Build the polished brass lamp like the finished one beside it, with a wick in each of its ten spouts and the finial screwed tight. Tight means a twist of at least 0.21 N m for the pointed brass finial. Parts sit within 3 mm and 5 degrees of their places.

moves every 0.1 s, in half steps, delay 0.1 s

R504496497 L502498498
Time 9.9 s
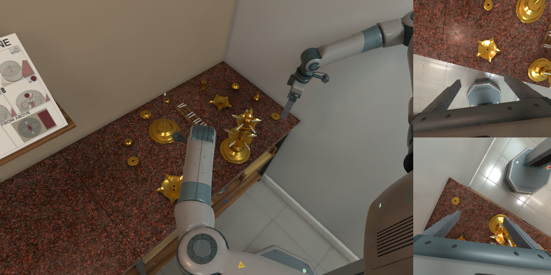C553 R620724466500600500460500408128e690609458 L518727369500600500540500592128e519646284

R504490497500498498500
R506478497497496494500
R504458503496492486500
R503436510493486481500
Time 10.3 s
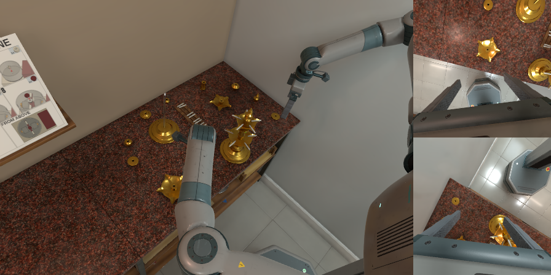C553 R620722466502600499461500408128e690608458 L518727369500600500540500592128e519646285

R491420521493480481500
R478412531494476485500
R466412537497476492500
R462418535500476502500
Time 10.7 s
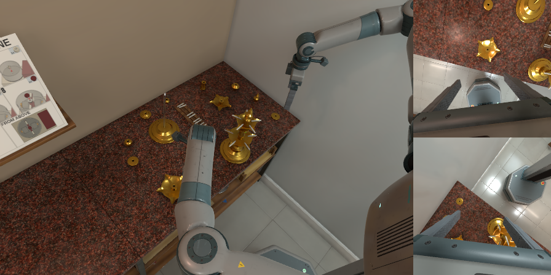C553 R618710470512599496472500404128e683600458 L517727369500600500540500592128e519646285

R467432526503480508500
R478446513503484510500
R489464506503490508500
hold
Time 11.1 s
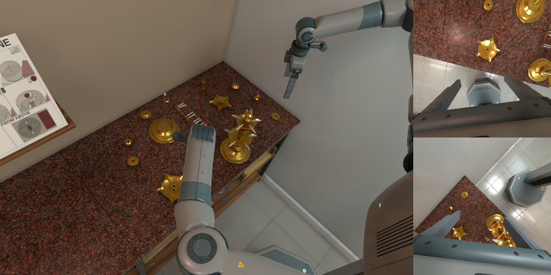C553 R612700474509600498483500402128e681595458 L518727369500600500540500592128e519646285

hold
hold
hold
L501498496
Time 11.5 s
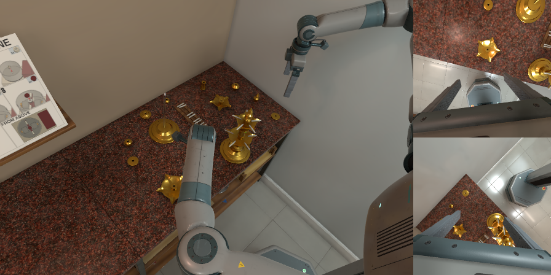C553 R612698475508600499484500401128e683595457 L518727369500600500540500592128e519646285

R503496496
R505494493
hold
hold
hold
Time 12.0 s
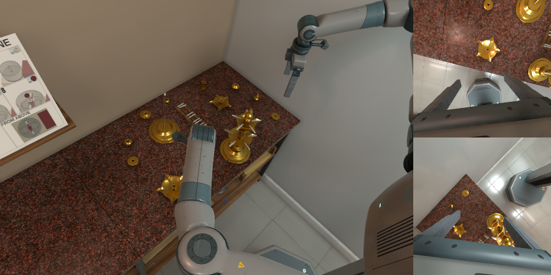C553 R612698475508600499484500401128e683595457 L518727369500600500540500592128e519646284

hold
B504499504
B512497513
B522495524
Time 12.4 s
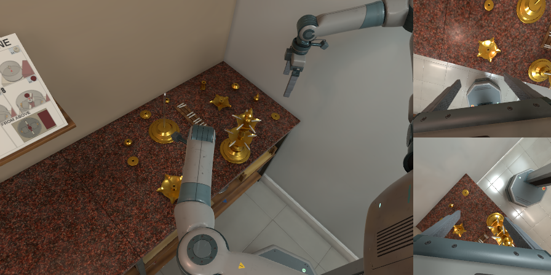C553 R610698474507600499485500401128e682595458 L517727368500600500539500592128e518646284

B531493534
B539492542
R496498499 B545491548
B548490552
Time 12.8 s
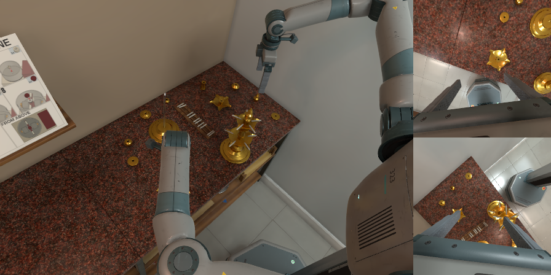C553 R577698477508600500496500400128e654595467 L496727361500600500528500596128e509647279

B548490554
B547491553
B545491550
B540492544
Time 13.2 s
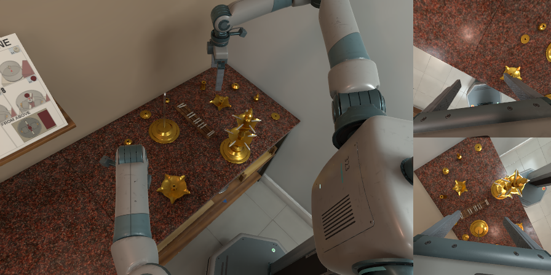C553 R530698474508600501512500401128e609595476 L469727346500600500512500599128e495646266

B533493537
B524495527
B515497517
hold
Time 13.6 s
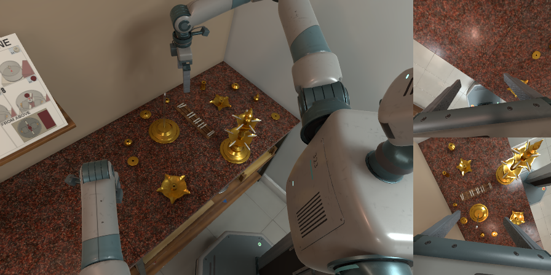C553 R500698467508600502522500403128e576595478 L453728334501600500502500600128e487646256

hold
hold
hold
hold
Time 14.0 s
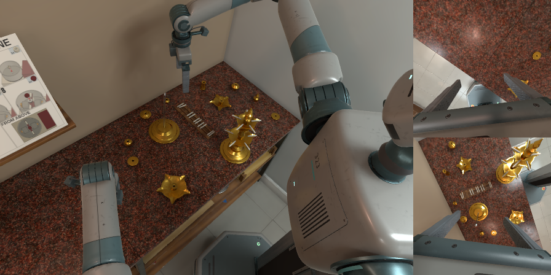C553 R501697467507600502523500403128e573596478 L454727333500600500502500600128e486646255

hold
hold
hold
hold
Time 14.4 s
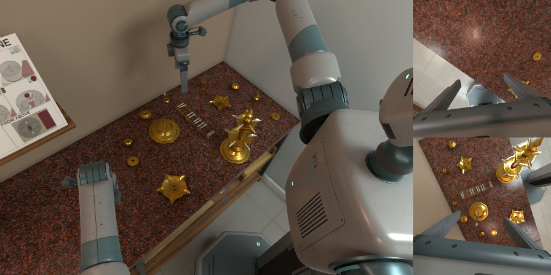C553 R499698467508600502523500403128e572595478 L452728333500600500502500600128e486646256

hold
hold
hold
hold
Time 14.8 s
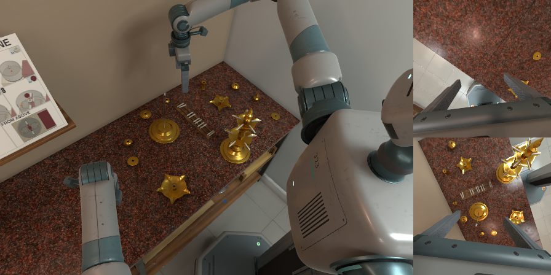C553 R500698467507600502523500403128e572595478 L453727333500600500502500600128e486646256

hold
R504500497 L504500497
R504508497e494512499 L504508497e501514506
R504522497e494524499 L502522498e501526506
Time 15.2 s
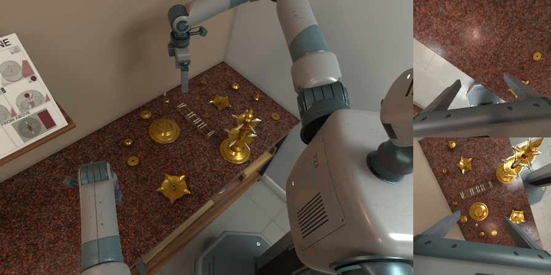C553 R500698467507600502523500403128e572595478 L453727333500600500502500600128e486646256

R504538497e492538499 L502538498e501542506
R504550497e490546497 L502552498e501552508
R504560497e490552497 L502560498e501560508
R504560497e490556497 L502562498e501562508
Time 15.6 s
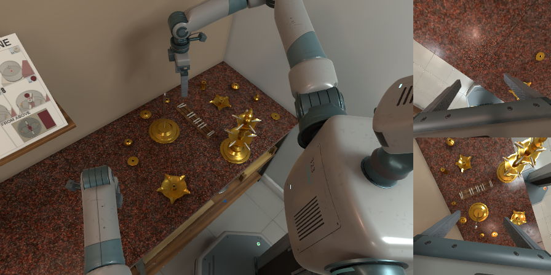C553 R500705467507600502523500403128e572601478 L453734333500600500502500600128e486652256

R504556497e492558499 L502558498e501560506
R504552497e494556499 L504554497e501558506
R504552497e492554499 L504552497e501556506
R504546497e494550499 L504548497e501552506
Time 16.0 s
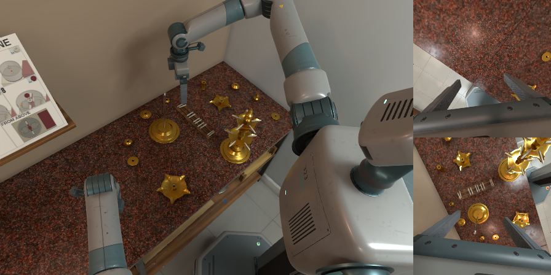C553 R500715467507600502523500403128e572610478 L453744333500600500502500600128e486662256

R502544498e494546497 L502546498e499548506
R502548500e492550497 L502550498e501554506
R502550500e492552497 L502550498e501554506
R504550497e494552499 L502550498e501556506
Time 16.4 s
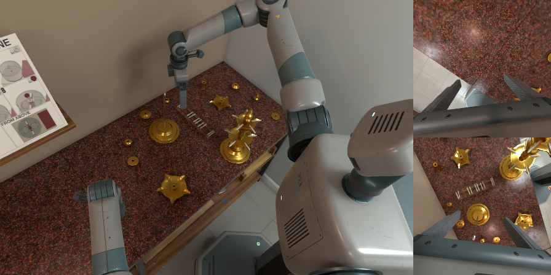C553 R500723467507600502523500403128e572618478 L453753333500600500502500600128e486670256

R504550497e494552499 L502550498e501554506
R504548497e494550499 L502548498e501552506
R504546497e494548499 L502546498e501550506
R504542497e494546497 L502544500e499548506
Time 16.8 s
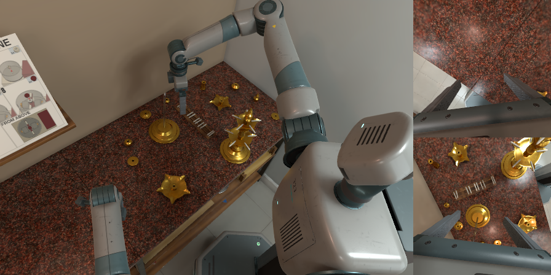C553 R500732467507600502523500403128e572627478 L453761333500600500502500600128e486679256

R504546497e494550497 L504548499e499552506
R502546498e496552497 L504548497e499554504
R502540498e498552498 L502542498e499550504
R502528500e498540498 L502528498e499538504
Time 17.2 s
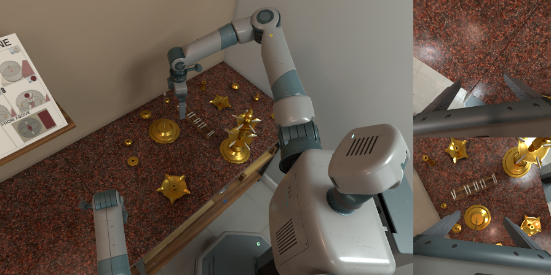C553 R500740467507600502523500403128e572635478 L453769333500600500502500600128e486687256

L502514498
hold
R504500497
hold
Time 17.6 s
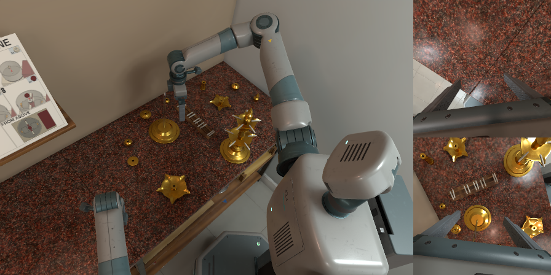C553 R500743467507600502523500403128e572640478 L453772333500600500502500600128e486691256

hold
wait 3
R504498501500504500500
R505498509498510500500
R508498517498518500500
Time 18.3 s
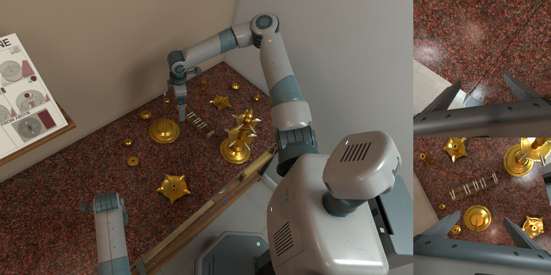C553 R500743467507600502522500402128e572640478 L453772333500600500502500600128e486691256

R511500525496526503500e513508504
R514500532494534503500e517510506
R515502538494542501500
R518506544492548501500
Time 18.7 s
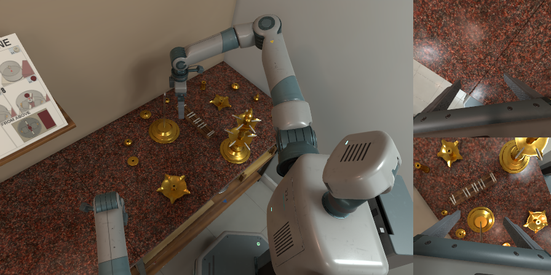C553 R501743472507600498507498400128e575642479 L453772333500600500502500600128e486691256

R520510548490554501500e526530511
R521514550488560502500e528532511
R523516549486566500500e528538511
R523520549484570498500e528546511
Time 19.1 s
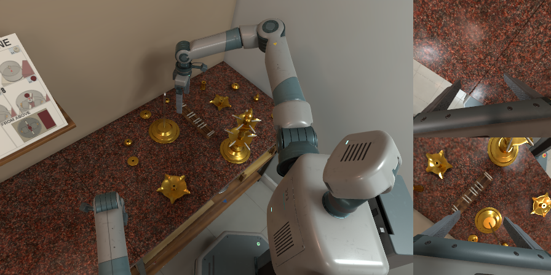C553 R504745480504599490476491403128e580646481 L453772333500600500502500600128e486691256

R522526546480574499500e528552511
R520532544477576497500e523556509
R515536538475576495500e521564507
R510540533475576493500e513576508
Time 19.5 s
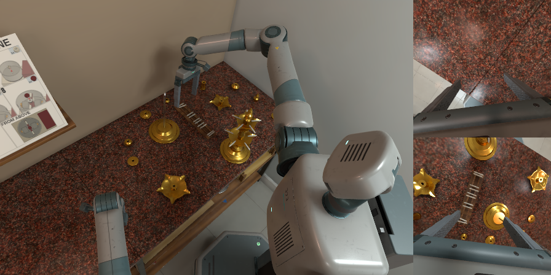C553 R507750488498597478438481424128e585653482 L453772333500600500502500600128e486691256

R505544526473576493500e509576507
R501546520473574491500e505578505
R494548515470572490500e500582502
R485544510470570490500e490578501
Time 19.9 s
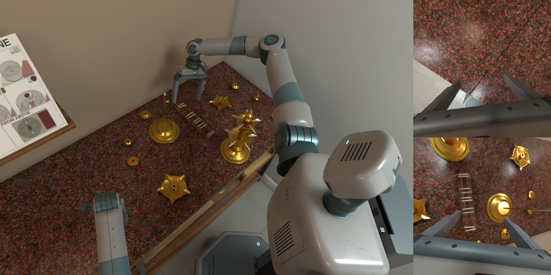C553 R507758493490593465412475460128e587663483 L453772333500600500502500600128e486691256

R479542507470566490500
R472540502470562488500
R466536498470560488500e469570492
R461532497472554488500e464560489
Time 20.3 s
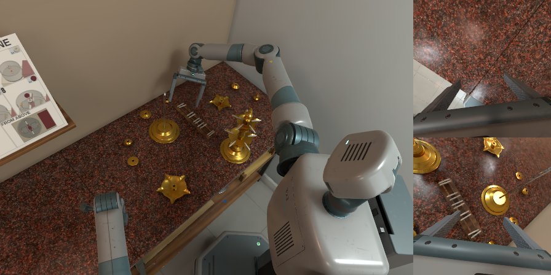C553 R503765494480587454402478500128e586674483 L453772333500600500502500600128e486691256

R459526495474550487500e456550490
R457520496476544489500e456546488
R457516494478540489500e456540488
R459512493481536490500e460536487
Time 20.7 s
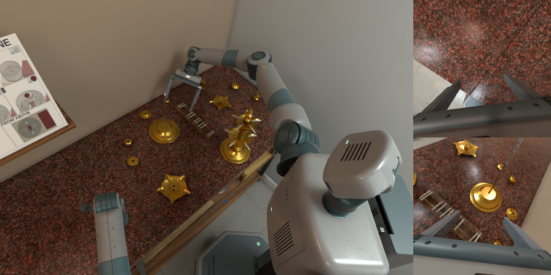C553 R496770494473581448405487530128e580683482 L453772333500600500502500600128e486691256

R461508495483532492500e460530489
R465504494485526492500e460526487
R469500496489522493500
R473498495491518495500
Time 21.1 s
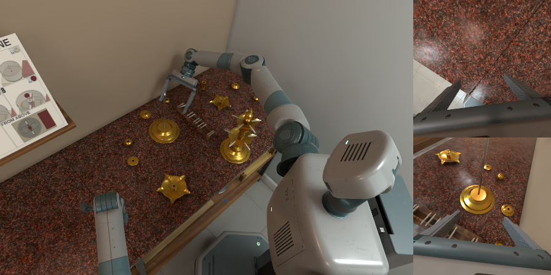C553 R490772493467577445412496547128e574687480 L453772333500600500502500600128e486691256

R481498496494514497500
R487498496
hold
R498496498498502500500
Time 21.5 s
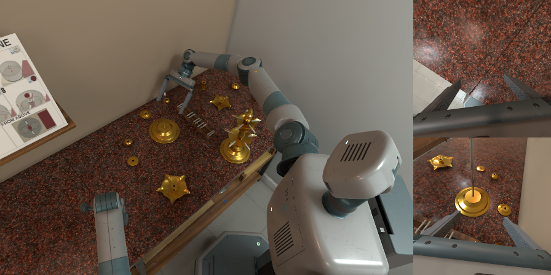C553 R486772493465576445416500554128e572689479 L453772333500600500502500600128e486691256

hold
hold
hold
R491496495504506497460
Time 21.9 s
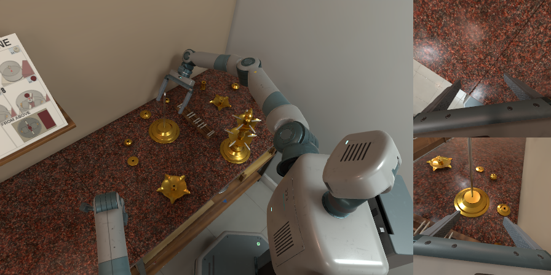C553 R486772493465575445416500554128e571689479 L453772333500600500502500600128e486691256

R475496491507516495460
R448496487513532490477
R425498480515546488500
R404500474513560490500
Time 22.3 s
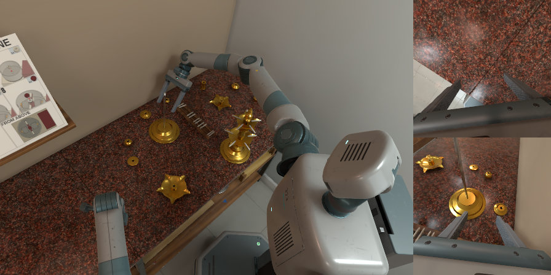C553 R481772492462579452422501563085e572687480 L453772333500600500502500600128e486691256

R392504474509568493500
R394508478504568497500e473502493
R405512486500562502500
R431514497499546506500
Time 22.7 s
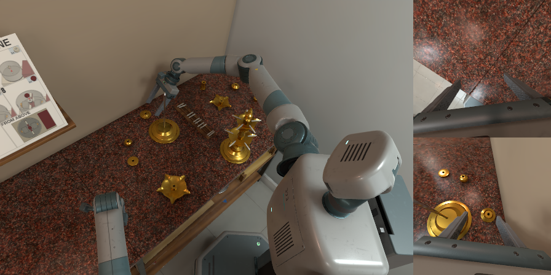C553 R464773489452583472450501586085e571686480 L453772333500600500502500600128e486691256

R454514504499532506500
R477510507499520504500
R489506508
hold
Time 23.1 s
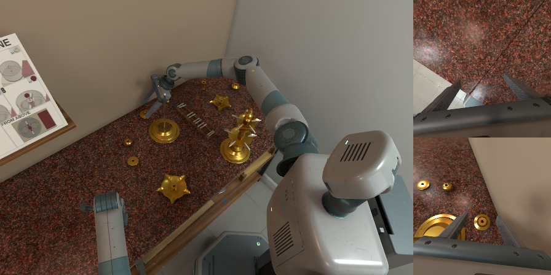C553 R456776490446582480466500594085e568687479 L453772333500600500502500600128e486691256

hold
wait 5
R502504498
R502512498
R502526498
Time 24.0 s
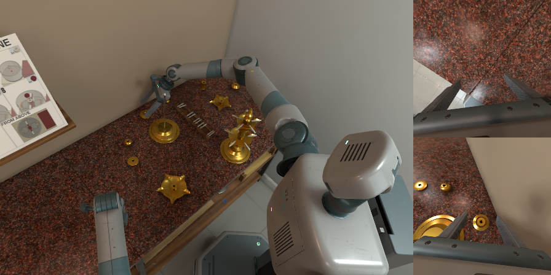C553 R455777490445581481467500595085e567688478 L453772333500600500502500600128e486691256

R500536498
R500542498
R500540498
R502530498
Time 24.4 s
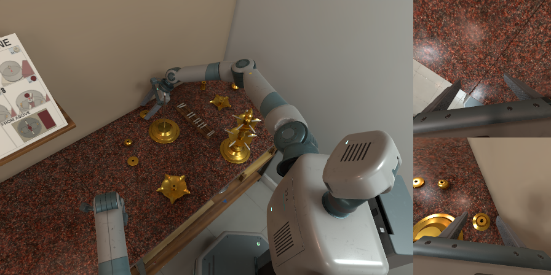C553 R455782490445581481467501594085e566691477 L453772333500600500502500600128e486691256

R502518500
R502506500
hold
hold
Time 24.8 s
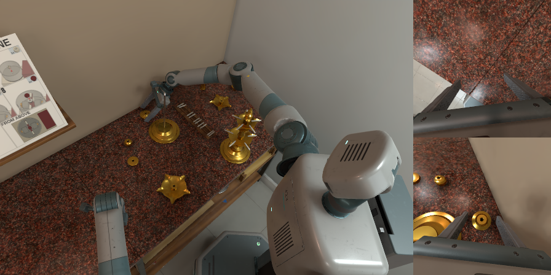C553 R455787490445581481467500595085e564694476 L453772333500600500502500600128e486691256

R502496498500500500460
R502496498500500500460
R502496498500500502460
R502496498500500502490
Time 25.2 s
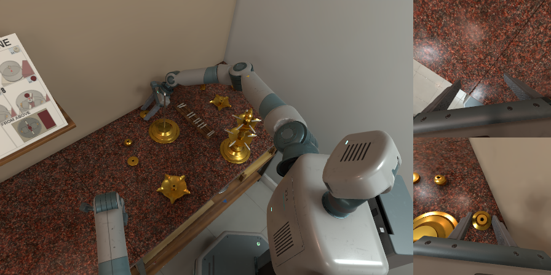C553 R455787490445581481467501595060e564694476 L453772333500600500502500600128e486691256

R502496498500500500490
R502496498502500500490
hold
hold
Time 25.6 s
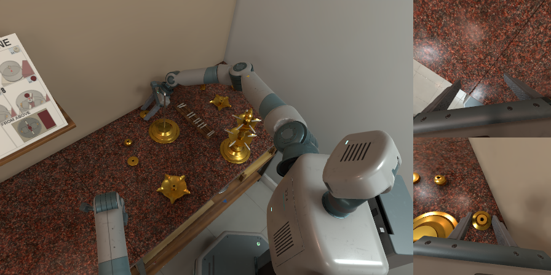C553 R455787490445581481467500595060e564694476 L453772333500600500502500600128e486691256

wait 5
R500496498
hold
hold
R502496498
hold
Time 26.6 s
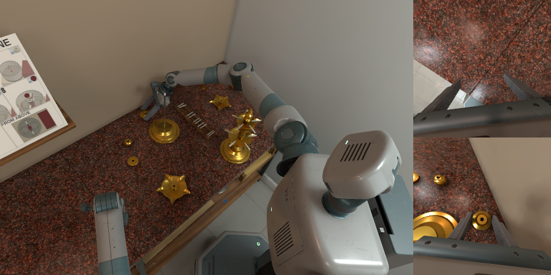C553 R455787490445581481467500594060e564694476 L453772333500600500502500600128e486691256

R502494498
R504486497
R504472499
R508442503500502500500
R513412506
R519384508498504500500
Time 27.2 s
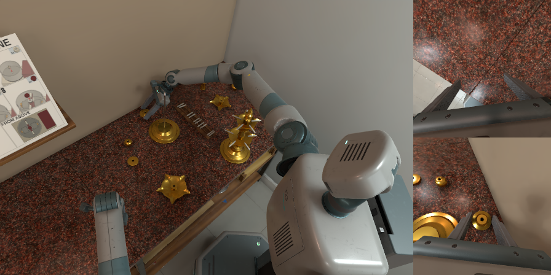C553 R455784490445582481468500595060e565692477 L453772333500600500502500600128e486691256

R523368507
R527358505
R530356500500502502500
R538358495500500500500
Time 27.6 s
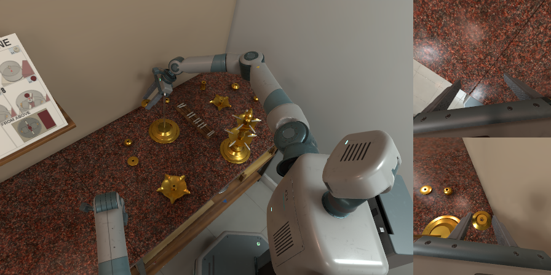C553 R458764492445581482469500595060e573681481 L453772333500600500502500600128e486691256

R543360488500498500500
R548362484500494500500
R553364477500492500500
R558368466500490500500
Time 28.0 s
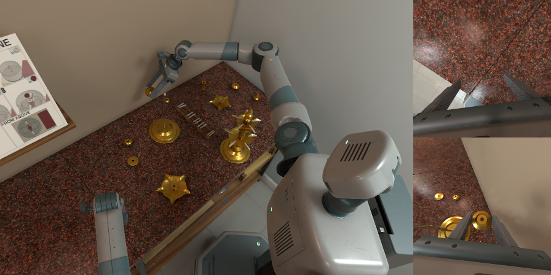C553 R464742491445581482469500595060e584671483 L453772333500600500502500600128e486691256

R563374455498486500500
R567388439498484500500
R567400427498482500500e556470499
R559428414500480500500
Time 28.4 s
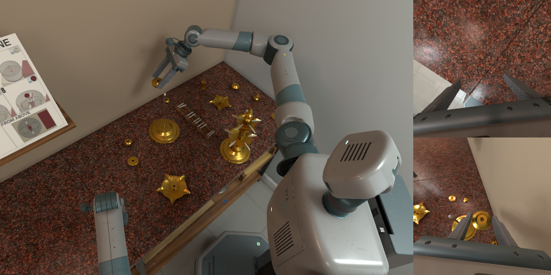C553 R474721485446581478463500593060e594662483 L453772333500600500502500600128e486691256

R547452409500482500500
R528480420498486500500
R512496438498490500500
R503502459
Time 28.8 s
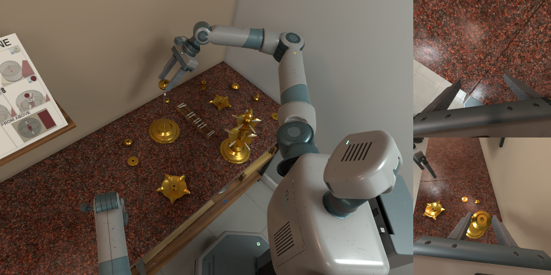C553 R482712471448581474454500589060e602659483 L453772333500600500502500600128e486691256

R499504476
R500500486
hold
hold
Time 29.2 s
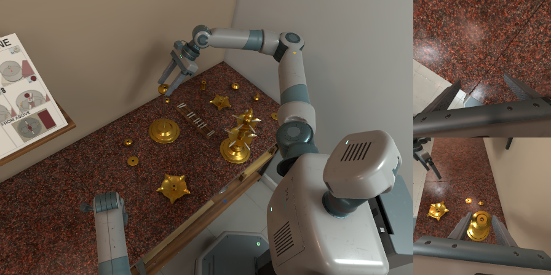C553 R481713466449581472452500588060e601659483 L453772333500600500502500600128e486691256

hold
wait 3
R502500498
R502504498
R502512498
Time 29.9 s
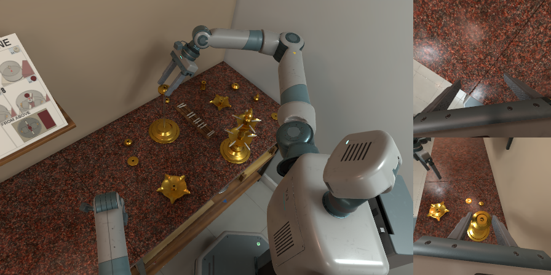C553 R481714466449581472452500588060e601659483 L453772333500600500502500600128e486691256

R502518498
R502526498
R504532497
R504546497
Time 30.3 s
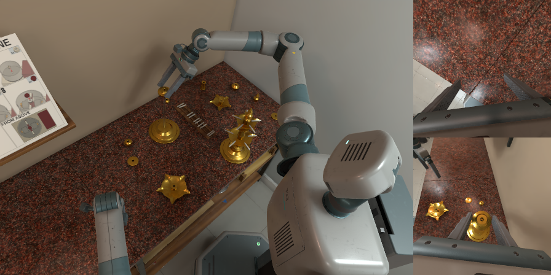C553 R481717466449581472452500588060e601659483 L453772333500600500502500600128e486691256

R504562497
R502582498
R502596498
R502606498
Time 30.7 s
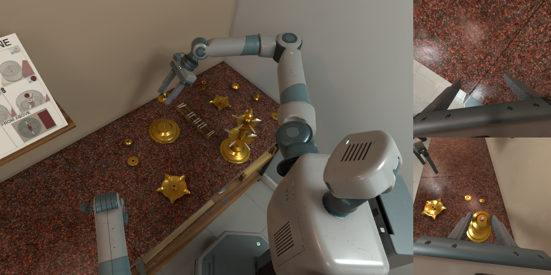C553 R481728466449581472452501588060e600659483 L453772333500600500502500600128e486691256

R504610497
R504610497
R504610497
R504610497
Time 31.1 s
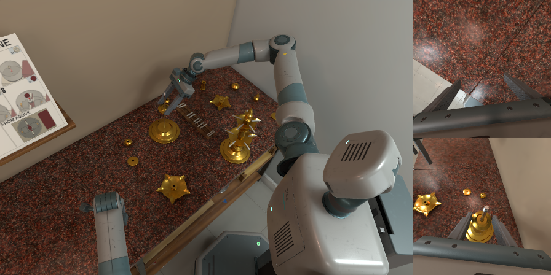C553 R481747466449581471452501588060e597662483 L453772333500600500502500600128e486691256

R504610499
R504608497
R504604497
R502590500
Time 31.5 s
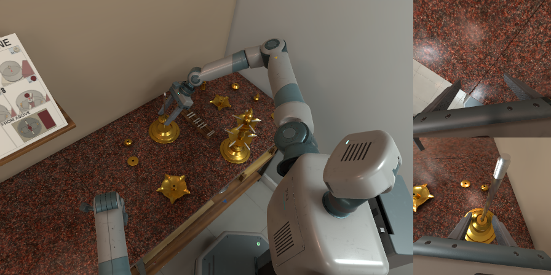C553 R481765466449581471452501588060e591668484 L453772333500600500502500600128e486691256

R502572498
R504548499
R504526497
hold
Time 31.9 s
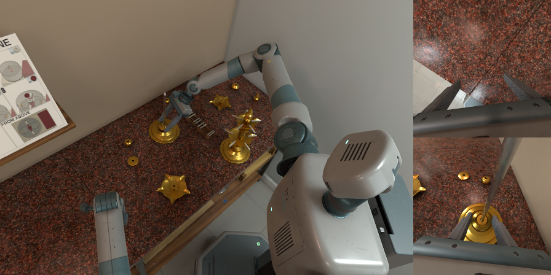C553 R481777466449581472452501588060e586673483 L453772333500600500502500600128e486691256

hold
hold
hold
R502500498500500500515
hold
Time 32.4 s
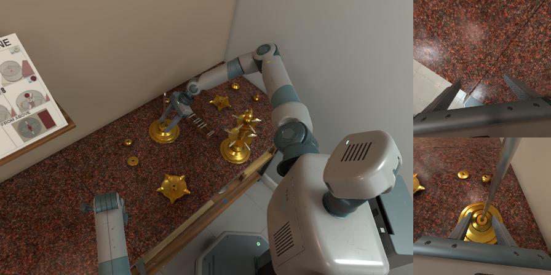C553 R481778466449581472452500588060e586674483 L453772333500600500502500600128e486691256

hold
hold
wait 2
R510490503
R519484508
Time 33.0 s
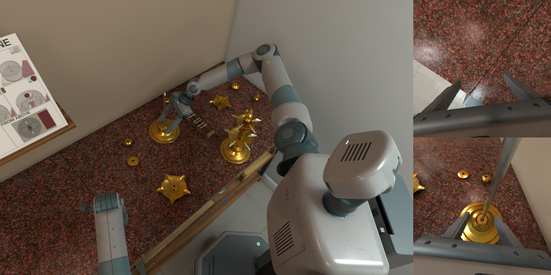C553 R481779466449581472452501588075e586674483 L453772333500600500502500600128e486691256

R539472519502502500500
R557464533502504498500
R573458553503514494500
R585458567505526489500
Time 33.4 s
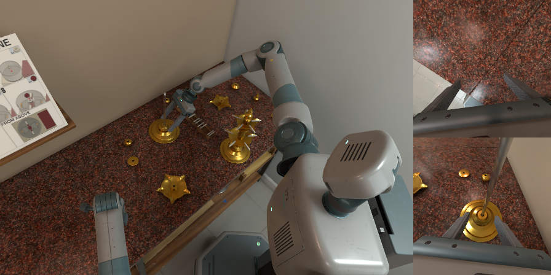C553 R486775469449582473453500588075e590670484 L453772333500600500502500600128e486691256

R596462584506538485500e564436496
R603468593508546481500e559434492
R608474599506550481500e559440490
R612478600504550481500e549436488
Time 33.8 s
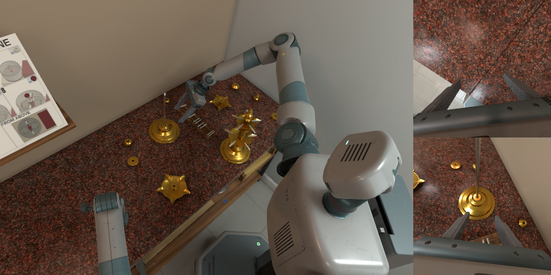C553 R501770481451586484470500595075e601659483 L453772333500600500502500600128e486692256

R616484598502548486500e545440486
R618490598502546488500e541450487
R618490598501544492500
R616492598501542496500
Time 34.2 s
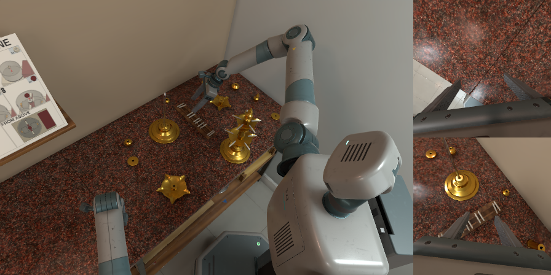C553 R519767498457590498497501600075e609648481 L453772333500600500502500600128e486691256

R617496596500538500500
R613498596503536504500
R613500596503534506500
R612502598503532510500
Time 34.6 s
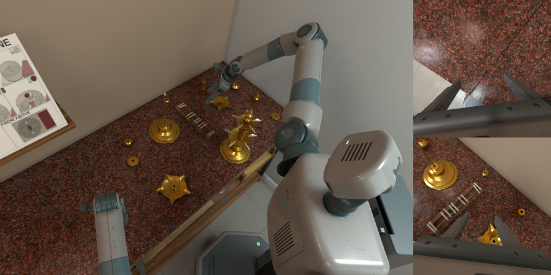C553 R538767514458591508520501598075e618644478 L453772333500600500502500600128e486691256

R610504601506528513500
R608506601506526517500
R602510598509522519500
R593512593509520519500
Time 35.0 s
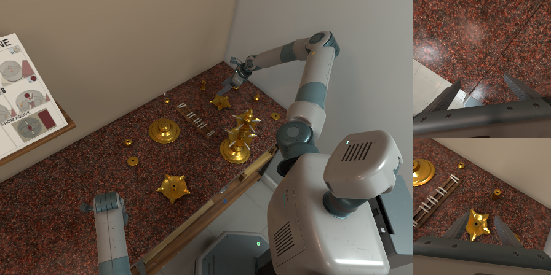C553 R556767531454587517536500593075e632651475 L453772333500600500502500600128e486691256

R584516588511516519500
R576518587511512519500
R564518574508510515500
R548516556506506511500
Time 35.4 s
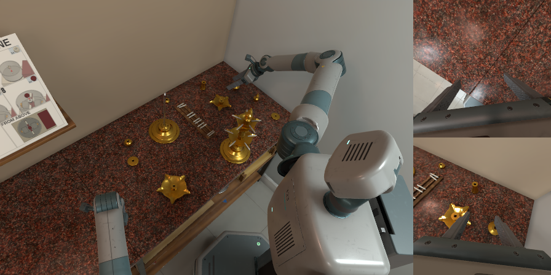C553 R570770546447581526545500590075e645667470 L453772333500600500502500600128e486691256

R531512536
R519506522
R511502511502502502500
hold
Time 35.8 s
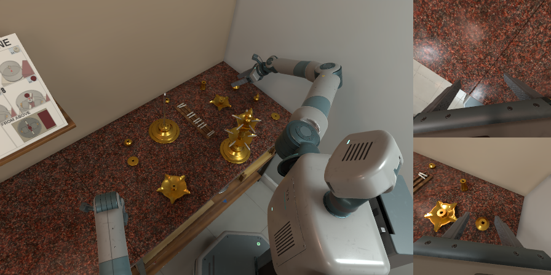C553 R577772554444577529547501588075e648677468 L453772333500600500502500600128e486691256

hold
hold
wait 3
R500502498
R500512498
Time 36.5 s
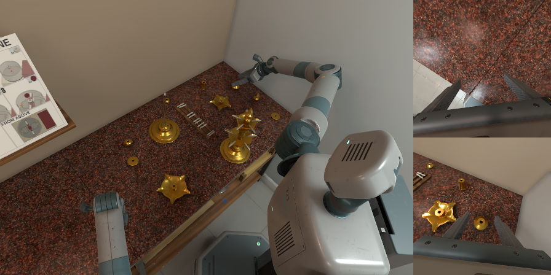C553 R577773555444577530547500588075e648678468 L453772333500600500502500600128e486691256

R500526498e492538501
R502536500e493550495
R502542500e491556495
R502540498
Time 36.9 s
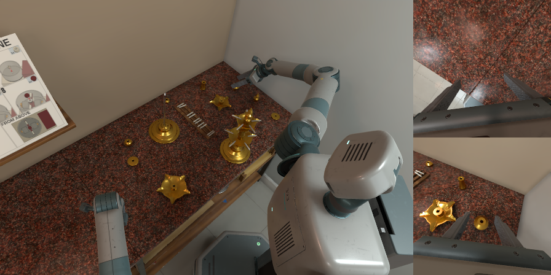C553 R577776555444577530547500588075e648682467 L453772333500600500502500600128e486691256

R502530498
R502518498
hold
hold
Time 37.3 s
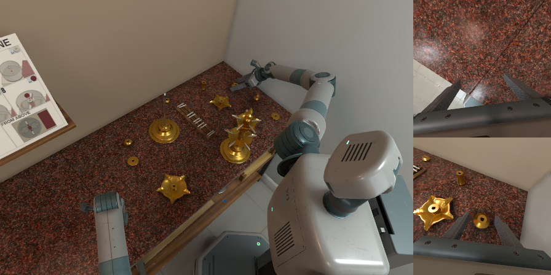C553 R577782555443577530547500588075e647689467 L453772333500600500502500600128e486691256

hold
R502496498500500500460
R502496498500500500460
R502496498500500500460
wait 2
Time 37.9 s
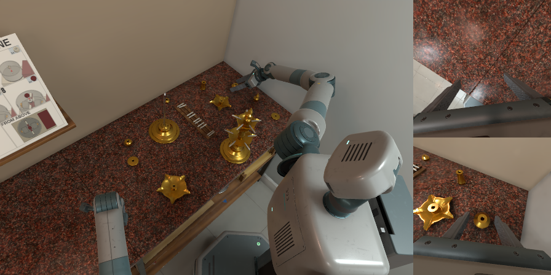C553 R577783555444577530547500588075e646689467 L453772333500600500502500600128e486691256

R502498498500500500460
R502498498500500500490
R502498498500500500490
R502498498500500500490
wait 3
R497490496
R491478489
R473456475500494500500
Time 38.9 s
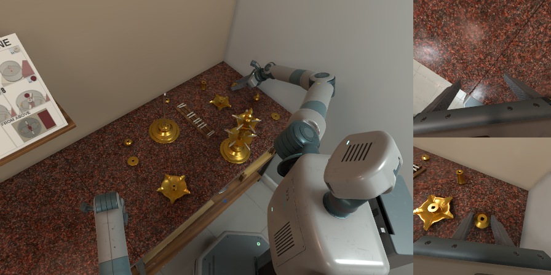C553 R577783555444577530547500588052e646689467 L453772333500600500502500600128e486692256

R454436458500486500500
R435420438500470500500
R419412424500454500500 L502498498
R408410413500440502500
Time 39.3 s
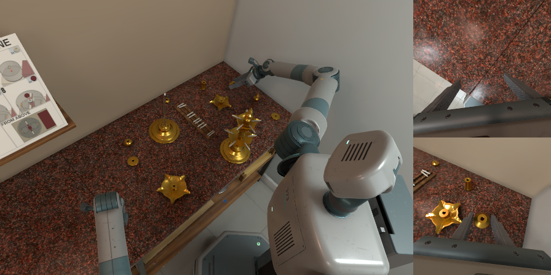C553 R571775549442577526541500591052e648680467 L453772333500600500502500600128e486691256

R403412410500430502500
R403414406500426502500
R405414406500428502500
R405414406500432502500
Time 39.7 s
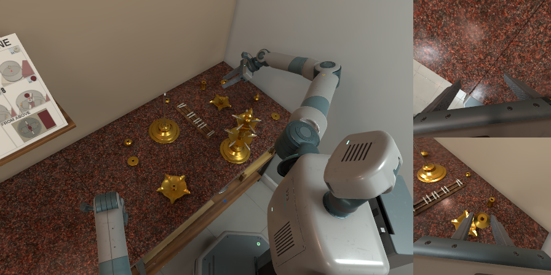C553 R555761535437577504507500600052e645676469 L453772333500600500502500600128e486692256

R405416406500436502500
R405418406500442502500
R407418407498446502500
R407420407498452500500
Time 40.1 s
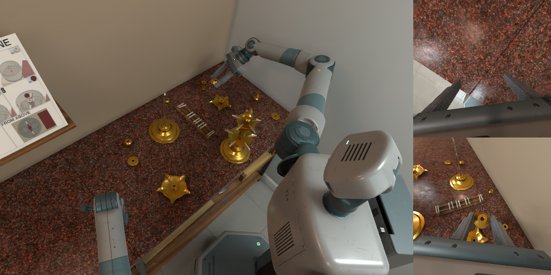C553 R539748521439577481470500595052e637673474 L453772333500600500502500600128e486691256

R405420408500458500500
R405422408500464500500
R405422410500470502500
R405424410498476502500e434496519
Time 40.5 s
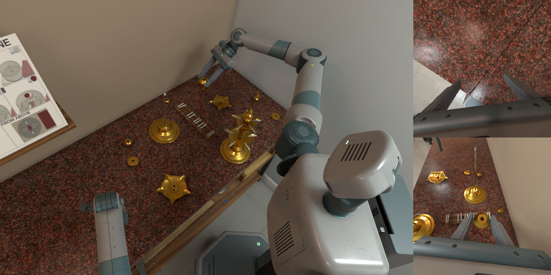C553 R523736506446578467447500585052e627669478 L453772333500600500502500600128e486691256

R405424410498480502500e436500516
R405426410
R403426410500492502500
R403430408
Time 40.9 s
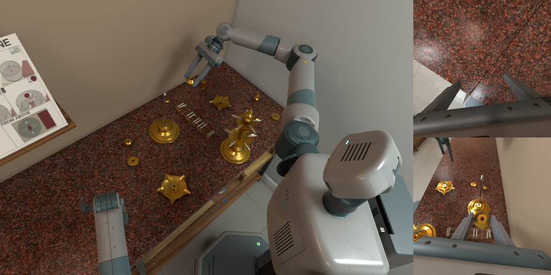C553 R507724492450577460437500578052e617668481 L453772333500600500502500600128e486691256

R405432408500500500500
R409438409500504500500
R418448414500506500500
R438462425498506502500
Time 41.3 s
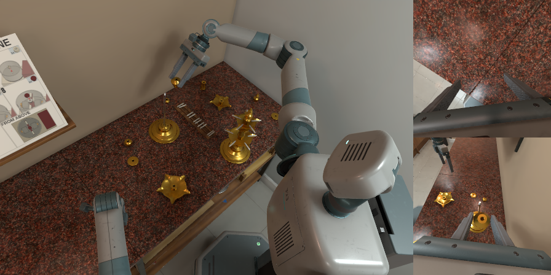C553 R491713477451578460437500577052e607667483 L453772333500600500502500600128e486691256

R458476443
R479488460
R491494477
hold
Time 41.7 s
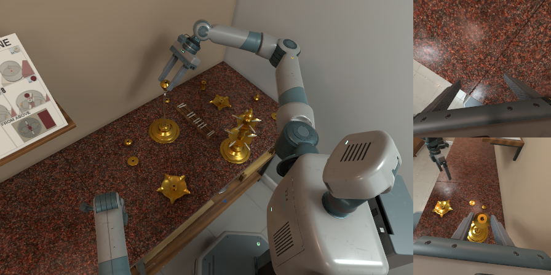C553 R482709467450577461439500579052e600666483 L453772333500600500502500600128e486691256

hold
R501496496
hold
hold
hold
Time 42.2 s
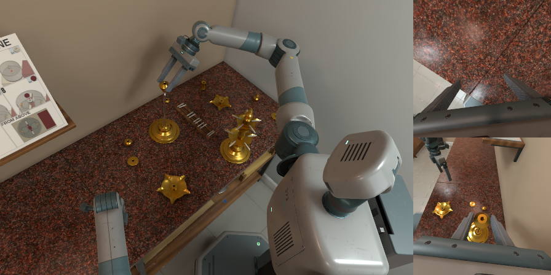C553 R481709466450577461439500579052e600666483 L453772333500600500502500600128e486691256

hold
R504500497
R503504496
R503510496
R503514494
R503520496
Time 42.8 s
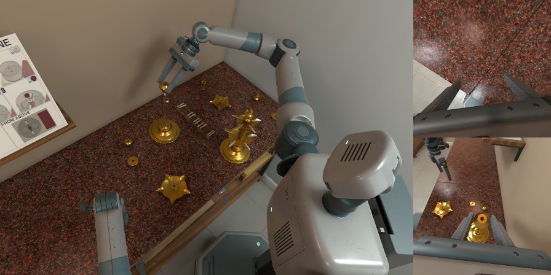C553 R481710466450577461439500579052e600666483 L453772333500600500502500600128e486691256

R503528496
R504542497
R504556497
R504574497
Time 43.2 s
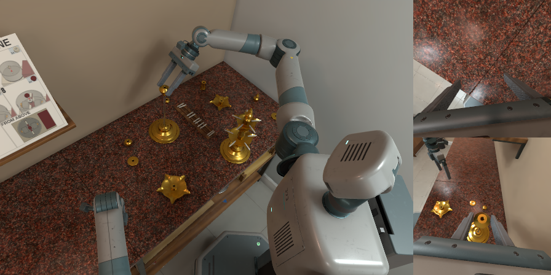C553 R481715465449577461439500579052e601666483 L453772333500600500502500600128e486691256

R502588498
R504598497
R504602497
R504604497
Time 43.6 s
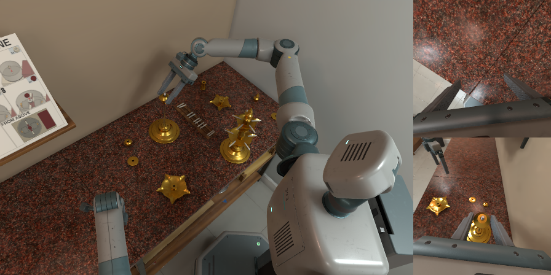C553 R481729465449577460439500579052e600667483 L453772333500600500502500600128e486691256

R504606497
R504606497
R504606497
R504604497
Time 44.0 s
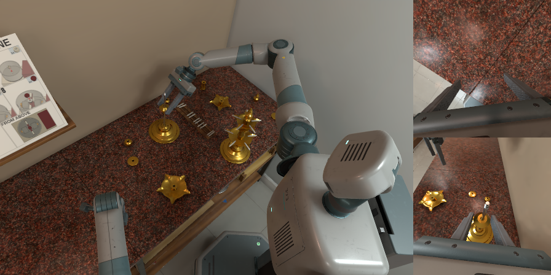C553 R481747465450577460439501579052e596668484 L453772333500600500502500600128e486691256

R504598497
R504584497
R504564497
R502542498
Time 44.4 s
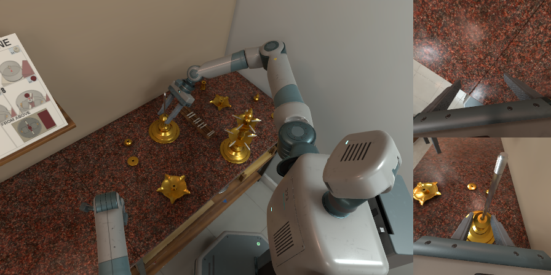C553 R481764465449577461439500579052e590670484 L453772333500600500502500600128e486691256

R502522498
hold
R502500498
hold
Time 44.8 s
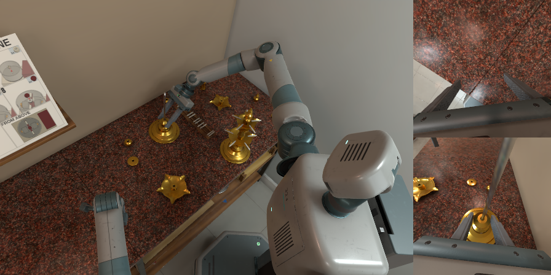C553 R481770465449577461439500579052e587672483 L453772333500600500502500600128e486691256

hold
hold
R502496498500500500513
hold
hold
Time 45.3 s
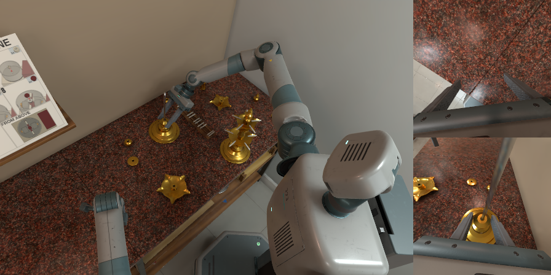C553 R481770465450577461439500579065e587672483 L453772333500600500502500600128e486691256

hold
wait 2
R510492503
R519486510
R535474522
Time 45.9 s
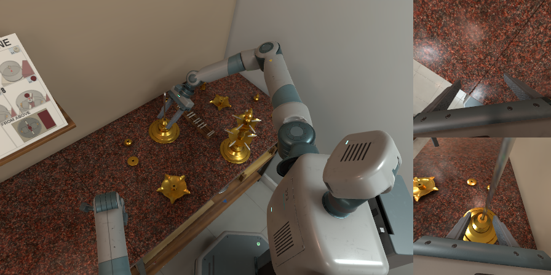C553 R482770466450577461439500579065e587672483 L453772333500600500502500600128e486691256

R551466532502498500500
R573460537502494500500
R593460534502490498512
R613464530502482498500
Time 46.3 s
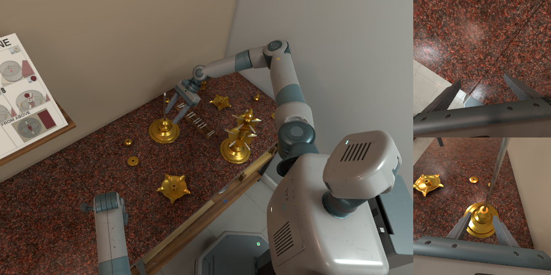C553 R491765471450577460437500578066e595669484 L453772333500600500502500600128e486691256

R628470524503476496500
R638476520503472496500e583476489
R643480518505468495500e577484488
R645482515503466496500
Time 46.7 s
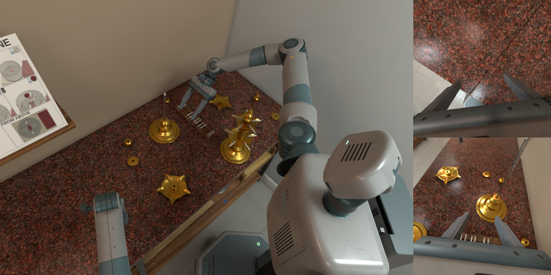C553 R511760475457579456428500569077e609664482 L453772333500600500502500600128e486691256

R645486517503464496500
R647488517503462496500
R648490519505460495500
R648492519505458495500
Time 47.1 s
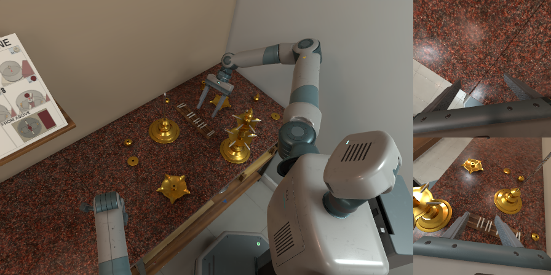C553 R535758478468581451415500553077e621661479 L453772333500600500502500600128e486691256

R648494521505456495500e546488484
R648496523506454497500
R648500525506452497500
R648502525506450497500
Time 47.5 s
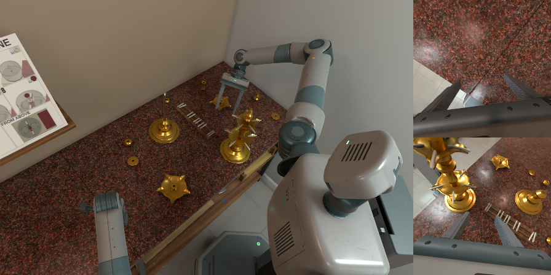C553 R559758482482583447405499531077e630658476 L453772333500600500502500600128e486691256

R647504525506450497500
R647508527506448497500e528492486
R647512529506446499500e525496489
R646514533506442499500e525500489
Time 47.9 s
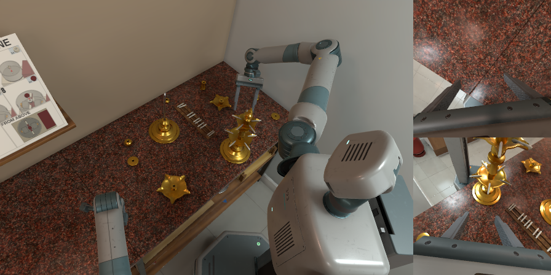C553 R583759486498585448400500503077e637655474 L453772333500600500502500600128e486691256

R646518535506440499500e521496489
R642524540506438501500e517498492
R641532542506438501500e519500489
R637538545506436501500
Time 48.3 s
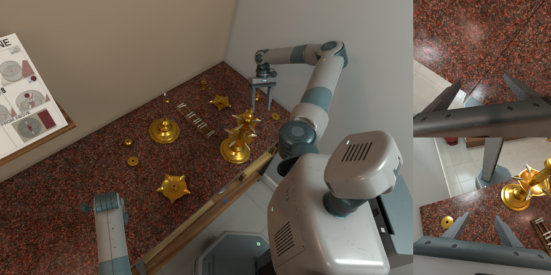C553 R606763492515587453405499469077e641655471 L453772333500600500502500600128e486691256

R631546547506438501500
R617550547506444501500
R601550545504454501500
R575544537504468501500
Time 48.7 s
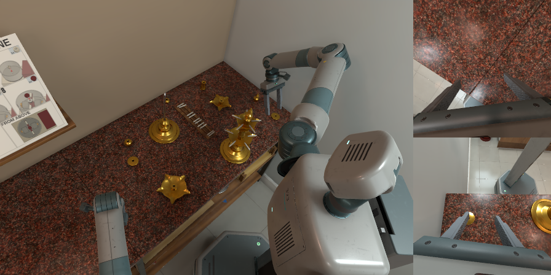C553 R627771500528588462420499440077e644656470 L453772333500600500502500600128e486691256

R552534527502478502500
R532520516502488500500
R517510508
R510504503
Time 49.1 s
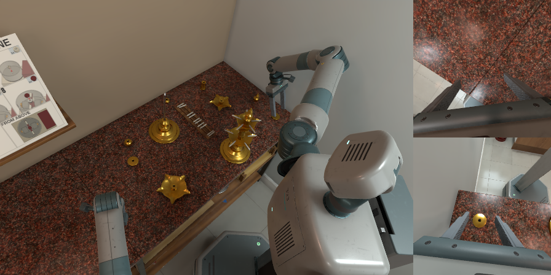C553 R635776505532589467428499430077e644660470 L453772333500600500502500600128e486691256

R506500499502498500500
hold
R502498498
hold
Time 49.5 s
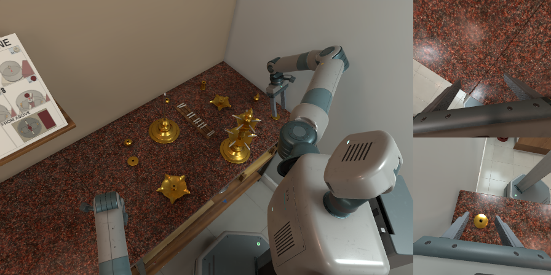C553 R636777505532589467429500430077e644660470 L453772333500600500502500600128e486691256

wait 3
R502506498
R502514500
R500528500
R500538500
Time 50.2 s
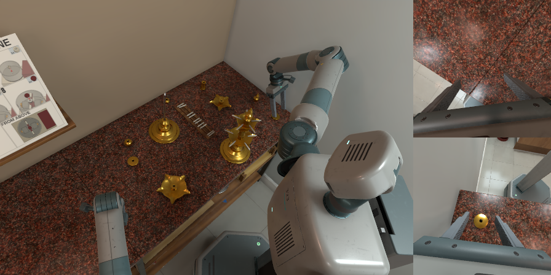C553 R636778505532589468429500430077e644660471 L453772333500600500502500600128e486691256

R500544500
R502542500
R500532498
R500518498
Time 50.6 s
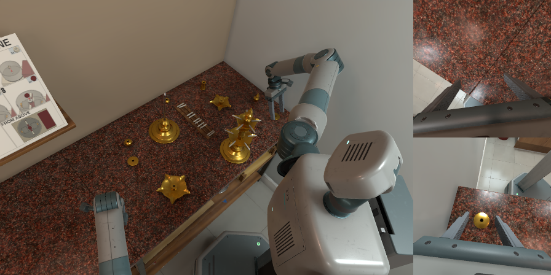C553 R636785505532589467429500430077e641665472 L453772333500600500502500600128e486691256

R502508498
hold
hold
hold
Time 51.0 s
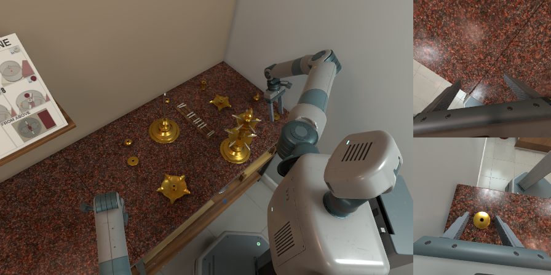C553 R636787505532589468429500430077e640667473 L453772333500600500502500600128e486691256

R502498498500500500460
R502498498500500500460
R502498498500500500460
R502498498500500500490
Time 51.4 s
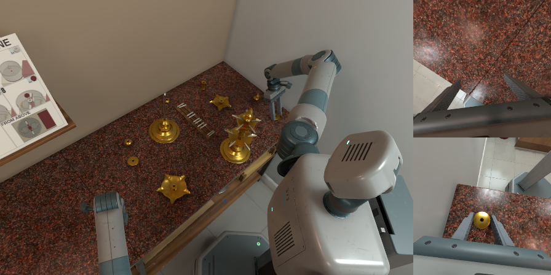C553 R636787505532589468429500430051e640667473 L453772333500600500502500600128e486691256

R502498498500500500490
R502498498500500500490
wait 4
R502500498
hold
hold
R496492499
R486482498
R459464497500502500500
R433446495
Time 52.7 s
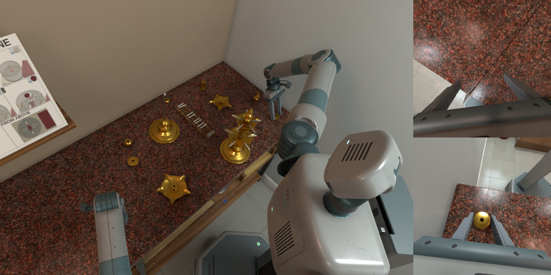C553 R634786505532589468429500430051e640666473 L453772333500600500502500600128e486691256

R406432492500506500500e483474506
R388426488500510500500
R377424484500514500500
R374426480500516500500
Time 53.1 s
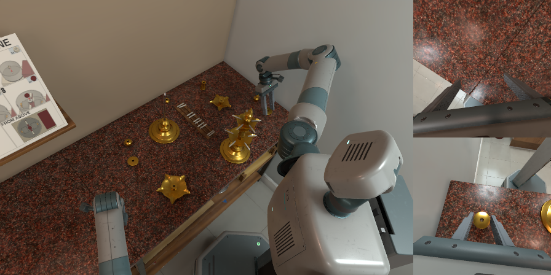C553 R619776505531589467426501432051e638662474 L453772333500600500502500600128e486691256

R372426474498518502500
R371426470498520502500
R373426468498520500500e463496513
R373428466500520500500e460504515
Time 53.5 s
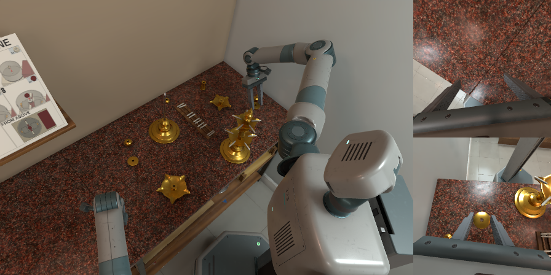C553 R598764501527589464420500440051e633658476 L453772333500600500502500600128e486691256

R370430465500520500500e456506516
R370430465500520500500e452508516
R372430462498518500500e446510517
R372430462498518502500e444516517
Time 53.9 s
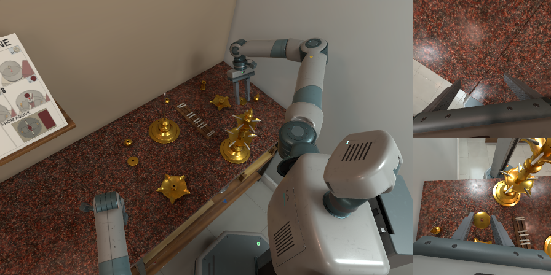C553 R576753496523589461414501450051e627658478 L453772333500600500502500600128e486691256

R372430460498518502500
R372430460500518500500
R372432458500518500500
R371432456500518500500
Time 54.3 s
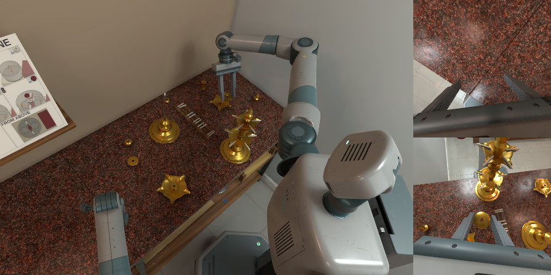C553 R555742490519589459409500459051e618660480 L453772333500600500502500600128e486691256

R371434456500518502500
R373434454498518502500
R373436454498518502500
R371436452498518500500
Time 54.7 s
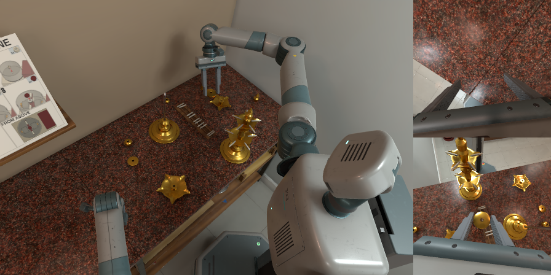C553 R533731483515589457405500468051e605663483 L453772333500600500502500600128e486691256

R371438452500518500500
R370440450500518500500
R370444448500516500500
R370446448500516502500
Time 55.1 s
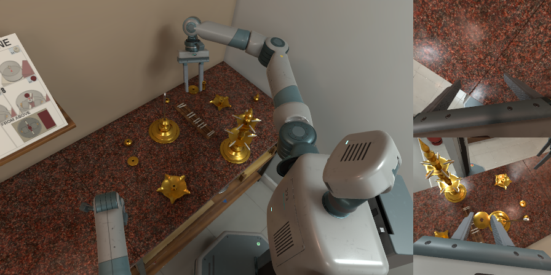C553 R511722476511589455402501478051e589666484 L453772333500600500502500600128e486691256

R376454448500514502500e385506483 Le501504506
R387462450500512502500
R410474457
R433484466
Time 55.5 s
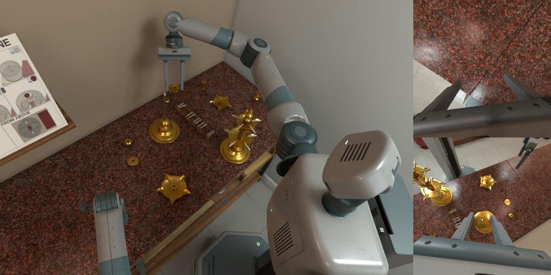C553 R491715468507589455401500485051e571668481 L453772333500600500502500600128e486692256

R459494477
R478496487
hold
hold
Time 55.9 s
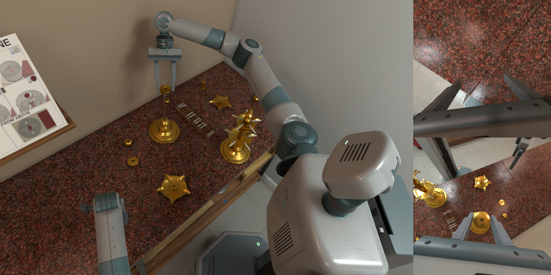C553 R484714465506589455401500486051e563668479 L453772333500600500502500600128e486692256

hold
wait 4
R501500496
R501504496
R501510496
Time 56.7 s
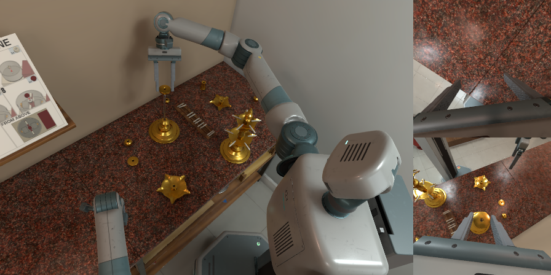C553 R483714465506589455401500486051e562668479 L453772333500600500502500600128e486692256

R502514498
R504520497
R504528497
R504544497
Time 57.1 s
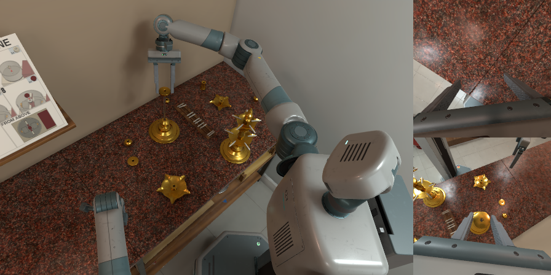C553 R483717465506589455401500486051e563669479 L453772333500600500502500600128e486692256

R502558498
R502574498
R502586498
R504596497
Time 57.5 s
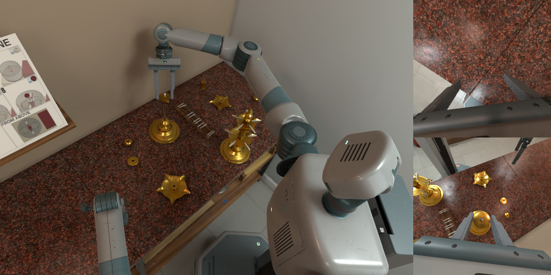C553 R483728465506589455401500486051e563671479 L453772333500600500502500600128e486692256

R504600497
R504600497
R502600498
R502596498e483524492
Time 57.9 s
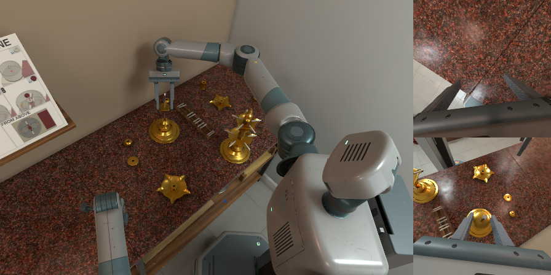C553 R483745465506589454401500486051e563675479 L453772333500600500502500600128e486692256

R504592497
R502576498
R502560498
R502538498
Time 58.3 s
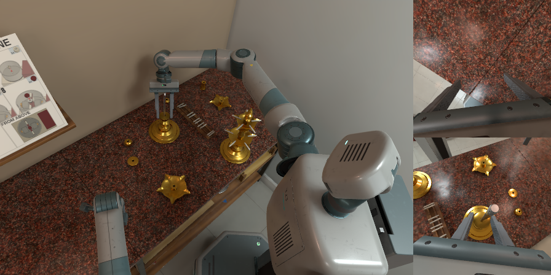C553 R483760465506589454401500486051e561679478 L453772333500600500502500600128e486692256

R504520497
R504508497
hold
hold
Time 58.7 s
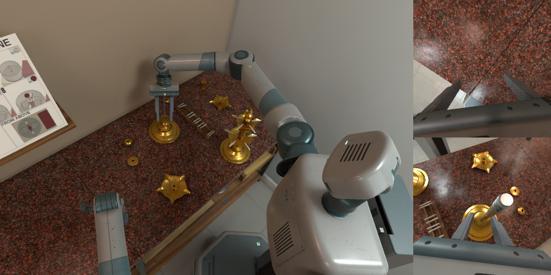C553 R483763465506589455401500486051e560681478 L453772333500600500502500600128e486692256

hold
R502500498500500500516
hold
hold
hold
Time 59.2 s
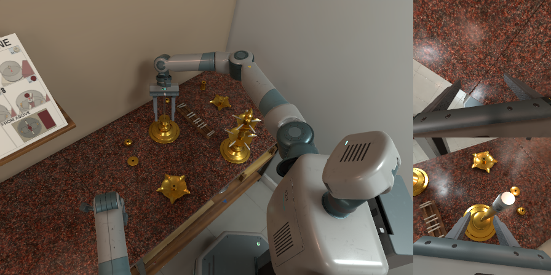C553 R483764465506589455401500486067e560681478 L453772333500600500502500600128e486692256

hold
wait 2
R501492508
R500486518
R496474535
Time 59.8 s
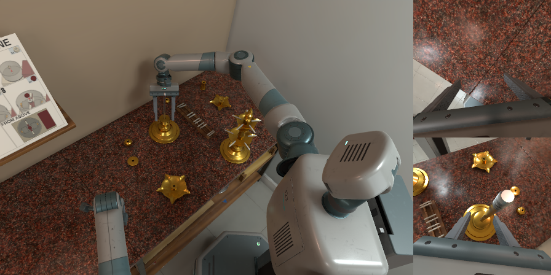C553 R483763465506589455401500486067e560681478 L453772333500600500502500600128e486692256

R497462541502500500500
R502446528504498499500
R508436499508498501482
R515428458510496501500
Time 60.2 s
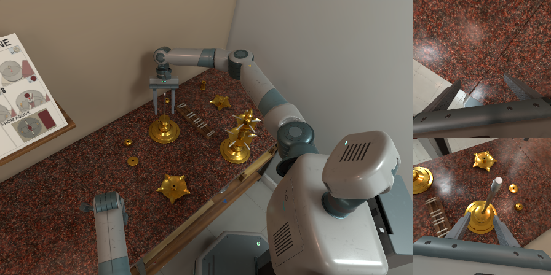C553 R483757471506589455401500486064e559680477 L453772333500600500502500600128e486692256

R524426422512494502500
R528434393512494502500
R535446378510494503500
R535466368508494501500
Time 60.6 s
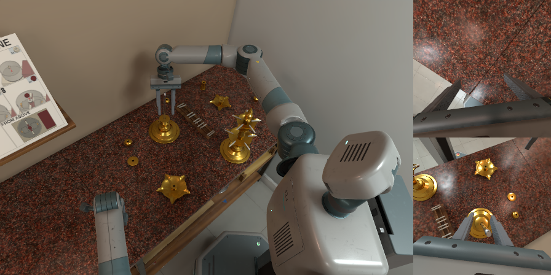C553 R486746459506592462401500483049e566675480 L453772333500600500502500600128e486692256

R537482364504494501500
R536502362502494500500e494498499
R536518362500494500500
R536536362496494499500
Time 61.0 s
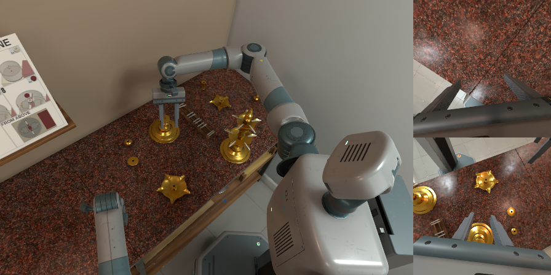C553 R491744437507594466402500480049e569673481 L453772333500600500502500600128e486692256

R535548366494494499500
R533560371492494497500
R532566373490492497500
R530574377487494496500
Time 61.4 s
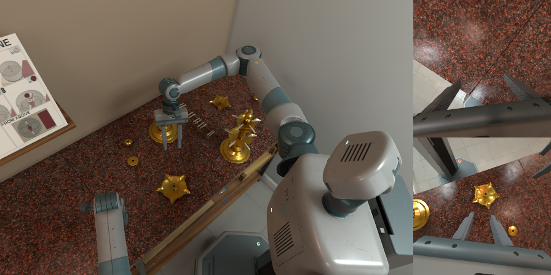C553 R496753416509593464403500476049e566676480 L453772333500600500502500600128e486692256

R527576380485494496500
R524576388485496496500e449542476
R519570399486496498500e454546476
R514556420490496499500e461536479
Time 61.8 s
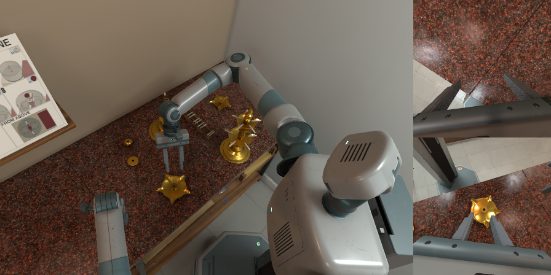C553 R500765397513590458404501473049e558683477 L453772333500600500502500600128e486692256

R509540442492498499500
R505524463
R503512479
R502504488
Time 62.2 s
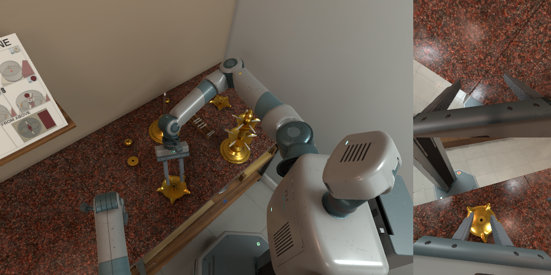C553 R501772388514588454404500472049e553688474 L453772333500600500502500600128e486692256

hold
hold
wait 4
R502504500
R502514500
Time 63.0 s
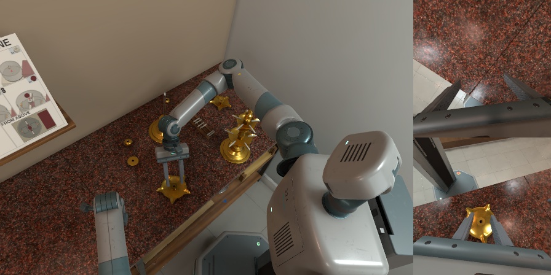C553 R501773387514587454404500472049e552689473 L453772333500600500502500600128e486692256

R502528500
R500540500
R500544500
R500542502
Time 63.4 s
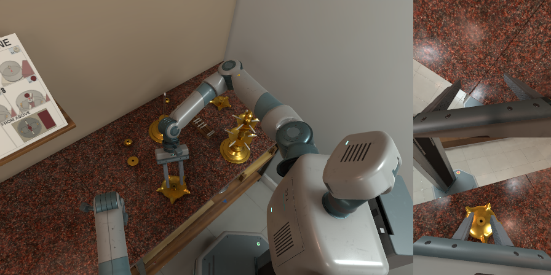C553 R501777387514587453404500472049e552690473 L453772333500600500502500600128e486692256

R502530500
R502520500
hold
hold
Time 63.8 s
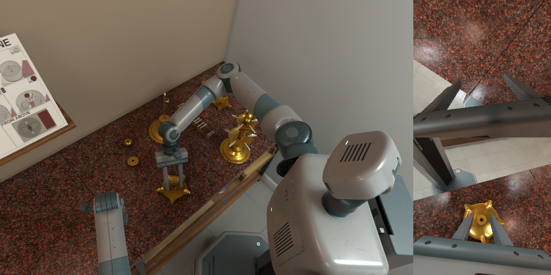C553 R501783387514587453404500472049e551693472 L453772333500600500502500600128e486692256

hold
R502498498500500500460
R502498498500500500460
R502498498500500500469
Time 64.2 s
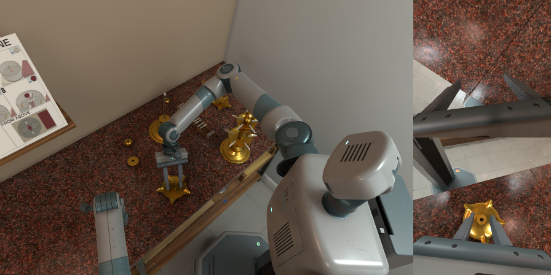C553 R501783387514587453404500472031e551693472 L453772333500600500502500600128e486692256

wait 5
R502490502
R503478508
R503454522
R501428538
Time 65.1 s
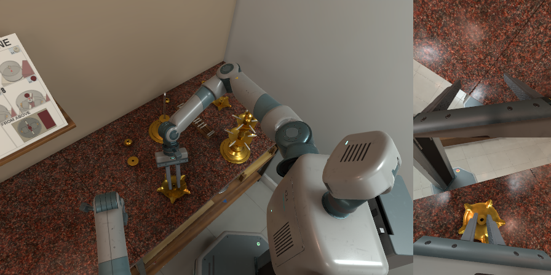C553 R501783388514587454404500472027e551693472 L453772333500600500502500600128e486692256

R497404557
R495392569
R492386578
R490386580
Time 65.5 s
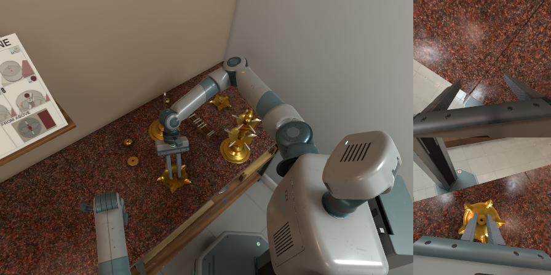C553 R501770396514588454404500472027e557686476 L453772333500600500502500600128e486692256

R486384580500504500500
R484386581500506500500
R483386583500510500500
R479388583500512500500
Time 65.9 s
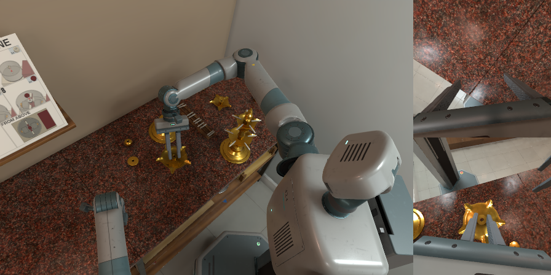C553 R498751410513587453404500473027e565678479 L453772333500600500502500600128e486692256

R477390584500516500500
R475390586502518500500
R473392588502520502500
R473394588500524502500
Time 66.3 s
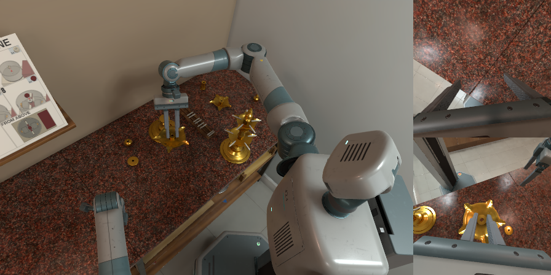C553 R495734424509588453402501481027e570673481 L453772333500600500502500600128e486692256

R472400592500526500500
R470404597500530500500
R469414603500532500500e498480500 Le501504506
R468426607500534500500
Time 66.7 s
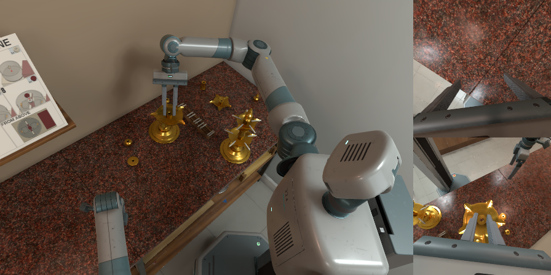C553 R490718439502588452400500496027e572669482 L453772333500600500502500600128e486692256

R472448607500532500500
R475468598502528502500
R482490579502518502500
R489502556502512500500
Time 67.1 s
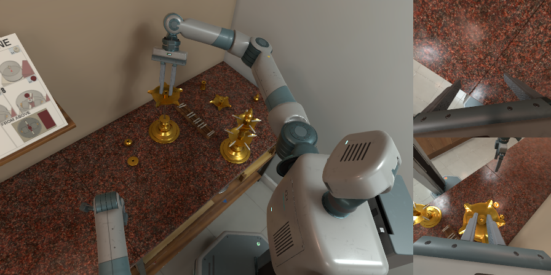C553 R485708457494587452401500513027e572667482 L453772333500600500502500600128e486692256

R494506533
R498506516500502500500
hold
R502498502
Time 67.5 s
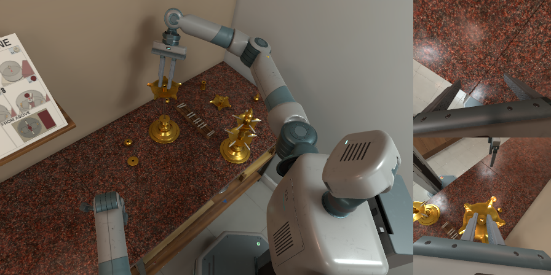C553 R483709465492588453402500518027e571667481 L453772333500600500502500600128e486692256

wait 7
R504494497
hold
hold
R503498496
R505502495
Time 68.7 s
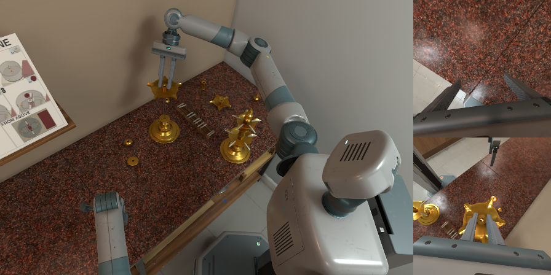C553 R483710465491588452402500518027e571667481 L453772333500600500502500600128e486692256

R505508495
R506514497
R504524497
R504532497
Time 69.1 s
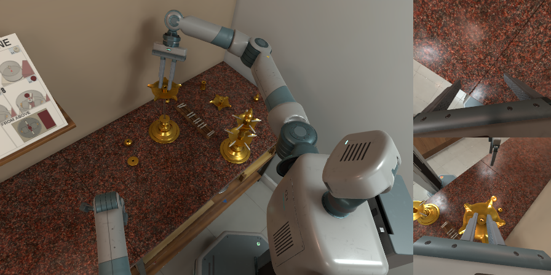C553 R483712465491588452402500518027e572668482 L453772333500600500502500600128e486692256

R504550497
R504568497
R504586497
R504598497
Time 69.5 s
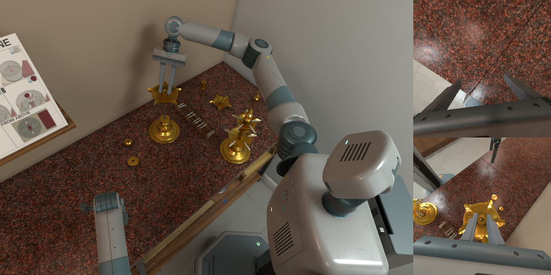C553 R483719465491588453402500518027e573669482 L453772333500600500502500600128e486692256

R504606497
R504610497
R504608497
R504604497
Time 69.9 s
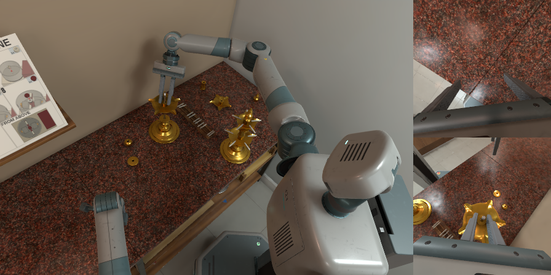C553 R483737465491587452402500518027e573672482 L453772333500600500502500600128e486692256

R504590497
R504572497e483516494
R504548497e485508496
R504526497
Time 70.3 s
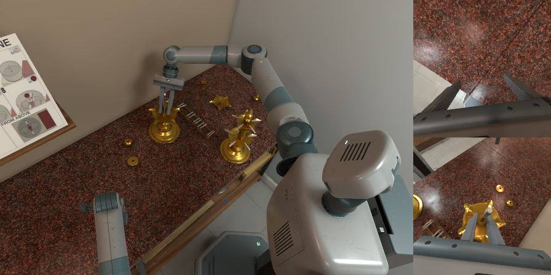C553 R483753465491587452402500518027e572676481 L453772333500600500502500600128e486692256

R504510497
hold
hold
hold
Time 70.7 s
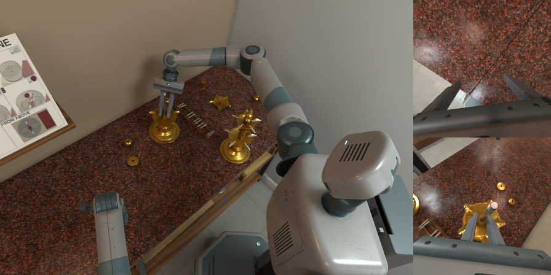C553 R483757465491588453402500518027e571676481 L453772333500600500502500600128e486692256

R504496497500502500518
hold
hold
R502498498
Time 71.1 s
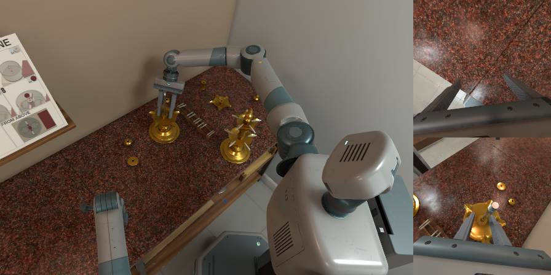C553 R483756465491588452402500519045e571676481 L453772333500600500502500600128e486692256

hold
hold
hold
hold
R505490507
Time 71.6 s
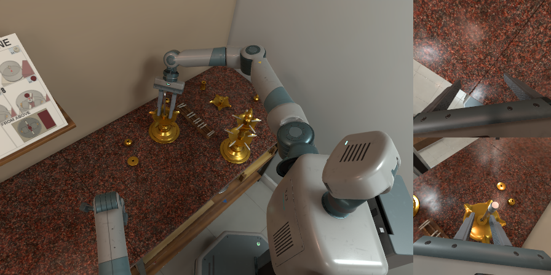C553 R483757465491588452402500519045e571676481 L453772333500600500502500600128e486692256

R507484519
R511474539502496500500
R515468553502492500500
R525468555504478499500
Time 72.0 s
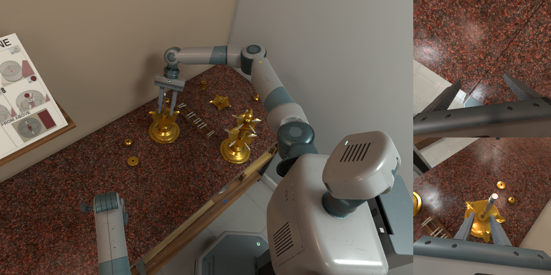C553 R484754469491588453402500518045e571675481 L453772333500600500502500600128e486692256

R535472550504464499516
R541482537506444501500
R546490528508430501500
R550496524510420501500
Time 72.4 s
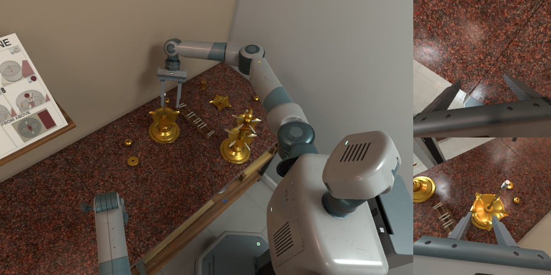C553 R489751477501589454400499496061e569675481 L453772333500600500502500600128e486692256

R551498524510418501500
R549500522508416501500
R548502524506416503500
R544504525504416503500
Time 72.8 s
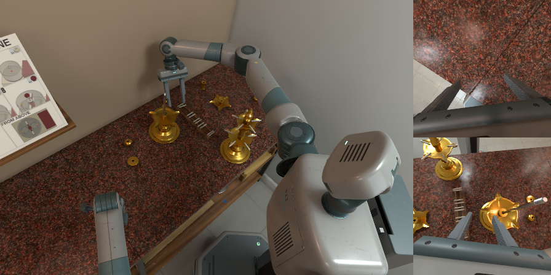C553 R497751481520591464413500452061e565676480 L453772333500600500502500600128e486692256

R540506527504416503500
R538508527504414501500
R536508526502414502500e496494499
R532510526502414502500
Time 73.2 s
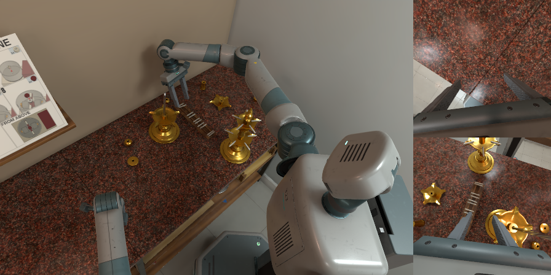C553 R504752486532592479445500416061e564676479 L453772333500600500502500600128e486692256

R530510526500416502500
R528512527500416502500
R528514527500416502500
R526514527500416502500
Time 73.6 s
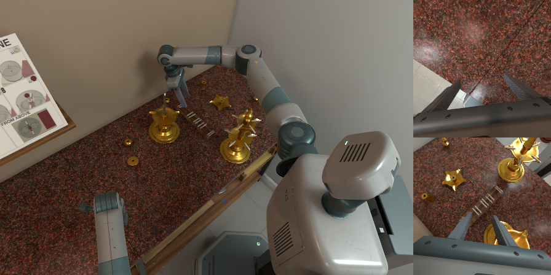C553 R508755490537593496490500400061e566675480 L453772333500600500502500600128e486692256

R521516525500416500500
R517516522500416500500
R517518520502414500500
R514520518502414500500
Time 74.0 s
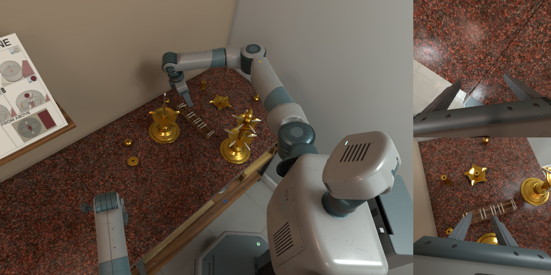C553 R511758495535593513537500407061e570675481 L453772333500600500502500600128e486692256

R513520519502416500500
R510520517502416498500
R508522513502416498500
R505522509502416498500
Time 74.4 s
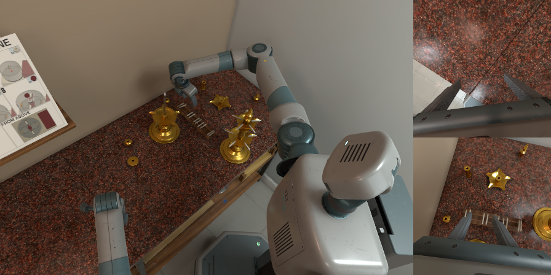C553 R513762498525592529576500435061e577673482 L453772333500600500502500600128e486692256

R505522507502416500500
R505522505502416500500
R504524503502416500500
R502524500504414499500
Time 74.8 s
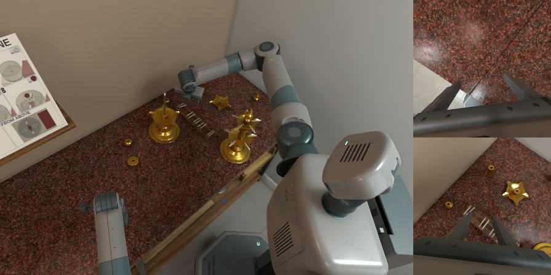C553 R514766500509592538598500478061e585671483 L453772333500600500502500600128e486692256

R499524496504414501500
R499522492504416501500
R499522490504416501500
R500524486502420502500
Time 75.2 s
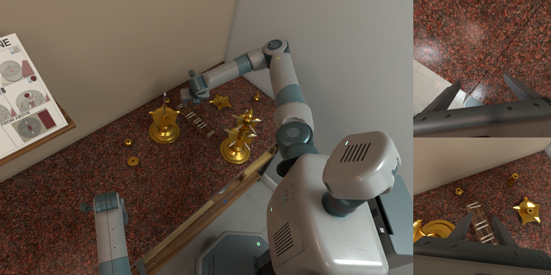C553 R513770499490591540597500526061e593668484 L453772333500600500502500600128e486692256

R502524486503426504500
R502522486503442504500
R502516488502456502500
R501510490500472502500
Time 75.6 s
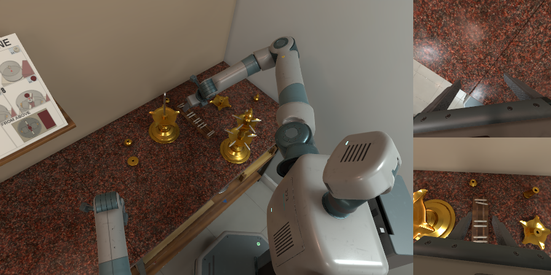C553 R513775497473590534579500561061e600664483 L453772333500600500502500600128e486692256

R503506494500484500500
hold
R502498498
hold
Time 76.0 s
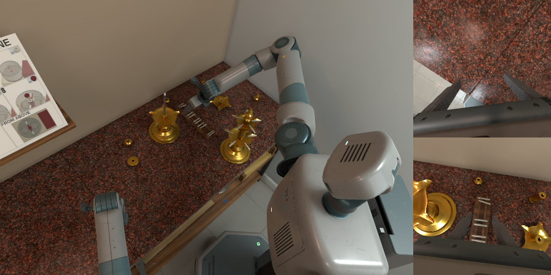C553 R513776497470590532573500569061e601663483 L453772333500600500502500600128e486692256

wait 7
R500498500
hold
hold
hold
hold
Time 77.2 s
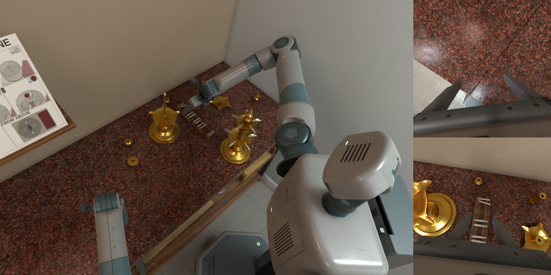C553 R513776497470590532573500569061e601664483 L453772333500600500502500600128e486692256

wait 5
R502506498
R502518498
R502532498
R502538498
R504534497
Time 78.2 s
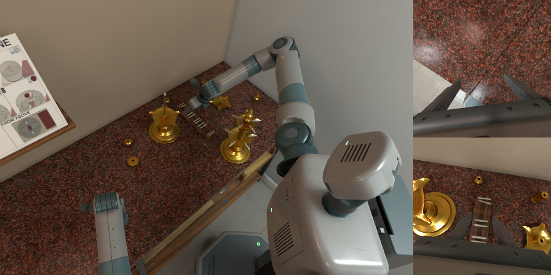C553 R513779497470590532573500569061e599665483 L453772333500600500502500600128e486692256

R504524497
R504512497
R502504498
hold
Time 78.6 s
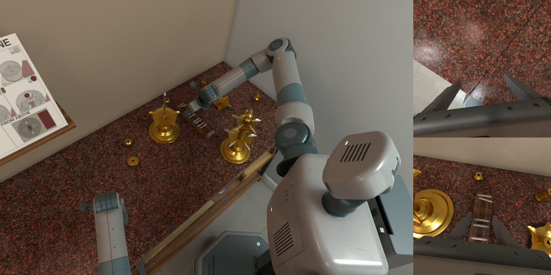C553 R513784497470590532573500569061e597666484 L453772333500600500502500600128e486692256

hold
R502498498500500502460
R502498498500500502460
R502496498500500500460
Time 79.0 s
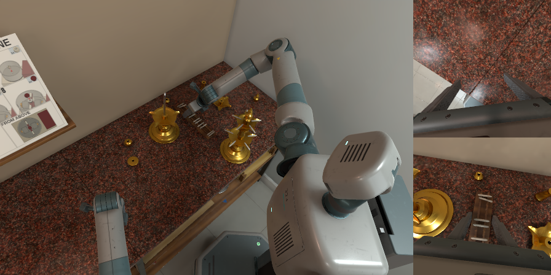C553 R513784497470590532573500569052e597667484 L453772333500600500502500600128e486692256

R502496498500500500490
R502496500500500500490
R502498500500500500490
hold
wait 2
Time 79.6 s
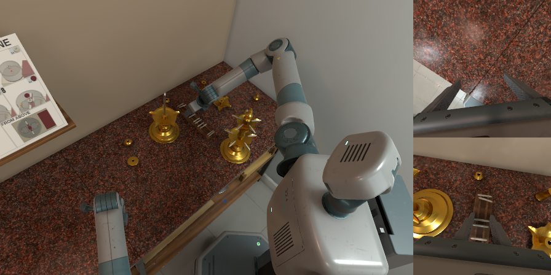C553 R513784497470590532573500569045e597667484 L453772333500600500502500600128e486692256

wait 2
R499486496
R499474492500502500500
R494446485500510500500
R491420475500518500500e514492500
R486394468500528500500e514498502
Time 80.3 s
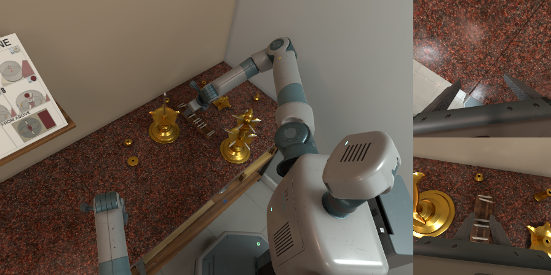C553 R513781496470590532574500568045e598666483 L453772333500600500502500600128e486692256

R480380458502534500500e506500499
R469380450502534500500
R460392439500530500500
R447418430500524500500
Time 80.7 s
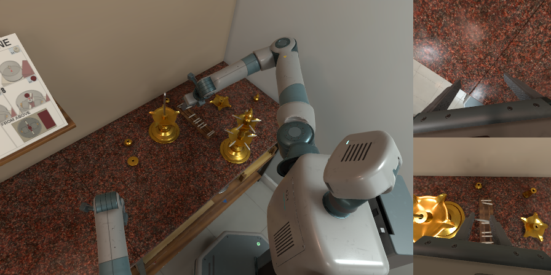C553 R509763490476590537584500554045e600665483 L453772333500600500502500600128e486692256

R438446427500518500500
R443472437
R455488451
R472494467
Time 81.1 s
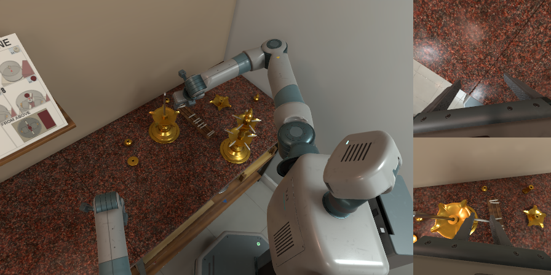C553 R500753479481590539590500544045e589668484 L453772333500600500502500600128e486692256

R485498480
hold
hold
hold
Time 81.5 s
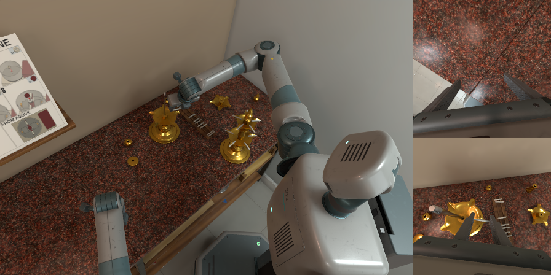C553 R496752475481590539590500543045e584670483 L453772333500600500502500600128e486692256

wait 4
R502502498
R502510498
R501520496
R501526496
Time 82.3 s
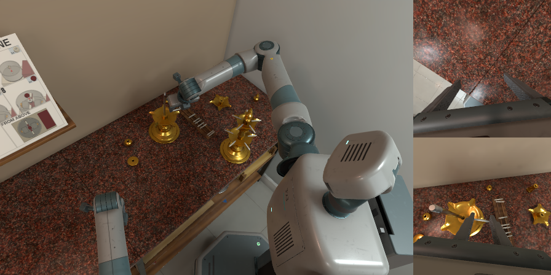C553 R496753475481590539590500544045e583671483 L453772333500600500502500600128e486692256

R501522496
R502516498500502500500
hold
hold
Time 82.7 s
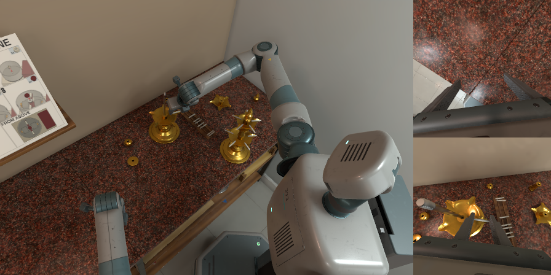C553 R496757475481590539590500543045e582672483 L453772333500600500502500600128e486692256

hold
hold
R502498498500500500510
R502498498500500500509
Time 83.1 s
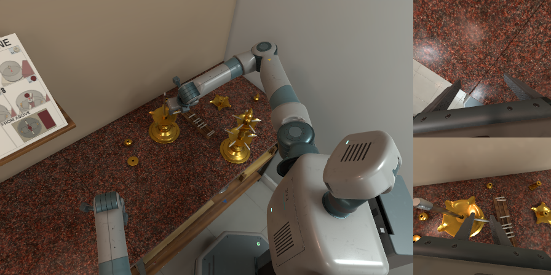C553 R496758475481590540590500543046e582672483 L453772333500600500502500600128e486692256

hold
hold
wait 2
R502488500
R504478503
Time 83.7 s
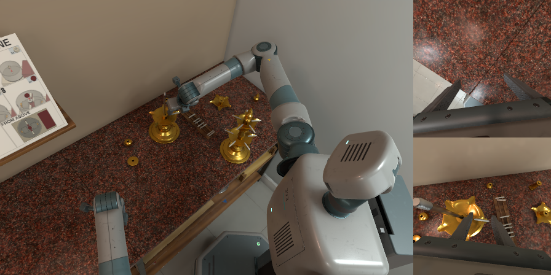C553 R496758475481590539590500543054e582672483 L453772333500600500502500600128e486692256

R510466517500498500500
R519462534498496500506
R530474561496492499500
R537492586494488497500
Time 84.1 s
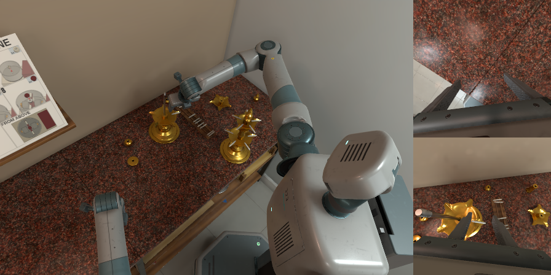C553 R497753478481590539590500544060e585670483 L453772333500600500502500600128e486692256

R535520598489484493500
R525544602485480492500
R510568595482476488500
R498582589480472486500
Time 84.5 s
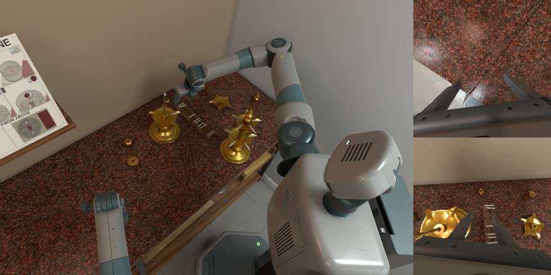C553 R502757494482593531585500552060e594666484 L453772333500600500502500600128e486692256

R490586576480472486500
R488580566482474486500
R490562550487478490500
R492542533491484493500
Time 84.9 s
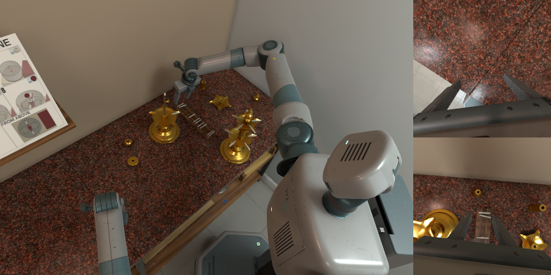C553 R501772507486598517576500565060e588670483 L453772333500600500502500600128e486692256

R496524519495490495500
R499512510
R501506504
hold
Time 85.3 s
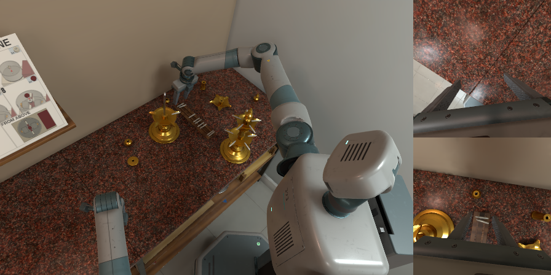C553 R500776511488598513573500569060e583673483 L453772333500600500502500600128e486692256

hold
hold
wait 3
R502506498
R502516498
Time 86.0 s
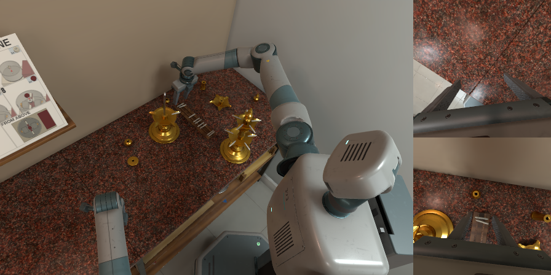C553 R500777511488598513572500569060e583673483 L453772333500600500502500600128e486692256

R502530498
R502538500
R502534500
R502524498
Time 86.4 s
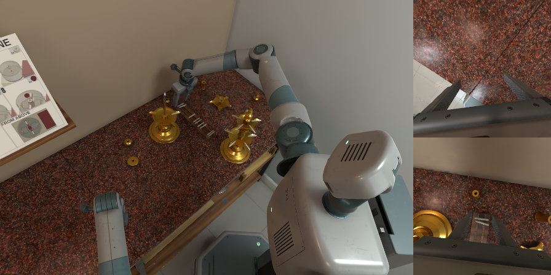C553 R500781511488598513573500569060e581675483 L453772333500600500502500600128e486692256

hold
R502502498
hold
R502498498500500500460
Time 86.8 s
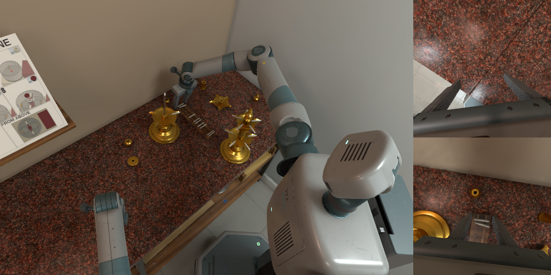C553 R500784511488598513572500569060e580676482 L453772333500600500502500600128e486692256

R502498498500500500460
R502498498500500500460
R502496498500500500490
R502496498500500500490
R502496498500500500490
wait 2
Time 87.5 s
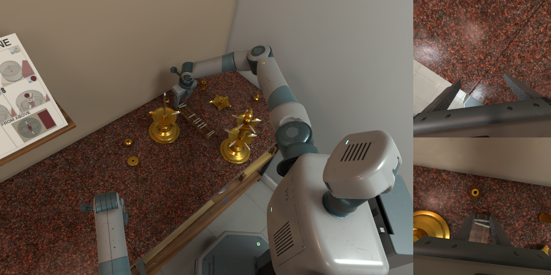C553 R500784511488599513573500569045e580676482 L453772333500600500502500600128e486692256

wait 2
R500490498500502502500
R495478495500504502500
R484452488502510502500
R473430479503518504500
R460408469504530503500
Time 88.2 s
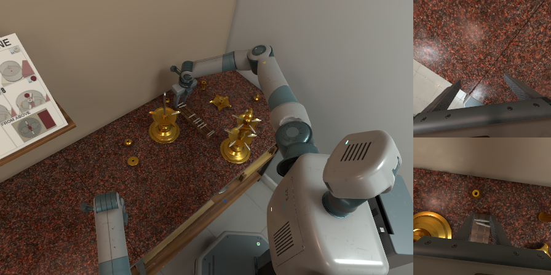C553 R499782510488598513574500567045e580675483 L453772333500600500502500600128e486692256

R449396464507542505500
R440388457511550505500
R437390452513556506500e451496494
R434394446515558506500e432500489
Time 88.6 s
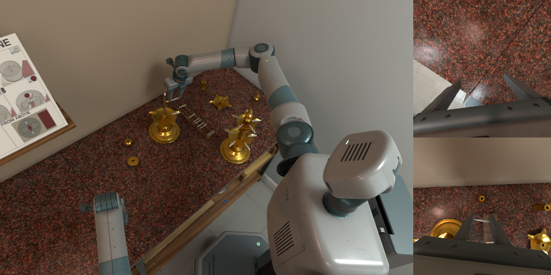C553 R491766505489598519586500551045e579673483 L453772333500600500502500600128e486692256

R434400440515558504500e421500484
R432412430515556504500e400506477
R431426420514554502500e391506470
R435452408514552502500
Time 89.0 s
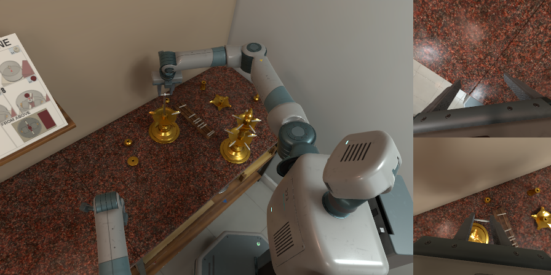C553 R480750496494595529598500521045e568673481 L453772333500600500502500600128e486692256

R447480402514548500500
R463508404514542500500
R481528414512534498500
R495536434508524499500
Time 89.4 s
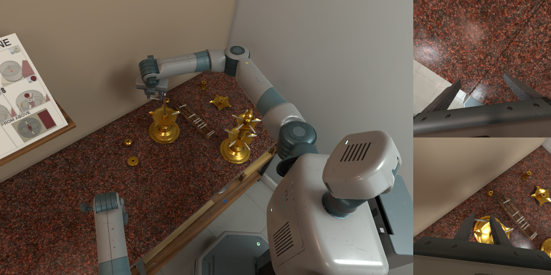C553 R470746481503593537600500493045e551675475 L453772333500600500502500600128e486692256

R504534455504514499500
R507524473
R506514485
hold
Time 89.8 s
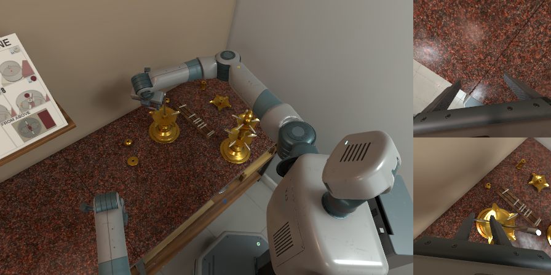C553 R469751473508591540598500482045e545679472 L453772333500600500502500600128e486692256

R503500496
hold
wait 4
R502498498502502500500
R502502498502504500500
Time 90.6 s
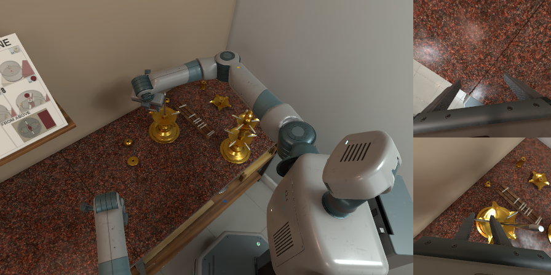C553 R469752472508591540598500482045e545679472 L453772333500600500502500600128e486692256

R501506496500508500500
R504510497500512500500
R503512496500516502500
R503514496500516502500
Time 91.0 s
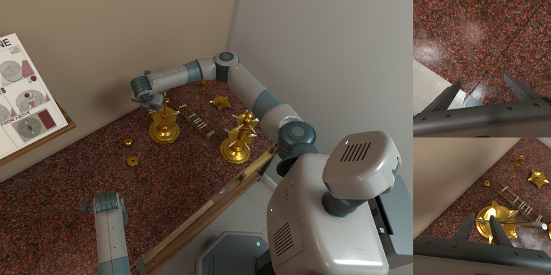C553 R469753472509591540598500478045e544680471 L453772333500600500502500600128e486692256

R501516496500514500500
R501516496500512500500
R502512498
R504508497
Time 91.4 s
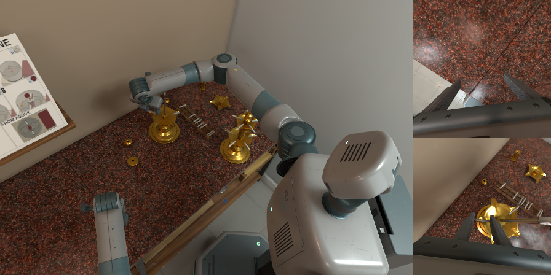C553 R469756471512591539595500470045e542681470 L453772333500600500502500600128e486692256

hold
hold
hold
R502498498500500500510
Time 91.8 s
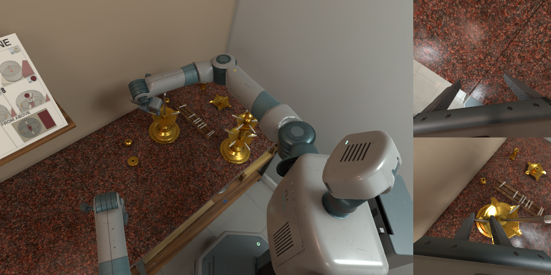C553 R470758471513591539595500469045e542682470 L453772333500600500502500600128e486692256

R502498498500500500509
hold
R502496498
hold
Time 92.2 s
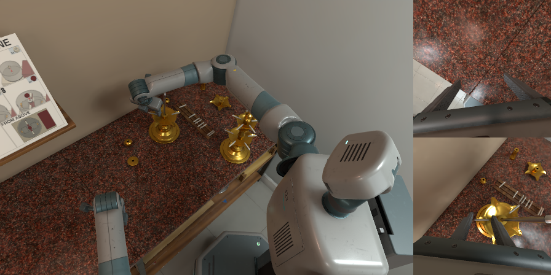C553 R470758471513591539595500469054e542682470 L453772333500600500502500600128e486692256

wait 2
R502488498
R501476494500498500500
R503466477500490500500
R509460461498482500506
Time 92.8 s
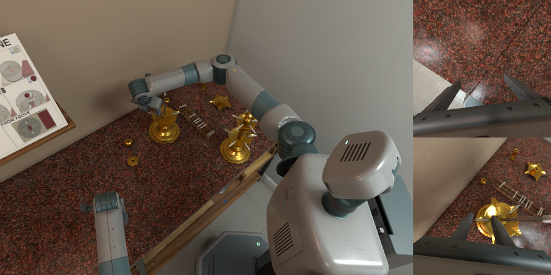C553 R469757471513591539595500469054e542681470 L453772333500600500502500600128e486692256

R531464444496468501500
R558472438494456501500e556478531
R592482450494448501500
R617488467494446501500
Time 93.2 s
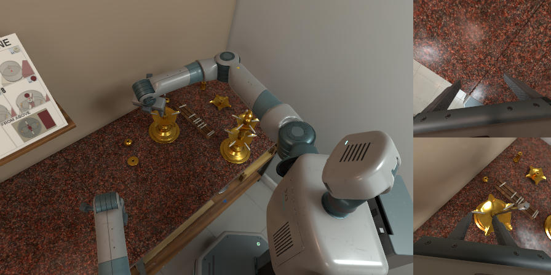C553 R473751464506592539599500484060e546679472 L453772333500600500502500600128e486692256

R633496487494446499500
R639502500494446499500
R639510512494448499500
R636518523496448497500
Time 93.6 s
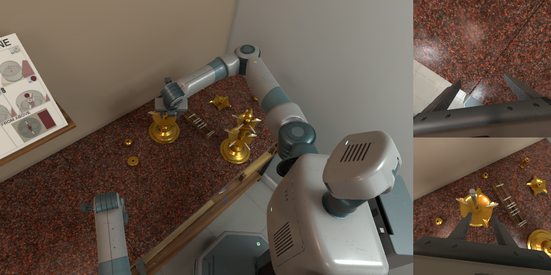C553 R492750460494593536599501515060e568674480 L453772333500600500502500600128e486692256

R631530533496450497500
R623542542498450498500
R608558552498452498500
R590572559498454500500e608460490
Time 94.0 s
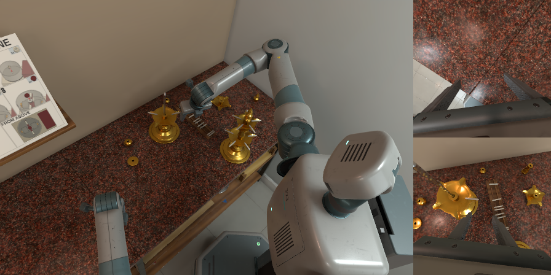C553 R514755465485594531590500543060e595667484 L453772333500600500502500600128e486692256

R566582560500458500500e569476491
R546584559500466500500
R527570549500474500500
R515552536500482500500
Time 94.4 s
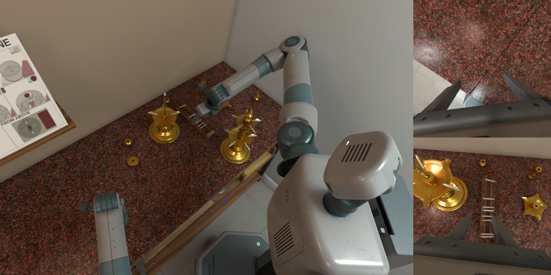C553 R526768475478594526578500563060e609661482 L453772333500600500502500600128e486692256

R507532523
R504518512
R503508504500498500500
hold
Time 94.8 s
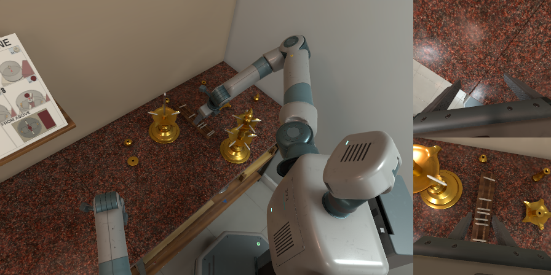C553 R528776480476594524572500569060e609661482 L453772333500600500502500600128e486692256

hold
hold
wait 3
R502506498
R502518498
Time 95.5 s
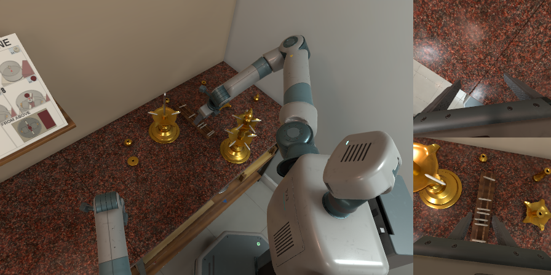C553 R528776480476594524572500569060e609661482 L453772333500600500502500600128e486692256

R502532498
R502540498
R502536498
R502524500
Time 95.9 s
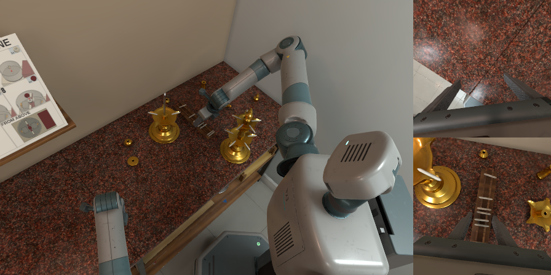C553 R528782480477594524572500569060e606662483 L453772333500600500502500600128e486692256

R502512498
hold
hold
hold
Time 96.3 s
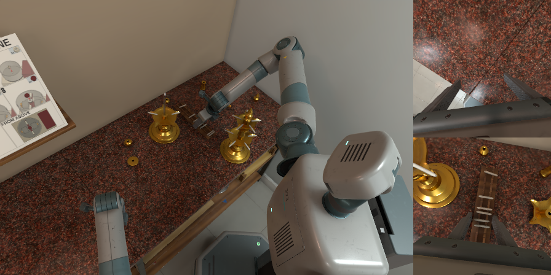C553 R527784480476594524572500569060e604664483 L453772333500600500502500600128e486692256

R502498498500500500460
R502498498500500500460
R502498498500500500460
R502498500500500500490
R502496500500500500490
R502496500500500500490
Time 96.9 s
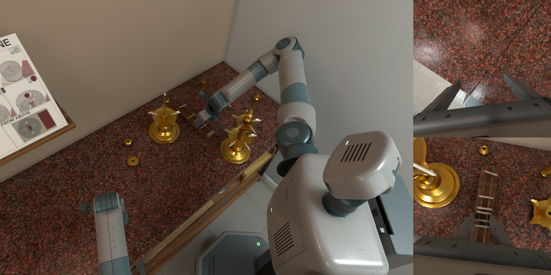C553 R527784480477594524572500569045e604664483 L453772333500600500502500600128e486692256

hold
R502498498
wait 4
R501490496
R499478490502498502500
R493456477502496502500
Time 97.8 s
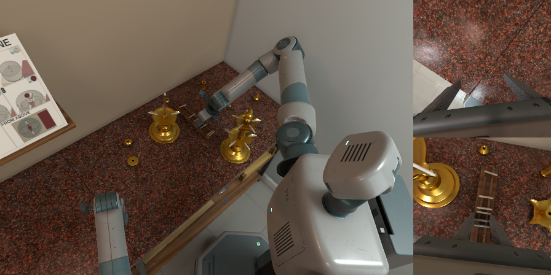C553 R528784480477594524572500569045e604664483 L453772333500600500502500600128e486692256

R485436464502492502500
R471418447502486502500
R459408435502482502500e510498501
R445406431503478504500
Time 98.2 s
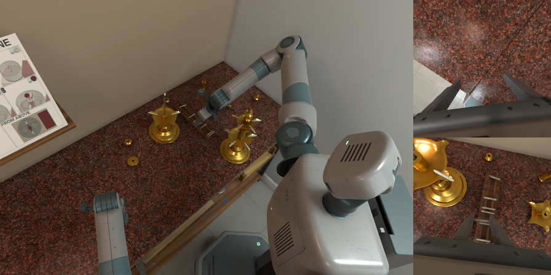C553 R525775475475594524569500572045e607662483 L453772333500600500502500600128e486692256

R432408430503478504500
R418416432503478506500
R407424436503478506500
R397436439503480506500
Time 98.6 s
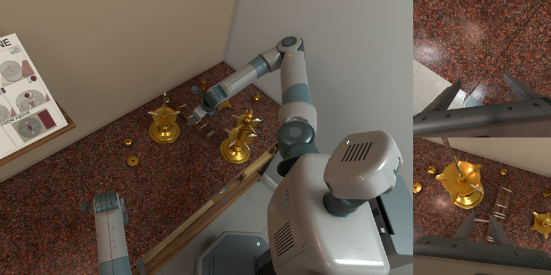C553 R514761465470593522560500580045e604663483 L453772333500600500502500600128e486692256

R388446446503484506500
R381458455503486506500
R377470466503488506500
R384486479503492506500
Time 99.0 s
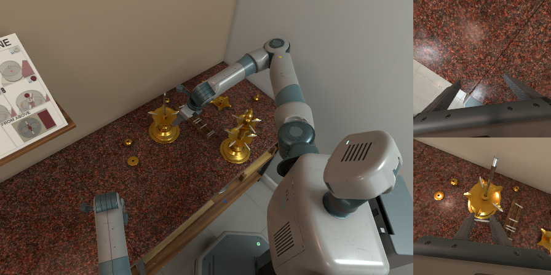C553 R496752456466592520551500586045e591668484 L453772333500600500502500600128e486692256

R398498491503494504500
R423506500503496504500
R448508505
R470506504
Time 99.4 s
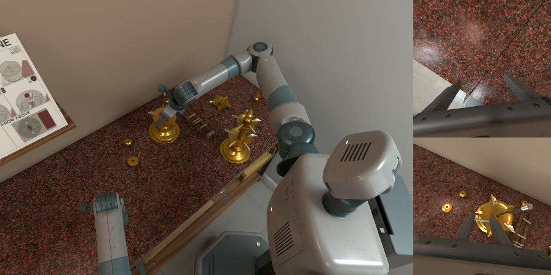C553 R479751454463591520548500588045e576673482 L453772333500600500502500600128e486692256

R484504504
hold
hold
hold
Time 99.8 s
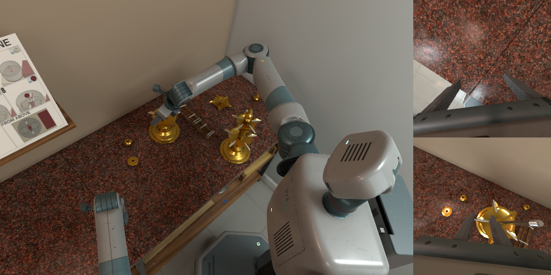C553 R475752455462590520547500588045e573674482 L453772333500600500502500600128e486692256

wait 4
R502504498
R502510500
R502520500
R502526500
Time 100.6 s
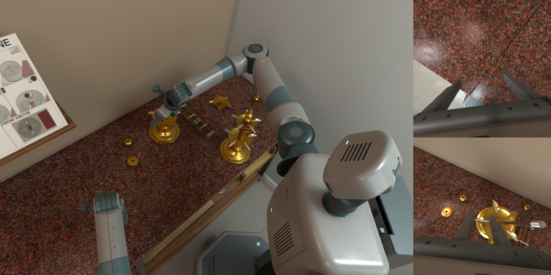C553 R474753455462590520547500588045e573674482 L453772333500600500502500600128e486692256

R502524498
R502516498
hold
R502502500
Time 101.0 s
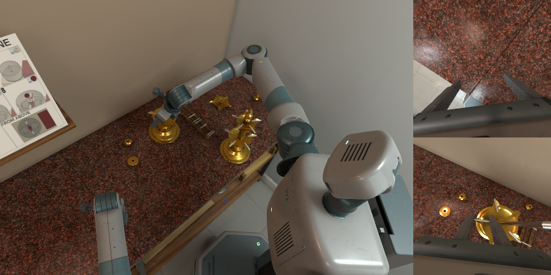C553 R474757455462590520547500588045e572675481 L453772333500600500502500600128e486692256

hold
hold
hold
R502498498500500500510
R502498498500500500509
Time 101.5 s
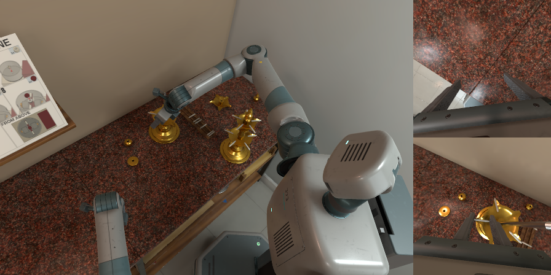C553 R474758455462590520547500588045e572675481 L453772333500600500502500600128e486692256

hold
R502496498
hold
hold
R504488497
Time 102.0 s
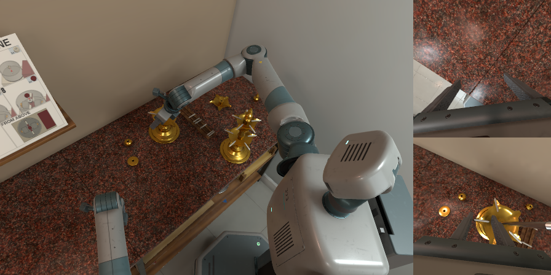C553 R474758455462590520547500588054e572675481 L453772333500600500502500600128e486692256

R507476495
R523462489500500498500
R542454482497498494506
R574460480495498491500
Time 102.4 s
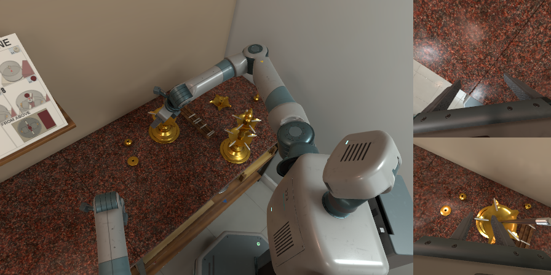C553 R476754454463591520547500588054e573675482 L453772333500600500502500600128e486692256

R601474485494498487500
R619494503492500487500
R626512520492504487500
R623528542494508489500
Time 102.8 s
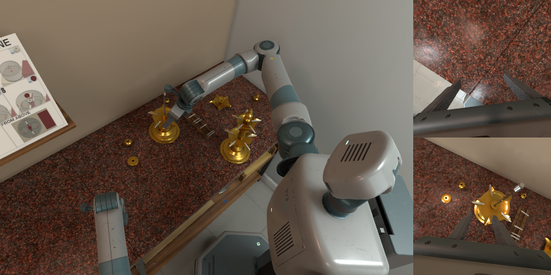C553 R492751453469593517547500588060e583670483 L453772333500600500502500600128e486692256

R615542560495512491500e593470502
R603550575497516494500e586476497
R592556585497522496500
R581562592500526500500
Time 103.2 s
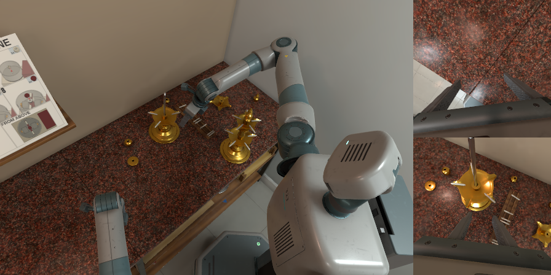C553 R510758463474595516553500585060e599664483 L453772333500600500502500600128e486692256

R569568596502530502500
R553568594504530503500
R537562586505528505500
R521550568504522503500
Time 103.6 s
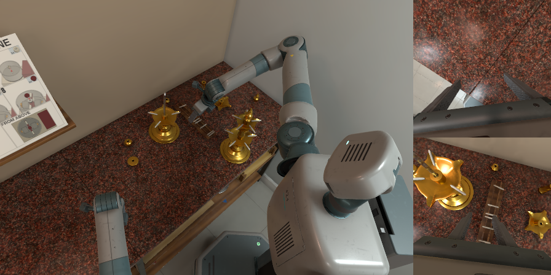C553 R520769479476595521566500575060e608662482 L453772333500600500502500600128e486692256

R510538547504514503500
R504522528502508502500
R502512514
R499504506
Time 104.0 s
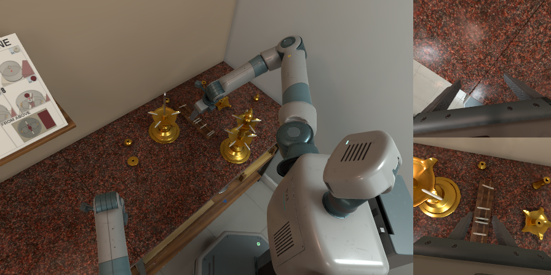C553 R522776487476594524572500569060e606662483 L453772333500600500502500600128e486692256

hold
hold
hold
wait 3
R502506498
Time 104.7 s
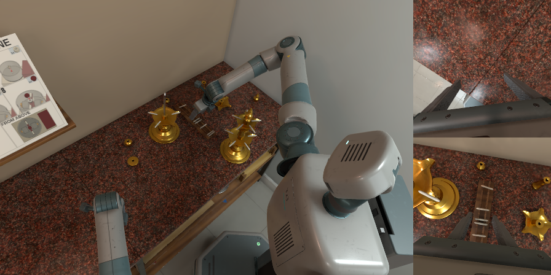C553 R522776487476594524572500569060e606662483 L453772333500600500502500600128e486692256

R504516497
R504530499
R502538500
R502534500
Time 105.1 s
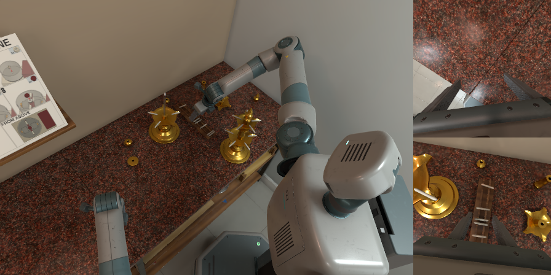C553 R522780487477594524572500569060e604663483 L453772333500600500502500600128e486692256

R502524498
R502512498
hold
hold
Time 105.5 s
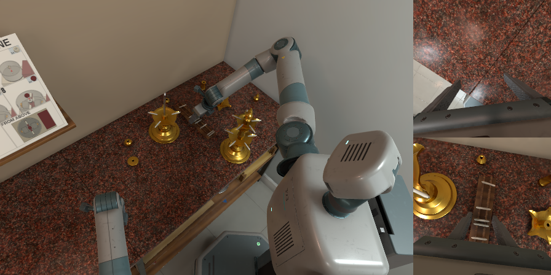C553 R522784487476594524572500569060e602665483 L453772333500600500502500600128e486692256

hold
R502498498502502500460
R502498498502502500460
R502498498500500500460
R502498498500500500490
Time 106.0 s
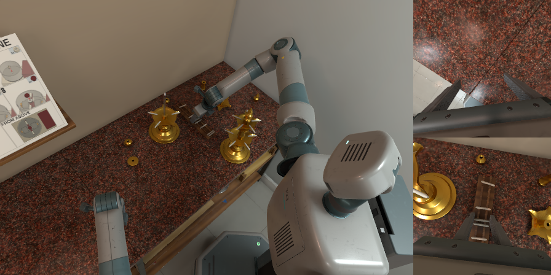C553 R522784487477594525573500569045e601665483 L453772333500600500502500600128e486692256

R502498498500500500490
R502498498500500500490
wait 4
R501490494500502500500
R502480486500506500500
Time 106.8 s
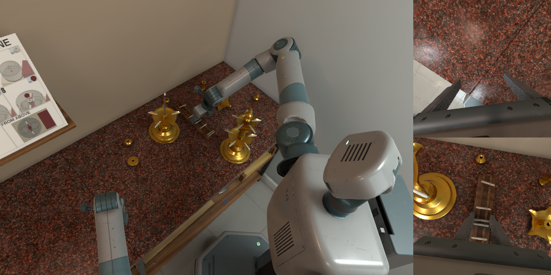C553 R522784487477594525573500569045e601665483 L453772333500600500502500600128e486692256

R502462469502518502500
R504448453502534502500
R502438441502552502500
R502436435502566502500
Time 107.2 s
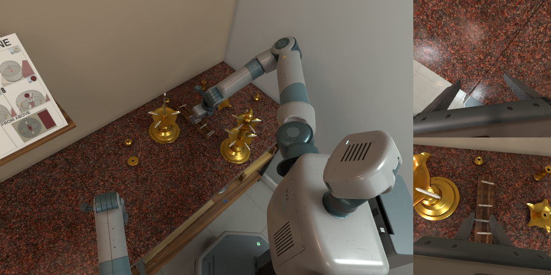C553 R522778482479594528580500559045e602664483 L453772333500600500502500600128e486692256

R497438434502576502500
R496438436504582499500
R488436437504584499500
R484434436504584499500
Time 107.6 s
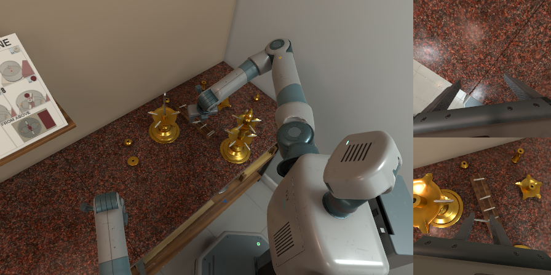C553 R521768472492593535598500521045e596667484 L453772333500600500502500600128e486692256

R472432437504584499500
R462432438504584499500e386524489
R445436447504584497500
R428442455506582497500
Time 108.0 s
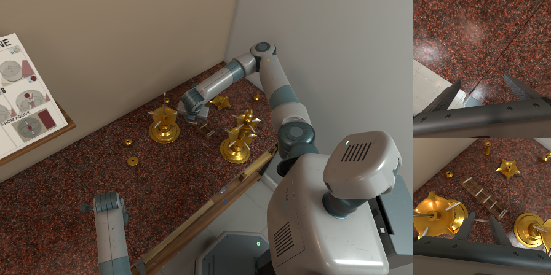C553 R516758462510593536596500473045e581672483 L453772333500600500502500600128e486692256

R415458467506576497500
R410474477504568497500
R422488490504550497500
R441496498502534500500
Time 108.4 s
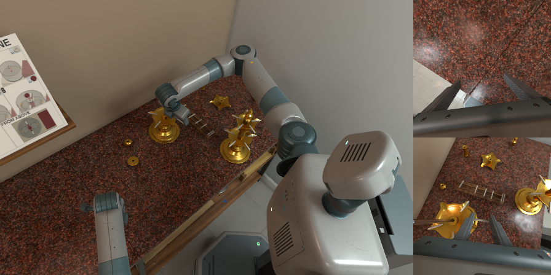C553 R502752457526592530577499436045e560675478 L453772333500600500502500600128e486692256

R464500501
R478500501500508502500
hold
hold
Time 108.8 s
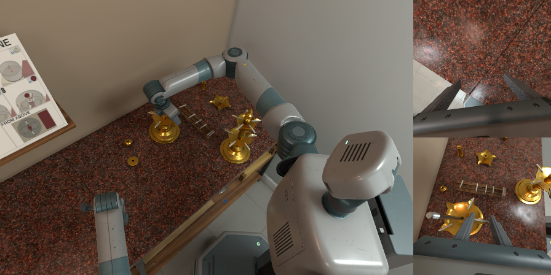C553 R496752458530591528569500428045e552676475 L453772333500600500502500600128e486692256

hold
hold
R502498498
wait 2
R502504498
R500512498
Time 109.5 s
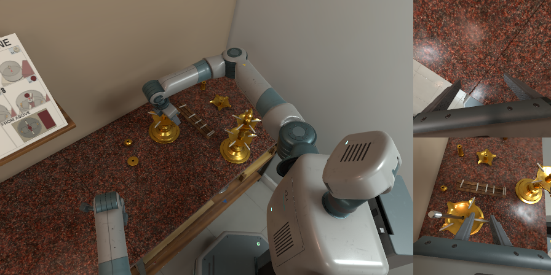C553 R495752458529591528569500428045e552677475 L453772333500600500502500600128e486692256

R500522500
R500526500
R500524500
R502516498
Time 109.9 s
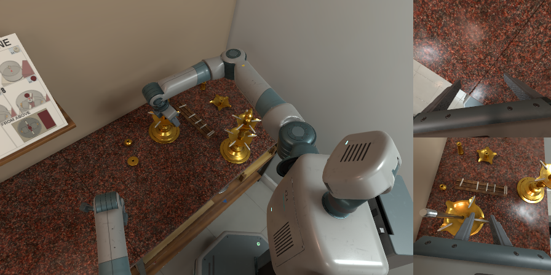C553 R495756458530591528569500428045e551678475 L453772333500600500502500600128e486692256

R502508498
hold
hold
hold
R502498498502500500510
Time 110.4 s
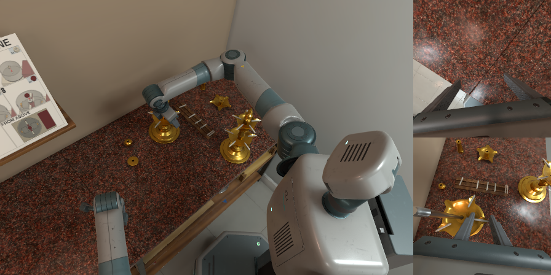C553 R495758458529591528569500428045e551679474 L453772333500600500502500600128e486692256

R502498498502500500509
hold
hold
hold
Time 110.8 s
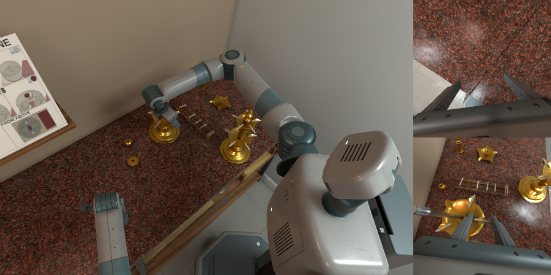C553 R495758458530591528569500428054e551679474 L453772333500600500502500600128e486692256

hold
R504486499
R506472501498496502500
R521450505496486503500
R540432511495472505506
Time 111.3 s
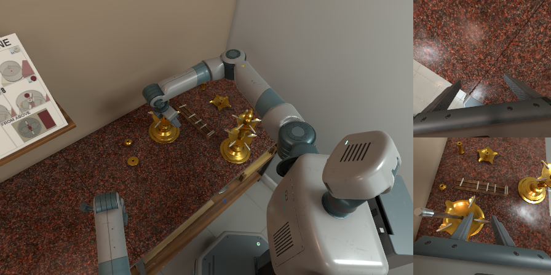C553 R495756458529591528570500429054e551678475 L453772333500600500502500600128e486692256

R565424520493452505500
R588424529489434508500
R606436537487424508500
R616450539485418506500
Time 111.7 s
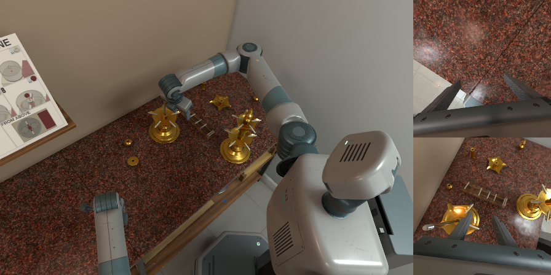C553 R506744462517594530587500451060e566673480 L453772333500600500502500600128e486692256

R622478540484418504500
R620506539484416502500e698468500
R609542534486416500500
R596574526486416498500
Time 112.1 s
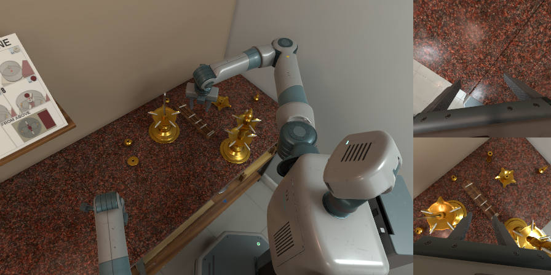C553 R525742469501597526600500496060e598666483 L453772333500600500502500600128e486692256

R577602516485414496500
R561620506487416496500
R544626494489422495500e520496495
R530620486492430497500
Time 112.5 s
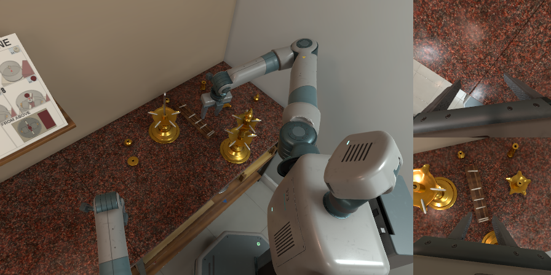C553 R537759472493598517591499542060e618662480 L453772333500600500502500600128e486692256

R519596479494446497500
R514570480496464499500
R508542485498480498500
R505524489
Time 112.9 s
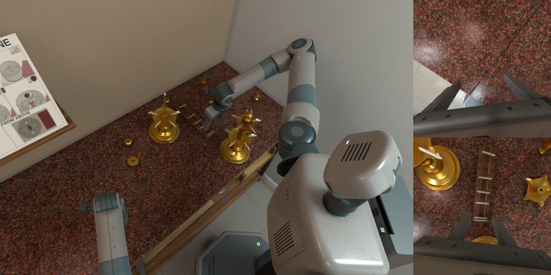C553 R540774469491599511575500567060e616662481 L453772333500600500502500600128e486692256

hold
hold
hold
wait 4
R500506498
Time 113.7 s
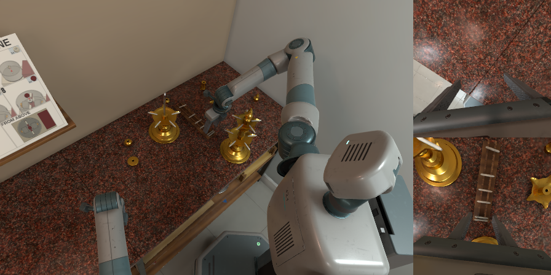C553 R540777468491599510573500568060e615662481 L453772333500600500502500600128e486692256

R500518498
R500532500
R500538500
R500534498
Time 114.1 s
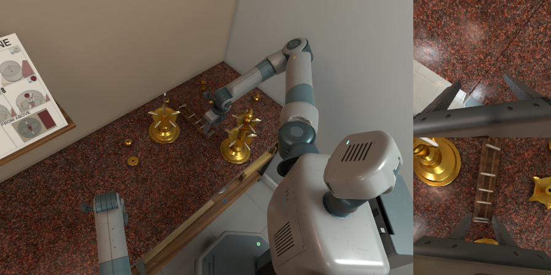C553 R540780468491599510573500568060e613663482 L453772333500600500502500600128e486692256

R502524500
R502512498
hold
hold
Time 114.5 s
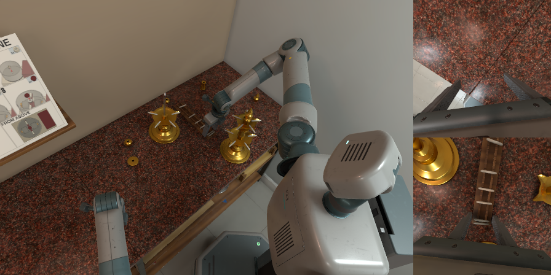C553 R540785468491599510573500568060e609664482 L453772333500600500502500600128e486692256

hold
R502498498500500500460
R502498498500500500460
R502498498500500500460
R502498498500500500490
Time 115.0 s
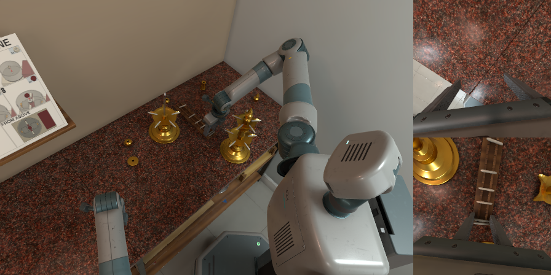C553 R540785468491599510573500568045e609664482 L453772333500600500502500600128e486692256

R502498498500500500490
R502498498500500500490
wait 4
R500488500500504502500
R496474501500510502500
R488446504502524502500e518500498
R479422507504540501500e518500498
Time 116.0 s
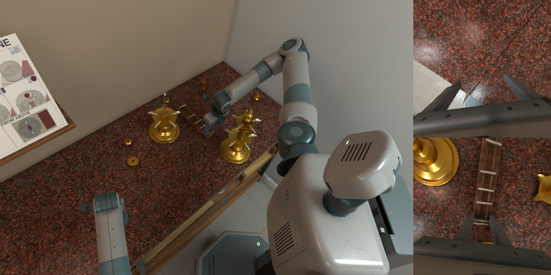C553 R540783469491599510574500567045e610664482 L453772333500600500502500600128e486692256

R469408510504558503500e512504498
R467404512506572503500e496506501
R465412513506578503500e476510503
R464420515508580501500e463512507
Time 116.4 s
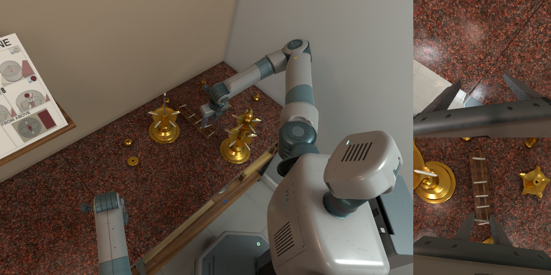C553 R535770470493599515590500543045e613664482 L453772333500600500502500600128e486692256

R462426517508582501500
R460430517510582501500
R454434518510582499500
R450436519510582499500
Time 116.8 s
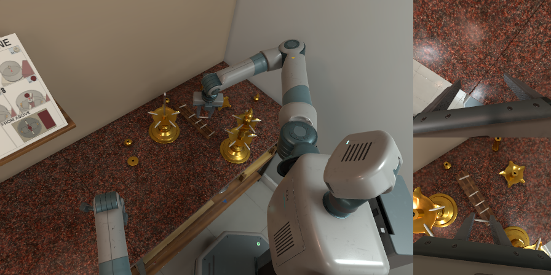C553 R529758473500598521600500499045e606666483 L453772333500600500502500600128e486692256

R442440522510582497500
R434444523509582495500
R427452526509582495500
R419460527511582492500
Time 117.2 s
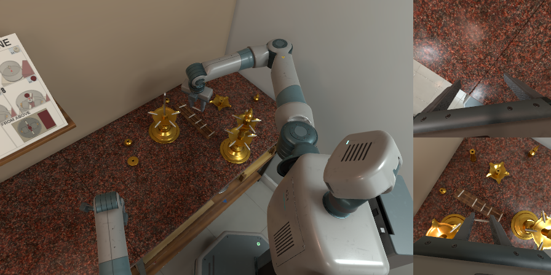C553 R520748477512597522589500454045e592667484 L453772333500600500502500600128e486692256

R409470528511582492500
R403482527509580491500
R396498524509578491500e344512462
R394514520509574489500
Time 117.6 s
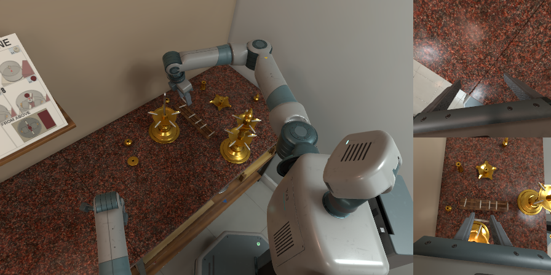C553 R505743482527595518558499418045e571670481 L453772333500600500502500600128e486692256

R402528509507564489500
R415538499507552491500
R440538488505536495500
R465534482504522497500
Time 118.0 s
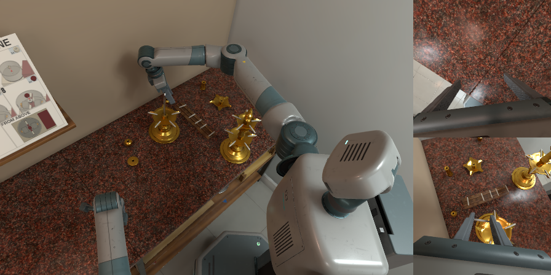C553 R488747484539592508522499403045e547673473 L453772333500600500502500600128e486692256

R486524484
R496514486
hold
hold
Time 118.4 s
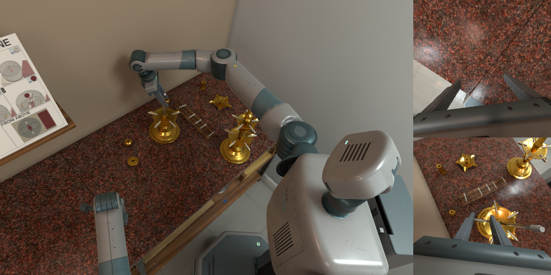C553 R484752482540591505513500401045e541675470 L453772333500600500502500600128e486692256

hold
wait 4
R504502497
R504510497
R504520497
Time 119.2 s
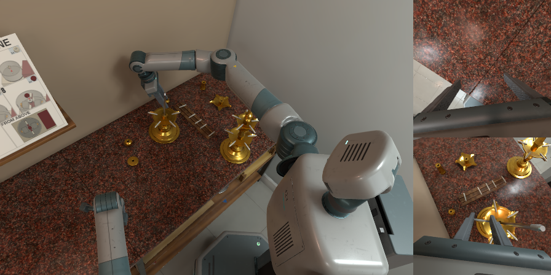C553 R484753482540591505513500401045e540676470 L453772333500600500502500600128e486692256

R503524496500502500500
R501522496
R501516496
hold
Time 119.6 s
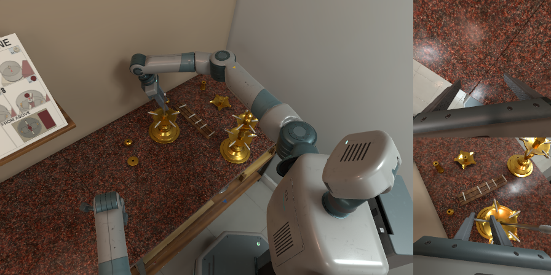C553 R484756482541591505512500401045e540677469 L453772333500600500502500600128e486692256

hold
hold
hold
R504498499500500500510
R504498499500500500509
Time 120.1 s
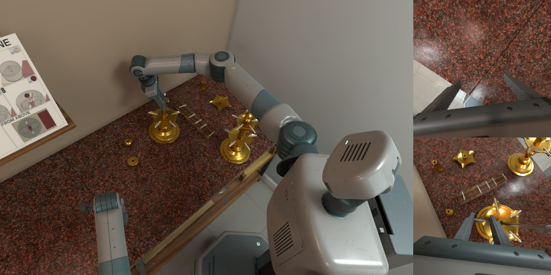C553 R484758481541591505512500401045e540678469 L453772333500600500502500600128e486692256

hold
R502496498
hold
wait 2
R502488498
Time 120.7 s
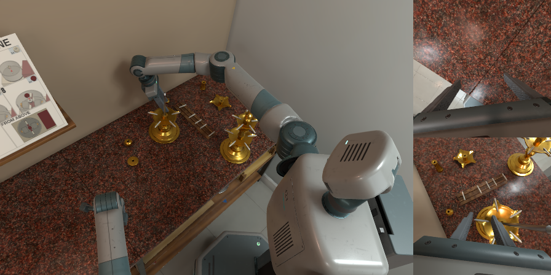C553 R484758482541591505512500401054e540678469 L453772333500600500502500600128e486692256

R503478504
R507468519500496502500
R513464541501492504500
R529476569501486506500
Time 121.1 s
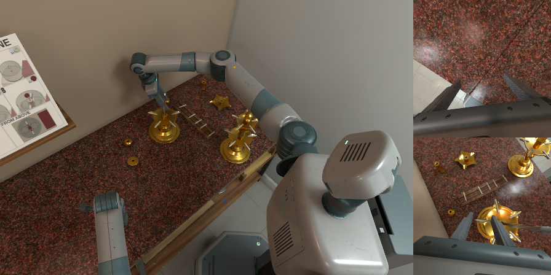C553 R484755483540591505513500401054e540677469 L453772333500600500502500600128e486692256

R546490593499480508500
R564506605499472508500
R577516609499468506500e569492531
R585524608499462506500
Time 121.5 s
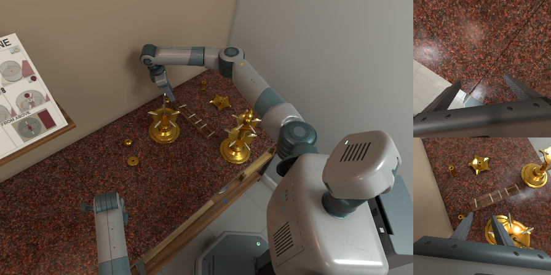C553 R491754498536593509525500403054e548675474 L453772333500600500502500600128e486692256

R588528605499458504500
R590530603501452504500
R590528605500448502500
R588528605500444500500
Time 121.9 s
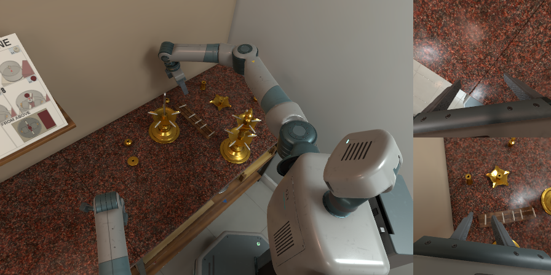C553 R506759516530594516548500412054e562674479 L453772333500600500502500600128e486691256

R587530608502440500500
R585530608502438500500
R585530608504436499500
R578528601504438497500
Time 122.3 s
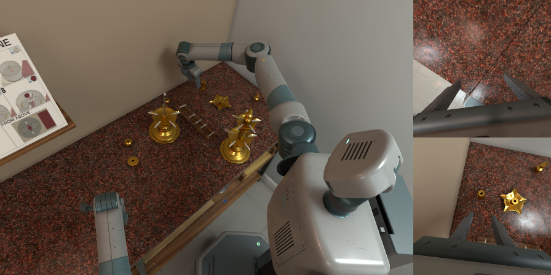C553 R519765534524594525574500433054e576673482 L453772333500600500502500600128e486692256

R569526592504446497500
R552518572504458499500
R539512551504470499500
R524506531502480500500
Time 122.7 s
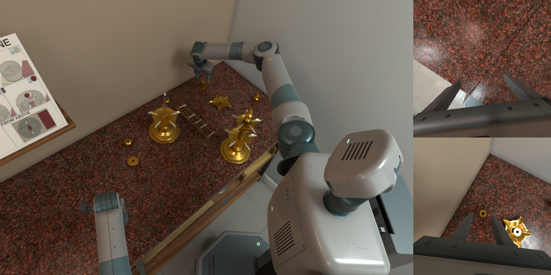C553 R530769548516593533590500457054e584671483 L453772333500600500502500600128e486692256

R514502516
R509500507
hold
hold
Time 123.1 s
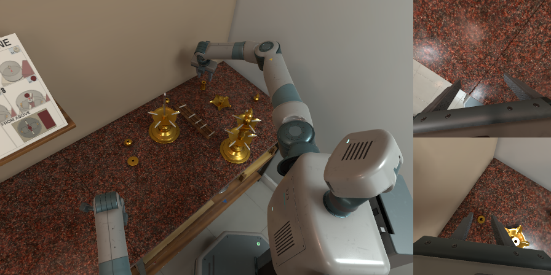C553 R532770551514593534593500463054e586671483 L453772333500600500502500600128e486692256

hold
R502496498
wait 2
R502504498
R502512498
R502526498
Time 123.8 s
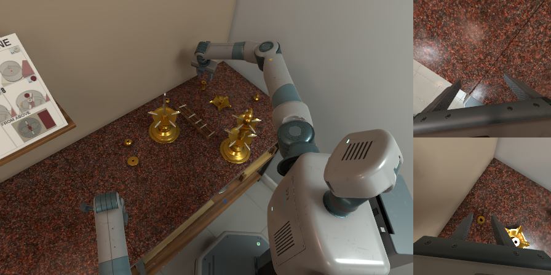C553 R532771552514593534593500463054e586671483 L453772333500600500502500600128e486692256

R502536498
R500540498
R502540498
R502530498
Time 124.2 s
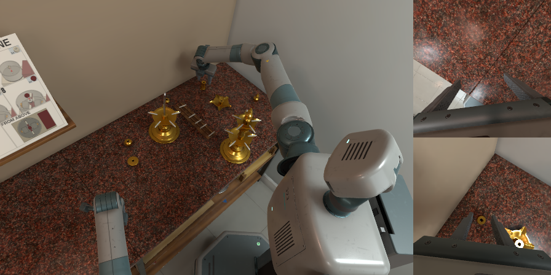C553 R532777552514593534593499463054e584673483 L453772333500600500502500600128e486692256

R504518497
hold
R502500498
hold
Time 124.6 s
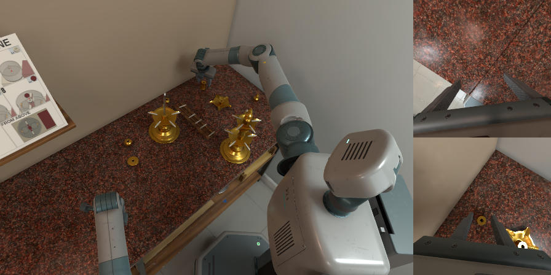C553 R533780552514593534593500463054e582674483 L453772333500600500502500600128e486692256

R502496498500500500460
R502496498500500500460
R502496498500500502467
hold
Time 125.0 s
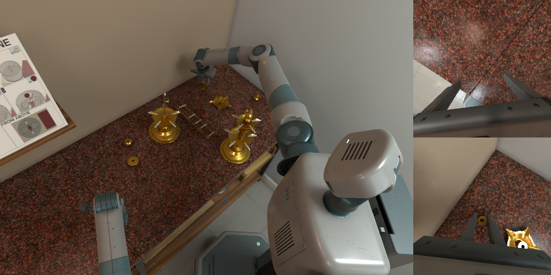C553 R532780552514593534593499463028e582675483 L453772333500600500502500600128e486692256

hold
hold
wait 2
R497490492
R494478485502498500500
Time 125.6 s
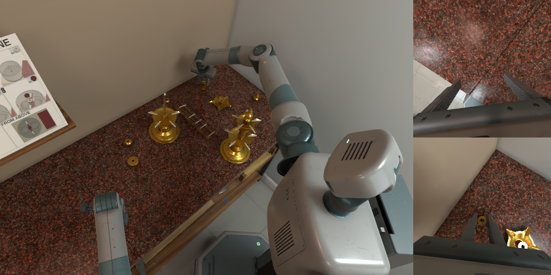C553 R533780552514593534593500463028e582674483 L453772333500600500502500600128e486692256

R483458466502496500500
R473438445500492500500
R460422425500484500500
R450412412500474500500e537480503
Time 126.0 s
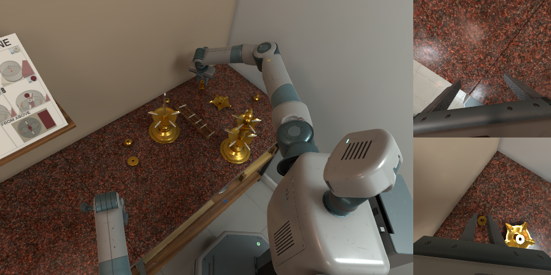C553 R529774546513593535594500466028e585672483 L453772333500600500502500600128e486692256

R447406404500468500500e537484503
R445402402500464500500e533488502
R443400401498462500500e524490501
R445400400498462500500e518492502
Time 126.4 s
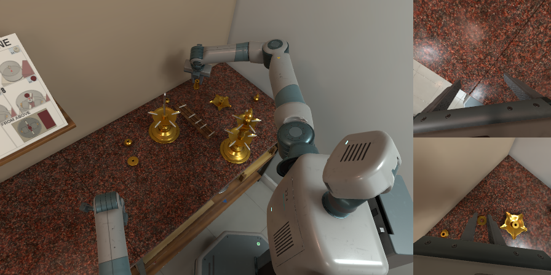C553 R520759531506593537599500483028e593668484 L453772333500600500502500600128e486692256

R445402400500462500500e508494501
R447402400500464500500e498496502
R447402400500464500500e488498502
R444402398500466500500
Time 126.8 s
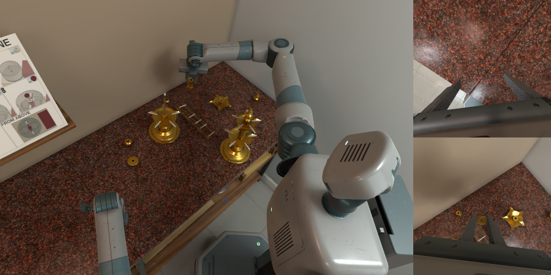C553 R510744515498593538600500504028e596666484 L453772333500600500502500600128e486692256

R444402398500468500500
R444402398500470500500
R446404398498472500500
R444406396498472500500
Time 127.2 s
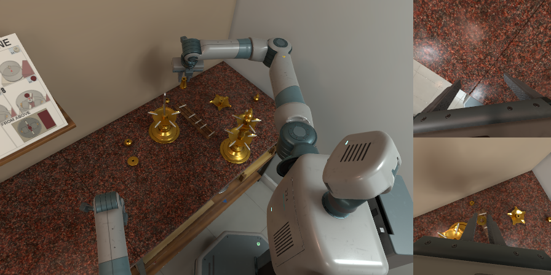C553 R501728499491593537598500522028e593666484 L453772333500600500502500600128e486692256

R444408396500474500500
R442412395500476500500e418494491
R442422399500480500500e414490489 Le501500506
R445434406500482500500
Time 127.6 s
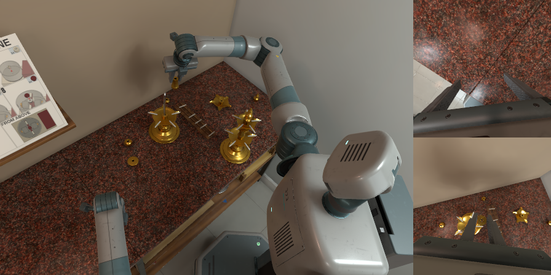C553 R491714482486593535593500536028e582666483 L453772333500600500502500600128e486692256

R456454423
R466472442500492500500
R479486464
R487494479
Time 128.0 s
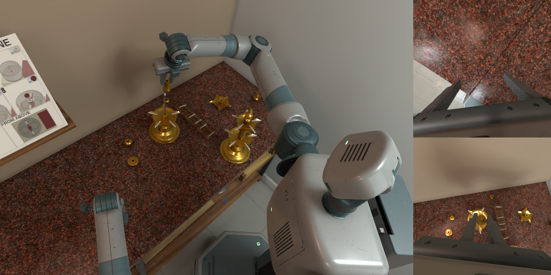C553 R484707470484593534591500542028e571665481 L453772333500600500502500600128e486692256

R494496489
hold
hold
hold
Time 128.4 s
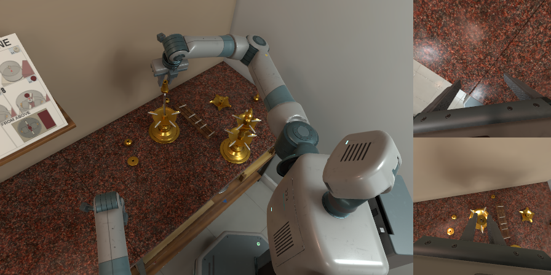C553 R482707469484593533590500543028e568665481 L453772333500600500502500600128e486692256

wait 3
R502500498
R502504498
R502510498
R502514498
R502520498
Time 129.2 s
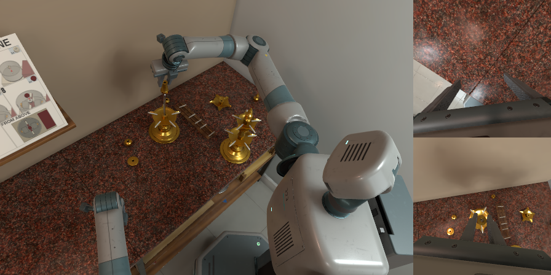C553 R482708469484593534590500543028e568665481 L453772333500600500502500600128e486692256

R504526497
R504538497
R504554497
R502570498
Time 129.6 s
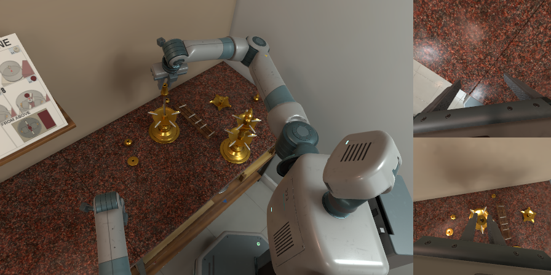C553 R482712469484593534590500543028e569666481 L453772333500600500502500600128e486692256

R502582498
R502592498
R504598497
R502600498
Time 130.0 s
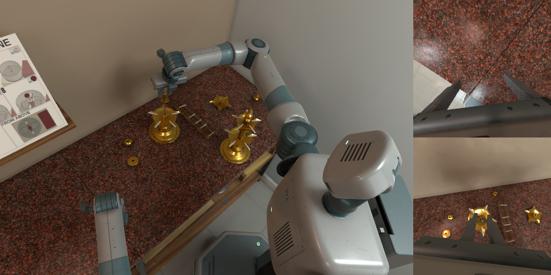C553 R482726469484593534591500543028e570669481 L453772333500600500502500600128e486692256

R502594498
R502580498
R504562497
R504540497
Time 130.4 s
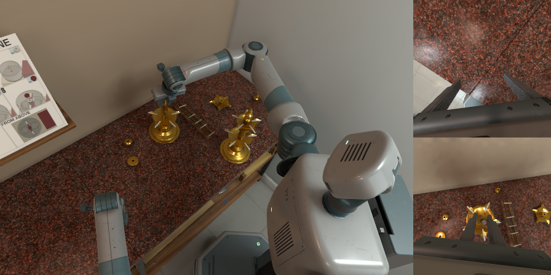C553 R482742469484593534590500543029e570672481 L453772333500600500502500600128e486692256

R501522496
hold
hold
R502500498
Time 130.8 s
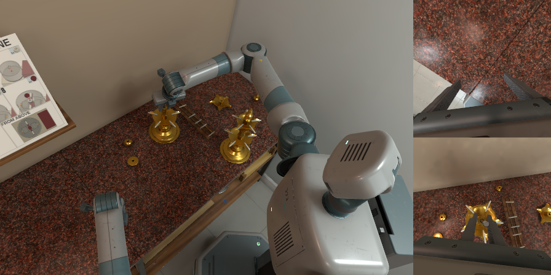C553 R482747469484593534591500542028e570673481 L453772333500600500502500600128e486692256

hold
hold
hold
R502502498500500500514
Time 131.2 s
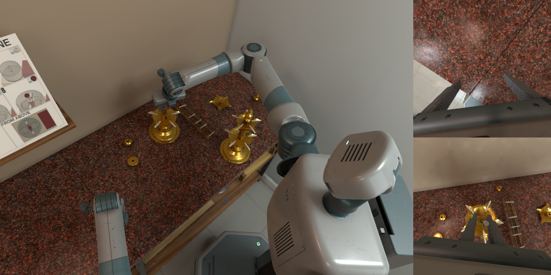C553 R482747469484593534591500543028e570673481 L453772333500600500502500600128e486692256

hold
hold
hold
R504494497
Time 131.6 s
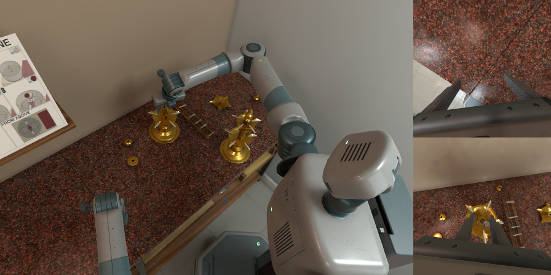C553 R482748469484593534591500543042e570673481 L453772333500600500502500600128e486692256

hold
hold
hold
R505492491
R510486481
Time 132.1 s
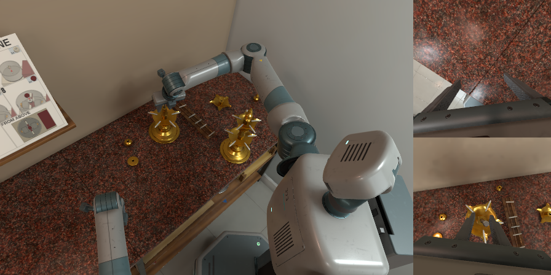C553 R482748469484593534591500543042e570673481 L453772333500600500502500600128e486692256

R517478463e492492499
R519472447
R509476428500498500500
R493488416502496500534
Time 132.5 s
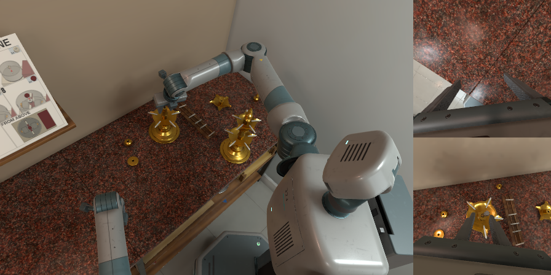C553 R484745464484593534590500543042e570672481 L453772333500600500502500600128e486692256

R468512409502494500500
R445534406502490500500
R431552406502488500500
R425562407500484500500
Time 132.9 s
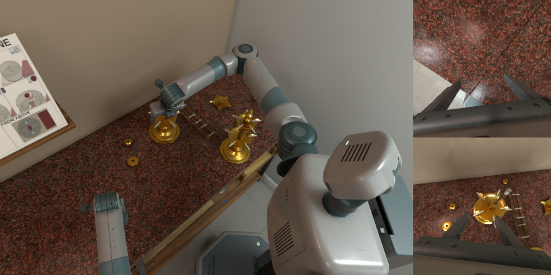C553 R480746450483592534589500545076e559674478 L453772333500600500502500600128e486692256

R424568411498482500500
R424574413498480500500e408540447
R423578417498478500500e414542445
R425582423496476499500e420540444
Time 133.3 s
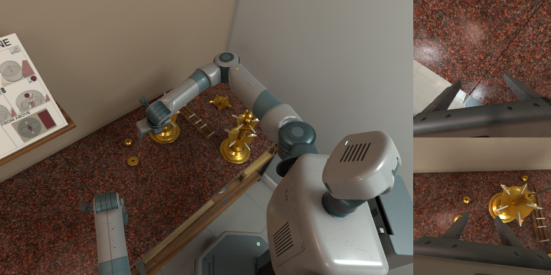C553 R467757436480593532584499553076e543681470 L453772333500600500502500600128e486692256

R430580430496476499500
R440574441496480499500
R454558458496484501500
R468544470
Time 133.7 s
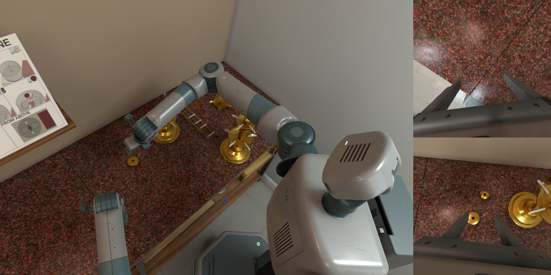C553 R455771425478594528577499564076e531687462 L453772333500600500502500600128e486692256

R482526482498494500500
R491514489
hold
hold
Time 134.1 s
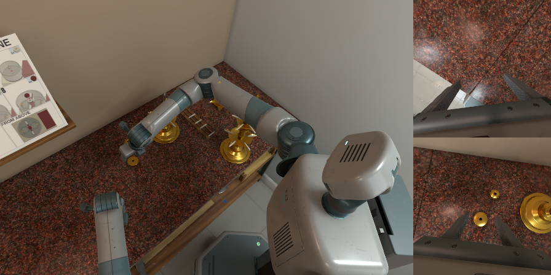C553 R450777421477594525574500567076e528691458 L453772333500600500502500600128e486692256

hold
R502498500
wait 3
R502504500
R502512500
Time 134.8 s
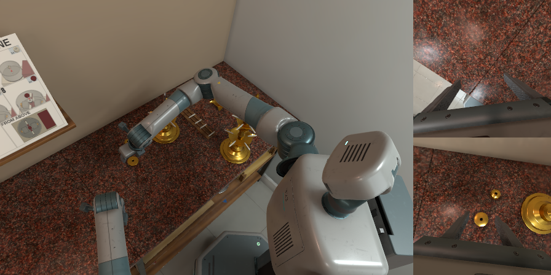C553 R450777421477594525574500567076e527691458 L453772333500600500502500600128e486692256

R502528500
R502538498
R502542498
R502540498
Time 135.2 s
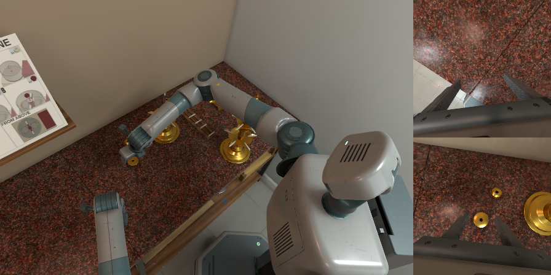C553 R450782421477594525574500567076e527693457 L453772333500600500502500600128e486692256

R502530500
R502518498
R502508498
R502502498
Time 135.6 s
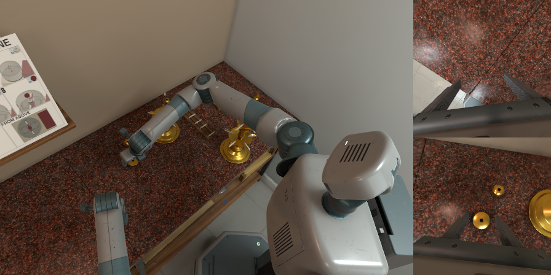C553 R450787421477594525574500567076e527696456 L453772333500600500502500600128e486692256

hold
R502498500500500500460
R502498500500500500460
R502498500500500500460
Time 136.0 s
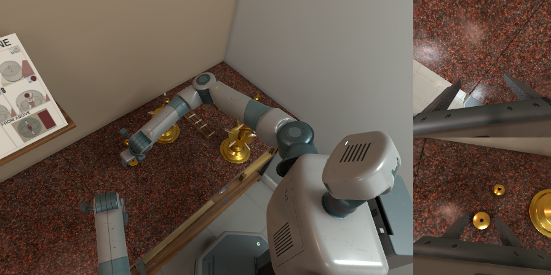C553 R450788421477594525574500567062e527696456 L453772333500600500502500600128e486692256

R502498498500500500460
R502496498500500500490
R502496498500500500490
R502498498500500500490
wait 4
R502488502
R505474507
R511446521
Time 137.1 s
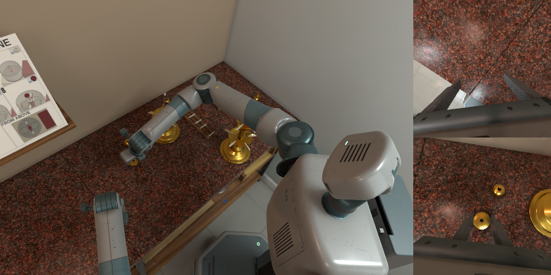C553 R450787421477594525574500567048e527696456 L453772333500600500502500600128e486692256

R517420536
R523396551
R526384561
R529376567502498500500
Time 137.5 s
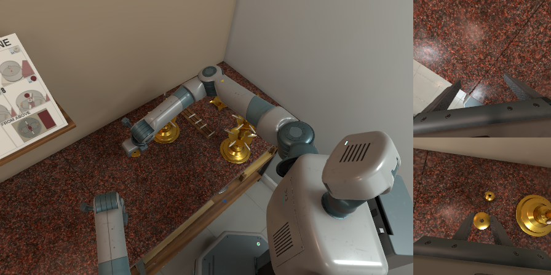C553 R453775428477594525574500567048e532690461 L453772333500600500502500600128e486692256

R529374569e554438545
R531374569500496500500e560436545
R531374569500496500500
R533374568500496500500
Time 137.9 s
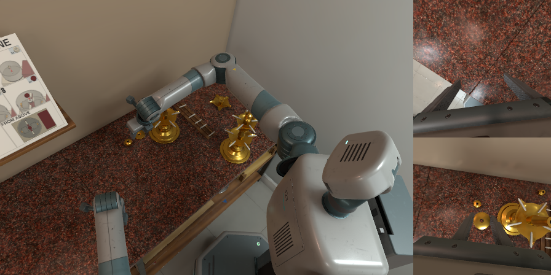C553 R457755439476594525573500569048e541680470 L453772333500600500502500600128e486692256

R535374568500494500500
R539376569500494500500
R543378569500492500500
R552382570502492500500
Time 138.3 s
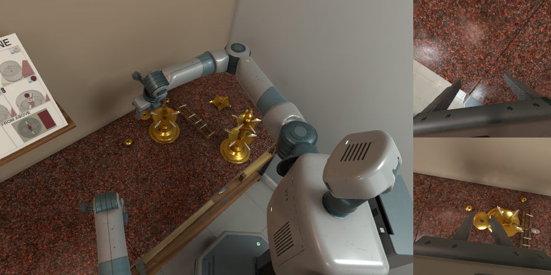C553 R463735451476594524570501571048e553672476 L453772333500600500502500600128e486692256

R560390571502492500500
R567408566502492500500
R573428561500492500500
R567456546
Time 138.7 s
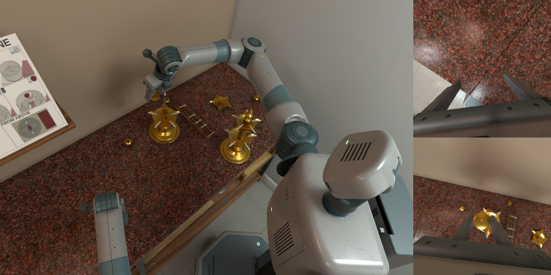C553 R472718462474594523567500574048e565667480 L453772333500600500502500600128e486692256

R555474531500496500500
R537490517
R523496509
R512498502
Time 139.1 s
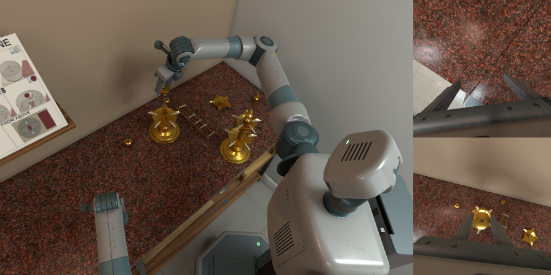C553 R481714468474594522565500576048e576665482 L453772333500600500502500600128e486692256

hold
hold
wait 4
R502500498
R502504498
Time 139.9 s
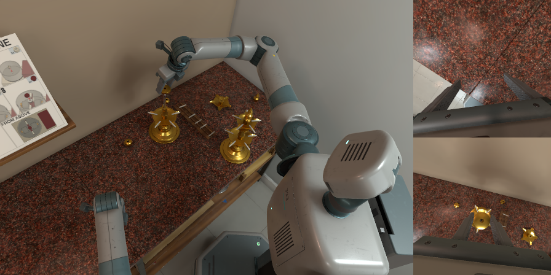C553 R481714468474594522565500576048e578665483 L453772333500600500502500600128e486692256

R502512498
R502518498
R504526497
R504534497
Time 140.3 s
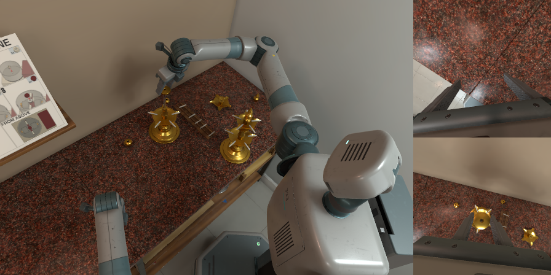C553 R481716468474594522565500576048e578666483 L453772333500600500502500600128e486692256

R502550498
R502566498
R502582498
R504590497
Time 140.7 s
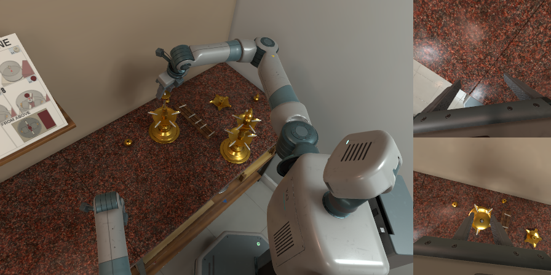C553 R481724468474594522565500576048e579667483 L453772333500600500502500600128e486692256

R504584497
R504570497
R501546496
R501526496
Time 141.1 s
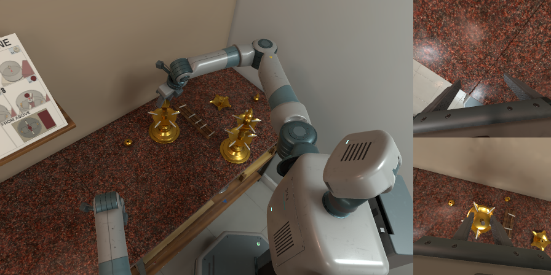C553 R481739469474594522565500576048e579669483 L453772333500600500502500600128e486692256

hold
hold
hold
hold
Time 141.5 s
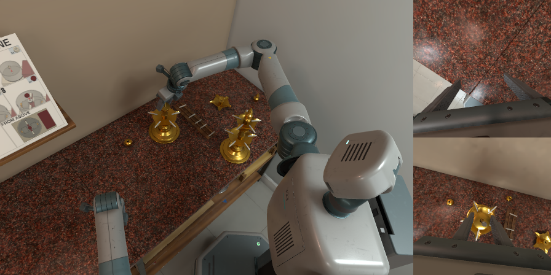C553 R481742468474594522565500576048e579669483 L453772333500600500502500600128e486692256

hold
hold
R502500498500500500518
hold
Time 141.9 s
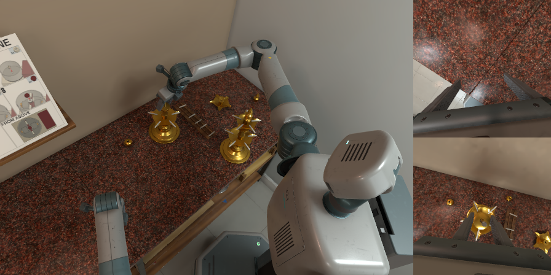C553 R481742468474594522565500576048e579669483 L453772333500600500502500600128e486692256

hold
hold
hold
R504496499
hold
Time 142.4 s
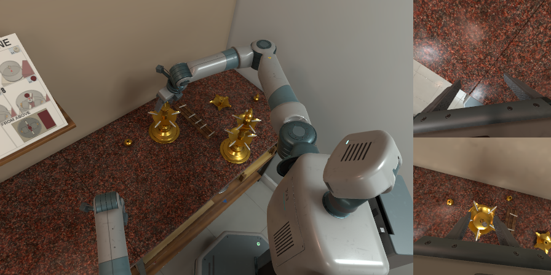C553 R481742468474594522565500576066e579670483 L453772333500600500502500600128e486692256

hold
R502498498
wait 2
R509492493
R518486486
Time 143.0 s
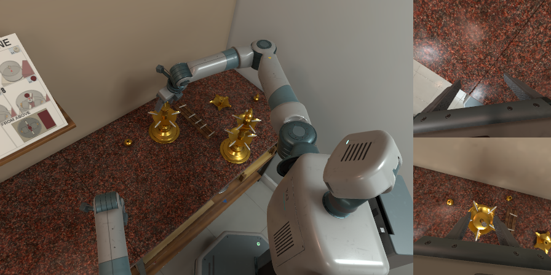C553 R481742468474594522565500576066e579669483 L453772333500600500502500600128e486692256

R528474470
R534466455
R518464439
R491468429
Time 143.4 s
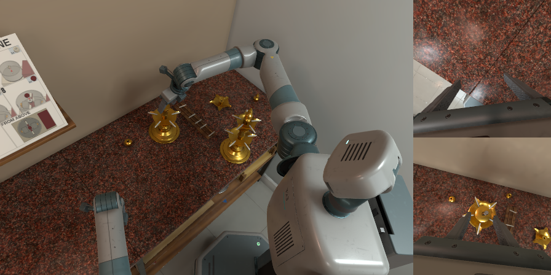C553 R485739464474594522565500576066e581669483 L453772333500600500502500600128e486692256

R450488424e409508486
R417510424e382514475
R396536433502502500500e369518467
R392558444502502502500
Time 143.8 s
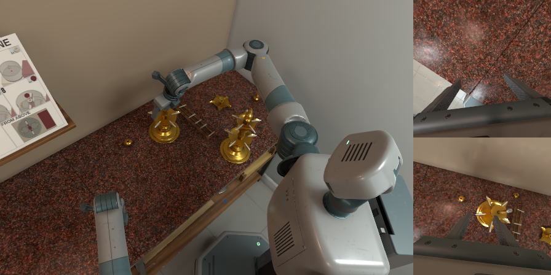C553 R477738452474594522565500576066e570670481 L453772333500600500502500600128e486692256

R396578457503500504500
R401594469505498505500
R407604480505498507500
R412612487505498509500
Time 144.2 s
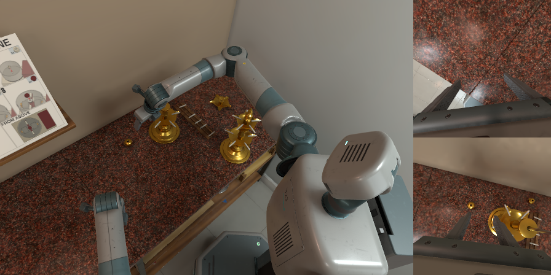C553 R459751445473593524565499576066e551675475 L453772333500600500502500600128e486692256

R418612493505498509500
R427606497507496509500
R443586499
R460564499505498505500
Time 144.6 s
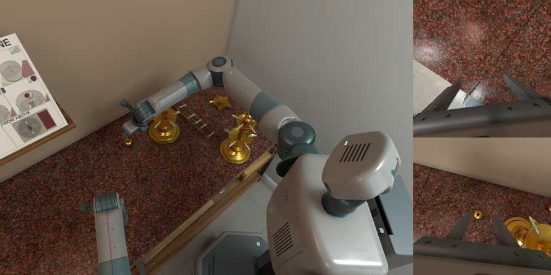C553 R446769444469591527565500576066e539683468 L453772333500600500502500600128e486692256

R476538501
R488522500
R494508499
hold
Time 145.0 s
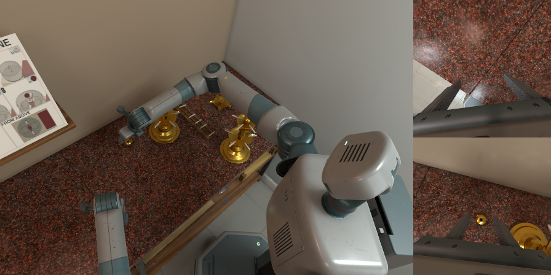C553 R441776444468590528564499577066e535688464 L453772333500600500502500600128e486692256

R500498500500500502500
R502498500
hold
hold
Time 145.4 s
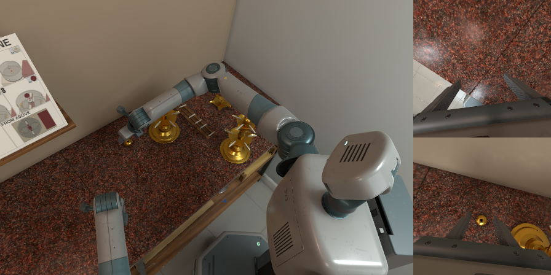C553 R441776445467590528564500577066e535688464 L453772333500600500502500600128e486692256

hold
R502504498
R502512498
R502526500
R502538500
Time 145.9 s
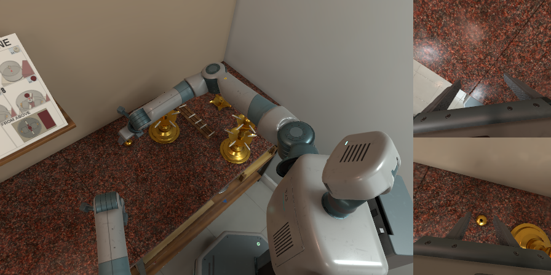C553 R441778445467590528564500577066e535689464 L453772333500600500502500600128e486692256

R502542500
R502540500
R502530498
R502518498
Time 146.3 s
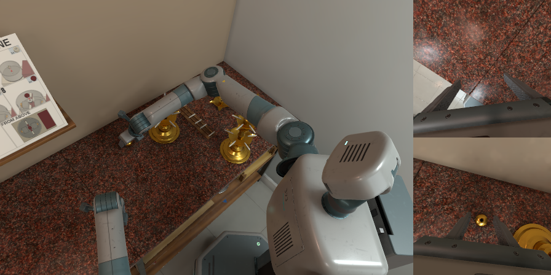C553 R441785445467590528564500577066e534692463 L453772333500600500502500600128e486692256

hold
hold
hold
R502498500500500500460
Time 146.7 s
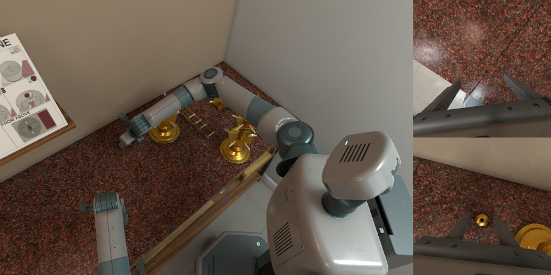C553 R441786445467590528564500577066e534693462 L453772333500600500502500600128e486692256

R502498500500500500460
R502498498500500500460
R502498498500500500490
R502498498500500500490
R502498498500500500490
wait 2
R504488497
R508476499500498500500
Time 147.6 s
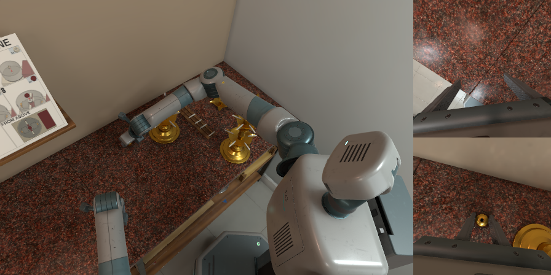C553 R441787445467590528564500577040e534693462 L453772333500600500502500600128e486692256

R514448502500496500500e514472516
R523420507500494500500e526456527
R534394510500488502500
R542380515500484500500
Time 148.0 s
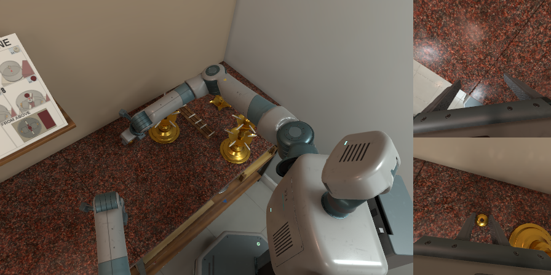C553 R442780445466590527563500578040e536689465 L453772333500600500502500600128e486692256

R547374520500480500500
R550372524500478500500
R554372525500476500500
R556374527500476500500
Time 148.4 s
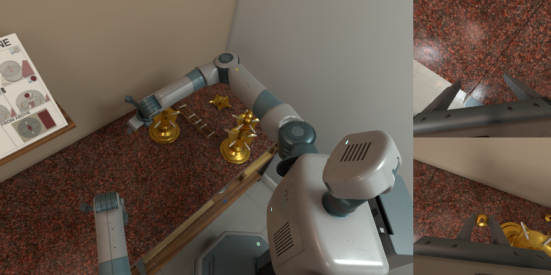C553 R449761449463590524555500584040e547680473 L453772333500600500502500600128e486692256

R556374529500476500500
R559376533500476500500
R561376534500476500500
R565380536500478498500
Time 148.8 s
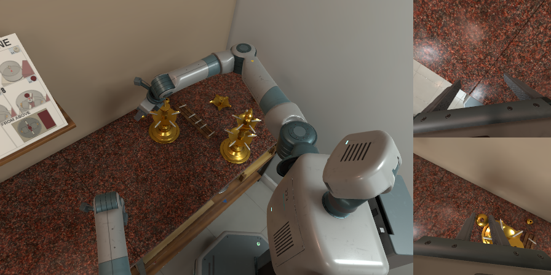C553 R458741453460590518543501590040e561672479 L453772333500600500502500600128e486692256

R570384539500478498500
R572390541500480500500
R572406543500482500500
R570426541500486500500
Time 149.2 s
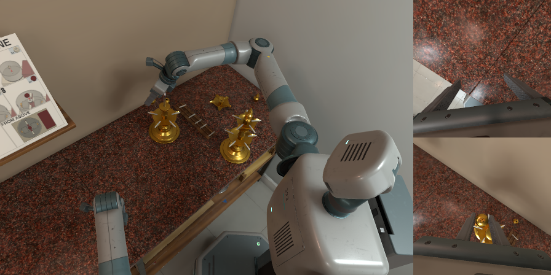C553 R469722460459590513531500595040e576667482 L453772333500600500502500600128e486692256

R559452533502490500500
R546474524502494500500
R530490514
R519496510500498500500
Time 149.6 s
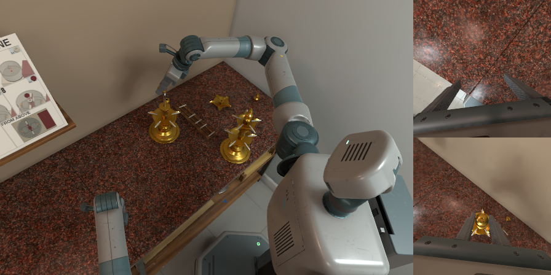C553 R479713466458590510524500597040e588665483 L453772333500600500502500600128e486692256

hold
hold
hold
hold
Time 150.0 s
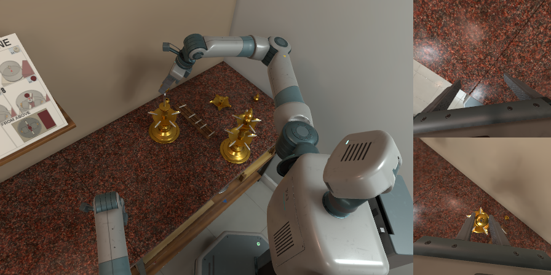C553 R481713468458590510523500597040e591665484 L453772333500600500502500600128e486692256

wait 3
R502500498
R501504496
R501510496
R501516496
R503522496
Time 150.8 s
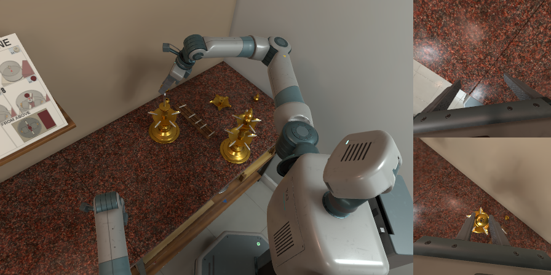C553 R481714467458590510524500597040e591665484 L453772333500600500502500600128e486692256

R504530497
R504542497
R502556498
R502572498
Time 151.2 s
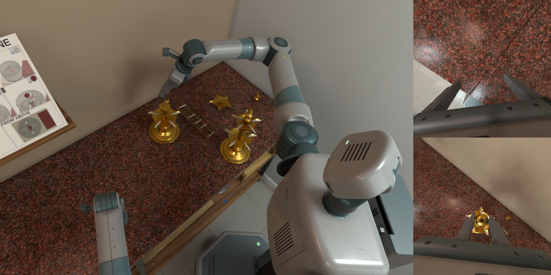C553 R481719467458590510523500597040e591666484 L453772333500600500502500600128e486692256

R504582497
R504576497
R504564497
R502540498
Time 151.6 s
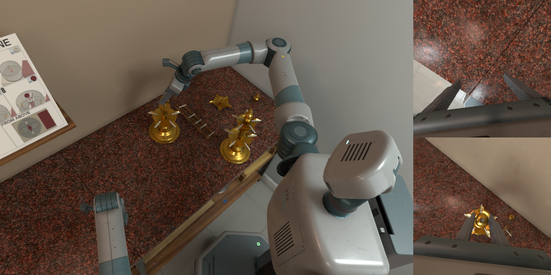C553 R481732467458590510523500597040e591666484 L453772333500600500502500600128e486692256

R504524497
hold
hold
hold
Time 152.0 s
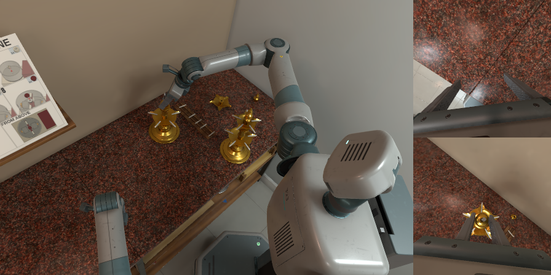C553 R481738467458590510523500597040e591667484 L453772333500600500502500600128e486692256

hold
hold
R502502498500500500516
hold
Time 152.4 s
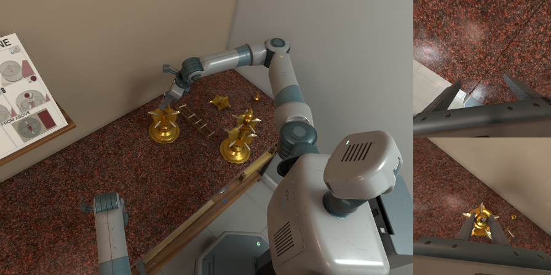C553 R481738467458590510523500597040e591667484 L453772333500600500502500600128e486692256

hold
hold
hold
hold
hold
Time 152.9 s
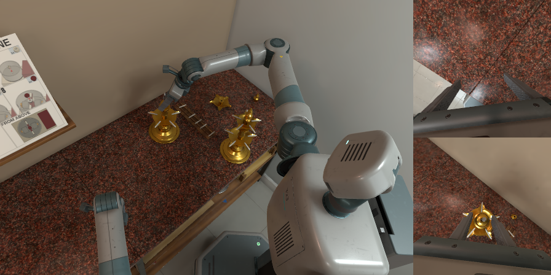C553 R481738467458590510523500597056e591667484 L453772333500600500502500600128e486692256

R512492496
R524484495
R543476492500502500500e533500502
R562470494e550500499
R578482508500508498500e564498498
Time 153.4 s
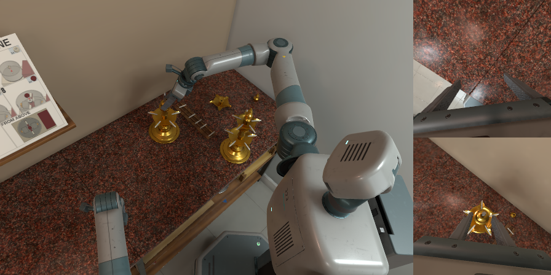C553 R485736467458590510524500597056e594666484 L453772333500600500502500600128e486692256

R588498527499514496493e574496496
R594524552499520494500
R598544570497526494500
R600558584497530494500
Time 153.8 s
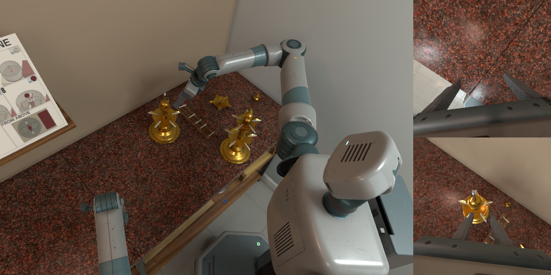C553 R499737472460591513532500595049e607666483 L453772333500600500502500600128e486692256

R602562587497534496500
R602562587500536498500e566494483
R602562587500538498500e562496484 Le499496506
R602562587500538498500e558496484
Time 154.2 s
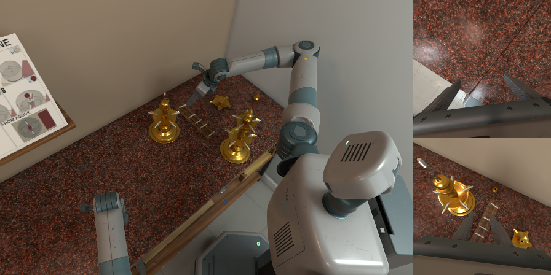C553 R515747486465592519549501587049e620663480 L453772333500600500502500600128e486692256

R600562590502540500500e550496483
R602562589502540502500e546500484
R603562591504542501500e540504485
R603558591504544501500e537506487
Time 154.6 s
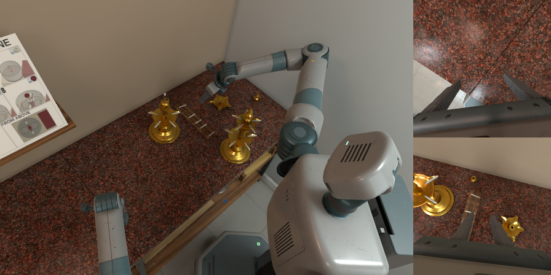C553 R532758501470592526567500574049e629663477 L453772333500600500502500600128e486692256

R603558591504544501500e527506490
R596554586504540503500e525508491
R587550581504536503500e515512494
R569538564504526501500e510512497
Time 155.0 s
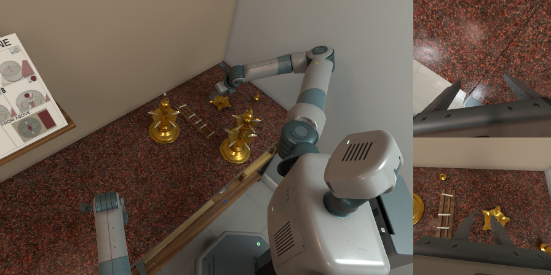C553 R548768516476591535583500556049e635664475 L453772333500600500502500600128e486691256

R551524548504518501500e508512497
R532512528e500506500
R520506516502506500500
R509500507
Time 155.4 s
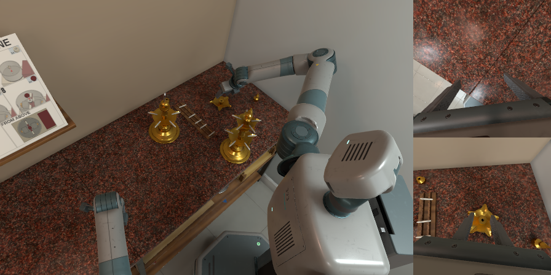C553 R556773524479590538588500547049e637665474 L453772333500600500502500600128e486691256

hold
hold
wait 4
R502504498
R502514498
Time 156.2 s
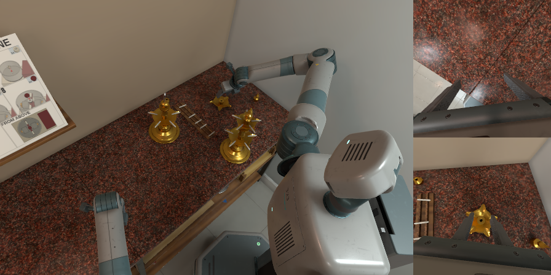C553 R556773525480590539589500546049e637665474 L453772333500600500502500600128e486691256

R502528498
R502538500
R502542500e479520509 Le500500502
R502540500
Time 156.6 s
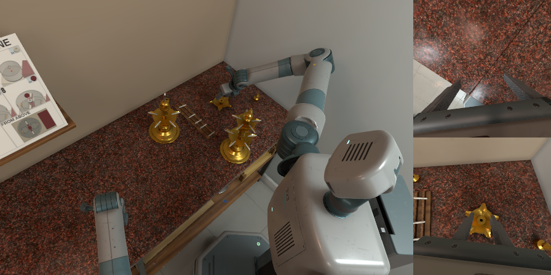C553 R556778525480590539589500546049e635666475 L453772333500600500502500600128e486691256

R502530498
R502518498
hold
hold
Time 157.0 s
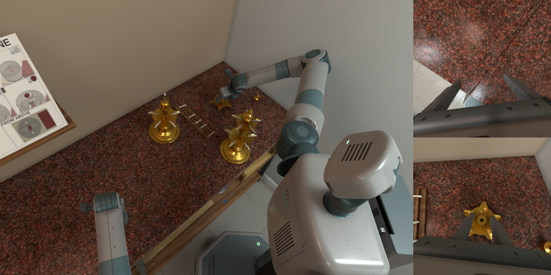C553 R556783525480590539589500546049e633669476 L453772333500600500502500600128e486691256

hold
R502498498500500500460
R502498498500500500460
R502498498500500500469
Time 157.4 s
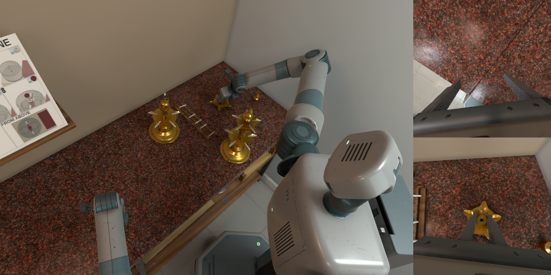C553 R556783525480590539589500546027e633669476 L453772333500600500502500600128e486691256

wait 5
R499490496
R492478489500498500500
R477454477500496500500
R461432461500492502500e510488499
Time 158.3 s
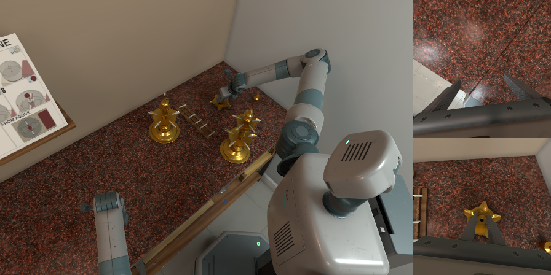C553 R556782524480590538588500547028e633669476 L453772333500600500502500600128e486691256

R444410445500488502500e508486497 Le501502504
R433400434500482502500e504486497 Le501500504
R424396431500478500500e498484500
R422394430500474500500e490484503
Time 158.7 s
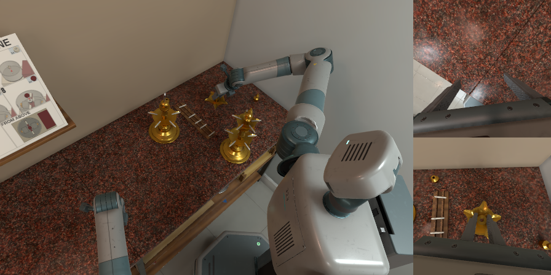C553 R546768515477590537585500553028e635666475 L453772333500600500502500600128e486691256

R420394430500470500500e487486506 Le501500504
R420392428500468502500e481486507
R420392428500466502500e479492509
R420392428500464502500e471496512 Le501504504
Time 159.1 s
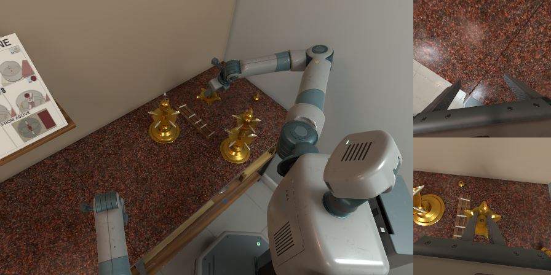C553 R533752504471590532575500566028e633663476 L453772333500600500502500600128e486691256

R418394430500462502500e463498513
R418396430500462500500e454502516
R416394430502462500500e448502519
R416394428500462502500e438506518
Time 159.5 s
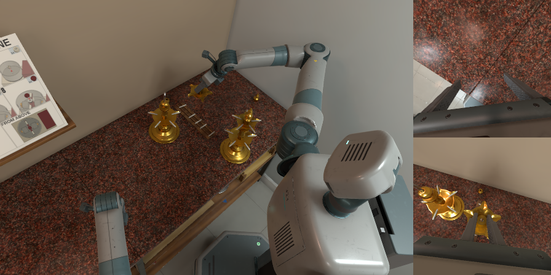C553 R519735493465590526559500580028e629663477 L453772333500600500502500600128e486691256

R414398429500460502500
R412402429500458502500
R404410428500458500500
R400420426500458500500
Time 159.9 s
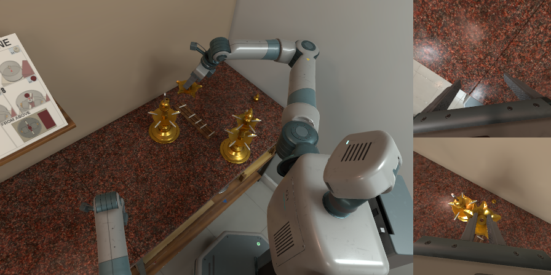C553 R504719482460590517539500592028e618664481 L453772333500600500502500600128e486691256

R400438428500462502500
R404458432500468502500
R422478446500478502500
R442490459500486502500
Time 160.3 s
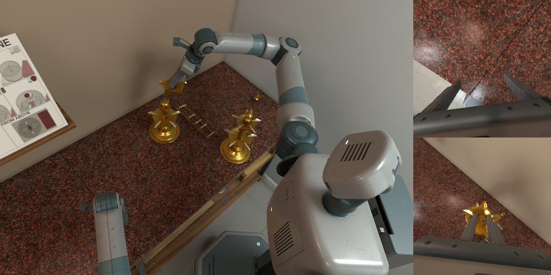C553 R488710471457590508520500598028e601664483 L453772333500600500502500600128e486691256

R466496474
R482498486
hold
hold
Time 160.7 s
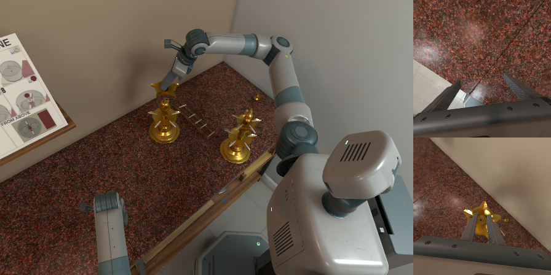C553 R482710467457590506515500599028e592665484 L453772333500600500502500600128e486691256

R501496496
hold
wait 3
R502498498
R502504498
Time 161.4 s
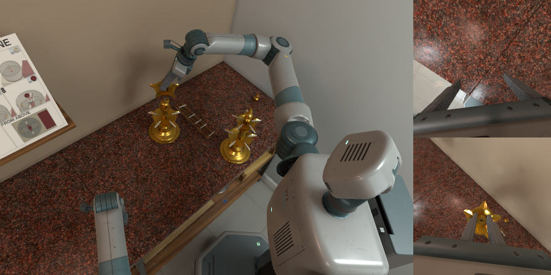C553 R481710467456590506515500599028e592665484 L453772333500600500502500600128e486691256

R502510498
R502516498
R504522497
R504530497
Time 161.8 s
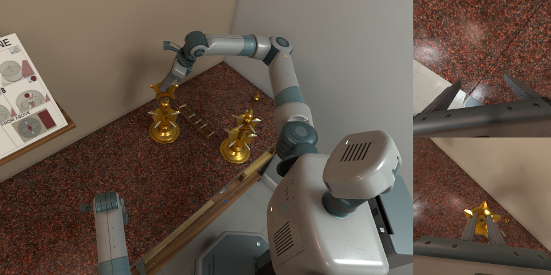C553 R481712467456590506515500599028e592665484 L453772333500600500502500600128e486691256

R504544497
R504558497
R502560498
R503554496
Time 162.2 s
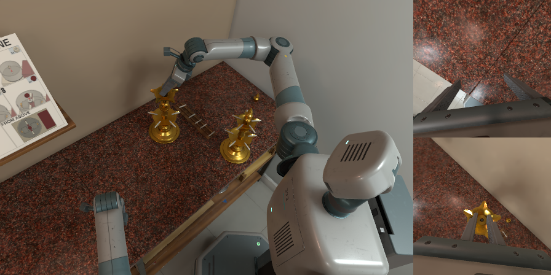C553 R481719467456590507516500599028e593665484 L453772333500600500502500600128e486691256

R503540496
R504522497
R504508497
hold
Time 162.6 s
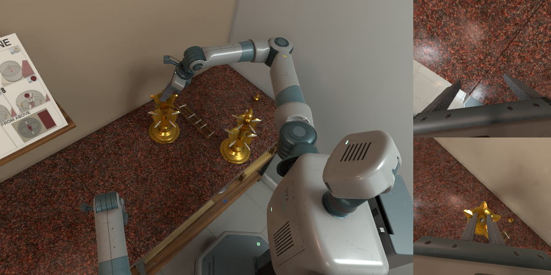C553 R481727467456590507515500599028e593666484 L453772333500600500502500600128e486691256

hold
hold
R502500498
hold
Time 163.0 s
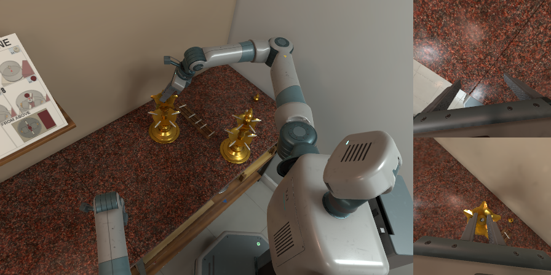C553 R481727467456590507515500599028e594666484 L453772333500600500502500600128e486691256

hold
hold
hold
hold
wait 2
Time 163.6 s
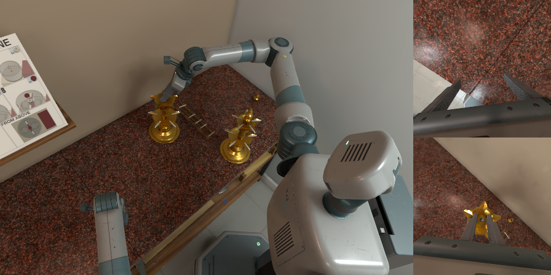C553 R481727467456590507515500599028e593666484 L453772333500600500502500600128e486691256

hold
hold
hold
hold
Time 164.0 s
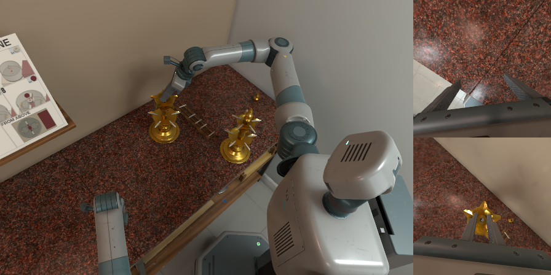C553 R481727467456590507515500599028e593666484 L453772333500600500502500600128e486691256

R502502498500500498517
hold
hold
hold
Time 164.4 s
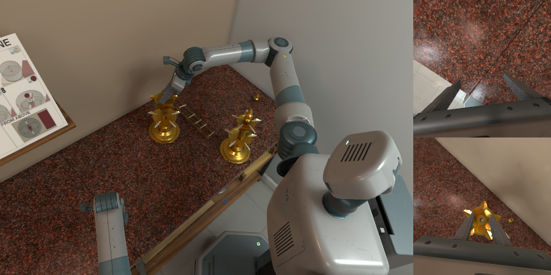C553 R481728467457590507515500599045e593666484 L453772333500600500502500600128e486691256

hold
hold
hold
R512492496
R524486495
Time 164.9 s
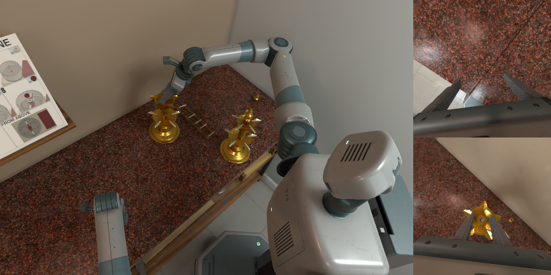C553 R481728467457590507515500599045e593666484 L453772333500600500502500600128e486691256

R542474495500500502500
R554462499500502502500e550494499
R553454519501504504500e554496497
R542452547501508506516e552496495
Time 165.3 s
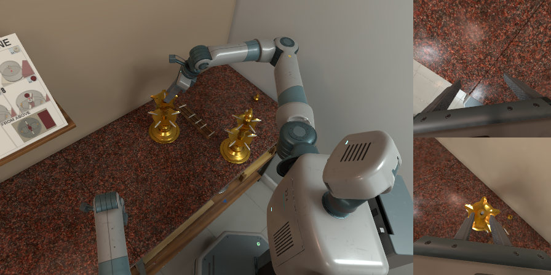C553 R487724467456590507516500599045e598665483 L453772333500600500502500600128e486691256

R521464580501512510500e544500496
R502480607501516510500
R490510620503518510500
R484538621503518510500
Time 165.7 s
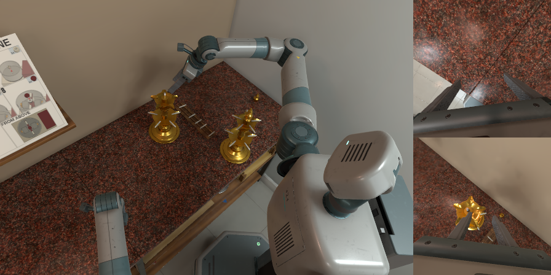C553 R490719480453587510523501597061e607664483 L453772333500600500502500600128e486691256

R481566613503518508500
R480584606503518506500
R480600593502516502500
R479612583502516500500
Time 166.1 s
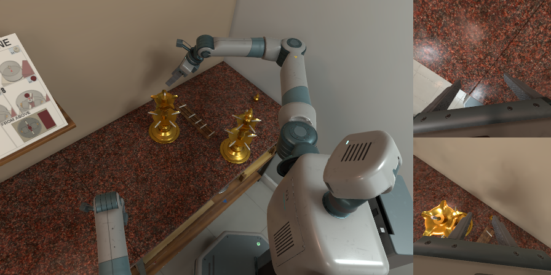C553 R487730499451586516532501595061e606664483 L453772333500600500502500600128e486691256

R482620575502516498500
R480624565501514496500
R483628557499514494500
R484630548497514492500
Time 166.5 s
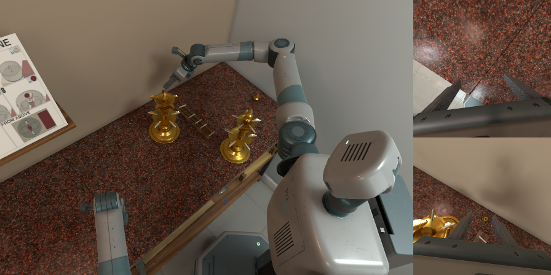C553 R483749511454586520540500592061e597666484 L453772333500600500502500600128e486691256

R485626540497512490500
R488616530497510490500
R492592519499508492500
R495566509
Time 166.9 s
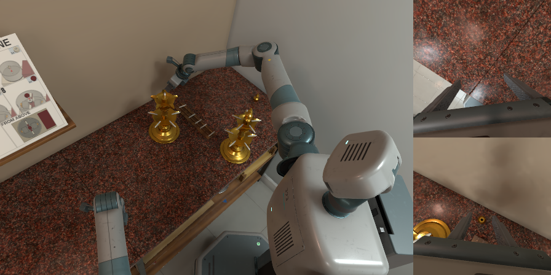C553 R481770518460589520546501589061e584672483 L453772333500600500502500600128e486691256

R498538502500502498500
R500520498
R500508498
hold
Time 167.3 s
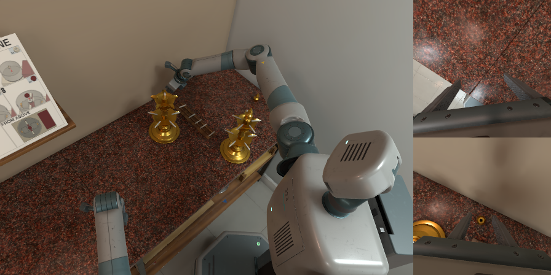C553 R480777519461590520547500588061e578675482 L453772333500600500502500600128e486691256

hold
hold
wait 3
R504508499
R504520499
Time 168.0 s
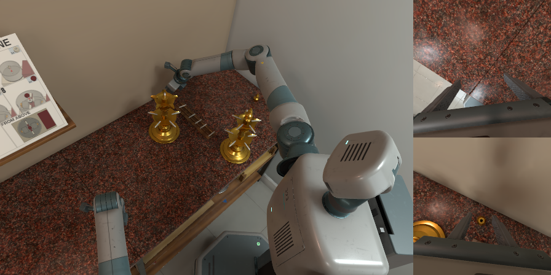C553 R480778519461590520547500588061e578676482 L453772333500600500502500600128e486691256

R504538499e473514495
R504546499e469518494
R502540498e469518494
R504528497
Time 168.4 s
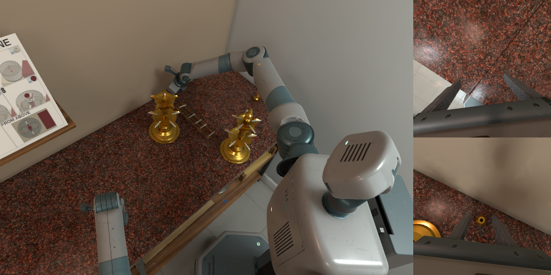C553 R480784520461590520547500588061e575677482 L453772333500600500502500600128e486691256

R504516497
hold
hold
hold
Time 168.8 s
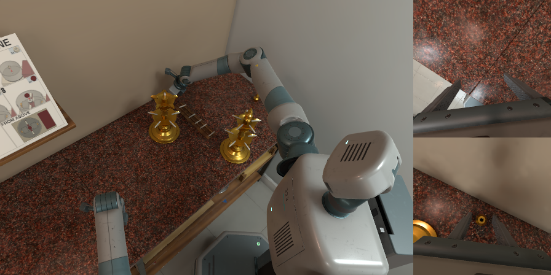C553 R480787520461590520547500588061e573678481 L453772333500600500502500600128e486691256

R502496498500500500460
R502496498500500500460
R502496498500500500460
R502496498500500500490
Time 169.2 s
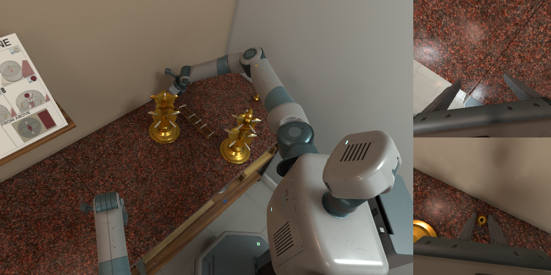C553 R480787520461590520547500588035e573679481 L453772333500600500502500600128e486691256

R502496498500500500490
R502496498500500500490
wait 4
R503486496
R505472493
R509440489
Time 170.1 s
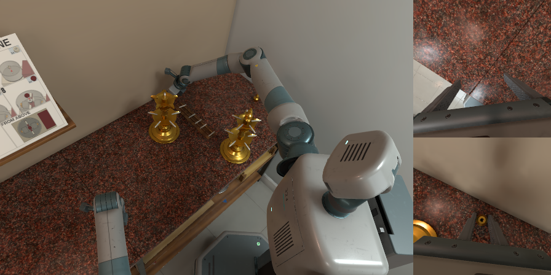C553 R480787520462590520547500588035e573678481 L453772333500600500502500600128e486691256

R512410484
R515384476500498500500
R516368470
R517362459500496500500
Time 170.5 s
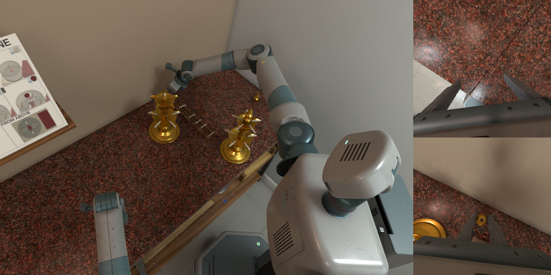C553 R482775518461590520547500588035e580674483 L453772333500600500502500600128e486691256

R516360454500494500500
R513362444500492500500
R512364438500492500500
R509368430500490500500
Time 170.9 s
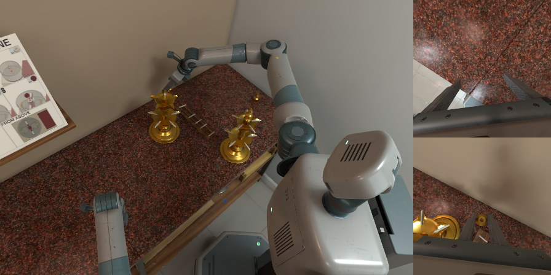C553 R484753511461590519544500590035e591668484 L453772333500600500502500600128e486691256

R508372422500490500500
R505378415500490500500
R502384405500488500500
R498394395498488500500
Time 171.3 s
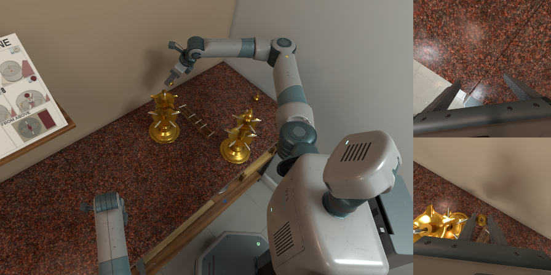C553 R485732499460590518540500592035e597665483 L453772333500600500502500600128e486691256

R495406388498486500500
R491428384498488500500
R487448387500488498500
R488470405
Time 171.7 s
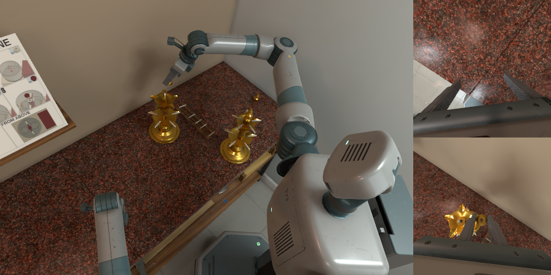C553 R484717482458590515533500594035e596665484 L453772333500600500502500600128e486691256

R489486429500494500500
R494496454
R498498472
hold
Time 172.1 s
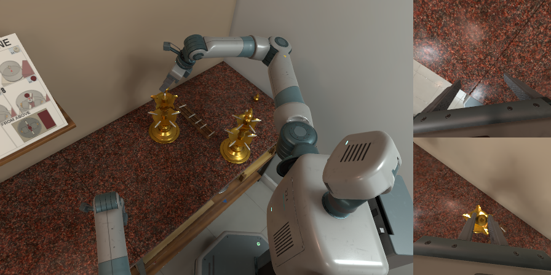C553 R482714469458590513530500596035e591665484 L453772333500600500502500600128e486691256

hold
R501498496
hold
hold
hold
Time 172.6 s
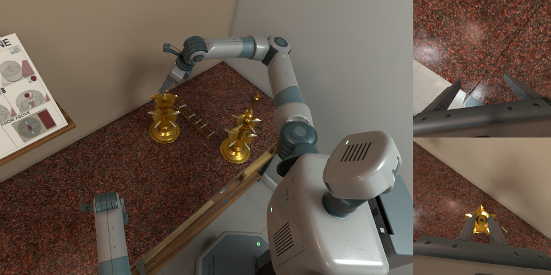C553 R481714468458590513529500596035e590665484 L453772333500600500502500600128e486691256

hold
R502500498
R502502498
R502508498
R500514498
R502520498
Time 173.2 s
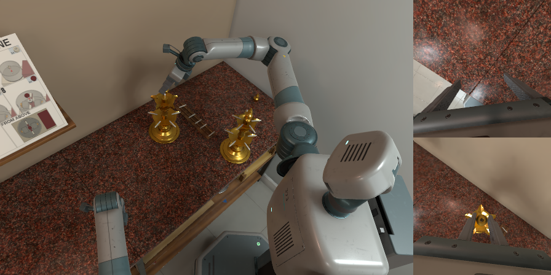C553 R481715468458590513529500596035e590665484 L453772333500600500502500600128e486691256

R502524498
R502528498
R502532498
R502534498
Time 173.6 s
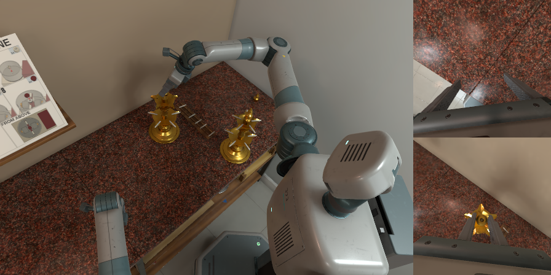C553 R481719468458590513529500596035e591665484 L453772333500600500502500600128e486691256

R504530497
R502522498
R502514498
hold
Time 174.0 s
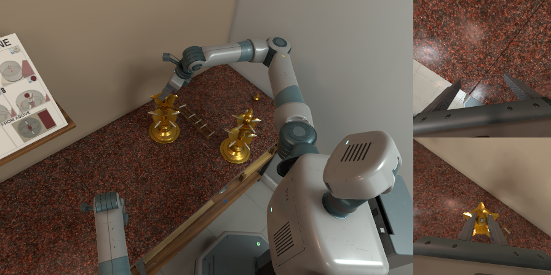C553 R481724468458590513529500596035e591666484 L453772333500600500502500600128e486691256

hold
hold
hold
R502502498500500498516
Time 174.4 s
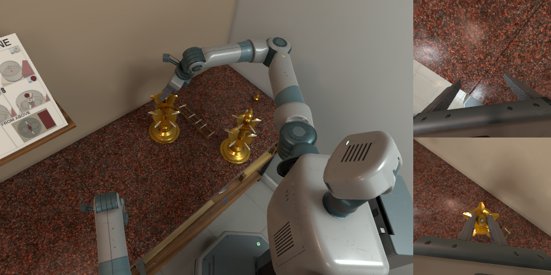C553 R481725468458590513529500596035e591666484 L453772333500600500502500600128e486691256

hold
hold
hold
hold
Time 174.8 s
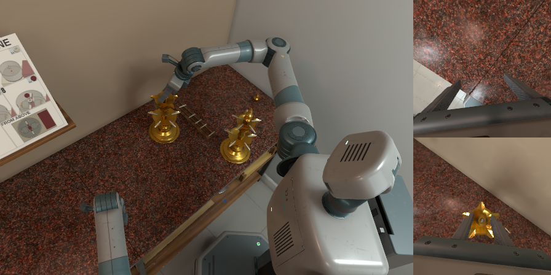C553 R481726468459590513529500596051e591666484 L453772333500600500502500600128e486691256

hold
hold
hold
R511492494
R523486491
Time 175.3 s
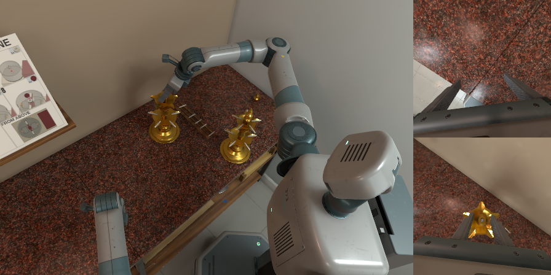C553 R481726467459590513529500596051e591666484 L453772333500600500502500600128e486691256

R545474488500502500500
R567466487500506500500
R591468500497516494500
R609478516496528488508
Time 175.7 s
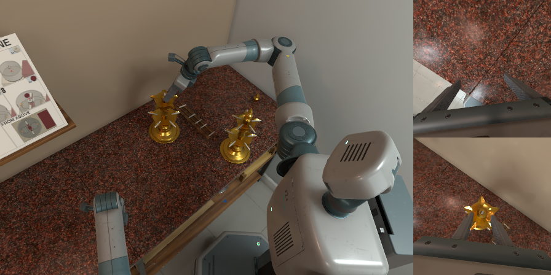C553 R488722466459590513531500595051e596665484 L453772333500600500502500600128e486691256

R622494537492540485500e574488492
R632510551489548481500
R637522563487554479500
R638530567487554479500
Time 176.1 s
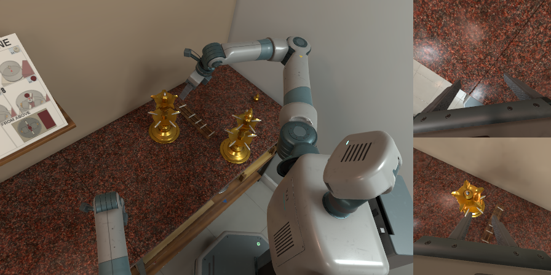C553 R508721472470594517552501586059e609662482 L453772333500600500502500600128e486691256

R636536567487552481500e580482479
R634540565488550483500e584486477
R632544565486546486500
R628546566486544488500
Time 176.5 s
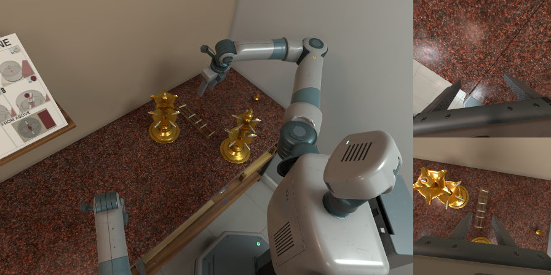C553 R530728483484597517574500567059e624659479 L453772333500600500502500600128e486691256

R628548566487540490500
R626548566487538492500e569490469
R624550567489534491500e561496472
R622552567489532493500e555498473
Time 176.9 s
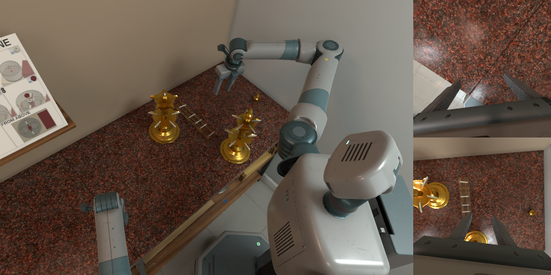C553 R550736494493599511588501548059e637656473 L453772333500600500502500600128e486691256

R620552569489528493500e547498476
R620554569491526495500e540504479
R618556569492522497500e534508481
R616558570494520497500e530514484
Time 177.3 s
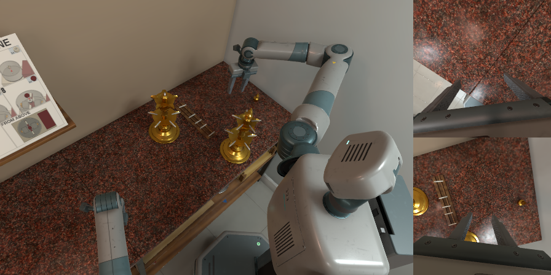C553 R570745506498600505594500534059e646656469 L453772333500600500502500600128e486691256

R614560572494516497500e521518489
R615560574496514497500e517526492
R611560576498512498500
R607562577498508498500
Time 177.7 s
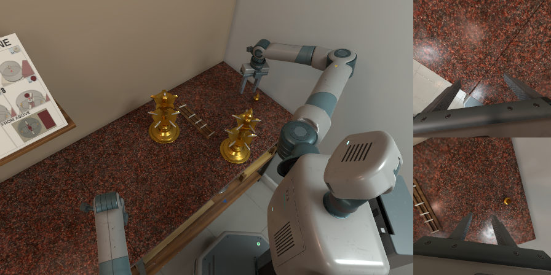C553 R588756518499600501597500525059e651659466 L453772333500600500502500600128e486691256

R599560576
R588556571500504500500
R570544559
R550532544
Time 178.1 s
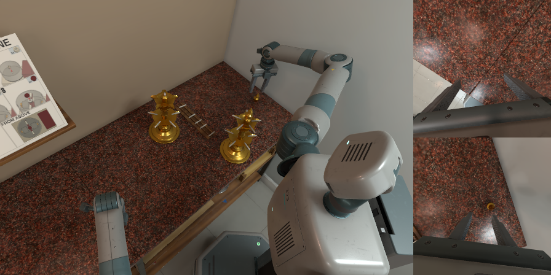C553 R604766530499600499598501521059e651664466 L453772333500600500502500600128e486691256

R532520528
R518510516
R509504507
hold
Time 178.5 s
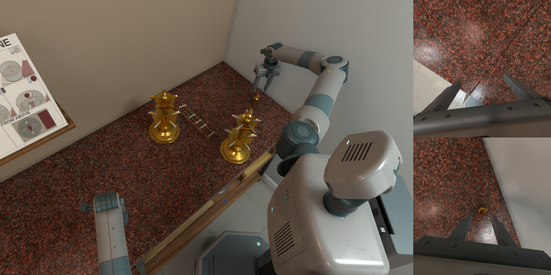C553 R609769535500600500598501521059e649668467 L453772333500600500502500600128e486691256

hold
hold
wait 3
R502508498
R502522498
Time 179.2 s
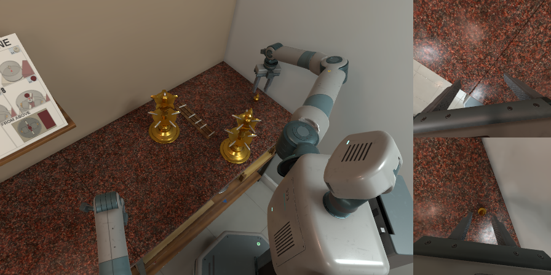C553 R609770536500600500598500521059e649668468 L453772333500600500502500600128e486691256

R502546498
R500566500
R502574500
R502570500
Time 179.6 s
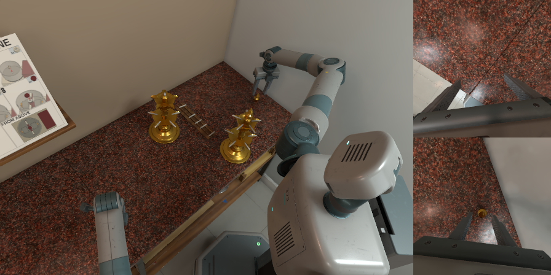C553 R609776535500600500598500521059e648672468 L453772333500600500502500600128e486691256

R502552498
R502534498
hold
hold
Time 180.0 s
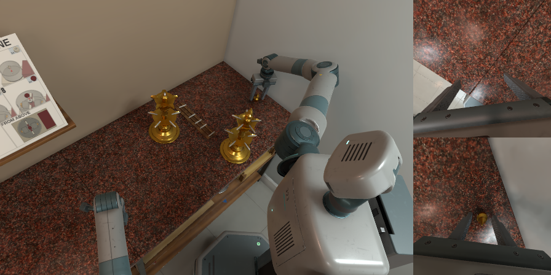C553 R609786536500600500598500521059e645677470 L453772333500600500502500600128e486691256

hold
hold
R500498498500500500460
R500498498500500500460
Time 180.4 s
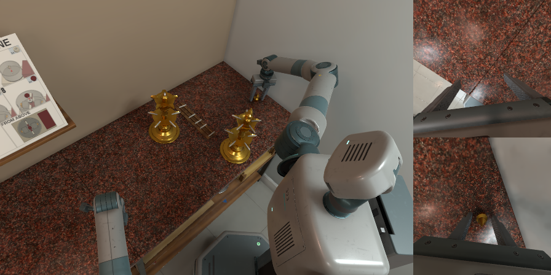C553 R609787536500600500598500521059e645678470 L453772333500600500502500600128e486691256

R502498498500500500460
R502498498500500500490
R502498498500500500490
R502498498500500500490
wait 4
R497492494
R489482489
R471466480
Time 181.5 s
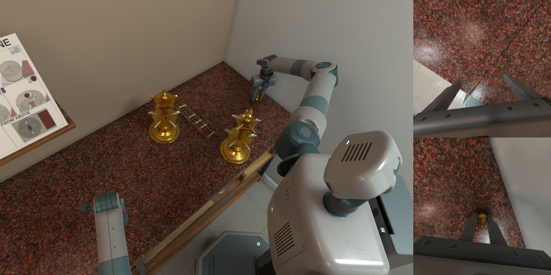C553 R609787535500600500598500521031e644678470 L453772333500600500502500600128e486691256

R451452466500498500500
R427438453
R410432443500494500500
R399430437500492500500e487464510
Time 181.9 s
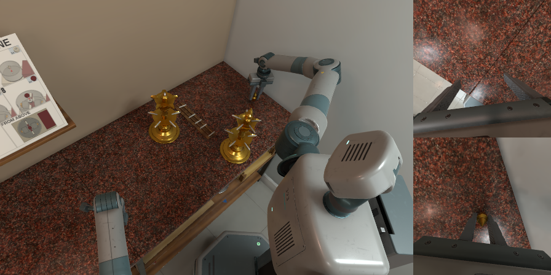C553 R602781531500600500598500521031e645672470 L453772333500600500502500600128e486691256

R397430435500490500500e485472510
R395428437498488500500
R395428437498484502500
R395428437498480502500
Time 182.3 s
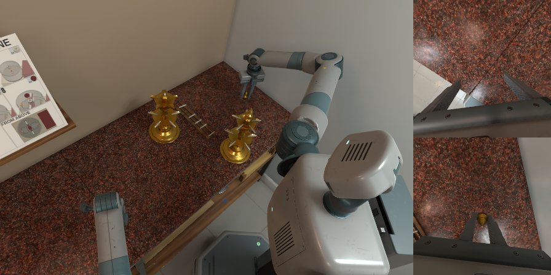C553 R585770521501600500596499526031e644666471 L453772333500600500502500600128e486691256

R395430437500478500500
R393430437500476500500e456490520
R393430437500474500500e449500523
R393430437498470500500
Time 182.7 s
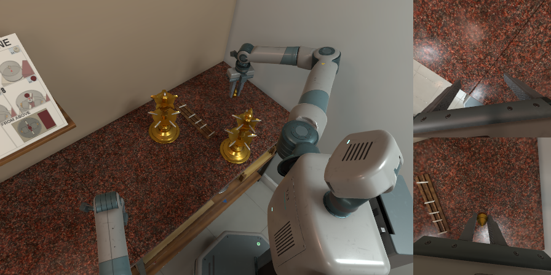C553 R567759512500600500593500538031e638663473 L453772333500600500502500600128e486691256

R393428439498468500500
R393430439498464500500
R393430439500462502500
R393430437500458502500e419512525
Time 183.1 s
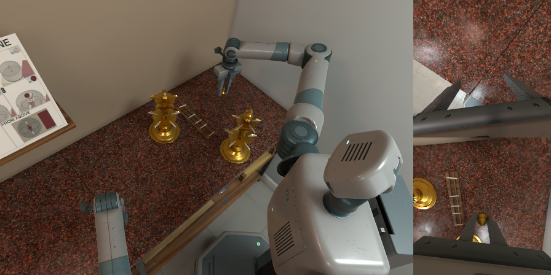C553 R549747502501600500585500553031e629663477 L453772333500600500502500600128e486691256

R395432437500456500500
R393432437500454500500
R393432437500452500500
R391432438500448500500
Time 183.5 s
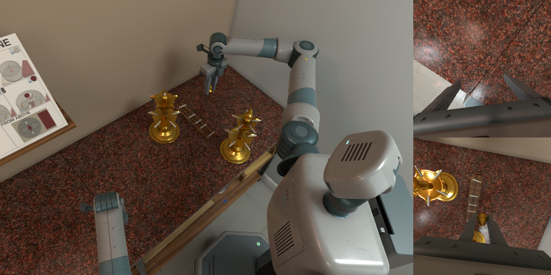C553 R532737492500600500569500572031e616664481 L453772333500600500502500600128e486691256

R391432438500446502500
R391434438500442502500
R391436438500440500500
R391438436500440500500
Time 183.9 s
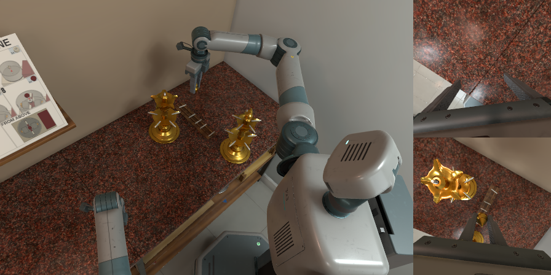C553 R513726483500600500544500590031e598665483 L453772333500600500502500600128e486691256

R391442436500440500500
R395448439500448500500
R406456446500458500500
R426470457500472502500
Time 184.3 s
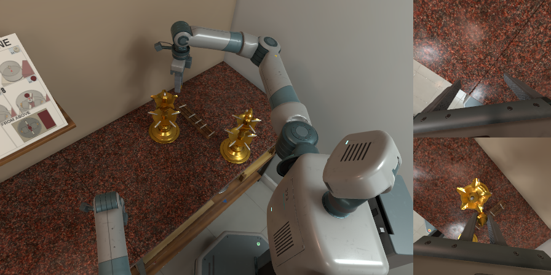C553 R495717473501600500512500599031e578666483 L453772333500600500502500600128e486691256

R447484469500484502500
R469492480
R484496488
R493496493
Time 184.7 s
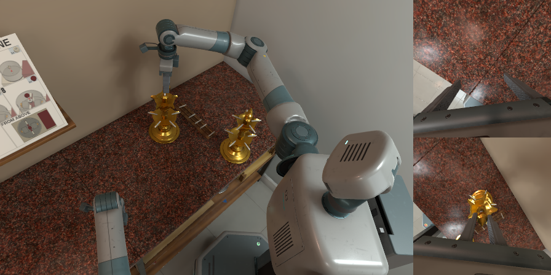C553 R484714468500600500500500600031e566666480 L453772333500600500502500600128e486691256

hold
hold
hold
hold
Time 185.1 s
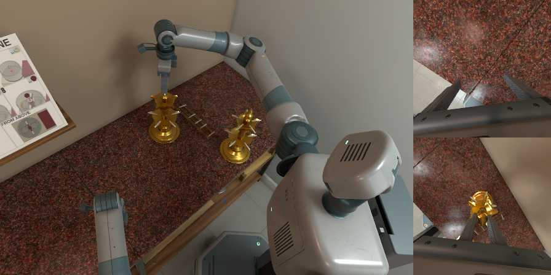C553 R483714467500600500499500600031e565666480 L453772333500600500502500600128e486691256

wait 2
R502500498
R504504497
R504510497
R504514497
R504518497e500498500 Le501502504
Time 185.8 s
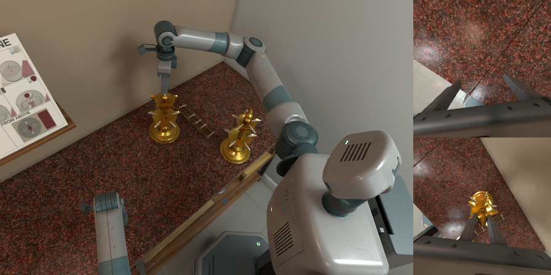C553 R483715467500600500499500600031e565666480 L453772333500600500502500600128e486691256

R501518496
R501516496
R501512496
R502510498
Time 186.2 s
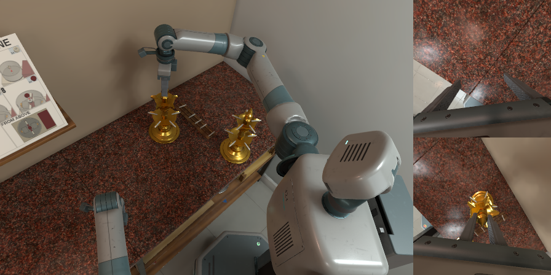C553 R483719467500600500499500600031e566666480 L453772333500600500502500600128e486691256

hold
R504502497
hold
hold
hold
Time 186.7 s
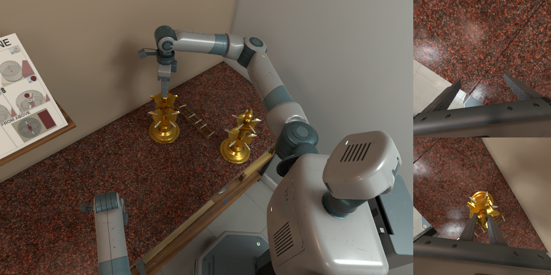C553 R483720467500600500499500600031e566666480 L453772333500600500502500600128e486691256

hold
R504500497500516500500
R504500497500536500500
R504500497500572500500
R502500498500602500500
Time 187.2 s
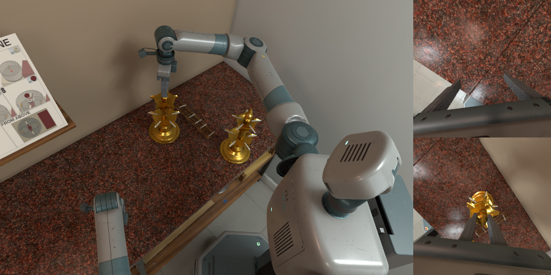C553 R483720467500600500507500600031e566667480 L453772333500600500502500600128e486691256

R501500496500626500500
R501500496500640500500
R501500496500648500500
R501500496500652500500e494500501
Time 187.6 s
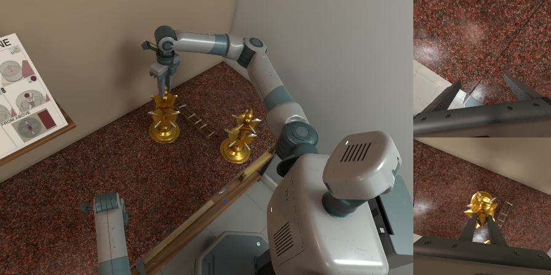C553 R483720467500600500564500577031e566667480 L453772333500600500502500600128e486691256

R501500496500652500500
R502500498500652500500
R502500498500652500500
R502500498500652500500e494498499 Le501502504
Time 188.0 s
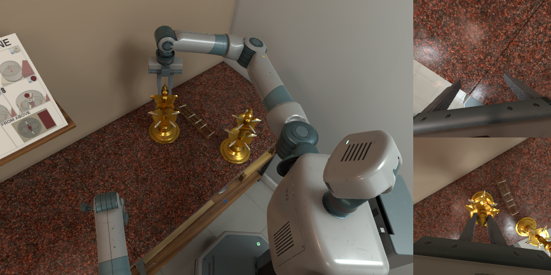C553 R483720467500600500600500502031e566667480 L453772333500600500502500600128e486691256

R502500498500652500500
R502500498500652500500
R502500498500652500500
R502500498500652500500
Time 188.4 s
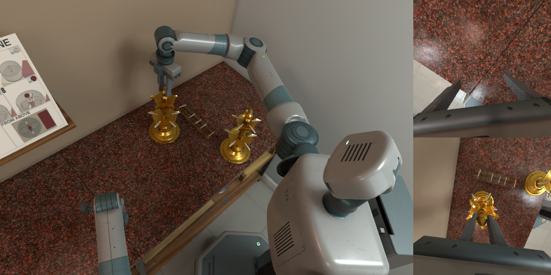C553 R483720467500600500568500426031e566667480 L453772333500600500502500600128e486691256

R502500498500652500500
R502502498500652500500e496498499 Le501502504
R502502498500652500500
R502502498500652500500
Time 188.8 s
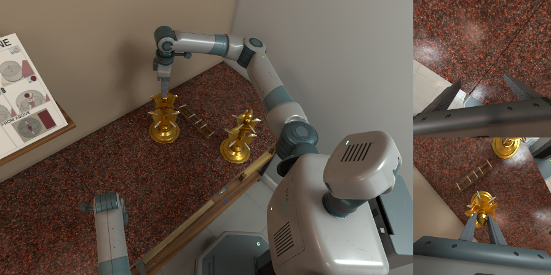C553 R483720467500600500489500401031e566667480 L453772333500600500502500600128e486691256

R502502498500652500500
R502502498500652500500
R502502498500652500500
R502502498500652500500
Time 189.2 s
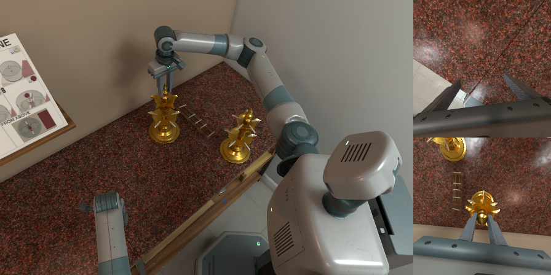C553 R483720467500600500418500443031e566667480 L453772333500600500502500600128e486691256

R502502498500652500500e498496500 Le501502504
R502502498500650500500
R504502497500646500500
R504502497500638500500
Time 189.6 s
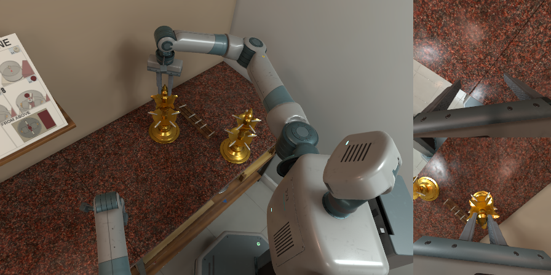C553 R483720467500600500403500524031e566667480 L453772333500600500502500600128e486691256

R504502497500612500500
R504500497500582500500
R504500497500550500500
hold
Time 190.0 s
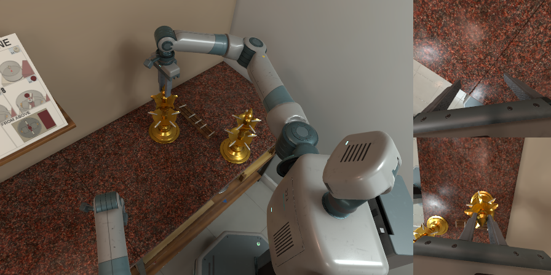C553 R483720467500600500439500579031e566667480 L453772333500600500502500600128e486691256

hold
hold
hold
hold
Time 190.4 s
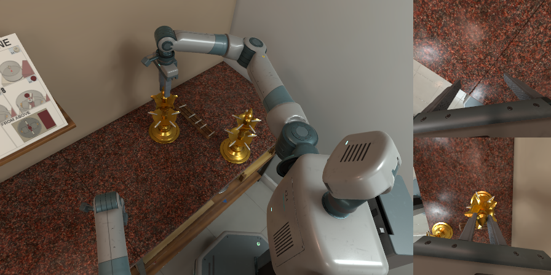C553 R483720467500600500448500585031e566667480 L453772333500600500502500600128e486691256

hold
hold
R504500497500498500511
R504502497500484500500
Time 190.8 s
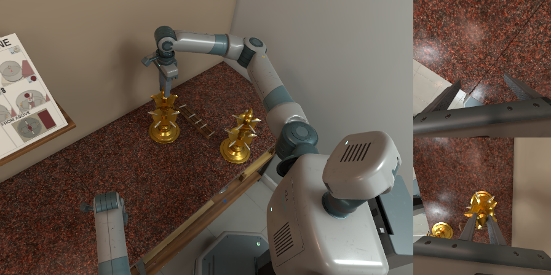C553 R483720467500600500448500585031e566667480 L453772333500600500502500600128e486691256

R502502498500464500500
R502498498500430500500
R502496498500400500500
R502496498500374500500
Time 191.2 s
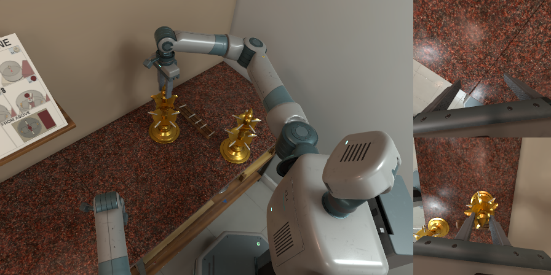C553 R483720467500600500434500575042e566667480 L453772333500600500502500600128e486691256

R502498498500360500500e496496499 Le501504506
R502498498500354500500
R502496498500352502500
R504496497500350502500
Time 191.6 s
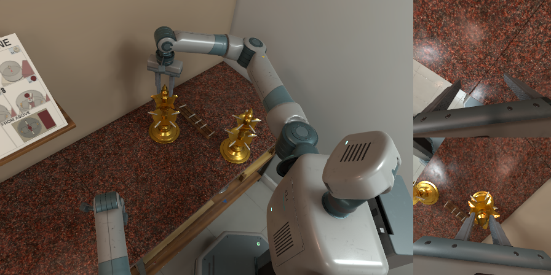C553 R483721467500600500401500510042e566667480 L453772333500600500502500600128e486691256

R504496497500350500500
R502498498500348500500
R502498498500350500500
R502498498500350500500e494498501
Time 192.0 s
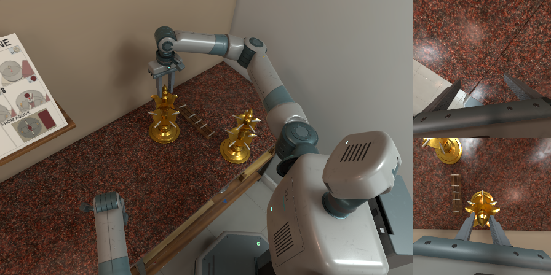C553 R483720467500600500426500432042e566667480 L453772333500600500502500600128e486692256

R502496498500350500500
R502496498500350502500
R504498497500348502500
R504498497502348502500
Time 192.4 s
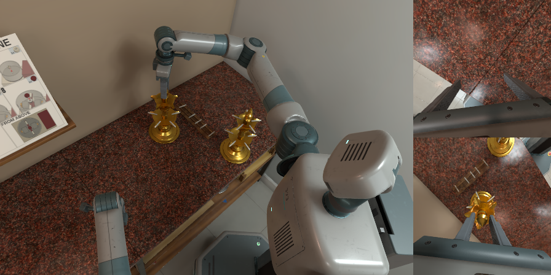C553 R483720467500600499502499400042e566667480 L453772333500600500502500600128e486691256

R502498498502350500500
R502498498502350500500e492496499 Le499502506
R502496498500350500500
R502496498500350500500
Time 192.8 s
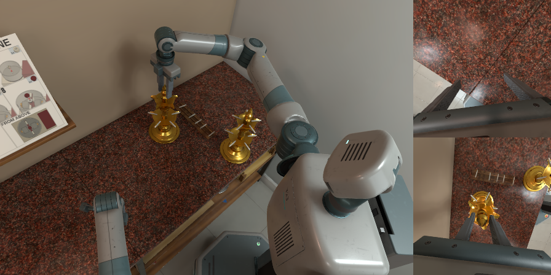C553 R483721467500600500577500436042e566667480 L453772333500600500502500600128e486691256

R504496497500350500500
R504498497500350500500
R502498498500350500500
R502498498500348500500
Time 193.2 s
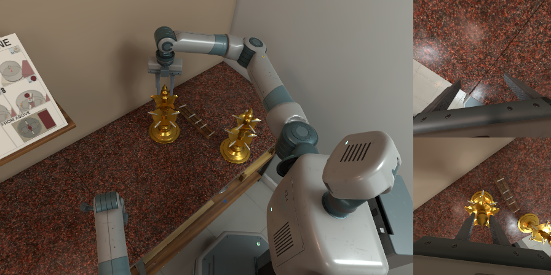C553 R483720467500600500599500515042e566667480 L453772333500600500502500600128e486691256

R502498498500350500500
R502496498500354500500e496496499 Le501504506
R502496498500364502500
R502496498500390502500
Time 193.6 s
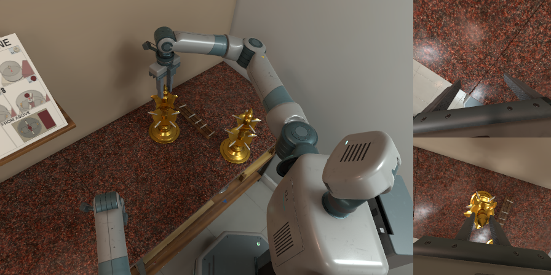C553 R483721467501600500554500584042e566667480 L453772333500600500502500600128e486691256

R504498497500420500500
R502498498500452500500
R502498498500478500460
R502496498500506500460
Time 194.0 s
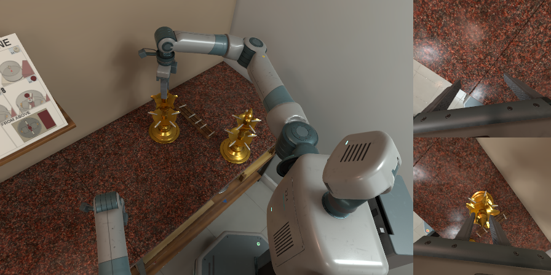C553 R483720467500600500505500600042e566667480 L453772333500600500502500600128e486691256

R502496498500534500469
R502496498500570500500
R502496498500602500500
R502496498500626500500
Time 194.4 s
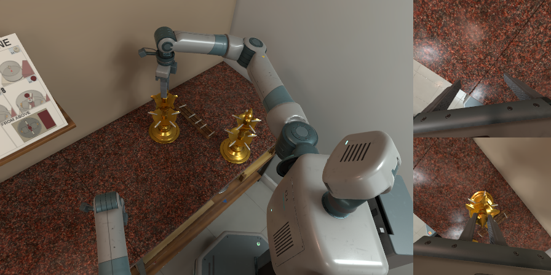C553 R483721467500600500518500598031e566667480 L453772333500600500502500600128e486692256

R502496498500638500500
R502496498500646500500e494496501
R502496498500650500500
R502496498500650500500
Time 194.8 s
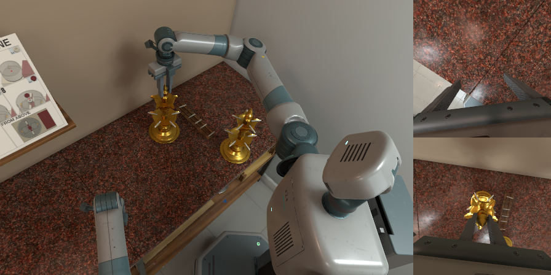C553 R483721467500600500580500560031e566667480 L453772333500600500502500600128e486691256

R502496498500650500500
R502496498500650500500
R502496498500650500500
R502496498500650500500
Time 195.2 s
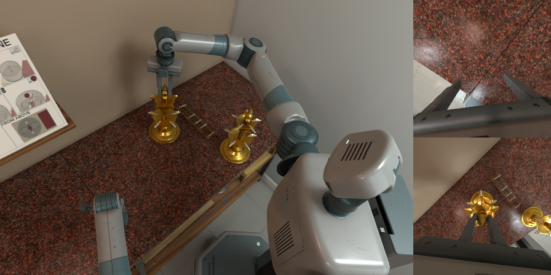C553 R483721467500600500598500480031e566667480 L453772333500600500502500600128e486691256

R502496498500652500500e496496499 Le499502506
R502496498500652500500
R502496498500652500500
R504496497500650500500
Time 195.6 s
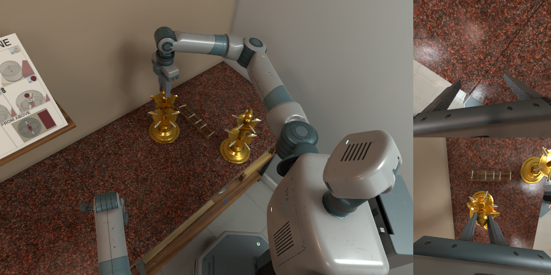C553 R483721467500600500549500413031e566667480 L453772333500600500502500600128e486691256

R504496497500650500500
R504496497500650500500
R504496497500650500500
R504496497500650500500e492498499
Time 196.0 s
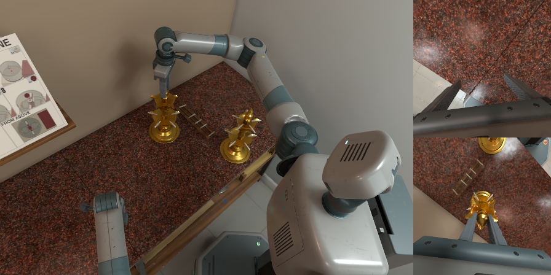C553 R483721467500600500467500406031e567667480 L453772333500600500502500600128e486691256

R504496497500652500500
R504496497500652500500
R504496497500650500500
R504496497500650500500
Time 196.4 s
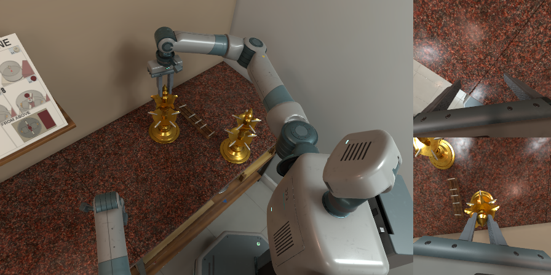C553 R483721467500600500407500463031e567667480 L453772333500600500502500600128e486691256

R504496497500650500500e494496499 Le499502506
R502496498500646500500
R502496498500636500500
R502496498500610500500
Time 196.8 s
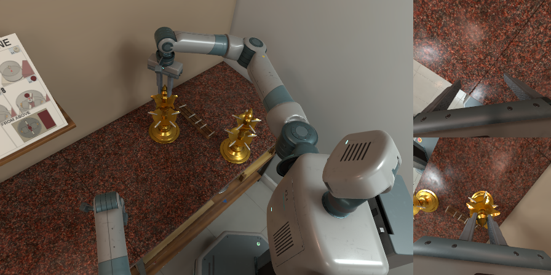C553 R483721467500600500410500544031e567667480 L453772333500600500502500600128e486691256

R502496498500582500500
R504496497500548500500
R504496497500524500500
hold
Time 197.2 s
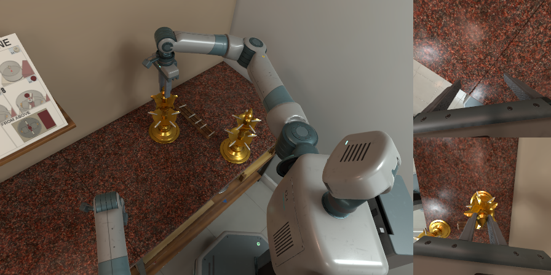C553 R483721467500600500445500583031e567667480 L453772333500600500502500600128e486691256

hold
hold
hold
hold
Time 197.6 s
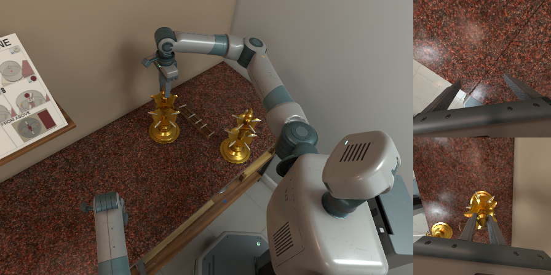C553 R483721467500600500448500585031e567667480 L453772333500600500502500600128e486691256

hold
R502496498500498500511
R502496498500484500500
R502496498500464500500
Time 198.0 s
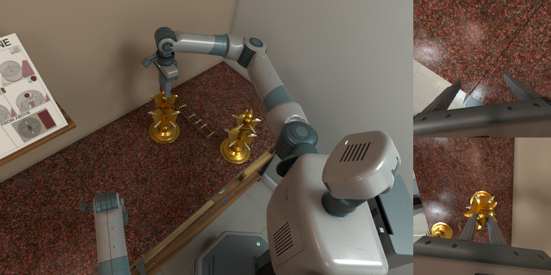C553 R483721467500600500448500585040e567667480 L453772333500600500502500600128e486691256

R502498498500430500500
R502498498500400500500
R502498498500376500500
R504498497500362500500e494498501
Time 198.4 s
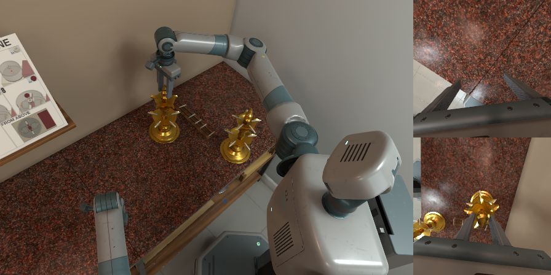C553 R483721467500600500423500564042e566667480 L453772333500600500502500600128e486691256

R504498497500354500500
R504496497500350500500
R502498498500350500500
R502496498500350500500
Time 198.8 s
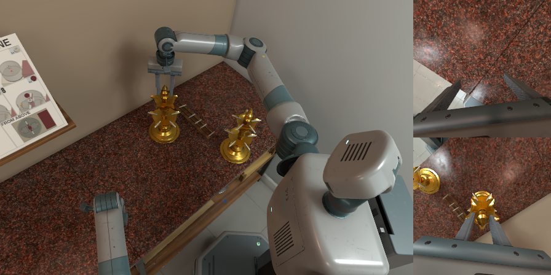C553 R483721467500600500401500490042e567667480 L453772333500600500502500600128e486691256

R502498498500350500500
R502496498500348500500e494496499 Le499502506
R502496498500348500500
R502496498500350500500
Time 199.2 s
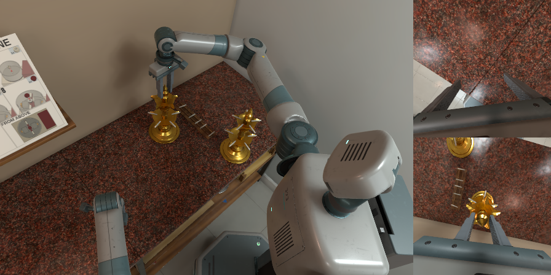C553 R483721467500600500442500418042e566667480 L453772333500600500502500600128e486691256

R502498498500350500500
R502498498500350500500
R504498497500350502500
R504496497500350502500
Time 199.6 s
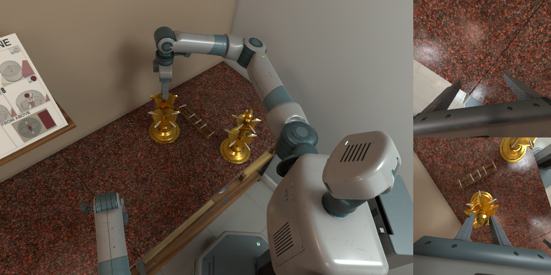C553 R483721467500600500523499403042e566667480 L453772333500600500502500600128e486691256

R504496497500350502500e496498501
R502496498500350500500
R502498498500350500500
R502498498500348500500
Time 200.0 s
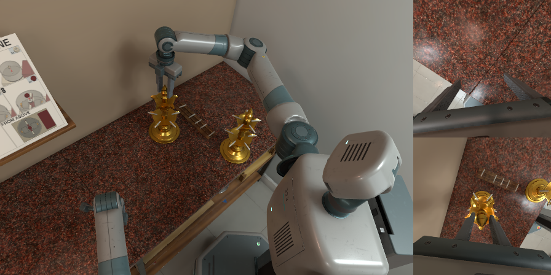C553 R483721467500600500588500453042e567667480 L453772333500600500502500600128e486690256

R502498498500348502500
R502496498500350502500e496496499 Le501502504
R504496497500350502500
R504496497500350500500
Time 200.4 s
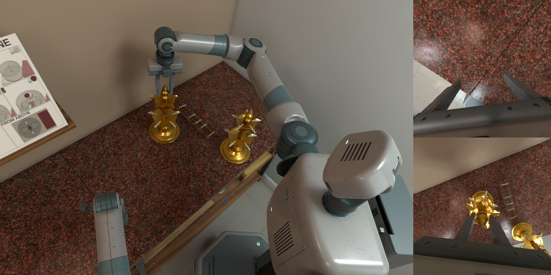C553 R483721467500600500593500536042e566667480 L453772333500600500502500600128e486690256

R502498498500354500500
R502498498500364500500
R502498498500390500500
R502496498500420502500
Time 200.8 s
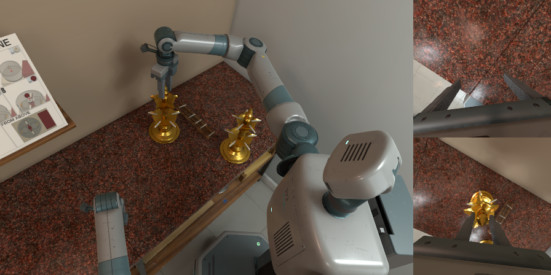C553 R483721467500600500537500593042e566667480 L453772333500600500502500600128e486690256

R502496498500452502500
R502496498500478500460
R504498497500506500460
R502498498500534500460
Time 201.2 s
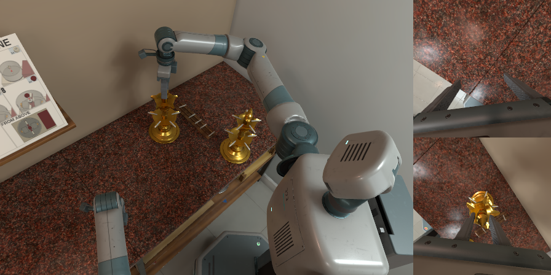C553 R483721467500600500502500600040e566667480 L453772333500600500502500600128e486690256

R502498498500570500500
R502498498500602500500e496496499 Le501502504
R502498498500626500500
R502498498500640500500
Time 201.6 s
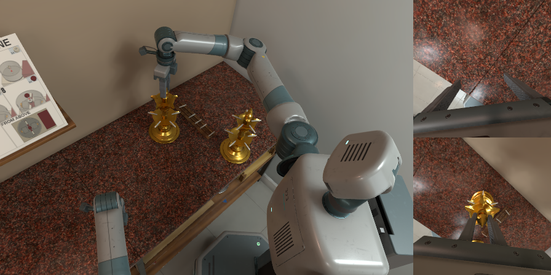C553 R483721467500600500533500594032e566667480 L453772333500600500502500600128e486690256

R502498498500646500500
R502498498500648500500
R502498498500650500500
R502498498500650500500
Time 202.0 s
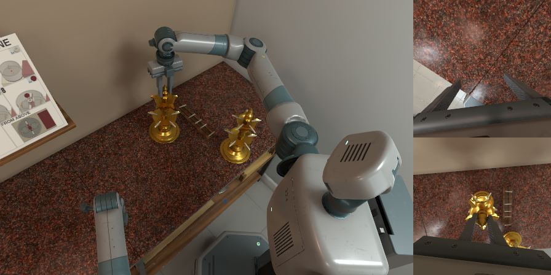C553 R483721467500600500591500542032e567667480 L453772333500600500502500600128e486690256

R504498497500650500500e494498499
R504498497500650500500 Le503508504
R504498497500652500500
R504498497500652500500e494498499 Le501508506
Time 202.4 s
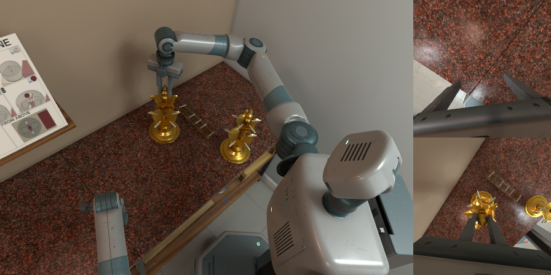C553 R483721467500600500592500460032e567667480 L453772333500600500502500600128e486690256

R504498497500650500500
R504498497500650500500
R504498497500650500500
R504498497500652500500
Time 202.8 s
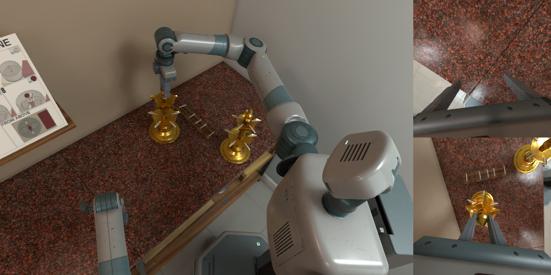C553 R483721467500600500530500405032e567667480 L453772333500600500502500600128e486691256

R504498497500652500500
R504498497500650500500e494498499
R504498497500650500500
R504498497500650500500
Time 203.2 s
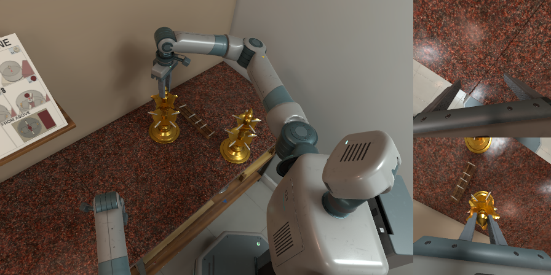C553 R483721467500600500448500415032e566667480 L453772333500600500502500600128e486691256

R504498497500650500500
R504498497500650500500
R504498497500652500500
R504498497500650500500e496498499 Le499502506
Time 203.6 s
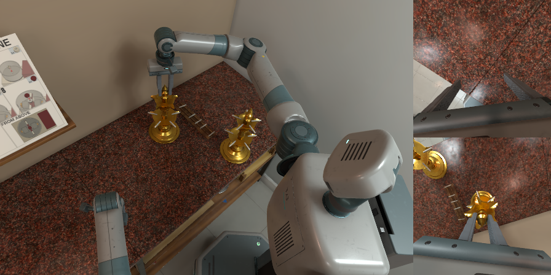C553 R483721467500600500402500483032e566667480 L453772333500600500502500600128e486691256

R504498497500646500500
R504498497500636500500
R502498498500612500500
R502498498500582500500
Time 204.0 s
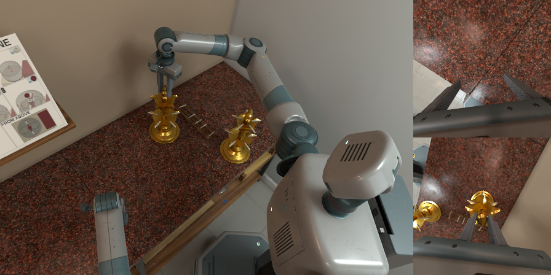C553 R483721467500600500420500560032e566667480 L453772333500600500502500600128e486691256

R502498498500548500500
hold
hold
hold
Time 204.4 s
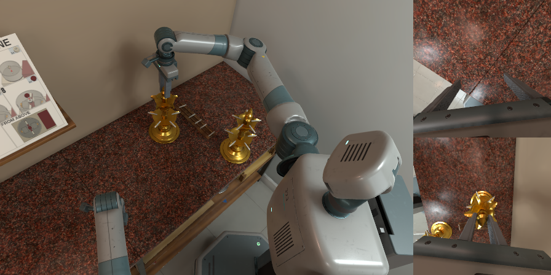C553 R483721467500600500447500585032e566667480 L453772333500600500502500600128e486691256

hold
hold
hold
hold
R502498498500484500511
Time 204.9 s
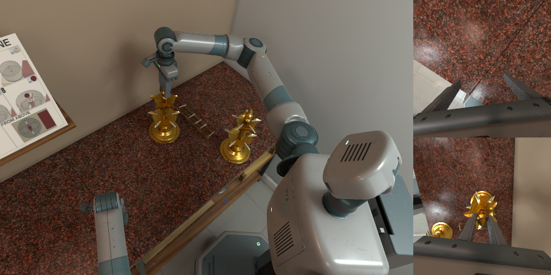C553 R483721467500600500448500585032e566667480 L453772333500600500502500600128e486691256

R502498498500464500500
R502498498500430500500
R504498497500400500500
R504496497500376500500e496498501
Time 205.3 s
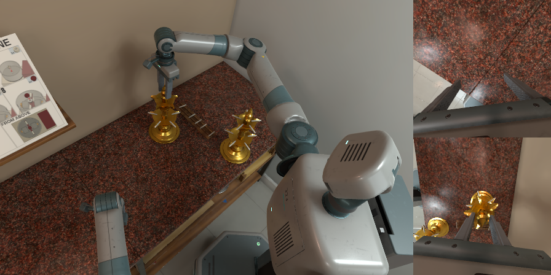C553 R483721467500600500434500575043e566667480 L453772333500600500502500600128e486691256

R504496497500362500500
R502496498500354500500
R502498498500350500500
R502498498500350500500
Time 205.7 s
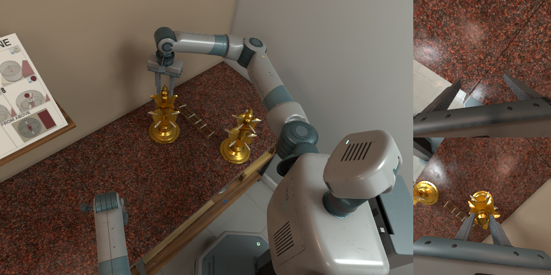C553 R483721467500600500401500511043e566667480 L453772333500600500502500600128e486691256

R502498498500350500500
R504498497500350500500e496496499 Le499502506
R504496497500348500500
R502496498500348500500
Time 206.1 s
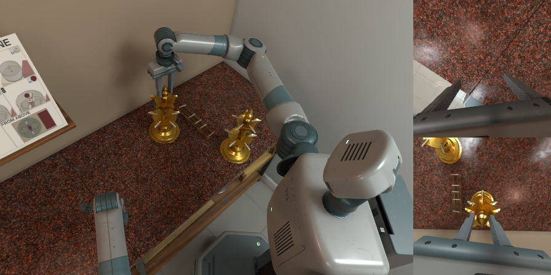C553 R483721467500600500426500432043e566667480 L453772333500600500502500600128e486691256

R502496498500350500500
R502498498500350500500
R502498498500350500500
R502498498500350500500
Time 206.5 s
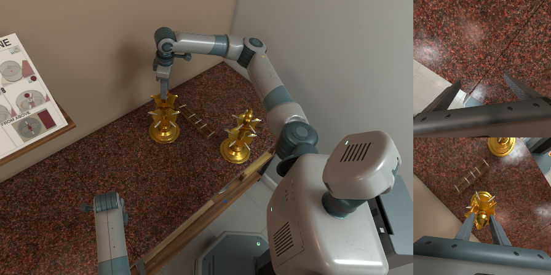C553 R483721467500600500502500400043e566667480 L453772333500600500502500600128e486691256

R502496498500350500500e496498501
R504496497500350500500
R504496497500350500500
R504498497500350500500
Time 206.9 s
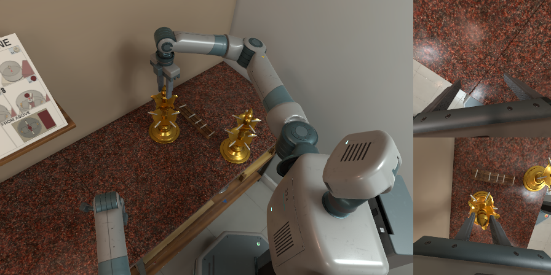C553 R483721467500600500577500436043e566667480 L453772333500600500502500600128e486690256

R502498498500348500500
R502498498500348502500
R502498498500350502500e496496499 Le499502506
R502496498500350500500
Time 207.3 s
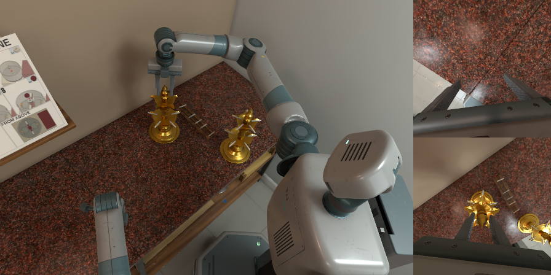C553 R483721467500600500599500516043e566667480 L453772333500600500502500600128e486690256

R502496498500350500500
R502496498500354500500
R502498498500364500500
R502498498500390500500
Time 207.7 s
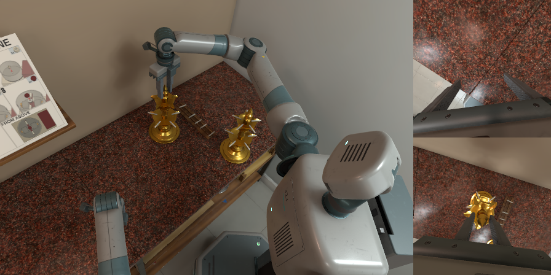C553 R483721467500600500554500584043e566667480 L453772333500600500502500600128e486690256

R504498497500420500500
R504496497500452500500
R504496497500478500460
R502496498500508500460
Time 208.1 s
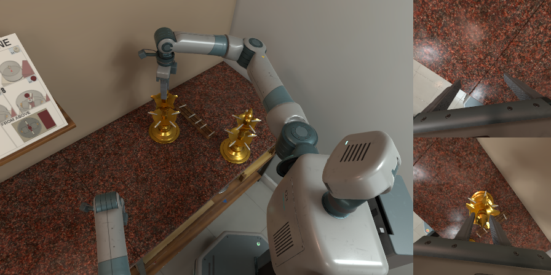C553 R483721467500600500505500600043e566667480 L453772333500600500502500600128e486690256

R502498498500534500469
R502498498500570500500
R502498498500600500500e496498501
R502498498500626500500 Le503510506
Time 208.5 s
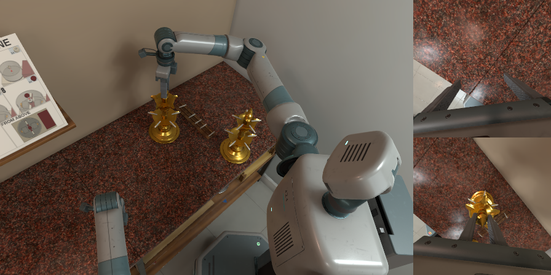C553 R483721467500600500519500598032e566667480 L453772333500600500502500600128e486690256

R502498498500638500500
R502498498500646500500
R502498498500650500500
R502498498500650500500e496498501
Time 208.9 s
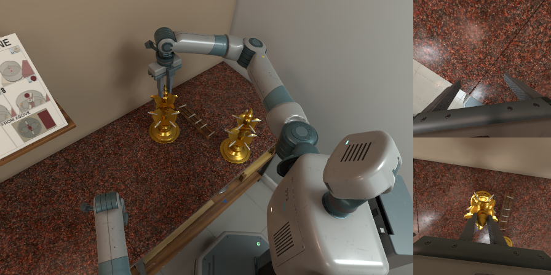C553 R483721467500600500580500560032e566667480 L453772333500600500502500600128e486691256

R502498498500650500500
R502498498500650500500
R502498498500650500500
R504498497500652500500
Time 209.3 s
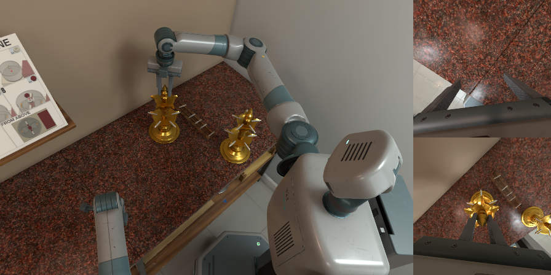C553 R483721467500600500598500480032e566667480 L453772333500600500502500600128e486691256

R504498497500652500500
R504498497500650500500e496496499 Le499502506
R504498497500650500500
R504498497500650500500
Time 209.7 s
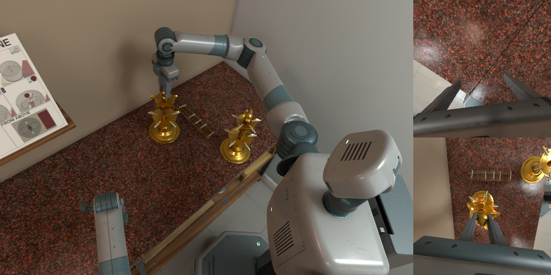C553 R483721467500600500549500413032e567667480 L453772333500600500502500600128e486691256

R504498497500652500500
R504498497500650500500
R504498497500650500500
R504498497500650500500
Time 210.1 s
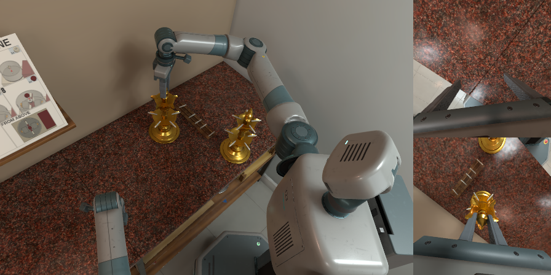C553 R483721467500600500467500406032e567667480 L453772333500600500502500600128e486691256

R504498497500652500500e492498499
R504498497500652500500
R504498497500650500500
R504498497500650500500
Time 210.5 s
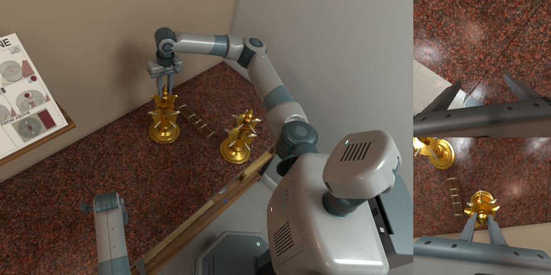C553 R483721467500600500407500463032e567667480 L453772333500600500502500600128e486691256

R503498496500650500500
R503498496500646500500
R503498496500636500500e494496499 Le499502506
R501498496500610500500
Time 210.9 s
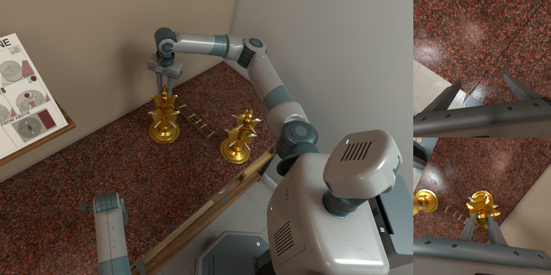C553 R483721467500600500410500544032e567667480 L453772333500600500502500600128e486691256

R502498498500582500500
R502498498500548500500
R502498498500524500500
hold
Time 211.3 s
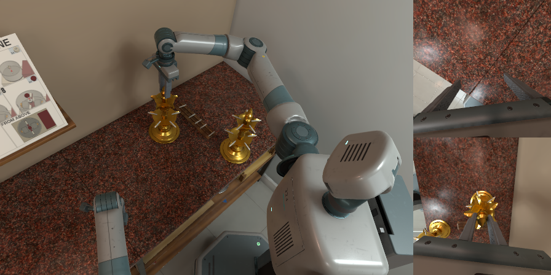C553 R483721467500600500445500583032e567667480 L453772333500600500502500600128e486691256

hold
hold
hold
hold
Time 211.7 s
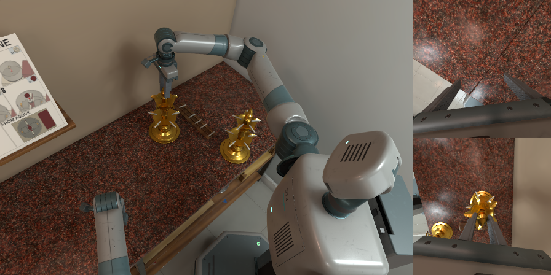C553 R483721467500600500448500585032e567667480 L453772333500600500502500600128e486691256

hold
hold
R502498498500484500511
R502498498500464500500
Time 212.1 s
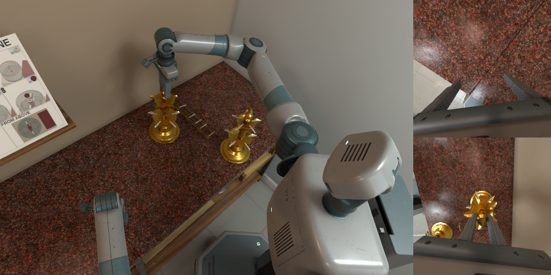C553 R483721467500600500448500585032e566667480 L453772333500600500502500600128e486691256

R502498498500430500500
R504496497500400500500
R504496497500374500500
R504496497500360500500
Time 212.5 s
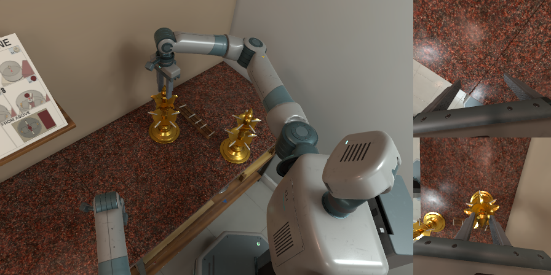C553 R483721467500600500423500564043e566667480 L453772333500600500502500600128e486691256

R502498498500354500500
R502498498500350500500e494496499 Le501504506
R502498498500350500500
R502496498500350500500
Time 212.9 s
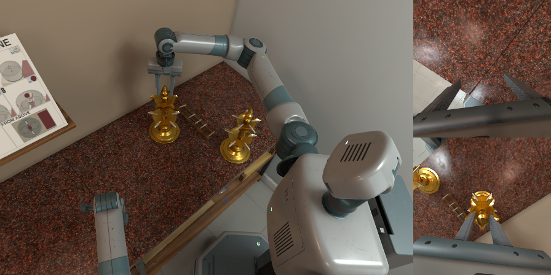C553 R483722467500600500401500489043e567667480 L453772333500600500502500600128e486691256

R502496498500350500500
R504498497500350500500
R502498498500350500500
R502498498500350500500
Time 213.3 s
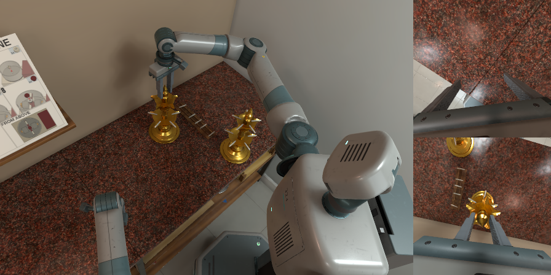C553 R483721467500600500442500418043e567667480 L453772333500600500502500600128e486691256

R502496498500350500500e492498499
R504496497500348500500
R504496497500348500500
R504498497500350502500
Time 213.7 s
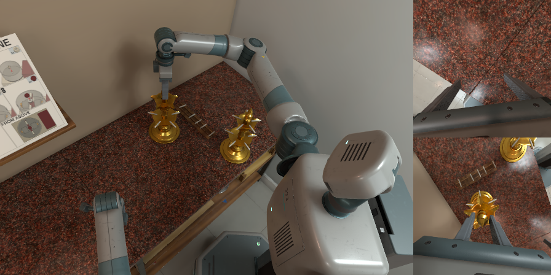C553 R483721467500600500523499403043e566667480 L453772333500600500502500600128e486691256

R502498498500350502500
R502498498500350502500
R502496498502350500500e494496499 Le499502506
R502496498502350500500
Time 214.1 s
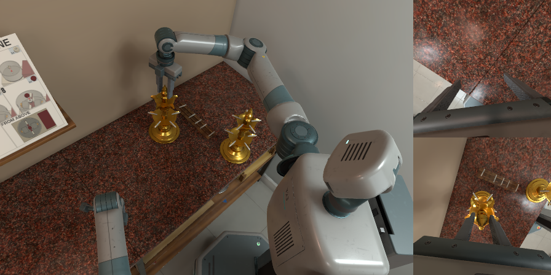C553 R483721467500600499588500453043e567667480 L453772333500600500502500600128e486691256

R502496498500350500500
R502496498500348500500
R502498498500348500500
R502498498500350500500
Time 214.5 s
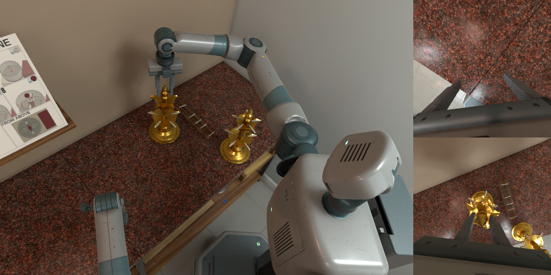C553 R483721467500600500593500536043e566667480 L453772333500600500502500600128e486691256

R502498498500356500500
R504498497500364500500
R504498497500390500500e498496500
R504496497500418500500
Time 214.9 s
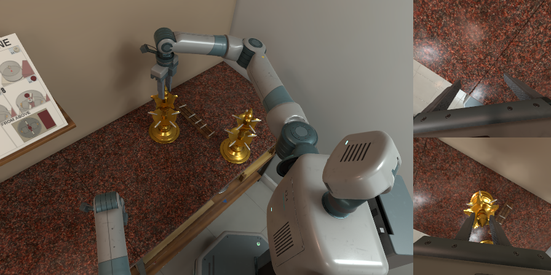C553 R483721467500600500537500593043e566668480 L453772333500600500502500600128e486691256

R502496498500452500500
R502498498500480500460
R502498498500508500460
R502498498500532502469
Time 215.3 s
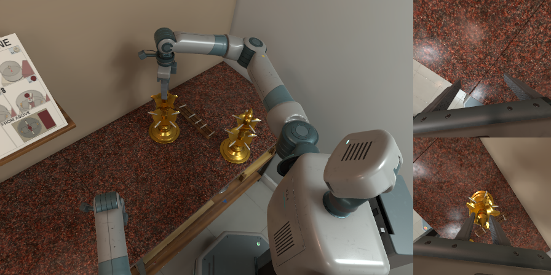C553 R483721467501600500502500600031e566667480 L453772333500600500502500600128e486691256

R502498498500566502500
R502498498500598502500
R502498498500624500500
R502498498500638500500
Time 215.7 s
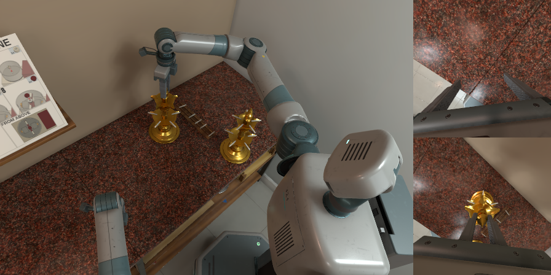C553 R483721467500600500532500595031e566667480 L453772333500600500502500600128e486691256

R502498498500644500500
R502498498500648500500e496496499 Le499502506
R502498498500648500500
R502498498500648500500
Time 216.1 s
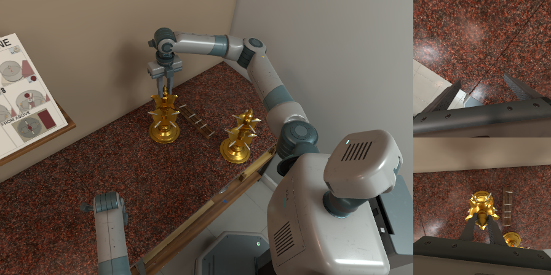C553 R483721467500600500590500544031e566667480 L453772333500600500502500600128e486691256

R502498498500648500500
R502498498500648500500
R504498497500650500500
R504498497500650500500
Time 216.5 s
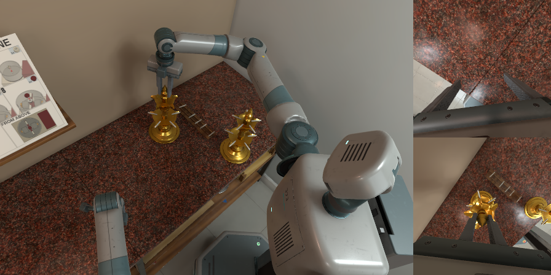C553 R483721467500600500593500463031e566667480 L453772333500600500502500600128e486691256

R504498497500650500500
R504498497500650500500e494498501
R504498497500650500500
R504498497500648500500
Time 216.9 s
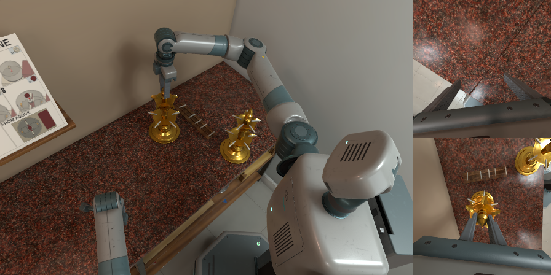C553 R483722467500600500534500406031e567667480 L453772333500600500502500600128e486690256

R504498497500644500500
R504498497500636500500
R504498497500612500500
R504498497500584500500
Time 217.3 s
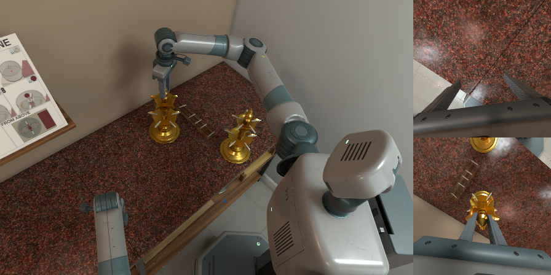C553 R483722467500600500457500410031e567667480 L453772333500600500502500600128e486690256

R504498497500552500500
R502496498500528500500
hold
hold
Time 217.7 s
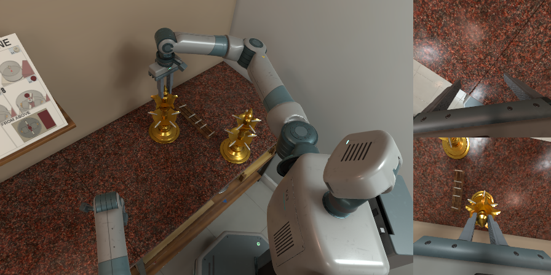C553 R483722467500600500428500431032e567668480 L453772333500600500502500600128e486690256

hold
hold
hold
R502496500500506500500
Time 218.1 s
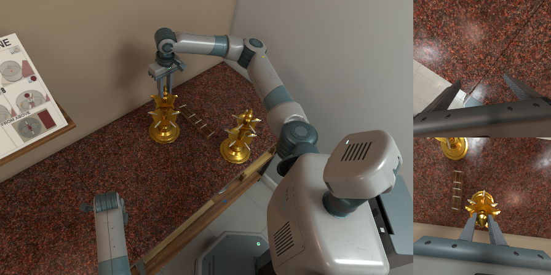C553 R483722467500600500427500432032e567668480 L453772333500600500502500600128e486690256

R502496500500510500500
R502496500500518500500e494494499 Le499502506
R502496498500526500500
R502496498500532500500
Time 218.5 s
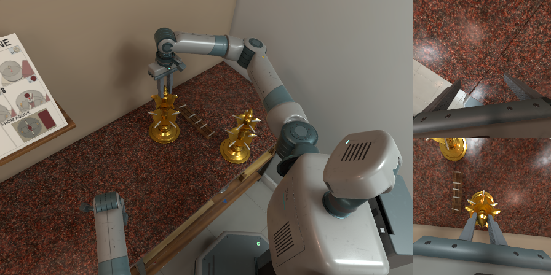C553 R483722467500600500424500435032e567667480 L453772333500600500502500600128e486690256

R502498498500532500500
R504498497500526500500
R504498497502520500500
hold
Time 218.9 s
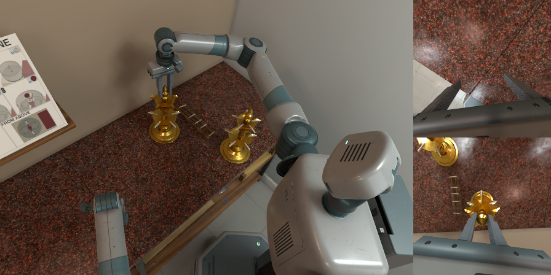C553 R483722467500600500415500448032e567667480 L453772333500600500502500600128e486690256

hold
R502498498500504500500
hold
hold
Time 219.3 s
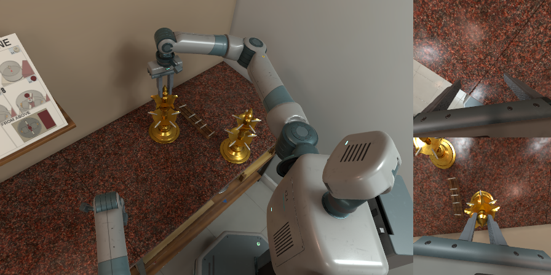C553 R483722467500600500413500452031e567667480 L453772333500600500502500600128e486690256

hold
hold
hold
R502498498500502500517
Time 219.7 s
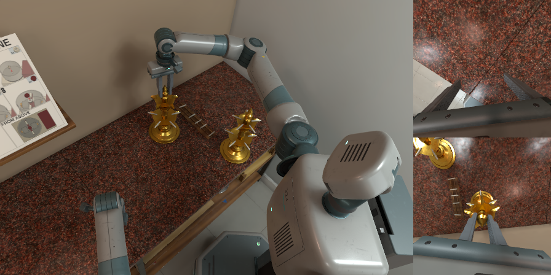C553 R483722467500600500412500452031e566667480 L453772333500600500502500600128e486690256

hold
hold
hold
R504496497
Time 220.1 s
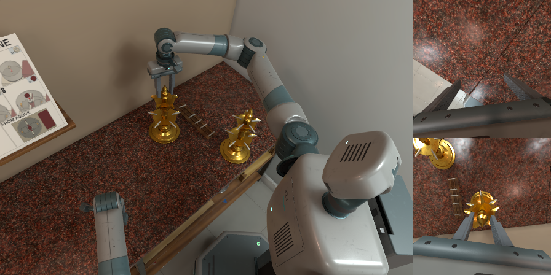C553 R483722467500600500412500452048e566667480 L453772333500600500502500600128e486690256

hold
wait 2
R502496498
R502486498
R502472498
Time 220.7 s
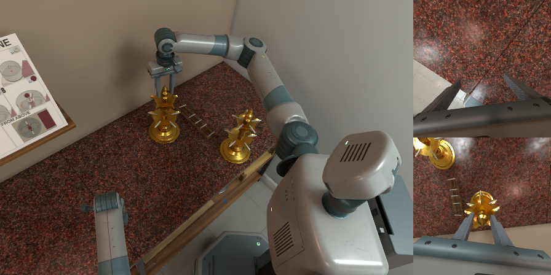C553 R483722467500600500412500453048e567667480 L453772333500600500502500600128e486690256

R502450498
R503432496500498500500
R511424489500490500500
R523432479500480500466
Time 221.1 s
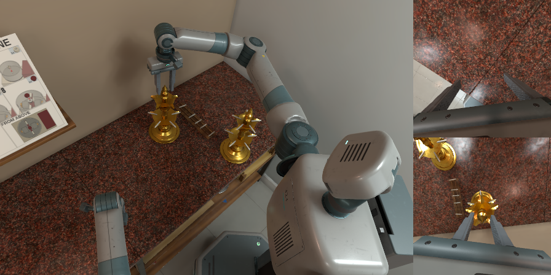C553 R483715467500600500412500452048e566666480 L453772333500600500502500600128e486690256

R548464467498462498500
R569502461498444498500
R586544467496432497500
R596572477495424495500
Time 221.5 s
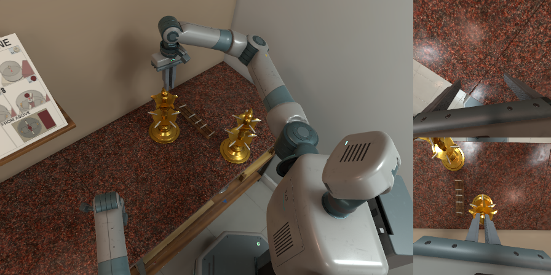C553 R489708463501600499422500437014e569665481 L453772333500600500502500600128e486690256

R597592489495420493500
R596602497495418491500
R595606504494418489500
R594608508496418486500
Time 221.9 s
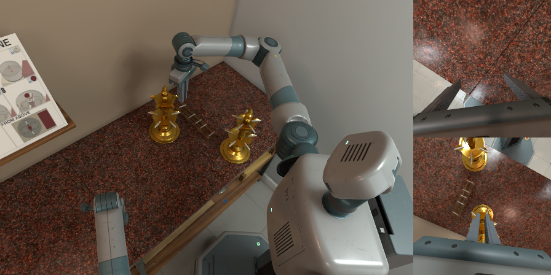C553 R504722460505600498456500410014e583666483 L453772333500600500502500600128e486690256

R592608512498418486500
R593610514498418484500
R591610514502418484500
R589610515504420481500
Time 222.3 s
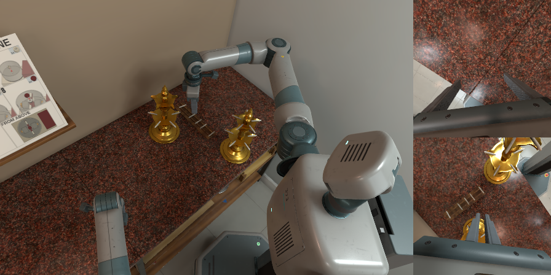C553 R519741462513599501502500400014e592666484 L453772333500600500502500600128e486690256

R587610515506420481500
R585610515508422481500
R580604512508430483500
R572596509510440487500
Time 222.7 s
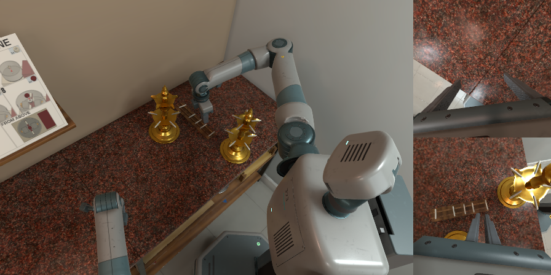C553 R533759465521597511545500411014e595666484 L453772333500600500502500600128e486690256

R557576505509456491500
R543554502505470493500
R526532501503482496500
R516518500
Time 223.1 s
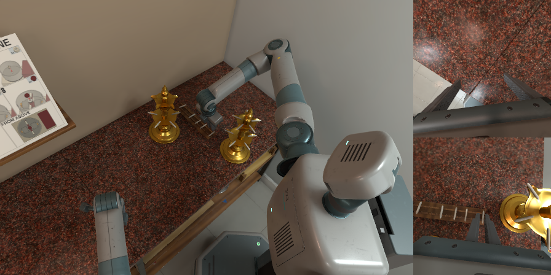C553 R543773466523595522569500428014e595668484 L453772333500600500502500600128e486690256

hold
hold
hold
hold
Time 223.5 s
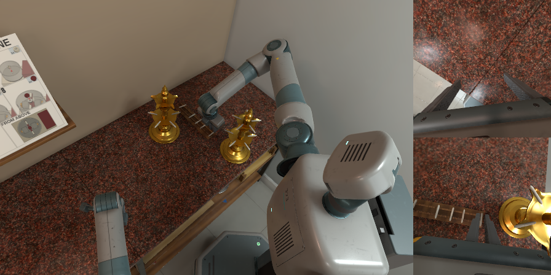C553 R545776466523594523572500430014e594668484 L453772333500600500502500600128e486690256

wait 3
R502506500
R502516500
R500530498
R500538498
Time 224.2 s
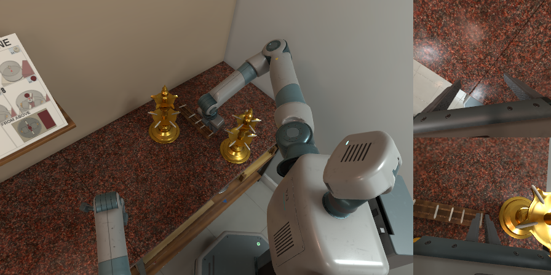C553 R545778466523594523572500430014e594668484 L453772333500600500502500600128e486690256

R500534498
R500524500
hold
R502504498
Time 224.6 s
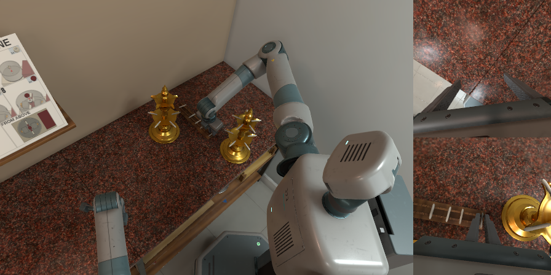C553 R545783467523594523572500430014e591671484 L453772333500600500502500600128e486690256

hold
hold
R502498498500498502486
hold
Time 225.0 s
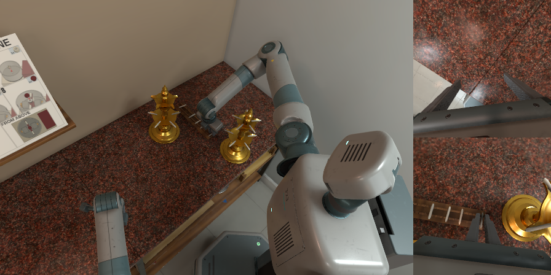C553 R545784467523594523572500430009e590671484 L453772333500600500502500600128e486690256

hold
R502496498500500500500
hold
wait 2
R498488500
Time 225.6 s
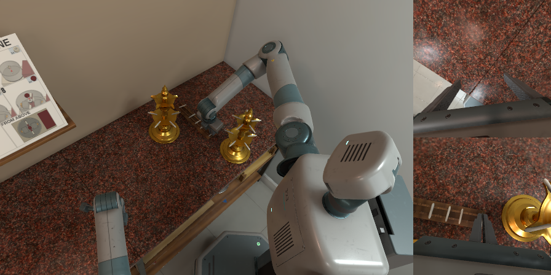C553 R545784466523595523572500431005e591671484 L453772333500600500502500600128e486690256

R494474499500496500500
R480446501500486500500
R466418500500474500500
R452396502500456500500
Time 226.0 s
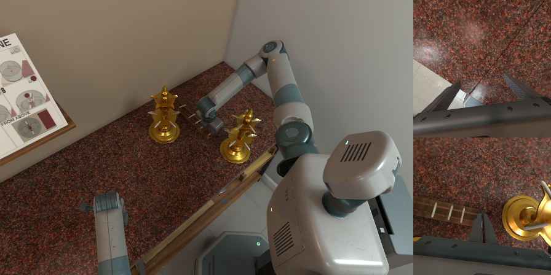C553 R543780467522595524574500433005e592670484 L453772333500600500502500600128e486690256

R441382500500440500500
R433378497500428500500
R427376493502420500500
R422378490502416500500
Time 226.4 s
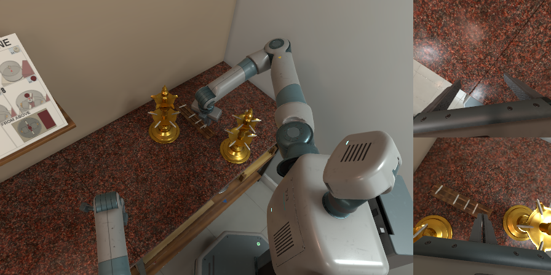C553 R534763467514595529590500457005e595666484 L453772333500600500502500600128e486690256

R418380487502414500500
R413382481500414500500
R408386478500414500500
R404392474500414502500
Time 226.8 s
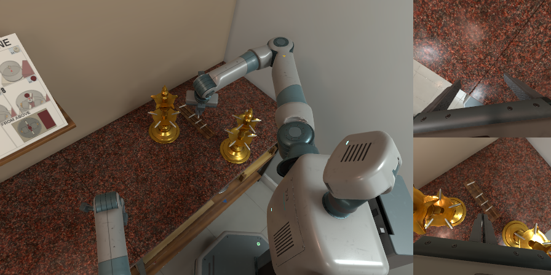C553 R521743465499595532600500504005e595665484 L453772333500600500502500600128e486690256

R398398473500416502500
R394416476500422502500
R394434478502430500500
R411460485502448502500
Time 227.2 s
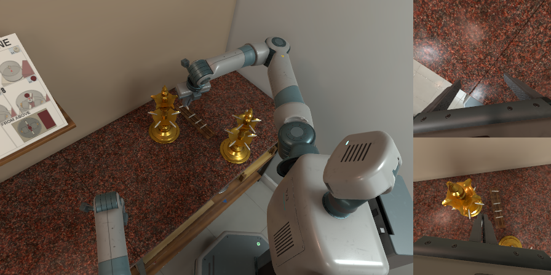C553 R504727462484595528587500549005e589666484 L453772333500600500502500600128e486690256

R432480491500466502500
R459494497500482502500
R478498499
hold
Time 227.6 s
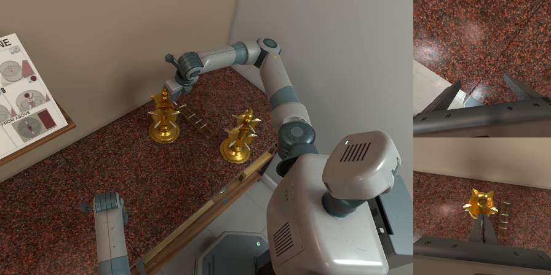C553 R491722460478595523573500568005e581668483 L453772333500600500502500600128e486690256

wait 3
R502498498
hold
hold
R502504498
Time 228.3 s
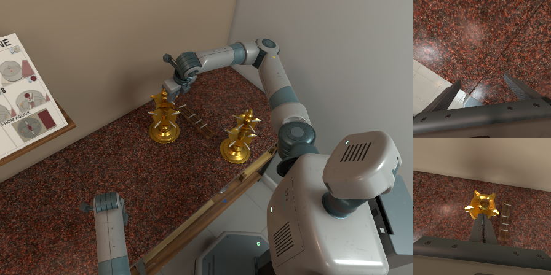C553 R490722460478595523572500569005e580668483 L453772333500600500502500600128e486690256

R501512496
R501522496
R501526496
R502524498
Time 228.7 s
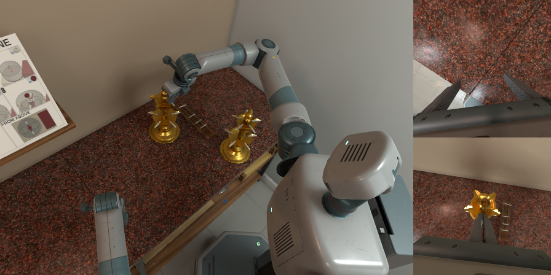C553 R490725460478595523572500569005e580668483 L453772333500600500502500600128e486690256

R502516498
hold
hold
hold
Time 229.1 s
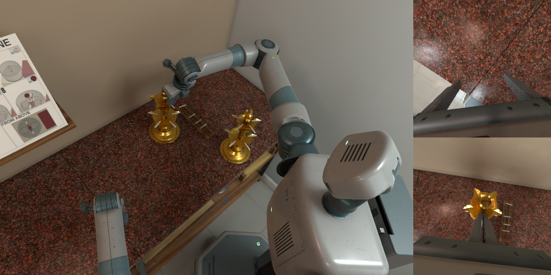C553 R489728460478595523572500569005e580669483 L453772333500600500502500600128e486690256

hold
R502498498500500500510
hold
hold
hold
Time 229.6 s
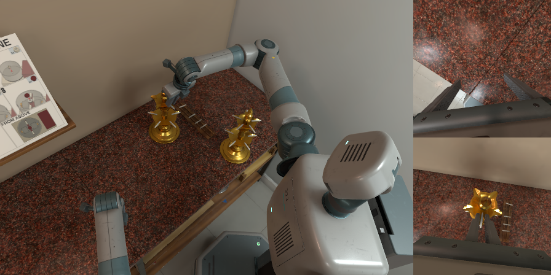C553 R489728460478595523572500569015e580669483 L453772333500600500502500600128e486690256

hold
hold
hold
R504488497
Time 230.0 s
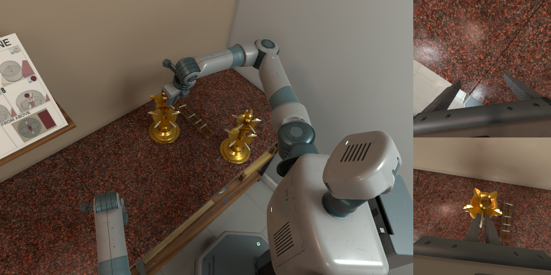C553 R489728460478595523572500569015e580669483 L453772333500600500502500600128e486690256

R508476501500504500500
R526466511498514498500
R546464524496528497500
R572476545493546495500
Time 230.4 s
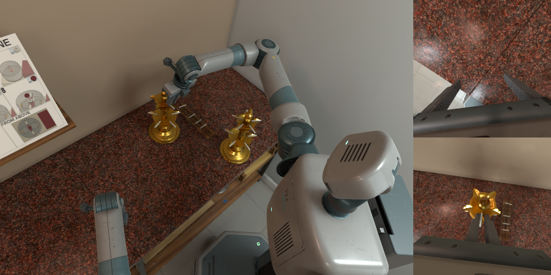C553 R491726460479595523574500567015e581668483 L453772333500600500502500600128e486690256

R591498563491562493500
R595528576489572493500
R586552586487578496500e559490502
R566574588489582495500
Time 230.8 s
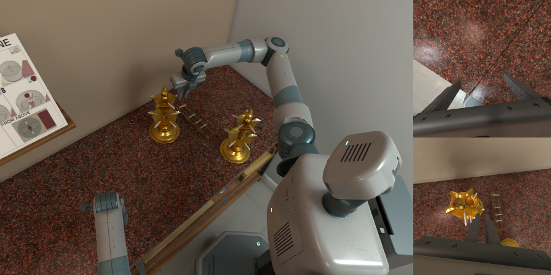C553 R503725470489596524591500542015e590665484 L453772333500600500502500600128e486690256

R548586587492582497500
R529598583494584499500
R514602579496584501500
R502606574498582500500
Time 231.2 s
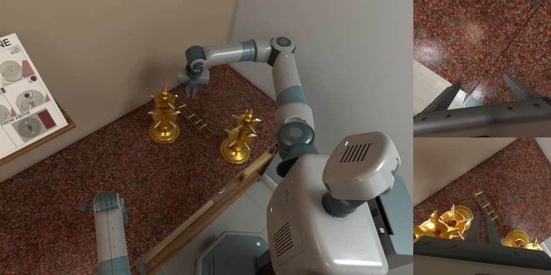C553 R512738484501598520600500496015e595665484 L453772333500600500502500600128e486691256

R493606571500582500500
R487606568502582500500
R480604565504582499500e421540494
R478598559504574499500e416540491
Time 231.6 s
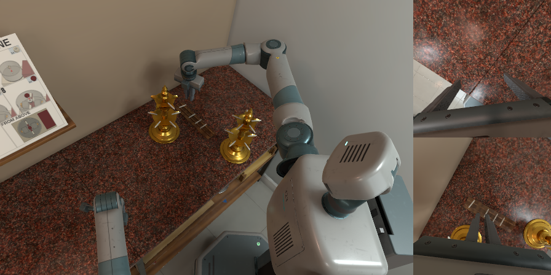C553 R511756496510598516587499451015e588669483 L453772333500600500502500600128e486691256

R475588554506564499500
R475570544506548499500
R480550531504532499500
R488530518502518500500
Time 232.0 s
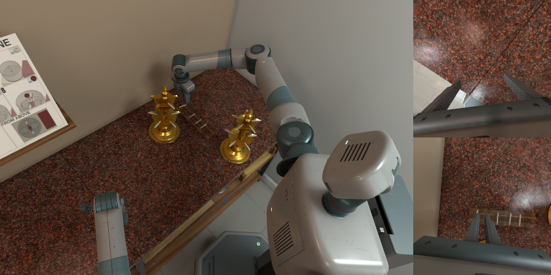C553 R507772506517598512562499422015e575676482 L453772333500600500502500600128e486690256

R493514509
R497506504502504502500
hold
hold
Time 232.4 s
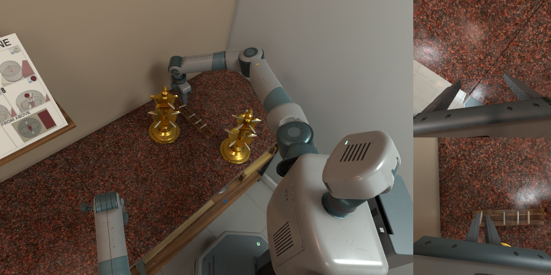C553 R506776508518598511556499417015e571678481 L453772333500600500502500600128e486690256

hold
R502496498
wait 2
R502504498
R502516498
R500528498
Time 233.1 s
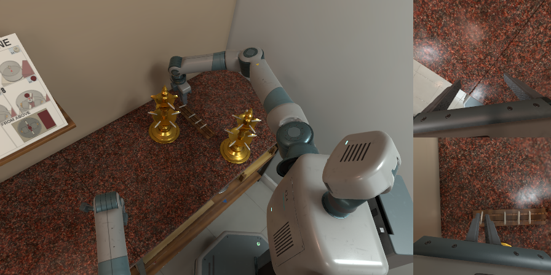C553 R505777509518598512555500417015e571678481 L453772333500600500502500600128e486690256

R500536498
R500532498
R501524496
hold
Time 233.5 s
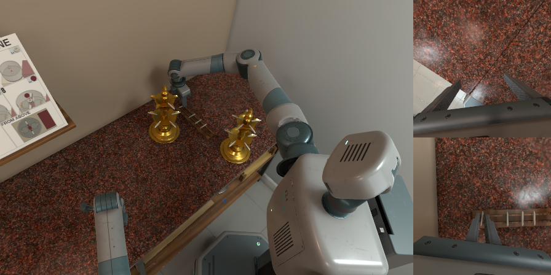C553 R505782509518598512555500417015e569681480 L453772333500600500502500600128e486690256

hold
hold
hold
R502498498500500500485
hold
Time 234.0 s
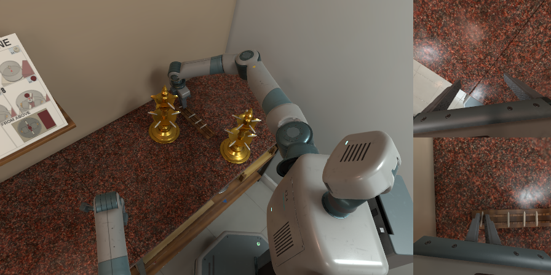C553 R505784508518598512555500417015e568681480 L453772333500600500502500600128e486690256

hold
hold
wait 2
R502486498500498500500
R499472494500496500500
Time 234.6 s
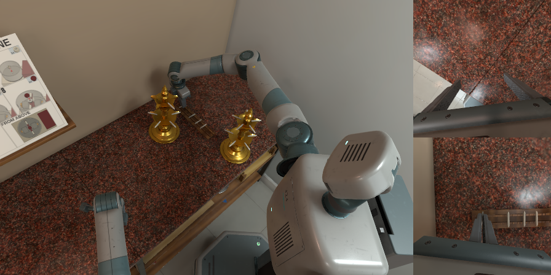C553 R505784508518598512555500417005e568681480 L453772333500600500502500600128e486690256

R494442487500486500500
R489412479500474500500
R482386470500458500500
R477370465500444500500
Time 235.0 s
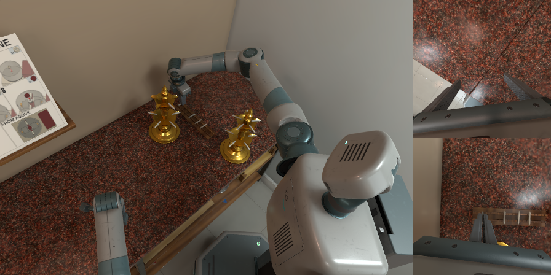C553 R504774506516598513563500422005e571679481 L453772333500600500502500600128e486690256

R469364460500434500500
R465362460500430500500
R456364457500428500500
R452366454500428500500
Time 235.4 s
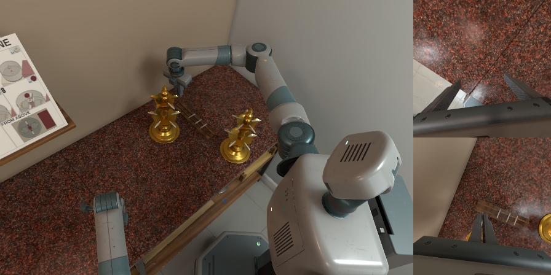C553 R498753500510598518587500450005e575673482 L453772333500600500502500600128e486690256

R447370446500428498500
R444378441500430498500
R445394433500436500500e459486493
R448412428500444500500e459486493
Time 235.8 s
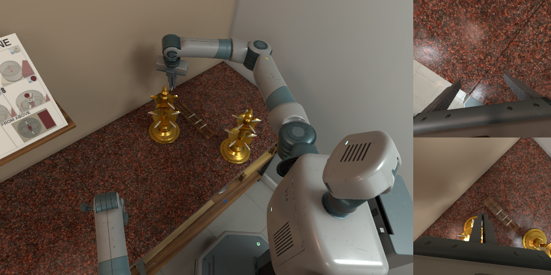C553 R489732492503598521599500489005e574670482 L453772333500600500502500600128e486690256

R459440433500458500500
R473464445500474500500
R485482462500486500500
R493492475
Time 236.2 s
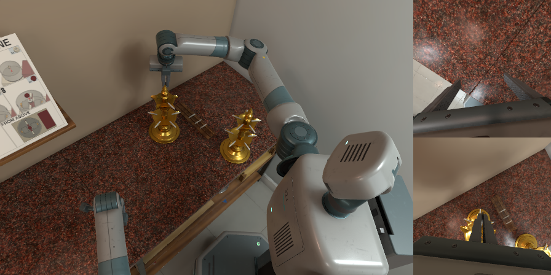C553 R482723482498598521599500511005e568668481 L453772333500600500502500600128e486690256

hold
hold
hold
hold
hold
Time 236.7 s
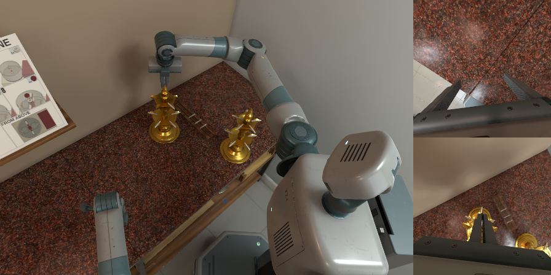C553 R482723480497598521599500513005e567668480 L453772333500600500502500600128e486690256

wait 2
R502504498
R501510496
R501520496
R501526496
R501524496
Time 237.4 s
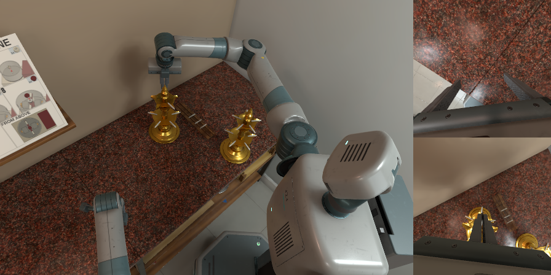C553 R481724480498598521599500513005e567669480 L453772333500600500502500600128e486690256

R501516496
R502508498
R502502498
hold
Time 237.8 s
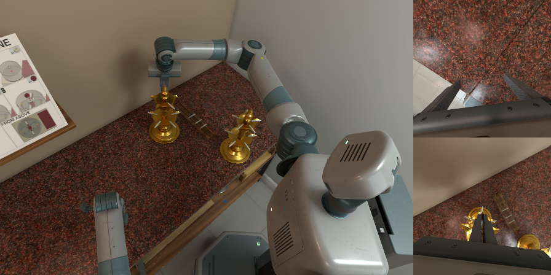C553 R481728479498598521599500513005e567670480 L453772333500600500502500600128e486690256

hold
hold
R502496498500500500510
hold
hold
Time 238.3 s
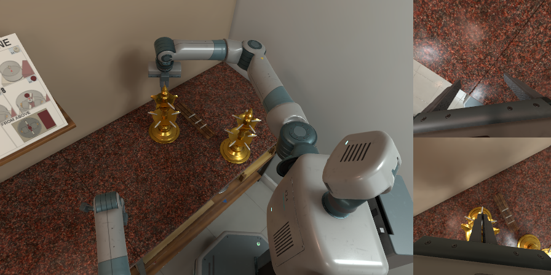C553 R481728479498598521599500513005e567670480 L453772333500600500502500600128e486690256

hold
hold
hold
hold
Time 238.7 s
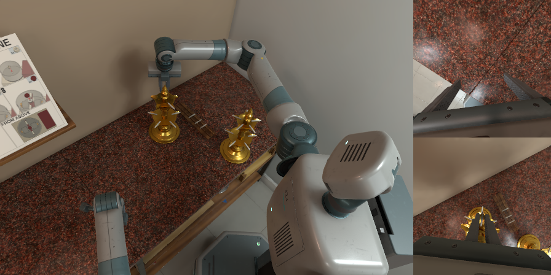C553 R481728479498598521599500513015e567670480 L453772333500600500502500600128e486690256

R504486497
R508476501
R525464509502508502500
R548464516502516500500
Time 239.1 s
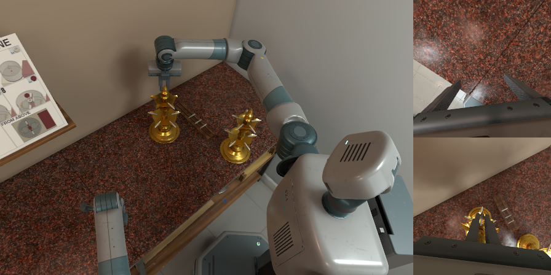C553 R482726480497598521599500513015e567669480 L453772333500600500502500600128e486690256

R580482524502526500500
R604510527502534500500
R618544521502540500500
R619570513502544500500
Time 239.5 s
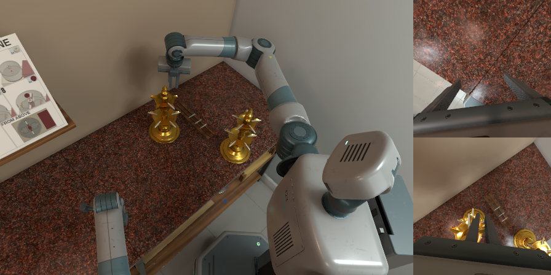C553 R494725484500597522600500498015e576668482 L453772333500600500502500600128e486690256

R613588503502548500500
R608600496500550500500
R601608489498552500500
R597612483498552500500
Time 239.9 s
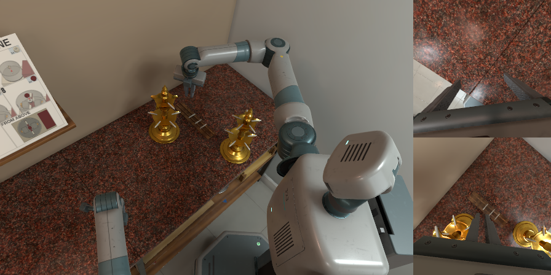C553 R512740484506597522596500471015e591666484 L453772333500600500502500600128e486690256

R590616480498554500500
R584618477498554500500
R573616474498552500500
R561610474498548500500
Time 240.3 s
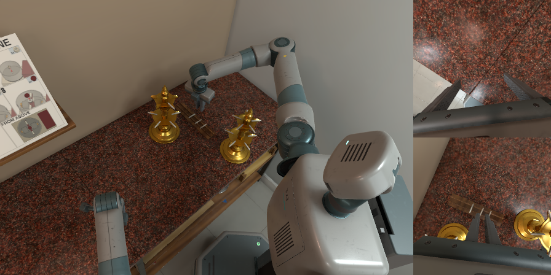C553 R527759481512597519583500444015e597665483 L453772333500600500502500600128e486690256

R543588476498538502500
R528566480498526502500
R514540486
R507522491
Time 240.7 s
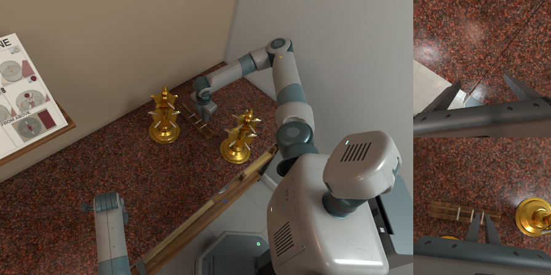C553 R533774478515598515570500428015e596666484 L453772333500600500502500600128e486690256

hold
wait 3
R502498498
hold
hold
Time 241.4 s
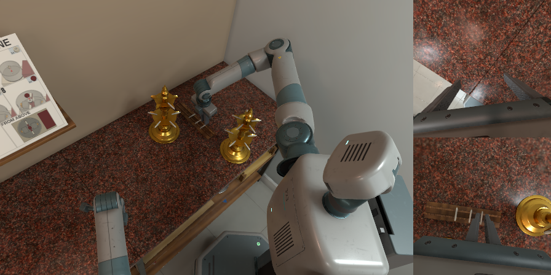C553 R534776477515598514569500427015e595667484 L453772333500600500502500600128e486690256

R502506498
R502518498
R502532498
R502540498
R502534498
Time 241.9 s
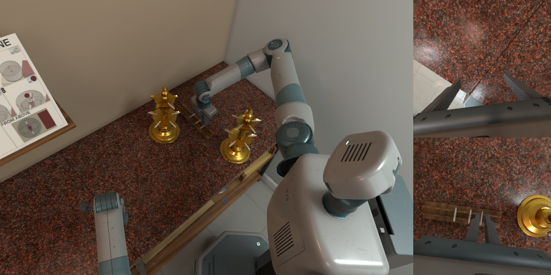C553 R534779477515598514569500427015e594668484 L453772333500600500502500600128e486690256

R502524498
R502512498
hold
hold
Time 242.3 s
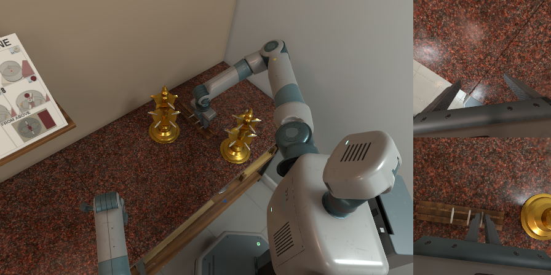C553 R534784477515598514569500427015e592669484 L453772333500600500502500600128e486690256

hold
R502498498500500500485
hold
hold
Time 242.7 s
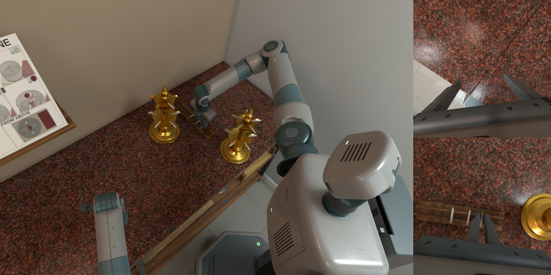C553 R534784477515598514569500427005e592669484 L453772333500600500502500600128e486690256

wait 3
R500486498
R496472497500502500500
R485442494500508500500
R473416491500514500500
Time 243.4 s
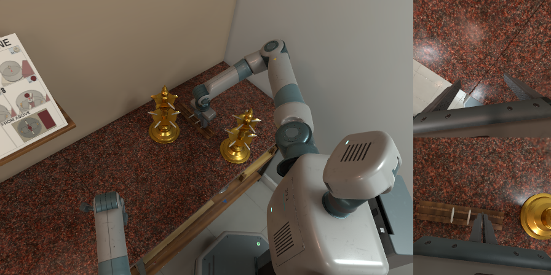C553 R533783477515598514569500427005e592669484 L453772333500600500502500600128e486690256

R460390489500522500500
R452376488500528500500
R446368487500530500500
R442364487500528500500
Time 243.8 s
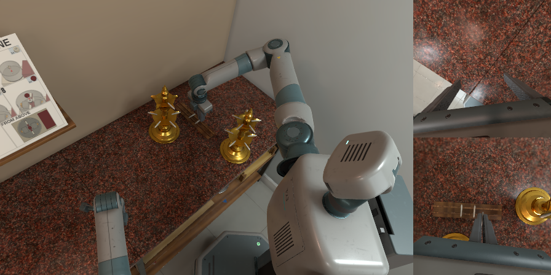C553 R528767476516598513560500420005e593667484 L453772333500600500502500600128e486690256

R438364488500526498500
R436366490500522498500
R430370489500516498500
R422376490500512500500e418504493 Le501502504
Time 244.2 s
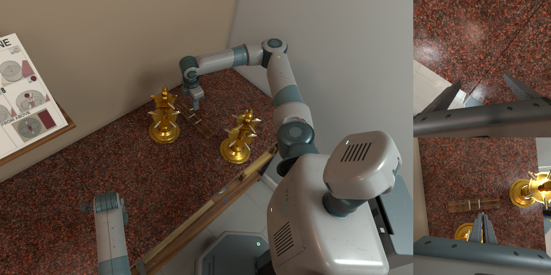C553 R517746474518598510548500412005e588668483 L453772333500600500502500600128e486690256

R416390489
R412406489
R422430490
R440460492502500500500
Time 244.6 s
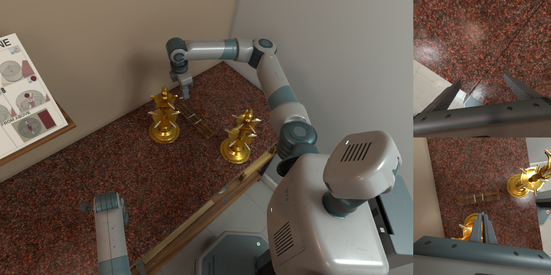C553 R504728473519598508543499410005e575668482 L453772333500600500502500600128e486690256

R461480493
R479490495
R490496497
hold
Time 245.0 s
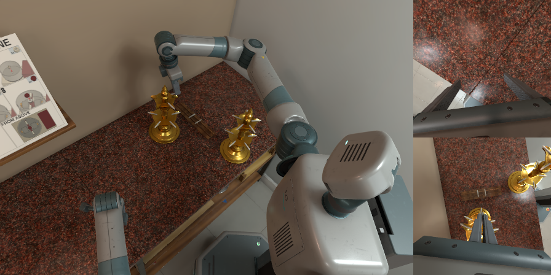C553 R496723472519598509543500410005e567668480 L453772333500600500502500600128e486690256

hold
hold
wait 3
R504502497
R502510498
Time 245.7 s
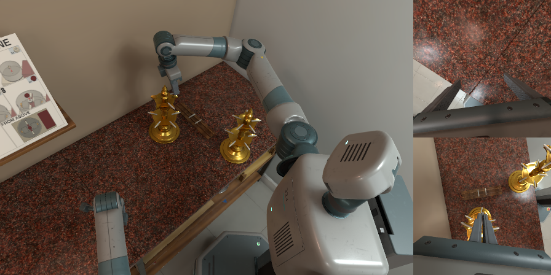C553 R495723472519598509543500410005e566668480 L453772333500600500502500600128e486690256

R502520498
R502524498
R502522498
R502516498
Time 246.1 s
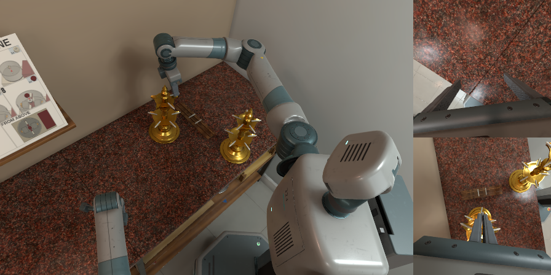C553 R495726472519598509543500410005e566669480 L453772333500600500502500600128e486690256

hold
hold
hold
hold
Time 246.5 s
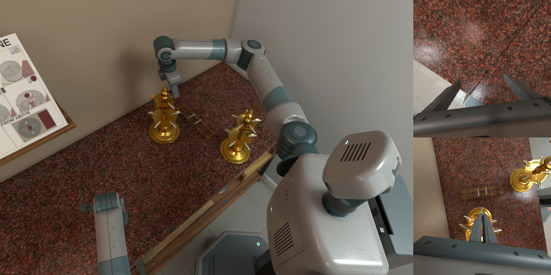C553 R495728472519598509543500410005e566669480 L453772333500600500502500600128e486690256

R504498497500500500510
hold
hold
hold
hold
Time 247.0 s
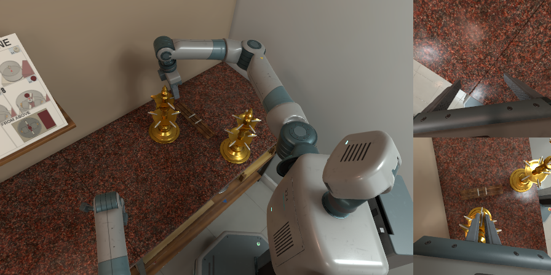C553 R495728472519598509543500410015e566669480 L453772333500600500502500600128e486690256

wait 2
R502488498
R506478499500498500500
R521474507500494500500
R543482517500490502500
R566508528498484502500
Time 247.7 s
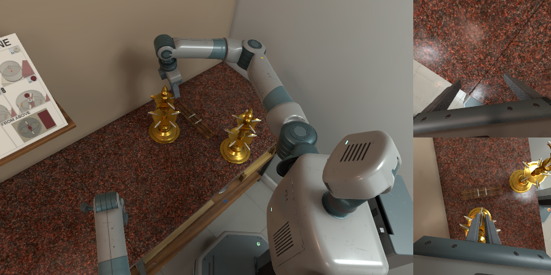C553 R496726473519598509544500410015e567669480 L453772333500600500502500600128e486690256

R585540535499478504500
R592572536498476502500
R587594533498476502500
R578610526498480500500
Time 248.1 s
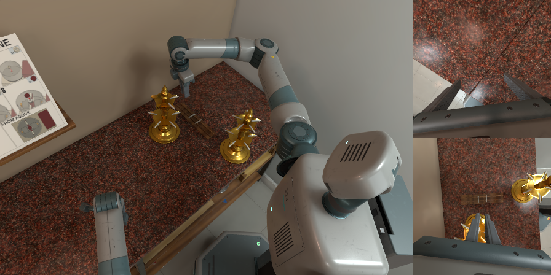C553 R508731478516598510554500416015e581668483 L453772333500600500502500600128e486690256

R567620521500482500500
R561626516500486500500
R554628513502488500500
R548624510502492500500
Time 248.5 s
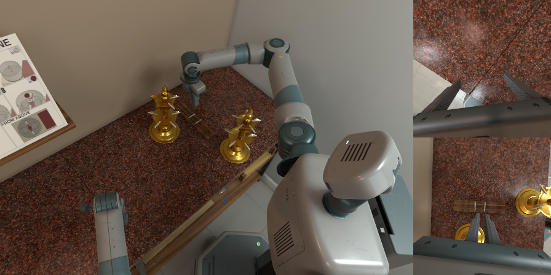C553 R519751482515598512562500422015e592667484 L453772333500600500502500600128e486691256

R539614507502494500500
R531592504502496498500
R521566503
R514540502
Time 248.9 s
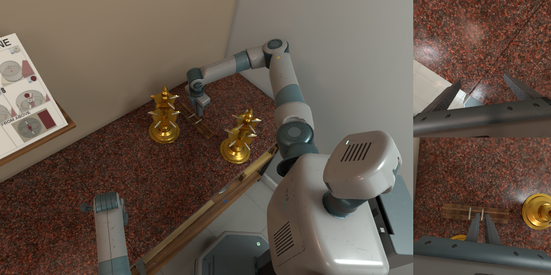C553 R526770484516598513565500424015e592668484 L453772333500600500502500600128e486691256

R508522501
hold
hold
hold
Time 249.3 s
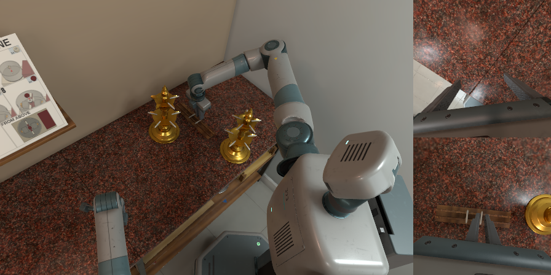C553 R527776484516598513566499425015e591669484 L453772333500600500502500600128e486690256

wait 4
R502506498
R502516498
R500532498
R500540498
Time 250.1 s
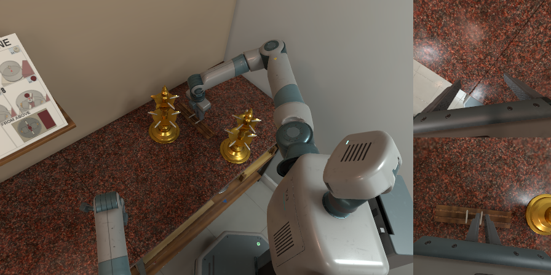C553 R527777484516598513566500425015e591669484 L453772333500600500502500600128e486690256

R500536500
R502524500
R502512500
R502504498
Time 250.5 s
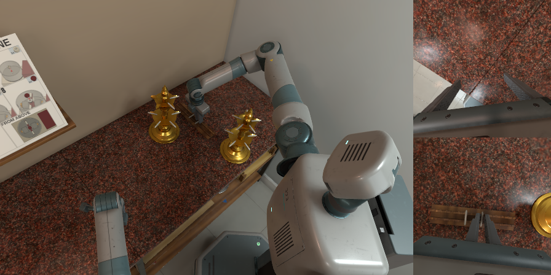C553 R527783484516598513566499425015e588671483 L453772333500600500502500600128e486690256

hold
hold
R502498498500500502485
hold
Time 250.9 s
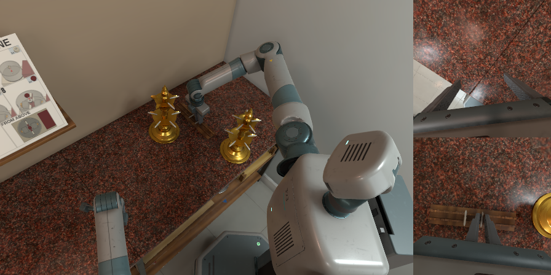C553 R527784484516598513566500425015e588672483 L453772333500600500502500600128e486690256

hold
hold
hold
hold
R501486496
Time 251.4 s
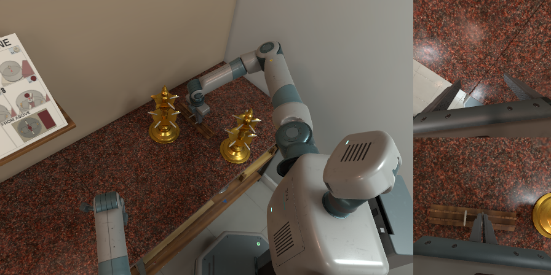C553 R527784484515598514566500425005e588671483 L453772333500600500502500600128e486690256

R501472492
R500442484
R501414474
R497388462500498498500
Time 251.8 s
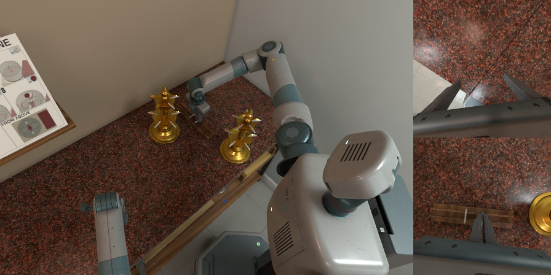C553 R527779483515598514566500425005e589670484 L453772333500600500502500600128e486690256

R492372451500496498500
R485368444500494498500
R476368439500492500500
R467372434500490500500
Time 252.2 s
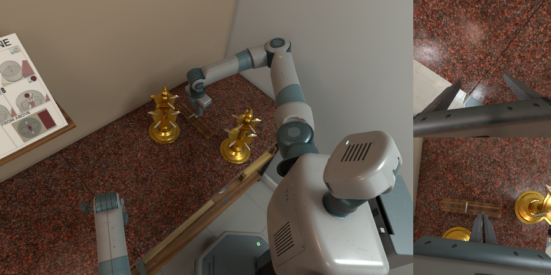C553 R525759475515598514568500426005e594666484 L453772333500600500502500600128e486690256

R457376431500488498500
R444384429500484498500
R430390428500482498500
R416402430500480500500
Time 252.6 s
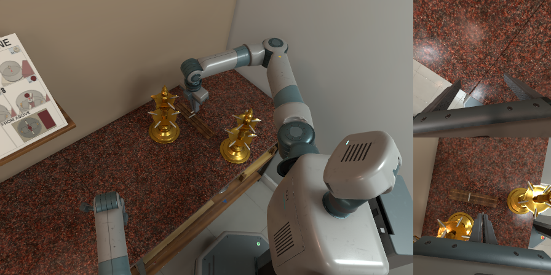C553 R517739465514598515573500431005e589667484 L453772333500600500502500600128e486691256

R403412434500478500500e375520482
R388428446500476500500e368514475
R378442462500474500500
R379462484502476500500
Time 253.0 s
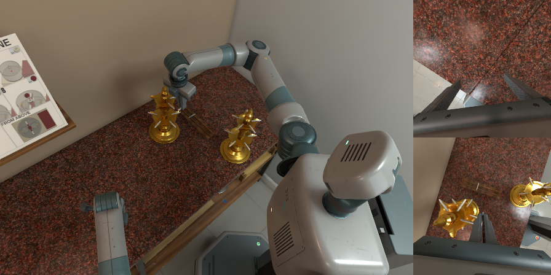C553 R501726455512598516581500441005e571670481 L453772333500600500502500600128e486690256

R385478503502478500500
R409490516502484502500
R434498521500488502500
R462500519
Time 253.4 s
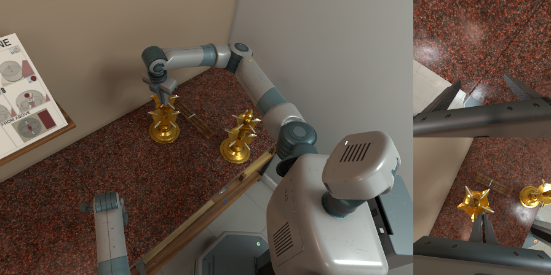C553 R483722456511598518587499451005e554671476 L453772333500600500502500600128e486690256

R479500513
hold
hold
hold
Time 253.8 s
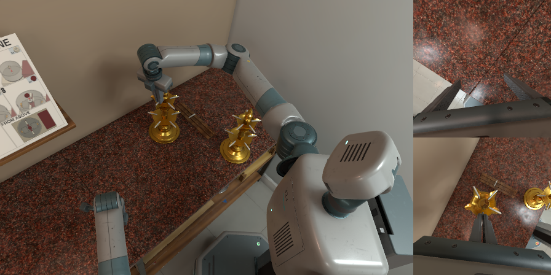C553 R479723458510598518588500453005e551672475 L453772333500600500502500600128e486690256

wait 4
R502504500
R502510500
R502520500
R502526498
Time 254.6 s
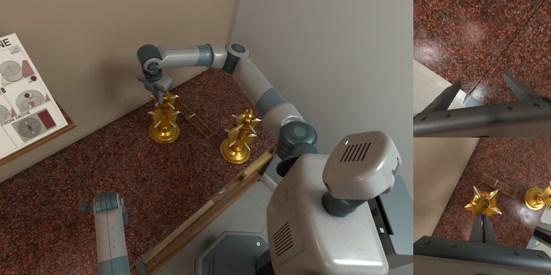C553 R478724458510598518588500452005e551672475 L453772333500600500502500600128e486690256

R502524498
R504518497
hold
hold
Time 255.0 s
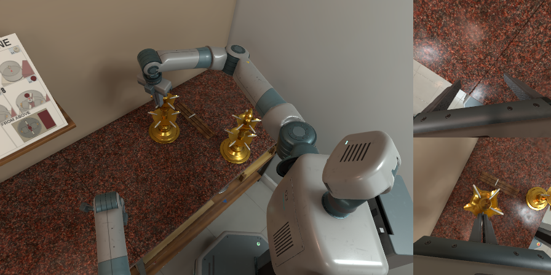C553 R479728458510598518588500453005e551673475 L453772333500600500502500600128e486690256

R502498498
hold
hold
R502498498500500500510
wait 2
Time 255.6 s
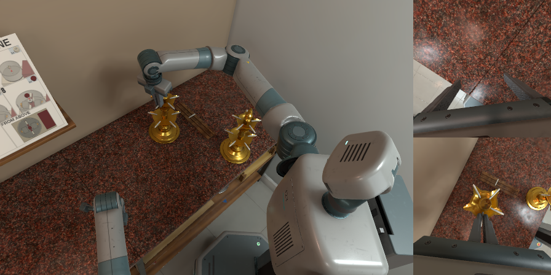C553 R478728458510598518588500452015e551674475 L453772333500600500502500600128e486690256

hold
hold
hold
hold
hold
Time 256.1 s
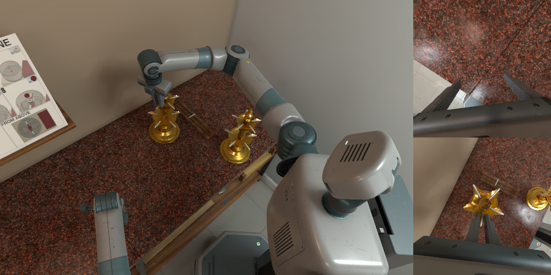C553 R478728458510598518588500452015e551674475 L453772333500600500502500600128e486690256

R504488497
R507478495
R521466487498504502500
R539462477496508503500
R568472467493512505500
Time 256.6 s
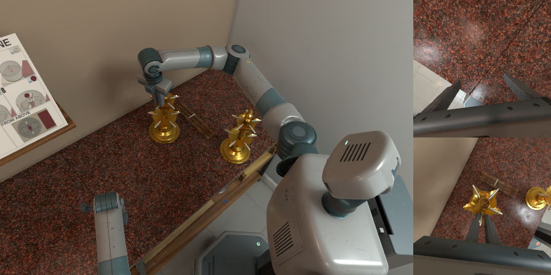C553 R479726458510598518588500452015e552673475 L453772333500600500502500600128e486690256

R594488463491516507500
R613510471489518508500
R619528484489520506500
R614548509490520503500
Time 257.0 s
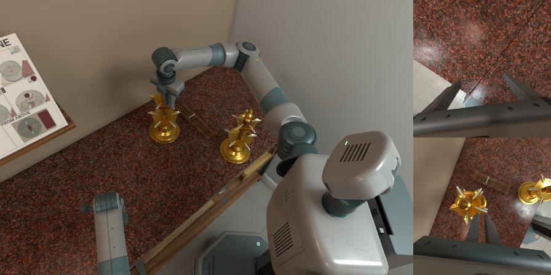C553 R492724453507599513584501445015e563671479 L453772333500600500502500600128e486690256

R603564533492518503500
R586574555494516503500
R572580571496516501500
R555586584500514500500
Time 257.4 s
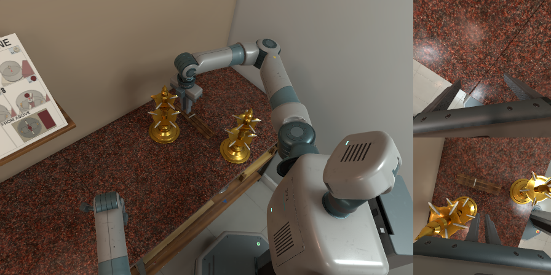C553 R509733457506600508578500437015e584668483 L453772333500600500502500600128e486691256

R544590591502512498500
R532592593505512495500
R524594594507510495500
R518596592509510493500
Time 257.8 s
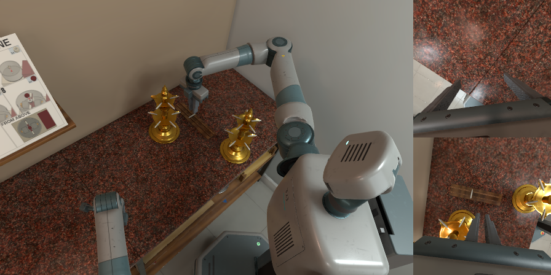C553 R517748471508599507573499431015e593665484 L453772333500600500502500600128e486691256

R514598591511508492500
R508596580511506491500
R503588568511504491500
R500570548
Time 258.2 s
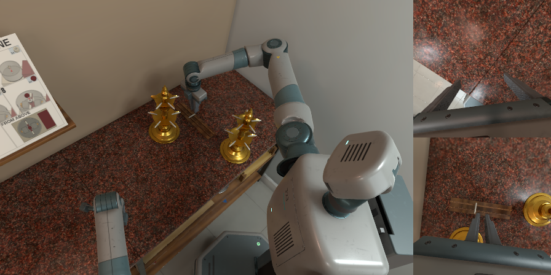C553 R519765486513598511569499427015e590668484 L453772333500600500502500600128e486691256

R498550533508502497500
R500530518
R501516510
R501506504
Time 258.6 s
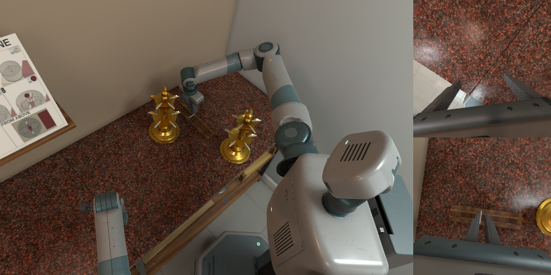C553 R519775493517598515568500427015e585672483 L453772333500600500502500600128e486691256

hold
hold
hold
hold
hold
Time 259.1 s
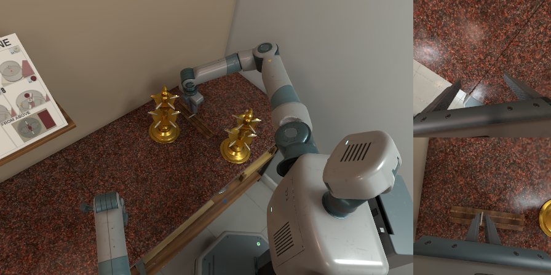C553 R519776494516597515568500426015e585673483 L453772333500600500502500600128e486691256

hold
R502506498
R501516496
R501530496
R499538496
R500536498
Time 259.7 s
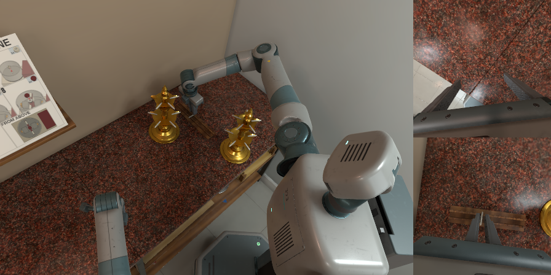C553 R519778493516597515568500427015e584673483 L453772333500600500502500600128e486691256

R502526498
R502512498500500500500
hold
hold
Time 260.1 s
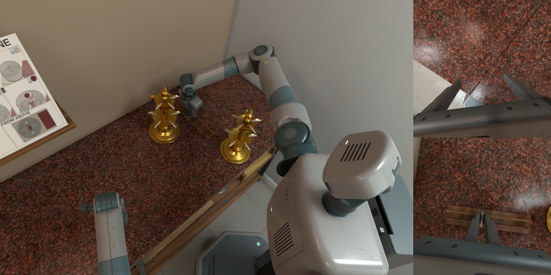C553 R518784493516597515568500426015e582675483 L453772333500600500502500600128e486691256

R502498498
R502498498500500500485
hold
hold
hold
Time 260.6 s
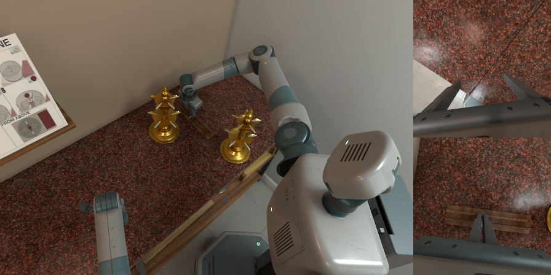C553 R518784493517597515568500426005e582676483 L453772333500600500502500600128e486691256

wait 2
R502486500500498500500
R500472502500492500500
R497444506500480500500
R493416509500466500500
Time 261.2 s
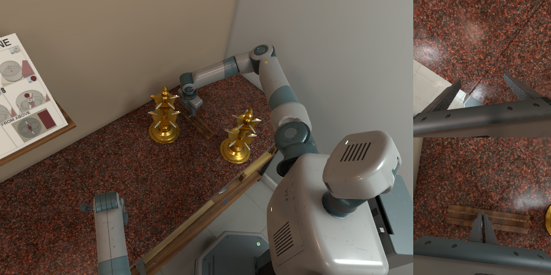C553 R518782494516597516570500428005e582675483 L453772333500600500502500600128e486691256

R487396512500450500500
R484386514500438500500
R479388513500428500500
R475394509500422500500
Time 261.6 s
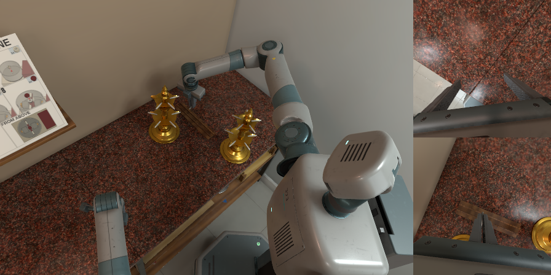C553 R516766496511597519587500451005e588670483 L453772333500600500502500600128e486691256

R469400506500418500500
R464402501500418500500
R457404496500416500500
R450406490500416500500
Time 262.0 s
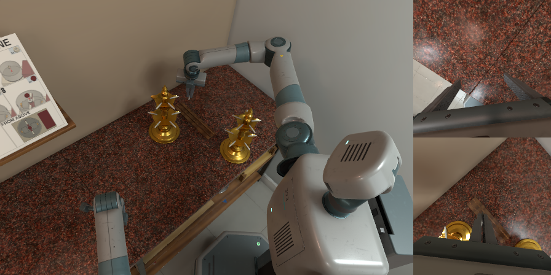C553 R510749497502598522600500494005e593665484 L453772333500600500502500600128e486691256

R442410487500416502500
R435412480500418502500
R426418473500418502500
R419424466502418500500
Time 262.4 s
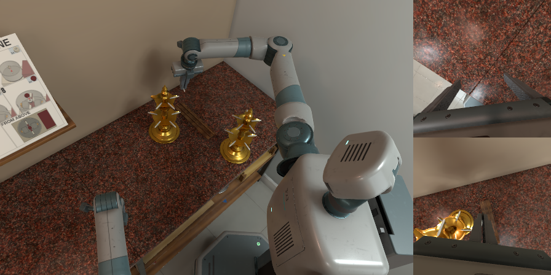C553 R501735495491598520591500540005e593664484 L453772333500600500502500600128e486691256

R410434457502416500500
R404442448500416500500e425518494 Le501502504
R403454436500416502500
R402464426500418502500
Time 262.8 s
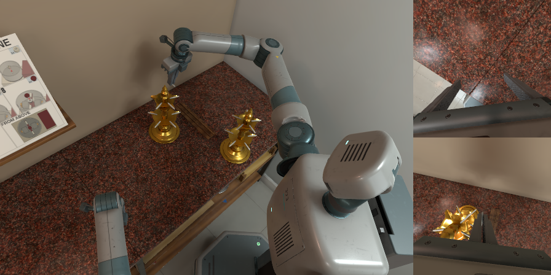C553 R486725489483598514564500577005e584667483 L453772333500600500502500600128e486691256

R412476415500422502500
R428490413500436500500
R456498423500454502500
R478502440500472502500
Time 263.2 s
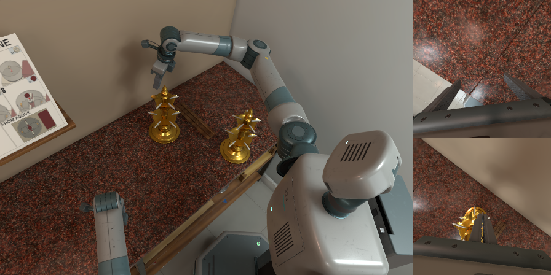C553 R472722476479598506527500596005e571669481 L453772333500600500502500600128e486691256

R495502460
R503502475500494500500
hold
hold
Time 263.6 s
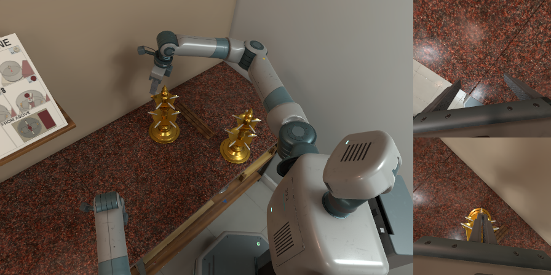C553 R470723469478597504518500598005e568670481 L453772333500600500502500600128e486691256

R501498496
hold
hold
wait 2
R504502497
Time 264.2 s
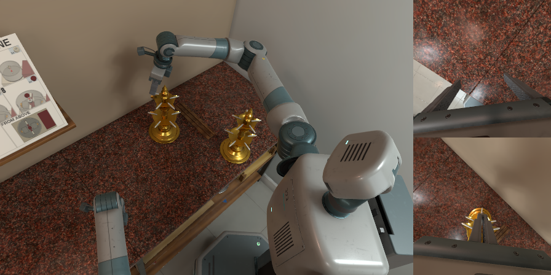C553 R470723469478597504518500598005e568670481 L453772333500600500502500600128e486691256

R504510497
R504520497
R504524499
R504522499
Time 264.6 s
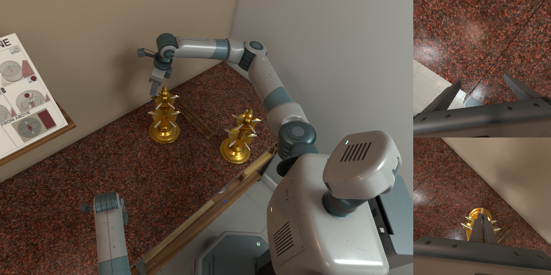C553 R470725469478597504518500598005e568671481 L453772333500600500502500600128e486691256

R504516499
R504508497
hold
hold
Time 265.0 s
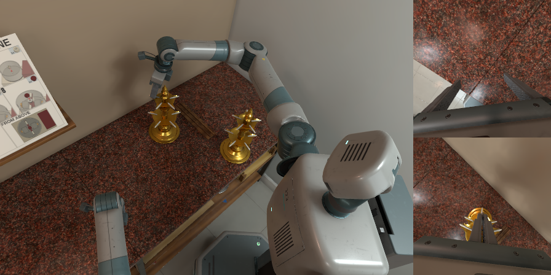C553 R470728469478597504518500598005e569671481 L453772333500600500502500600128e486691256

hold
R502498498500500500510
hold
hold
hold
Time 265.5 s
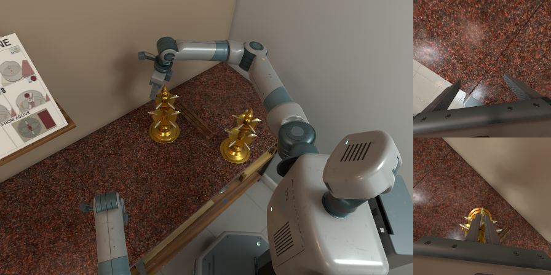C553 R470728469478597504518500598015e569671481 L453772333500600500502500600128e486691256

R502496498
hold
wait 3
R502488498
R501478494
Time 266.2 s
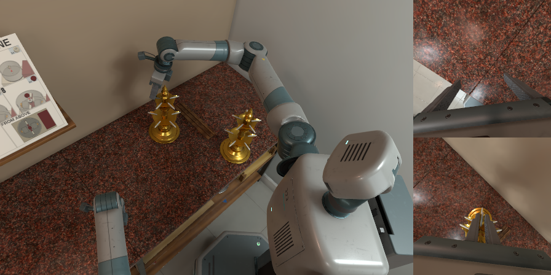C553 R470728469478598504518500598015e569671481 L453772333500600500502500600128e486691256

R495466478500502500500
R490460457500504500500
R493466428500508500500
R505476402500510500500
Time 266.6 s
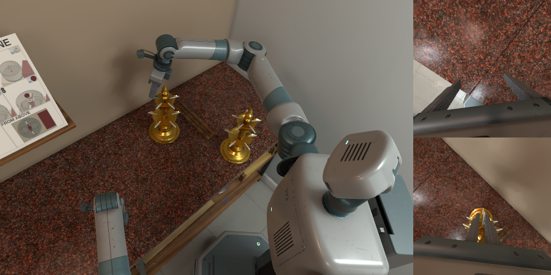C553 R469724466478597504519500598015e567671480 L453772333500600500502500600128e486691256

R530490389500510498500
R555498384499510496500e490500497
R578504389499510494500e502494502
R593506395497510494500
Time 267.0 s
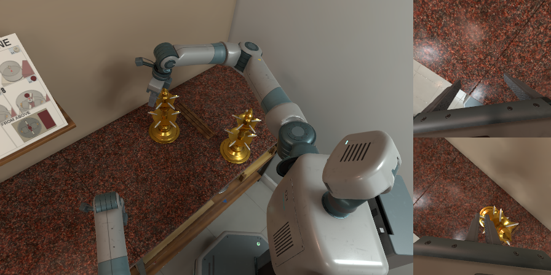C553 R472722450479598506525500597015e563671479 L453772333500600500502500600128e486691256

R604508402497510492500
R611510405497510490540
R615508408494508489540
R613506409494508489537
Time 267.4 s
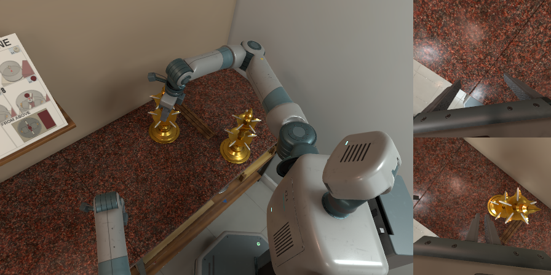C553 R488723434482598506530500595024e566670480 L453772333500600500502500600128e486691256

R605500410494506487500
R589496412494506487500
R565492425496504488500
R541490442497504490500
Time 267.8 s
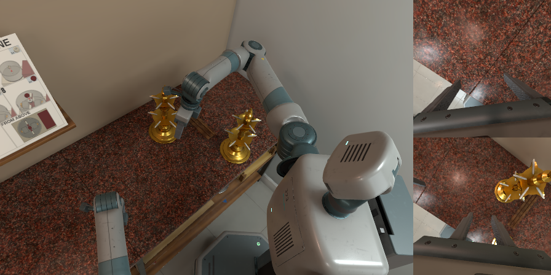C553 R504724419488599504534500594055e566670480 L453772333500600500502500600128e486691256

R521492463
hold
hold
hold
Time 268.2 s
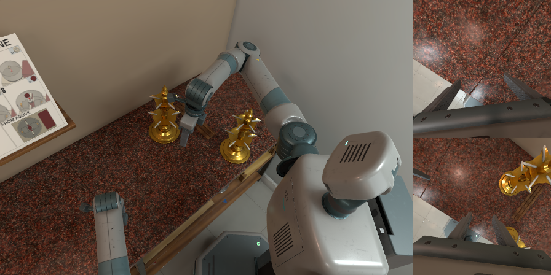C553 R509723412492600503536500593061e561671479 L453772333500600500502500600128e486691256

hold
hold
hold
hold
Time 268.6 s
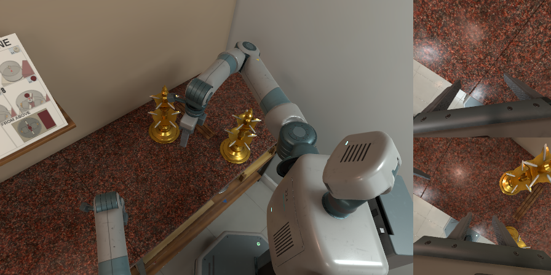C553 R509723412493600503536500593061e561671479 L453772333500600500502500600128e486691256

hold
hold
hold
hold
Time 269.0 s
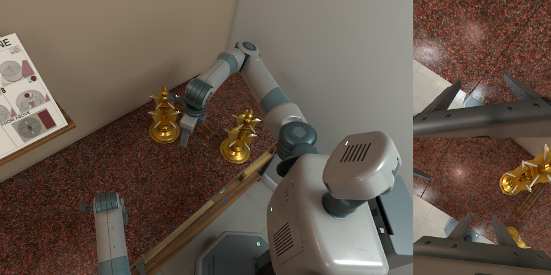C553 R509723412493600503536500593061e561671479 L453772333500600500502500600128e486691256

done
